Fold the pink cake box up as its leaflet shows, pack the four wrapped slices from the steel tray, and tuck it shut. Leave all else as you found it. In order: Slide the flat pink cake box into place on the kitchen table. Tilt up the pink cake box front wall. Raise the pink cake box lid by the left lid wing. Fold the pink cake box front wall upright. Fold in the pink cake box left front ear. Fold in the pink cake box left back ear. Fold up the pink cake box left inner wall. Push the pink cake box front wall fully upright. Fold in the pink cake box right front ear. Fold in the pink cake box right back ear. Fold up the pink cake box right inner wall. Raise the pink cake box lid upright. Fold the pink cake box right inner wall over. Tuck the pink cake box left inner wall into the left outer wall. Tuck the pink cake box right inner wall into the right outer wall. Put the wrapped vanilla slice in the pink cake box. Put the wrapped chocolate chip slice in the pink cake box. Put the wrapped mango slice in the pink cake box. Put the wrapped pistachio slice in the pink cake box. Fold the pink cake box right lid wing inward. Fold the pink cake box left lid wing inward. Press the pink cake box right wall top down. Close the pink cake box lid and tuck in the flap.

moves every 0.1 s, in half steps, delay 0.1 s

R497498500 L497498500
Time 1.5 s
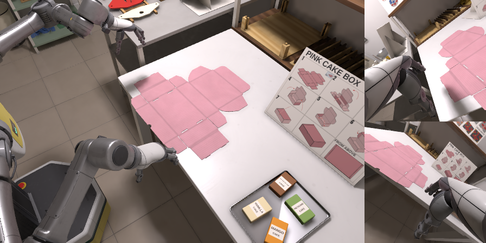C551 R470693360500600500581500558104t509490633i525612635m507613635r489613631e402665273 L437681499500600500419500442104t509510633i525388635m507387635r489387631e346658534

R497494500 L497496500
R497486500e503486500 L497488500e501490499
R497476500e501474501 L497476500e500478500
R497466500e501466501 L497464500e503470500
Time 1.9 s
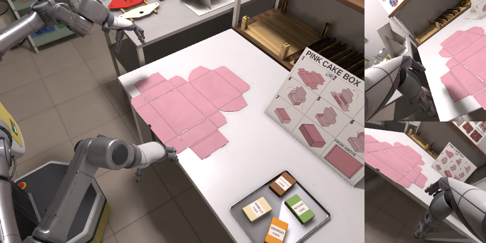C551 R470692360500600500581500558104t509490633i525612635m507613635r489613631e402665273 L437680499500600500419500442104t509510633i525388635m507387635r489387631e346657534

R497458500e503460503 L496458501e503462500
R499446501e503448503 L499448501e503452500
R496444501e503446503 L497444500e503450500
R497446500e501448501 L497446500e503452500
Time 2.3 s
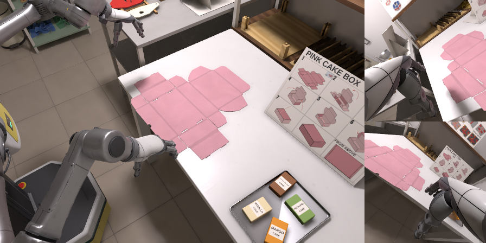C551 R470682360500600500581500558104t509490633i525612635m507613635r489613631e402656273 L437670499500600500419500442104t509510633i525388635m507387635r489387631e346648534

R497448500e501450501 L497448500e503454500
R497452500e501450501 L499452501e501456499
R497458500e501458501 L497460500e503462500
R497460500e501458501 L496460501e501464501
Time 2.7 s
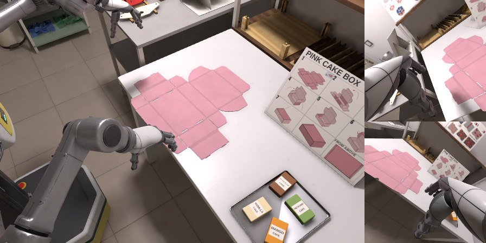C551 R470672360500600500581500558104t509490633i525612635m507613635r489613631e402646273 L438660499500600500419500442104t509510633i525388635m507387635r489387631e346638533

R497456500e501452501 L496456501e501458501
R496450501e501448501 L497450500e501454499
R496456501e503456503 L497458500e503462500
R497458500e503458503 L497460500e503462500
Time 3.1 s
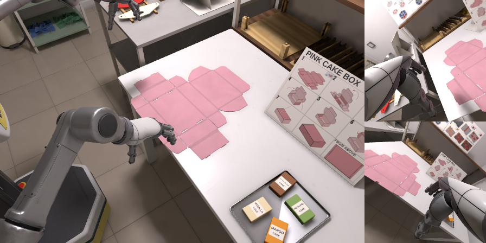C551 R470663360500600500581500558104t509490633i525612635m507613635r489613631e402637273 L437651499500600500419500442104t509510633i525388635m507387635r489387631e346629534

R499454501e501452501 L497454500e503458500
R497450500e501448501 L497450500e503454500
R497450500e501450501 L496452501e503456500
R497452500e501450501 L496454501e503456500
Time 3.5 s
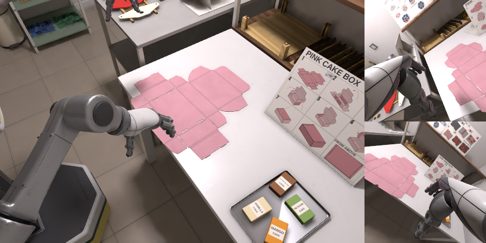C551 R470654360500600500581500558104t509490633i525612635m507613635r489613631e402628273 L437641499500600500419500442104t509510633i525388635m507387635r489387631e346620533

R497452500e501450501 L497452500e503454500
R496452501e501450501 L497454500e503454500
R496458501e501452501 L497460500e501458501
R497468500e497458500 L496468501e501468501
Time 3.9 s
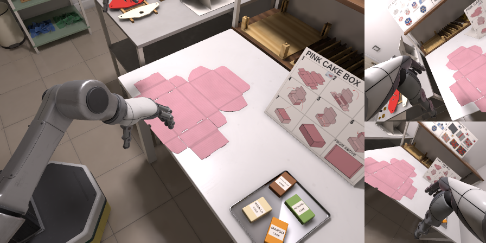C551 R470644360500600500581500558104t509490633i525612635m507613635r489613631e402618273 L437632499500600500419500442104t509510633i525388635m507387635r489387631e346610534

R497480500e501474499 L496478501e500480500
Re501486501
hold
hold
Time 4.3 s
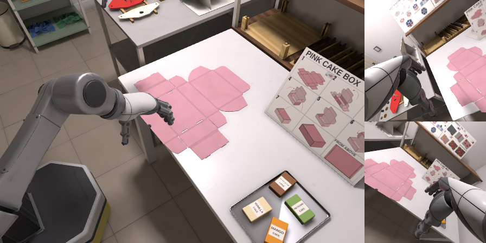C551 R470641360500600500582500558104t509490633i525612635m507613635r489613631e402613273 L437629499500600500419500442104t509510633i525388635m507387635r489387631e346605534

hold
hold
hold
B501495500
B502485499
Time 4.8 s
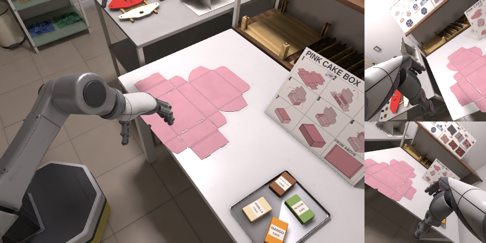C551 R470641360500600500581500558104t509490633i525612635m507613635r489613631e402613273 L437629499500600500419500442104t509510633i525388635m507387635r489387631e346605534

B504474498
B505464496
B506456496
B507449495
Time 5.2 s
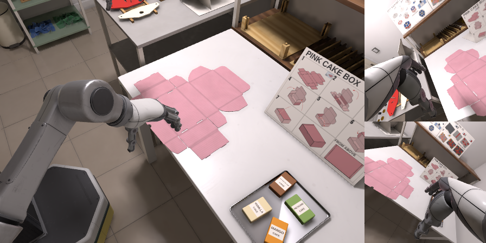C551 R476641353500600500582500557104t509490633i525612635m507613635r489613631e408613265 L444629492500600499418500442104t509510633i525388635m507387635r489387631e354605526

B508444495
B508440494
B509438494
B509439495
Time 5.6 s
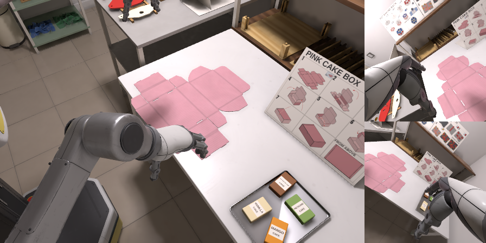C551 R492641332500600500583500556104t509490633i525612635m507613635r489613631e422613247 L462629472500600500417500444104t509510633i525388635m507387635r489387631e372605508

R496496501 B508442495
B507447495
B506453495
B505460496
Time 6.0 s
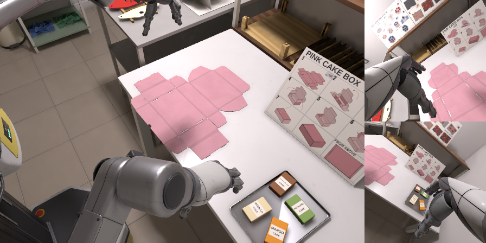C551 R508641311500600500584500555104t509490633i525612635m507613635r489613631e437613227 L481629451500600500417500445104t509510633i525388635m507387635r489387631e390605489

B504470497
B503481499
B502491499
hold
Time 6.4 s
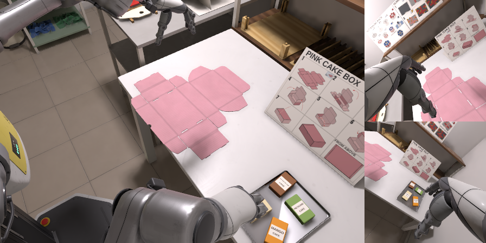C551 R517641299500600500584500554104t509490633i525612635m507613635r489613631e445612216 L491629440500600500416500446104t509510633i525388635m507387635r489387631e400605479

hold
hold
hold
hold
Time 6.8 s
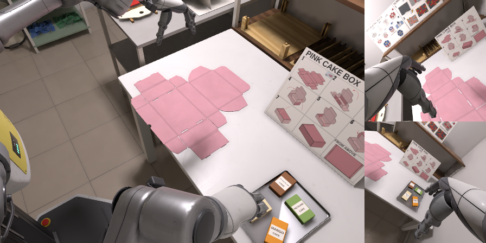C551 R517640299500600500584500554104t509490633i525612635m507613635r489613631e445613215 L490629440500600500416500446104t509510633i525388635m507387635r489387631e401605478

hold
hold
hold
hold
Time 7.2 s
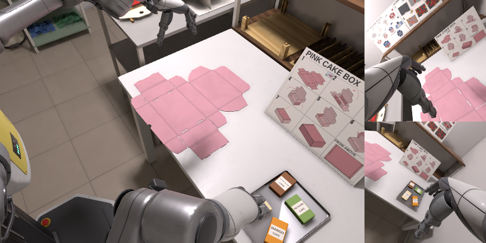C551 R517641299500600500584500554104t509490633i525612635m507613635r489613631e445613215 L491629440500600500416500446104t509510633i525388635m507387635r489387631e401605478

hold
Lm500501500
Li498500500m499513501r500507501
Li495500500m498546486r499535497
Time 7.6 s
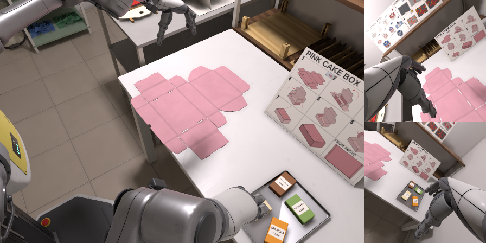C551 R517641299500600500584500554104t509490633i525612635m507613635r489613631e445613215 L491629440500600500416500446104t509510633i525388635m507387635r489387631e401605478

Li493500500m499557464r499565471
Li494500499m501547451r500558449
Lm502521463r500531446
Lm501506483r500507468
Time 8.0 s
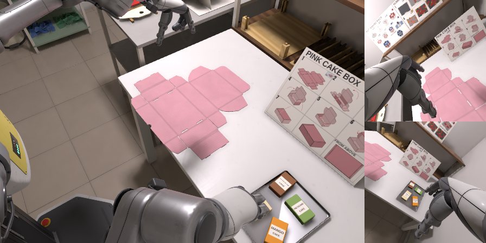C551 R517641299500600500584500554104t509490633i525612635m507613635r489613631e445613215 L491629440500600500416500446076t509510633i518389635m505446602r488450605e401605478

Lm501502492r501501488
Lm500501495r501500496
Rm500499500
Ri498500500m499487501r500493501
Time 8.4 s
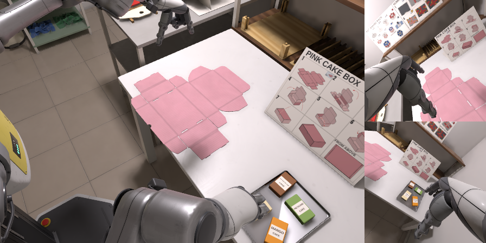C551 R517641299500600500584500554104t509490633i525612635m507613635r489613631e445613215 L491629440500600500416500446071t509510633i517392636m507453582r489457572e401605478

Ri495500500m498454486r499465497
Ri493500499m499442464r500435471
Ri494500499m501452451r500442448
Rm502479463r503469446
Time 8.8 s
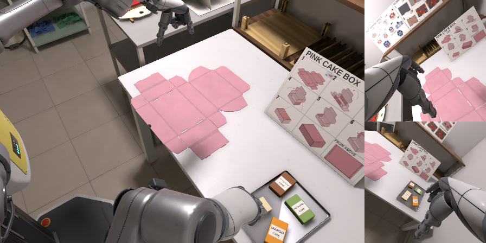C551 R517641299500600500584500554079t509490633i519612635m505559611r487560617e445613215 L491629440500600500416500446071t509510633i517392636m507453581r489456571e401605478

Rm501494483r501494467
Rm501498493
Rm500500495
hold
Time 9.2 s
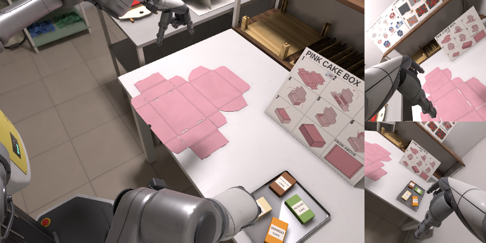C551 R517641299500600500584500554073t509490633i517612634m507547585r489544572e445613215 L491629440500600500416500446071t509510633i517392636m507453581r489456571e401605478

Re508508506
Re514530506
Re518542510
Re521546513
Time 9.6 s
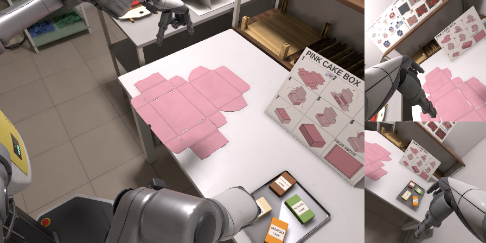C551 R517640299500600500584500554073t509490633i517612634m507547581r489544571e447618216 L491628440500600500416500446071t509510633i517392636m507453581r489456571e401605478

Rt500502501i499498501e519550515 Lt500498500i499498499
R496510525t501506501i499491502e528524518 L484520518t501494501i499501500
R497528566499498501500t501509501i499487502e538474522 L466550543499498501500t501491501i499504500
R496540598t501510500i500486500 L456576564497498503500t502490500i500506499
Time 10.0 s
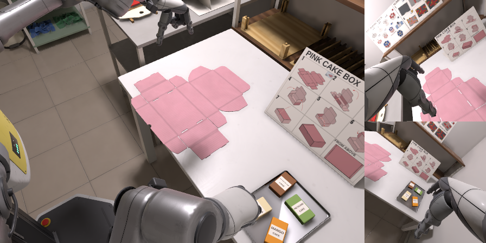C551 R517642301500600500584500554071t509491633i516610635m507547581r489544571e450625219 L490630441500600500416500446068t509508633i516395636m507453581r489456571e400606479

R497540605t501507500i500490499 L453578569497498503500t502490500i500504499
R496548598500498500500i501492496e561464544 L450584567t502490498i500503498
R498544593501498501500t500502499i500491493e576544563 L453578564499498501500t502490495i500504499e467532520
R497544596t501506499i500491490e584596577 L454578562498498504500t502490491i500507496e433544528
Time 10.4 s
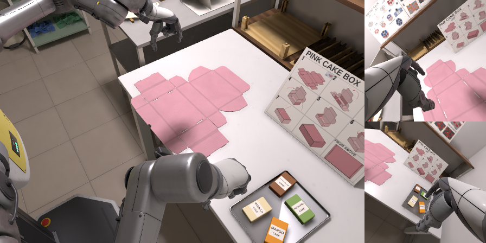C551 R517651321498600498583503555052t511502634i516593634m507547581r489544571e462613226 L480647454498600498417498445051t511495634i516402636m507453580r489456571e386616488

R497544602501498501500t502509496i500490491e581600591 L453578564497498503500t502490490i500509493e431544526
R496544603t502510493i500497495 L450580567t502490493i500510490e430544522
R496542603500498500500t502510490i500496498 L450578567499498501500t501497497i501510492e434534518
R496544600500498500500t502510492i500498500 L452580565497496503500i500504495
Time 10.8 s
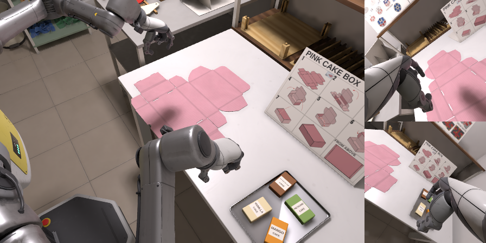C551 R517661342496600498583504556037t512511631i516581623m507547581r489544571e478632244 L471664467496600497418495444032t514481623i516413629m507453580r489456571e371625493

R497544599500498500500t501507498i500497500 L453580564i500504498
R499546598500498500500t500509501i502489497m500500497r500500498 L456580564499498501500t500500499i500503499
R499546598499498501500t500498500i500499500m500500499r501500500 L460580563499498501500t500498500
R497544596t500499497 L474586557499498501500t500496500
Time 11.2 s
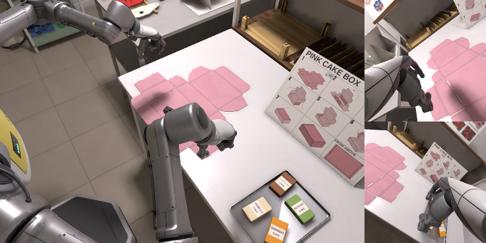C551 R516671363496600497582506557025t515521625i517577623m507547580r489544571e487645265 L461681481494600496419493442029t514482622i517420624m507453580r489456571e357632496

R497544599500498500500t500499497m500500502r500500501 L497592552499498501500t500498500i500503499m500500499
R499546598m500500501 L519594543t500494499i501507498m500500497r500500498e519546485
R500546596501498501500t500506499i501493498m500500499r500500499 L536594535t500499500i500499500m500499500r500501500e539546480
R502550592t500501500i500501500m500499500r500499500 L536588524m500500501r500500501
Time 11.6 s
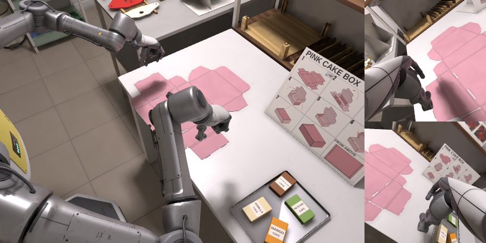C551 R516681385494600495581507558025t515521622i517578623m507547580r489544571e490653286 L460701493493600494420490441023t515478622i517424622m507453579r489456571e354640495

R505552589501500501500m500500501r500499500 L529578514
R513562581500500500500m500500501r500500501 L518568505i500499501
R525574567 L513556502
R534582550 L509540497
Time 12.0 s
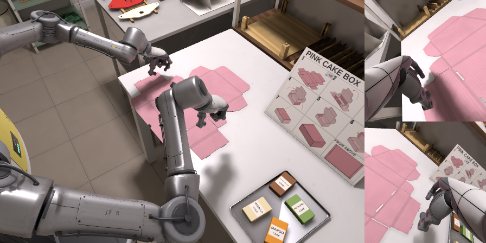C551 R517692404493600494581510558024t515523622i517579623m507547581r489543571e489658305 L466718497492600494420490441024t515477622i517421623m507453580r489456572e361649490

R539588535e483524541 L506524497
R535586522 L502510496
R527578513 L499502499
R515570507 L499498499
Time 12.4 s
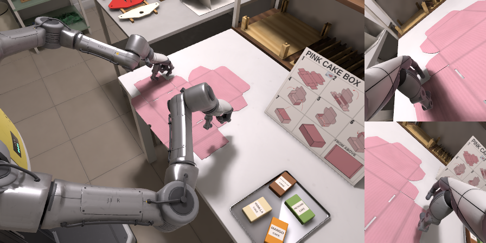C551 R525712415493600494580510559024t515522622i517579623m507547580r489543572e485664317 L467725497493600494420491441024t515477622i517421624m507453580r489456572e362653488

R508560503
R506544500
R504526496
R502512496
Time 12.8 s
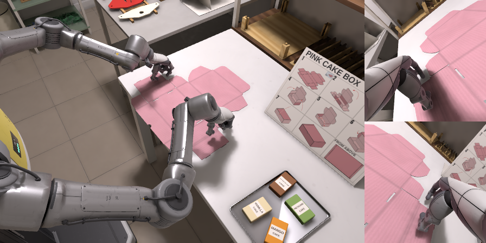C551 R526723417493600494581509559024t515522622i517579623m507547580r489543572e483667319 L467725497493600494420491441024t515477622i517421624m507453580r489456572e362653488

R502504496
R500502497
hold
hold
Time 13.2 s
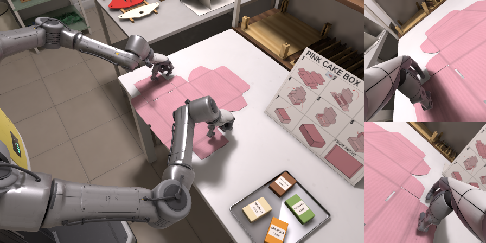C551 R527725416493600495581509558024t515522622i517579623m507547580r489543572e482668319 L467725497493600494420491441024t515477622i517421624m507453580r489456572e362653488

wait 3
R499496496 L499496496
hold
R499496496
hold
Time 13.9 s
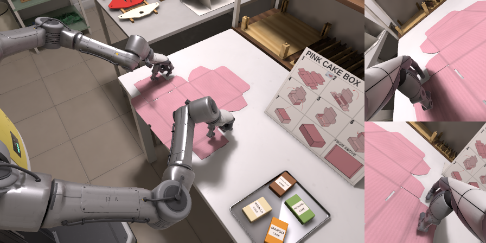C551 R527725416493600495581509558024t515522622i517579623m507547580r489543572e482669318 L467725497493600494420491441024t515477622i517421624m507453580r489456572e362653488

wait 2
R499502499 L499502499
R497506497 L499506499
R497508497 L499508496
R497508497 L499506496
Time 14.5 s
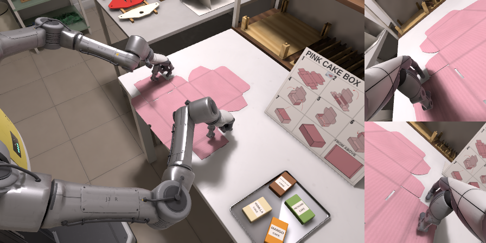C551 R527725416493600495581509558024t515522622i517579623m507547580r489543572e482669318 L467726497493600494420491441024t515477622i517421624m507453580r489456572e362654488

R497508497 L499508496
R497510497 L497508497
R499498499 L499498499
hold
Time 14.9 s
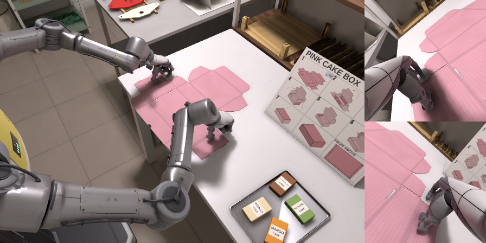C551 R527727416494600495581508558024t515522622i517579623m507547580r489543572e481670318 L467727497494600495420492441024t515477622i517421623m507453580r489456572e363655487

hold
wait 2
Li499499500
Ri500500501 L497498497
R496500493 L496500493501502501500
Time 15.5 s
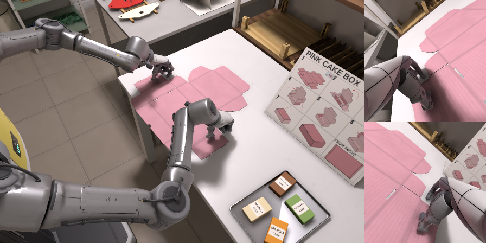C551 R526727416493600495581508558025t515522622i517579623m507547580r489543572e481670318 L467727497493600495420491441024t515477622i517421624m507453580r489456572e363654487

R493502487 L492502488
R486504480500500503500 L488502478
R480504473 L482502473
R473504460 L481502460500502500500
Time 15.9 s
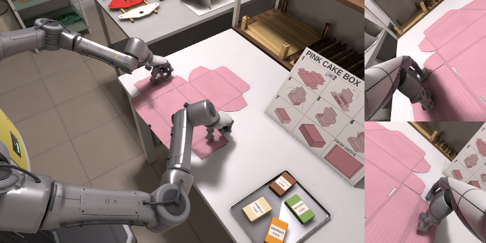C551 R525727414493600495581508558025t515522622i517579624m507547580r489543572e481670316 L466727495493600495419492442025t515478622i517420623m507453580r489456572e361655487

R472504447500502500500i500499500 L483502444499504501500
R469504441500504500500 L485502437500504503500
R469504438499504501500 L486502433499504501500
R468502440499504501500 L488502435499506501500i500501501
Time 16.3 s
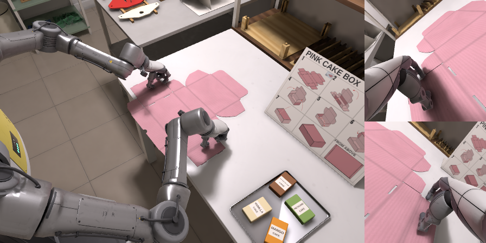C551 R520727404494600496582508557024t515522622i517579623m507547580r489543572e480673305 L463727485493600496418492443025t515478622i517420623m507453580r489456572e359657487

R468502443499504501500e491506447 L486502436
R472502447499504501500e494502453 L487502443499504501500
R477502456 L490502454
R481502466499502501500i499500500 L492504466e507504496
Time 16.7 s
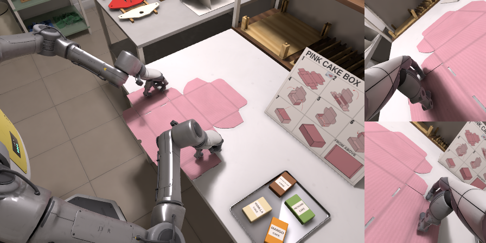C551 R514727393493600496583508555024t515522622i517579623m507547580r489543572e478675293 L461727473493600496416492446024t515478622i517421624m507453580r489456572e358660486

R485502473 L494504473
R489502483 L495502480501502501500
R493502490
R496502493 L497502491
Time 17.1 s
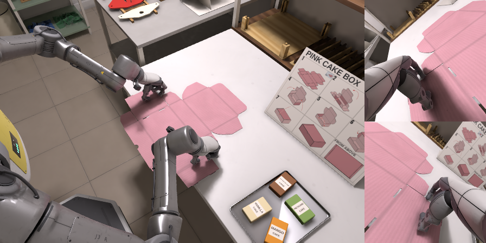C551 R511727387493600496584508554024t515522622i517579623m507547580r489543572e477676287 L460727467493600496416492446024t515478622i517422623m507453580r489456572e358661485

hold
Ri499500501
Li500499501
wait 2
R496470493500498500500 L503468511492496500500
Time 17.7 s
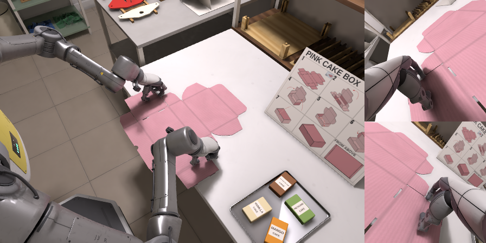C551 R511727386493600496584508554024t515522622i517579624m507547580r489543572e476676287 L459727466493600496416492446024t515478622i517421624m507453580r489456572e358661485

R488444490501496499500 L508436526483492500500
R453452495506492494500 L515434527470486498500
R417484499507490493500i500500499 L518458519460482496500i500501499
R397502502507490490500e469532482 L521472516455480496500
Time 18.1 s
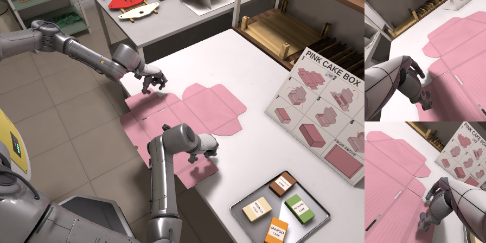C551 R507719385495600497582505557025t515522622i517579624m507547580r489543572e477674284 L461718470494599484419486443025t515478622i517420624m507453580r489456572e357656488

R394504504507490490500 L522474518455478496500
R395506503509488492500 L521476519455478496500e504488504
R395506503509488492500 L519478517455478496500
R392506503509488492500 L519478517455478496500
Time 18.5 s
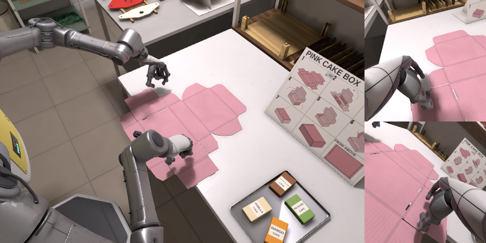C551 R486720386502600503578496563025t515522622i517579623m507547580r489543572e469681280 L466712472502588452428468439024t515478622i517421623m507453580r489456572e357653489

R392506503507488490500 L518480519455478496500
R395506503507488490500e456536503 L518480522455478496500
R397506504509488492500e457534505 L518482522455478496500
R395506506509490492500e452536507 L518484522455478496500
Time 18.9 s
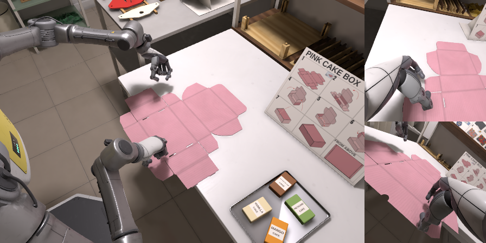C551 R464721387509599510571487569025t515522622i517579623m507547580r489543572e459690279 L471707475514567427436450442024t515478622i517421623m507453580r489456572e358654489

R401506503507490493500e452534507 L516486520456480495500
R438502501504492496500 L515486522456478495500
R477500499 L515488522455478496500
L516490523453478497500
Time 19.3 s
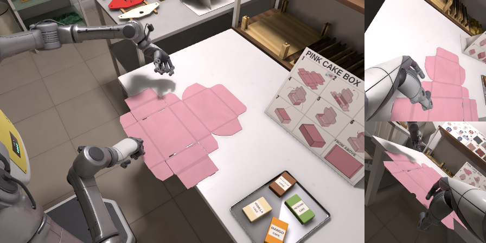C551 R446722388514598516566479572025t515522622i517579623m507547580r489543572e450697280 L475703480529538412442434452024t515478622i517421623m507453580r489456572e359657487

L514492520458480496500
L508494512475488496500
L500496503492496500500
hold
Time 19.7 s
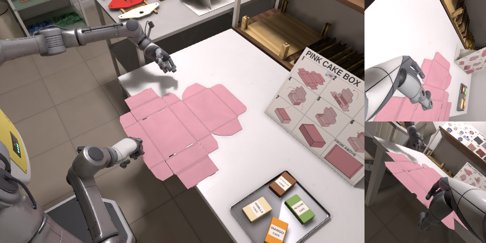C551 R445722388513598516565480573025t515522622i517579623m507547580r489543572e450697280 L479701484541512410446424465024t515478622i517421623m507453580r489456572e362661484

hold
R499500499
hold
R499500499
R499502499
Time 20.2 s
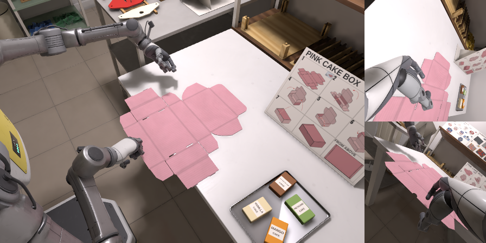C551 R445722388513598516565480573025t515522622i517579623m507547580r489543572e450697280 L479701484542512410446423465024t515478622i517421623m507453580r489456572e362661484

hold
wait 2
Rt500503501i500504502m500500501
Rt502517504i500521505m499499516r500499507
Rt507547501i504550499m497531549r498507533
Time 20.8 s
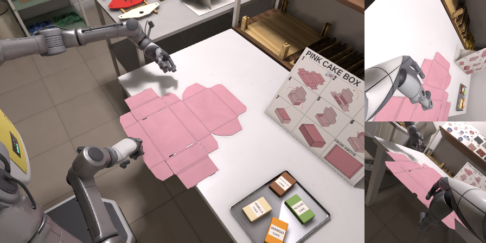C551 R445722388513598516565480573025t515523622i517580624m507547581r489543572e450697280 L479701484541512410446423465024t515478622i517421623m507453580r489456572e362661484

Rt512569486i510564484m497588547r495550557
Rt513564476i509551478m499610515r490605531
Ri508522486m501584485r491600503
Ri504509491r499565476
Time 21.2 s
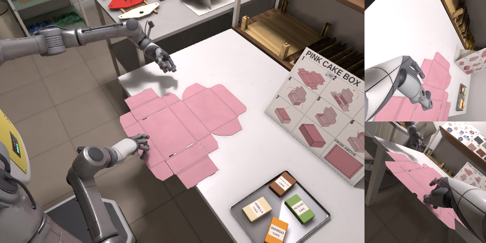C551 R445722388513598515565480573032t526586617i525646614m503625635r482591631e450697280 L479701484541512410446423465024t515478622i517421623m507453580r489456572e362661484

Ri503502497m500507494r501520484
Rt499497502i502494506m500478513r502495503
Rt499492501i503484514m500418515r504442523
Rt498487500i502471521m501389475r507395497
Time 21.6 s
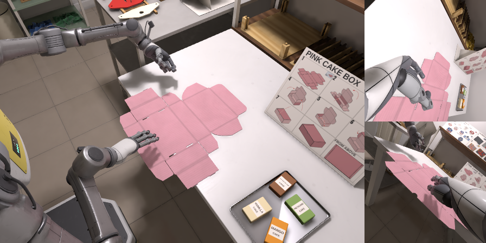C551 R445722388513598516565480573034t530603603i529652608m505655620r481653609e450697280 L479701484541512410446423465024t515478622i517421623m507453580r489456572e362661484

Rt498486498i502477515m501414438r508401452
Rt499490499r501445437
Ri500493504r500488459
Rt500497500i499495503r501500489
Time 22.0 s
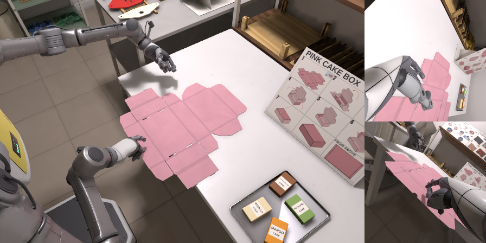C551 R445722388513598516565480573000t528588602i532623629m505543574r489539573e450697280 L479701484541512410446423465024t515478622i517421623m507453580r489456572e362661484

Rr500501494
Rt500498501i500498501m500500498 Lt500501501i500498502m500500501
Rt500499500 Lt499506506i501491508m499499512r500501505
Lt496517511i502479512m499488534r499499526
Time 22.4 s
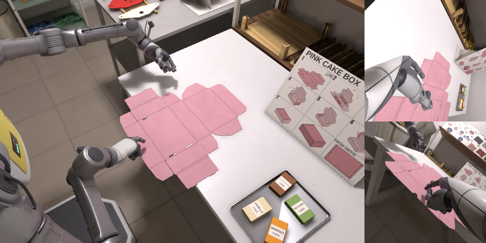C551 R445722388513598515565480573000t527586602i531619631m505544571r489540565e450697280 L479701484541512410446423465025t515478622i517421624m507453581r489456572e362661484

Rm500500498 Lt495527510i506473509m499457550r498471553
Lt496524505i506480504m501443542r498441553
Li503492500m501453519r500441532
Lt499507499i503495499m501475502r501461507
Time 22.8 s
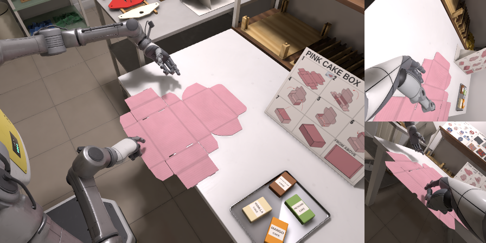C551 R445722388513598516565480573000t527586602i531619631m505544570r489541564e450697280 L479701484541512410446423465082t510503634i522392636m506417632r487432625e362661484

Li502497499m500487499r501481499
Lr501489499
R499500499 L500498497
R494516506 L503510494
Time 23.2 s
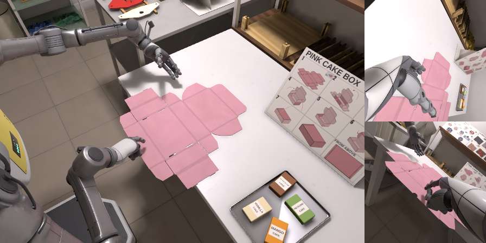C551 R445722388513598516565480573000t527586602i531619631m505544570r489541564e450697280 L479701484541512410446423465104t509510633i525388635m506389635r488389632e362661484

R488534511 L506526492
R488538508 L506534492
R494530503 L507532493
R499522499e499500499 L504520496
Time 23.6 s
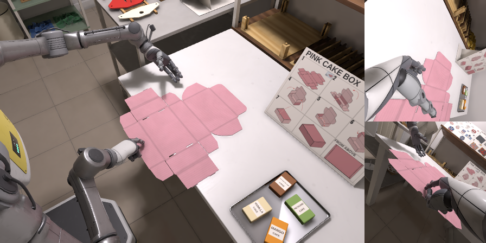C551 R443729390513598515565480573000t527586602i531619631m505544570r489541564e447699280 L480707483541511410446423466104t509510633i525388635m506388635r489387632e365664481

R499522499e501498499
R500522500e500498500
R501520499e499500499
R500512497i500499500
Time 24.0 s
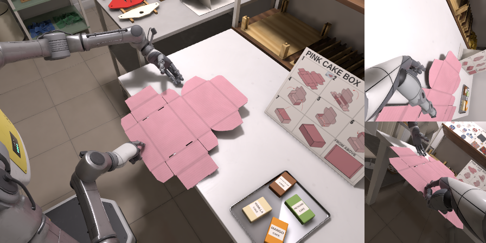C551 R444733390513598516565479573000t527586602i531619631m505544570r489541564e446698280 L480708483541512410446423465104t509510633i525388635m506388635r489387632e366664481

R500504497
hold
L500498494
R499500499 L509498480
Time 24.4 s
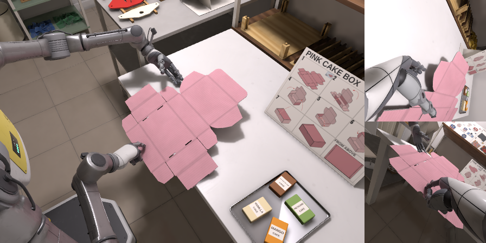C551 R444734390513598516565479573000t527586602i531619631m505544570r489541564e446699279 L480708483541512410446423465104t509510633i525388635m506388635r489387632e366664481

Ri500498501 L521498464
L527496455
L527496453
L527498453e517502492
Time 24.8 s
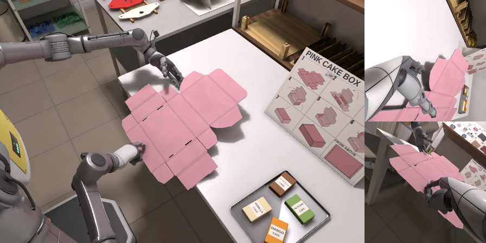C551 R444735390513598516565479573000t527586602i531619631m505544570r489541564e446699279 L484708477541512410446423465104t509510633i525388635m506388635r489387632e368665480

R499498499 L525498454e519502491
R500486500 L516498471e514502492
R500472500
R500464500 L500496497
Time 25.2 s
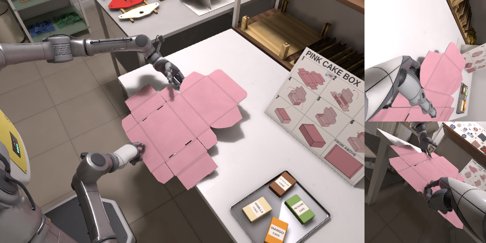C551 R444734390513598516565479573000t527586602i531618631m505544570r489541564e446699280 L489709469541512410446423465104t509510633i525388635m506388635r489387632e370666478

R504462502i500501500
R518460510e525490520
R535460522e537486531
R557470534e544482535
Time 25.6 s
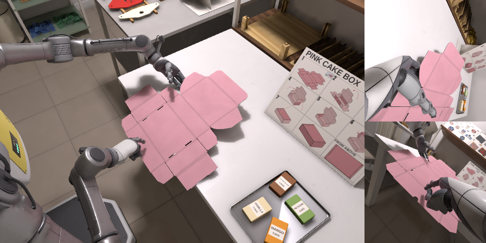C551 R445726391513598516565479573000t527586602i531619631m505544570r489541564e449698282 L489708469541512410446423465104t509510633i525388635m506388635r489387632e370666478

R574480546e547476538
R581484550e550472541
R579488549e546472539
R565502540e530482529
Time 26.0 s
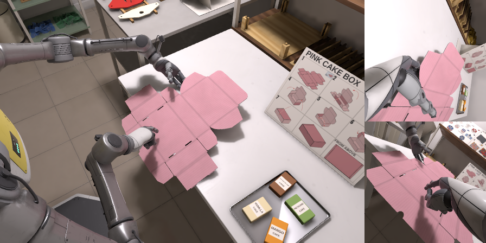C551 R460721400513598515565480573000t527586602i531619631m505544570r489541564e459693290 L490708469541512410446423465104t509510633i525388635m506388635r489387632e370666478

R546518528e515490519 Li500501500
R524528513e501500507 Li500502500
R508530503e493506501 Li500503501
R500530497e490508498 Li500505502
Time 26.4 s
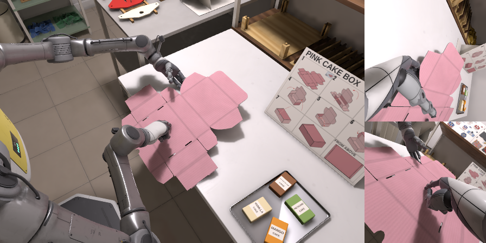C551 R470724407513598515565480573000t527586602i531619631m505544570r489541564e463691294 L490709469541512410446423465104t509510633i525389635m506388635r489387632e370666478

R497528497i500501499e490506498
R497530497e490506498 Li500505501
R499530499i500497501e492506500 Li500504501
R500526497i500495502e496504504
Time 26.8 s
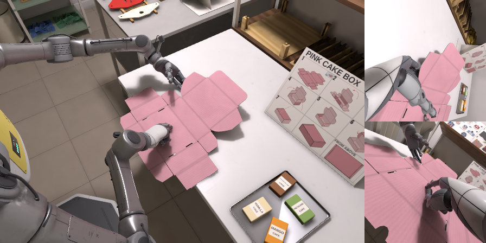C551 R470729407514598517565478573000t527586602i531623629m505544570r489541564e460692293 L489708469541512410446423465104t509510633i524393636m506388635r489387632e370666478

Ri500494502
Ri500493503
hold
Ri500492504 L497496497i501503500
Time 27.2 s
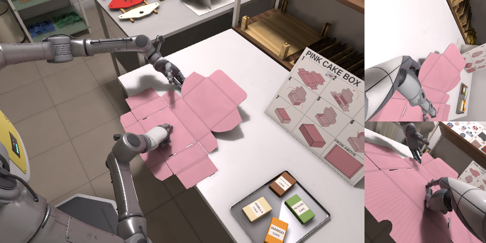C551 R470731407515597518565476572000t527586602i531626627m505544570r489541564e459693292 L489708469542512410446423465104t509510633i524393636m506388635r489387632e370666478

Ri500490504 L490480493502500496500
L482460487506500492500
Ri500489505 L475450482509500486500i501506502
Ri500488505 L469454479509500483500i501508502
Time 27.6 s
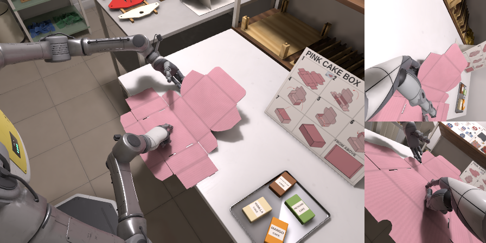C551 R471731407515597519565476572000t527586602i532625628m505544570r489541564e459693292 L487703467542513410444426463104t509510633i524392635m506388635r489387632e363665481

Ri500487505 L468458475510500482500
Ri500485506 L467462471510500482500i500505501
Ri499485506 L461468468510502482500i500504501
R497514497i499484506 L458472465510502479500i500504501
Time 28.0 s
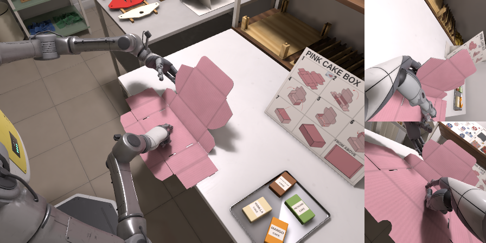C551 R471731408515597519565476572000t527586602i532624628m505544570r489541564e459693292 L481696463544514411436435458102t509510633i525396637m506388635r489387632e354666483

Ri499482506 L458478465510502479500i500504501
Ri499481507 L457484463510502479500e446510499
Ri499480507 L456488462509502480500
Ri499479507 L454492463509500480500i500502500
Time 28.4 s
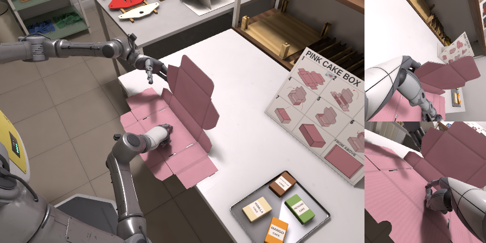C551 R471731408515597519565476572000t527586602i531623629m505544570r489541564e459693292 L473691456546516413428449453102t509510633i525396637m506388635r489386632e342668483

Ri499480506 L456498465510500482500
Ri499480506 L454502466507502485500r500503500
Ri499479506 L457502469505502490500
Ri499478506 L464502474502500493500i500493499r499506501
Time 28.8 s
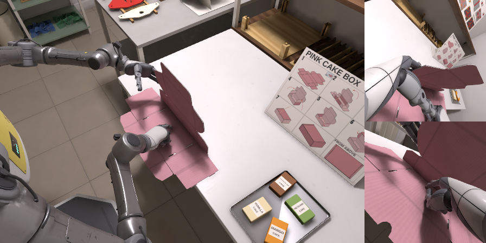C551 R471730408515597519565475572000t527586602i531622630m505544570r489541564e459693292 L463691449548517414422463449101t509510633i525398637m506388635r489383630e330672480

L469504477i500491498
Ri499478506 L471506478i500492498r499506502
Ri498477506 L472508479r500506502
L472510479i500496499r500506502
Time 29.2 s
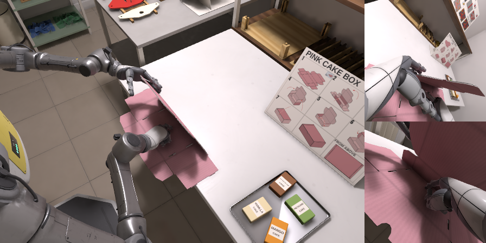C551 R471730408515597519565475572000t527586602i532621630m505544570r489541564e459693292 L456692445549517414421466449104t509510633i525392636m506388635r488385630e322675477

Ri498476506 L472512479
L474514481
Ri498476506 L475516482
Ri498475506 L478514485
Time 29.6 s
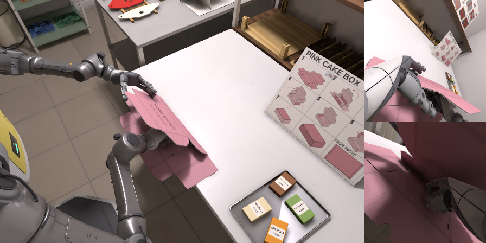C551 R471730408515597520565475572000t527586602i531621630m505544570r489541564e459693292 L450694441549517414421466449104t509510633i525388635m506388635r489388632e317677474

L504500502
L536488521
Ri498475505 L554478534r499501500
Ri498474505 L558478538r499499500
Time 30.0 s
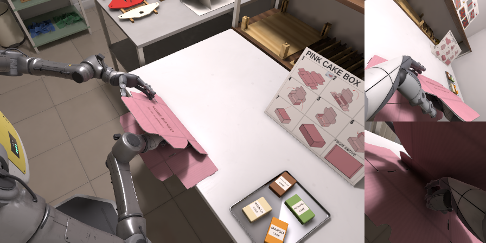C551 R471730408515597519565475572000t527586602i531620631m505544570r489541564e459693292 L451695441548516414421466449104t509510633i525388635m506388635r489390632e318676475

L562482548r499498499
L566488558501500501500
L549502572r499498499
Ri497474506 L518514580
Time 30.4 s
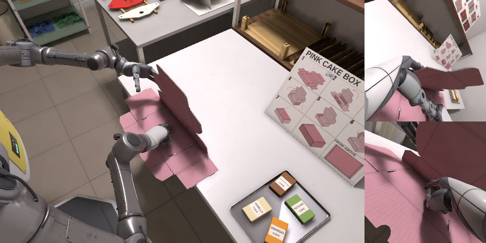C551 R471730408516597520565475572000t527586602i532619630m505544570r489541564e459693293 L464692452548516414421466450104t509510633i525388635m506388635r488388631e331670482

L468524577r500499500
R496520493 L428530563r501499500
R503520489490486504500 L404532530500498500500
R513520485490470504500 L400530496500496500500
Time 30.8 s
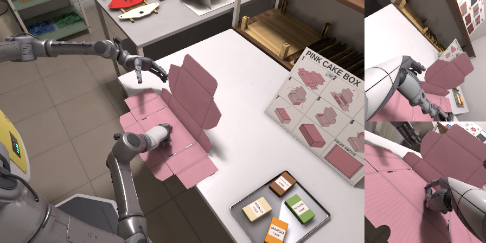C551 R471730408515597520565475572000t527586602i531619631m505544570r489541564e459693292 L460697468548516414421465449104t509510633i525388635m506388635r488387631e328667483

R519520482490462504500 L403526462500494500500
R522520482491460505500 L407522442500492500500
R522520485491460505500e561434483 L408520432500492500500
R523520486490462504500e564430492 L407520428500492500500
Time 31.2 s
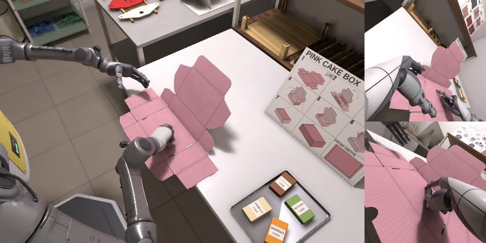C551 R475730407512597522546475585000t527586602i530618631m505544570r489541564e468685286 L439702462552517416423466446104t509510633i525388635m506388635r489387631e308665480

R523522486490462504500i499475506 L409520427500494500500
R523522489490460504500i499476506 L410518425499494499500
R523522492490460504500 L411516424496492498500
R524522494489462503500 L413518423496492498500
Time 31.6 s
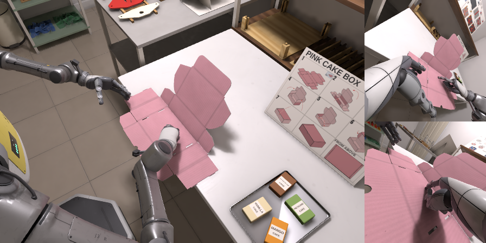C551 R479730406505597525520474595000t527586602i530618631m505544570r489541564e479672284 L420707448557518420427466441104t509510633i525388635m506388635r489387631e288663470

R524524494487462501500i500477505 L426528419499492499500
R524524496487460501500 L443538414499490499500
R524524499487460501500i500477505 L476550410499490499500
R523524501489462500500 L507562411499490499500
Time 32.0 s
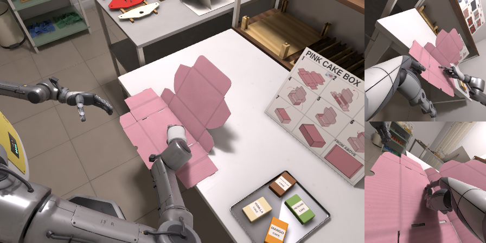C551 R484730407498597526492474596000t527586602i530618632m505544570r489541564e490655289 L404713432562517424431466436104t509510633i525388635m506388635r489387631e271672445

R521524502487462498500i501478505 L535566417500492500500
R521522502486462497500 L547562425500492500500
R516520499486474497500 L558544442500494500500
R507520496i500479504 L568522461500496500500
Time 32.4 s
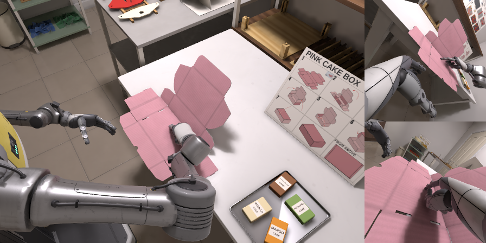C551 R488730409491596525467473590000t527586602i531617632m505544570r489541564e498634307 L409726414567516428435466432104t509510633i525388635m506388635r489387631e275690417

L569502476
Ri498479504 L564494486
L543492495
Ri497479505 L516496499
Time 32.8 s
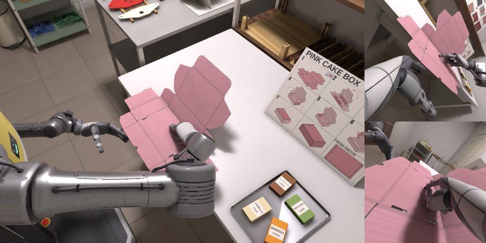C551 R489730409489597524463474589000t527586602i533618631m505544570r489541564e499630313 L424729408568516429436466431104t509510633i525388635m506388635r489387631e288700406

hold
L500498500i501499500
Ri497478506 Li501499500
R499520493
Ri497478506
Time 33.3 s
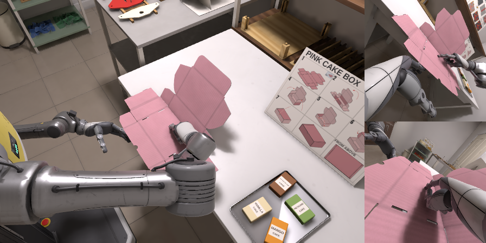C551 R489730409489597523463474589000t527586602i532618631m505544570r489541564e499629313 L426728408569516429437466431104t509510633i524389635m506388635r489387631e290701405

L500488500i501498499
L501472501
L503462503i502497499
L504458504
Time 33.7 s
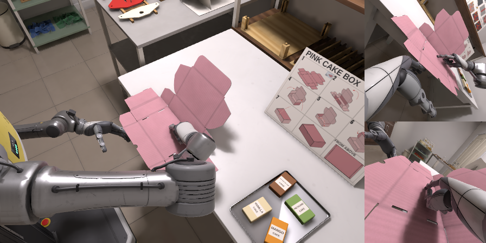C551 R489730409489597523463474589000t527586602i531619631m505544570r489541564e499629313 L426726408569516429437465431104t509510633i524389635m506388635r489387631e290701403

L508458506
Ri497478505 L513460507
L515462510i503500500
L519464512
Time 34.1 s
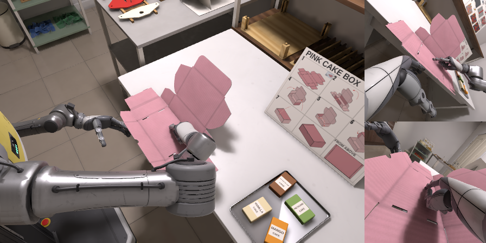C551 R489730409489597523463474589000t527586602i531619631m505544570r489541564e499629313 L427718409568516429437465431104t509510633i524386634m506388635r489387631e292702402

L525470515i504501500
L529474516i505500500
L532480519i506499500
Ri499479505 L533486521i506498500
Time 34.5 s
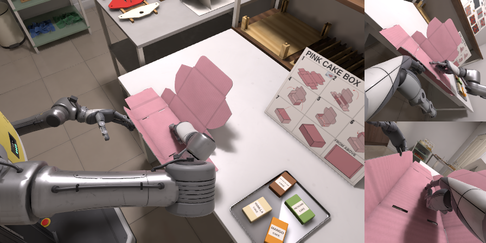C551 R489730409489597523463474589000t527586602i530618631m505544570r489541564e499629313 L432712412568517429437464431104t509510633i523390635m506388635r489387631e297705404

L532490519497500503500
L529490519490500510500i504498499
Ri500479505 L528490518483500517500
L524488516478500521500
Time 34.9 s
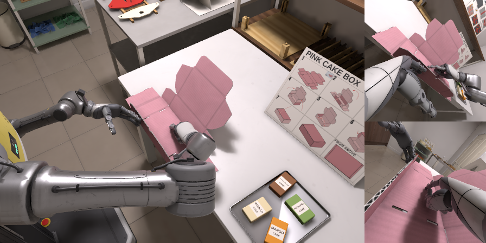C551 R489730409489597523463474589000t527586602i530618631m505544570r489541564e499629313 L439709417568516428439458433103t509510633i527392636m506389635r489387631e307708409

L522488515475500523500i501498499m501497500
L524490516474500525500i500498500
Ri500480505 L524492519474502528500i499500500m501496500
L522494518472502526500i498501500m501495499
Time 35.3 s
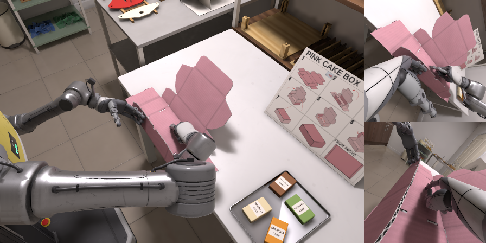C551 R489730409489597523463474589000t527586602i530618631m505544570r489541564e499630313 L443706420566513426448437443103t509510633i528391636m506390636r489387631e317709417

L522498518474502525500i497502500
L524500516474502525500i498498500m501494499
L506506503488502511500i499496500m500493499
L481514485510504490500i500496499m500492498
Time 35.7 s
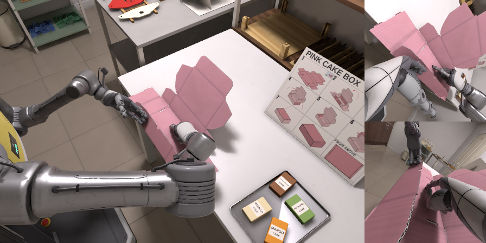C551 R489730409489597523463474589000t527586602i531618631m505544570r489541564e499630313 L447705423564511424460420455102t509510633i525392636m507391636r489387631e325709423

R496520493490498493500 L463520472525506477500i500498499
R496520493 L458520468526508472500m499493498
L458520473526508472500
Ri500480505 L457520480526508472500i500494498
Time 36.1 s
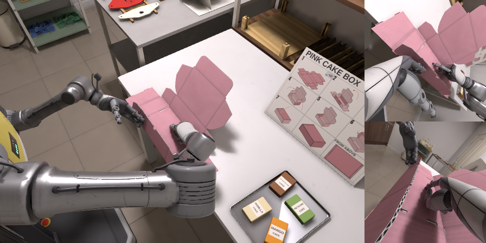C551 R489730409489597523463474589000t527586602i531618631m505544570r489541564e499630312 L441708419562513423449432447104t509510633i525393636m507386635r489387631e315709417

L452518490526508472500i500493498
L449514499525510471500i501492498m500503501
L447510523525510474500i501493498m500504501
L448506550526512478500i501498499m500504501
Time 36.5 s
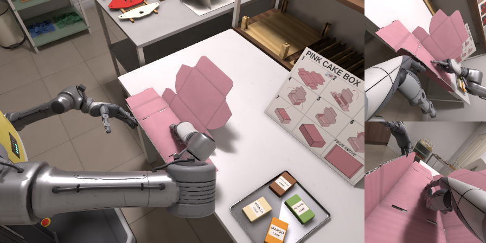C551 R489730409489597523463474589000t527586602i531618631m505544570r489541564e499630312 L432711416560516422434456440104t509510633i524388635m506383634r489387631e300704415

L450502575526512484500i500501500
L452498592524512488500
Ri500481505 L463500601529510489500m500501500
L478504601530510488500i500499500
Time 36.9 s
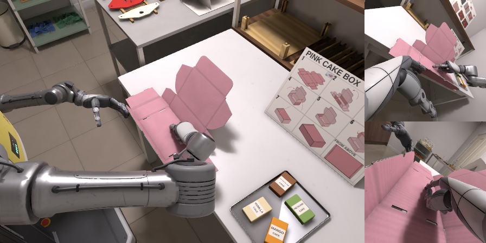C551 R489730409489597523463474589000t527586602i531618631m505544570r489541564e499629312 L420712433555526421423479439104t509510633i525389635m506387635r489387631e285686443

L503508588530506488500e513444587
L529512572527500488500
L534512548521498491500
L523508527514498495500
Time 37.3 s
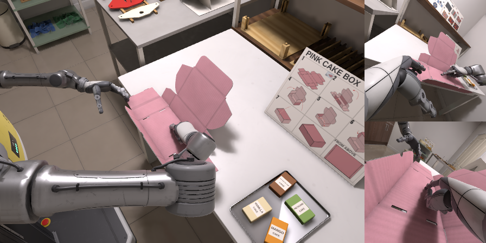C551 R489730409489597523463474589000t527586602i531618631m505544570r489541564e499629312 L421714450555536425420497440104t509510633i525387635m506387635r489387631e288679456

L511504512
L504502504501500499500
L501502501501500499500
hold
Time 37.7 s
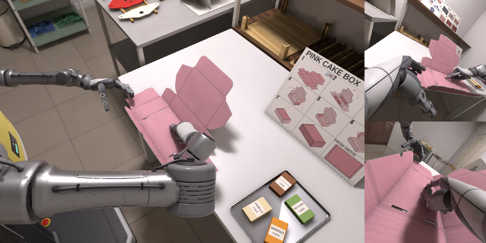C551 R489730409489597523463474589000t527586602i531618631m505544570r489541564e499629312 L424716454557539428421503439104t509510633i525387635m506387635r489387631e291679458

L500500497
hold
Lt500497501i500502501m500501500r500501500
L528506501506498497500t501494501i500505501m500504500r500505500
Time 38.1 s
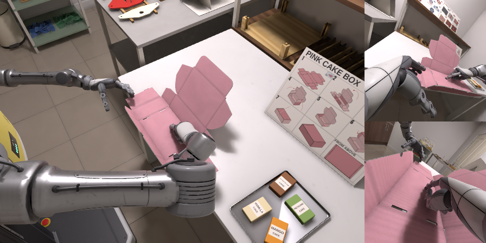C551 R489730409489597523463474589000t527586602i531618631m505544570r489541564e499629312 L424716454557539428421504439104t509510633i525387635m506387635r489387631e291680457

L566514503514494492500t501493500i500508500m500508500r500508500
L581512489514494492500t501496500i500508500m500505500r500506500
L572502468t501497500m500505500r500506500
L556490475501500499500t501497500i500500499m500505500r500504500
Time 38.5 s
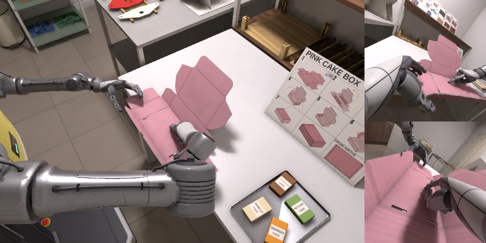C551 R489730409489597523463474589000t527586602i531618631m505544570r489541564e499629312 L437718453560542432423511438091t510503634i525398636m506394635r489394631e300688453

Ri500482505 L548482498501504499500i500499500m500501500
L546482511501506499500t500489501i500505500m500503500
L548484510501508501500t501480501i500511501m500504500r500504500
L550486500501508501500t501480501m500505500
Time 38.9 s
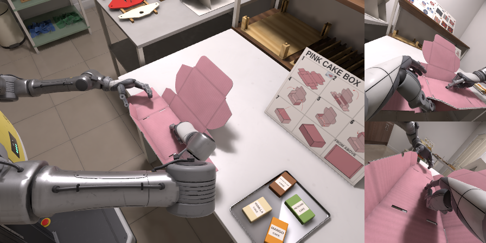C551 R489730409490597523463474589000t527586602i531619631m505544570r489541564e499629312 L447715452558542431421512440083t511498634i525401636m506398635r489398631e311693453

L550486491500508500500t499505499i500496499m501500500r500500501
L546488481500508500500t498514498i500492499m500498500r500498500
Ri499481505 L543492476500508500500t497517498
L538498467500506500500t498511498
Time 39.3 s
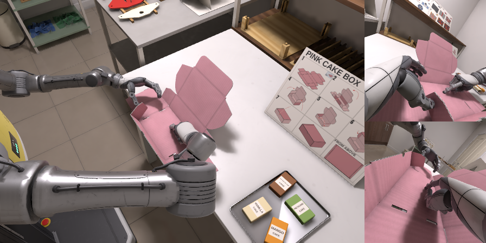C551 R489730409489597523463474589000t527586602i531619631m505544570r489541564e499629312 L457713450554542427417512446082t511498634i525400635m507399635r489399631e321692458

L534502460500504500500
L525506457t500502500
L518510455t500499500
L499506490t500497501
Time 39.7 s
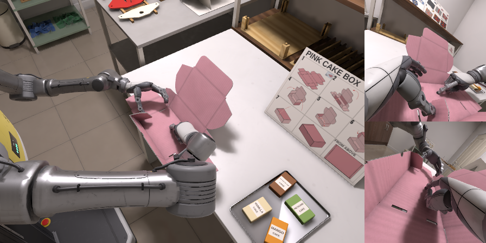C551 R489730409489597523463474589000t527586602i531619631m505544570r489541564e499629312 L464713442551542425415512448091t509506633i525399635m506399635r489398631e329695456

L479494542t501496501
L462486582493500513500t501496501
L458486598482500531500e484438576
L472490601473500545500t500498500
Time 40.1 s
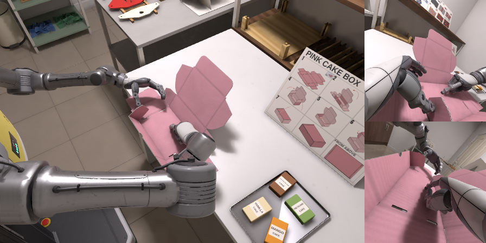C551 R489730409489597523463474589000t527586602i531619631m505544570r489541564e499629312 L459712451549542424415504448086t510501634i525399635m506399635r489398631e326691460

L495496596470500550500
L530502579472500552500t500499500
L565508554475500549500
L568506507484502532500
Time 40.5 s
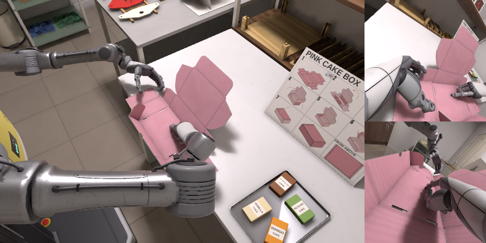C551 R489730409490597523463475589000t527586602i531619631m505544570r489541564e499629312 L460712469534539414421463451085t510500634i525399635m506399635r489398631e333678475

L543500462497502511500
L503496448509506492500
L468492461513514476500
L454492472516518468500
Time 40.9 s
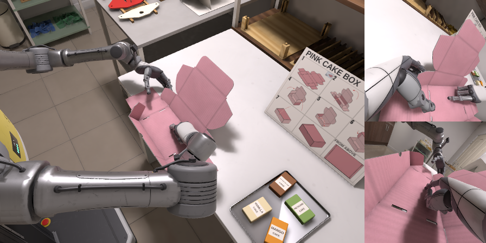C551 R489730409489597524463474589000t527586602i531619631m505544570r489541564e499629312 L466713463529539413421459455086t510500634i525398635m506399635r489398631e345677476

L456494471516518465500
L466496461515516464500
L477496453512510466500i501503500
Ri500481505 L489500447512504469500i501503501
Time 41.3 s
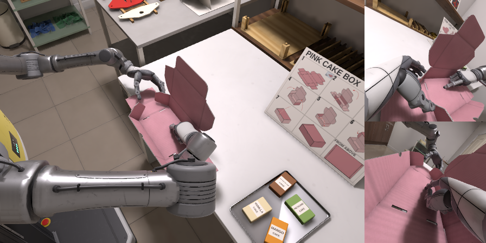C551 R489730409489597523463474589000t527586602i531619631m505544570r489541564e499629312 L457711455530543415408489462086t510500634i524397635m506399635r489398631e332683471

L496506446512500469500i501503501
L507508449509498475500i501503501
L515510455505496485500i501503500
L521510458502496490500
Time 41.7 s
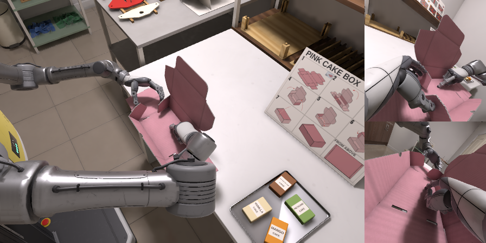C551 R489730409490597523463474589000t527586602i531619631m505544570r489541564e499629312 L458712447538543418408507461085t510500634i525399636m506399635r489398631e329689464

L521508461502494493500
L519506462
L518504464500496497500t500499500i500499500
L518504467502496496500i499498500
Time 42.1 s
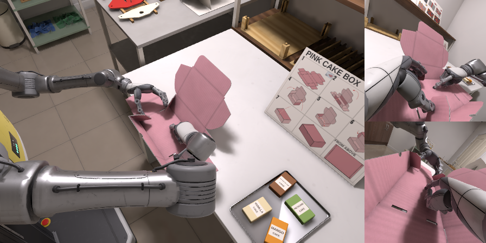C551 R489730409489597523463474589000t527586602i531619631m505544570r489541564e499629312 L463714439542542420410511458084t510500634i526401636m506399635r489398631e331694458

L518502467502496496500
L512502475501496499500
hold
Lr500499501
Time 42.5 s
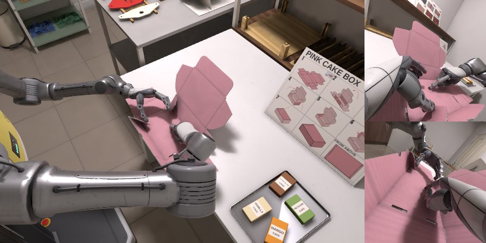C551 R489730409489597523463474589000t527586602i531619631m505544570r489541564e499629312 L466715433545542422411513456084t511499634i525399636m506399635r489399631e333698452

hold
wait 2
Lt500501500
L503502500r499499499
hold
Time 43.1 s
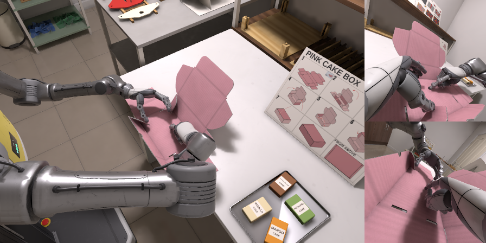C551 R489730409489597523463474589000t527586602i531619631m505544570r489541564e499629312 L466715433546542422411513456084t511499634i525399636m506399635r489398632e333698452

hold
hold
L488494519499496501500t500503500i500497500m500498500r500497500
L478490538497494503500t499505500i500496500m500497500r500495500
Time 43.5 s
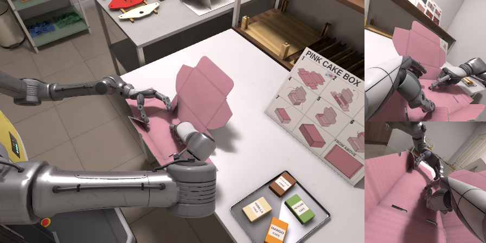C551 R489730409489597523463474589000t527586602i531619631m505544570r489541564e499629312 L466715434546542422411513456084t510499634i525399636m506399635r488398631e332698452

L470482547498494504500r500495500
L468474550498494504500t499504500
L468464550t500502500r500499500
L469458552t500499500r500501500
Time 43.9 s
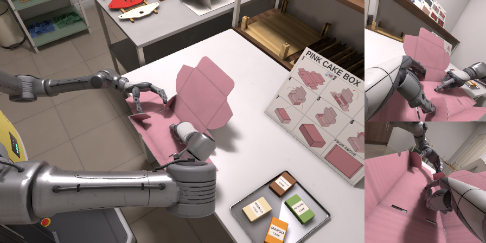C551 R489730409489597523463474589000t527586602i531619631m505544570r489541564e499629312 L461712443548543423413511452092t510504634i525395636m506396635r488393631e327695455

L469458549t500496500i500501500m500501500r500502500
L473464542t500491501i500504500m500502500
L482474528t499500500i500499500m500499500
L491486514t500502500i500499500
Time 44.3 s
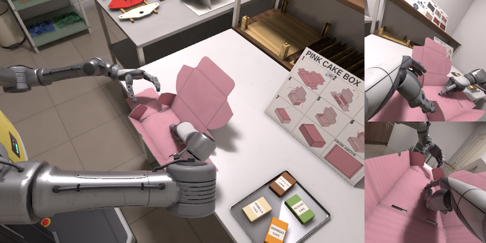C551 R489730409489597523463474589000t527586602i531619631m505544570r489541564e499629312 L454703453548543424413510451088t510501634i525397636m506397635r488394631e321689463

L496492507i500498500
hold
hold
hold
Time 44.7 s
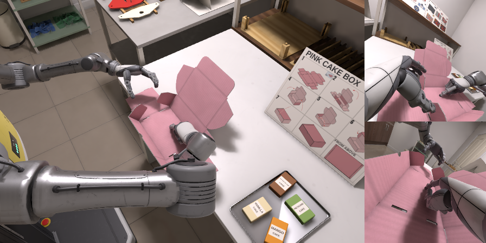C551 R489730409489597523463474589000t527586602i531619631m505544570r489541564e499629312 L453701455548542423413510451091t510503634i525396636m506395635r488395631e320687464

L457518510492492494500t500498500i500502500m500503500r500503500
L416536522483486488500t500497500m500502500
L396546527481482485500t500487501i500507501m500505500
L396544527481482485500t500499500i500501500m500501500
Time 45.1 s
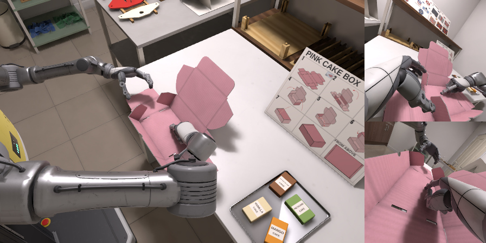C551 R489730409489597524463474589000t527586602i532619631m505544570r489541564e499629312 L444705458554536424416511446088t510501634i525397636m506397635r488397631e311687461

L399544527481482485500t500495500i500503500m500502500
L402546524481482485500t499506499i500497499m500499500
L412556520482486487500
L429568515485488490500
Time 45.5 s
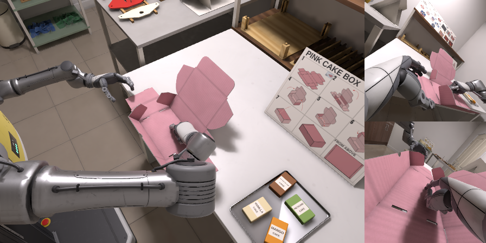C551 R489730409489597523463474589000t527586602i531619631m505544570r489541564e499629312 L423714463567520429426511434080t511496634i525400636m506399635r488397631e295693442

L460580505490494493500
L489584494
L512570481
L524550467500500500500
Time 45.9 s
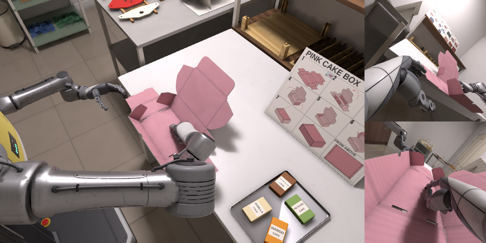C551 R489730409490597523463474589000t527586602i531619631m505544570r489541564e499629312 L414729465572511431430511429086t510500634i525398635m506398635r488397631e298700428

L531524454
L534496451
L524464467
L512442483503502500500
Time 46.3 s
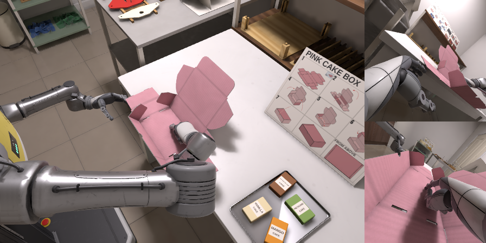C551 R489730409489597523463474589000t527586602i531619631m505544570r489541564e499629312 L420735457572510431430511429086t510500634i525398635m506398635r488397631e302704423

L507430493511508497500e475478538
L511426495521516496500e487478553
L518430496530526494500e508482561
L527440494538532491500e527486566
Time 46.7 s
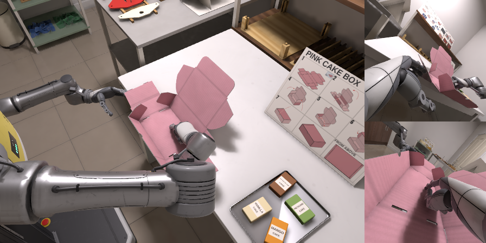C551 R489730409489597523463474589000t527586602i531619631m505544570r489541564e499629312 L422722454568516428427517434086t510500634i524398635m506398635r488397631e298700430

L533448491540532490500i501499500
L536452485541532491500
L540458481543534490500i502499500
L544464477543534490500
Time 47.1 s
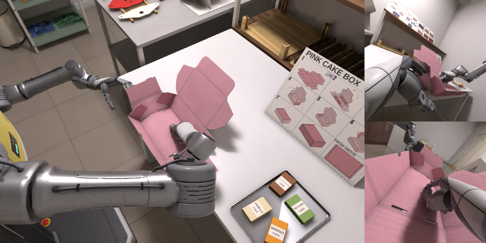C551 R489730409489597523463474589000t527586602i531619631m505544570r489541564e499629312 L428711452552534421416537461086t510501634i524399635m506398635r488397631e304697443

L550470474541534491500
L552474470541534491500
L553480469541534491500i500498500
L550486469540530493500
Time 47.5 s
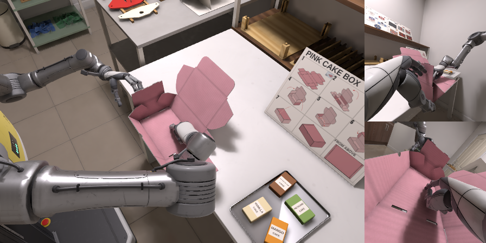C551 R489730409489597523463474589000t527586602i531619631m505544570r489541564e499629312 L438706447535555424413549496086t510501634i526399635m506398635r488397631e318693456

L533492480526518495500
hold
Li499498500
hold
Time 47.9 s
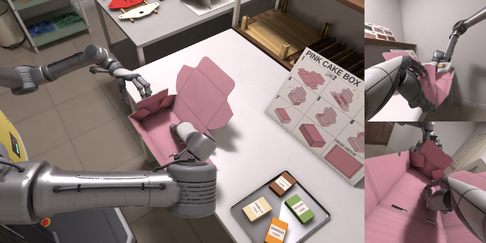C551 R489730409489597523463474589000t527586602i531619631m505544570r489541564e499629312 L445704443526568432416551518087t510501634i526398636m506398635r488397631e327691462

Ri499482505
L490500515497498500500
L466504551491494503500
L447502578490490507500i500500499
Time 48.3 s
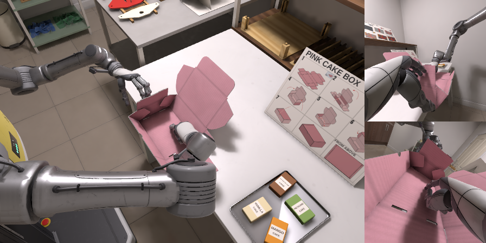C551 R489730409489597523463474589000t527586602i531619631m505544570r489541564e499629312 L444704444527567431416551517087t510501634i525397636m506398635r488397631e327691462

L441494580494488511500i500501500
Ri499481505 L450476561511488520500
L470452526530492535500
L486434497547496547500
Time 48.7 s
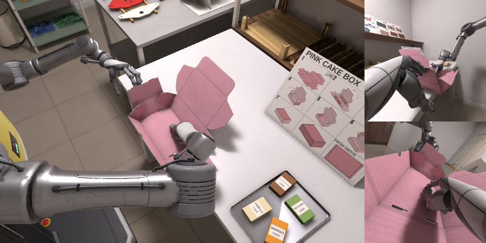C551 R489730409489597523463474589000t527586602i531619631m505544570r489541564e499629312 L432703460527569433411544509087t510501634i525397635m506398635r488397631e316685466

L492428486554498548500
L499434473553496547500
L515448452550492544500e592442553
Ri500481505 L535468426544488538500e627478529
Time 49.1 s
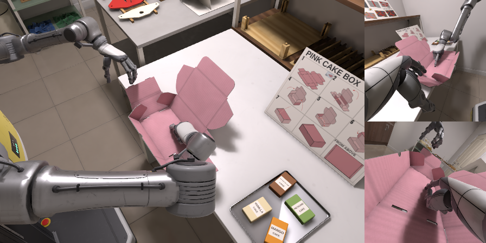C551 R489730409489597523463474589000t527586602i531619631m505544570r489541564e499629312 L429690459500593462401506516087t510501634i525397636m506398635r488397631e319664483

L554492402535484528500e649514500
L565512386528482518500
L568520380524482513500
L564530387519484512500
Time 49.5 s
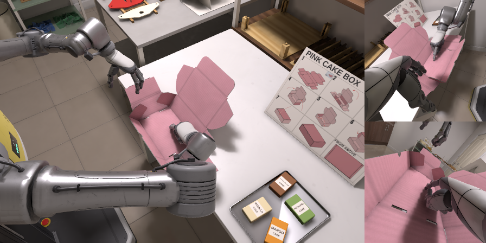C551 R489730409489597523463474589000t527586602i531619631m505544570r489541564e499629312 L438688441481597486402481502087t510501634i525397636m506398635r488397631e348664485

L553548405517486509500
L536568433513490507500
L518582467
L505588490
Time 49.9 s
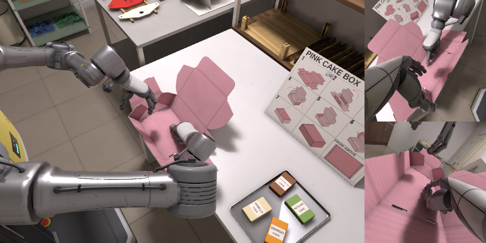C551 R489730409489597523463474589000t527586602i531619631m505544570r489541564e499629312 L450698422474597497404474489087t510501634i525397636m506398635r488397631e372672473

L499590499
L503578503
L515552510
L525526518
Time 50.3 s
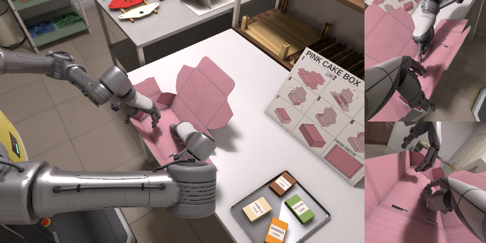C551 R489730409489597523463474589000t527586602i531619631m505544570r489541564e499629312 L451715421473596497404473489087t510501634i525397636m506398635r488397631e368679469

L529512519t500499500
L526508519501500499500
L522510515
L515516510t501496501
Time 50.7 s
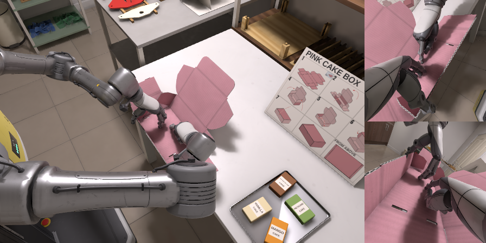C551 R489730409490597523463474589000t527586602i531619631m505544570r489541564e499629312 L457719425473596497404473489089t510503633i525397636m506398635r488397631e370678468

L507520507
R496510493 L500520503t501495501
R496490493490500495500 Lm500499500
R499464490
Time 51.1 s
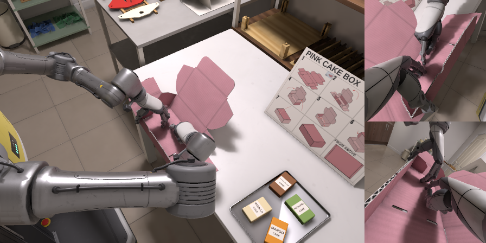C551 R489730409490597523463475589000t527586602i531618631m505544570r489541564e499629312 L459721426476597498404476489086t510502634i525401636m506399635r488397631e371679468

R499436482493502496500i499485503 Lt501496500i500496499
R499414473i500502500 Lt501495500i500495499
R500404465497502500500i500511498 Lt501495501i500494499m501497501
R503410453498508510500i500512497 Li500493499
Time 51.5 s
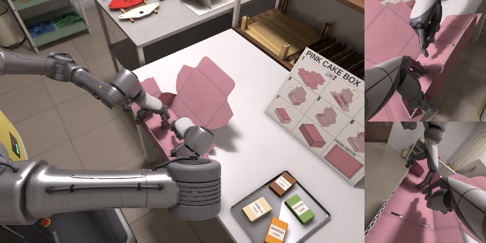C551 R489718405492598520464479591000t527585602i530600636m505544570r489541564e500618307 L459721426477597498403477489084t510500633i525401636m506399635r488397631e370679468

R506430434497522523500i500510497
R511456418495536535500i500509497 Li499492499
R512482414496546545500 Lm500497501
R512498417496550548500 Li499492499
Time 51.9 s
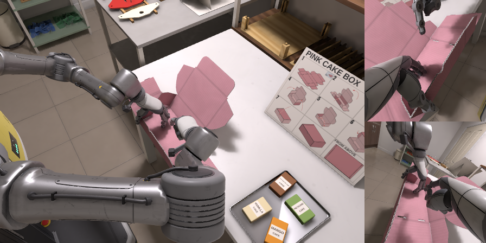C551 R490702392482596520481477595000t527586602i531615632m505544570r489541564e499605292 L459721426477597498403477489085t510500634i525400635m507399635r488397631e370679468

R511504421494550549500 Li499492499
R509500425494550549500
R509498428496552548500 Li500491499m501496501
R510498432497552547500
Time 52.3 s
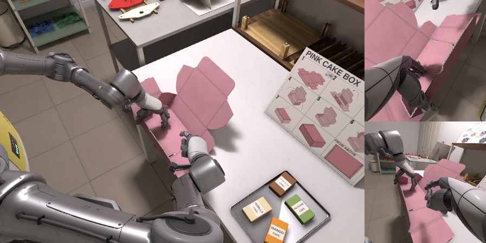C551 R492701373455584530531483594000t527586602i531618631m505544570r489541564e493607268 L459721426477597498403477489085t510500634i525400636m506398635r488397631e370679468

R509504439502552545500
R504520452509548538500e460554423 L497518503i500490498e507500496
R498540466519542526500e465572440 Le506498500
R495554480528538518500e473580462
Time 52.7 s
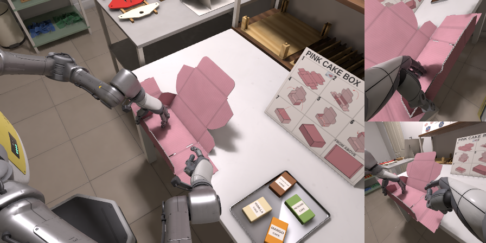C551 R493702363446569548562494578000t527586602i531618631m505544570r489541564e487613255 L459721426477597498403477489085t510500634i525400636m506398635r488397631e370679468

R492568488534542515500e477594478 Li500489498m501496501
R495580491539548512500 Lt500498501
R494568494531538509500 Li500491498
R496534498515518505500 Lt500498500
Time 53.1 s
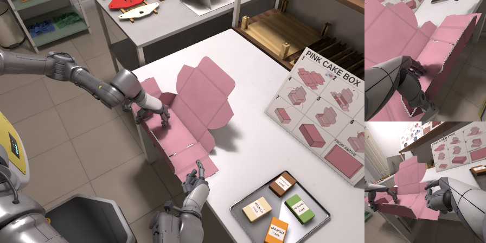C551 R493715361458548577584488553000t527586602i531619631m505544570r489541564e482632250 L459721426477597498403477489086t510499634i525396636m507398635r488397631e370679468

Lt500498500i500496499m500498500r500501500
R497500503 Lt500493501i500504501m500502500r500505500
Lt500488501i500509502m500503500
Lt500489501i500508501
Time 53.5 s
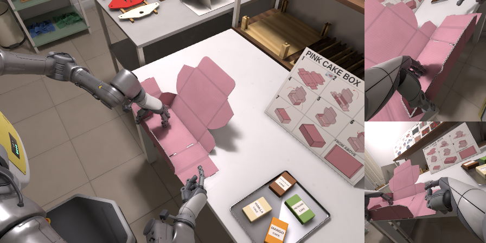C551 R493719360463541583588487545000t527586602i531619631m505544570r489541564e480638250 L459721426477597498403477488087t510500634i525395635m506399635r488399631e370679468

Lt500491501i500507501
R498498504 Lt500495501i500505501m500499500
Lt499498500i500504501
Lt500499500
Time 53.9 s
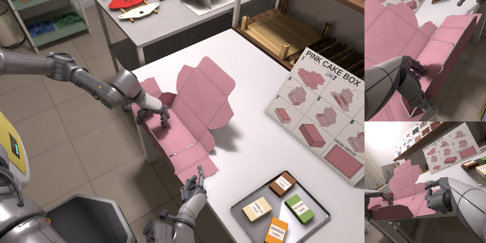C551 R493719360463541583588487545000t527586602i531619631m505544570r489541564e480638250 L459721426478597498403478488084t511499634i524395635m507401635r488402631e370679468

Lt500499500i500503500m500499500
Lt500499500i500502500m500499500
Rt500499501 Lt500499500
Rt498492510i499499501m500499505r501500501
Rt492465529i497497502m500502529r501494514
Rt486435534i495495503m500523555r499513551
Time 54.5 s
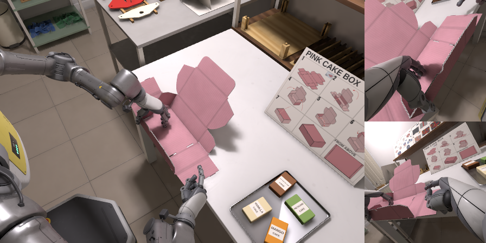C551 R493719361463541583588487545000t527584604i531619631m505543571r489541564e481638250 L460721426478597498403478488087t510501633i524396635m507400635r488402631e370679468

Rt486424523i495495503m501555558r498546566
Rt489437505m501565536r498574550
Rt494462496r501561518
Rm501523500r501531500
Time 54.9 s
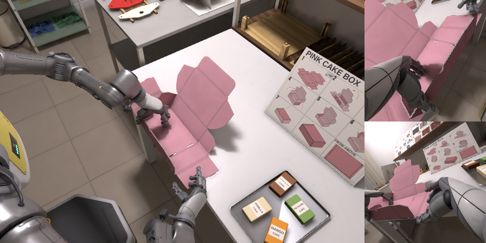C551 R493719361463541583588487545088t510501636i525612635m506599636r488593634e481638250 L460721426478597498403478488087t510501633i524396635m507400635r488402631e370679468

Rr501511498
R497496508502502496500t500502500i500499500m500497500r500500499
R491482537506506486500t501507500i500496500m500490500r500494500 Lt500499501i500501501m500498500
R483472566510510479500t502510501i500493500m500487500r500490500
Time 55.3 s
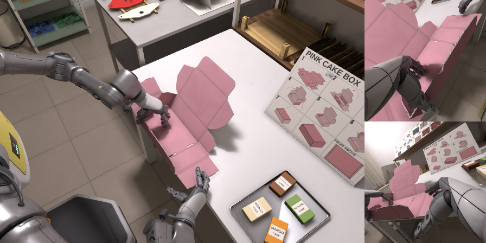C551 R493718361464541584588486545104t509491633i525610636m507611635r489611632e481638250 L460721426478597498403478488087t510501633i524396635m506400635r488402631e370679468

R480478577506508483500t502510500i501494499m500495500r500489500
R487492573502502493500t501505500m500496500r500496500 Lt500497500i500502500
R508498555501496499500t501504500i500495499m500497500r500496500e520512544 Lt500492501i500505501m500501500
R529500542500494500500t500503500i500497500e517504536 Lt500487501i500507501m500503500
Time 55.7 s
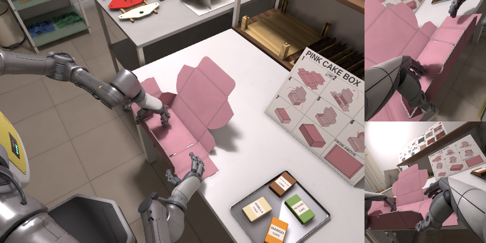C551 R490715375473541587588474540082t511503634i525601636m507600635r489599631e483644258 L460721426478597498403478488089t510502634i524395635m506399635r488402631e370679468

R536500538500492500500t500504500i500499500m500499500r500496500e515506533 Lt500487501i500508501
R530502540500492500500t501512500i500497500m500498500r500497500 Lt500492501i500506501m500501500
R523502547499492499500t500511500 Lt500496501i500505501m500499500
R514502550499492499500t500509500m500497500r500498500 Lt499499500i500504501m500498500
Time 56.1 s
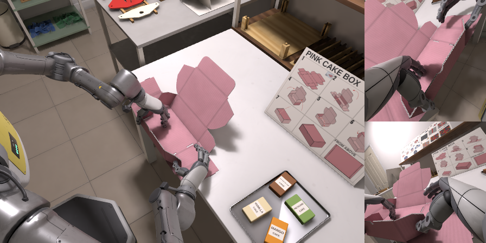C551 R496715384467540586586474545076t511505634i525598636m507597635r489596632e486646265 L459721426478598498403478488083t511498634i524395635m506401635r488402631e370679468

R503502552500492500500t499495500i500501500m500501500r500502500 Lt500499500i500503501
R496504551500494500500t499492500m500501500 Lt500499500
R485504548500496500500t499491500 Lt500499500i501502500m500499500
R475506546499496499500t499494500 Lt500500501
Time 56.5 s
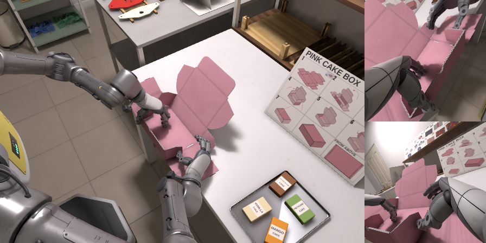C551 R497716395462540584583474550073t511507634i525596636m507597635r489597632e488649273 L460721426478598498403478488087t510500634i524396635m506399635r488402631e370679468

R466506540 Li501501500
R471506525
R505500487t500500499 Lt500496500
R539492452497500506500t500501500e498476463 Lt500491501i500504502m500501501
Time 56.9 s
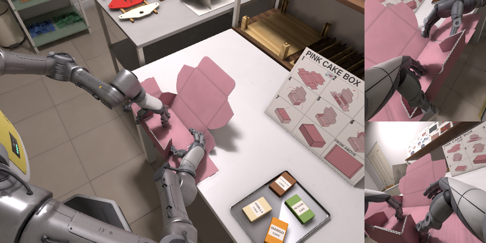C551 R491717402461541583582474551079t511502634i525597636m507597635r489597632e489652279 L460721426478597498403478488091t510504634i525395635m507399635r488402631e370679468

R558482431487500524500t500501500e505446453 Lt500487501i500507501m500502500
R557478432476500539500t500502500 Lt500489501i500506501
R547482447476500539500t500503500 Lt500493501i500505501m500501500
R536486463479500533500 Lt500496500i500504501m500499500
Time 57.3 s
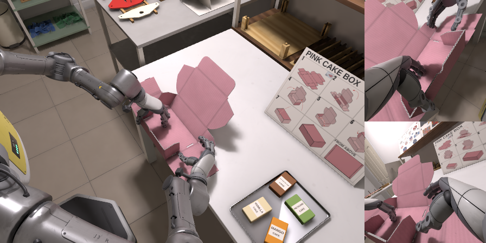C551 R501714390455541579584491553077t511503634i525597636m507597635r489597631e490642271 L460721426478597498403478488085t511499634i524395635m507400635r488402631e370679468

R531490468481500529500e496480479 Lt499499500i500504501
R537492481481500529500e511464506 Lt499500500i500503501
R548502501479502531500e541436566 Lt499501500m500499500
R555506520479500533500e554424612 Li501502500
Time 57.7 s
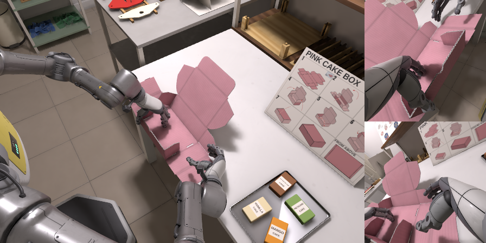C551 R509712383445541573583519552075t511505634i525597636m507597635r489597631e490636267 L460721426478598498403478488086t510500634i524395635m507400635r488402631e370679468

R552506531481500532500e542436617 Li501501500m500499500
R524504546484500524500e526460600
R494502552491500514500e515488574 Lt500499501
R469500535500496500500e501512516
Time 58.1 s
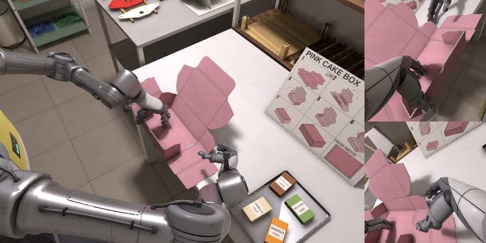C551 R518713389436537567576543548075t511505634i525597636m507597635r489597631e499622289 L460721426478598498403478488088t510502633i525396635m507399635r488402631e370679468

R456498506509490486500
R454494480516484474500 Lt500495501i500502501
R454494475524482467500 Lt500490501i500505501m500501500
R454498480531484463500i500498500 Lt501485501i500508501m500503500
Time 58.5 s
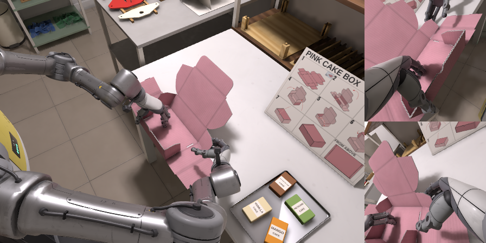C551 R510713392435540564576534556076t511505634i525598635m507597635r489597631e498627285 L460721426478597498403478488090t510503634i525395635m507399635r488402631e370679468

R455504490535488461500 Lt500484501i500509501
R456506500536494460500i500497500 Lt500489501i500508502
R456506509534498463500 Lt499495501i500506502m500500501
R456504517526500472500i501497500 Lt499498500i500505501m500498500
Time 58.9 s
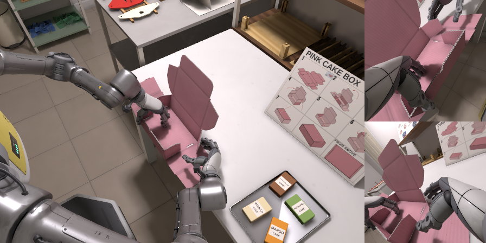C551 R502714389440542568575498566076t511505634i524598635m507597635r489597631e490644271 L459721426478598498403478488083t511497634i524395635m507401635r488402631e370679468

R458504529519502479500e461574490 Lt499500500i500504500
R462506536512506489500e463570499 Lt499500500i500503500m500498500
R466506540506506497500e459572503
R471504542501506501500e452578507 Lt500499500i500502501
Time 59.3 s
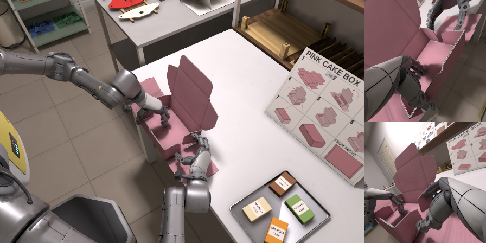C551 R494715394449541575574477563075t511505634i525596635m507597635r489597631e480660267 L460721426478598498403478488086t510500634i524395635m507400635r488402631e370679468

R476502539497506503500e439586508 Lt500499500
R476498536494504506500e426596515 Li501501501m500498500
R478496535493504510500i500501500e422594522 Lt500499500
R482498533493506510500i500502500e428582532
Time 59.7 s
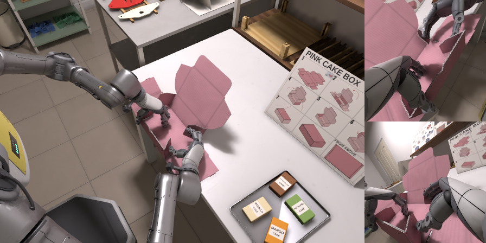C551 R489715402450541576576479561074t511505634i525595635m507597635r489597631e468677268 L460721426478598498403478488088t510501634i524396635m507400635r488402631e370679468

R484498529494504508500e445560533
R490500518
hold
hold
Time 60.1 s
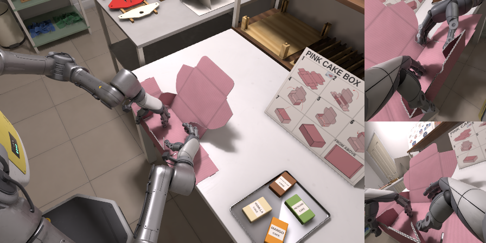C551 R486715407450542576579486560075t511505634i525597635m507597635r489597631e457689273 L460721426478598498403478488088t510501633i525396635m507399635r488402631e370679468

Lt500500501
hold
Rt500499500
Lt500493501i500503500m500501500
Lt501486501i500507501m500503500
R502498496499502501500t499497500i500502500m500502500r499503499 Lt501478501i500512501m500506500
R513494479497504503500t499495500i500503500m500503500r499505499 Lt501479501i500513502
R524488464498506504500t499495500m500503500r499506499 Lt500487501i500510502m500502500
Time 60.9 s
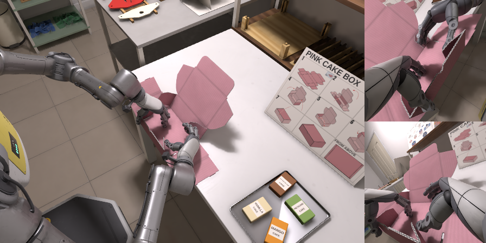C551 R486715407450542576579487560076t511505634i525597635m507597635r489597631e457690273 L459721426478598498403478488083t511498634i525395635m507401635r488402631e370679468

R530480453498508504500t499496500 Lt499495500i500507501m500498500
R530474450497506503500r500503500 Lt499499500i500504500m500497500
R531466448r501499501 Lt499501500i500503500m500496500
R531460448t500501500 Lt499502500i500502500
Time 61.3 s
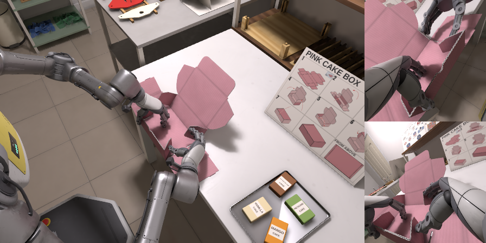C551 R492711397453542578582490556083t510500634i525600635m507600635r488603630e456687265 L459721426478598498403478488080t511496634i525397635m507402635r488402631e370679468

R528458451t500502500r500498501 Lt499501500i500501501
R522464460 Lt499500500m500498500
R513476476r500499500 Lt499500500i500500501
R507488487 Li500499500
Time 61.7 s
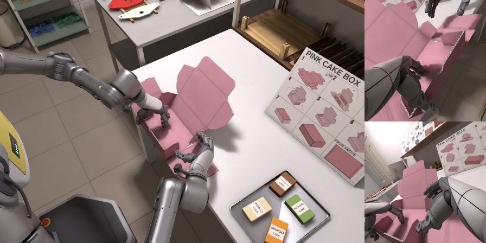C551 R498703387453542578582490556082t510501634i525600635m507600635r488601632e462675256 L460721426478598498403478488085t510500634i524398636m507399635r488402631e370679468

R502494496
R499496499
Lt500500501
hold
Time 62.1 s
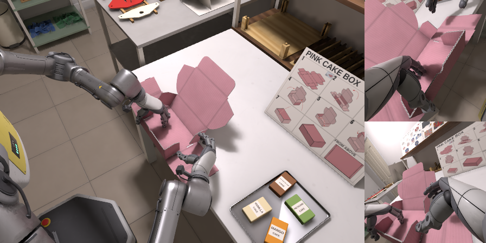C551 R499701385453542577582490556082t511501634i525600635m507600635r489601631e464672254 L460721426478598497403478488087t510501634i524398635m507399635r488402631e370679468

Lt500499500
Lt500494500i500501500m500501500
R503504489503504494500 Lt500488501i500504501m500503500
R517514451508512479500 Lt500484501i500507501m500504500
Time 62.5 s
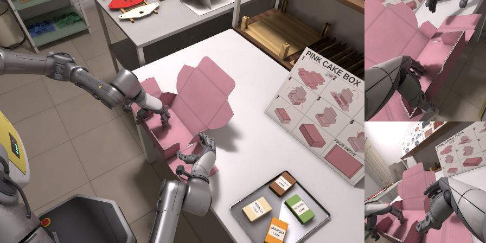C551 R500701384454542578583488555082t511501634i525600635m507600635r489601631e463672253 L460721426478597497403478489085t510500634i524398635m507399635r488402631e370679468

R528526416514520465500 Lt500489501i500505501m500502500
R532532400517526457500 Lt500495501i500503501m500499501
R532538403518526455500 Lt499499500i500502500m500498500
R528546413517524457500 Lt499501500m500498500
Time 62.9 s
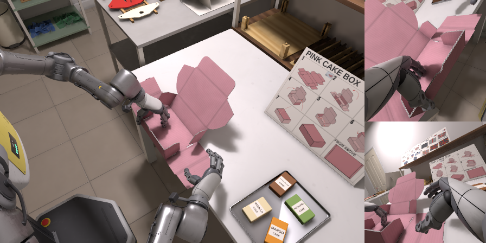C551 R506707368477543587583463541082t511501634i525600635m507600635r489601631e455671244 L459721426478598498403478488082t511497634i524397635m507401635r488402631e370679468

R520556431515518464500 Lt499501500i500501500
R505570465511510473500 Lm500498500
R493568501506504483500 Lt499500500i500500501
R481546535
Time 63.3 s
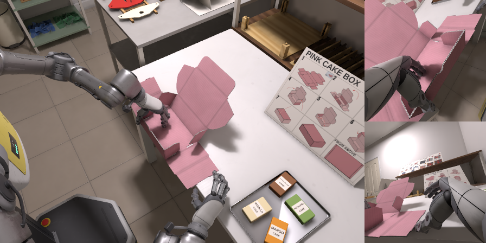C551 R511719357496538593575440528082t511501634i525600635m507600635r489601631e451672241 L460721426478597498403478488086t510501634i524397635m507400635r488402631e370679468

R476518547501500499500 Li501499500
R480488543501498504500
R492470532500498508500 Li500499500
R508460526498496516500
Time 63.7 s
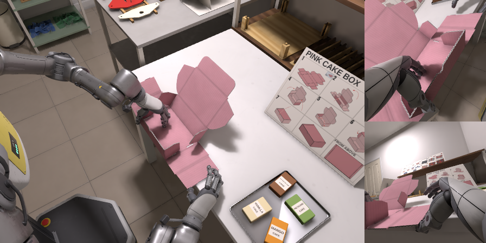C551 R507721365495536593576440527082t511501634i525600635m507600635r489601631e449680247 L460721426478597498403478488087t510501634i524398635m507399635r488402631e370679468

R523462525498494521500t500501500
R542472532496492525500 Lt500499500
R550484538494492531500
R547484538492492538500t500502500
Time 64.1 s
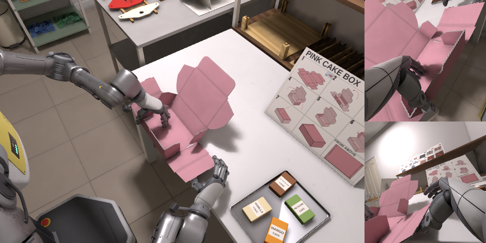C551 R512715371485536592583454532082t510501634i525600635m507600635r489601631e455676249 L460721426478597498403478488087t510501634i524398635m507399635r488402631e370679468

R534484536492492544500
R526486533490490545500
R517490539492488544500
R516498549495484538500
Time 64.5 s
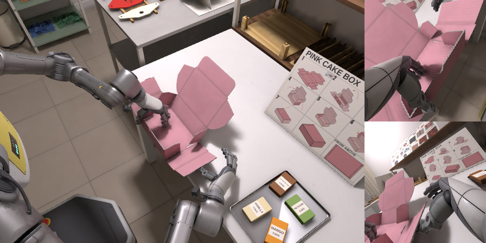C551 R519712379467534588590484540082t511501634i525600635m507600635r489601631e471665256 L460721426478597498403478489087t510501634i524398636m507399635r488402631e370679468

R513504557499478531500
R510506563504476527500
R500508564502478523500t500502500 Li501498500
R486506560500484517500
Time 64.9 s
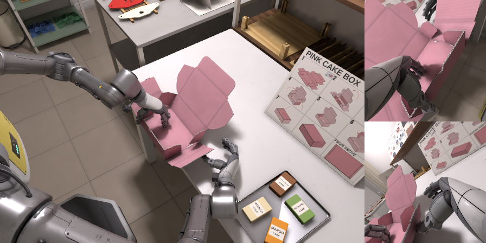C551 R520713391447523581584504554082t511502634i525600635m507600635r489601631e488651274 L460721426478598498403478489087t510502634i524398636m507399635r488402631e370679468

R476502556497488508500 Lm500499500
R475500552496484504500 Lt500500501
R475498549496474504500
R476496547496468504500 Lt500499500
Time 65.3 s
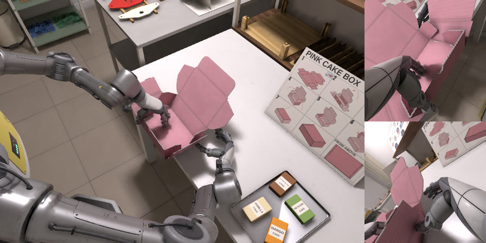C551 R515713401435520573576510565081t511502634i525600635m507600635r489601631e492649288 L460721426478597498403478488088t510502634i524398636m507398635r488402631e370679468

R475496538496468504500 Lt500493500i500501500m500501500
R469494513499478501500t500501501 Lt500487501i500504501m500503500
R462492492 Lt500484501i500507501m500504500
R459492481501498499500 Lt500489501i500505501m500502500
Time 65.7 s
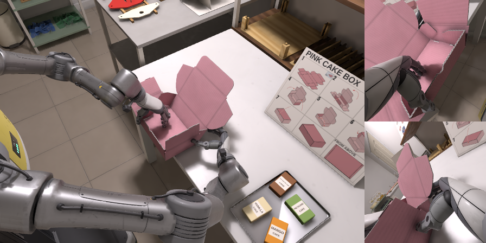C551 R509713406422520559562513578081t511503634i525601635m507600635r489601631e495646302 L460721426478598497403478488084t510499634i524398636m507400635r488402631e370679468

R462492481i499499500 Lt500495501i500503501
R465492484500498500500 Lt499500500i500502500m500498500
R471490486496498501500t500499499 Lt499501500i500501500
R483488494487498510500 Lt499501500m500498500
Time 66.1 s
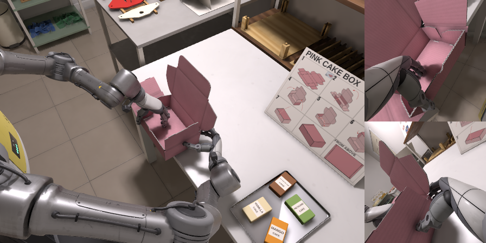C551 R502711402421520558561512578081t511503634i525602635m507600635r489601631e495644295 L459721426478598498403478488083t511498634i524397635m507401635r488402631e369679468

R494484503478498518500i500497501
R504482510471498522500e519440537 Li500499500m500499500
R504482513471502522500e517442539 Lt500499500m500499500
R500484514480514516500i500499500 Lt500499500
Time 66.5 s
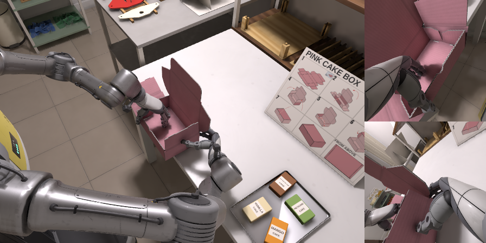C551 R501708402418519554557533575083t511501633i525599636m506601635r489602631e498635296 L460721426478597498403478488086t510501634i524398635m507399635r488402631e370679468

R494490511487528512500i500501500
R490494510491534508500t500501501
R485496514496536504500r500498500 Lt500500501
R480498516499532499500t500502501
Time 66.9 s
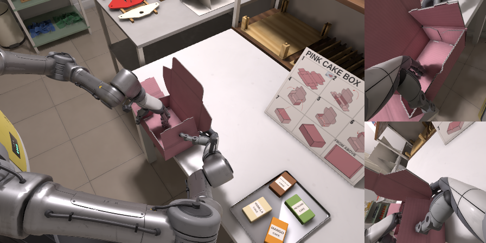C551 R501706405429518568567544559084t510500634i525600636m506600635r489602631e498633291 L460721426478597498403478489087t510501634i524398635m507399635r488402631e370679468

R474500516503526494500t500502500i500502499 Lt500499500
R476500512506526489500t500505501i500499500m500499500r500498500 Lt500496500i501500500
R480506508509532483500r500498501 Lt500491501i500503501m500501501
R487510498512528478500t500505500m500498500 Lt500488501i500505501m500502500
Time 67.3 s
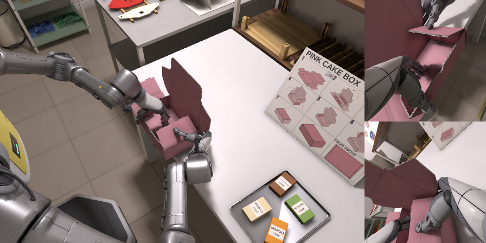C551 R496706409446520582581537545082t511502634i525600636m506600635r489604631e475672274 L460721426478597497403478488086t510501634i524398635m507399635r488402631e370679468

R492514494515516475500t500504500 Lt500492501i500503501m500501500
R496514490513496479500r500499500 Lt500496500i500502500
R506512480509482486500t500502500i500498500m500498500 Lt499500500m500499500
R513512476506482489500i500499500 Lt499501500i500501500
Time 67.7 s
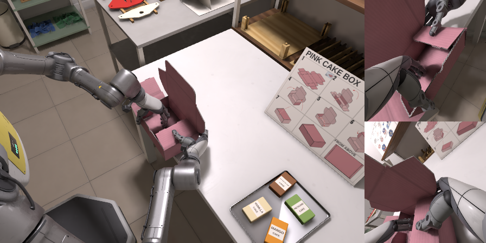C551 R495708407450520584586523546077t511505634i525599636m506599635r489602631e466682272 L459721426478597498403478488083t511498634i524397635m507400635r488402631e370679468

R510516482506492489500t500499500 Lm500498500
R502518490505500490500 Lt499500500
R497516494502502493500 Li500499501
R499516496500502494500
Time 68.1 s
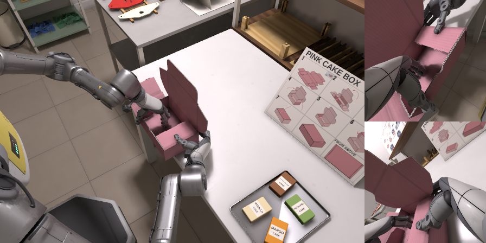C551 R497709405447519582585516551076t511506634i525598636m507599635r489602631e472674271 L459721426478597498403478488086t510501634i524397635m507400635r488402631e370679468

hold
R499512496500500497500
hold
Rt499497499 Lt500497500i501500500
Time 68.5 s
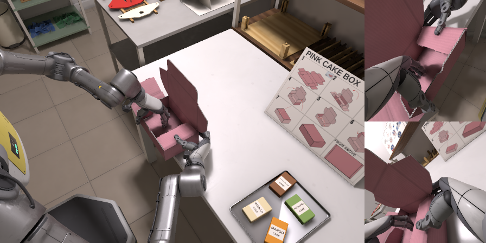C551 R497709405447519583585515551076t511506634i525598636m507599635r489602631e471676271 L460721426478598497403478489087t510501634i524398636m507398635r488402631e370679468

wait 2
L486500497r500499500
L480482494500502508500t500501500i500499500m500498500r500496500
L478458494500506506500t499504500i500499500m500497500r500493500
L476436498500512500500m500496500r500493500
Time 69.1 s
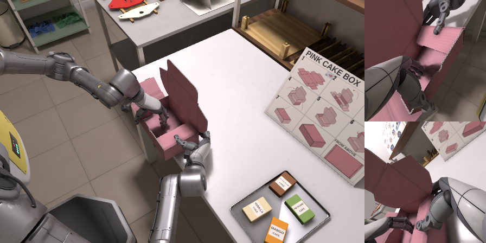C551 R497710405447519582585515551077t511505634i525598636m507598635r489602631e471676271 L458720425476597497404476489085t510499634i525397636m507398635r488401631e370678468

L474424505499520493500
L474416513499526490500
L476420515499526490500
L480430514499524490500
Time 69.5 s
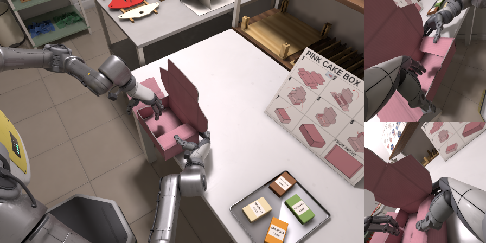C551 R497709405447520582585515551077t511506634i525598636m507599635r489602631e471676271 L453705426480598500402480501093t510503634i525395635m507394635r488394631e367672475

L486450511499516493500
L491470505500510497500
L496488501
L497494500
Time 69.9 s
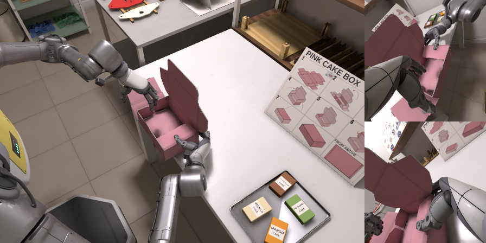C551 R497709405447520582585515551077t511506634i525598636m507599635r489602631e471676271 L450694429486599503402486514093t510503634i525395635m507394635r488394631e364666480

hold
hold
hold
L488496539497530489500t501496500i500504500m500504500r500504500
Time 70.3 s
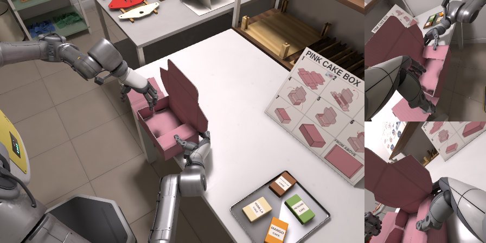C551 R497709405447520582585515551077t511506634i525598636m507599635r489602631e471676271 L450694429486599503402485515093t510503634i525395635m507394635r488394631e364666481

L475492579496560479500t501493500i500507500m500508500r500507500
L470490600495574474500t502490500i500510500m500511500r500510500
R499510496 L473492600494574473500t502490500i500511500m500511500r500511500
L478494601492572472500t502489500i500511500m500511500r500511500
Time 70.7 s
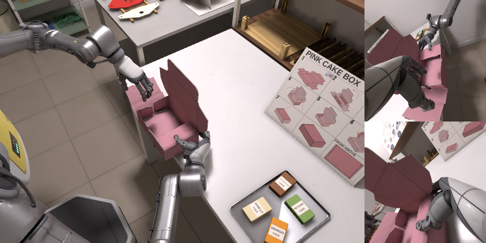C551 R496709405447520582585515551077t511506634i525598636m507599635r489602631e471676271 L446692444501600504416499554075t511495634i525403635m507403635r488403631e348657489

L476498603488568470500t502489500i500511500m500511500r500511500e446454518
L469518604471554464500t501495500i500506500m500507500r500506500e449502499
L462542602456538459500t500492500i500505500m500502500r500505500e457552478
L462562588449522460500t500501500i500501500m500501500r500501500e478582463
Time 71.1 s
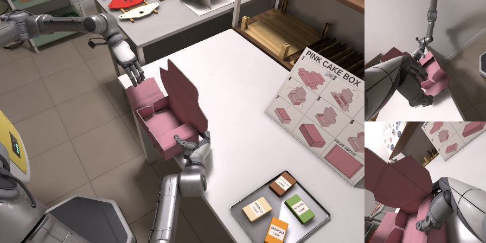C551 R497710405447520582585515551077t511505634i525598636m507599635r489602631e471676271 L441694465524596484450526582053t513484634i525415635m507415635r488414631e334648493

L467576564450512468500t500498500i500504500m500504500r500504500e508590456
L482580531457506475500t500499500i500501500m500501500e531584457
L500574500465504481500t501484498i499509499m500503499
L516542474473504487500t500499500i500501500m500501500
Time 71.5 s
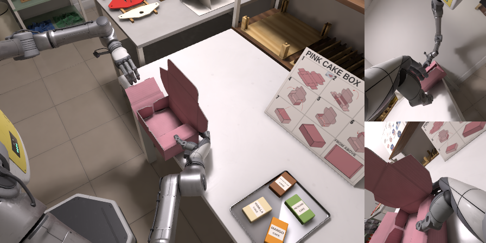C551 R497710405447520582585515551077t511505634i525598636m507599635r489602631e471675271 L436709475542577452467562571048t513482634i525418635m507417635r488418631e333665485

L527506453481504488500t500499500i500501500m500501500
L533480444486502491500t499505501i501497501m500501501
L534478437489502494500
L537492434i500499500m500503501e519516488
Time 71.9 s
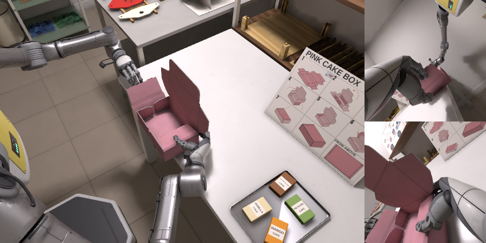C551 R497710405447520582585515551079t511503633i525598636m507598635r489602631e472675271 L442709466548565441474575561044t514479634i525420636m507418635r488418631e339674479

L537498437e519512491
L533502441499500499500e519514488
L530500444
L530498447496500498500
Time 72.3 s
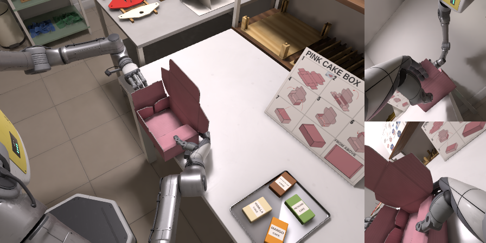C551 R497710405447520582585515551079t511503633i525598636m507598635r489602631e471675271 L451708452548563439476576560044t514479634i525419635m506420636r488418631e343678475

L528496448500500500500
L525498454511498506500m500499500
L521498458524496513500
L518500464532494519500i500494501e503456535
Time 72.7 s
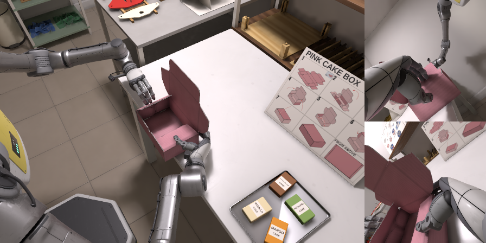C551 R497710405447520582585515551079t511503633i525598636m507598635r489602631e472675271 L456708444546567442473573563042t514479634i525423634m506419636r488418631e345679474

L514500471538494522500i500495501e509442544
L508500479540494522500
L505500482540492522500
L503504486540492522500i501500500
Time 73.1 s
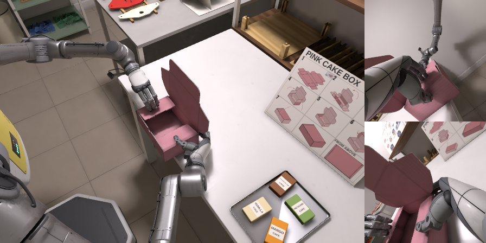C551 R497710405447520582585515551079t511503633i525598636m507598635r489602631e472675271 L458709439535587464460548578045t514479634i524417636m506419636r488418631e347668482

L503508486540494522500
L503514489540494522500i501501500
L500522492538494522500
L500530494532494519500i500501500
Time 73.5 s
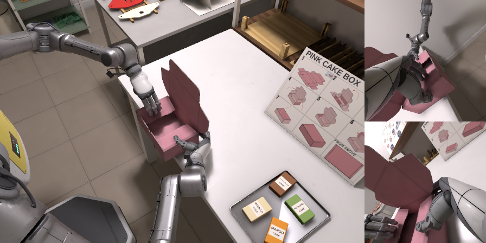C551 R497710405447520582585515551079t511503633i525598636m507598635r489602631e472675271 L459712438520598492451517585045t514479634i525417636m506419635r488419631e354658488

L500534497527496513500i500501500
L500524500515498507500m500501500
Li499502500
hold
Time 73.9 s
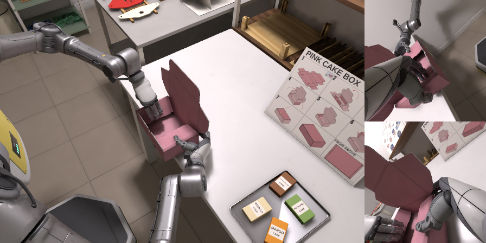C551 R497710405447520582585515551079t511503633i525598636m507598635r489602631e471675271 L458718438511599507448500585045t514479634i525418636m506419636r488419631e360658486

hold
L497506503506498503500t501497500i500501500r500503500
L497512506511498506500t501495500r500505500
L496516507515498507500
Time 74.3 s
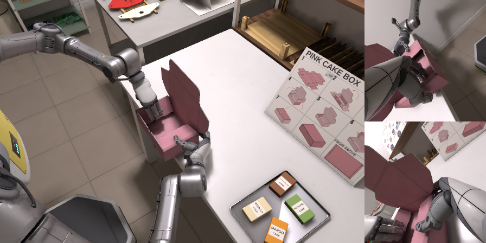C551 R497710405447520582585515551079t511503633i525598636m507598635r489602631e471675271 L458718438510599510447497585043t514478634i525418636m506419636r488420631e361658486

L496514507514498509500t501496500r500505500
L497510506508498506500t501496500r500505500
L496504504r501500500
Lt501497500r500499500
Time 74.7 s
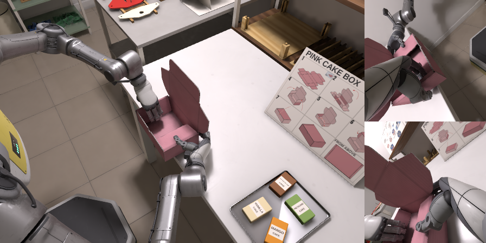C551 R497710405447520582585515551079t511503633i525598636m507598635r489602631e471675271 L458721440505598517447488584038t515473634i525419636m506419636r488425631e363658486

L497500503t501497500
L497502503t501497500
Lt500497500
Lt500497500
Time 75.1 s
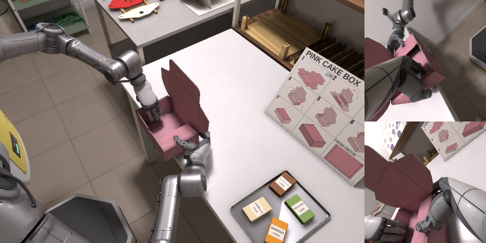C551 R497710405447520582585515551079t511503633i525598636m507598635r489602631e471675271 L457721440505598517447488584034t515469634i525418636m506419636r488423631e363658486

hold
Lt500498500
Lt500498500
L497498503492502494500t500497500
L496498504485502490500
L496500507479502487500t500498500
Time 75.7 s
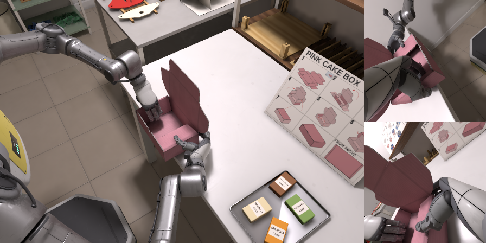C551 R497710405447520582585515551079t511503633i525598636m507598635r489602631e471675271 L457721440507599515447490584030t516465634i525418636m506419636r488423631e362658486

L496498507479504487500t500498500
L496498507479504487500t500498500
L497498508479502487500t500498500r500501500
L496500507476502487500t500497500
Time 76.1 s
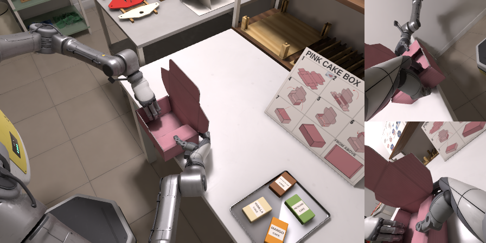C551 R497710405447520582585515551079t511503633i525598636m507598635r489602631e471675271 L457721441516599501449508586028t516463634i525418636m506419636r488422632e355659487

L496500507481502488500
L497500503499500499500t500499500
L499498499515498510500t501490496i499508499m500504499r500503499
L502496496522498515500t502478491i499515497m500508498r500505499
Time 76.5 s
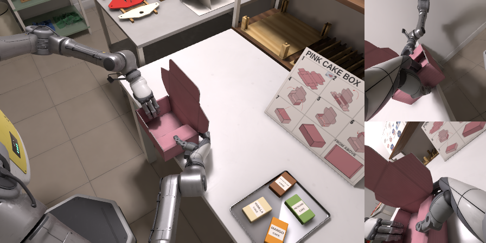C551 R497710405447520582585515551079t511503633i525598636m507598635r489602631e471675271 L456721442522597490451520585026t517461634i525418636m506419636r488421632e352660487

L502498496525496515500t503470485i498520495m500511497r500506499
L503496494527496513500t503473486
L503496492524496513500t502475487i499514496m500506498r500504499
L503496492515496507500t501477489m500504499r500504499
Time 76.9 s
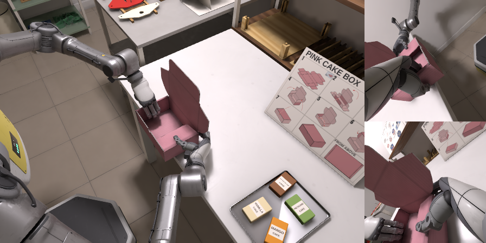C551 R497710405447520582585515551079t511503633i525598636m507598635r489602631e472675271 L456722442511599508448499585006t519451631i524430633m506428633r488427631e358657487

Lt501479489
Lt501478488m500504499
L502496496500502500500t501477488i499511497
Lt501477488
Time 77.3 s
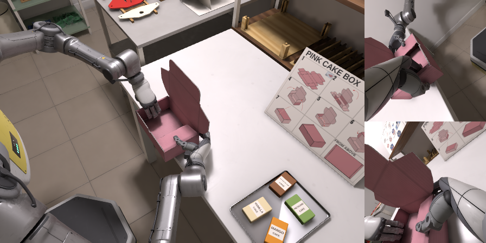C551 R497710405447520582585515551079t511502633i525598636m507598635r489602631e472675271 L456721442507599515446491584005t519451631i524430633m507429633r488429630e360657487

Lt500477489m500505499
Lt500482492i499508498m500504499
Lt500494497i500503499m500501499r500501500
Lt500500499i500499500m500499500r500499500
Lt500500499
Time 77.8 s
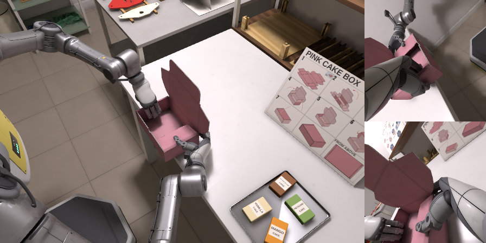C551 R497710405447520582585515551079t511502633i525598636m507598635r489602631e472675271 L456721442507599515447491584006t518452632i524430634m507429633r488430630e361657487

Lt500500499i500499500m500498500r500498500
L500498497t500499499i500499500r500498500
Lt500501499i500497500m500497500r500496500
Lt498509501i500492501m500493501r500493500
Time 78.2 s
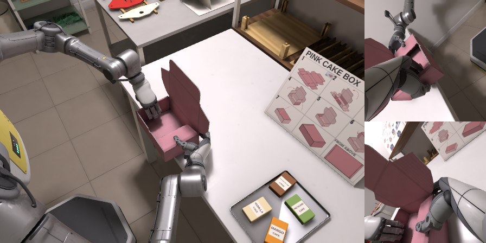C551 R497710405447520582585515551079t511502633i525598636m507598635r489602631e471675271 L456721442507599515447491584012t518455632i524427634m507427633r488427630e361657487

Lt497519501i500489501m500490501r500493501
Lt496520502i500488501m500490502r500496501
Lt498513501i500491500m499493501r500499501
Li500497500
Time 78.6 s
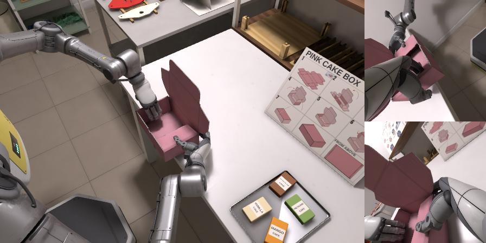C551 R497710405447520582585515551079t511503633i525598636m507598635r489602631e471675271 L457721441507599515447491584042t515474633i525414635m507416635r488420631e361657487

Li500503500m500501500r501502500
Li500505500m500504500
Li500505500m500505500
Li500504500m500504500
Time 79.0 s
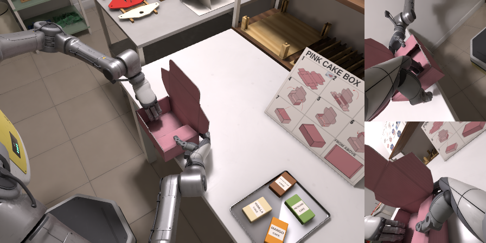C551 R497710405447520582585515551079t511503633i525598636m507598635r489602631e471675271 L456721441507599515447491584043t514476634i525416635m506417635r489420631e361657487

hold
Lm500502500r500502500
Lt500500501m500502500
Lm500502500
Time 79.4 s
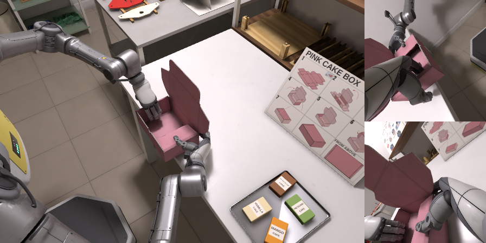C551 R497710405447520582585515551079t511503633i525598636m507598635r489602631e471675271 L456721441507599515447491584042t514476634i525418635m506419635r489421632e361657487

Li500502501
Lm500502500r499501499
Li500501500r499500499
hold
L499494501m501502499r500499500
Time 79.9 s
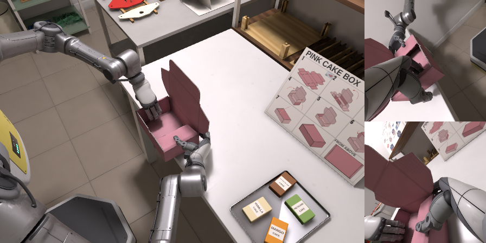C551 R497710405447520582585515551079t511503633i525598636m507598635r489602631e471675271 L456721441507599515447491584041t514476634i525419636m506420636r488422631e361657487

L500472500494500500500
L504448499490500501500i501501500r500500501
L507436499489500503500i501500500
L507436504489500503500
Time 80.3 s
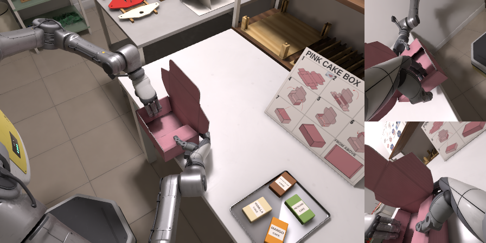C551 R497710405447520582585515551079t511503633i525598636m507598635r489602631e471675271 L457712441506599509447495585040t514476635i525419636m507421635r488421631e362652489

L505448517489500505500m499500500
L503462530488500508500i499501500
L502482534490500510500
L501498530494500508500m500501501
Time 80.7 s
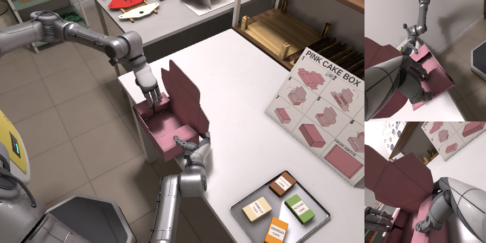C551 R497710405447520582585515551079t511503633i525598636m506598635r489602631e471675271 L458704445503600502447499585040t514476635i525420635m506421635r488422632e362648490

L500512517
L500518506m500502500
L497520500500500500500
Rt500502500 L497522500i500499500
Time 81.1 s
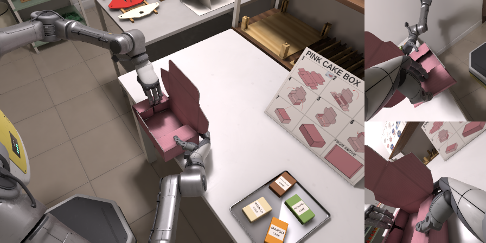C551 R497710405447520582585515551079t511503633i525598636m506598635r489602631e471675271 L458706448500600500448500585039t514476635i525421635m506422636r488422632e363647490

L499522501
L497522503i501497501
Rm500498500
Lm500499501
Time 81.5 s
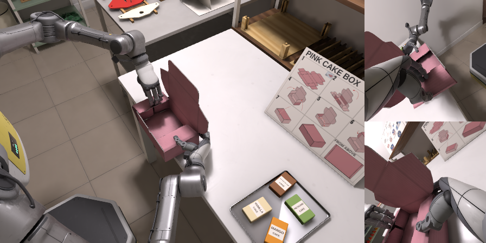C551 R496710404447520582585515551078t511504633i525598636m506598635r489602631e471675271 L458707448501600499448502585038t514476635i525422634m506424635r488422632e363648490

Li500496502m500498501
Li500495502
L497518503
L496514501e506494500
L497508500i500494502e507492502
Rm500499500
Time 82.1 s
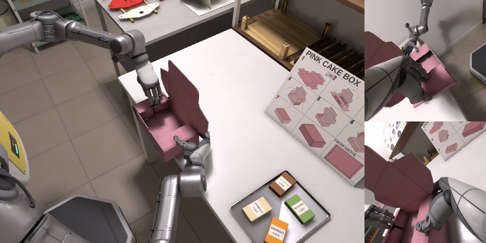C551 R497710405447520582585515551078t511503633i525598636m506597635r489602631e472675271 L458706448501600499448502585038t514476635i525421635m506423636r488422632e363647490

L499512499
L499518499m500501500
L499526499i500494501
L499526499i500493501
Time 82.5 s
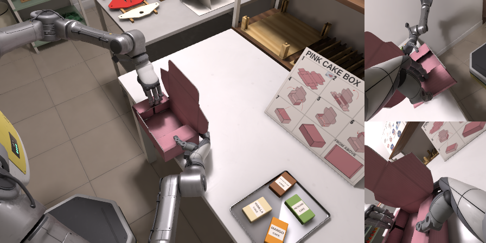C551 R496710405447520582585515551078t511504633i525598636m506597635r489602631e472675271 L459706448501600499448501585038t514476635i525422635m506422636r488422632e363647490

L497526500
Li500491502m500499500
Li500490502
Li500489502
hold
L496522501t500501500i500487502m500497500r500499500
L484512498509500495500t500503499i500483501m500494500r500497500
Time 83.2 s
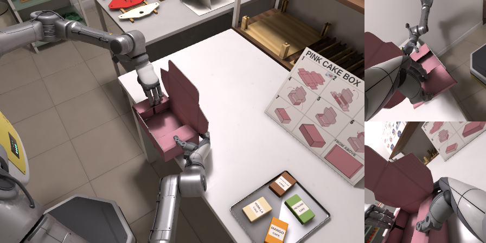C551 R496710405447520582585515551078t511504633i525598636m507598635r489602631e472675271 L459706447501600498448502585037t514476635i525423635m506423635r488422632e363647490

L470498495509500486500i500482501
L460486496502502479500t500502500i501483501m500498500
Rt500499501i500501500m500503500 L460480505492502474500t500501500
Rt500502501i500499500m500499500 L465488522474504472500i501501499m500501500
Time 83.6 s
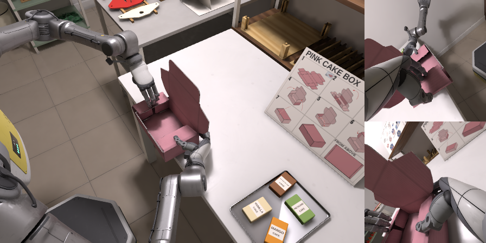C551 R497710405447520582585516551078t511503633i525598636m507597635r489602631e471676271 L454705447510599500448505585051t514479634i524406636m506418635r488419632e355647492

Rm500498500 L471502536457508469500i500509499
L479514539447508467500i500511499
L486520532444508467500i500509500
L489524524443510466500i500506500
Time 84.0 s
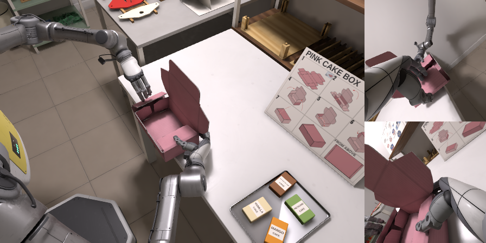C551 R497710405447520582585515551078t511503634i525598636m507598635r489602631e471676271 L449704452531591473457538582048t514479634i525412635m506419635r488419632e340654491

L494524514447508467500i500504500
L507518487462506478500
L522508460478504488500
L530502447489502494500
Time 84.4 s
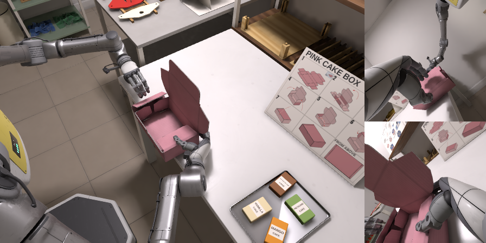C551 R497710405447520582585515551078t511503634i525598636m507598635r489602631e471676271 L449708454546568443473572564045t514479634i525418635m506419635r488419632e341672480

L528500448494500497500e527516485
L527500453507498504500
L524500458521496513500
L515500466532496519500
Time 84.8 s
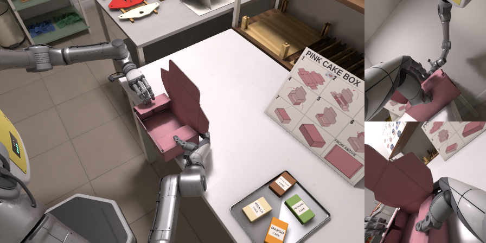C551 R497710405447520582585515551078t511503634i525598636m507598635r489602631e471676271 L455708443547565440475575561045t514480634i525419635m506419635r488419632e345675477

L511498473538494522500
L508498479540494522500
L505498482540494522500t500499501e529422542
L503502483540494522500e536424535
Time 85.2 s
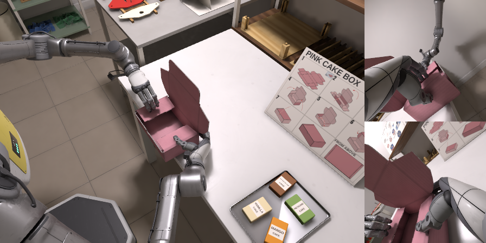C551 R497710405447520582585515551078t511503634i525598636m507598635r489602631e471676271 L458709438535587464460548578046t513481634i525419635m506419635r488419632e350660487

L503506486539492521500e542436524
L502514487539492521500t500497500
L500520492538494522500
L500526494531496518500
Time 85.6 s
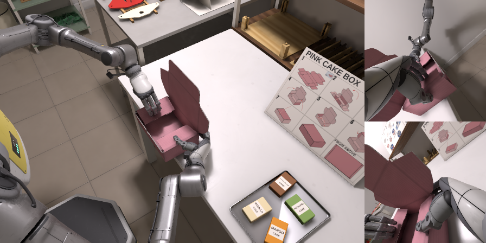C551 R497710405447520582585515551078t511503634i525598636m507597635r489602631e471676271 L459712436522597489452521585045t513480635i525419635m506419635r488419632e356650491

L500526497522496512500t500498499
L499520499514498506500
L499512499508498503500i500501500
L499506499
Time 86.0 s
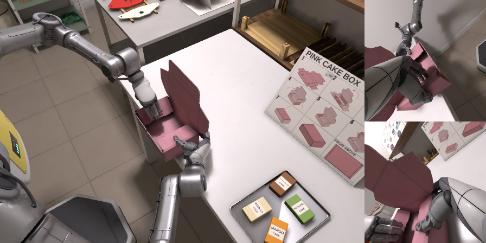C551 R497710405447520582585515551078t511503634i525598636m507597635r489602631e471676271 L458717436512599506448501586044t514479634i525419635m506419635r488419632e362650489

hold
hold
hold
L497506503506500503500t500499500m500503500r501504500
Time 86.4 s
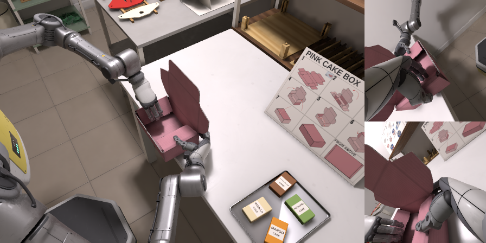C551 R497710405447520582585515551078t511503634i525598636m507597635r489602631e471676271 L458717436512599507448500585044t514479634i525419635m506419635r488419632e363650489

L497514506513498507500t500501500m500505500r501506500
L497516506514498509500t500501500
L497512506513498507500t500499500m500499500r500503500
L496508507510498505500t501492499i500504499m500500499
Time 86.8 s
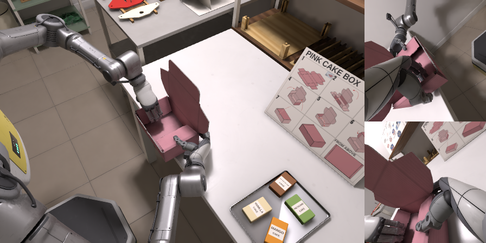C551 R497710405447520582585515551078t511503634i525598636m507597635r489602631e471676271 L458720438507599515447491584042t514479634i525419635m506423635r489424632e365651488

Lt501492499
L497500503t500494499m500502500r500501500
L497500503t500497500i500503500m500502500r500502500
L497500503t500498500i500504500m500502500
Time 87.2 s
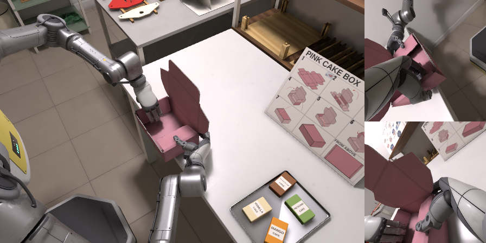C551 R497710405447520582585515551078t511503634i525598636m507597635r489602631e471676271 L457721439505598518447488584034t515472633i525421635m506422635r489425632e366651488

Lt500498500m500503500r500502500
Lt500498500i499504500m500503500r500502500
Lt500498500r500502500
Lt500497500i500504500m500503500r500503500
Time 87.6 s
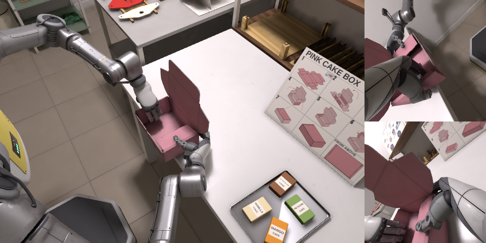C551 R497710405447520582585515551078t511503634i525598636m507597635r489602631e471676271 L457721439505598518447488584029t515470633i525424635m506425635r489427632e366651488

L499498501499500499500t500497500m500503500
L497498503490502495500t500497500i500504500r500503500
L496498504483504491500i500504499m500503499r500503499
L494500506479504487500t500497499i500505499m500504499r500503499
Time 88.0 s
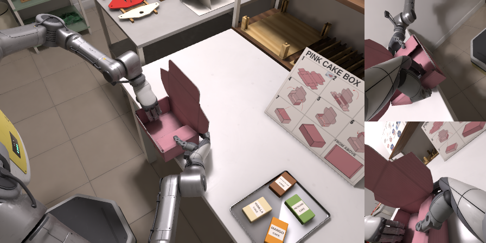C551 R497710405447520582585515551078t511503634i525598636m507597635r489602631e471676271 L457721439509599512447494585023t516466633i525427635m506427635r489430632e363651489

L494500506479504487500t500496499i500505499
L494500508479502487500t500495499i499505499m500503500
L496498507478502488500t500494499i499505499m500503500
L494498506478504488500t500494499i499505499m500503500r500502500
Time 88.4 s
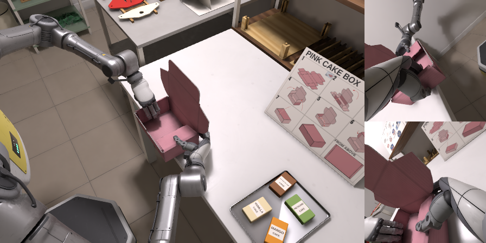C551 R497710405447520582585515551078t511503634i525598636m507597635r489602631e471676271 L457721440517598498449510586017t516463633i525430635m506430635r489432631e358651490

L496498504481504488500t500493498i500506499m500504499r500501500
L499500501499500499500t500492498i500506499m500504499r500501500
L500498497515498510500t500491498i500507499m500505499r500502499
L502496493524496513500t499491497i499506498m500504499
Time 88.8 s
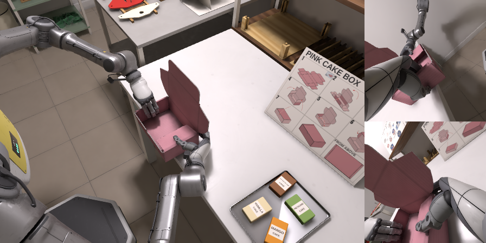C551 R496710405447520582585515551078t511503634i525598636m507597635r489602631e471676271 L456721440521597492451518585009t517459632i525435634m506434634r489433631e355653490

L502498493525496515500t499490496i499506498m500504499
L502498493525496515500t500488496i499506498m500504499e541484497
L503498494525496515500t499487495
L502498496517496509500t499486495i499507498
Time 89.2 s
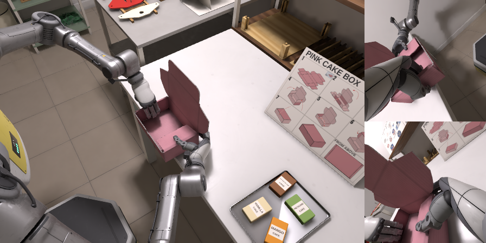C551 R497710405447520582585515551078t511503634i525598636m507597635r489602631e471676271 L456721440510599510448497585005t517458632i524437634m506437634r489434630e361649490

Lt500484494i499508498m500504499
Lt500483494m500505499r500501500
Lt500481492i499509497m500505498
Lt500485495i499507498m500504499
Lt500495498i500502499m500501499
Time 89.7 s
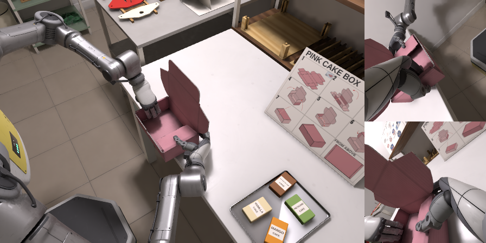C551 R497710405447520582585515551078t511503634i525598636m507597635r489602631e471676271 L457721440507599514447491584006t517459633i524437634m507437634r489435630e364648490

Lt500501500i500499500m500499500r500499500
Lr500498500
Lt500501500i500499500m500499500
Li500499500m500499500r500498500
Lt500502500i500497500m500496500r500496500
Lt499509500i500492500m500492500r500492500
Lt498514501i500488501m500489501r500489501
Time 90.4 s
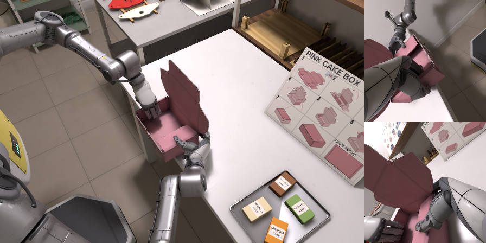C551 R497710405447520582585515551078t511503634i525598636m507597635r489602631e471676271 L457721440507599515447491584010t517461633i524435634m507435634r489432630e364648490

Lm500491501
Lr500496501
Lt499503500
hold
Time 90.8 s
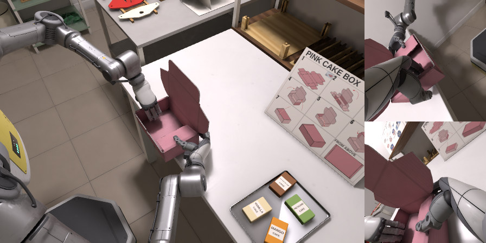C551 R497710405447520582585515551078t511503634i525598636m507597635r489602631e471676271 L457721440507599515447491584035t515474634i524423635m507424635r489422631e364648490

hold
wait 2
L500494500
L501472501496502501500
L501448501490502501500
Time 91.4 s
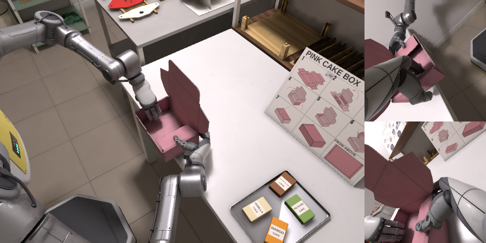C551 R497710405447520582585515551078t511503634i525598636m507597635r489602631e471676271 L457720440507599514447491584036t514475634i524423635m507423635r489422631e364648490

L504434502487500501500
L504436504489500503500
L504448518489500505500
L502464531488500508500
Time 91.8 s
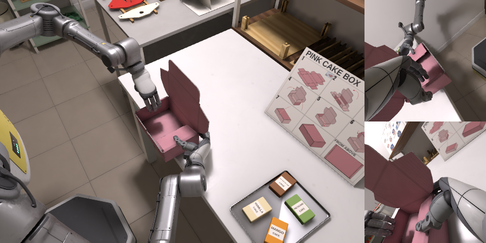C551 R497710405447520582585515551078t511503634i525598636m507597635r489602631e471676271 L458708441506600506448498585036t514475634i524423635m507423635r489422631e364641492

L502482534491500508500
L501500530494500508500
L500512517
L500516506
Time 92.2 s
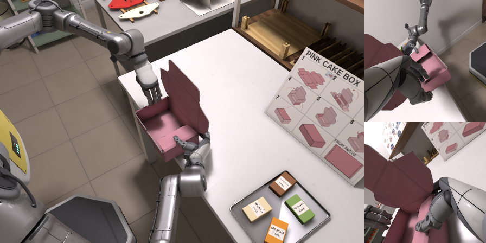C551 R497710405447520582585515551078t511503634i525598636m507597635r489602631e471676271 L458705447500600500448500585036t514475634i524423635m507423635r489422631e364638493

L497518500
L497522500
Lm500498501
Li501498501m499496502
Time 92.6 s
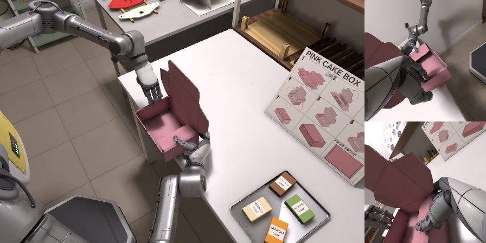C551 R496710405447520582585515551078t511504634i525598636m507598635r489602631e471675271 L458706447501600499448501585035t514475634i524424634m507425634r489422631e364639493

hold
Lm499495502
Li501497501
Li501497502m500494503
hold
L497514500m500493503
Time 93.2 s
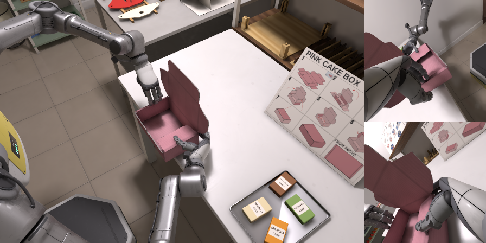C551 R496710405447520582585515551078t511504634i525598636m507598635r489602631e471675271 L458706447501600499448502585035t514475634i525424635m506425634r489422631e364639493

L497510497i500496501
Lm500492502
L499514496
L499520496
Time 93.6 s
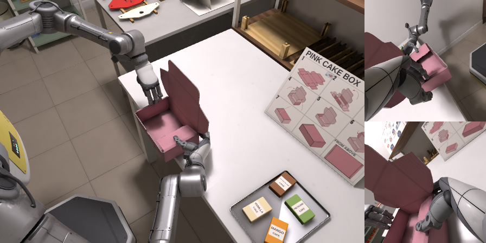C551 R497710405447520582585515551078t511503634i525598636m507597635r489602631e471676271 L458706447501600499447501585036t514475634i525423636m506424635r489422631e364639493

L499526496m501492502
Lm501491503
Li500495501m501490503
Li500494502m501489504
Lm501488504
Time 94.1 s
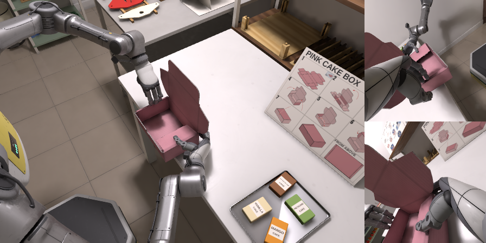C551 R496710405447520582585515551078t511504634i525598636m507598635r489602631e471675271 L458706447501600499448502585034t514475634i525424635m506425634r489422631e365639492

hold
Li499493502m501487504
L497522497t500502500i499491501m501485503r500499500
L496508498t499504500i499488501m501482503r500496500
L493494493504502502500i499487501m501481503
L482490470509502495500i500495500m501481503
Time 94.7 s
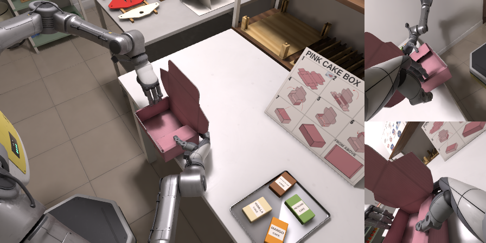C551 R497710405447520582585515551078t511503634i525598636m507597635r489602631e471676271 L458706447501600499448501585047t514479634i524414636m507418636r489419631e364639493

L470496448513500485500i500504499m500490501
L467512448512500483500i501506499m499508498
L474534458507500487500i500505499m499512498
L482556473503500494500i501503500m500511498
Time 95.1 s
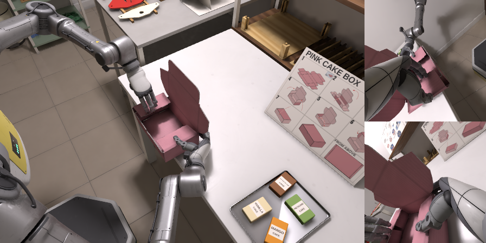C551 R496710405447520582585515551078t511503634i525598636m507597635r489602631e471676271 L454707439510599507448500585049t514480634i524418635m507411636r489418631e360640493

L485572484e496540487
Rt500501500i500502500m500503500 L486574494t500493500i501498502m500500499r500503500e500534489
R504504504500500500500 L504504504499500501500t501482498i501500501m500501500r500504500e500500500
Lt502472496i501504500m500503500
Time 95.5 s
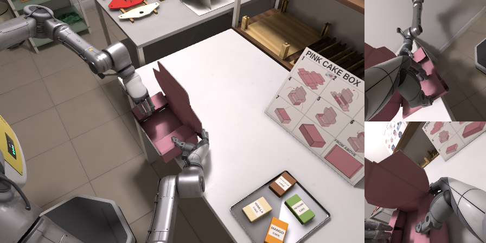C551 R495709404447520582585515551083t510499633i525598636m507598635r489602631e471675271 L452708435513599509447499585046t513484633i523425634m506419633r489419631e358644492

R506504503500500500500 L513506505t502474495i500508499
Rt500503500i500498500m500497500 Lt500486497i500504499m500502500
Lt499499501i500497501m500498501
Rm500497500 L496506496499500499500t497518505i501491502m500499502r500499500
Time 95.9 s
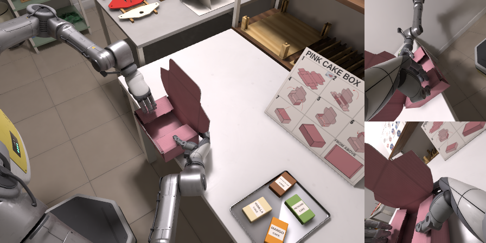C551 R496710405447520582585516551080t511502634i524599636m507598635r489602631e471675271 L454707436513599508447500585019t517461630i524430633m506422634r489422631e359643493

Lt496523504i501489502m500497501r500496500
Lt496521502i501491501
R499502499 Lt498514500i501494500
Lt500501500
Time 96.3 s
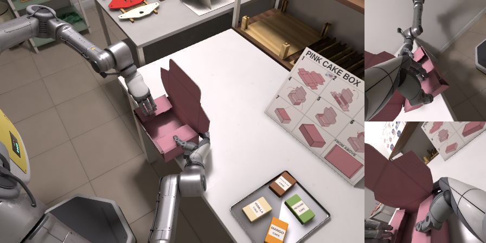C551 R496710405447520582585516551079t511503634i524598636m507598635r489602631e471675271 L453708436513599508447500585050t513485634i525418635m506419635r489418631e358644493

Lt501494500
hold
R499504496500500497500 L496494504496500498500t501495500i500500501
R499510493500500494500 L491478514486502494500i500501501
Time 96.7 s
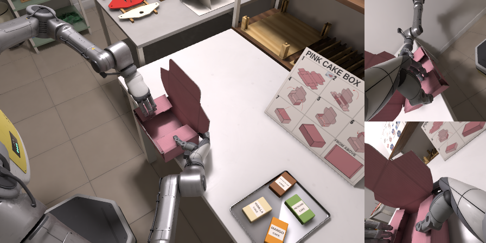C551 R496710405447520582585516551079t511503634i524598636m507598635r489602631e471675271 L453708436514599507447501585048t513481634i525416635m506419635r489418631e358643493

R499512490502502493500 L488474525472504488500i500502500
L490488539460506478500
L493506545450508470500i500502499
L496514542447508467500
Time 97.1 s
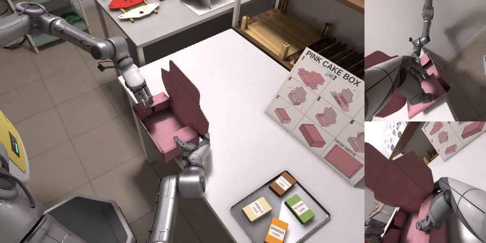C551 R496710404448521583585514550076t511506634i524598636m507598635r489602631e470676270 L452705442525596485452526584045t514480634i525418636m506419635r489418631e349641495

L498516530447508467500
L497518520444508467500
L501520504450508470500
L513522479462506478500
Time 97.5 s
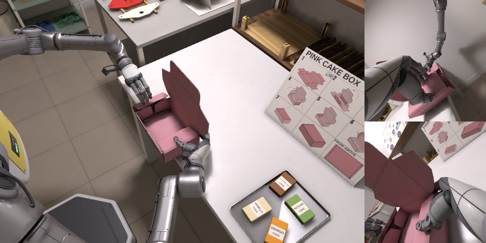C551 R496710404448522583585514550077t511504634i524598636m507597635r489602631e470676270 L451707447546571447470568566044t514479634i525419635m506419635r489418631e341666484

R499508499 L527520458
L527512453507500504500
L522508454525498515500
L518508461532496519500e525444535
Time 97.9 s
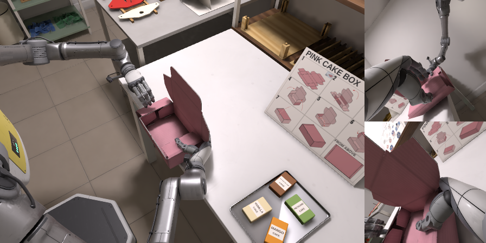C551 R497711402448521583586514550075t511505634i524598636m507596635r489602631e470676269 L455708441545574449468566568045t514480634i525419635m506419635r489418631e344667483

L516510465533494521500e533432538
L515512469533494521500e540426534
L512510472533496521500t502490500
L508512476535496522500t502487500
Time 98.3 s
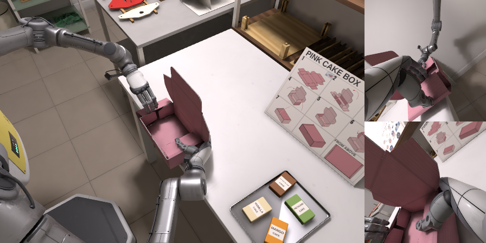C551 R498711402448520583586514550075t511505634i524598636m507596635r489602631e470676269 L457709437534589470457543579054t512489634i525419635m506419635r489418631e349653490

L506520480535494522500t502486500i499500501
L503534486536494521500t503484499
L502540487535494519500t503482499
L502532487525496512500t504479498
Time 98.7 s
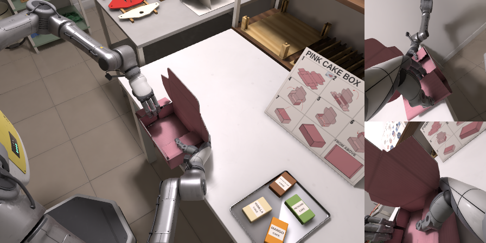C551 R497712403448520583586514550076t511505634i524598636m507596635r489602631e470676270 L457713436519598496449514585055t512490635i525419636m506419635r489418631e360639493

L502528487515498507500t504477498
L500522489507500504500t504475497
L500512494t503484497
L499504499500500500500t501493498
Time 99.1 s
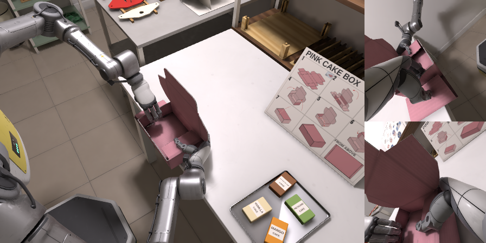C551 R497712403448521583585514550077t511504634i524598636m507596635r489602631e469676270 L458718435512599506447501585035t515470633i525419636m506419635r489418631e366641492

L497502500t500498500
Lt500503501
Lt499505501
Lt499508501
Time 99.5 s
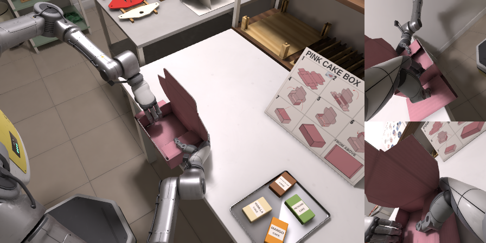C551 R497712403448521583585513550077t511504634i524598636m507596635r489602631e469676270 L458719435512599506447501585032t516467632i525419636m506419635r489418631e366641491

Lt498509501
Lt498509501
Lt499507501
L497500500t499505501
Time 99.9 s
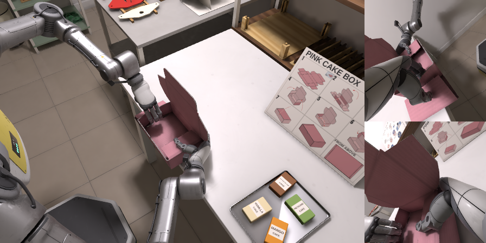C551 R497712403448521583585513550077t511504634i524598636m507596635r489602631e469676270 L458719435512599506447501585042t514477634i525419636m506419635r489418631e366641491

Lt499504501
hold
L497500500
hold
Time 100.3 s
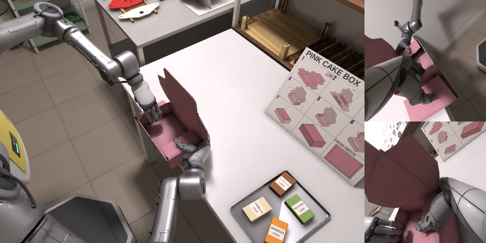C551 R497712403448521583585513550077t511504634i524598636m507596635r489602631e469676270 L458719435512599506447501585047t513482635i525419636m506419635r489418631e365641492

L497496500t500501500i500498500m500499500r500499500
L500472497t499504500i500495500m500495500r500495500
L502444493t499508499i500492500m500492500r500492500
L503424489t498512499i500490500m500490500r500490500
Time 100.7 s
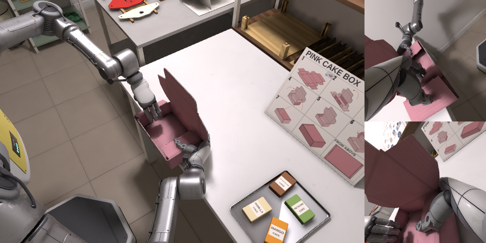C551 R497712403448521583585513550077t511504634i524598636m507596635r489602631e469676270 L458715435512599506447501585053t513485635i525416636m506416635r489415631e365640492

L502414484501498501500t498513499i500489500m500489500r500489500
L496418482501488504500i500489500m500489500r500489500
L494428476500474508500t499506500i500490500m500490500r500490500
L490454469498456513500
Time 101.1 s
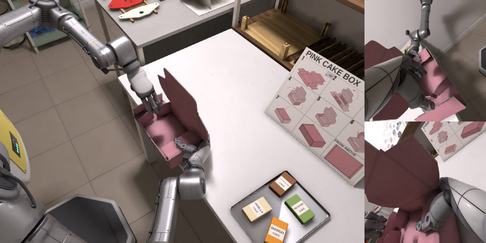C551 R497712403448521583585513550077t511504634i524598636m507596635r489602631e469676270 L458698432510599508442500581080t511498634i525402636m506402635r489401632e366632494

L490478463500438517500
L491492459501430518500
L495494457501430518500
L500496456501430518500
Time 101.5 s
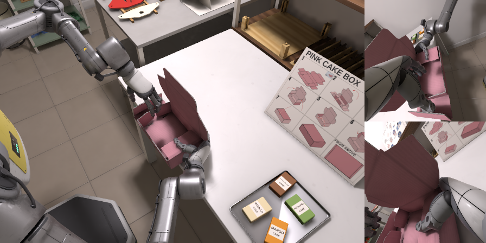C551 R497712403448521583585513550077t511504634i524598636m507596635r489602631e469676270 L455693424494599508413491548086t510500634i525398636m506398635r489397632e369636492

L504496458501430518500
L505494459500436517500
L507496466501444516500
L505498476503460511500
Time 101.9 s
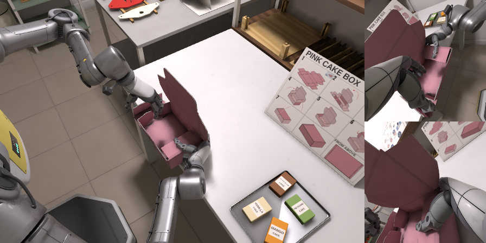C551 R497712403448521583585513550077t511504634i524598636m507596635r489602631e469676270 L456692415479598500402479502086t510500634i525398636m506398635r489397632e382644484

L503498486501478507500
L500498494500490503500
L499498499
hold
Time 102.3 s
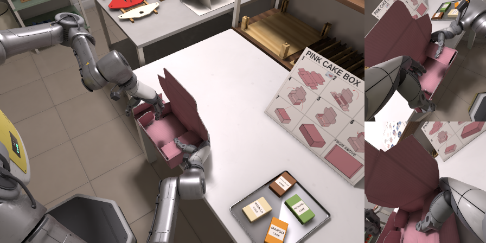C551 R497712403448521583585513550077t511504634i524598636m507596635r489602631e469677270 L457692413474597497404474486086t510500634i525398636m506398635r489397632e388645480

hold
L497532500
L497566500e489534491
L496582498e486542488
L497582500500498500500e485544487
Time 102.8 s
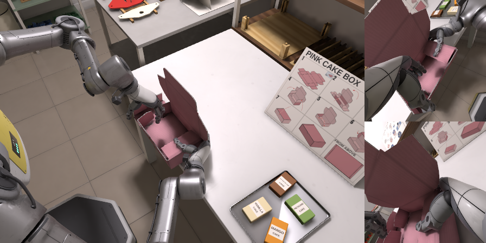C551 R497712403448521583585513550077t511504634i524598636m507596635r489602631e469677270 L457699412474597497404474487086t510500634i525398636m506398635r489397632e387649479

L499580501e483546485
L500572503e485540487
L510550507e493524490
L519524515e502506496
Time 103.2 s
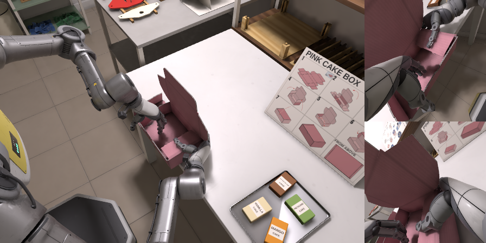C551 R497712403448521583585513550077t511504634i524598636m507596635r489602631e469677270 L457715413474596497405473486086t510500634i525398636m506398635r489397632e384658476

L525508518
L524504516
L518506513
L512510510
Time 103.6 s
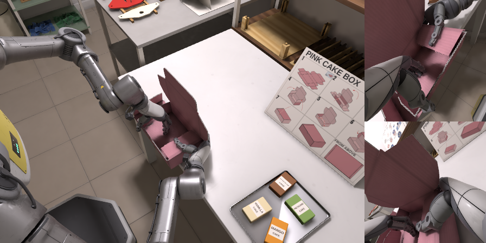C551 R497712403448521583585513550077t511504634i524598636m507596635r489602631e469677270 L462719416474596497405474486087t510501634i525398636m506398635r489397632e385658475

L506514506
R499498501500500500500 L500518503
R501488499497502506500 L497520503t501496501i500496499
R509476495494504511500 Li500495499m500497500
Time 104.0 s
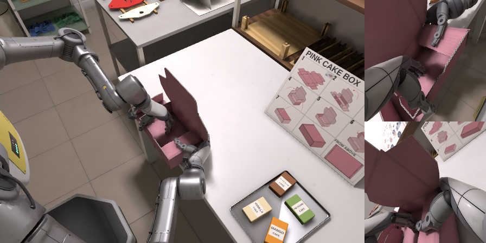C551 R497712403448521583585514550076t511505634i524598636m507596635r489602631e470676270 L464720417475597497404475486086t510503633i525401636m506400635r489397632e386659475

R515478483496500507500 L496520504t501495501i500494499m501496500
R518488472499494499500 Lt501494501i500493499m501495500
R518498469502492496500 Li500491499
R518504469503494494500 Lt501495501m500494501
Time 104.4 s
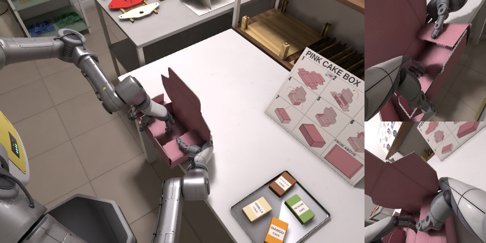C551 R499708400446520582584520551076t511505634i524598636m507597635r489602631e475668267 L464721417477597497404477486084t510501634i525402636m507400635r489397632e385659475

R509510480503498492500 Li500490499
R499516490503500492500 Li500490499m500494501
R496518496502502493500 Li499489499
Li499489498
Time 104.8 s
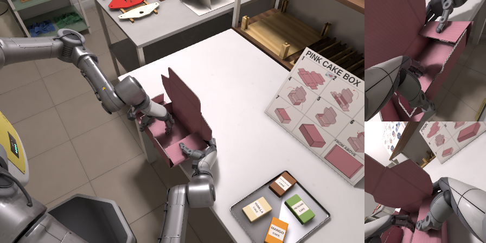C551 R501709396445520581583515553075t511506634i524598636m507598635r489602631e477664266 L464721417477597497404477486083t510499634i525401636m507399635r489397632e385659475

R499518499500500494500 Li499488498m500494501
R499518499 Lt500499500
Li500488497
Li500488497
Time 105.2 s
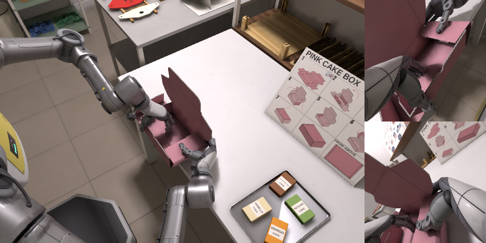C551 R501709395445519581584514553075t511506634i524598636m507598635r489602631e477665266 L464721417477597497404477486083t511499634i525400636m506399635r489397632e385659475

Lt500499500i500488497m500493500
Lt500499500
L496512501t500499500i501500500m500499500r500501500
L489496497t500500501i500508501m500504500r500504500
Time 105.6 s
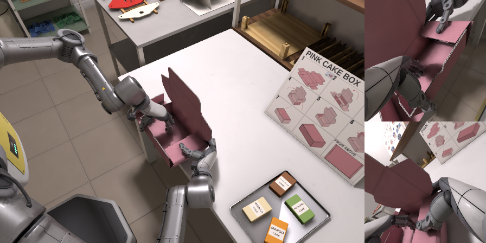C551 R501709396445519581584515553076t511506634i524598636m507598635r489602631e477665266 L464721417477597497404477486087t510499634i525394634m507399635r489397632e385659475

L479474492500504506500t500501500i500513501m500505500r500508500
L470442495500512500500i500509501r500509500
L467416503500520494500t500502499i500506500m500505500r500504500e483448538
L467402512499528490500t499500500i500501500m500501500r500503500e473434547
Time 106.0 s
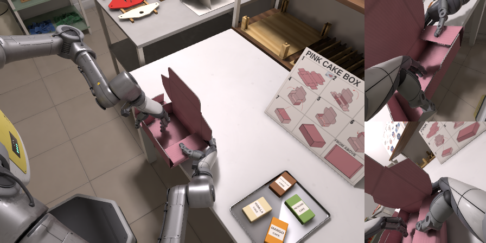C551 R501709396445519581584515553076t511505634i524598636m507597635r489602631e477665266 L460713416477597499403477491080t510500634i525404635m507403635r489405632e384657477

L468400522499536487500t500485501i499509500m500504500e458428554
L468420547496550482500t500498500i500502500m500501500e423430562
L464446573495562477500t500497500i500501500m500503500e389426566
L464474592495568474500t500500499
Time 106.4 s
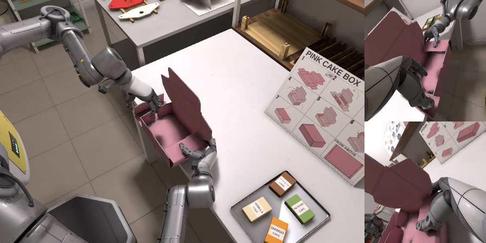C551 R501709396445519581584515553076t511505634i524598636m507597635r489602631e476665266 L454695424490599503403489522070t511494634i524410635m507407635r489407632e373643488

L468490600495570474500
L475496590495562477500t501496500
L484496579493552479500t500492500i500504500m500502500e453410517
L487500573493546481500t500498500i501500500m500500501e476422509
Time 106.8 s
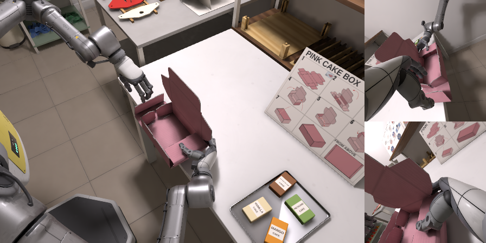C551 R501709396445519581584515553076t511505634i524598636m507598635r489602631e476665266 L447693444511599500427508568066t512490634i525409635m507408635r489407632e349622498

L487516570489540480500i500499500m500499500e473480504
L486534566484536477500i500498500m500499500e462554498
L483550558479530475500e458612488
L485572542471520475500e464634476
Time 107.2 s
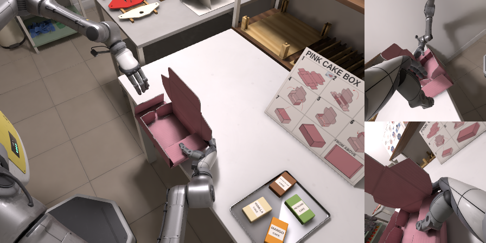C551 R501709396445519581584515553076t511505634i524598636m507598635r489602631e476665266 L445699457526595485450526582066t512490634i525408635m507408635r489407632e340629498

L489590524467510479500
L503586500472504485500
L513564479478502488500
L521530467478504485500
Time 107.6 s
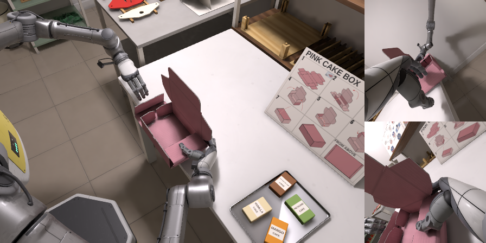C551 R501709396445520581584515553076t511505634i524598636m507598635r489602631e476665266 L445714459536587466459547578066t512490634i525408635m507408635r489407632e339648493

L525504460474504484500
L528494457468504481500
L529492458468506481500
L525494462476504484500e525560460
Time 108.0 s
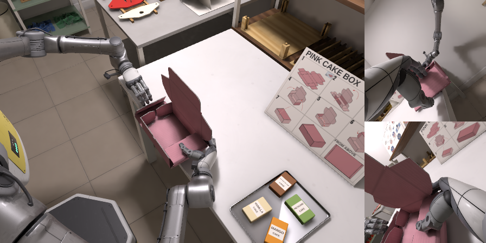C551 R501709396445519581584515553076t511505634i524598636m507598635r489602631e476665266 L451715450545573448469567567066t512490634i525409635m507408635r489407632e342663486

L519494468486502491500e518542472
L512496478493500496500
L507496487496500498500
Lt501496500
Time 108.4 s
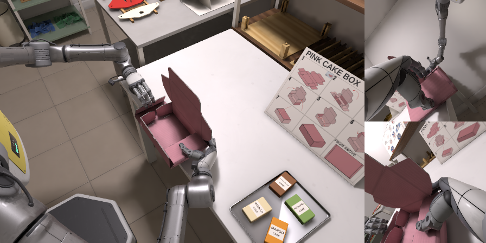C551 R501709396445520581584515553076t511505634i524598636m507598635r489602631e476665266 L454713444549565441474575561070t511494634i525409635m507408635r489407632e346672480

hold
L503500494t501493500
Lt501492501
Lt501491501
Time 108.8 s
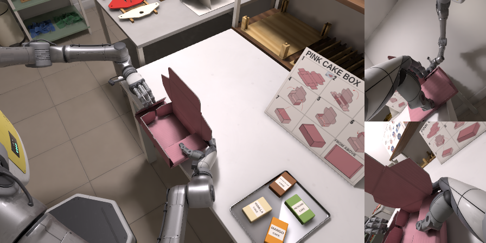C551 R501709396445520581584515553076t511505634i524598636m507598635r489602631e477665266 L454713444548565441474575561070t511495633i525409635m507408635r489407632e346672480

hold
Lt502490500
hold
Lt501491500
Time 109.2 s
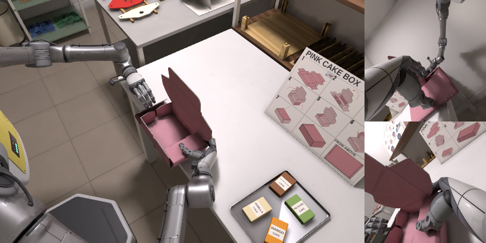C551 R501709396445520581584515553076t511505634i524598636m507598635r489602631e477665266 L455713444548565441474575561066t512490634i525409635m507408635r489407632e346672480

hold
Lt500497500
Lt500499500
Lt500501500
L496496501497496500500t500503500i500499500m500499500r500499500
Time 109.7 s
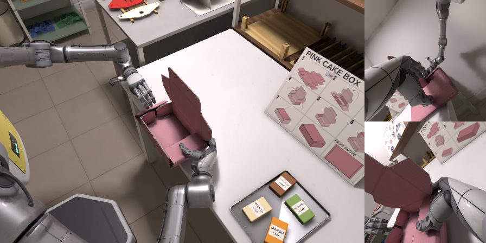C551 R501709396445519581584515553076t511505634i524598636m507598635r489602631e476665266 L455713444548564441474575560061t513485634i525409635m507408635r489407632e346672479

L483486508491486503500t499507500i500495500m500496500r500496500e462514492
L472480508487478504500t498512500i500492500m500492500r500492500e437520486
L472484502487474501500t498515499i500490500m500490500r500490500e430524481
L478492494489474500500t498514499i500489500m500489500r500489500e433532473
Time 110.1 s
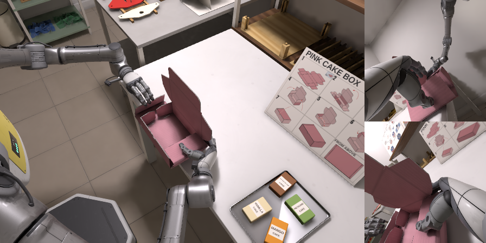C551 R501709396445519581584515553076t511505634i524598636m507597635r489602631e476665266 L452711445553562442468578554072t512492634i525404635m507404635r489403632e339674478

R499516496 L479498490489474500500t498512500i500491501m500489500r500490500e437534466
L479500487489472500500t499509500i500492500m500490500r500491500
L479502487490472498500i500495499
L482508490490476498500i500497499
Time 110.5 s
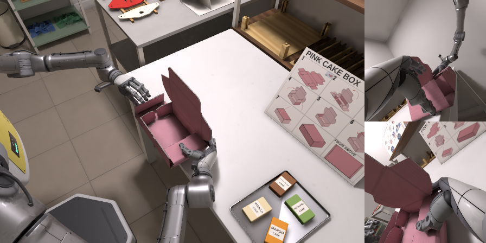C551 R501709396445519581584515553076t511505634i524598636m507597635r489602631e476665266 L448709444563558448458581540102t509509633i525391636m507390636r489390632e325680472

L488522490492482497500
L494534494494490497500
L500540494
L505536490
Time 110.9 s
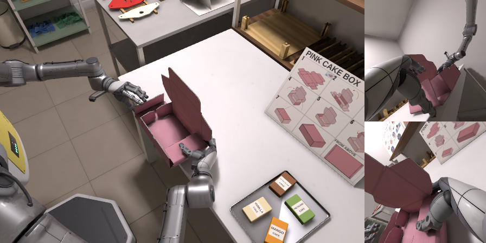C551 R501709396445519581584515553076t511505634i524598636m507598635r489602631e476665266 L445714442571554454455584530104t509510633i525390636m507387635r489387632e318685465

L513524482e516514488
L519510476501500499500e518508496
L522496474
L520478478500502500500
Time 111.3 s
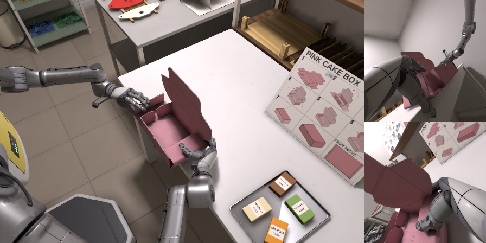C551 R501709396445519581584515553076t511505634i524598636m507597635r489602631e476665266 L448719438571553454455585529104t509510633i525390636m507387635r489387632e321689462

L514458489500504500500
L517446492501508501500
L530446491503514503500t501496501e538464546
L540452484504518504500t501495502e558460550
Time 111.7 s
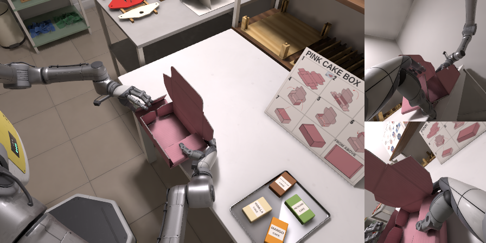C551 R501709396445520581584515553077t511505634i524598636m507599635r489602631e476665266 L451712436569554452456584531104t508513632i525390636m507387635r489387632e323686466

L544460477505518509500
L540470473508516512500
L533480471510514510500t500497501
L523486475510510507500
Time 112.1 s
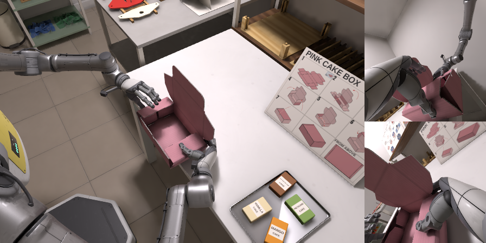C551 R501709396446520582584515552078t511505634i525598636m507599635r489602631e476666266 L460704432560560447455580540104t509511633i525390636m507387635r489387632e336677476

L515492483t501496501
L507496490503502503500
L503496494
L503498497t501496501
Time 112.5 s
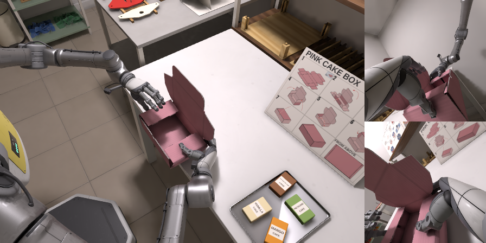C551 R501709396446520582584515552078t511505634i525598636m507599635r489602631e476666266 L463703428555565447454576545104t509511633i525390636m507387635r489387632e342673479

hold
hold
hold
L496502504499502499500t501496502i500501500m500503500r500503500
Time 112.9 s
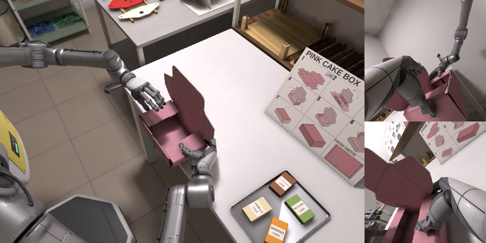C551 R501709396446520582584515552078t511505634i525598636m507599635r489602631e476666266 L463702428554565446454576546104t509510633i525390636m507387635r489387632e342673479

L493508513499502496500t500497501i500504500m500507500r500506500
L490512515499502496500i500507500m500510500r500509500
L490510515499502496500t500501500i500505499m500511500r500510500
L490512515i500503498m500511500r500511500
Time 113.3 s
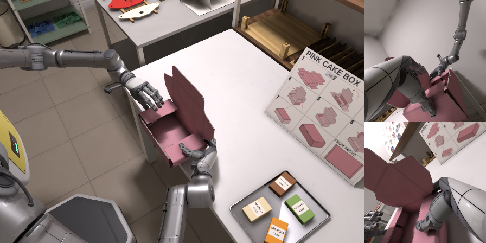C551 R501709396446520582584515552078t511505634i525598636m507599635r489602631e476666266 L461704431555563445456578546096t509509633i525398637m507396635r489395632e340676477

L490510515497502497500i500504499m500511500r500511500e497508494
L491510517497502497500i500507499m500511500r500511500
L491510517499502496500i500509500m500511500r500510500
L490510515i500510500m500511500r500511500
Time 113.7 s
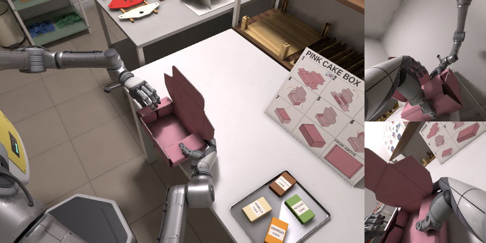C551 R501709396446520582584515552078t511505634i525598636m507599635r489602631e476666266 L459706435556561444459579545087t509510633i524405635m507410635r489409632e339678476

L490510515500502497500i500511500m500505500r500505500
L491510517499502496500t500496501i500501500m500500499r500503500
L490512515t501486502i500503499m500502499r500502500
L491512517499502499500t501473503i500508499m500507499
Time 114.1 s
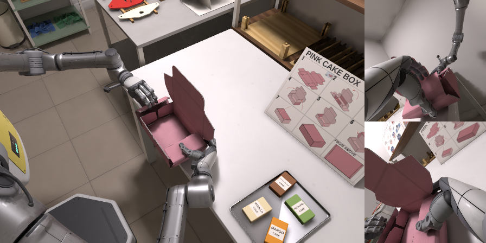C551 R501709396446520582584515552078t511505634i525598636m507599635r489602631e476666266 L457708438557559443461580545078t509510633i524415636m507416635r489416632e338679474

L490510515497502497500t500500499i500501500m500501501
L491510517t499500500i500503500m500501500r500502499
L490510518500502497500t499488500i499509499m500504499r500500499
L490510515500502497500t501468499i499518497m500509498
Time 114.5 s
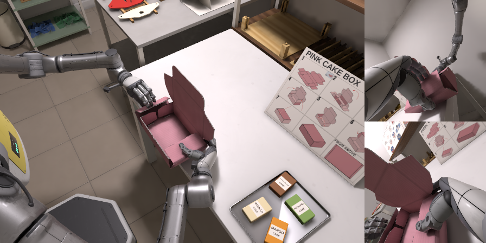C551 R501709396446520582584515552078t511505634i525598636m507599635r489602631e476666266 L455711442557557441463582544067t510500635i525416635m507418635r489419631e337681472

L490510515499502496500t501465497i499519496m500510497
L491510514t501474494i499515496m500510498r500503501
L493508513t501477492i499519496m499519498r500511500e504498502
L496504507t499493497i500512500m499515500r500514500e506496503
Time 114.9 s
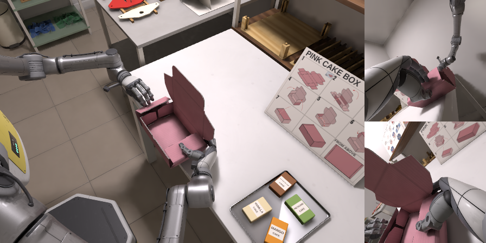C551 R501709396446520582584515552078t511505634i525598636m507599635r489602631e476666266 L453713445558555440466583544018t516467633i523436631m507429632r489419631e337682471

L497504503500500500500t497506501i500505502m500510501r500514500e506500500
Lt496517503i501497503m501501502r500512500e504502499
Lt497513503i501475504m501478503r500488500
L501500499t499503502i502481503m500486502r500493500
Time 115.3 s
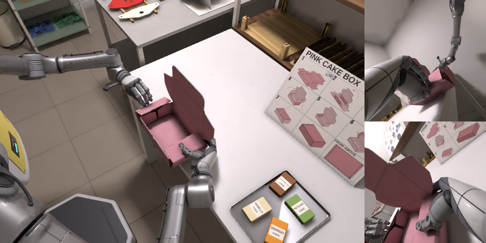C551 R501709396446520582584515552078t511505634i525598636m507599635r489602631e476666266 L452714447558555440466583544006t516466632i523446632m506443633r489435632e337682472

Lt500501501i501480501m500487500r500491500
Lt499503501i500492500m500494500r500495500
Lt499508500i500493500m500491500r500492500
R499500499500500500500 Lt499507500
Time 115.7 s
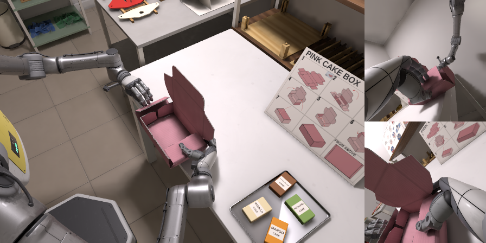C551 R501709396446520582584515552078t511505634i525598636m507599635r489602631e476666266 L452714447558555440466583544033t515473634i525422635m507426635r489425632e337682472

hold
hold
R499500499
hold
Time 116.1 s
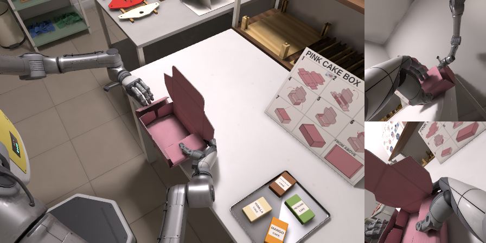C551 R502709396446519582584516552078t511504634i524598636m507598635r489602631e476666266 L453714447558555440466583544044t514479634i525419635m507419635r489419632e337682472

hold
R497506497502500496500
R496514498500498494500 L500498497499502499500
R496516498500498494500
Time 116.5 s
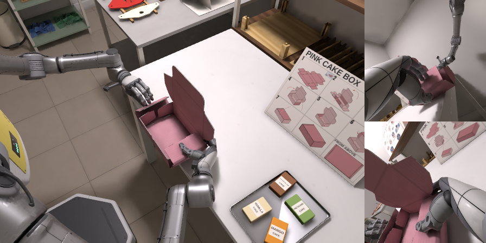C551 R502709396446519582584515552078t511504634i524598636m507598635r489602631e476666266 L452714447558555440466583544044t514479634i525419635m507419635r489419632e337682472

R497516497
R497516497499500496500
hold
hold
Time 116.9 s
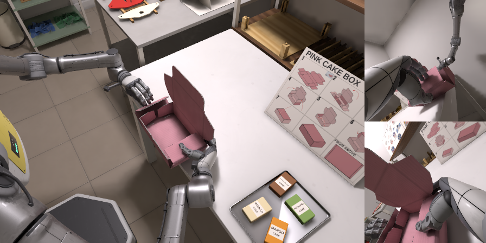C551 R501709396445520581584515553078t511504634i524598636m507598635r489602631e476665266 L452714446558554439467584544045t514479634i525419635m507419635r489419632e338682472

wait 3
L501500499i500501500
hold
hold
L510504488497502497500i499501500
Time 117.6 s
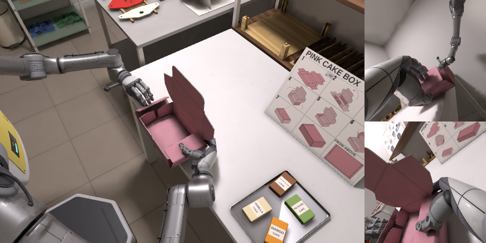C551 R501709396445520581584515553078t511504634i524598636m507598635r489602631e477665266 L453714446558554439467584544045t514480634i525419635m507419635r489419632e338682471

L519508479496506496500
L522496471503510497500
L522478465510512499500
L524466464517514500500i500499500
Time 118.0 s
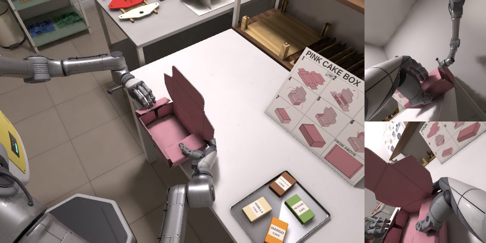C551 R501709396445520581584515553078t511504634i524598636m507598635r489602631e477665266 L456714442556553436471584545045t514480634i524420635m507419635r489419632e344683470

L524464464521516502500i501499500e536464529
L524474464528512509500t500498500e530452538
L522484465534504515500e524444543
L518492469538498519500
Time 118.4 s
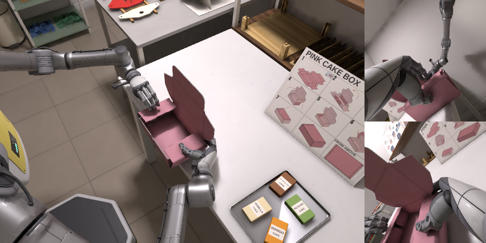C551 R501709396445520581584515553078t511504634i524598636m507598635r489602631e477665266 L461709435548564440473576559047t513482634i525419635m507419635r489419632e349677475

L512496475539496524500t501497500
L509498480539494524500t501496500
L506498483539492521500
L505502485539492521500
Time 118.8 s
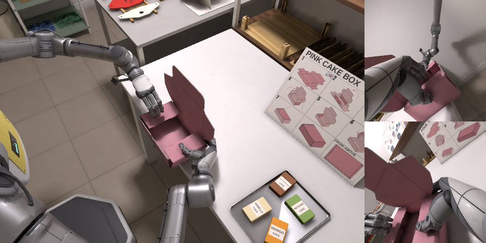C551 R501709396445520581584515553078t511504634i524598636m507598635r489602631e477665266 L463709431537585462461551577047t513481634i525419635m507419635r489419632e354661485

L503506486539494524500t501495500
L502514487539494524500
L502520490538494522500
L500526494529494516500
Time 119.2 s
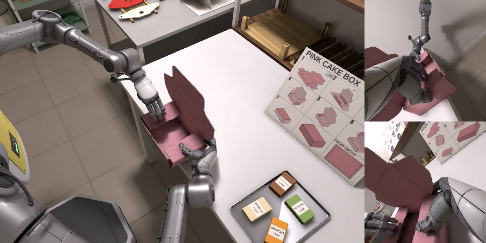C551 R501709396445520581584515553078t511504634i524598636m507598635r489602631e476665266 L464712429520598492450517585044t514479634i525419635m507419635r489419632e367646490

L500528497522496512500
L499524499513498507500
L500514500507498504500
L500506500t500499499
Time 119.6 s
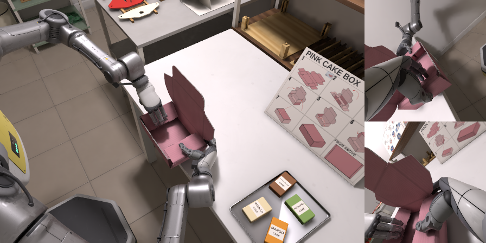C551 R501709396445520581584515553078t511504634i524598636m507598635r489602631e476665266 L464716429513599506448502585043t514478634i525419635m507419635r489419632e371647488

L499504499503500500500
Li499501500
hold
L500500500t500499500
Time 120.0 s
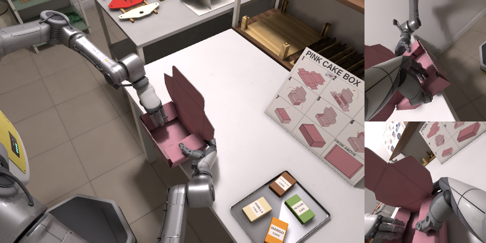C551 R501709396445520581584515553078t511504634i524598636m507598635r489602631e476665266 L463717429512599508447500585044t514479634i525419635m507419635r489419632e371647488

hold
L499500499t500500501m500502500r500502500
L490506495506500503500i501500500m500505500r500506500
L480512494513498507500m500505500
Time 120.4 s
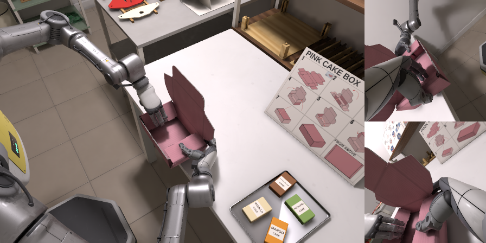C551 R501709396445520581584515553078t511504634i524598636m507598635r489602631e476665266 L463717429512599508447500585045t514480634i524419635m507419635r489419632e371647488

L476516495514498509500t500498500m500501500
L476516495513498507500t501491498i500504499m500501499
L483510497508498506500t501492498
Lt500493499i499505500m500502500r500502500
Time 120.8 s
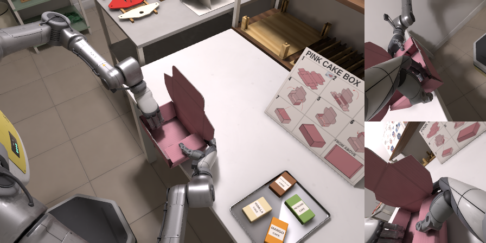C551 R501709396445520581584515553078t511504634i524598636m507598635r489602631e476665266 L459720428507598516446490584040t514477634i525420635m506421635r489424632e371649487

L497500503t500497500m500502500
Lt500498500m500502500
Lt500497500i500504500m500503500r500502500
L499500501i500504499r500503500
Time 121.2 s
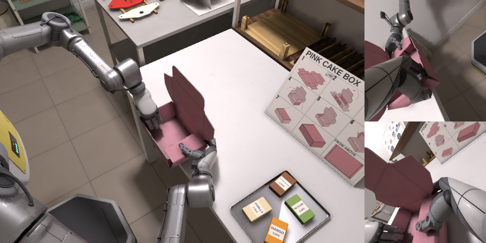C551 R501709396445520581584515553078t511504634i524598636m507598635r489602631e476665266 L458721429505598518446488583031t515470633i524423635m506423635r489426632e371649487

Lt500497499i500504499m500503499
Lt500497499i500504499m500503499r500503500
Lt500498500
L499500501499500499500t500497500i500503500m500502500
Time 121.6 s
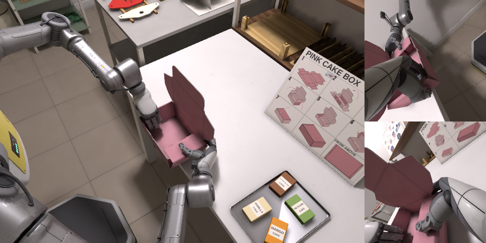C551 R501709396445520581584515553078t511504634i524598636m507598635r489602631e476665266 L458721429505598518446488583025t516467633i525426635m506426635r489429632e371649487

L497498503492502494500t500496500i500503500m500502500
L497498506485504490500t500495499i500504500m500503500r500502500
L497500506479504487500t500493498i500506499m500504499r500503500
L497500506478504488500t500492498i499507498m500504499
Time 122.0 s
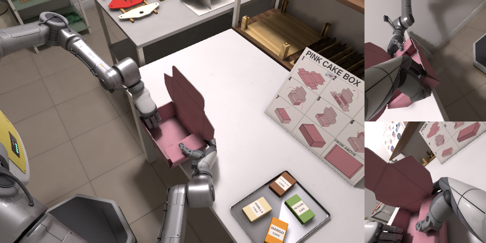C551 R501709396445520581584515553078t511504634i524598636m507598635r489602631e476665266 L458721429509599512447495585021t516465633i525428635m506428635r489430632e368649488

L494500506478504488500t500491497m500504499r500503499
L496500504479502487500t500491498i499505499
L496500504479502487500t500490497i500505499m500503500
L497500503482504490500t500490497e489492505
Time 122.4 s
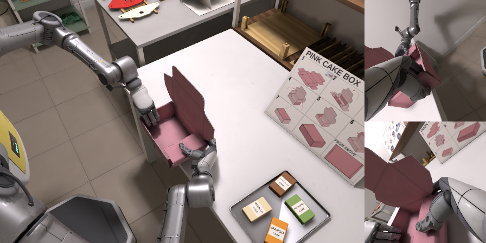C551 R501709396445520581584515553078t511504634i524598636m507598635r489602631e476665266 L457721430519598496449513585013t517462632i524432634m506432634r489433631e361649490

L500500500497500500500t500489497i500506499m500503500r500502500
L502500496515498510500t500488496m500503499
L503498492525496515500t499488496i499506498m500504499r500503500
L503498492525496515500t499486495i499506498m500504499
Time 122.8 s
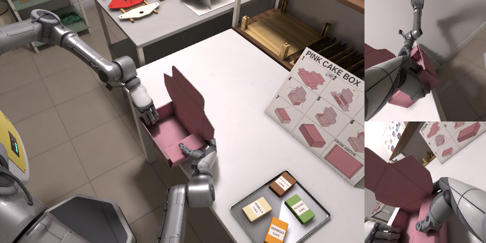C551 R501709396445520581584515553078t511504634i524598636m507598635r489602631e477665266 L457721430519598496450513585006t517458632i524436634m506436634r489435631e363647490

L503498492525496515500t499486495i499506498
L504498493525496515500t500484494i499506498m500503499r499502500
L503498494517496509500t500483493i499507498m500504499
Lt500481492i499508498r500502500
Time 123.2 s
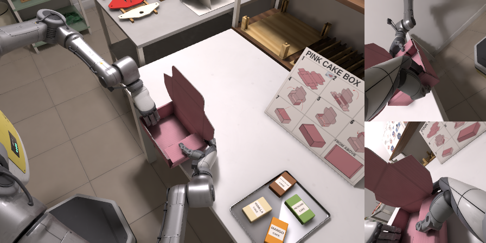C551 R501709396445520581584515553078t511504634i524598636m507598635r489602631e477665266 L457721430509599511447495585005t517458632i524437633m507437634r489437631e368647489

Lt500479492m500504499r500504499
L501500499501500501500t500478491i499509497m499505498
Lt500476490i499510497m499506498r500504498
Lt500475489i499511496m499507498
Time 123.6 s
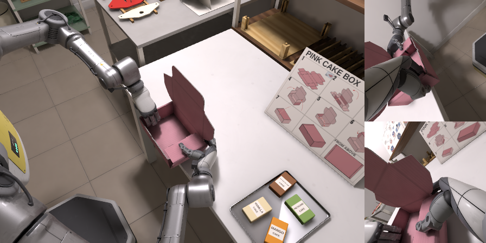C551 R501709396445520581584515553078t511504634i524598636m507598635r489602631e476665266 L457721430507599514447492584005t517458633i524438634m507437634r488438631e369647488

R499512496t500504501i500498500m500496500 Lt500474488
R507494493t501515500i500492500m500493500r500498500 L500500500t500472487i499512495m500507497
R520474486t502528498i499485500m499489499r500496500 Lt500471487
R539464457t502537495i499480499m499487499r500495500 Lt500470486i498513495m500508497
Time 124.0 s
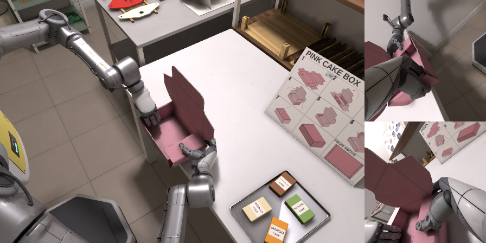C551 R502709396445520581584515553074t511506634i525596636m507597635r489602631e477665266 L457721430507599514447492584004t517458633i524438634m506438634r489438631e370647488

R550464431t501526495r500495500 Lt500470485
R557470415t501525492i499479496m500483498r500495500 Lt500470485
R555470418499496496500t500518493i500481495m500483497r500495500 Lt500470486m500509496
R534464437492482483500t499510496i500486496m500486498r500495500 Lt500470486
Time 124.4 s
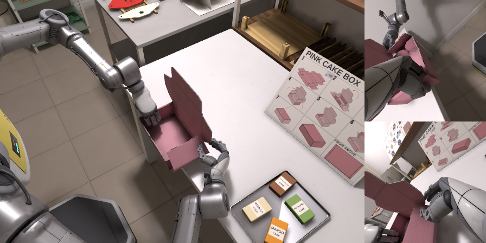C551 R512702383446521581584513553019t518543629i523575634m506582634r489596631e482650260 L457721430507599515447491584004t517458633i524438634m506438634r489437631e369646488

R512460461485468467500t495474508i502512503m500503502r500486500 Lt499471486
R499472482487474474500i501514504r500486500 Lt499471486
Rr500489500 Lt499471486
Lt499471486
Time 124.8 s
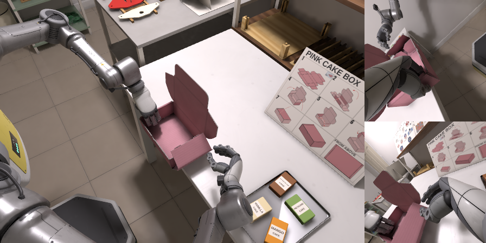C551 R517696373439536571577504564025t516533633i525574635m506575634r489583631e487633259 L457721430507599514447491584004t517458633i524438634m507438634r489438631e369646488

R497498500 L497498500t499471486
R492484500493486487500 Lt498471486
R484468501482466467500 Lt498471486
R479458501477454453500 Lt498471486
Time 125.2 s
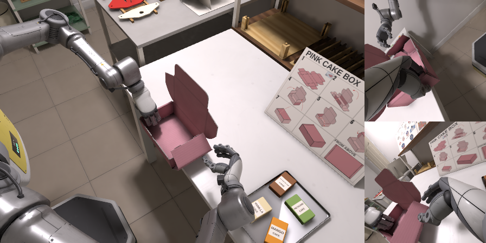C551 R516695372436543564572502570037t514524634i525577635m506577635r489578631e490626261 L457721430507599515447491584004t517458633i524438634m507438634r489438631e369646488

R475456499474448450500 Lt498471486
R472456496474448450500 Lt498471486
R472456496474448450500 Lt498471486
R467462503479448449500 Lt497471486
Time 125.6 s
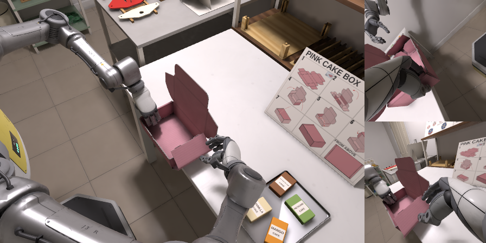C551 R511688371441574531542495591037t514524634i525577635m506577635r489578631e493608268 L457721430507599515447491584004t517458633i524438634m507438634r489438631e369646488

R464468515484446446500 Lt497471485m499509495
R459486539499446446500 Lt497471485i499513495
R457502563515446449500 Lt497471485
R454514579527446453500 Lt497471486
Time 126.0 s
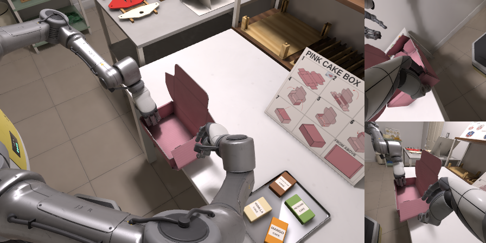C551 R506684373463593510508493599037t514524634i525577635m506577635r489578631e495599273 L457720430507599515447491584004t517458633i524438634m507438634r489438631e369646488

R455518584531448454500 Lt497471486
R454520588531450457500 Lt496471486m499510496
R452522592529454461500 Lt496471486
R446528598526464472500 Lt496471486
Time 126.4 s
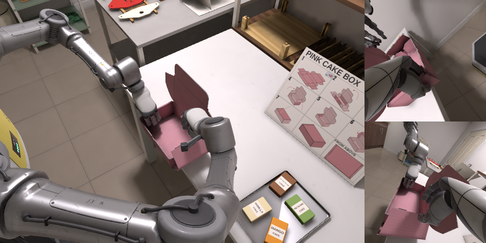C551 R498688391490597520465478591037t514524634i525577635m506577635r489578631e498609282 L457721430507599515447491584004t517458633i525438634m506438634r489438631e369646488

R442536602522478485500 Lt496471485
R436544604516490496500 Lt496471485m500510495
R435546603513496502500 Lt496471485
R437548599510498505500 Lt495471485
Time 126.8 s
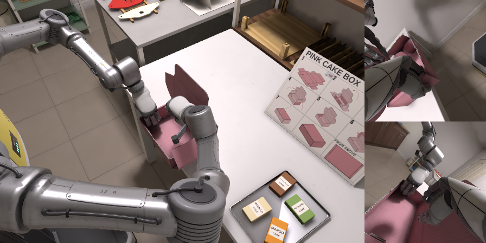C551 R484697416497594535445469578037t514524634i525577635m506577635r489578631e499628302 L457721430507599515447491584004t517458633i525438634m506438634r489438631e369646488

R442548590510500505500 Lt495471486
R460544563507502504500 Lt495471486
R482536525 Lt495471486
R496528501 Lt495471485
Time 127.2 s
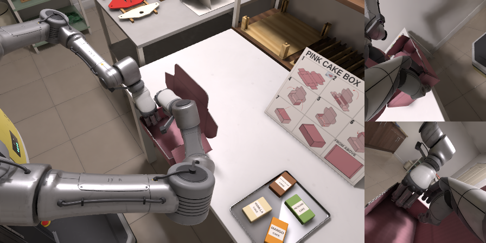C551 R475706432494592539445464575037t514524634i525577635m506577635r489578631e496639313 L457721430507599514447491584004t517458633i525438634m506438634r489438631e369646488

R499524496 Lt495471485r501502499
R499520496 Lt494471485
Lt494471485
Ri501498500m501499501 Lt494471486
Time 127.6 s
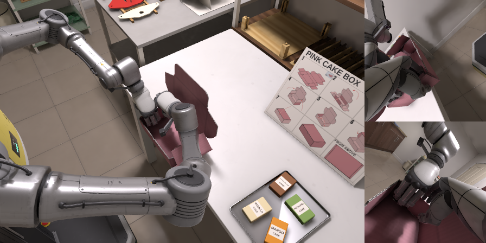C551 R474709432494591541446462575038t514524634i524579635m506578634r489578631e495643314 L457721430507599515447491584004t517458633i525438634m506438634r489438631e369646488

R500516497i501497500 Lt494471486
Rm501498502 Lt494471486
Lt494471486i498512496
Ri500496500 Lt493472487r500501500
Rm500497501 Lt491479490i499508497m500508496
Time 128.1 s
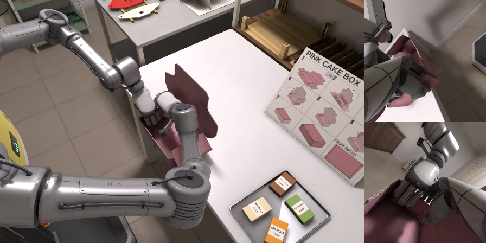C551 R474709432494591542446462575039t514524634i525579635m507579635r489578631e495644313 L457721430507599515447491584004t517458633i524438634m506438634r490438631e369647488

Ri500496500 Lt492484493i500505498m500507496r499500500
Ri500496500m500497501 Lt493487495i500503499m500505497
Rm500496501 Lt494490497i500502500m500505498
R499516496496500498500i500496500 Lt495491497i500501500m500504498
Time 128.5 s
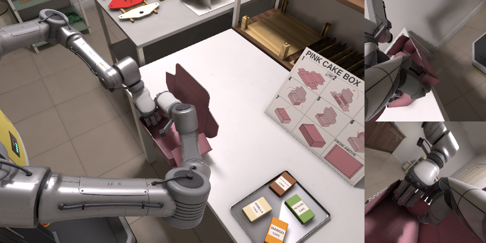C551 R474709432493591542446461575038t514524634i525578636m506579636r489578631e495644313 L457721430507599515447491584005t517459633i525438635m506438634r489438631e369647488

Lt495492498r500499500
Ri500496500m501496500 Lt495493497m500504498
Lt496492498m500503499r500501500
Ri500495499 Lt496493498r500501500
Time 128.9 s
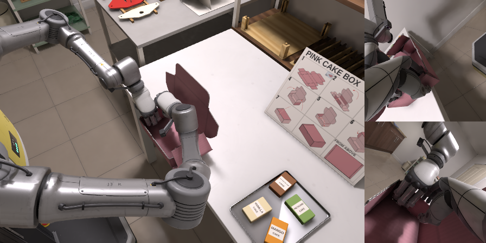C551 R474709432493590542446461575038t514524634i525578636m506578636r489578631e495644313 L457721430507599515447491584006t517459633i525437635m507438634r489437631e369647488

R499510496 Lt496493498i500501500
R500500494 Lt496493498
R502500493m500496499 Lt496493498
R503506492 Lt496494498i500502499
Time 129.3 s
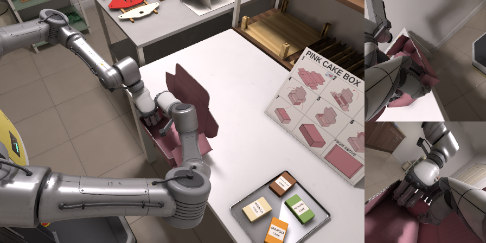C551 R474709432494591542446462575037t514524634i525577636m507577636r489578631e495644313 L457721430507599515447491584006t517459633i525436635m507437635r489438631e369647488

R503514492 Lt496494498
R502520493 Lt496494498
R502520493 Lt496494498
R502520493 Lt496494498
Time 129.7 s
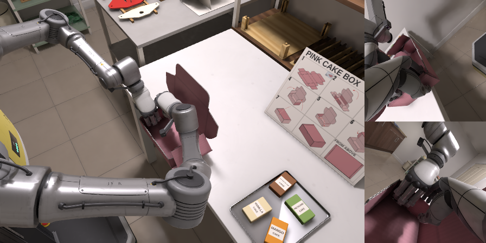C551 R474709432494591542446462575038t514524634i525579636m506579635r489578631e495644313 L457720430507599515447491584006t517459634i525436635m507437635r489437631e370646488

Lt496494498
Ri499493499m500494499 Lt496494498
Lt496494498
Lt496494498
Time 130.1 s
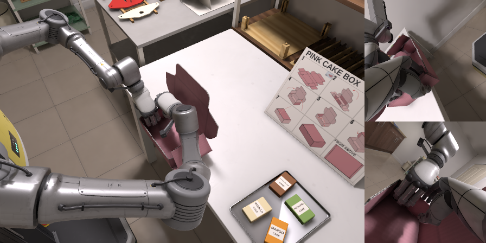C551 R474709432493590542446461575039t514524634i524579635m506579635r489578631e495645312 L457720430507599515447491584006t517459634i525436635m507437635r489437631e370646488

Ri500492499 Lt497495498
Rm501493500 Lt498498499i500501500m500502499
Lt500501500i500499500m500499500r500499500
Ri500491499
Rm501492499 Lt500501500i500499500m500499500r500499500
Lt500501500i500499500m500499500r500499500
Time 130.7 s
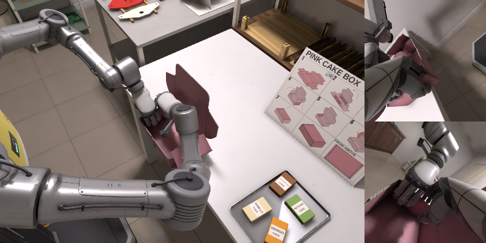C551 R474709432493590542446461575038t514524634i525579636m507579635r489578631e494645313 L457720430507599515447491584009t517460634i525435635m507436635r489436631e370647488

Lt500502500i500498500m500498500r500498500
R500520494i499491498m500492499 Lt499506500i500494500m500494500r500494500
Lt498510501i500491500m500490500r500491500
Ri499491498 Lt498513500i500489500m500489500r500489500
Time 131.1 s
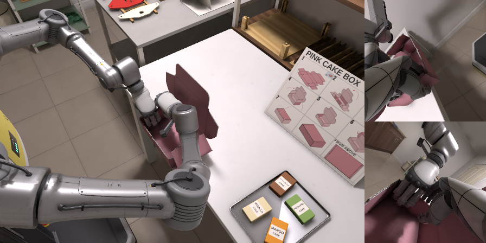C551 R474709432493590542446461575038t514524634i525578636m507578635r489578631e494645313 L457720430507599515446491584014t516462634i525432635m507433635r488434631e369646488

Lt498510500i500493500m500493500r500492500
Lt499506500i500497500
hold
hold
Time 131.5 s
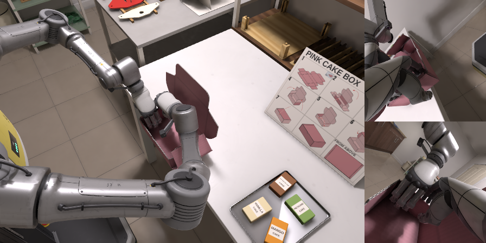C551 R474709432493590543446461575037t514524634i525577635m506577635r489578631e494645313 L457720430507599515446491584036t514475634i525422635m507422635r488423631e369647488

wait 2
Ri499491499
L499480499499500499500
L496450496496500498500
L493432496494502497500
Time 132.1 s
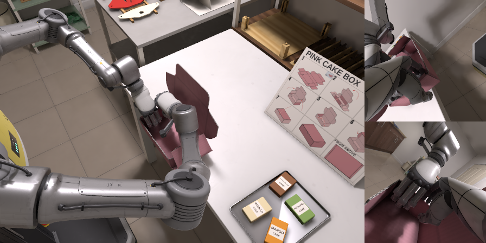C551 R474709432493590543446461574037t514524634i525577636m506577635r489578631e494645313 L457716429508599513446493584037t514476634i525422635m507422635r488422631e369644490

L493430498494502497500
L480440511487502493500
L460450530478502488500
L448466547464498488500
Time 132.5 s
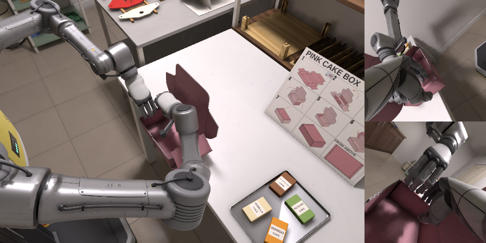C551 R474709432493590543446461574037t514524634i525578636m506578635r489578631e494645313 L454704431513599507448501585037t514476634i525422635m507422635r488422631e364638493

Ri500491498 L450482555451490492500
L473496550445476503500
L499508537443464515500
Rm500494499 L513518529443460524500
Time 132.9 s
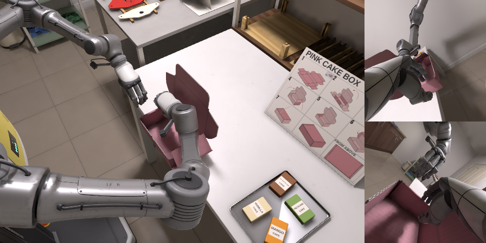C551 R474709432493590542446461575036t514524634i525577635m506577635r489578631e494645313 L446700440517595474438531573037t514476634i525422635m507422635r488422631e345633497

L513520526443458527500
Rm500495499 L512520524443458527500
L512520524444458525500
L511522523443458524500
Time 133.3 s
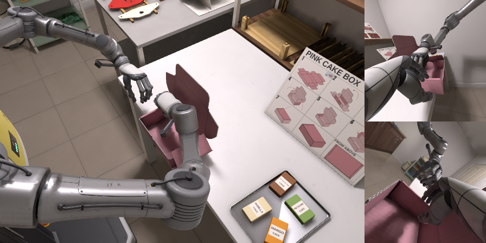C551 R474709432493590542446461575037t514524634i525577635m506577635r489578631e494645313 L448704444514579441415540534037t514476634i525422635m507422635r488422631e340644494

L511522523443458524500e481550480
L509524521444458525500e478556474
L511524520444460525500e471570464
L518526505444460525500e476572460
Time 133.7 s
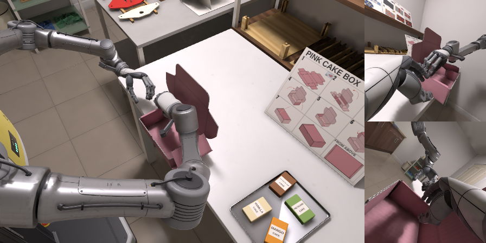C551 R474709432493590542446461575037t514524634i525577635m506577635r489578631e494645313 L451707448524553418405529491037t514476634i525422635m507422635r488422631e335656489

L529528489444458525500e488566461
L536530474444456525500e498558463
Ri499492499m500496500 L540532467446458524500
L529522472461470517500
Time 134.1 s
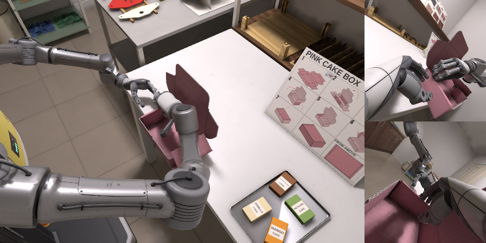C551 R474709432493590542446461575037t514524634i525577635m506577635r489578631e494645313 L459713445546519413412496453037t514476634i525422635m507422635r488422631e333671480

L515508486484486507500
hold
Rm501495500
L501500499500500500500
Ri500492499 Lt499504501i500494500m500499500
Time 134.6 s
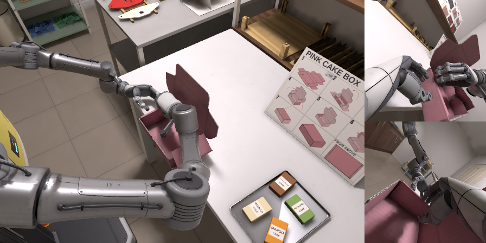C551 R474709432493590542446461575037t514524634i525577635m506577635r489578631e494645313 L461714444551514415415489448037t514476634i525422635m507422635r488422631e333673479

Lt496521502i500475498m500485500r500492500
L499498499t494540496i500456490m500461493r500472497
Lt493551485i500446479m500447484r500452488
Lt495541481i499462481m499454480r500448480
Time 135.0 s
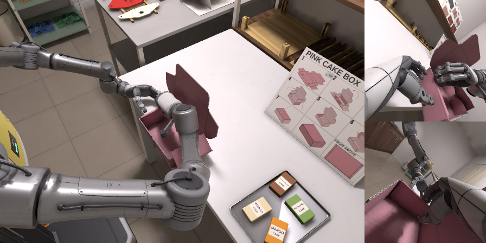C551 R474709432493590542446461575037t514524634i525578636m507577635r489578631e494645313 L461714444551513415415489448077t511496636i525398633m507406635r488412631e333673479

Lt497526483
Li500492493m500488491
Lm500495495r500492494
Lt500503496
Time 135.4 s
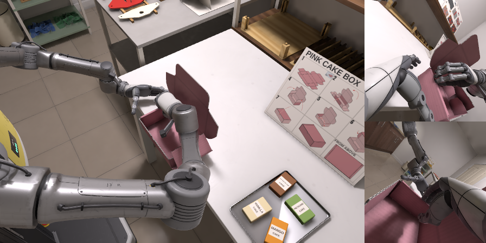C551 R474709432493590542446461575037t514524634i525578636m507577635r489578631e494645313 L461714444551513415415489448104t506536619i525360614m506360615r488361612e333673479

hold
L506500489500496500500m500499500
Ri499491499 L514500471500490500500
L518500458500486500500
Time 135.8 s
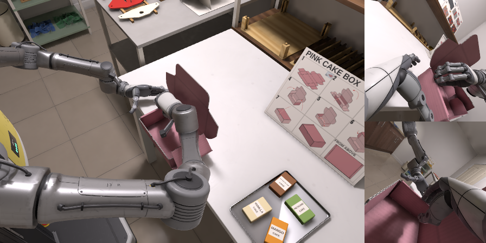C551 R474709432493590542446461575037t514524634i525577636m507577635r489578631e494645313 L461714443552513415416489447104t506539615i525358611m506358612r488357609e334673479

Ri499491498m500496499 L520502454501486501500
L521502461501488501500
L522500471500492500500
L520500481500500500500
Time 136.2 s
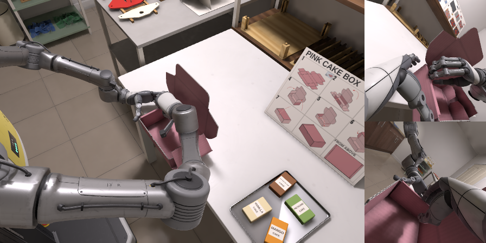C551 R474709432493590542446461575037t514524634i525577635m506577635r489578631e494645313 L466714435560514421421489439104t506539615i525358611m507357612r488357609e338672479

L519498488500508500500
Rm501497500 L516500491500514500500
Ri500493499 L512500492500516500500
Ri500494500 L507500493500512500500
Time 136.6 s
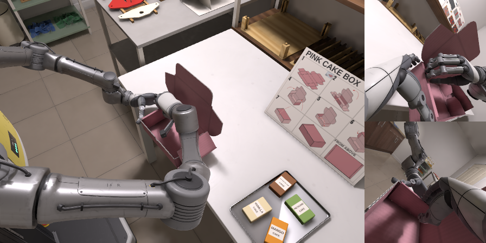C551 R474709432493590542446461575036t514524634i524575634m506576635r489578631e494645313 L469714432556513418419489443104t506540614i525358611m507357612r488357609e343673479

hold
Ri500495500m500498501
hold
Rm500498500 Lr500501501
Ri501496500 Lt500498501i500504504m500504504r500504504
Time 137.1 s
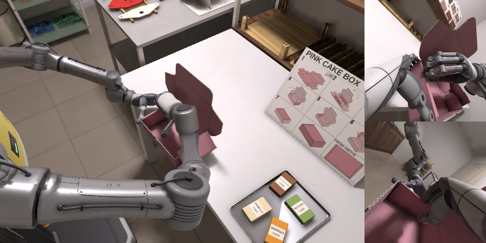C551 R474709432493590542446461575036t514524634i524575635m507576635r489578631e495645313 L469714431551513415415489448104t506540614i525358611m507357612r488357609e344673479

Rm500499500 L500498500t501494504i500507507m500508507r500508507
Ri501497500 Lt501492508i500510510m500510510r500510509
L499500499500500500500t501489510i500509508m500511510r500511509
L499500499t501489510i500498498m500499499r501500500
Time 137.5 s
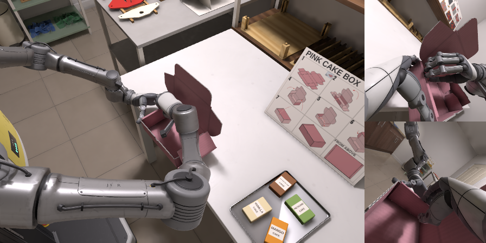C551 R475709432493590542446461575036t514524634i525576635m507577635r489578631e495645312 L469714431551513415416489447104t506538617i525364618m506365620r488365616e344673479

L499500496t500497503i500502501m500501499r500502501
Ri501498501 Lt499500498i499504502r500503502
Rm500500501 Lt499503495i499507504m500504501r500504502
Lt499498499i500510507m500508505
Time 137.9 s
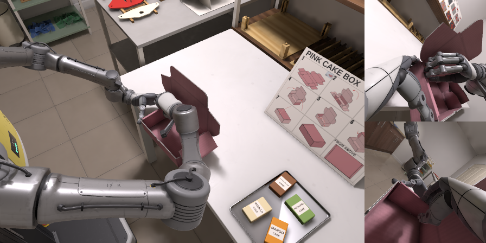C551 R475709432493590542446461575037t514524634i525576635m507577635r489578631e495645312 L469714432551513415415489448104t506536618i525365619m507365620r489365617e343673479

Ri501498500m499499500 Lt499496502i500508506r500503501
Lt499494504r500501501
L497500491500502500500t499495504
L497500491t499495503m500504502
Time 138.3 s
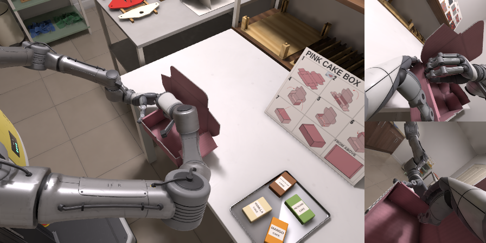C551 R475709432493590542446461575037t514524634i525576635m506578636r489578631e495645312 L469714432551514415416489447104t506535618i525367621m507368623r489366618e343673479

Lt499496503r500502501
Ri501499501 Lt499497502
Lt500499501i500503502m500502501r500501500
L497498491t500500499i500499500m500500499r500499500
Ri501499500m500498499 L495498491t500500499m500499499r500499499
Ri501499500 Lt500501499i500500499r500499499
L494498494t500502499i500501500m500500499r500499499
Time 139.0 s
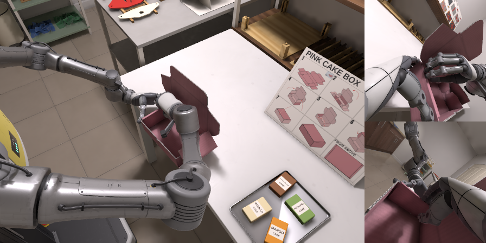C551 R475709432493590542446461575037t514524634i525577636m506578636r489578631e495645312 L469714432551514415416489447104t506535617i525363620m507366622r489365617e343673479

L494498494500500500500t500503498i500501500m500499499r500498498
L494498494500496500500t499506496i500497496m500495495r500496496
Rm501496499 L497500491500490500500t500504497i500494492m500492490r500496495
L499500490500484500500t500502498i500494491m500492489r500495494
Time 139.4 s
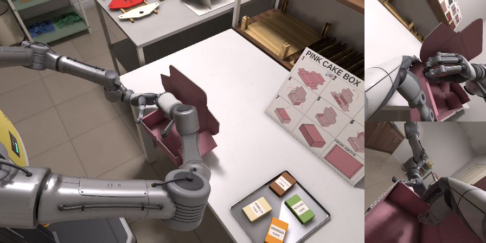C551 R475709432493590542446461575038t514524634i525578635m506579636r489578631e495645312 L468714431552513416416489447104t506538616i525361617m506363620r489362614e342673479

Ri500498501m501495499 L500500492500482500500i500496494m500496494r500495493
L502500490500484500500i500500499m500499500r500497496
Rm500496499 L503502489500484500500i500502502m500501502r500499499e510500499
L502500490500486500500i500502503e508498500
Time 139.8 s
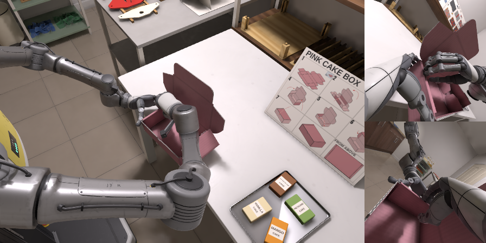C551 R475709432493590542446461575037t514524634i525577636m507578634r489578631e495645312 L468714430561513422423489437104t506539614i525356609m506356610r489356607e342673479

Lm500501501r500501502e507502499
Rm499497501
Li500502502m500501501
hold
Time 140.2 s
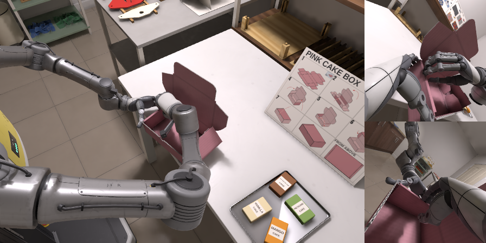C551 R474709432493590542446461575036t514524634i525576636m507577634r489578631e495645312 L469714430566513426427489433104t506539614i525357611m507357612r489357608e343673479

Ri501501500
Li500501501
Rm500498501 L496498504
L478494523
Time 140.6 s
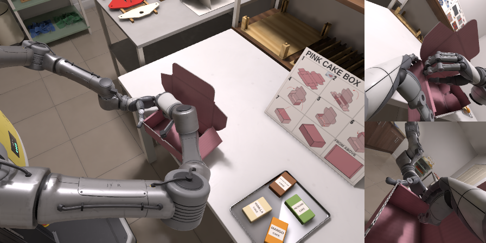C551 R474709432493590542446461574036t514524634i525576635m506577634r489578631e495645312 L469714429566513426427489433104t506539614i525358612m507357612r489357609e343673479

Rm500497502 L462492541
Ri500501500 L456490550
L463490543i500499499
L482494525
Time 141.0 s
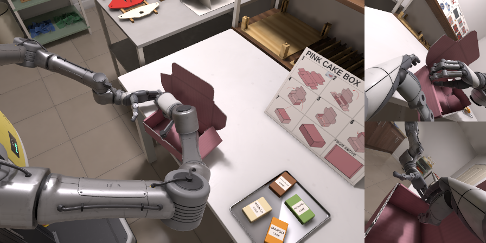C551 R474709432493590542446461574037t514524634i525578635m507578635r489578631e495645312 L461712438566514426427489433104t506539614i525358613m507357613r489357609e335670481

hold
hold
hold
Lt500500501i500501501
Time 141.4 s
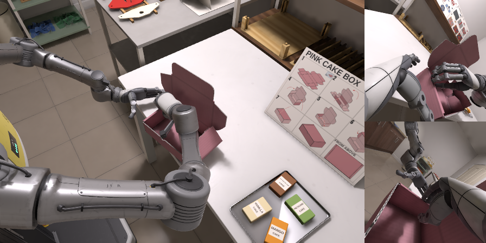C551 R474709431493590542446461574038t514524634i525578635m507578635r489578631e495645312 L460712440566513426427489433104t506539614i525357612m507357613r489357609e331669481

Ri500499501 Lt500496504i500506507m500503503r500501501
Lt501486511i500515515m500511511r500506507
Ri500499500 Lt502479514i500522518m500519517r500516515
Lt502477513i500524516m500521516r500525519
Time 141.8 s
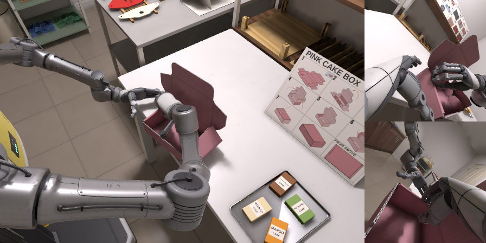C551 R474709432493590542446461574037t514524634i525578636m507578635r489578631e495645312 L460712440566513426427489433104t506531622i525366622m506364619r489360613e331670481

Lt502484508m500520512r500519514
Lt501491504i500509504
Lr500507504
Lm500502501r500505502
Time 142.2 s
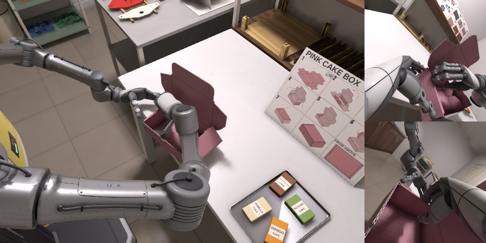C551 R474709432493590542446461574037t514524634i525577635m507577635r489578631e495645312 L460712440566513426427489433104t509511633i525387634m506386634r489382629e331670481

R502508496t500498500i500502500m499500502r500502500 Lt500497501i500505501m500504501r500507501
R503480494t499497500i500504500m499501502r500503500 Lt501494501i500508501m500506501r500508500
R502462493496500498500m500502501 L499500499r500505500
R500466494m500503499 Lt501495500i500505500m500504500r500506500e507492504
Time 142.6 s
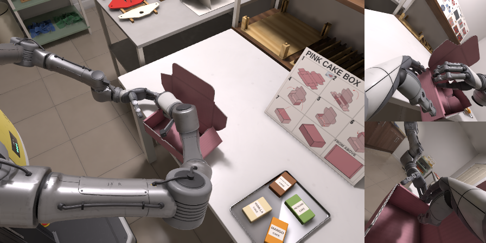C551 R475707431494591541446462575041t514522634i525580635m506578637r489580631e495643312 L460712440566513426427489433098t509506634i525394636m506391636r489391631e331670481

Rr500501500 Lt501497500i500503500m500504500r500505500e514484512
R500496494m500502499 L497496497500502500500t501496500m500504500e521476516
R521476472494490500500 L473482504508518506500t500499500m500500499e506440536
R546446438490476498500 L437460512521540513500t500491501i500505501m500502500e479402550
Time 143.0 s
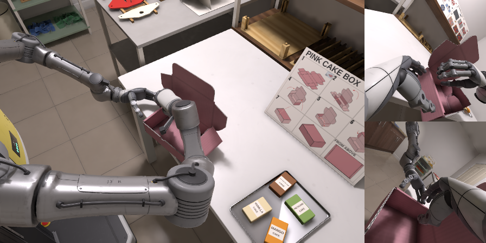C551 R475704430494591540445463575044t514521634i525581635m506581636r489582631e497638312 L459712439564514425425489434088t510501634i525398636m506396636r489397631e333666484

R565432411492470500500 L423446512532554516500t500499500i501500500
R573440397493472501500 L433442505541560517500t500495500i500502500
R581460393497480503500 L465442498546558517500t499504499i500497499r500499500e540366542
R584482390501490507500 L493444490552552514500t500502500r500500501e568368532
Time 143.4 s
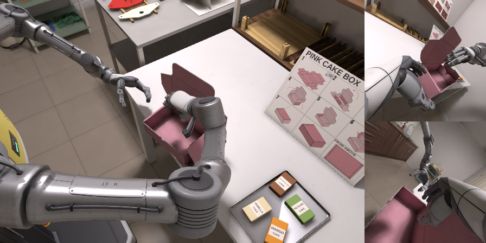C551 R489691412488593534431468565044t514521634i525581635m506581636r489582631e500625303 L444702441530540413407492464082t511497634i525400636m506397636r489397631e330642494

R586496388505496509500 L510446485556550513500r500500501e577388518
R585498386505498509500 L518444478558548514500t500501500r500501500e572420506
R575506399507498510500 L524456467553534516500e568458499
R560516421511496512500 L531474451546512517500e564506495
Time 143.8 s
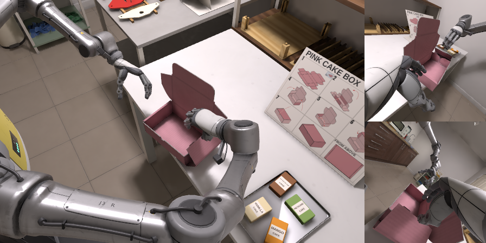C551 R507690389482591537431461561044t514521634i525581635m506581636r489582631e498625288 L445693439496573431401489494086t510500634i525397635m506397636r489397632e344618499

R550524436512496513500 L540488446542498515500
R544536447517498517500 L547492442542492515500
R538564459526498528500 L558494428549488517500
R526586470530500532500 L567502417553484518500
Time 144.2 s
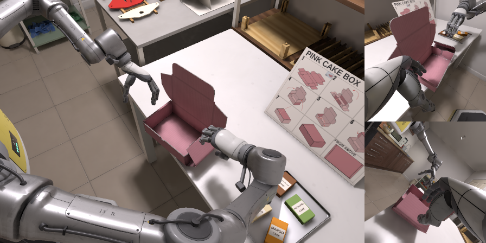C551 R518698376467581549437442552044t514521634i525581635m506581636r489582631e495639288 L456691426485591462404478485087t510500634i525397635m506397636r489397631e368621495

R503582492523506527500e471606571 L566522415553484518500e683504414
R484562509515510519500e473572545 L556544428546486517500e661508405
R478538512507510510500 L529566456529492511500e601532426
R484520507503506506500 L509584480513498505500e544554456
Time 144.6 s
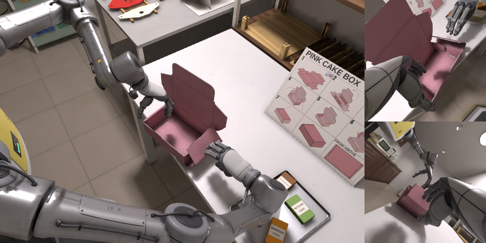C551 R518711376458568561449427546044t514521634i525581635m506581636r489582631e491654296 L467698414477596488409474468087t510500634i525397635m506397636r489397631e395622482

R491506505 L497592497504500502500e513560476
R493502504500502500500 L497590503
L497570500
L499546499
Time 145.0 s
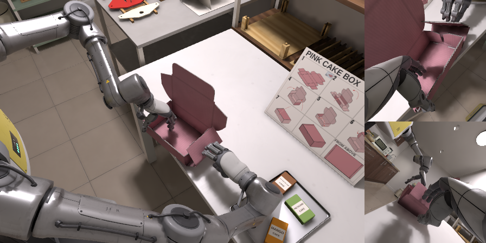C551 R517713377459567562451426547044t514521634i525581635m506581636r489582631e490657297 L468716414475596491410473467087t510500634i525397635m506397636r489397631e401633475

R496498498 L496528498
L496520501
L496514501
L494514500
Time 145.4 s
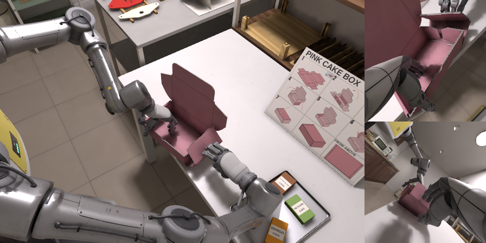C551 R517712377459567562451426547044t514521634i525581635m506581636r489582631e490657296 L468721413477597491409475467086t510500634i525398635m506399635r489397631e400639474

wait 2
Lm501497501
hold
L493512501
Li501497501m501496501
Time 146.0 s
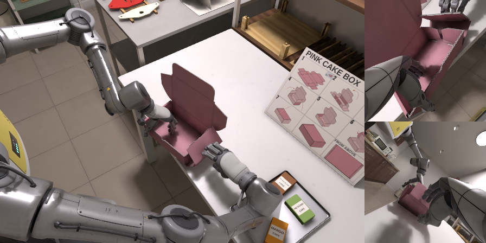C551 R517713377459567562451426547044t514521634i525581635m506581636r489582631e490657297 L469721413478597492409476466085t510500634i525399635m506400635r489397631e400639474

Lm501495501
Lm501495500
Li501496499m501495500
R497498500 Lm501495500
Lm501495500
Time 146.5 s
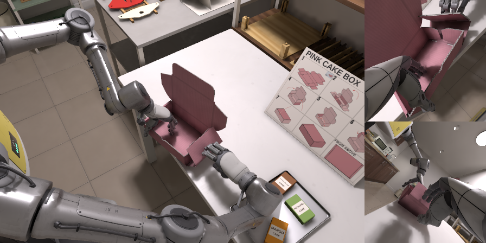C551 R517713377459567562451426547044t514521634i525581635m506581636r489582631e490657297 L468721413478597492409477466085t510500634i525399636m507398635r489397631e400639474

Li501495499
hold
Li500495499
R487498510501500501500 Lm500495500
R473498523506500506500
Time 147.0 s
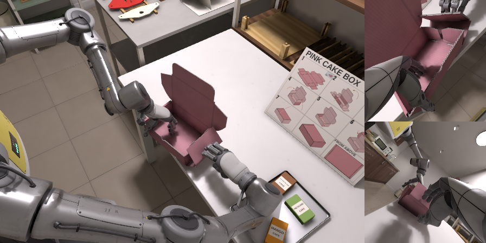C551 R516712377459567562451426547044t514521634i525581635m506581636r489582631e490657296 L468721413478597492409476466086t510500634i525399636m507398635r489397631e400639474

R464494532507496504500 Li500495499
R461490534507492502500
R465482536504488499500i500499500 Li501495499m500495501
R469476537503486497500
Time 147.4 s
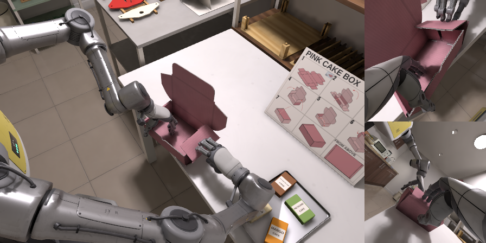C551 R510711382455563564452423542044t514521634i525582635m506581636r489582631e489658297 L468721413478597492409476466086t510500634i525398635m506398635r489397631e400639474

R472478535495490489500 Li501494499
R471486530481498480500 Lm501494501
R475492523474504472500
R480496516471506470500
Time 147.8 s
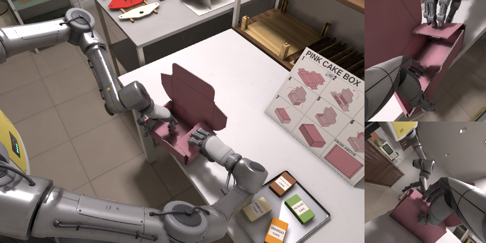C551 R504708389457570557443430543045t514520634i525581635m506581636r489582631e492652296 L468721413478597492409476467086t510500634i525398635m506398635r489397631e400639474

R484498512470506471500
R486496511470506471500 Lm500494501
R487500510468506469500t500501499
R488504508470506468500
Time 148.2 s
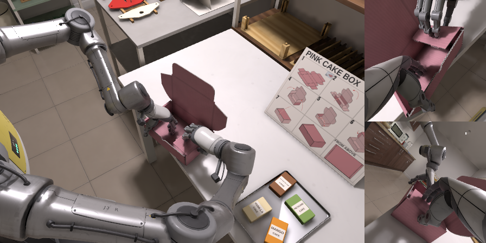C551 R501709392476588541433454558045t513520634i525581635m506581636r489582631e496639291 L468721413478597492409476466086t510500634i525397635m507398635r489397631e400639474

R490512507471506470500e516434526 Li500495500
R491518505470506471500t500501500i500501500e515434539
R494522503474504475500e510454540
R496526501481504480500
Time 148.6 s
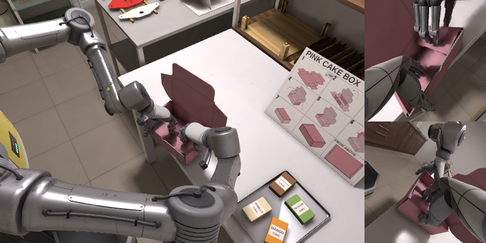C551 R500712392499598521429485568044t514520634i525581635m506581636r489582631e499625296 L468721413478597492409476467087t510500634i525397636m506398635r489397631e400639474

R499522501488502487500
R499514501 Li501496499
R500508500497500497500
Rt500499500i501499500
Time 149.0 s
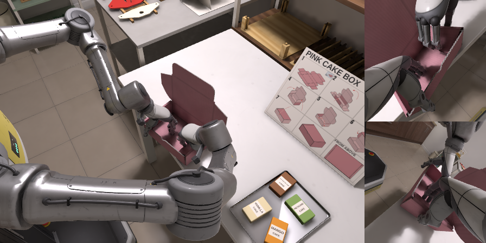C551 R500717392509599511429499571044t514521634i525582635m506581636r489582631e500621301 L468721413478597492409476467087t510500634i525397636m506398635r489397631e400639474

hold
Li500496499m500493501
Ri500498500
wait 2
Li500498500
R497502497497500500500t500501501m500497500r500498500 Li500499500
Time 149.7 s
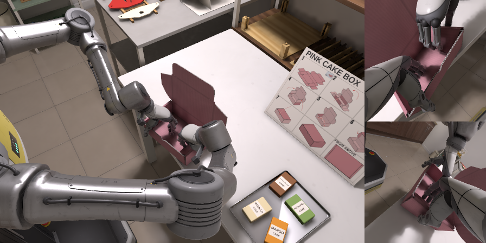C551 R500717392510599511429500571045t514520634i525581636m506581636r489582631e500621301 L468721413478597492409476467087t510500634i525396635m506398635r489397631e400639474

R493508490493502496500t501504501i499499500m500495500r500495500
R489512486490502490500m500495500
R488514481488502487500t501506500m501500500r500495500 Li500500499
R488512481489502488500t501506500r500495500
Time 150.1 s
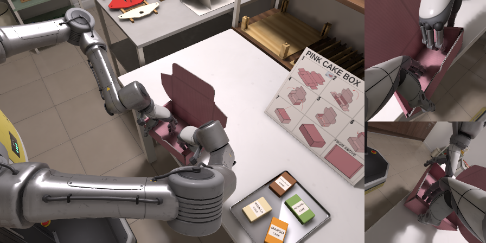C551 R499718390513599507430505571040t514523635i525581636m506579636r489578631e500618302 L468721413478597492409476467087t510500634i525396635m506398635r489397631e400639474

R493508487t501506500r500495500
R499504493t501505500r500498500 Li500501501m500492501
R502502496t501505500r500500499
Rt501505500 Lm500491501
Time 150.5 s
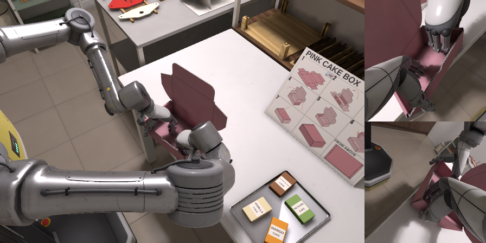C551 R498721387519598502431512571033t515531635i524581636m507580636r489574632e501615303 L468721413478597492409476467087t510500634i525396635m507398635r489397631e400639474

Rt501505500
Rt501505500r500501500 Li500502500
Rt501505500
Rt501507497i500495499m499496499r500499500
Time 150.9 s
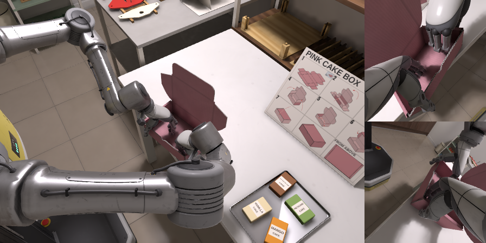C551 R499721387518598502431512571029t516535635i524581636m507580636r489576631e501615303 L468721413478597492409476467087t510500634i525397635m507398635r489397631e400639474

Rt502520492i499487497m499492497r500497500
R500500500t503531485i499480495m499488496r500496499 Lm500490500
R500498500507500507500t503531485m500491497r500496499
R500496497514498515500t503530486r500496499
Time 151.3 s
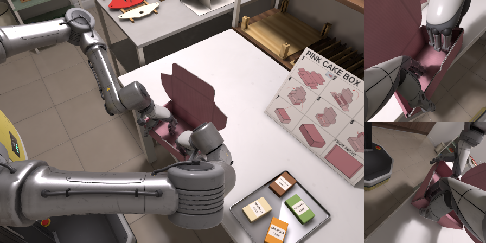C551 R499721386518598502431511571020t517539633i524576634m506575634r489574631e500615303 L469721413478597492409476466086t510500634i525398635m506399635r489397631e400639474

R502496496517496517500t503529486i499485496 Li500499501
R501496499518496519500t502527488m500494499r500497500
R500496500519496517500t501525488i499487496m500494499r500496499 Li501498500m501489501
R500494500519496517500t501524489i498487496r500496499
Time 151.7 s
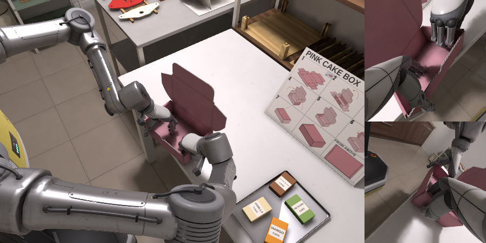C551 R500721385505599514429493570009t518545631i525570634m506571633r489571630e499625295 L469721413478597492409476466086t510500634i524399636m506397635r489397631e400639474

R500496500519498517500t501524489m500495499r500496499 Lm502491501
R500496500515498513500t500523489m500496499 Li501497499
R497494503500500500500t500523489i499489497m500496499r500497500
R494494508488502487500t500523489i499488496m500495498r500496499
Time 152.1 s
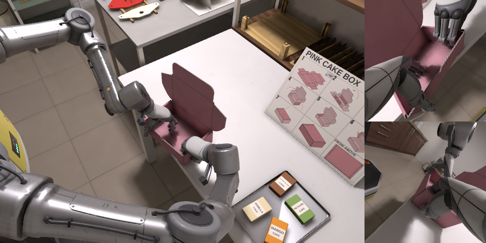C551 R500721385496597523429481568004t518548631i524568634m507569634r489569630e497633290 L469721413478597492409477466087t510500634i525397635m506398635r489397631e400639474

R493494510481504480500t499523489r500495499 Li500501500m502490500
R493494507478504480500t499523489i499488496m500495498
R493496507478504480500t499524488
R496496507481504483500t499524488r500496499 Lm502491501
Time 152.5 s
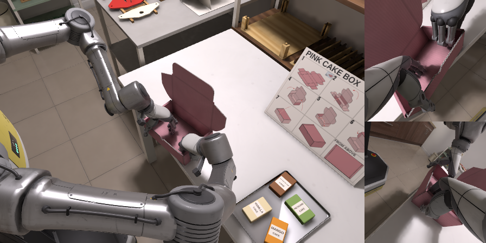C551 R500721385511599509429501571004t518547632i524567633m507568633r489567630e500622297 L468721413478597492409476466087t510500634i525397635m506397635r489397631e400639474

R496496504489504488500t499525488
Rt499525488
R499498501499500499500t498525487m500495499 Lm502492501
Rt498526487i499488496r500496499 Li499501501
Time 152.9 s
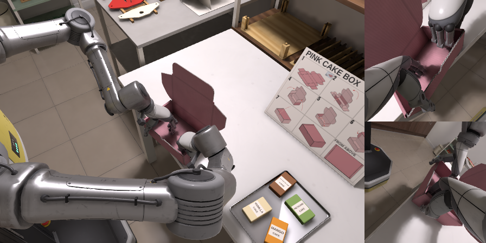C551 R500721385516599504431508572004t518547632i524567633m507568633r489567630e500618300 L468721413478597492409476466087t510500634i525397635m506397635r489397631e400639474

Rt498526487
Rt498526487 L493504498t500498500i500505500m501501501r500503500
Rt498526487r500496499 L490484498t501495500i500508500m500506500r500507500
Rt497526487 L487454498497506503500t501492500i500510500m500511500r500510500e498466513
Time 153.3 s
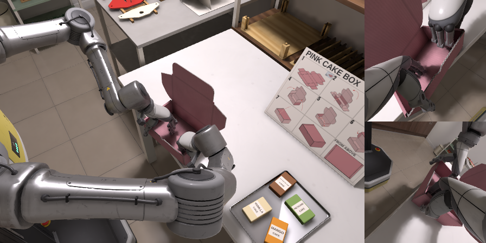C551 R500721385516599504430508571004t518547632i524567633m507567634r489567630e500618300 L468720413477597492409476466085t510499634i525401636m507396636r489399631e400639474

Rt497526487 L487420501500514494500t502490500i500510500m500511500r500511500e492442524
Rt497526487 L486402505503520489500t502490500i500511500m500510500r500511500e485432531
Rt497526487r500495498 L490396510503528483500t502490500i500511500m500510500r500511500
Rt496525487 L500414511503538480500t502490500i500511500m500511500r500511500
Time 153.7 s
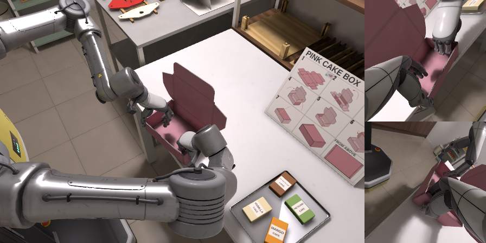C551 R500721386516599504430508571004t518547632i524567634m507568634r489567630e500617300 L466704414482598495405482476060t512488634i525414636m507410636r489413631e398629479

Rt496525487i499487496 L517452515502552476500t502490500i500505500m500511500r500505500
Rt496525487 L529488516501564472500t501497500i500504500m500505500r500504500
Rt496525487 L536506518501568469500t500497500m500504500e457510524
Rt496525487 L541512519502568468500t499500500i500502500m500501500e467508518
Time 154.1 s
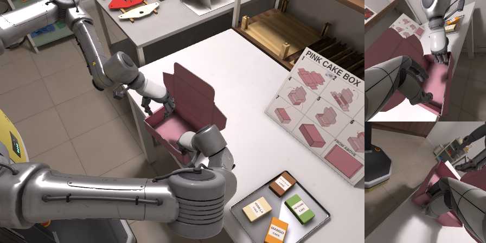C551 R500721386516599504430508571004t518547632i524567634m507567634r489566630e500618300 L471695417500600501401500516041t514479634i525422636m507421636r489421631e390623485

Rt495525487 L543512520501568466500t500492499i500505499m500504499e480502511
Rt495525487 L548514513499564467500t500498500i500500499m500501500
Rt495525487 L558516503498560469500t500499500i500499500
Rt495525487 L570518481496548473500m500498500
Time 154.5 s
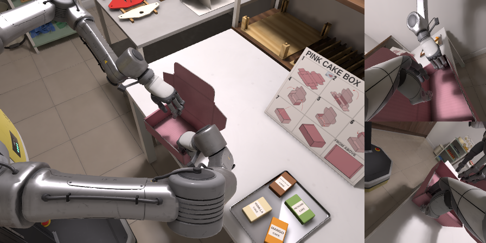C551 R500721386516599504431508571004t518547632i524567634m507567634r489566630e500617300 L482698420523597497422520559034t514475634i525425635m507424635r489422631e386623487

Rt494525487 L579522447492528480500m500499500
Rt494525487 L580528424489512486500
Rt494525487 L571532424489504488500
Rt494525487 L552532445493500490500
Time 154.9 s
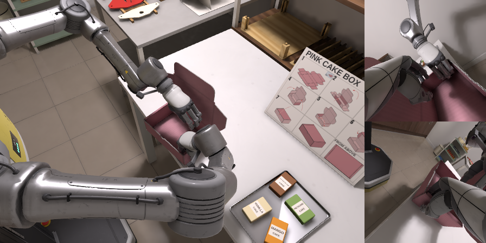C551 R500721386516599504431508571004t518547632i524567634m507567634r489566630e500617300 L500703409534593487438533571037t514476634i525423636m507423635r489422631e398629479

Rt493525487 L523530472496498493500
Rt493525488 L504528493
Rt493525488 L499524501
Rt493525487 L497522500
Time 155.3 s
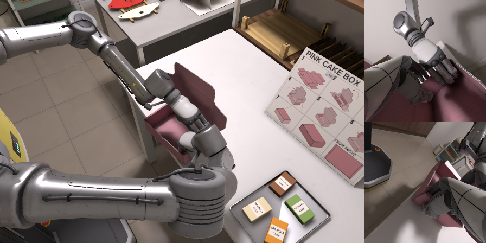C551 R500721386516599504431508571004t518547632i524567634m507567634r489566630e500617300 L505708403538591484439537570038t514476634i525422636m507423635r489422631e402641472

Rt493526487
Rt493526487
Rt492526487 Li501505500
Rt492526487
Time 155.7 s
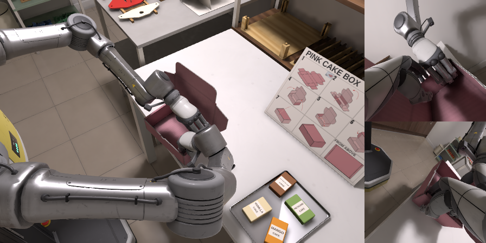C551 R500721385516599504431509572004t518547633i524567634m507567634r489566630e500618300 L505709403539591483440539570039t514476634i524419636m507423635r489422631e401643472

Rt492526487 Li501506500
Rt492526487m500496499 Li500507500
Rt491520491i499491498m500498500
Rt492515494i500494499m500500501r500497499 Li500507499
Rt493512495i500496499r500498499 Li500507499
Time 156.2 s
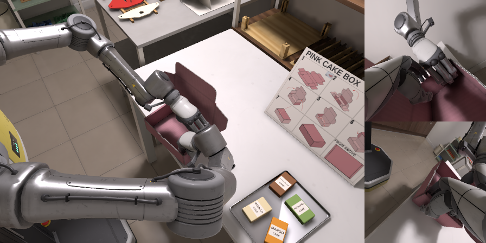C551 R500721385516599504431509572004t518547633i524567634m507567634r489566630e500618300 L505709403539590483440539570039t514476634i525420636m507423635r489422631e401643472

Rt494510496i500498499m500501500 Li501508499
Rt495508497i500499500r500499500
Rt495507498
Rt495506498i500499500r500499500 Li500508499
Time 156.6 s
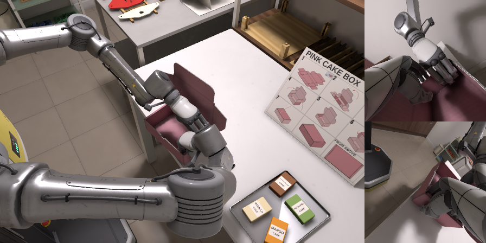C551 R500721386516599504431509571006t518546633i525568634m507569635r489566630e500618300 L505709403539590483440539570038t514476634i525422635m507423635r489422631e401643472

Rt496506498m499499500r500499500
Rt496506498
Rt496511496i500496499m499497499 L496506501504502504500t499504500i500504500m500496500r500496500
Rt497519492i499491497m500495498r500497499 L497482503504506504500i500503500
Rt497520491i499490497 L487460512506506503500i500502500
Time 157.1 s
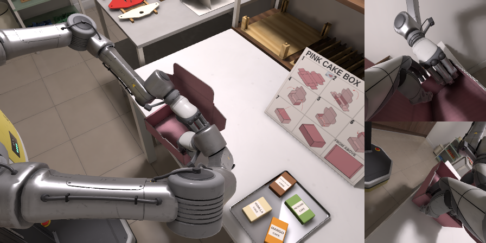C551 R500721386516599504431509571006t518546633i525569635m506568635r489567630e500618300 L505709403538591483440539570039t514477634i525422635m507422635r489421631e401642472

Rt497520491m500495498 L464448537508504506500i500498500
Rt496519491 L439456563510502510500i500495500
Rt496519492 L423468581511498512500i500495500
R498498510500504500500t496519492 L417478576509484516500
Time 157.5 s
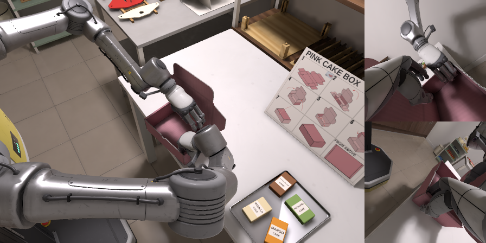C551 R500721386516599504430508571004t518547633i525568635m506568634r489567630e500617300 L498700411534593486441533574043t514480634i525422635m507419635r489418631e398627479

R501498524500510500500t496518492 L419480552505462526500
R502498534500514500500t495519491m500494498 L429482526502444531500
R503498538500514500500t495519491i499490497 L440486510501436533500e478492512
R502498537500514500500t495519492 L449486501501434533500e499490501
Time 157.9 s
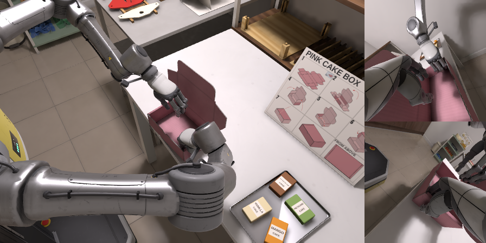C551 R500721390516599503435508575004t518547633i525568635m506568634r489566630e500617303 L482696423521598497420519557045t514480634i525419635m507419635r489418631e386620488

R502498534500514497500t495518492 L452486499499434531500e517484492
R501500527500512497500t494519492 L454488510498432530500
R500498517t494519491 L460490533499432525500
R500498508500502500500t494519491 L466494566501438518500
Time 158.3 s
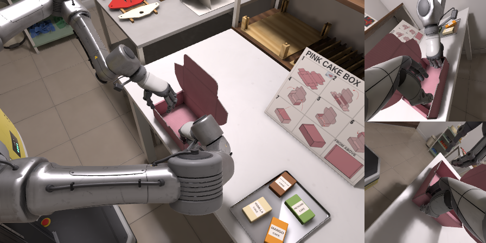C551 R501721397516599501442509581004t518547633i525568635m507568634r489566630e500617310 L471694424500600500401500512045t514480634i525419635m507419635r489418631e386617488

R498498504500502500500t494519491 L473498597503448506500e463492519
Rt494519492 L480502618503456497500e444498525
Rt493519492 L482504627503458494500e438504525
Rt493519492r501497499 L485504624504462493500e443504521
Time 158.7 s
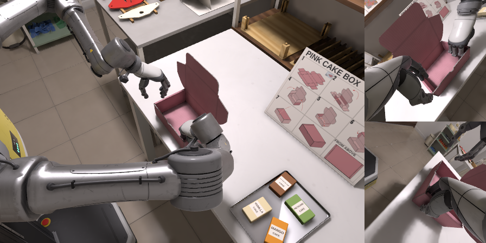C551 R501721398516599501444509582004t518547633i525568635m507567634r489566630e500617311 L465693442494600498404494473045t514480634i525419635m507419635r489418631e377615492

Rt493519491 L486504610504466493500e454504516
Rt493519491 L489502587503474494500e466506510
Rt493519491 L493502554502484496500e483504505
Rt492518492 L496498528503492497500
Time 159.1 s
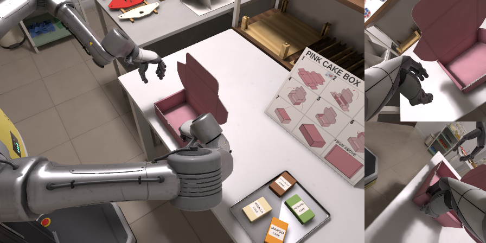C551 R501721398516599501444509582004t518547633i525568635m507567634r490566630e500617311 L462695466499600499413498450045t514480634i525419635m507419635r489418631e366616496

Rt492518492 L495500510501496499500
Rt492518492
Rt492518492 L499500499
Rt492518492
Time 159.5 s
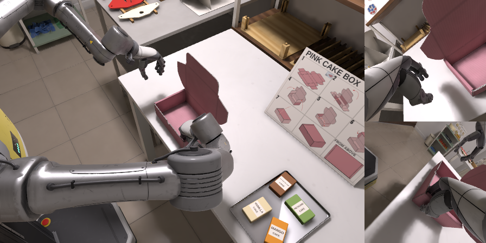C551 R501721398516599501444509582004t518547633i525568635m507567634r490566630e500617311 L462695470500600499415500447045t514480634i525419635m507419635r489418631e364616496

Rt492518492
Rt492518492
Rt492518492
Rt492518492
R500498497t492518492 L497496497
Rt492518492
Rt492518492
Rt492518492
Rt492518492
Rt495515494i499492498m500495498r500498499
Rt497506498i500497499m500498499r500499500
Rt500499500i500501500m500501500r500501500
hold
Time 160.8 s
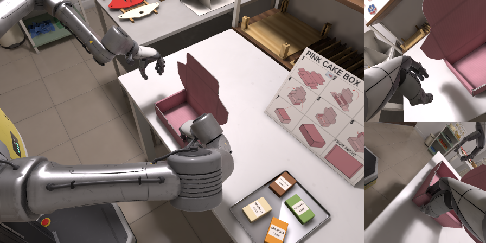C551 R501721398516599501444509582008t518545633i525570635m507569634r490567630e500617311 L462695470500600500415500447045t514480634i525419635m507419635r489418631e364616496

Ri500501500m500501500r500501500
Rt500500499i500501500m500501500r500501500
Rt500498500i500503500m500503500r500503500
Rt498491500i500507500m500506500r500507500
Rt497481500i500510500m500510500r500511501
Rt497480501i500512501m500512501r499513501
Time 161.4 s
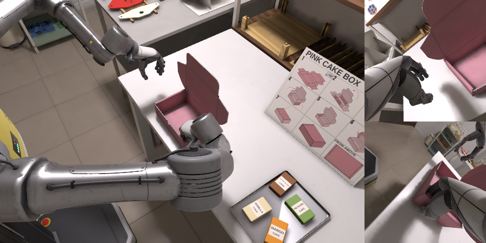C551 R501721398516599501444509582017t517540633i525574635m507573634r490572630e500617311 L462695470500600500415500447045t514480634i525419635m507419635r489418631e364616496

Rt497483501i499512501m500512501r499513501
Rt498487500i499512500m500512500r499512500
Rt498488500i500511500m500511500r500511500
Rt498488500i500511500m500511500r500511500
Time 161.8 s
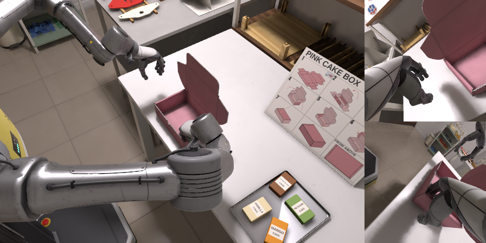C551 R501721398516599501444509582058t513517634i525591635m507590635r489590631e500617311 L462695470500600500415500447045t514480634i525419635m507419635r489418631e364616496

Rt498488500i500511500m500511500r500511500
Rt498489500i500511500m500511500r500511500
Rt498489500i500508500m500511500r500511500
Rt499491500i500506500m500509500r500508500
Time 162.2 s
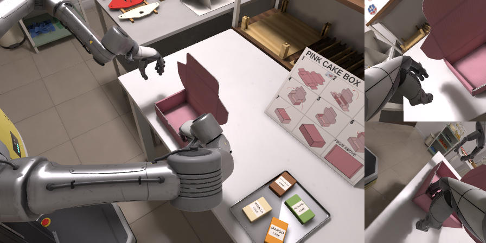C551 R501721398516599501444509582083t511504634i525604636m507602635r489602631e500617311 L462695470500600500415500447045t514480634i525419635m507419635r489418631e364616496

Ri500504500m500504500r500504500
Ri500502500r500501500
Ri500499500m500498500r500498500
Ri500498500m500497500
Ri500498500
Ri500498500
hold
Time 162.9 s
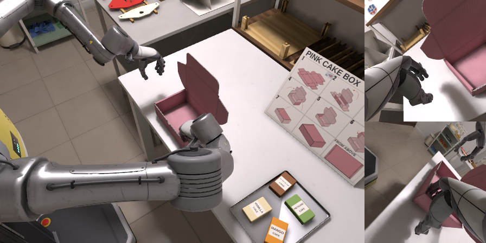C551 R501721398516599501444509582092t510497634i525606636m507606635r489606631e500617311 L462695470500600500415500447045t514480634i525419635m507419635r489418631e364616496

hold
R499496499
R499472501504502499500
R498444504507504496500
R498426504509506495500
R500426503507508496500 L497498500
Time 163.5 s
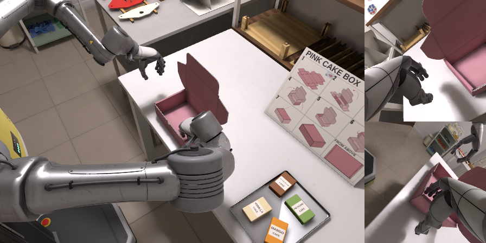C551 R501715399518598503445507583092t510497634i525605636m507606635r489606631e500613309 L462695470500600499415500447045t514480634i525419635m507419635r489418631e364616496

R506440494506526500500
R515456483507548504500
R522470474507564507500
R525480471505570509500
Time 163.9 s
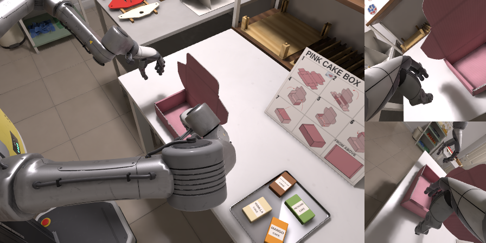C551 R503702398519598504463503593092t510497634i525605636m507606635r489606631e500600304 L462695470500600499415500447045t514480634i525419635m507419635r489418631e364616496

R525484471504572510500
R525486471504572510500
R526486470505572509500
R526486467505572509500e490460521
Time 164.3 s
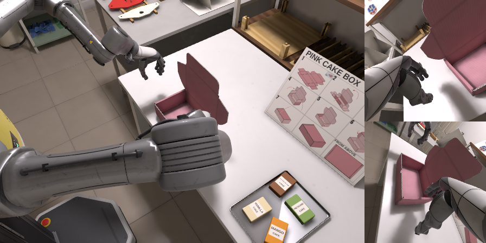C551 R508699392512599500514499599092t510497634i525605636m507606635r489606631e497586307 L462695470500600500415500447045t514480634i525419635m507419635r489418631e364616496

R526486467504572507500e494476508
R525486468504572507500e499492496
R525488468503572509500e502504487
R523488469503568509500e503512483
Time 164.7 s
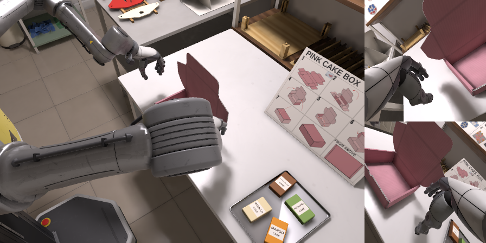C551 R514696385505600500563497578092t510497634i525605636m507606635r489606631e496580307 L462695470500600499415500447045t514480634i525419635m507419635r489418631e364615496

R515494478501544504500e505516487
hold
hold
R497498500
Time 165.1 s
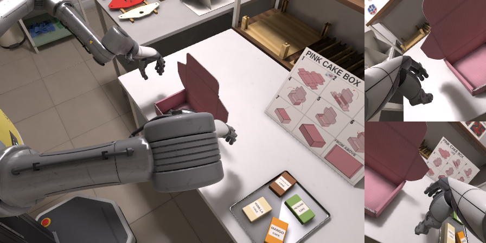C551 R518695381500600500585500553092t510497634i525605636m507606635r489606631e496582303 L462695470500600500415500447045t514480634i525419635m507419635r489418631e364615496

R497498500500500500500
Le496536498
Le484568498
L497500497e482582495
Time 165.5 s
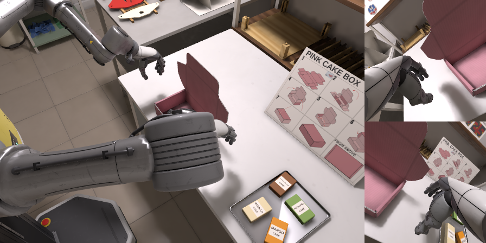C551 R518695381500600500585500553092t510497634i525605636m507606635r489606631e496582303 L462694470500600500415500447045t514480634i525419635m507419635r489418631e363618496

Le485586490
L499498499e486588485
Le489590480
Le494592473
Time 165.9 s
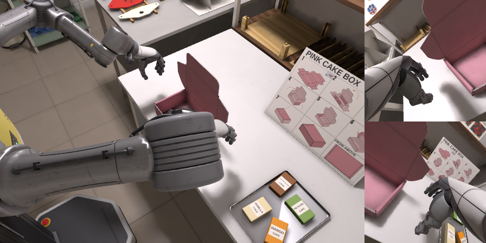C551 R518695381500600500585500553092t510497634i525605636m507606635r489606631e496582303 L462694470500600499415499447045t514480634i525419635m507419635r489418631e359635495

Le495594466
Le500594459
Le502580462
hold
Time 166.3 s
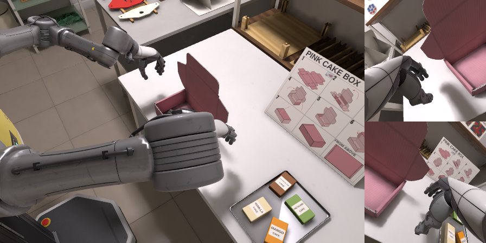C551 R518695381500600500585500553092t510497634i525605636m507606635r489606631e496582303 L462694470500600499415499447045t514480634i525419635m507419635r489418631e357654488

hold
hold
hold
Re505516490
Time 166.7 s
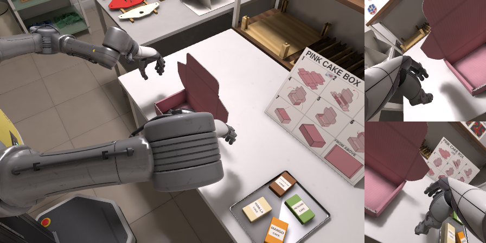C551 R518695381500600500585500553092t510497634i525605636m507606635r489606631e496582303 L462695470500600499415500447045t514480634i525419635m507419635r489418631e357660486

Re509540469
Re513564452
Re511572448
Re507576452
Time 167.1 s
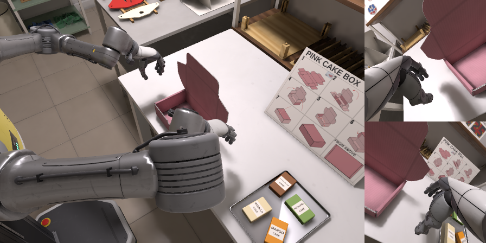C551 R517695381500600500585500553092t510497634i525605636m507606635r489606631e498589297 L462695470500600500415500447045t514480634i525419635m507419635r489418631e357659486

Re504578455
Re501580458
R497498500e498582463
Re495586469 Le504506499
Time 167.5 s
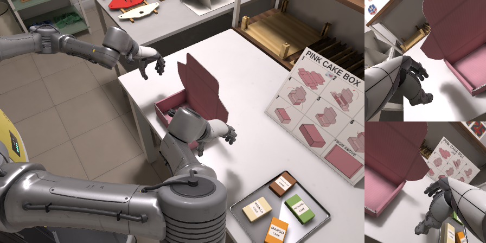C551 R518694381500600500585500553092t510497634i525605636m507606635r489606631e498609285 L462694470500600500415500447045t514480634i525419635m507419635r489418631e357659486

Re491588470
Re488588476
Re485592484
Re482592490
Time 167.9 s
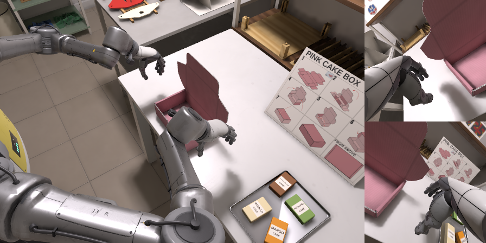C551 R518694381500600500585500553092t510497634i525605636m507606635r489606631e497622280 L462695470500600500415500447045t514480634i525419635m507419635r489418631e357660486

Re476600495
Re472602499
Re467604509
Re463604516
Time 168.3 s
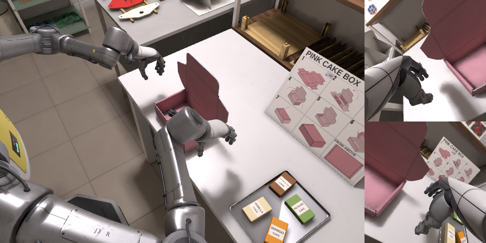C551 R518694381500600500585500553092t510497634i525605636m507606635r489606631e492642277 L462695470500600500415500447045t514480634i525419635m507419635r489418631e357660486

Re468580519
hold
hold
hold
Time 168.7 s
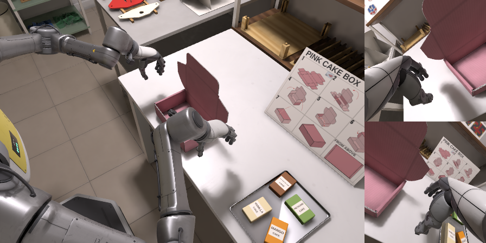C551 R518695381500600500585500553092t510497634i525605636m507606635r489606631e486658279 L462694470500600500415500447045t514480634i525419635m507419635r489418631e357660486

hold
R504506455500502500500 L469492510477506497500
R511516410500506500500 L440486521458514493500
R510518389500506500500 L424480522447518490500
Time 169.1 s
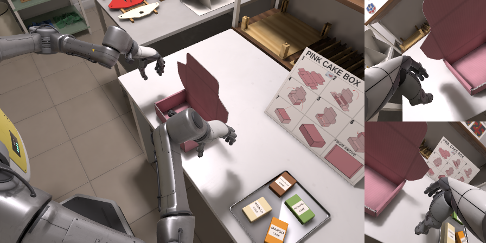C551 R518696378500600500585500553092t510497634i525605636m507606635r489606631e485657276 L460695470500600494415497448045t514480634i525419635m507419635r489418631e353659487

R510518389499506499500 L426480521445518489500
R514522390500506500500 L427484525445518491500
R516524391500506500500 L430486528445518491500
R514522390500506500500 L430484525444516490500e435478501
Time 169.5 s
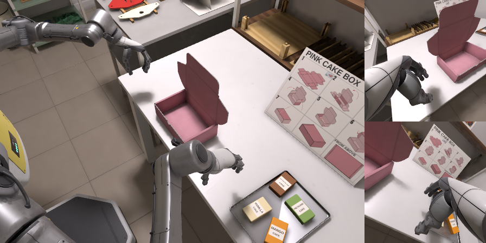C551 R521700355500600500587500549092t510497634i525605636m507606635r489606631e477653255 L445691473503590457408486464045t514480634i525419635m507419635r489418631e331651491

R513518397499506501500 L434484521448514492500
R507510435 L457488513466510493500
R502504476
R500502497499500499500
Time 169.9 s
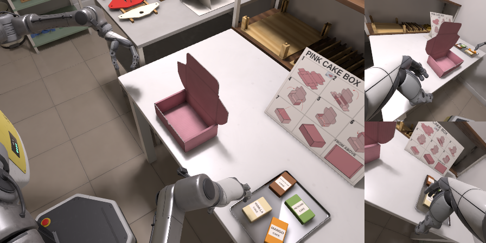C551 R524704335500600500589500546092t510497634i525605636m507606635r489606631e469646240 L432687476503570429404483479045t514480634i525419635m507419635r489418631e319649490

hold
hold
B501500500
B508496499
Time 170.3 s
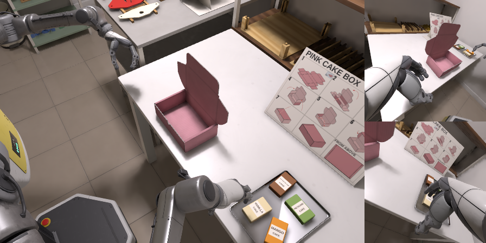C551 R524704335500600500589500546092t510497634i525605636m507606635r489606631e469646240 L433688476503570429404482479045t514480634i525419635m507419635r489418631e319649490

B521490497
B533484496
B541481496
B543480495
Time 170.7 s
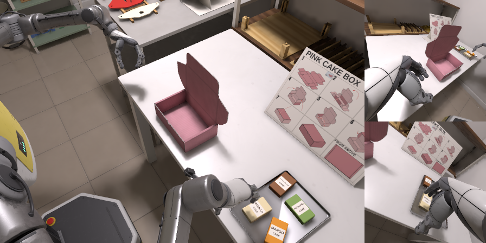C551 R532703335501600499589500545092t510497634i525605636m507606635r489606631e477646241 L441687477503570429404483480045t514480634i525419635m507419635r489418631e329649492

B538482495
B527487497
B513494499
hold
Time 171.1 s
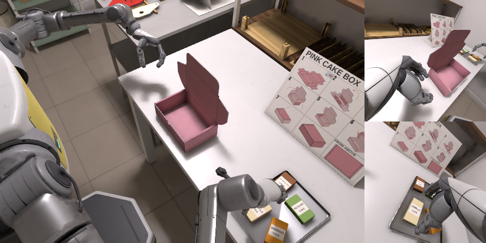C551 R551705335500600499590500544092t510497634i525605636m507606635r489606631e493646241 L462688478501570429404482481045t514480634i525419635m507419635r489418631e348649494

hold
hold
hold
hold
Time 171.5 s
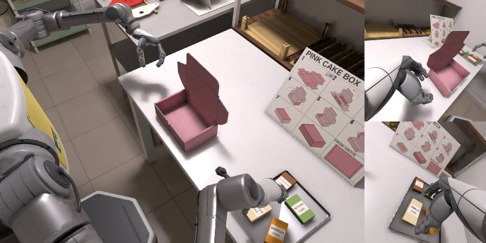C551 R550703335501600499590500544092t510497634i525605636m507606635r489606631e494646241 L461687478502570429403483481045t514480634i525419635m507419635r489418631e348649494

hold
hold
R495496510500498500500
R498498521500496500500
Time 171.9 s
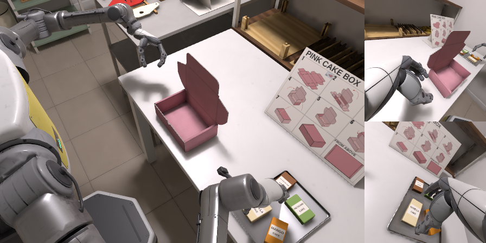C551 R551704335500600499590500544092t510497634i525605636m507606635r489606631e494646241 L462687478501570429403482481045t514480634i525419635m507419635r489418631e349649494

R501498518500496500500
R500498508
R497498503
hold
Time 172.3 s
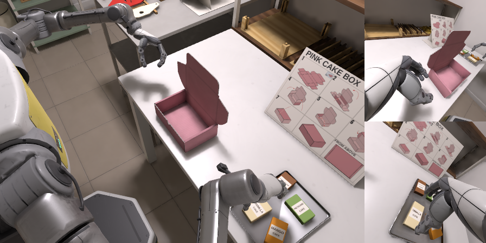C551 R551704338500600499589500546092t510497634i525605636m507606635r489606631e495647243 L462688478501570429403482481045t514480634i525419635m507419635r489418631e349649494

L499498499
R500498500
hold
hold
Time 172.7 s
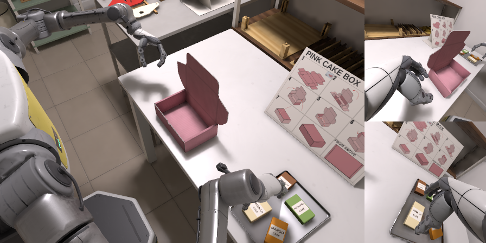C551 R551704338500600499589500546092t510497634i525605636m507606635r489606631e495648244 L462688478501570429403482481045t514480634i525419635m507419635r489418631e349649494

R499528499t500499500i500501500m500501500r500501500
R499558499
R496568498
R497560497
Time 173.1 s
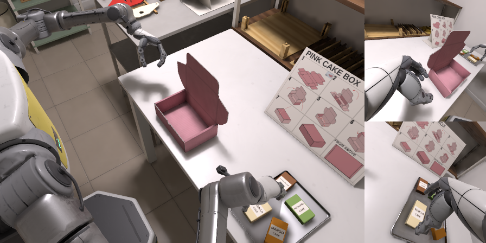C551 R551710339500600499589500546094t510496634i525606636m507606635r489607632e494651244 L461688478501570429403482481045t514480634i525419635m507419635r489418631e349649494

R499552499501500499500
R499544499
R497524500
R499506499
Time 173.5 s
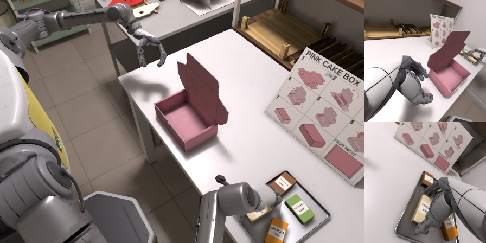C551 R551722338500600500589500546094t510496634i525606636m507606635r489607631e491659246 L462688478501570429403482481045t514480634i525419635m507419635r489418631e349649494

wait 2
Rt500501500m500498500r500499500
Rt501504500i500496500m500495500r500496500
hold
Rt501503500m500495500r500495500
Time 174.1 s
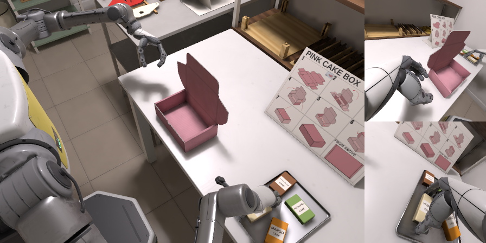C551 R551723338500600500589500546089t510498634i525604636m507603635r489605631e491659246 L462688478501570429403482481045t514480634i525419635m507419635r489418631e349649494

Rt501504500i500497500m500495500r500495500
Ri500497500m500495500r500495500
Rt500499500i500497500m499500500r500495500
Ri500497500m500501500r500501500
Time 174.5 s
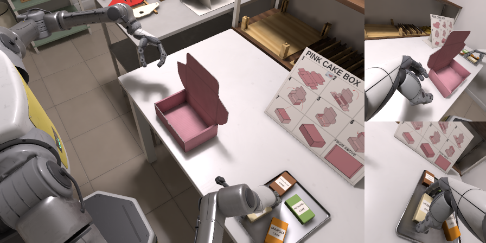C551 R551723338500600500589500546083t510501634i525601636m507600635r489600631e491659246 L462688478501570429403482481045t514480634i525419635m507419635r489418631e349649494

Ri500497500m500501500r500501500
Ri500497500
Rt500501500i500501500
Rt500507501i500498500m500498500r500499500
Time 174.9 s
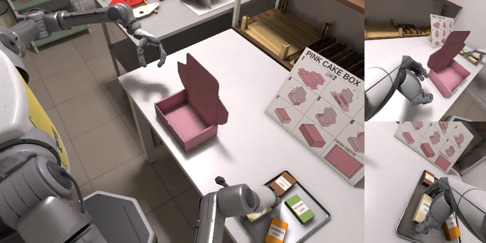C551 R551723338500600500589500546084t510499634i525598636m507600635r489600631e491659246 L462688478501570429403482481045t514480634i525419635m507419635r489418631e349649494

Rt500513501i500495500m500496500
Rt500515501i499492500m500495500r500498500
Rt500514501
Rt500514500i499491500r500498500
Rt500514500m500495499r500498500
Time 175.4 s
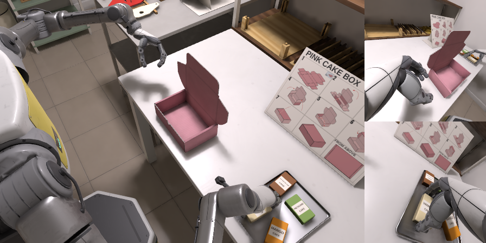C551 R551723338500600500589500546080t511502634i525598635m507599635r489599631e491659246 L462688478501570429403482481045t514480634i525419635m507419635r489418631e349649494

Rt500514500
R499494499t500514501m500496500r500498500
R497470500t500514500r500498500
R494442506t500514500
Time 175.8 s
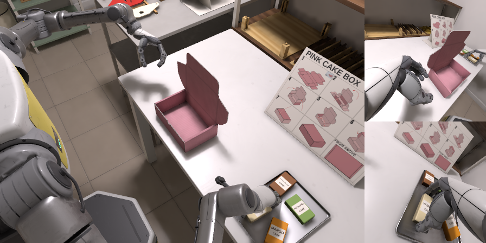C551 R551722338500600500589500546080t511501634i525597635m507598635r489599631e491659246 L462688478501570429403482481045t514480634i525419635m507419635r489418631e349649494

R479430528500498500500t499514501e525470506
R456434555500496500500t499514501
R437448582500496500500t499514501r500498500
R424460600499494501500t499515501i500493501
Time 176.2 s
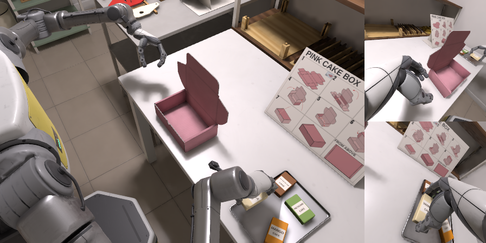C551 R543707349501600500588499548080t510501634i525597635m507598635r488598631e496657250 L462687478501570429403482481045t514480634i525419635m507419635r489418631e349649494

R418468608499494501500t499515501
R416470610500494500500t499514501e534544600
R418472611500494500500t499514500i500492500
R421474611500494500500t499514500
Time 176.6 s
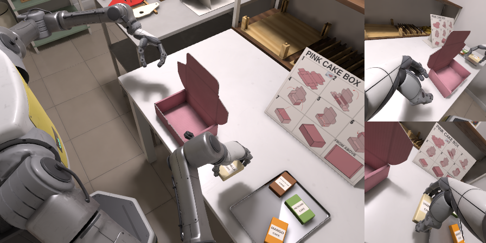C551 R527702369501600500586499551080t511502634i525597636m507598635r489598631e501664265 L462688478501570429403482481045t514480634i525419635m507419635r489418631e349649494

R423484614t499514500
R426490617501496501500t499514500e511534636
R428496618t499514500e503526637
R430500618t499514500e493520638
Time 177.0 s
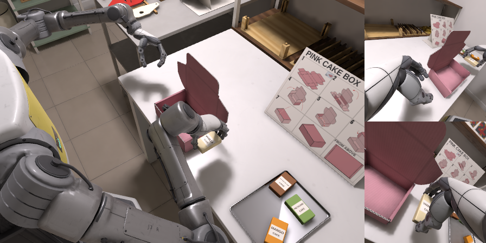C551 R511699394500600500585499553080t511501634i525597636m507598635r489598631e504673292 L461688478501570429403482481045t514480634i525419635m507419635r489418631e349649494

R430502618t499514501e482516638
R432502617500500500500t499514501e474510635
R432502617t499514501e468504629
R433502616t499514500e463496624
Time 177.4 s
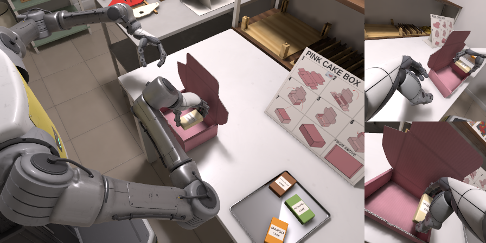C551 R496700419500600499585500553080t511501634i525597636m507598635r489598631e501677321 L461688478501570429403482481045t514480634i525419635m507419635r489418631e349649494

R438500606t499514500e474478610
R445500591t499514500e495452593
R464500561t499514500e505452564
R482498533t498514501e506468536
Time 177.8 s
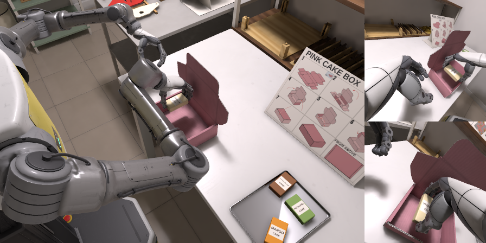C551 R483701442501600499585500553080t511501634i525597635m507598635r489598631e496669349 L461688479501570428403482481045t514480634i525419635m507419635r489418631e349649494

R493498513t498514501e508480514
Rt498514501e510482505
R500498497t498514500
Rt498514500
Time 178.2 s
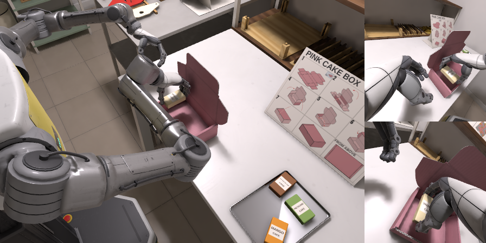C551 R482701444500600500585500553080t511501634i525597635m507598635r489598631e497666351 L461687478501570429403482481045t514480634i525419635m507419635r489418631e349649494

R499498499t498514500
Rt498514500i499492500
R500502497t498514500
R501522499t498514500
R504546502t498514501
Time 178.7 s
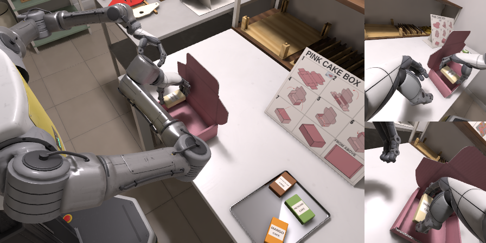C551 R482701444500600500585500553080t511501634i525597635m507598635r489598631e497666350 L461688478501570428403482481045t514480634i525419635m507419635r489418631e349649494

R501562504t498514501e487520495
R498568504t498514501e486520497
R496562504t498514500e484520498
R496548504t498514500e484516501
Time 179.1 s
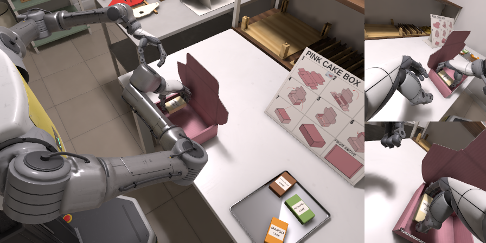C551 R482713446500600499585500553080t510501634i525597635m507598635r489598631e494670349 L461688478501570429403482481045t514480634i525419635m507419635r489418631e349649494

R496534501t498514500e489512500
R497522500t498514500
R499510499t498514501
Rt498514501
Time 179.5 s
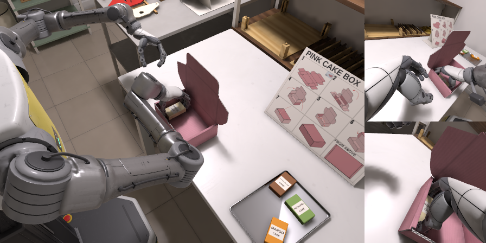C551 R482722446500600499585500553080t511501634i525597635m507598635r489598631e492673349 L461688478501570429403482481045t514480634i525419635m507419635r489418631e349649494

Rt498514501
R499498496t498514500
Rt498511500i500494500m500497499
Rt499504500i500498500m500499500r500499500
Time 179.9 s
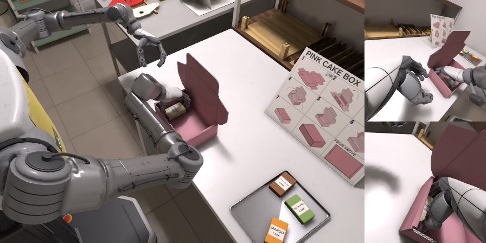C551 R482722446500600500585500553080t510501634i525597635m507598635r489598631e492673349 L461688478501570428403482481045t514480634i525419635m507419635r489418631e349649494

Rt500499500i500501500m500501500r500501500
hold
Ri500501500m500501500r500502500
Rt500500501i500501500m500501500
Rt500498500i500503500m500503500r500503500
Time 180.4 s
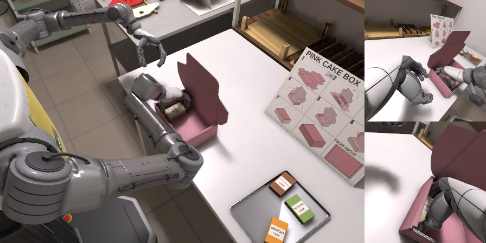C551 R482722446500600500585500553083t510499634i525598635m507599635r489599631e492673349 L461688478501570428403482481045t514480634i525419635m507419635r489418631e349649494

Rt499497500i500503500m500503500r500503500
Ri500503500m500504500r500504500
Ri500504500m500504500r500504500
R500494497t500501500
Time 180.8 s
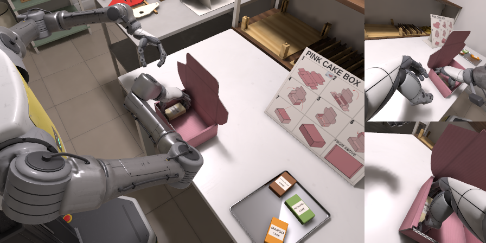C551 R482722446500600500585500553089t510496634i525602635m507602635r488603631e492673349 L461688478501570428403482481045t514480634i525419635m507419635r489418631e349649494

R500472494
R502444493
R502418490e521470508
R503406486e527464508
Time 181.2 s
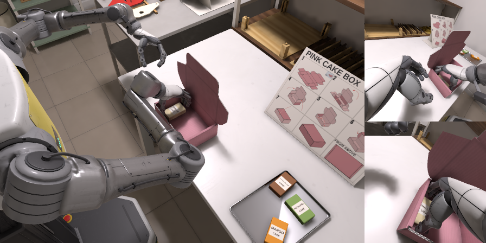C551 R482717446500600500585500553091t510497634i525605635m507605635r488606631e493672349 L461688478501570428403482481045t514480634i525419635m507419635r489418631e349649494

R515412464e533470485
R529428437e539480457
R548458408e546492423
R558486390e545500397
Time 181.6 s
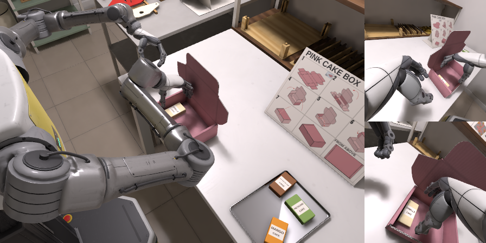C551 R485699439500600501585499553092t510497634i525605635m507605635r488606631e500666345 L461688479502570428403483481045t514480634i525419635m507419635r489418631e349649494

R564500381e541500381
R565500380e536494375
R564500381e529488371
R565500383e520482368
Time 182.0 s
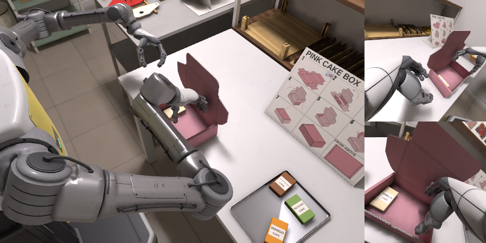C551 R498697416500600501585499553092t510497634i525605635m507605635r488606631e509666321 L462688478501570428403483481045t514480634i525419635m507419635r489418631e349649494

R565500383e512474367
R567500384e505468366
R575502393e499458374
R589504405500498500500
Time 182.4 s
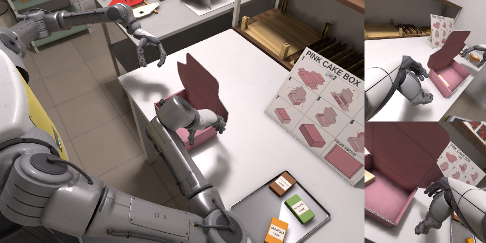C551 R513697392500600500585500553092t510497634i525605635m507605635r488606631e512661292 L461688478502570428403483481045t514480634i525419635m507419635r489418631e349649494

R604508424500496500500
R613510439500494500500
R620512449500494500500
R623512452500494500500
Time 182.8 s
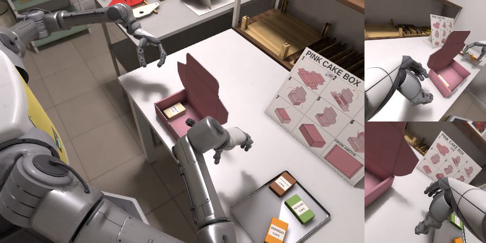C551 R534699375500600500583500556092t510497634i525605635m507605635r488606631e511651271 L461688478502570429403483481045t514480634i525419635m507419635r489418631e349649494

R621512454501494499500e506462480
R619510454501494499500
R610510456501494499500
R596508464500494497500
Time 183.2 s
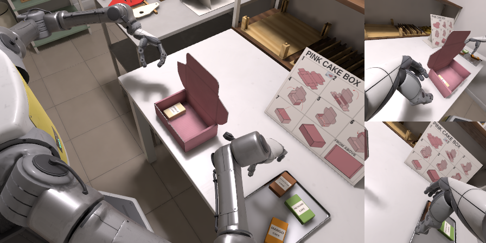C551 R563702364499600500580501561092t510497634i525605635m507605635r488606631e513641265 L462688478501570429403482481045t514480634i525419635m507419635r489418631e349649494

R566504476
R536502488
R514500495501500499500
R504500499
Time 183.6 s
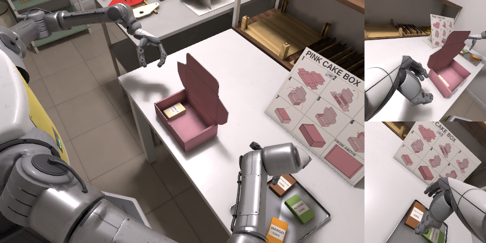C551 R575704360500600499578501562092t510497634i525605635m507605635r488606631e513640266 L462688478501570429403482481045t514480634i525419635m507419635r489418631e349649494

hold
hold
hold
R497528500t500498500i500502500m500501500r500501500
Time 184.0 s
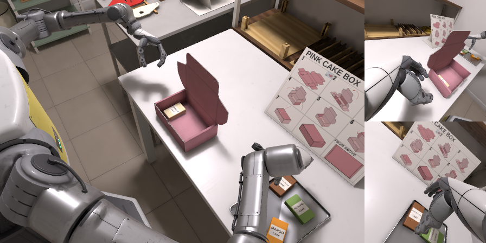C551 R576704360500600500578500563092t510497634i525605635m507605635r488606631e513640267 L462688478501570429403482481045t514480634i525419635m507419635r489418631e349649494

R497554497
R497562497r500501500
R499554499
R497548500
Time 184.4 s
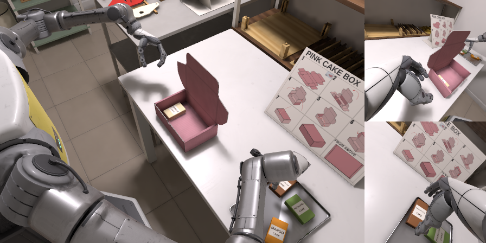C551 R576713360500600500578500563095t510495634i525607635m507606635r488607631e512645268 L462688478501570429403482481045t514480634i525419635m507419635r489418631e349649494

R497540497
R499522499
hold
R499498499500502500500
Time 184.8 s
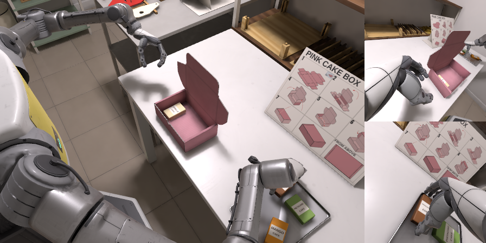C551 R576721360500600500578500563095t510495634i525607635m507606635r488607631e511650270 L462688478501570429403482481045t514480634i525419635m507419635r489418631e349649494

hold
hold
Rt500501500i500498500m500498500r500498500
Rt501504500i500494500m500495500r500495500
Rr500495500
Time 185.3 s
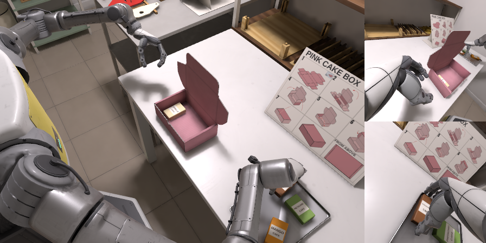C551 R576721360500600500579500562093t510496634i525606635m507605635r488606631e511650270 L462688478501570429403482481045t514480634i525419635m507419635r489418631e349649494

Rt501503500i500495500m500495500r500495500
Rt501503500i500495500m500501500r500495500
Rt501504500i500494500r500495500
Rt500501500i500499500r500495500
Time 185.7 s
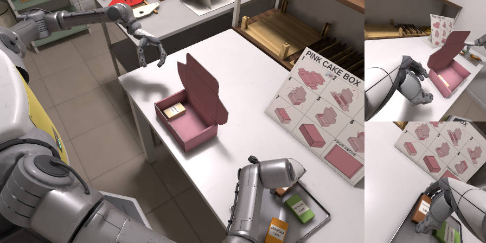C551 R576721360500600500579500562084t510500634i525599635m507602635r489599631e511650270 L462688478501570429403482481045t514480634i525419635m507419635r489418631e349649494

Rt500504501i499498501m500495500r500496500
Rt500511501i499495501m500493500r500499500
Rt500516501i499491501r500498500
Rt500515501i500492500r500497500
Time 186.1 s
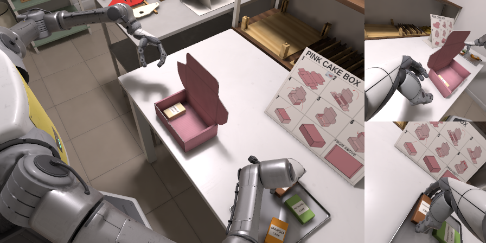C551 R576721360500600500579500562080t510501634i525597636m507598635r488598631e511650270 L462688478501570429403482481045t514480634i525419635m507419635r489418631e349649494

Rt500514501i500491500m500497500
Rt500514500
Rt500514500
R497494500t500514500
R497472500t500514501
R493444501t500514501i499492500e510468493
R470432509t500514501e509466489
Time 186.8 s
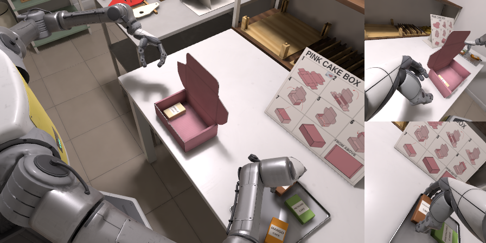C551 R576718360500600500579500562080t510501634i525597636m507598635r488597631e511649269 L462688478501570429403482481045t514480634i525419635m507419635r489418631e349649494

R439436520500502500500t500514501e503476486
R409452532500506500500t500514501
R387468541500506500500t500514501
R377476545500506500500t500514500
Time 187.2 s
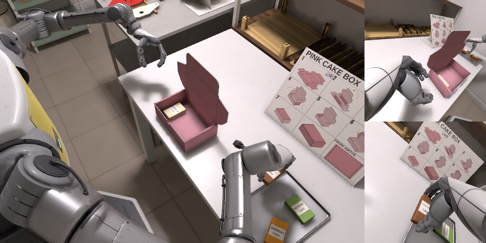C551 R561706365501600500580499560080t510501634i525597635m507598635r488597631e511645266 L461688478501570428403482481045t514480634i525419635m507419635r489418631e349649494

R373478546499506501500t499514500
R373478546499506501500t499514500e503530535
R374480548500506503500t499514501e506534550
R381482558500506503500t499514501e507544571
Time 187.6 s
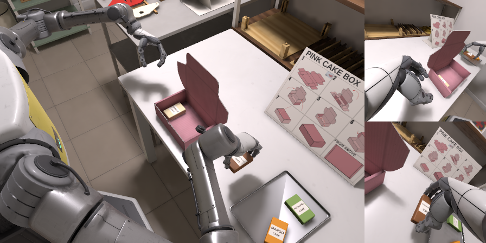C551 R535701374501600500583499556080t510501634i525597635m507598635r488597631e510651269 L461687478501570428403482481045t514480634i525419635m507419635r489418631e349649494

R389486572499504501500t499514501e507550595
R404492591499502501500t499514501e508548619
R418498605t499514500i500492500e504544634
R428502613t499514500e498536640
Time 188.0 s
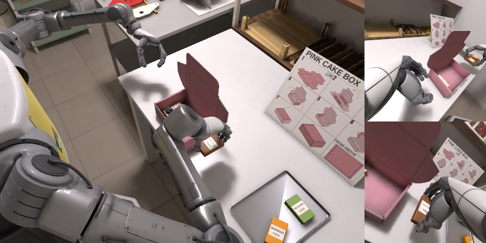C551 R513699391500600500585499553080t510501634i525597635m507598635r488597631e511661287 L461688478501570429403482481045t514480634i525419635m507419635r489418631e349649494

R432502614t499514500e489526640
R432502614t499514501e481520637
R435500611t499514501e472514631
R441502603t499514501e469506618
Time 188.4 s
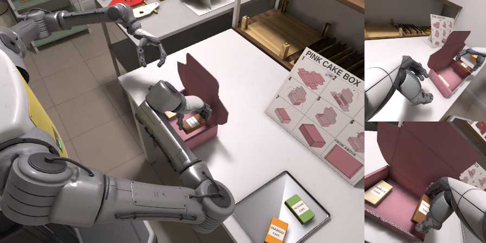C551 R499700415500600499585500553080t510501634i525597635m507598635r488597631e509667317 L461688478501570429403482481045t514480634i525419635m507419635r489418631e349649494

R450500589t499514501e469500598
R463500560t499514501e477500566
R479500531t499514501
R494498511t499514500
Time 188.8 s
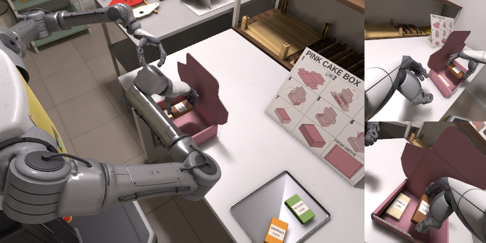C551 R489701432500600499585500553080t510501634i525597635m507598635r488597631e503668337 L461688479501570428403482481045t514480634i525419635m507419635r489418631e349649494

R497498503t499514500
Rt499514500
R499498499t498514501
Rt498514501
Rt498514501
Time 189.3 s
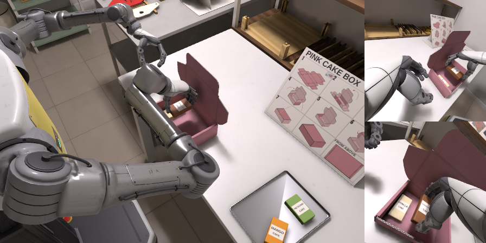C551 R489701433500600500585500553080t510501634i525597635m507598635r488597631e502668339 L461688478501570428403482481045t514480634i525419635m507419635r489418631e349649494

Rt498514501
Rt498514500
R502498496t498514500
Rt498514500
Rt498514501
Rt498514501
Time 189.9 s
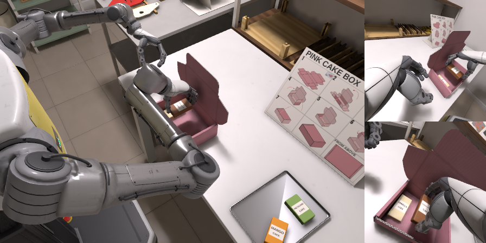C551 R489701433500600500585500553080t510501634i525597635m507598635r488597631e502668339 L461688478501570428403482481045t514480634i525419635m507419635r489418631e349649494

Rt498514501
Rt498514500
R501512499t498514500
R504534499t498514500
R504554499t498514501
R501566501t498514501e486520491
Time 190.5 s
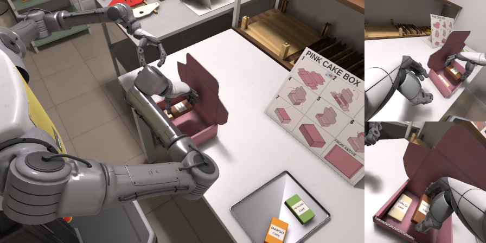C551 R489704433500600500585500553080t510501634i525597635m507598635r488597631e501669338 L461688478501570428403483481045t514480634i525419635m507419635r489418631e349649494

R497564503t498514501e485520495
R494552506t498514500e484516501
R494538506t498514500e487514504
R496526501t498514500e491510503
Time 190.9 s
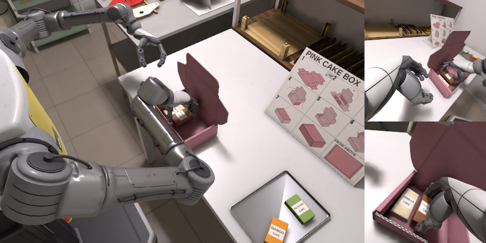C551 R489717435500600499585500553080t510501634i525597635m507598635r488597631e498673337 L461688478501570428403482481045t514480634i525419635m507419635r489418631e349649494

R497516500t498514501e496506501
Rt498514501
Rt498514501
Rt498514500
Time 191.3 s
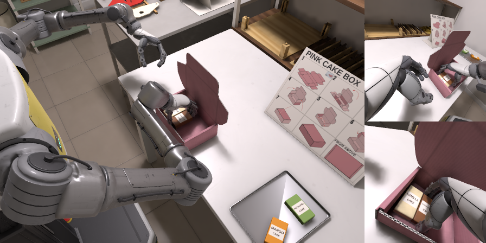C551 R489722435500600500585500553080t510501634i525597635m507598635r488597631e497675337 L461688478501570429403482481045t514480634i525419635m507419635r489418631e349649494

Rt498514500r501496500
Rt499507500i500496500m500499500r500498500
Rt500500501i500500501m500499500r499500500
Ri500501500m500501500r500501500
Rt500500501i500501500
Rt500501500m500502500r500502500
Rt500499500i500501500m500502500
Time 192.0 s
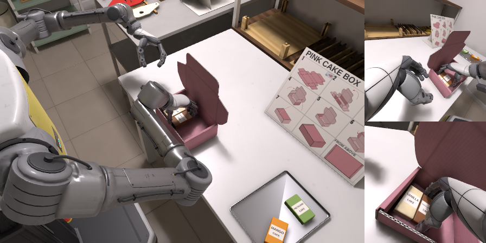C551 R489721435500600500585500553084t510499634i525599635m507599635r489599631e497675337 L461688478501570428403482481045t514480634i525419635m507419635r489418631e349649494

Rt500497500i500503500m500504500r500504500
Ri500503500r500503500
Ri500504500m500504500r500504500
Ri500504500m500503500r500504500
R499482496t500501499
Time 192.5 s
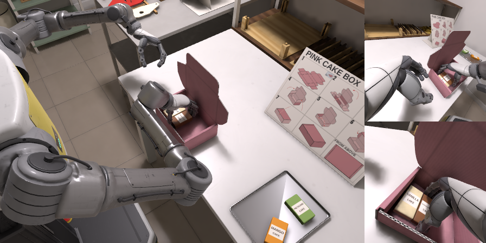C551 R489722435500600500585500553091t510496635i525603635m507604635r488603631e497675337 L461688478501570428403482481045t514480634i525419635m507419635r489418631e349649494

R500456492
R503428489
R500408489e522466509
R509410472e528464495
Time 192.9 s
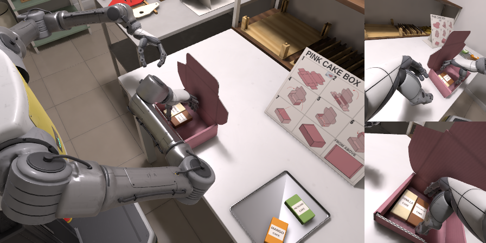C551 R489708434500600500584500554092t510497634i525605635m507605635r488605631e500671338 L461688478501570428403482481045t514480634i525419635m507419635r489418631e349649494

R527426441e535472461
R545452411e539484425
R557478391e537490396
R563494383e530490378
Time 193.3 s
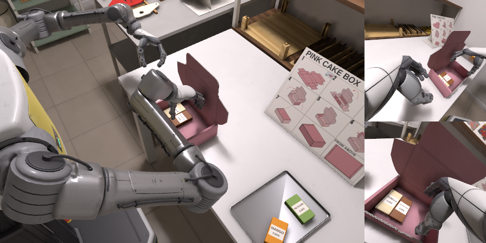C551 R496698421500600501584499554092t510497634i525605635m507605635r488605631e506667329 L461688478501570428403483481045t514480634i525419635m507419635r489418631e349649494

R564500381e523484370
R564500381e515478367
R563500383e508470366
R563500383500498500500e498462364
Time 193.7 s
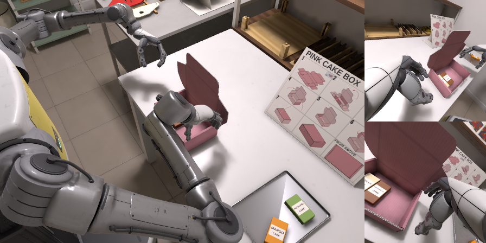C551 R511697393500600500584500554092t510497634i525605635m507605635r488605631e512663294 L461688478502570428403483481045t514480634i525419635m507419635r489418631e349649494

R565502383500494500500e490452361
R570504384500488500500e482440362
R572506387500482500500e475428366
R572508390500478500500e469420378
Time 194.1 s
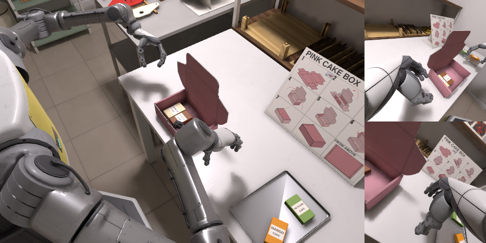C551 R524698372500600500581500559092t510497634i525605635m507605635r488605631e510654271 L461688478502570428403483481045t514480634i525419635m507419635r489418631e349649494

R572510390500476500500e466412392
R574510389500476500500
R574508389500476500500
R574508389500476500500
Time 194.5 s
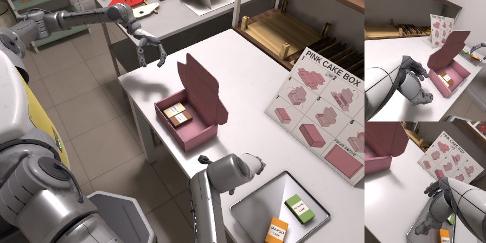C551 R540700349500600500569500573092t510497634i525605635m507605635r488605631e503636248 L461687478502570429403483481045t514480634i525419635m507419635r489418631e349649494

R572510390500474500500
R571508397500476500500
R565506406501480499500
R550504428501484499500
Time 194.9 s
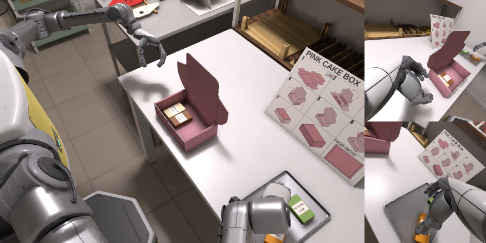C551 R556703327500600500554500584092t510497634i525605635m507605635r488605631e498619238 L462687478501570429403482481045t514480634i525419635m507419635r489418631e349649494

R529502456500490500500
R512500478
R503498489
hold
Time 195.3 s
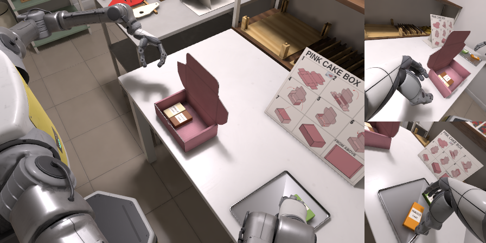C551 R562704319500600500549500587092t510497634i525605635m507605635r488605631e498613238 L462688478501570429403482481045t514480634i525419635m507419635r489418631e349649494

R499498499
R499498501500498500500
hold
hold
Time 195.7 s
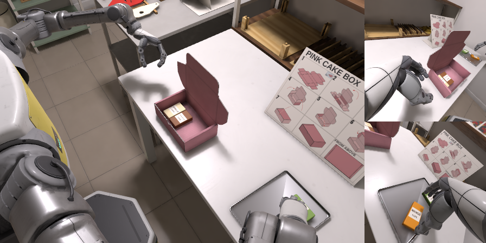C551 R562703318500600500548500588092t510497634i525605635m507605635r488605631e498612238 L462687478501570429403482481045t514480634i525419635m507419635r489418631e349649494

hold
hold
hold
R496500501
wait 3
R496528498t500499500i500502500m500502500r500502500
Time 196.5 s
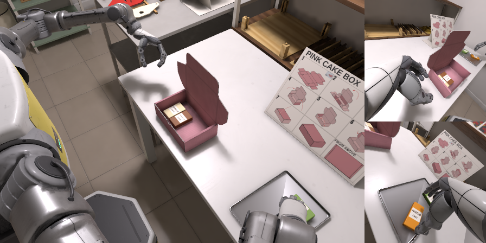C551 R562704319500600500548500588092t510497634i525605635m507605635r488605631e498612238 L462688478501570429403482481045t514480634i525419635m507419635r489418631e349649494

R493558498
R492566500
R494558500
R496550498e510532513
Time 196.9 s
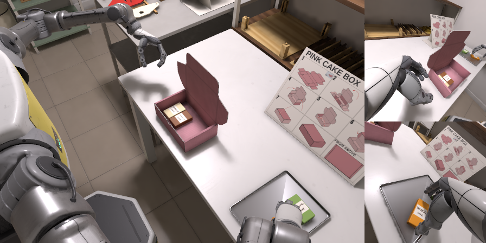C551 R561713319500600500548500588095t510496633i525607635m507607635r488607631e499619239 L462688478501570429403482481045t514480634i525419635m507419635r489418631e349649494

R497542500
R500522500
hold
R499498499
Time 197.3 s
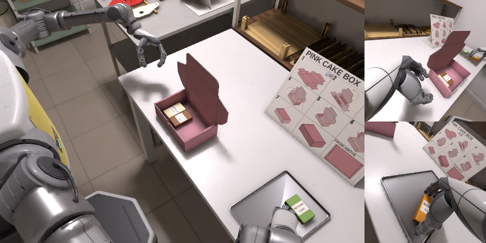C551 R561722319500600500548500588095t510496634i525607635m507607635r488607631e500624241 L462688478501570429403482481045t514480634i525419635m507419635r489418631e349649494

hold
R497498500t500503500i500498500m499498500r500498500
Rt501506500i500495500m499495500r500494500
hold
Rt501506500i500495500m500495500r500494500
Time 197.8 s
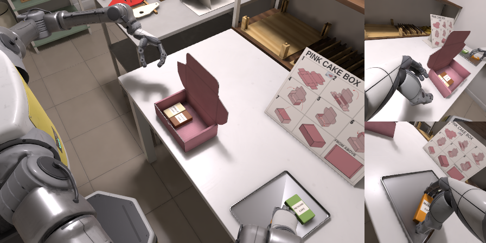C551 R561722319500600500548500588087t510500634i525603635m506604635r488603631e500624241 L462688478501570429403482481045t514480634i525419635m507419635r489418631e349649494

Rt501506500i500495500m500495500r500494500
Rt500501500i500495500m500495500r500494500
Rt500504501i500499500m501500500r500499500
Rt501511501i499497501m501500500r500499500
Rt501518501i499495501m500499500r500499500
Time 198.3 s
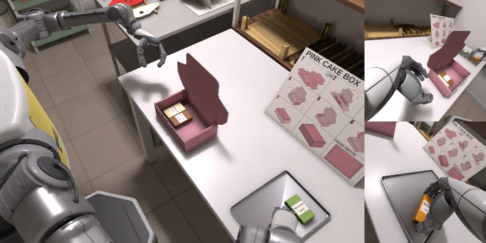C551 R561722319500600500548500588082t510500633i525599635m506599635r488599631e500624241 L462687478501570429403482481045t514480634i525419635m507419635r489418631e349649494

Rt501518500i499492501m500496500
Rt501516500r500497501
Rt500515500m500495500
Rt500515500
Rt500515500r500497500
R497494500t500515500
R497470500t500515500
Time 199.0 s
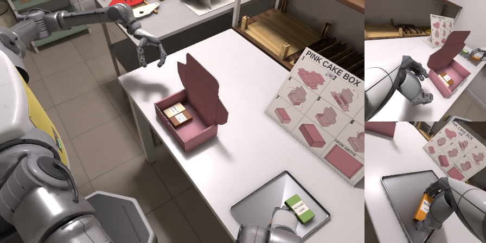C551 R561722319500600500548500588080t511504634i525600636m507600635r488600631e500624241 L462688478501570429403482481045t514480634i525419635m507419635r489418631e349649494

R496444504t500515500
R479432528500506500500t500515500
R459438555500512500500t500515500
R440456585499518501500t500515500
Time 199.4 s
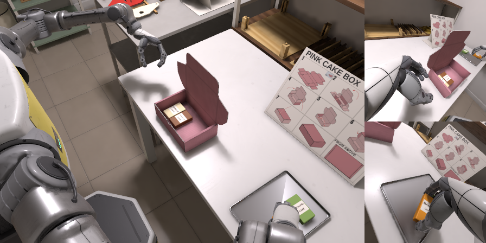C551 R559713321500600500549500587080t511504634i525600636m507600635r488600631e499619239 L462687478501570429403482481045t514480634i525419635m507419635r489418631e349649494

R429472603500524500500t500515500
R426478611501526499500t500515500
R426478611501526499500t500515500i500492501
R423478611500526500500t500515500
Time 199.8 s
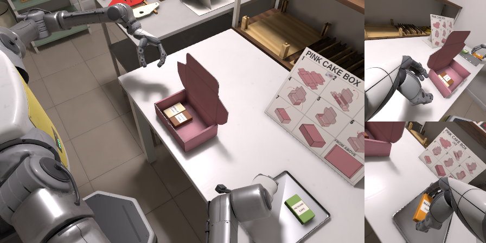C551 R545706341500600500563500578080t511504634i525600636m507600635r488600631e499630241 L462688478501570429403482481045t514480634i525419635m507419635r489418631e349649494

R423478611500526500500t500515500
R423480611500526500500t500515500m499495500e538586607
R423480614500524500500t500515500i500492500e538580624
R425484615500520500500t499515500e532574638
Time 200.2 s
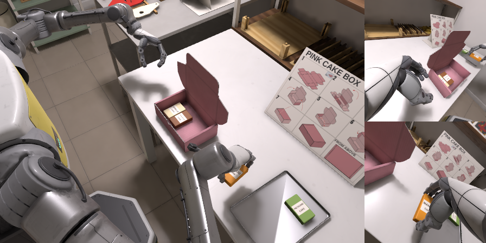C551 R530701364500600500577500564080t511504634i525600636m506600635r488600631e505649258 L462688478501570429403482481045t514480634i525419635m507419635r489418631e349649494

R425490615500516500500t499515500r501497500e523566649
R429496617t499515500m500496500
R432500617499504501500t499515500
R435504617t499515500e496532644
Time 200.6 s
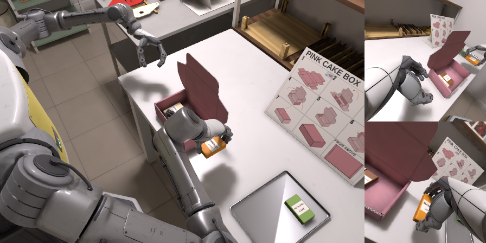C551 R514699389500600501584499554080t511504634i525600635m506600635r489600631e510664288 L462688478501570429403482481045t514480634i525419635m507419635r489418631e349649494

R436504616t499515500e488522638
R441502606t499515500r500497500e483514624
R448502591501498499500t499515500e479510603
R464502561t499515500e483504569
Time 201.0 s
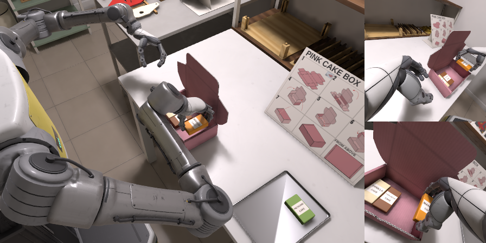C551 R501700413500600499585501553080t511504634i525600635m506600635r489600631e507669317 L461688479501570429403482481045t514480634i525419635m507419635r489418631e349649494

R479500531t499515500
R491498511t499515500
R497498503t499515500
Rt499515500
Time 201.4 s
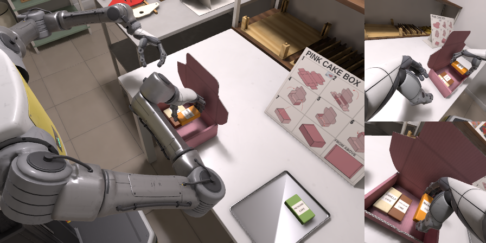C551 R495701423500600500585500553080t511504634i525600635m506600635r489600631e504670327 L461688478501570429403482481045t514480634i525419635m507419635r489418631e349649494

Rt499515500
Rt499515500
Rt499515500
Rt499515500
Rt499515500
R502498496t499515500
Rt499515500
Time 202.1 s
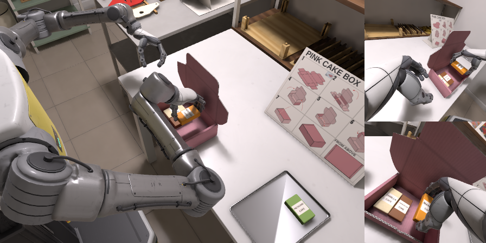C551 R495701423500600500585500553080t511504634i525600635m506600635r489600631e504670328 L461688478501570428403482481045t514480634i525419635m507419635r489418631e349649494

Rt499515500
Rt499515500
R500498497t499515500
Rt499515500
R501512499t499515500
R504536502t499515500
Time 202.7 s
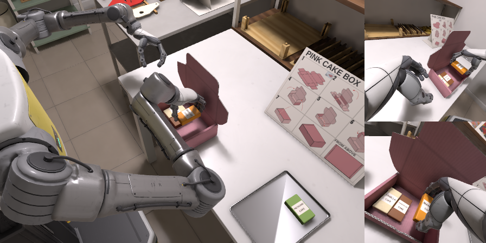C551 R496701423500600500585500553080t511504634i525600635m506600635r489600631e504670327 L461688478501570428403482481045t514480634i525419635m507419635r489418631e349649494

R503556503t499515500
R500568503t499515500e485522493
R496566504t499515500e486520497
R494554506t499515500
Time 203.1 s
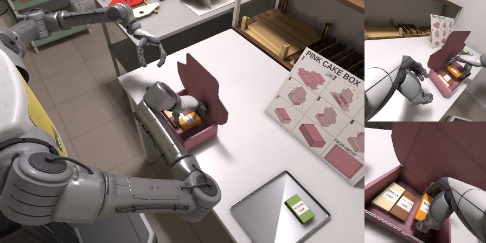C551 R496715424500600500585500553080t511504634i525600635m506600635r489600631e501675326 L461688478501570429403482481045t514480634i525419635m507419635r489418631e349649494

R493540504t499515500
R496528501t499515500
R499516499t499515500
R499506499t499515500
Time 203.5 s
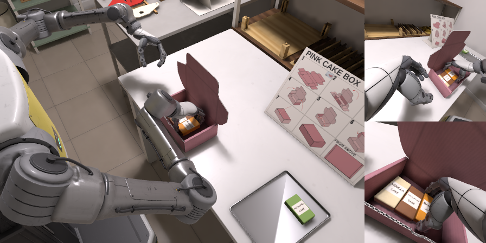C551 R495722425500600500585500553080t511504634i525600635m506600635r489600631e499677326 L461688478501570429403483481045t514480634i525419635m507419635r489418631e349649494

Rt499515500
Rt499515500
Rt499515500
Rt499507500i500496500m500498500r500498500
Rt500501500i500499500m500499500r500500501
Rt500499500i500501500m500501500r500501500
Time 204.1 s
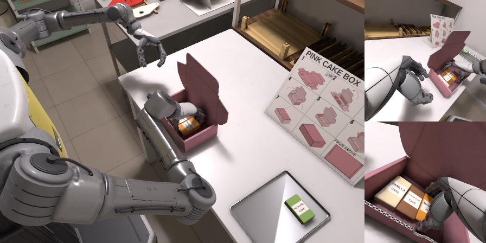C551 R495722425500600500585500553080t511504634i525600635m506600635r489600631e499678326 L461688478501570428403482481045t514480634i525419635m507419635r489418631e349649494

Rr500501500
Rt500500501i500501500m500502500r500501500
Rt500499500i500501500r500502500
Rt499497500i500504500m500504500r500504500
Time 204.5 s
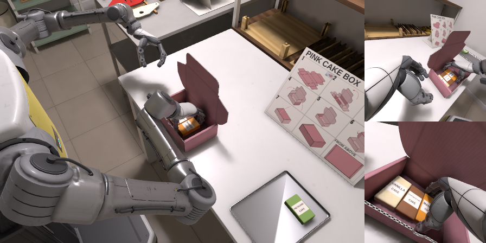C551 R495722425500600500585500553084t511501634i525601635m507602635r489601631e499678326 L461688478501570428403482481045t514480634i525419635m507419635r489418631e349649494

Rm500503500
Rt499497500r500503500
hold
R500484497t500499500
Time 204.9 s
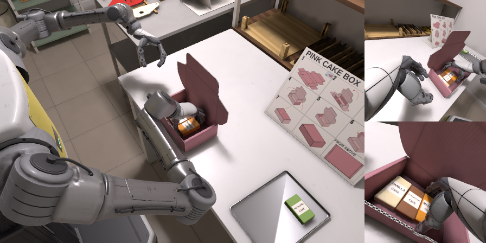C551 R495722425500600500585500553091t510498634i526605635m507605635r489606631e499678326 L461688478501570428403482481045t514480634i525419635m507419635r489418631e349649494

R502458493i499500500
R502430490e520474506
R500410489e525466512
R506406475e530464499
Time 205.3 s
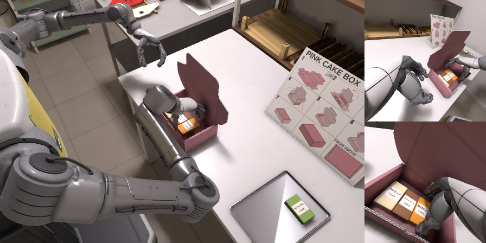C551 R496710424500600501585500553092t510497634i525605635m507605635r489606631e502673326 L461688478501570428403482481045t514480634i525419635m507419635r489418631e349649494

R521418450
R539442422
R554474397
R560494383e522480375
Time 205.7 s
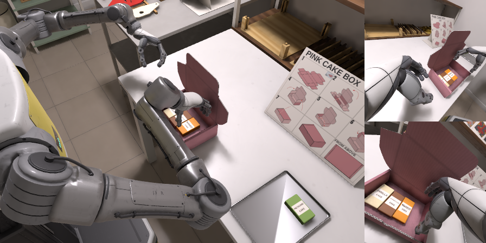C551 R501697412500600501584499554092t510497634i525605635m507605635r489606631e507669319 L461688478501570428403483481045t514480634i525419635m507419635r489418631e349649494

R561498379e515472367
R565500383497506500500e505470374
R572500390499516501500e497470387
R582502400500532500500e491476412
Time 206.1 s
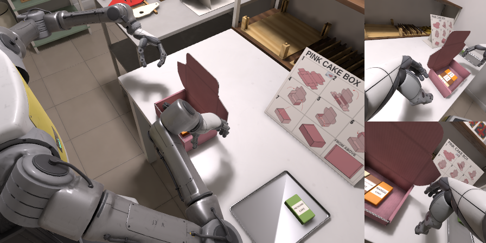C551 R515698388500600500586500551092t510497634i525605635m507605635r489606631e510664291 L461687478502570429403483481045t514480634i525419635m507419635r489418631e349649494

R596506412500550500500e490488443
R601508423499562499500e494496476
R602508431499568499500e499502499
R604506435499572499500e501506513
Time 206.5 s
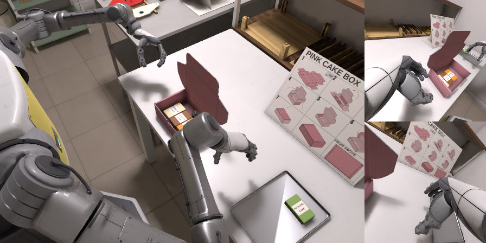C551 R536699370500600500599500516092t510497634i525605635m507605635r489606631e508661277 L461688478502570429403482481045t514480634i525419635m507419635r489418631e349649494

R604508435499572499500e504506521
R602508433499572499500e506504527
R602508433499572499500e509502533
R602508433497572497500e513500540
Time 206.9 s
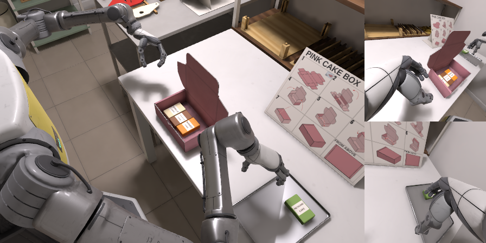C551 R558701356499600501594501465092t510497634i525605635m507605635r489606631e509662279 L462688478501570429403483481045t514480634i525419635m507419635r489418631e349649494

R601506432497572497500e516496549
R595506435499568499500e517494553
R586506440499560499500e518488554
R565504455497548497500e514488550
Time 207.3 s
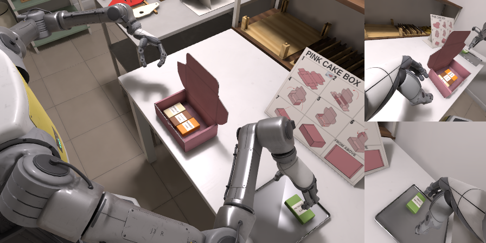C551 R579703343499600501565502424092t510497634i525605635m507605635r489606631e512661288 L462688478501570429403482481045t514480634i525419635m507419635r489418631e349649494

R539500471499530496500e510492537
R517500486499514496500e508494523
R507498493499506499500
R503498497
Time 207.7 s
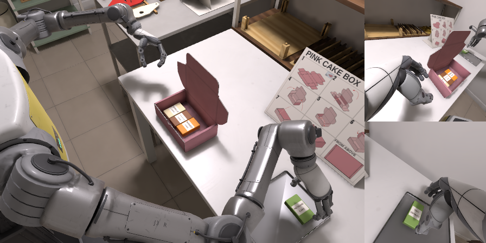C551 R588703337500600500548500412092t510497634i525605635m507605635r489606631e514658294 L461688478501570429403482481045t514480634i525419635m507419635r489418631e349649494

hold
hold
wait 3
R497500500
hold
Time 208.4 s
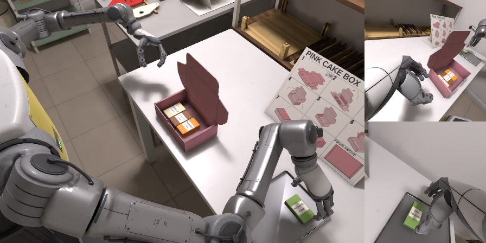C551 R588703337500600500548500412092t510497634i525605635m507605635r489606631e514658295 L461688478501570429403482481045t514480634i525419635m507419635r489418631e349649494

hold
hold
R499528499t500498500i500501500m500502500r500501500
R499556499
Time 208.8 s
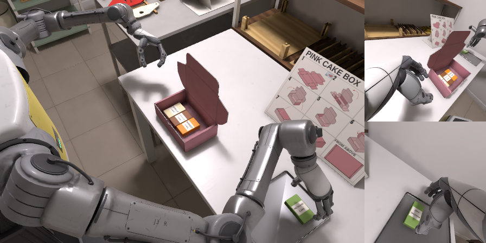C551 R588704337500600500548500412092t510497634i525605635m507605635r489606631e514658295 L461688478501570429403482481045t514480634i525419635m507419635r489418631e349649494

R499566499500498500500m500501500
R500556497
R499550499
R499542499
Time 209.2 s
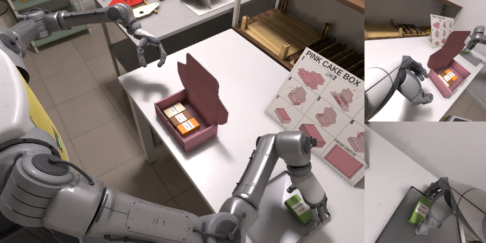C551 R588717337499600500549500413095t510495634i525606635m507607635r489607631e512663297 L462688478501570429403482481045t514480634i525419635m507419635r489418631e349649494

R499524499500500497500
hold
hold
hold
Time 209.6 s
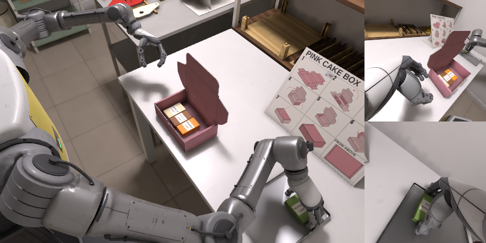C551 R588722337500600500549500413095t510495634i525606635m507607635r489607631e510665298 L461688478501570429403482481045t514480634i525419635m507419635r489418631e349649494

Rt500501500i500498500m500499500r500499500
Rt501504500i500494500m500495500r500495500
hold
Rt501504500i500495500m500495500r500495500
Rt501504500i500494500m500495500r500495500
Rt501504500i500494500m500495500r500495500
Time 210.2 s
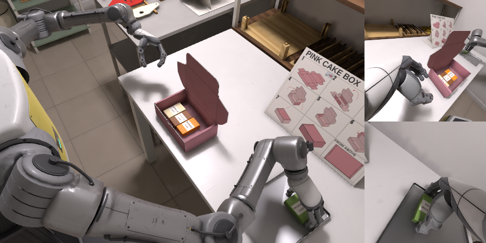C551 R588722337500600500549500413085t510500634i525600635m507602635r489602631e510665298 L462688478501570429403482481045t514480634i525419635m507419635r489418631e349649494

Rt500499500i500499500m500495500r500495500
Rt500501500i500499500m500500499r500495500
Rt500508501i500496501m500499500r499500500
Rt501515501i500493501m500499500r500499500
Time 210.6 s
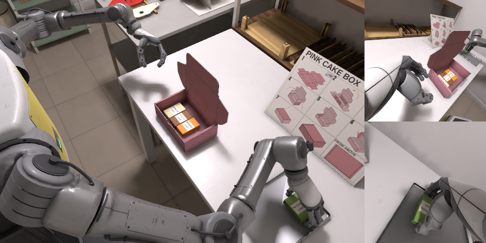C551 R588722337500600500549500413083t510498634i525598635m506598635r489597631e510665298 L462688478501570429403482481045t514480634i525419635m507419635r489418631e349649494

Rt501518501i500491500m500496500r500498500
Rt500516501
Rt500515501i499490500
Rt500515500i499491500r500496500
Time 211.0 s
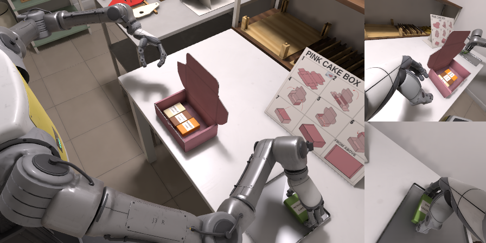C551 R588722337500600500549500413080t510501634i525597635m507598635r489598631e510665298 L462688478501570429403482481045t514480634i525419635m507419635r489418631e349649494

R497494497t500515500
R497470497t500515500
R493444501500496500500t500515500e512478486
R473434518500480500500t500515501
R445440535500464500500t500515501
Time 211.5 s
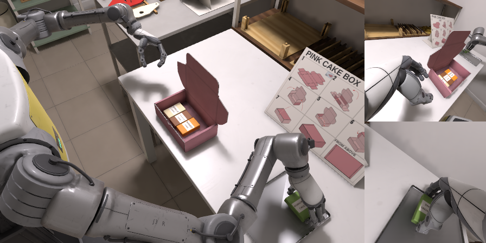C551 R587716338501600500550500413080t510501634i525596635m507597635r489597631e511664296 L462688478501570428403482481045t514480634i525419635m507419635r489418631e349649494

R419456552501446501500t500515501
R402474562500434503500t500515500e487504452
R394482568500428503500t500515500e488500456
R392484569500428503500t500515500e491498464
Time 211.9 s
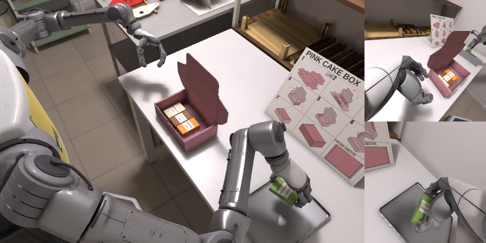C551 R572707348501600500578499437080t510501634i525596635m507597635r489597631e509663285 L461688478501570428403482481045t514480634i525419635m507419635r489418631e349649494

R391484568500428503500t500515501e492498472
R389484569500426503500t499515501e495496480
R389482566501426501500t499515501e498494486
R389484566501428501500t499515501e500494492
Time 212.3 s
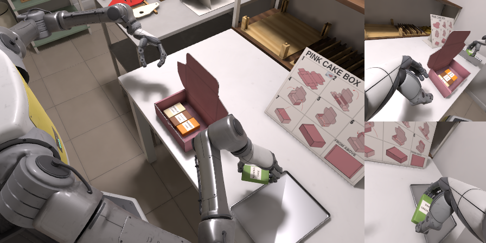C551 R549703362501600499599499485080t510501634i525596635m507597635r489597631e508663279 L461688478501570428403482481045t514480634i525419635m507419635r489418631e349649494

R389484566500428503500t499515500e504494502
R392484569501432504500t499516500e508496514
R400490581501444504500t499516500e512508544
R408494595501458501500t499515501e511520578
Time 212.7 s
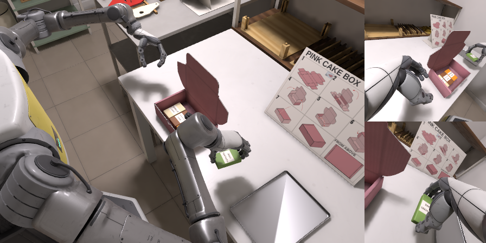C551 R526700376501600499594499535080t510501634i525596635m507597635r489597631e509662279 L461688478501570428403482481045t514480634i525419635m507419635r489418631e349649494

R419500610501476501500t499515501e506528608
R429504614t499515501e498528626
R441504606t499516500
R449502592t499516500
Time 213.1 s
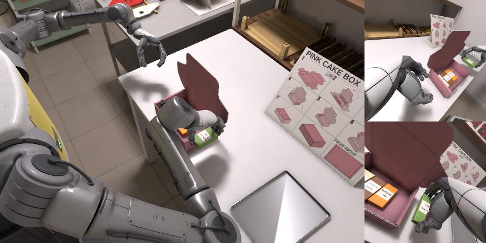C551 R508700401501600500585500553080t510501634i525596635m507597635r489597631e509668307 L462688478501570429403482481045t514480634i525419635m507419635r489418631e349649494

R466502563t499515500
R481500532t499515500
R491498511t499515501
R497498503t499515501
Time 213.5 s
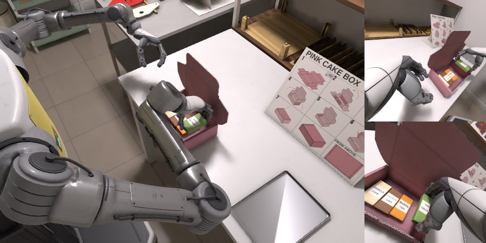C551 R501701413500600500585500553080t510501634i525596635m507597635r489597631e507670317 L461688479501570428403482481045t514480634i525419635m507419635r489418631e349649494

Rt499515501
R499498499500498500500t499516500
R499498499t498515500
Rt498515500
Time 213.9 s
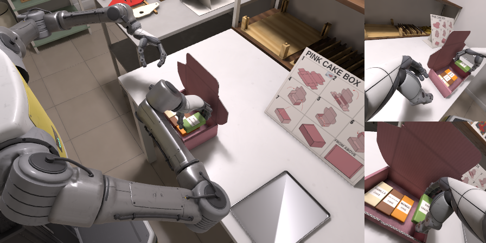C551 R501701414500600500585500553080t510501634i525596635m507597635r489597631e507670318 L461688478501570429403482481045t514480634i525419635m507419635r489418631e349649494

Rt498515500
Rt498515501
R500498497t498515501r501497500
R502498496t498515501
Rt498516500
Rt498515500
Rt498515500
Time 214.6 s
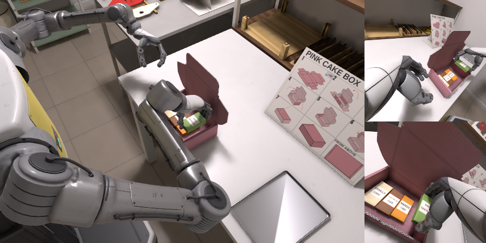C551 R501701414500600500584500554080t510501634i525596635m507597635r489597631e507670317 L461688478501570428403482481045t514480634i525419635m507419635r489418631e349649494

Rt498515500
R501510499t498515500
R504534499t498515500e497508494
R507556499t498515501e492514488
R506566494t498515501e485522484
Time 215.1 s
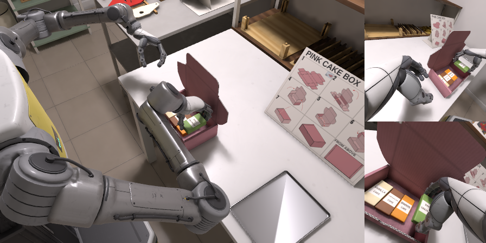C551 R502706414500600500584500554080t510501634i525596635m507597635r489597631e506672316 L461688478501570429403483481045t514480634i525419635m507419635r489418631e349649494

R503564494t498515501r500497500e482524487
R497556497t498515500e485522493
R497540503t498515500e489514500
R496528501t498515500
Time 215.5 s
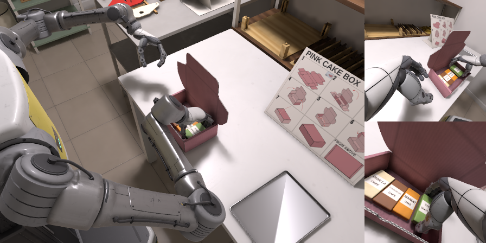C551 R503718414500600499585500553080t510501634i525596635m507597635r489597631e503675314 L461688478501570429403482481045t514480634i525419635m507419635r489418631e349649494

R499516499t498515500
R499506499t498515500
R500500497t498515501
Rt498515501
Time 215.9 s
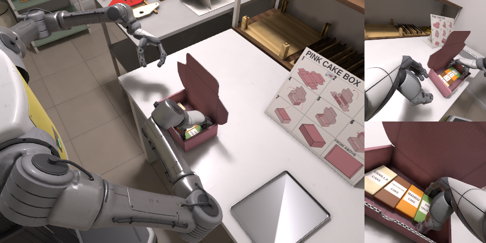C551 R502722414500600500584500554080t510501634i525596635m507597635r489597631e502677314 L461688478501570429403482481045t514480634i525419635m507419635r489418631e349649494

Rt498515501
Rt499508500i500496500m500498500r500498500
Rt500500499i500500501m500500501r500500501
Ri500501500m500501500r500501500
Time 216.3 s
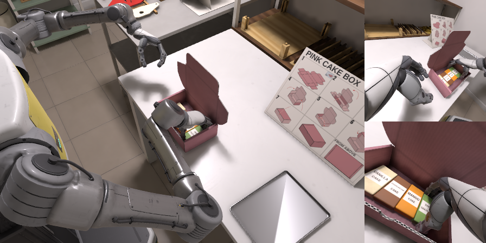C551 R502722414500600500584500554080t510500634i525596635m507597635r489597631e502677314 L461688478501570428403482481045t514480634i525419635m507419635r489418631e349649494

Rt500499500r500501500
Ri500501499m500501499r500501499
Rt500499501i500501500m500501500r500501500
Rt499496500i500505500m500505500r500505500
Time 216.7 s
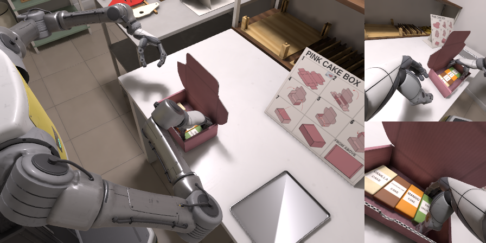C551 R502722414500600500584500553084t510498633i525599635m507599635r489599631e502677314 L461688478501570428403482481045t514480634i525419635m507419635r489418631e349649494

Ri500507500m500506500r500507500
Rt500498500m500505500
Rt500501500
R499486499
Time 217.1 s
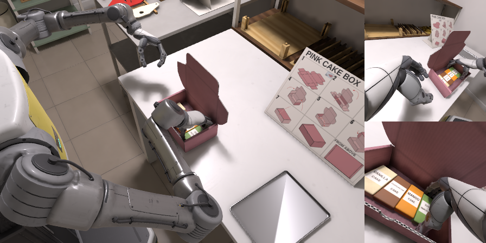C551 R502722414500600500584500553094t510495633i525605635m507605635r489606631e502677314 L461688478501570428403482481045t514480634i525419635m507419635r489418631e349649494

R497464497t500502500
R497442497
R497426494e521472513
R496420496e524468516
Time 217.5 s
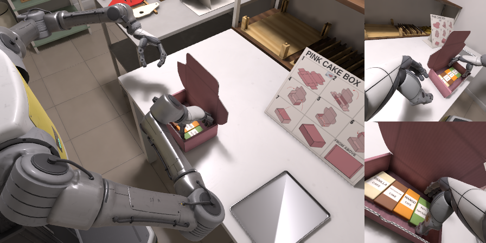C551 R502713414500600500584500553092t510497633i525605635m507605635r489606631e503675314 L461688478501570428403482481045t514480634i525419635m507419635r489418631e349649494

R497422497e519470517
R497438497e515476516
R497460497
R499480496
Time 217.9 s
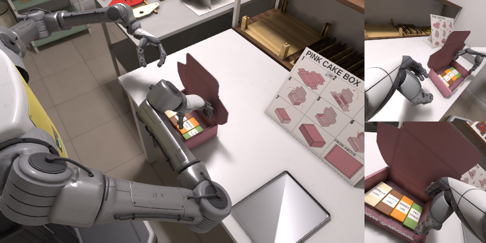C551 R501699414500600500584500554092t510497633i525605635m507605635r489606631e507669317 L461688478501570428403482481045t514480634i525419635m507419635r489418631e349649494

R500488497
hold
hold
hold
R518480475515514524500t501505500i500495500m500496500r500496500 Lt499503500i500497500m500497500r500497500
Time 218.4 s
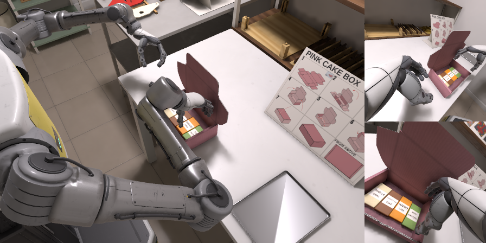C551 R501697414500600500584500554092t510497633i525605635m507605635r489606631e508668318 L461688478501570428403482481045t514480634i525419635m507419635r489418631e349649494

R535460453528526550500t501508500i500491500m500493500r500492500 L497500491506500497500i500496500m500496500r500496500
R544452439535530560500t502510500i500489500m500490500r500490500 L488508464529502487500
R543452437534530559500t502510500i500489500m500489500r500489500e486514403 L479518437554504476500
R540454440534532559500t502511500i500489500m500489500r500489500e481512410 L472524421566506468500t500501500e439534470
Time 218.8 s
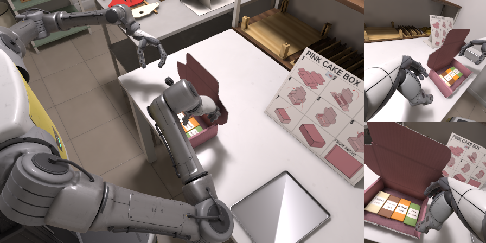C551 R506691407473595517589518542077t511504634i525597635m507598635r489598631e507671304 L461689476504576435403488480051t513483634i525415635m507415635r489414631e346648494

R538456442534532559500t502511500i500489500m500489500r500489500 L473524416567508464500e443578449
R540460443534530559500t501504500i500494500m500494500r500495500 L475528416567508464500e454616425
R540460443534530559500t500503500i500495500m500495500r500495500 L483526412566508465500e470634404
R538462444534532559500t500503500m500496500r500496500 L506522398550504474500
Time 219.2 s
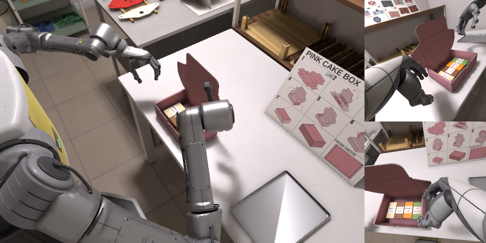C551 R514681396444568548583548530052t513516634i525584635m507585635r489586631e502675286 L456695462522595477403520487053t513483634i525415635m507415635r489414631e334662484

R534462449530532560500 L534516385530502485500
R531470463521532563500t500503500i500499500m500499500 L556514378513502493500
R525476482510530565500t501511499i499493499m500497499 L565510380
R515484507494526566500t500501500i500500501m500500501 L570508384
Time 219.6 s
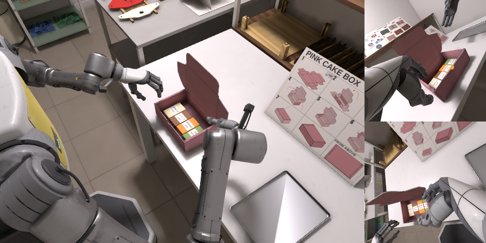C551 R521671387437527573561575525046t513519634i525582635m507582635r489582631e494679276 L463699440534594501406534496053t513483634i525415635m507415635r489414631e343688464

R509490527480522566500t500504500i500498500m500498500 L574508389500500500500
R505494537473520564500t499495501i500504501m500501501 L575508390
R505494540470520564500i500502500m500501500 L575508393e607530426
R503494541471518566500 L566518407
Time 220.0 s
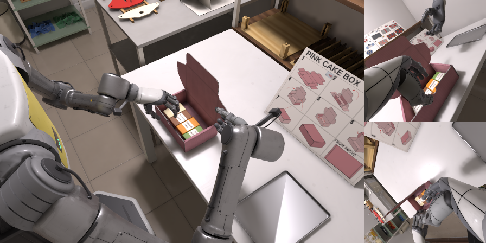C551 R524668392443506582521598508041t514523634i525579635m507580635r489582631e499677282 L479701416534594502406534496053t513483634i525415635m507415635r489414631e367702448

R502496542471518566500t500499500e527484560 L554528426
R500496541470518564500e522486559 L531536460
R500494541470518564500 L509536489
R502494540473518559500 L496530504
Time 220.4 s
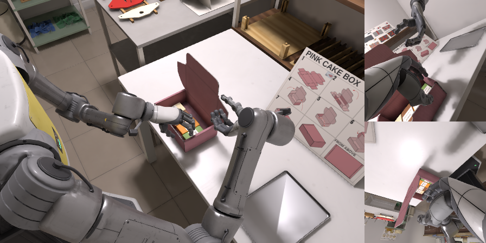C551 R526667402456499590466593484045t514520634i525582635m507582636r489582631e505672296 L492708400534594502406534496053t513483634i525415635m507415635r489414631e380706436

R500494535476514550500 L496522504
R499494523484510535500e519478517 L497514503
R500498511491506520500e521470493 L499516501
R503500503497504508500e516476488
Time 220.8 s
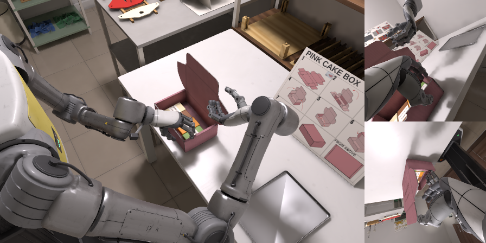C551 R526666408464500593438575476045t514520634i525582635m507582636r489582631e508670301 L491710400536593501407536496053t513483634i525413635m507415635r489414631e378706435

Li500502501
R499498501500500500500 Li500503501
R499498501
Li501504500
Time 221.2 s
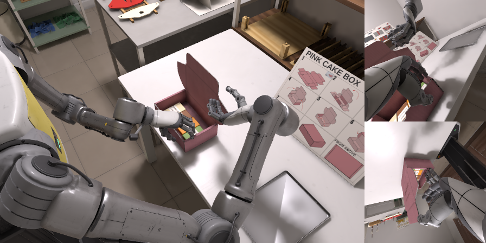C551 R527667408466500594434572476045t514520634i525582635m507582636r489582631e510667299 L491710400537593501407537496054t513484634i524413635m507415635r489414631e377706435

Li501504500
hold
hold
R499498501 Li500504501
Li500505501
hold
Li500505500
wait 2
R481500529500500497500e510486507
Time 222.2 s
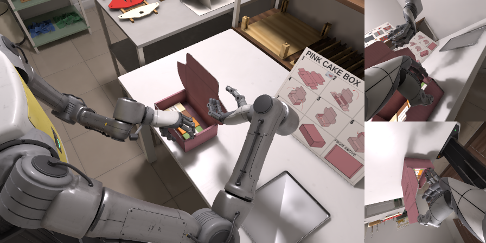C551 R527667409466500594434572476045t514520634i525582635m507582636r489582631e510667299 L491710400537593501407537496053t513484634i525414636m507415635r489414631e377706435

R466500554502500493500e514480515 Li500506499
R463498560505500485500e509488519
R469500552508502476500e500500517
R478502526514502462500
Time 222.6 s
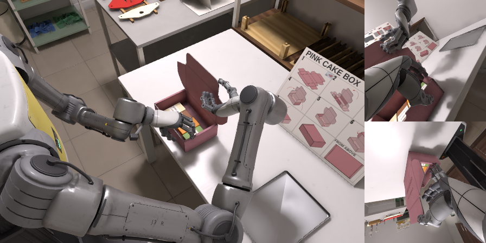C551 R521667419465500594440577478045t514520634i525582635m507582636r489582631e512664302 L491710400537593501407537496053t513484634i525414635m507415635r489414631e377706435

R487504504518500450500 L497514503
R486508488520500443500
R481512483520500443500 Li500507500
R481514483520500443500
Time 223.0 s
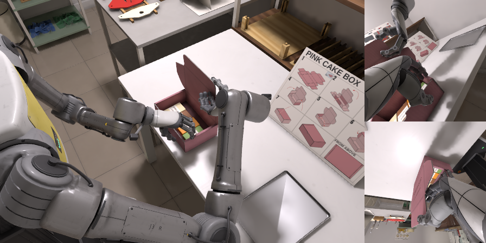C551 R518668420466500594472596490047t513519634i524582635m507582636r489582631e510666298 L491710400537593501407537496053t513484634i525413635m507415635r489414631e377706435

R485516484521502441500i501500500 Li500508500
R488520487521502441500t501504500
R489524488521500441500i502501500 Li500509500
R490530490521500441500i502500500m500499499
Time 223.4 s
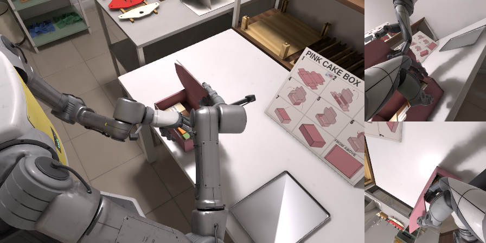C551 R514671417465500594514599505049t513515634i523579635m507582636r489582631e504672289 L491710400537593501407537496054t513484634i525413635m507415635r489414631e377706435

R493538490520502445500t501511499i501498500m500497499 Li500510500
R496550493517502457500t501515498i500496499m500496499r500494500
R499560499511502471500t501515498 Li499510500
R504564502500502500500t501511499i501500500m500499500
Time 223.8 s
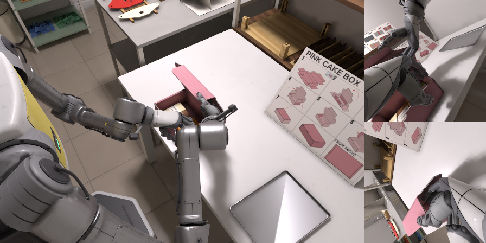C551 R513679415465500594547587517043t513518634i524575634m507579635r489579631e494682283 L491710400537593501407537496053t513484634i525414636m507415635r489414631e377706435

R507560504491502525500t500501500i501507501m500503501r500505500
R506540503492502524500 Li499510499
R503518500495500510500t500501500
Rt501505500m500501500 Li500510499
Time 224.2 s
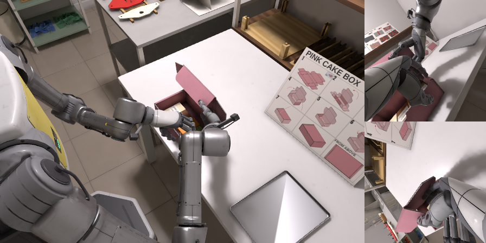C551 R514688416466499594537592514049t513515634i525581635m507581635r489582631e491684283 L491710400537593501407537496053t513484634i525414636m507415635r489414631e377706435

Rt501507500 Li500510499
R501496499t501505499i500503500m500503500r500502500
R500470492502500496500i500504500m500504500r500503500
R501442480
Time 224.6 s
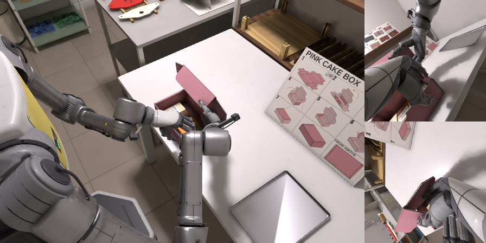C551 R514688415466500594537592514050t513516634i525583635m507583635r489583631e492684283 L491710400537593501407537496053t513484634i525414636m507415635r489414631e377706435

R512440466491500522500
R527452455482498548500 Li499511499
R535468450485488528500t500501500 Li499511499
R537482449495474491500t500499500
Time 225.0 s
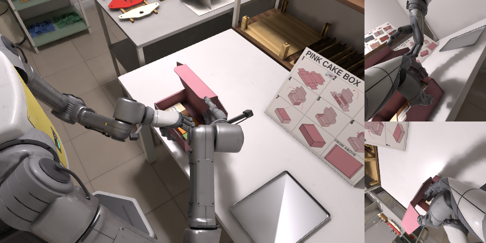C551 R517677408465500594520598507050t513519633i525585635m507585635r489585631e498676279 L491710400537593501407537496053t513484634i525414635m507415635r489414631e377706435

R530494453501466460500t500498500
R525500460507462441500t500498500
R521504464512462434500
R521506467514464434500t500499501
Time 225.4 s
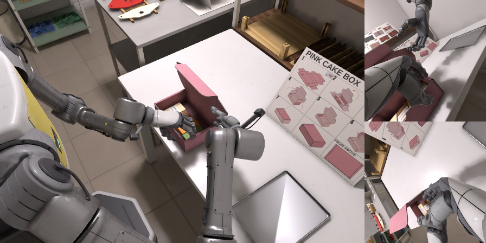C551 R523676398445513583547587518051t513518633i525585635m507585635r489585631e503666272 L491710400537593501407537496053t513484634i525414635m507415635r489414631e377706435

R522510468514464434500 Li499511499
R529514478516466433500
R548534507519476433500
R568556537523486437500
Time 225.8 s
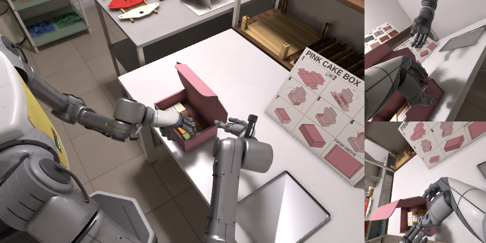C551 R529680392437533570574552542052t513517634i525585635m507585635r489585631e502664266 L491710400537593501407537496053t513484634i524414635m507415635r489414631e377706435

R574564551525492446500
R568558551522498454500 Li500512499
R546542537516500468500
R523522522509500480500
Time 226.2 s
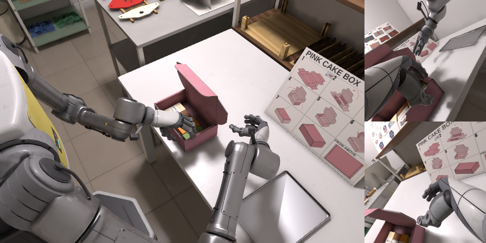C551 R544693402447543573584514553052t513517634i525585635m507585635r489585631e500672276 L492710400537593501407537496053t513484634i525415635m507415635r489414631e377706435

R510508510
R503502506
R500500503501502499500
hold
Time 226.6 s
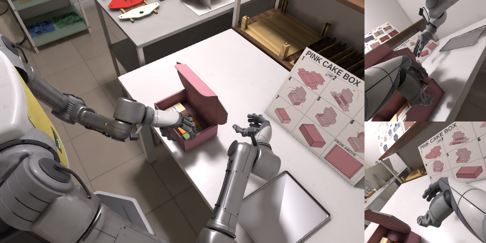C551 R547695404449544574584508553052t513517634i525585635m507585635r489585631e500674280 L491710400537593501407537496053t513484634i525415635m507415635r489414631e377706435

hold
hold
R475500529502500496500
R451500550504500493500
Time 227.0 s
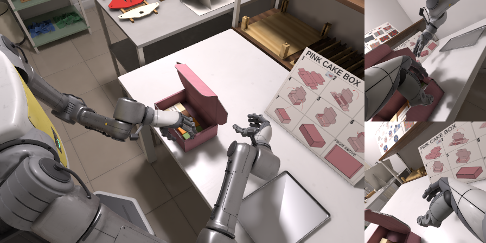C551 R547695404450544575585507553052t513517634i525585635m507585635r489585631e500674280 L491710400537593501407537496053t513484634i525415635m507415635r489414631e377706435

R443500532
R443502498
R445504480
R445504483t500498499
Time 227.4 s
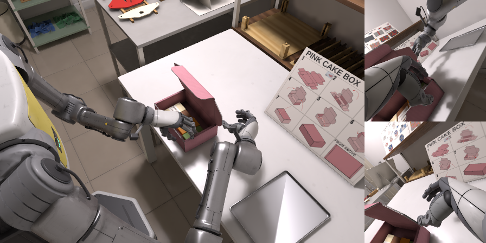C551 R535696408451544575585504553050t513519634i525585635m507585635r489585631e494681281 L492710400537593501407537496053t513484634i525415635m507415635r489414631e377706435

R448494497 Li499512499
R452484513t499493500
R460474527
R466472537t499492501
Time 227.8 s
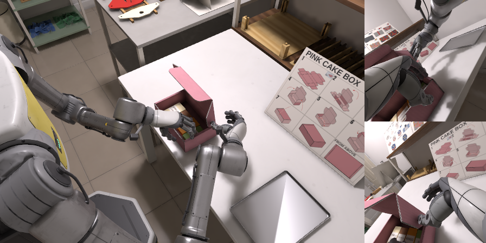C551 R525694408451544576585504553049t514520633i525585635m507585635r489585631e488686278 L492710400537593501407537496053t513484634i525415635m507415635r489414631e377706435

R472474546
R478480546t499495500
R486488532t500498500
hold
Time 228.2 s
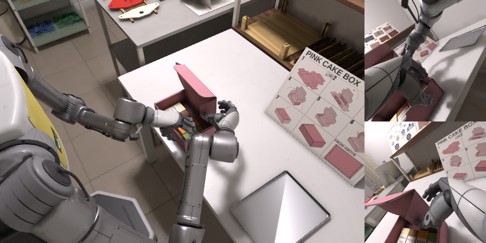C551 R520689417451544575585504553057t512512634i525585635m507585635r489585631e487689287 L491710400537593501407537496053t513484634i525415635m507415635r489414631e377706435

Rt500502500
Rt500503500
hold
R498498504497504506500t501504500
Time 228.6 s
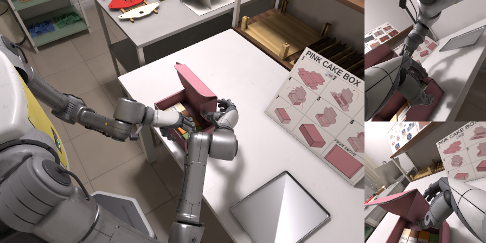C551 R520689417451544575585504553056t512513634i525585635m507585635r489585631e487689287 L491710400537593501407537496053t513484634i525415635m507415635r489414631e377706435

R497498508490516521500
R495496513485524534500t501504500
R494496514483526538500 Li499512498
R495496515485526536500
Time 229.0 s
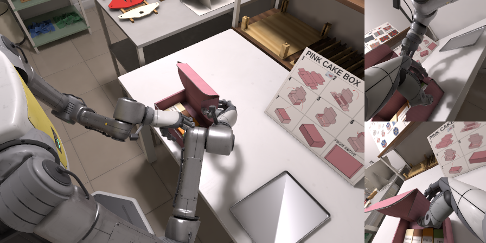C551 R520689418453541578588522542053t513516634i525585635m507585635r489585631e484692292 L491710400537593501407537496053t513484634i525415636m507415635r489414631e377706435

R497498514486522535500e502504537
R498500513489518535500
R500500508492516535500
R500502508492516535500 Li500513499
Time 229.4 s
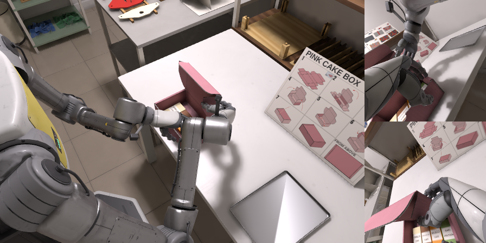C551 R520689421454536581584548526052t513517634i525585635m507585635r489586631e483694299 L492710400537593501407537496053t513484634i524415635m507415635r489414631e377706435

R498502510491514534500r499499500
R497502511491514534500r499498500
R500502508492516535500t500501500r499496500
R497502506494512528500
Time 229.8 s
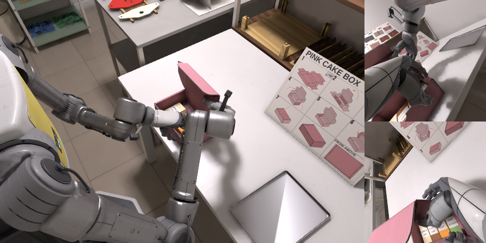C551 R520689423455530584572569514052t513517634i525585635m507585635r489589631e484694305 L492710400537593501407537496053t513484634i525415635m507415635r489414631e377706435

R496500504495506515500r499495500
Rr498494500
Li499512499
Rr498493500
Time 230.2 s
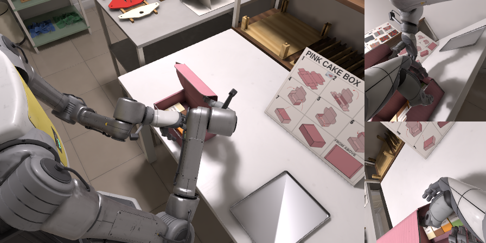C551 R520689423456528585565575509052t513516634i525585635m507585635r489589631e484694308 L492710400537593501407537496053t513484634i525415635m507415635r489414631e377706435

R497500500500500500500
R496496496505492482500r499493500
R496494490510484461500r499493500
R498492486511480448500r499493499
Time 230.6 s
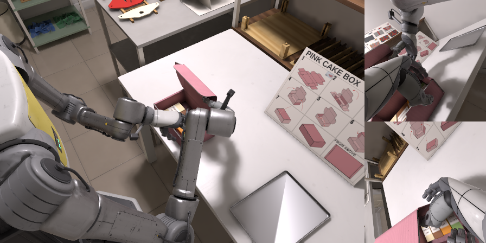C551 R520689423455530584571569514053t513516634i525585635m507585635r488586632e483694307 L491710400537593501407537496053t513484634i525415635m507415635r489414631e377706435

R499492484513478444500
R499494484514476442500r500498499
R498498483516474447500r501501500
R503500480517470451500r501504500e517480440
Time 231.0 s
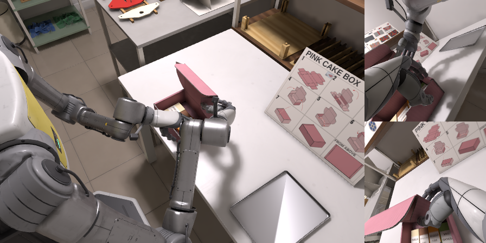C551 R520688420456540580589533533052t513517634i525585635m507585635r487580631e482694298 L491710400537593501407537496053t513484634i525415635m507415635r489414631e377706435

R508506476518466455500r501505501e534464432 L497512503i499513500
R520506457511472468500 L490486507
R530502436498484483500 L480452516
R508494424471490489500t500499500 L464442540
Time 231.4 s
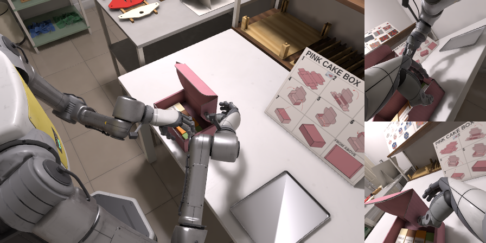C551 R523690412451546574585505553051t513517634i525585635m507585635r489585632e488688285 L490708401535593501407535496048t513484634i524424636m507415635r489414631e377706436

R471492420444490487500 L449454565i501492500e470478561
R447494421431490483500 L438474586i501489500
R444496424430488478500 L437488593i501489500
R445504439450482462500 L438494595
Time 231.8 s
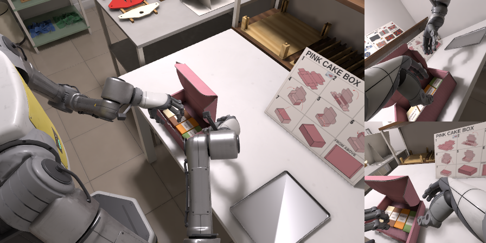C551 R517690394454575548583516554052t513517634i525585635m507585635r489586632e498674273 L480700415535594501406535496051t513484634i525418636m507415635r489414631e371702446

R446512458475470444500 L440494593
R444518470492462436500 L438494592
R445520477500460436500 L438496592
R447522484503460436500 L440496593
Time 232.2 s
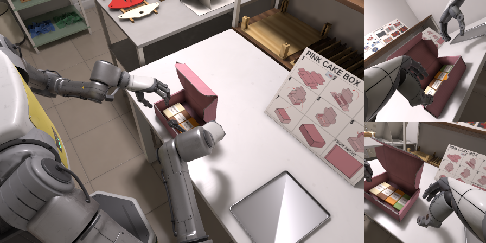C551 R508694385482595527573494568052t513517634i525585635m507585635r489586632e499669268 L467699435535594501406535497053t513484634i525415635m507415635r489414631e351694460

R445522491503462436500 L442496596497498500500e408420557
R437520527504470452500 L465494591477494502500e432420553
R426516570504482472500 L493492586453486503500e465432547
R424512600502492487500 L519490575436480503500e495450541
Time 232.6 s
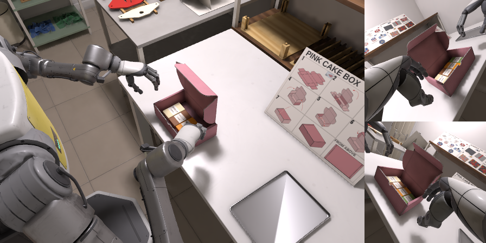C551 R497698387514595530547468582052t513516634i525585635m507585635r489586632e490677264 L457698454534594491406533490053t513484634i525415635m507415635r489414631e333678471

R425510610 L532490563428478502500e512468533
R428506613 L538488552425478502500
R431506613e479538638 L538490546426478501500
R435506614e478526634 L538492546426478501500
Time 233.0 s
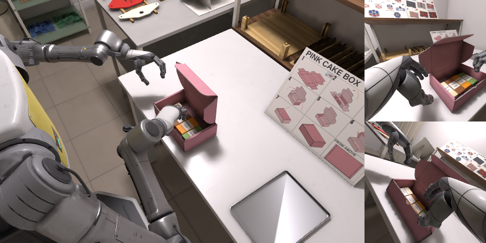C551 R481700411516594530544466583052t513516634i525585635m507585635r489586632e485692291 L465695466537578450410518461053t513484634i525415635m507415635r489414631e334669479

R440508614e471518627 L541494546428478502500
R449518601e467512605 L559500551441484501500
R460528580 L581502556458490499500
R478534546 L593504555480496497500
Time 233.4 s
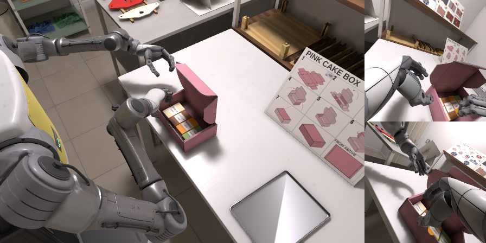C551 R468705436516594529544466583052t513516634i525585635m507585635r489586632e477696321 L479694478546544423416494446053t513484634i525415635m507415635r489414631e347669484

R494534517 L594506546499500496500
R501530499 L570506530506502497500
R500524494 L539502515507500499500
R499516496 L517502506506500500500
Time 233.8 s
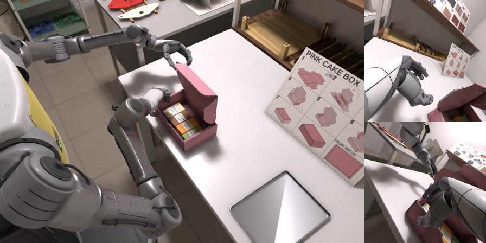C551 R468710438516594531544465583053t513516634i525586635m507585635r489586632e475698322 L493695486546542422415495447053t513484634i525415635m507415635r489414631e362671484

R500516497 L507500502
Ri500496501 L503502500
R503514497 L501500499
R503514497496500501500i500495501
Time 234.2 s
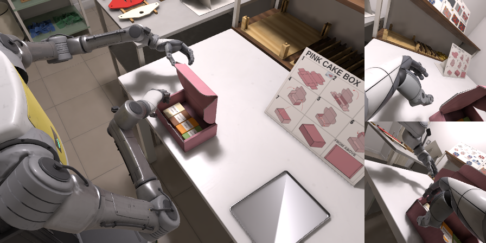C551 R467710438517593532544464582054t513516634i524588635m507585635r489586632e474698321 L494695487546544423415496447053t513484634i525415635m507415635r489414631e365671484

Ri500494500
hold
Ri501493500
Ri501493500
Ri501492500
hold
Ri500491500 L501498499
hold
Ri500490500
hold
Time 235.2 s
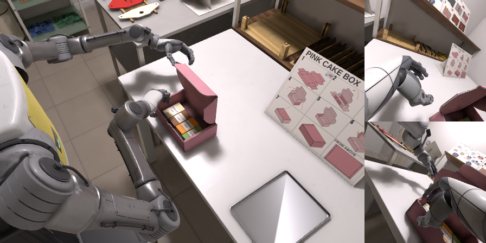C551 R467710438517593533544463582053t513516634i525587636m507585635r489586632e474698321 L495695487546544423415496447053t513484634i525415635m507415635r489414631e366671484

hold
Ri500489499 L511502465499500501500
L516504435497498503500
L496506435
Ri499489499 L470504454
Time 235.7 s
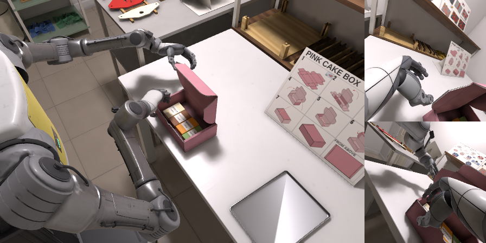C551 R467710438517593533544463582053t513516634i525587636m507585635r489586632e474698321 L497696478546543423416495446053t513483634i525415635m507415635r489414631e366672483

R500516497 L459502462500500500500
Ri499488499 L463500461
L477492456t499504500
L493482452t499506500
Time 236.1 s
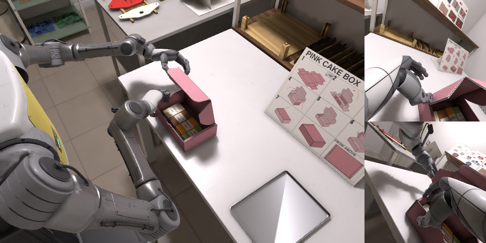C551 R467710438517593533544463582053t513516634i525587635m507585635r489586632e474698321 L489696470547544423416495446048t514479634i525415635m507415635r489414631e357674481

Ri500488499 L507474452t499507500
Ri500487499 L520470454t499507501
L529474456t499506501
L532480461
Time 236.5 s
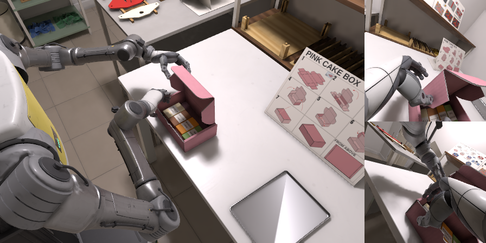C551 R467710438517593533544463582053t513516634i525587635m507585635r489586632e474698321 L491691461546544423416495446054t513485634i525415635m507415635r489414631e357677479

L522490474
Ri499486499 Lt500499500
L502498496
Lt500498499
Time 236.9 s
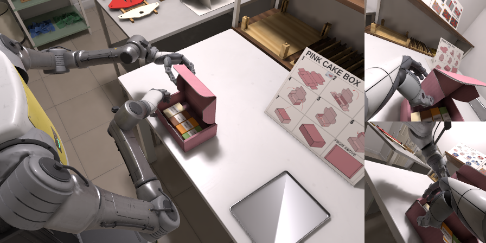C551 R467710438517593533544463582053t513516634i525587636m507585635r489586632e474698321 L495689457546544423416494447057t512487634i525415635m507415635r489414631e362680477

L503498497499498501500t501497499
Ri500485498 L506498494491488514500
L509496492481478526500t500497500
L509496489475474532500
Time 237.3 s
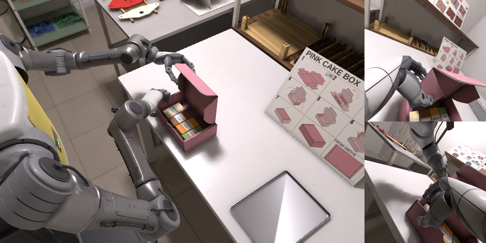C551 R467710438517593533544463582053t513516634i525586636m507585635r489586632e474698321 L495689457547543423419486442054t513485634i525415635m507415635r489414631e363681476

Ri499485498 L510496490474474533500
L510498490474476530500t500498500
L510498493474480525500
Ri499485498 L509500495474484522500
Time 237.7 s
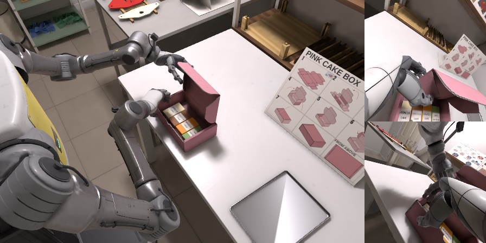C551 R467710438517593533544463582053t513516634i525586635m507585635r489586632e474698321 L497689455552539424436458435053t513484634i525415635m507415635r489414631e368685472

L509502495474484522500
Ri499484498 L509502495473484523500
L509502495473486523500r499502500
L507504493475486523500r499504500
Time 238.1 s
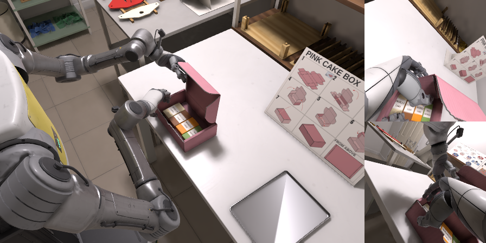C551 R467710438517593533544463582053t513516634i525586635m507585635r489586632e474698321 L499689455555532423452436439053t513484634i525415635m507415635r489411631e373685471

L506502494477486522500
Ri500484498 L503500494484490515500t500498501r499505500
Lr499506500
L500500497499500501500
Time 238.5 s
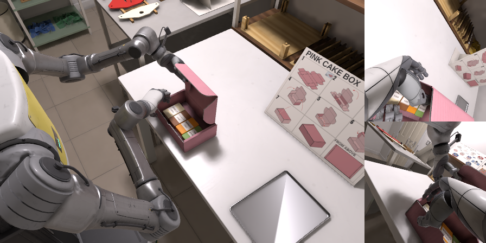C551 R467710438517593533544463582053t513516634i525586635m507585635r489586632e474698321 L501690455558528423465423446053t513484634i525415635m507415635r489411631e377685471

Lr498506499
L499498496t500498499r498506499
L497498497503502497500t500500499i500498500m500498500r499505499
L493496498517510486500t500503499i500495500m500496500r499501500
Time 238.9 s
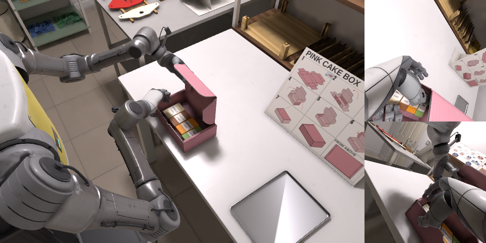C551 R468710438517593533544463582053t513516634i525585635m507585635r489586632e474698321 L501690455558528423465424446053t513484634i525415635m507415635r488412631e378685471

L489492503535516473500t499504500i500496500m500496500
L486490505543520464500r499499500
Ri499484498 L486492505545522463500t500502500r500498500
L487494504543524462500t500501500r501497500
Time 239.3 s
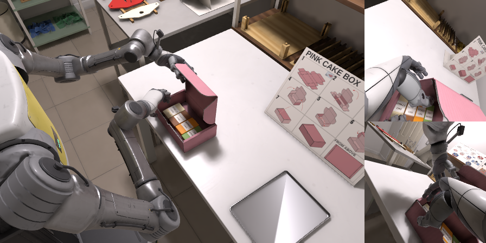C551 R468710438517593533544463582053t513516634i525586635m507585635r489586632e474698321 L498689456554537425441452434062t512489634i525411635m507411635r487412631e370686471

L488498508541528461500r501497500
Ri499483498 L488502514535534461500
R500510494 L487504524528536465500
R499480484e518490502 L480496543516526482500t500499500
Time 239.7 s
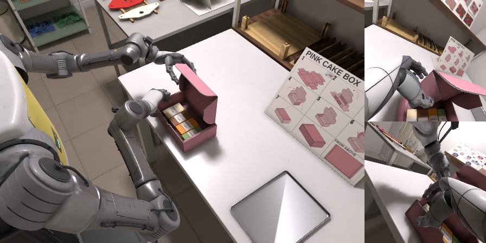C551 R468710438517593533544463582053t513516634i525586635m507585635r489586632e474698321 L496689458548543424421485441063t512490634i525411635m507410635r488410631e365683474

R505446468494498503500 L479480559504516504500
R527442433i499497500 L489450541493516534500t500499500
R549460401i500512502 L503424511489522558500
R565478380i501514502e544478381 L510416496488524563500
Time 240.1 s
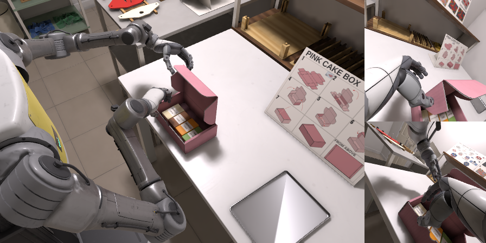C551 R471701429516594531543465583045t513516634i524571634m507585635r489586632e478696317 L492683467532547418415476453062t512489634i525411635m507410635r488410631e364667487

R571488375i501511501e542468367 L510424496490522556500
R570494379498504507500e531462364 L506448497493516539500
R562496388498510518500i500502500e517460376 L501470499497510523500
R543498418496524540500e508474424 L499486499500506511500
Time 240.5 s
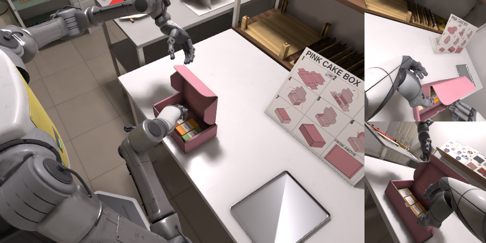C551 R486699404513594530546467582052t513516634i525584636m507585635r489586632e486691291 L493670466504547412424444467062t512489634i525411635m507410635r488410631e381648495

R524502450494536558500e502490473 L499492499
R514504471493540565500
R512504475494540566500
R512508478494538564500
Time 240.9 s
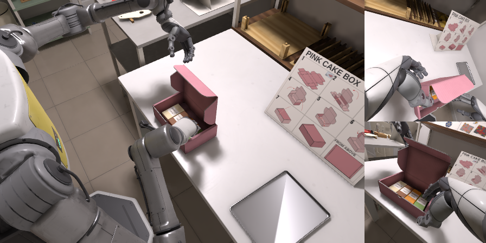C551 R490700394480594528573496568052t513516634i525585636m507585635r489586632e486688280 L493669466501547412425442469062t512489634i525411635m507410635r488410631e384646496

R512514481494534555500
R506524489496520534500
R500532497
R497530500
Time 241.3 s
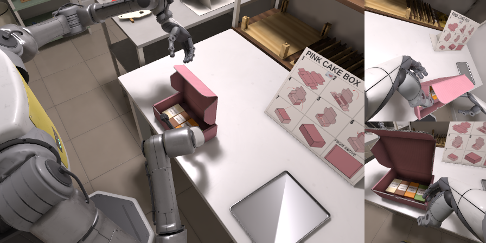C551 R491704391455584531582524552052t513516634i525585636m507585635r489586632e484690280 L493669466501547412425442469062t512489634i525411635m507410635r488410631e384646496

R496526498 L499498499499500501500
R496524498499500501500m499504503
R494522500
R492520500m498507504
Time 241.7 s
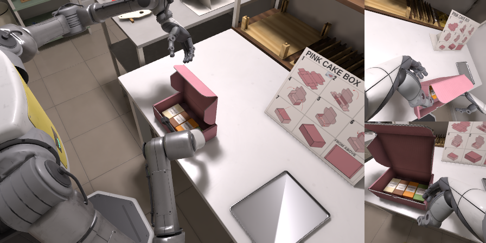C551 R492706391457584532582522552049t513516634i525585636m508579632r489586632e482691279 L493669466500546411425441469062t512489634i525411635m507410635r488410631e385646495

Rm498510505
Rm498511505
Ri500501500m498513506
R492518500m498514506
Rm497516507
R492516500m497517507 L502500496
R494498497496496504500m497519507 L512504472500498506500
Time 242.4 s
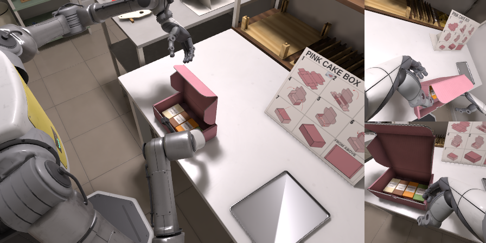C551 R492706391457584533583522552049t513516634i525585636m507578631r489586632e482691279 L493669466500546411425441469062t512489634i525411635m507410635r488410631e385646495

R497486494496494504500m497520507 L521506447497498511500
R499496493499494501500m498520506 L524506438495498513500
R497512491m500509501 L521504447494496511500
R497516491m502492498 L511500462
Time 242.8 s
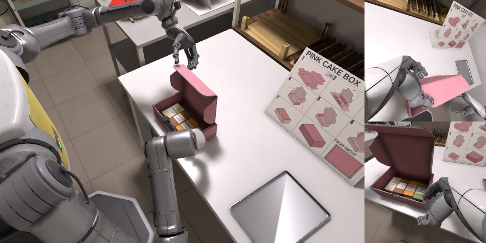C551 R491705390455584530581524554059t513516634i525585636m504599639r489586632e484689278 L497671456498544410430435470062t512489634i525411635m507410635r488410631e390647494

R497516494m503488497 L505500476498500504500
R497518497m502489497 L503502489500500503500
R497518497i498500500
R497516497i497500500
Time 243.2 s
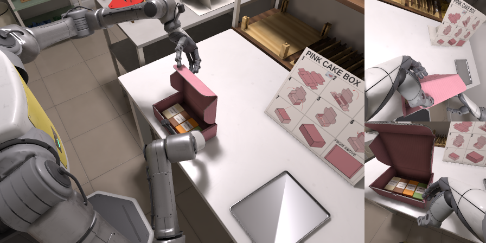C551 R491706390456584532581522555053t513516634i527584635m507586636r489586632e482690277 L499671452498543410432433470062t512489634i525411635m507410635r488410631e393648493

Rm500499500 L499498499
Ri496501501
Ri496502501
Rm500499500
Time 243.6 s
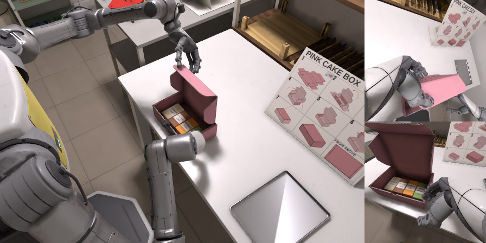C551 R491707390456584532581522555052t513516634i527584635m506586636r489586632e482690277 L499671452498543410432433470062t512489634i525411635m507410635r488410631e393648493

Ri495502500
L496500496501500499500
Ri495503500 L475504482505500490500
Rm501500500 L454508469509500478500
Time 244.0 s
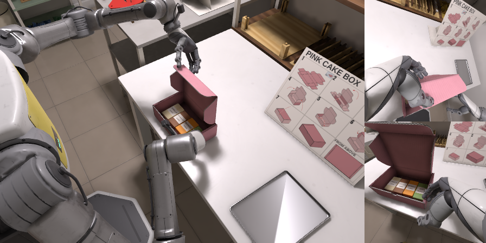C551 R491707390456584532581522555052t513516634i526583635m506585635r489586632e482690277 L498671451499543410432434469062t512489634i525411635m507410635r488410631e393648493

Ri495504501 L446510463514500468500
Rm502500500 L450512465514500465500
Ri494504501 L453518465515500464500e418534495
L454522466514500462500e421540487
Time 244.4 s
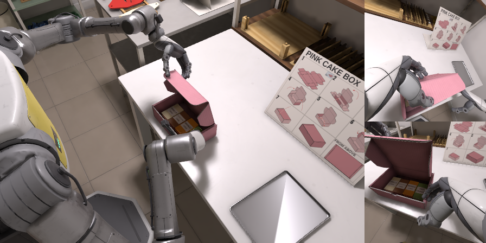C551 R491707390456584532581522555052t513516634i526584635m505585635r489586632e482690276 L488674445510552415419455463062t512489634i525411635m507410635r489409631e377654494

Ri494505500m503500500 L456524468515500461500
R497512497 L458528468515500461500t500499500r500501501
R497502500i494506500 L458534468515502461500r500502501
R501486499494498503500 L460538469514502459500
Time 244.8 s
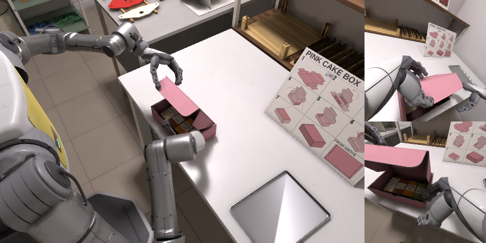C551 R491706390456584531581522555052t513516634i526584635m505586635r489586632e482690276 L480679439525558422410484459062t512488634i525411635m507410635r489408631e361663489

R520466489497490500500i494506500m504499500 L464538474515500458500
R546448479499478496500i494504500 L468534478515500461500
R564448486499458490500i499500500m501498500 L479524484511500473500
R575456506499440484500i501497500m499499500 L489514488505500485500r500502499
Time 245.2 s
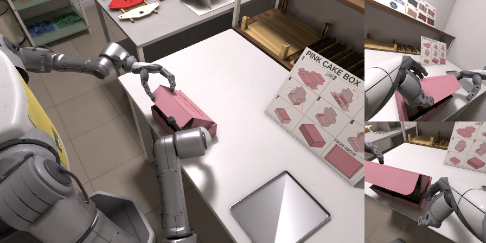C551 R497699387454586524574522564055t513516634i521589636m508586635r489586632e489684276 L473686435541557429410515460061t512488634i525411635m507410635r489409632e345677477

R582460519498432483500i502497500 L496508496502500493500r500503499
R581460525499430482500m499500500 L497506500
R574460535502430482500i503499500
R562466551505430479500 Lr499502500
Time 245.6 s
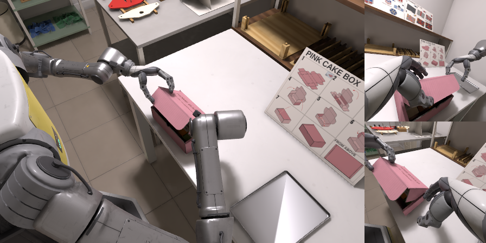C551 R514692391459591501537516592053t513516634i523586636m507585635r489586632e507666281 L473687434544556430411520460061t512488634i525411635m507410635r489410631e342680473

R539478579509432478500
R517490605513434476500
R504496620515434475500
R498500623516438476500 Lt500500499
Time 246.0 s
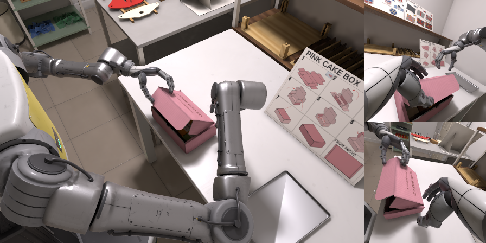C551 R522689409476597491489507599053t513516634i525585636m506585635r489586632e516656302 L473687434544556430411520460061t512488634i525411635m507410635r489410631e342680473

R485512621515450481500
R471524618510464485500
R459538611506480489500
R449548601
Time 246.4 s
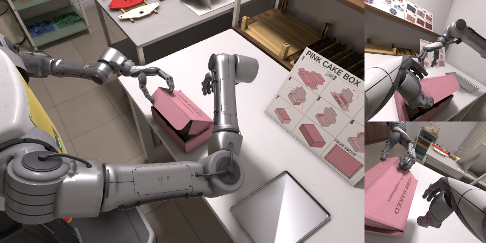C551 R519692435490599493457502590053t513516634i525585636m506585635r489586632e514652330 L473688434544556430411520460062t512488633i525411635m507410635r489410631e341680473

R448558582503500497500 Lt500500501
R456562561
R468560530
R481552507
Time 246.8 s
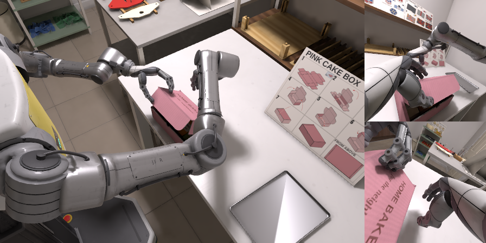C551 R509705451491599493455502589053t513516634i525585636m506585635r489586632e506655348 L472688434544556430411520460062t512488634i525411635m507410635r489410631e341680473

R490536495
R493518496 Lr499502501
R496508496
hold
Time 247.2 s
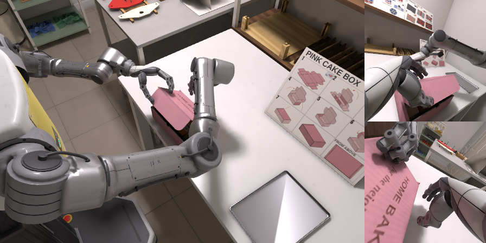C551 R507711451491599494456502590053t513516634i525585636m506585635r489586632e503659348 L472688434544556430411520460062t512488634i525411635m507410635r488410632e341680473

L499500496
Lt500499500
Lr500502499
R499498499
L499500496501500499500
R493498496500498500500 L497504494503498492500
R490498493500496500500 L496510490506494486500
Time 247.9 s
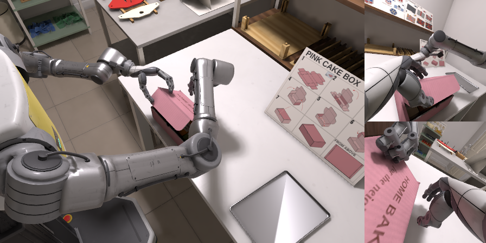C551 R507712451491599494456502590053t513516634i525585636m506585635r489586632e503659348 L472688434544557430411520460062t512488634i525411635m507410635r488410631e341680473

R486498491500496500500 L495512489508492482500
R486498491500496500500 L496516490508492482500
R485498490500496500500 L510526502506494486500
R483500491500494500500 L524534513505498490500
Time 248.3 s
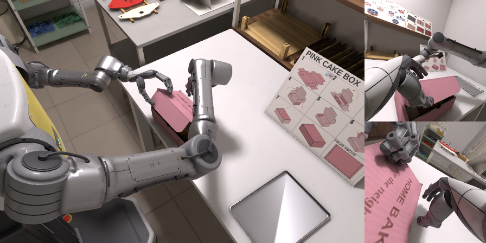C551 R505712450492599494454502589053t513516634i525585636m506585635r489586632e503660347 L472690433553554435415532457062t512488634i525411635m507410635r488410631e337687463

R487500493 L525540515503500494500
R493500496 L515540510503500494500r500500501
L500534500504500493500
L490528493506498489500t500497500
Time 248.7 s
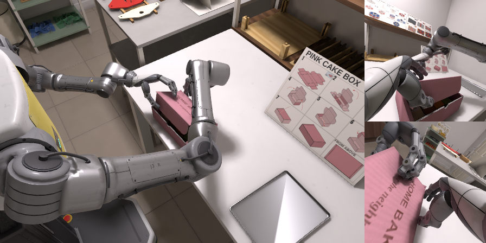C551 R502712449492599494451502587053t513516634i524585636m506585635r489586632e503661346 L476698436557553437418538458063t512489634i525411635m507410635r489410631e339689462

R496498496 L489518491505498490500r500502500
Ri501500500 L493512493503500494500t501496499
Lr499505500
L500504497
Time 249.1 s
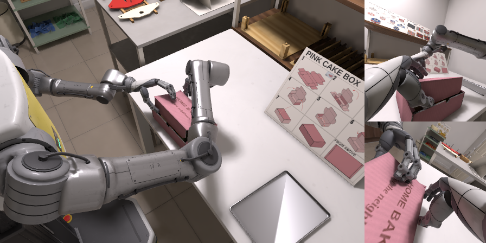C551 R502712449492599494451502587053t513516634i524585636m506585635r489586632e503661346 L474701435561551439421545459063t512490634i525411635m507410635r490407632e337691458

Ri502500500 Lr499506500
Lt501495500r499507500
Lr498507500
Lt501495501r498508500
Lt501496501i500498500m500498500r498506500
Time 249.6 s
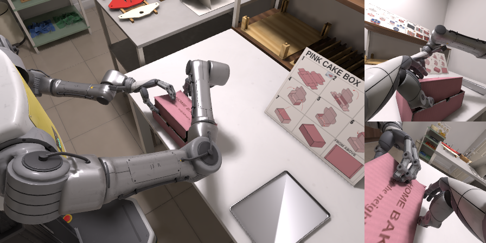C551 R502712449492599494452502587053t513516634i525585636m506585635r489586632e503661346 L474702435561551439421546459063t512490633i525411635m507410635r489407631e337691458

L496502496497500508500t500500501i500495500m500495500r498502500
L494502494494500514500t499504500i500491500m500491500r498498500
L493502493491500517500t499508500i500490500m500490500r498494500
R500492497 L494502494491500517500t499509500i500492500m500492500r498494500
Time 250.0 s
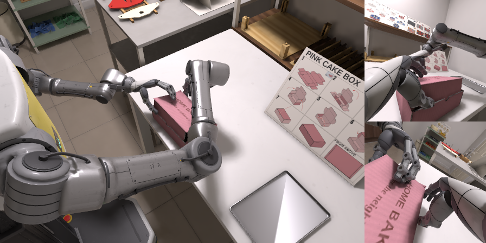C551 R502712449492599494452502587053t513516634i525585636m506585635r489586632e503661346 L474702434558553438418540458073t511493634i525404636m507404635r489404631e337691459

R510460502 L494502494491500517500r498494500
R521424505i500500499 L496502493492500518500t500503500r498496501
R530404494501504501500i499500500 L500508492499498525500
R535408473500512503500 L505512490503494533500
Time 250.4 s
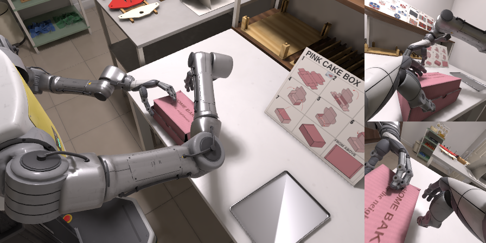C551 R505701450492599494452502587053t513516634i526585635m506585635r489586632e505657347 L472702433552556435415528456087t510501634i525398636m507398635r489394631e337690460

R540432435500522506500 L506514489506492538500r498503501
R541460403500532508500 L506512489506492536500
R541478384500536508500e529518376 L504508493505494523500r498504500
R539484381498536510500 Lr497505501
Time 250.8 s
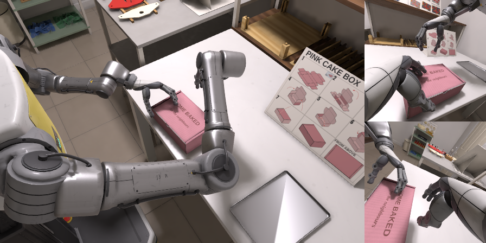C551 R514689435487599496469500595053t513516634i525585636m506585635r489586632e512655333 L473705432540570441413509452087t510500634i525398636m507398635r490393631e344692460

R536486381498536510500 Lr496506501
R537486382498538510500 Lr496507501
R539486381498538510500 Lr495508501
R539486381498536510500 Lr495509501
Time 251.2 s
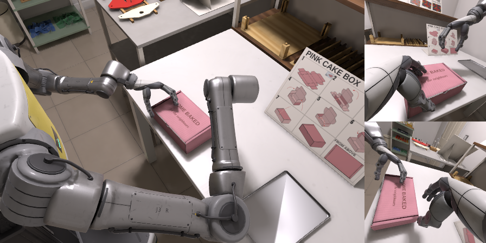C551 R522685410481598500495499600053t513516634i525585636m506585635r489586632e515658306 L474705432540571442413509452087t510500634i525398636m507398635r491393631e345692460

R539486381498536510500
R534486391498534510500 Lr495509502
R520490431500522506500 Lr495510502
R506496475 Lr495511502
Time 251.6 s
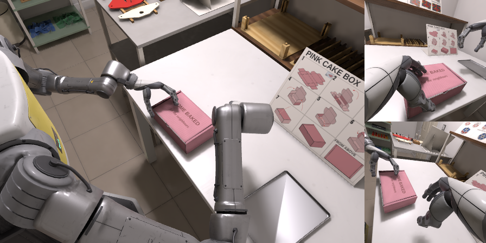C551 R529682387476597506521499598053t513516634i525585636m506585635r489586632e512657281 L474705432540571442413509452087t510500634i525398636m507398635r490394631e345692460

R500500497499502501500
Lr495512501
Lr495512501
L494504497t500503500i500497500m500497500r495509502
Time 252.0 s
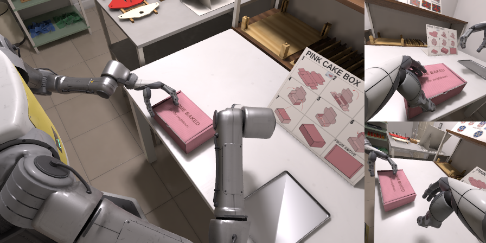C551 R530682386475597506522500597053t513516634i525585636m506585635r489586632e511657278 L474705432540571442413510452087t510500634i525398636m507398635r489395631e345692460

L497482497t499506500i500494500m500494500r495506502
L497454500t499509499i500491499m500491500r495505502
L495432513498500504500m500492500r499495501
L488428528503500506500r503489499
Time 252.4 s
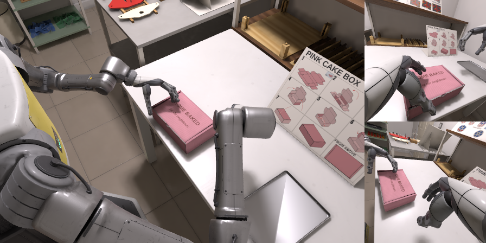C551 R530682386475597506522500597053t513516634i525585636m506585635r489586632e511657278 L474699432539571441413508451102t509508634i525390635m507390636r484400633e347691462

L473442556510502510500r504488498
L460458580515502513500
L454466594517502515500
L452468592515502516500r501499500
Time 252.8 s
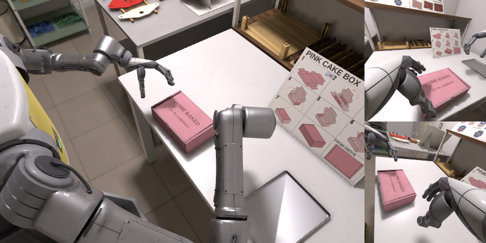C551 R530682386475597506522500597053t513516634i525585636m506585635r489586632e511657278 L467688446533578447412505452104t509510633i525388635m507387635r488387631e345678476

L457470585514502515500
L464474573514502512500
L475482549510502507500
L485490528504502504500
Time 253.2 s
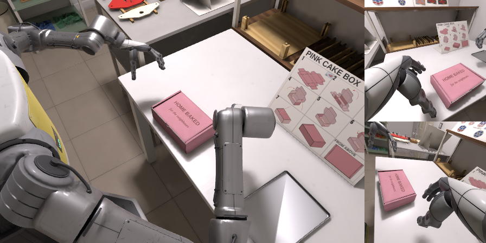C551 R530682386475597506522500597053t513516634i525585636m506585635r489586632e511657278 L458683463524586454411501454104t509510633i525388635m507387635r489387631e337658487

L493494513503500503500
hold
L499498499
hold
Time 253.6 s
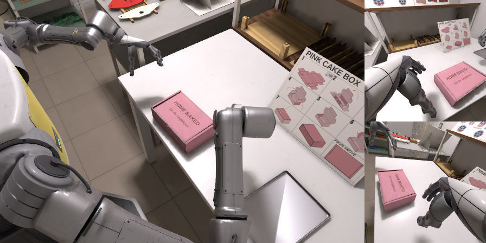C551 R530682386475597506522500597053t513516634i525585636m506585635r489586632e511657278 L457682466523587456411500454104t509510633i525388635m507387635r489387631e335653489

hold
hold
hold
hold
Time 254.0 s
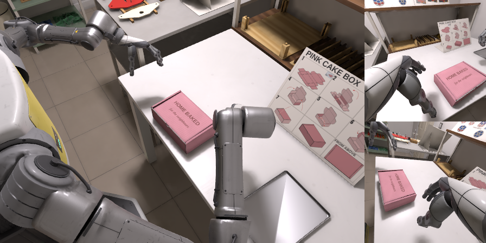C551 R530682386475597506522500597053t513516634i525585636m506585635r489586632e511657278 L457682466523587456411500454104t509510633i525388635m507387635r489387631e335653489

hold
hold
hold
hold
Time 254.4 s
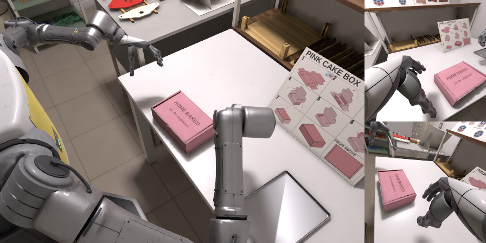C551 R530682386475597506522500597053t513516634i525585636m506585635r489586632e511657278 L457682466523587456411500454104t509510633i525388635m507387635r489387631e335653489

done
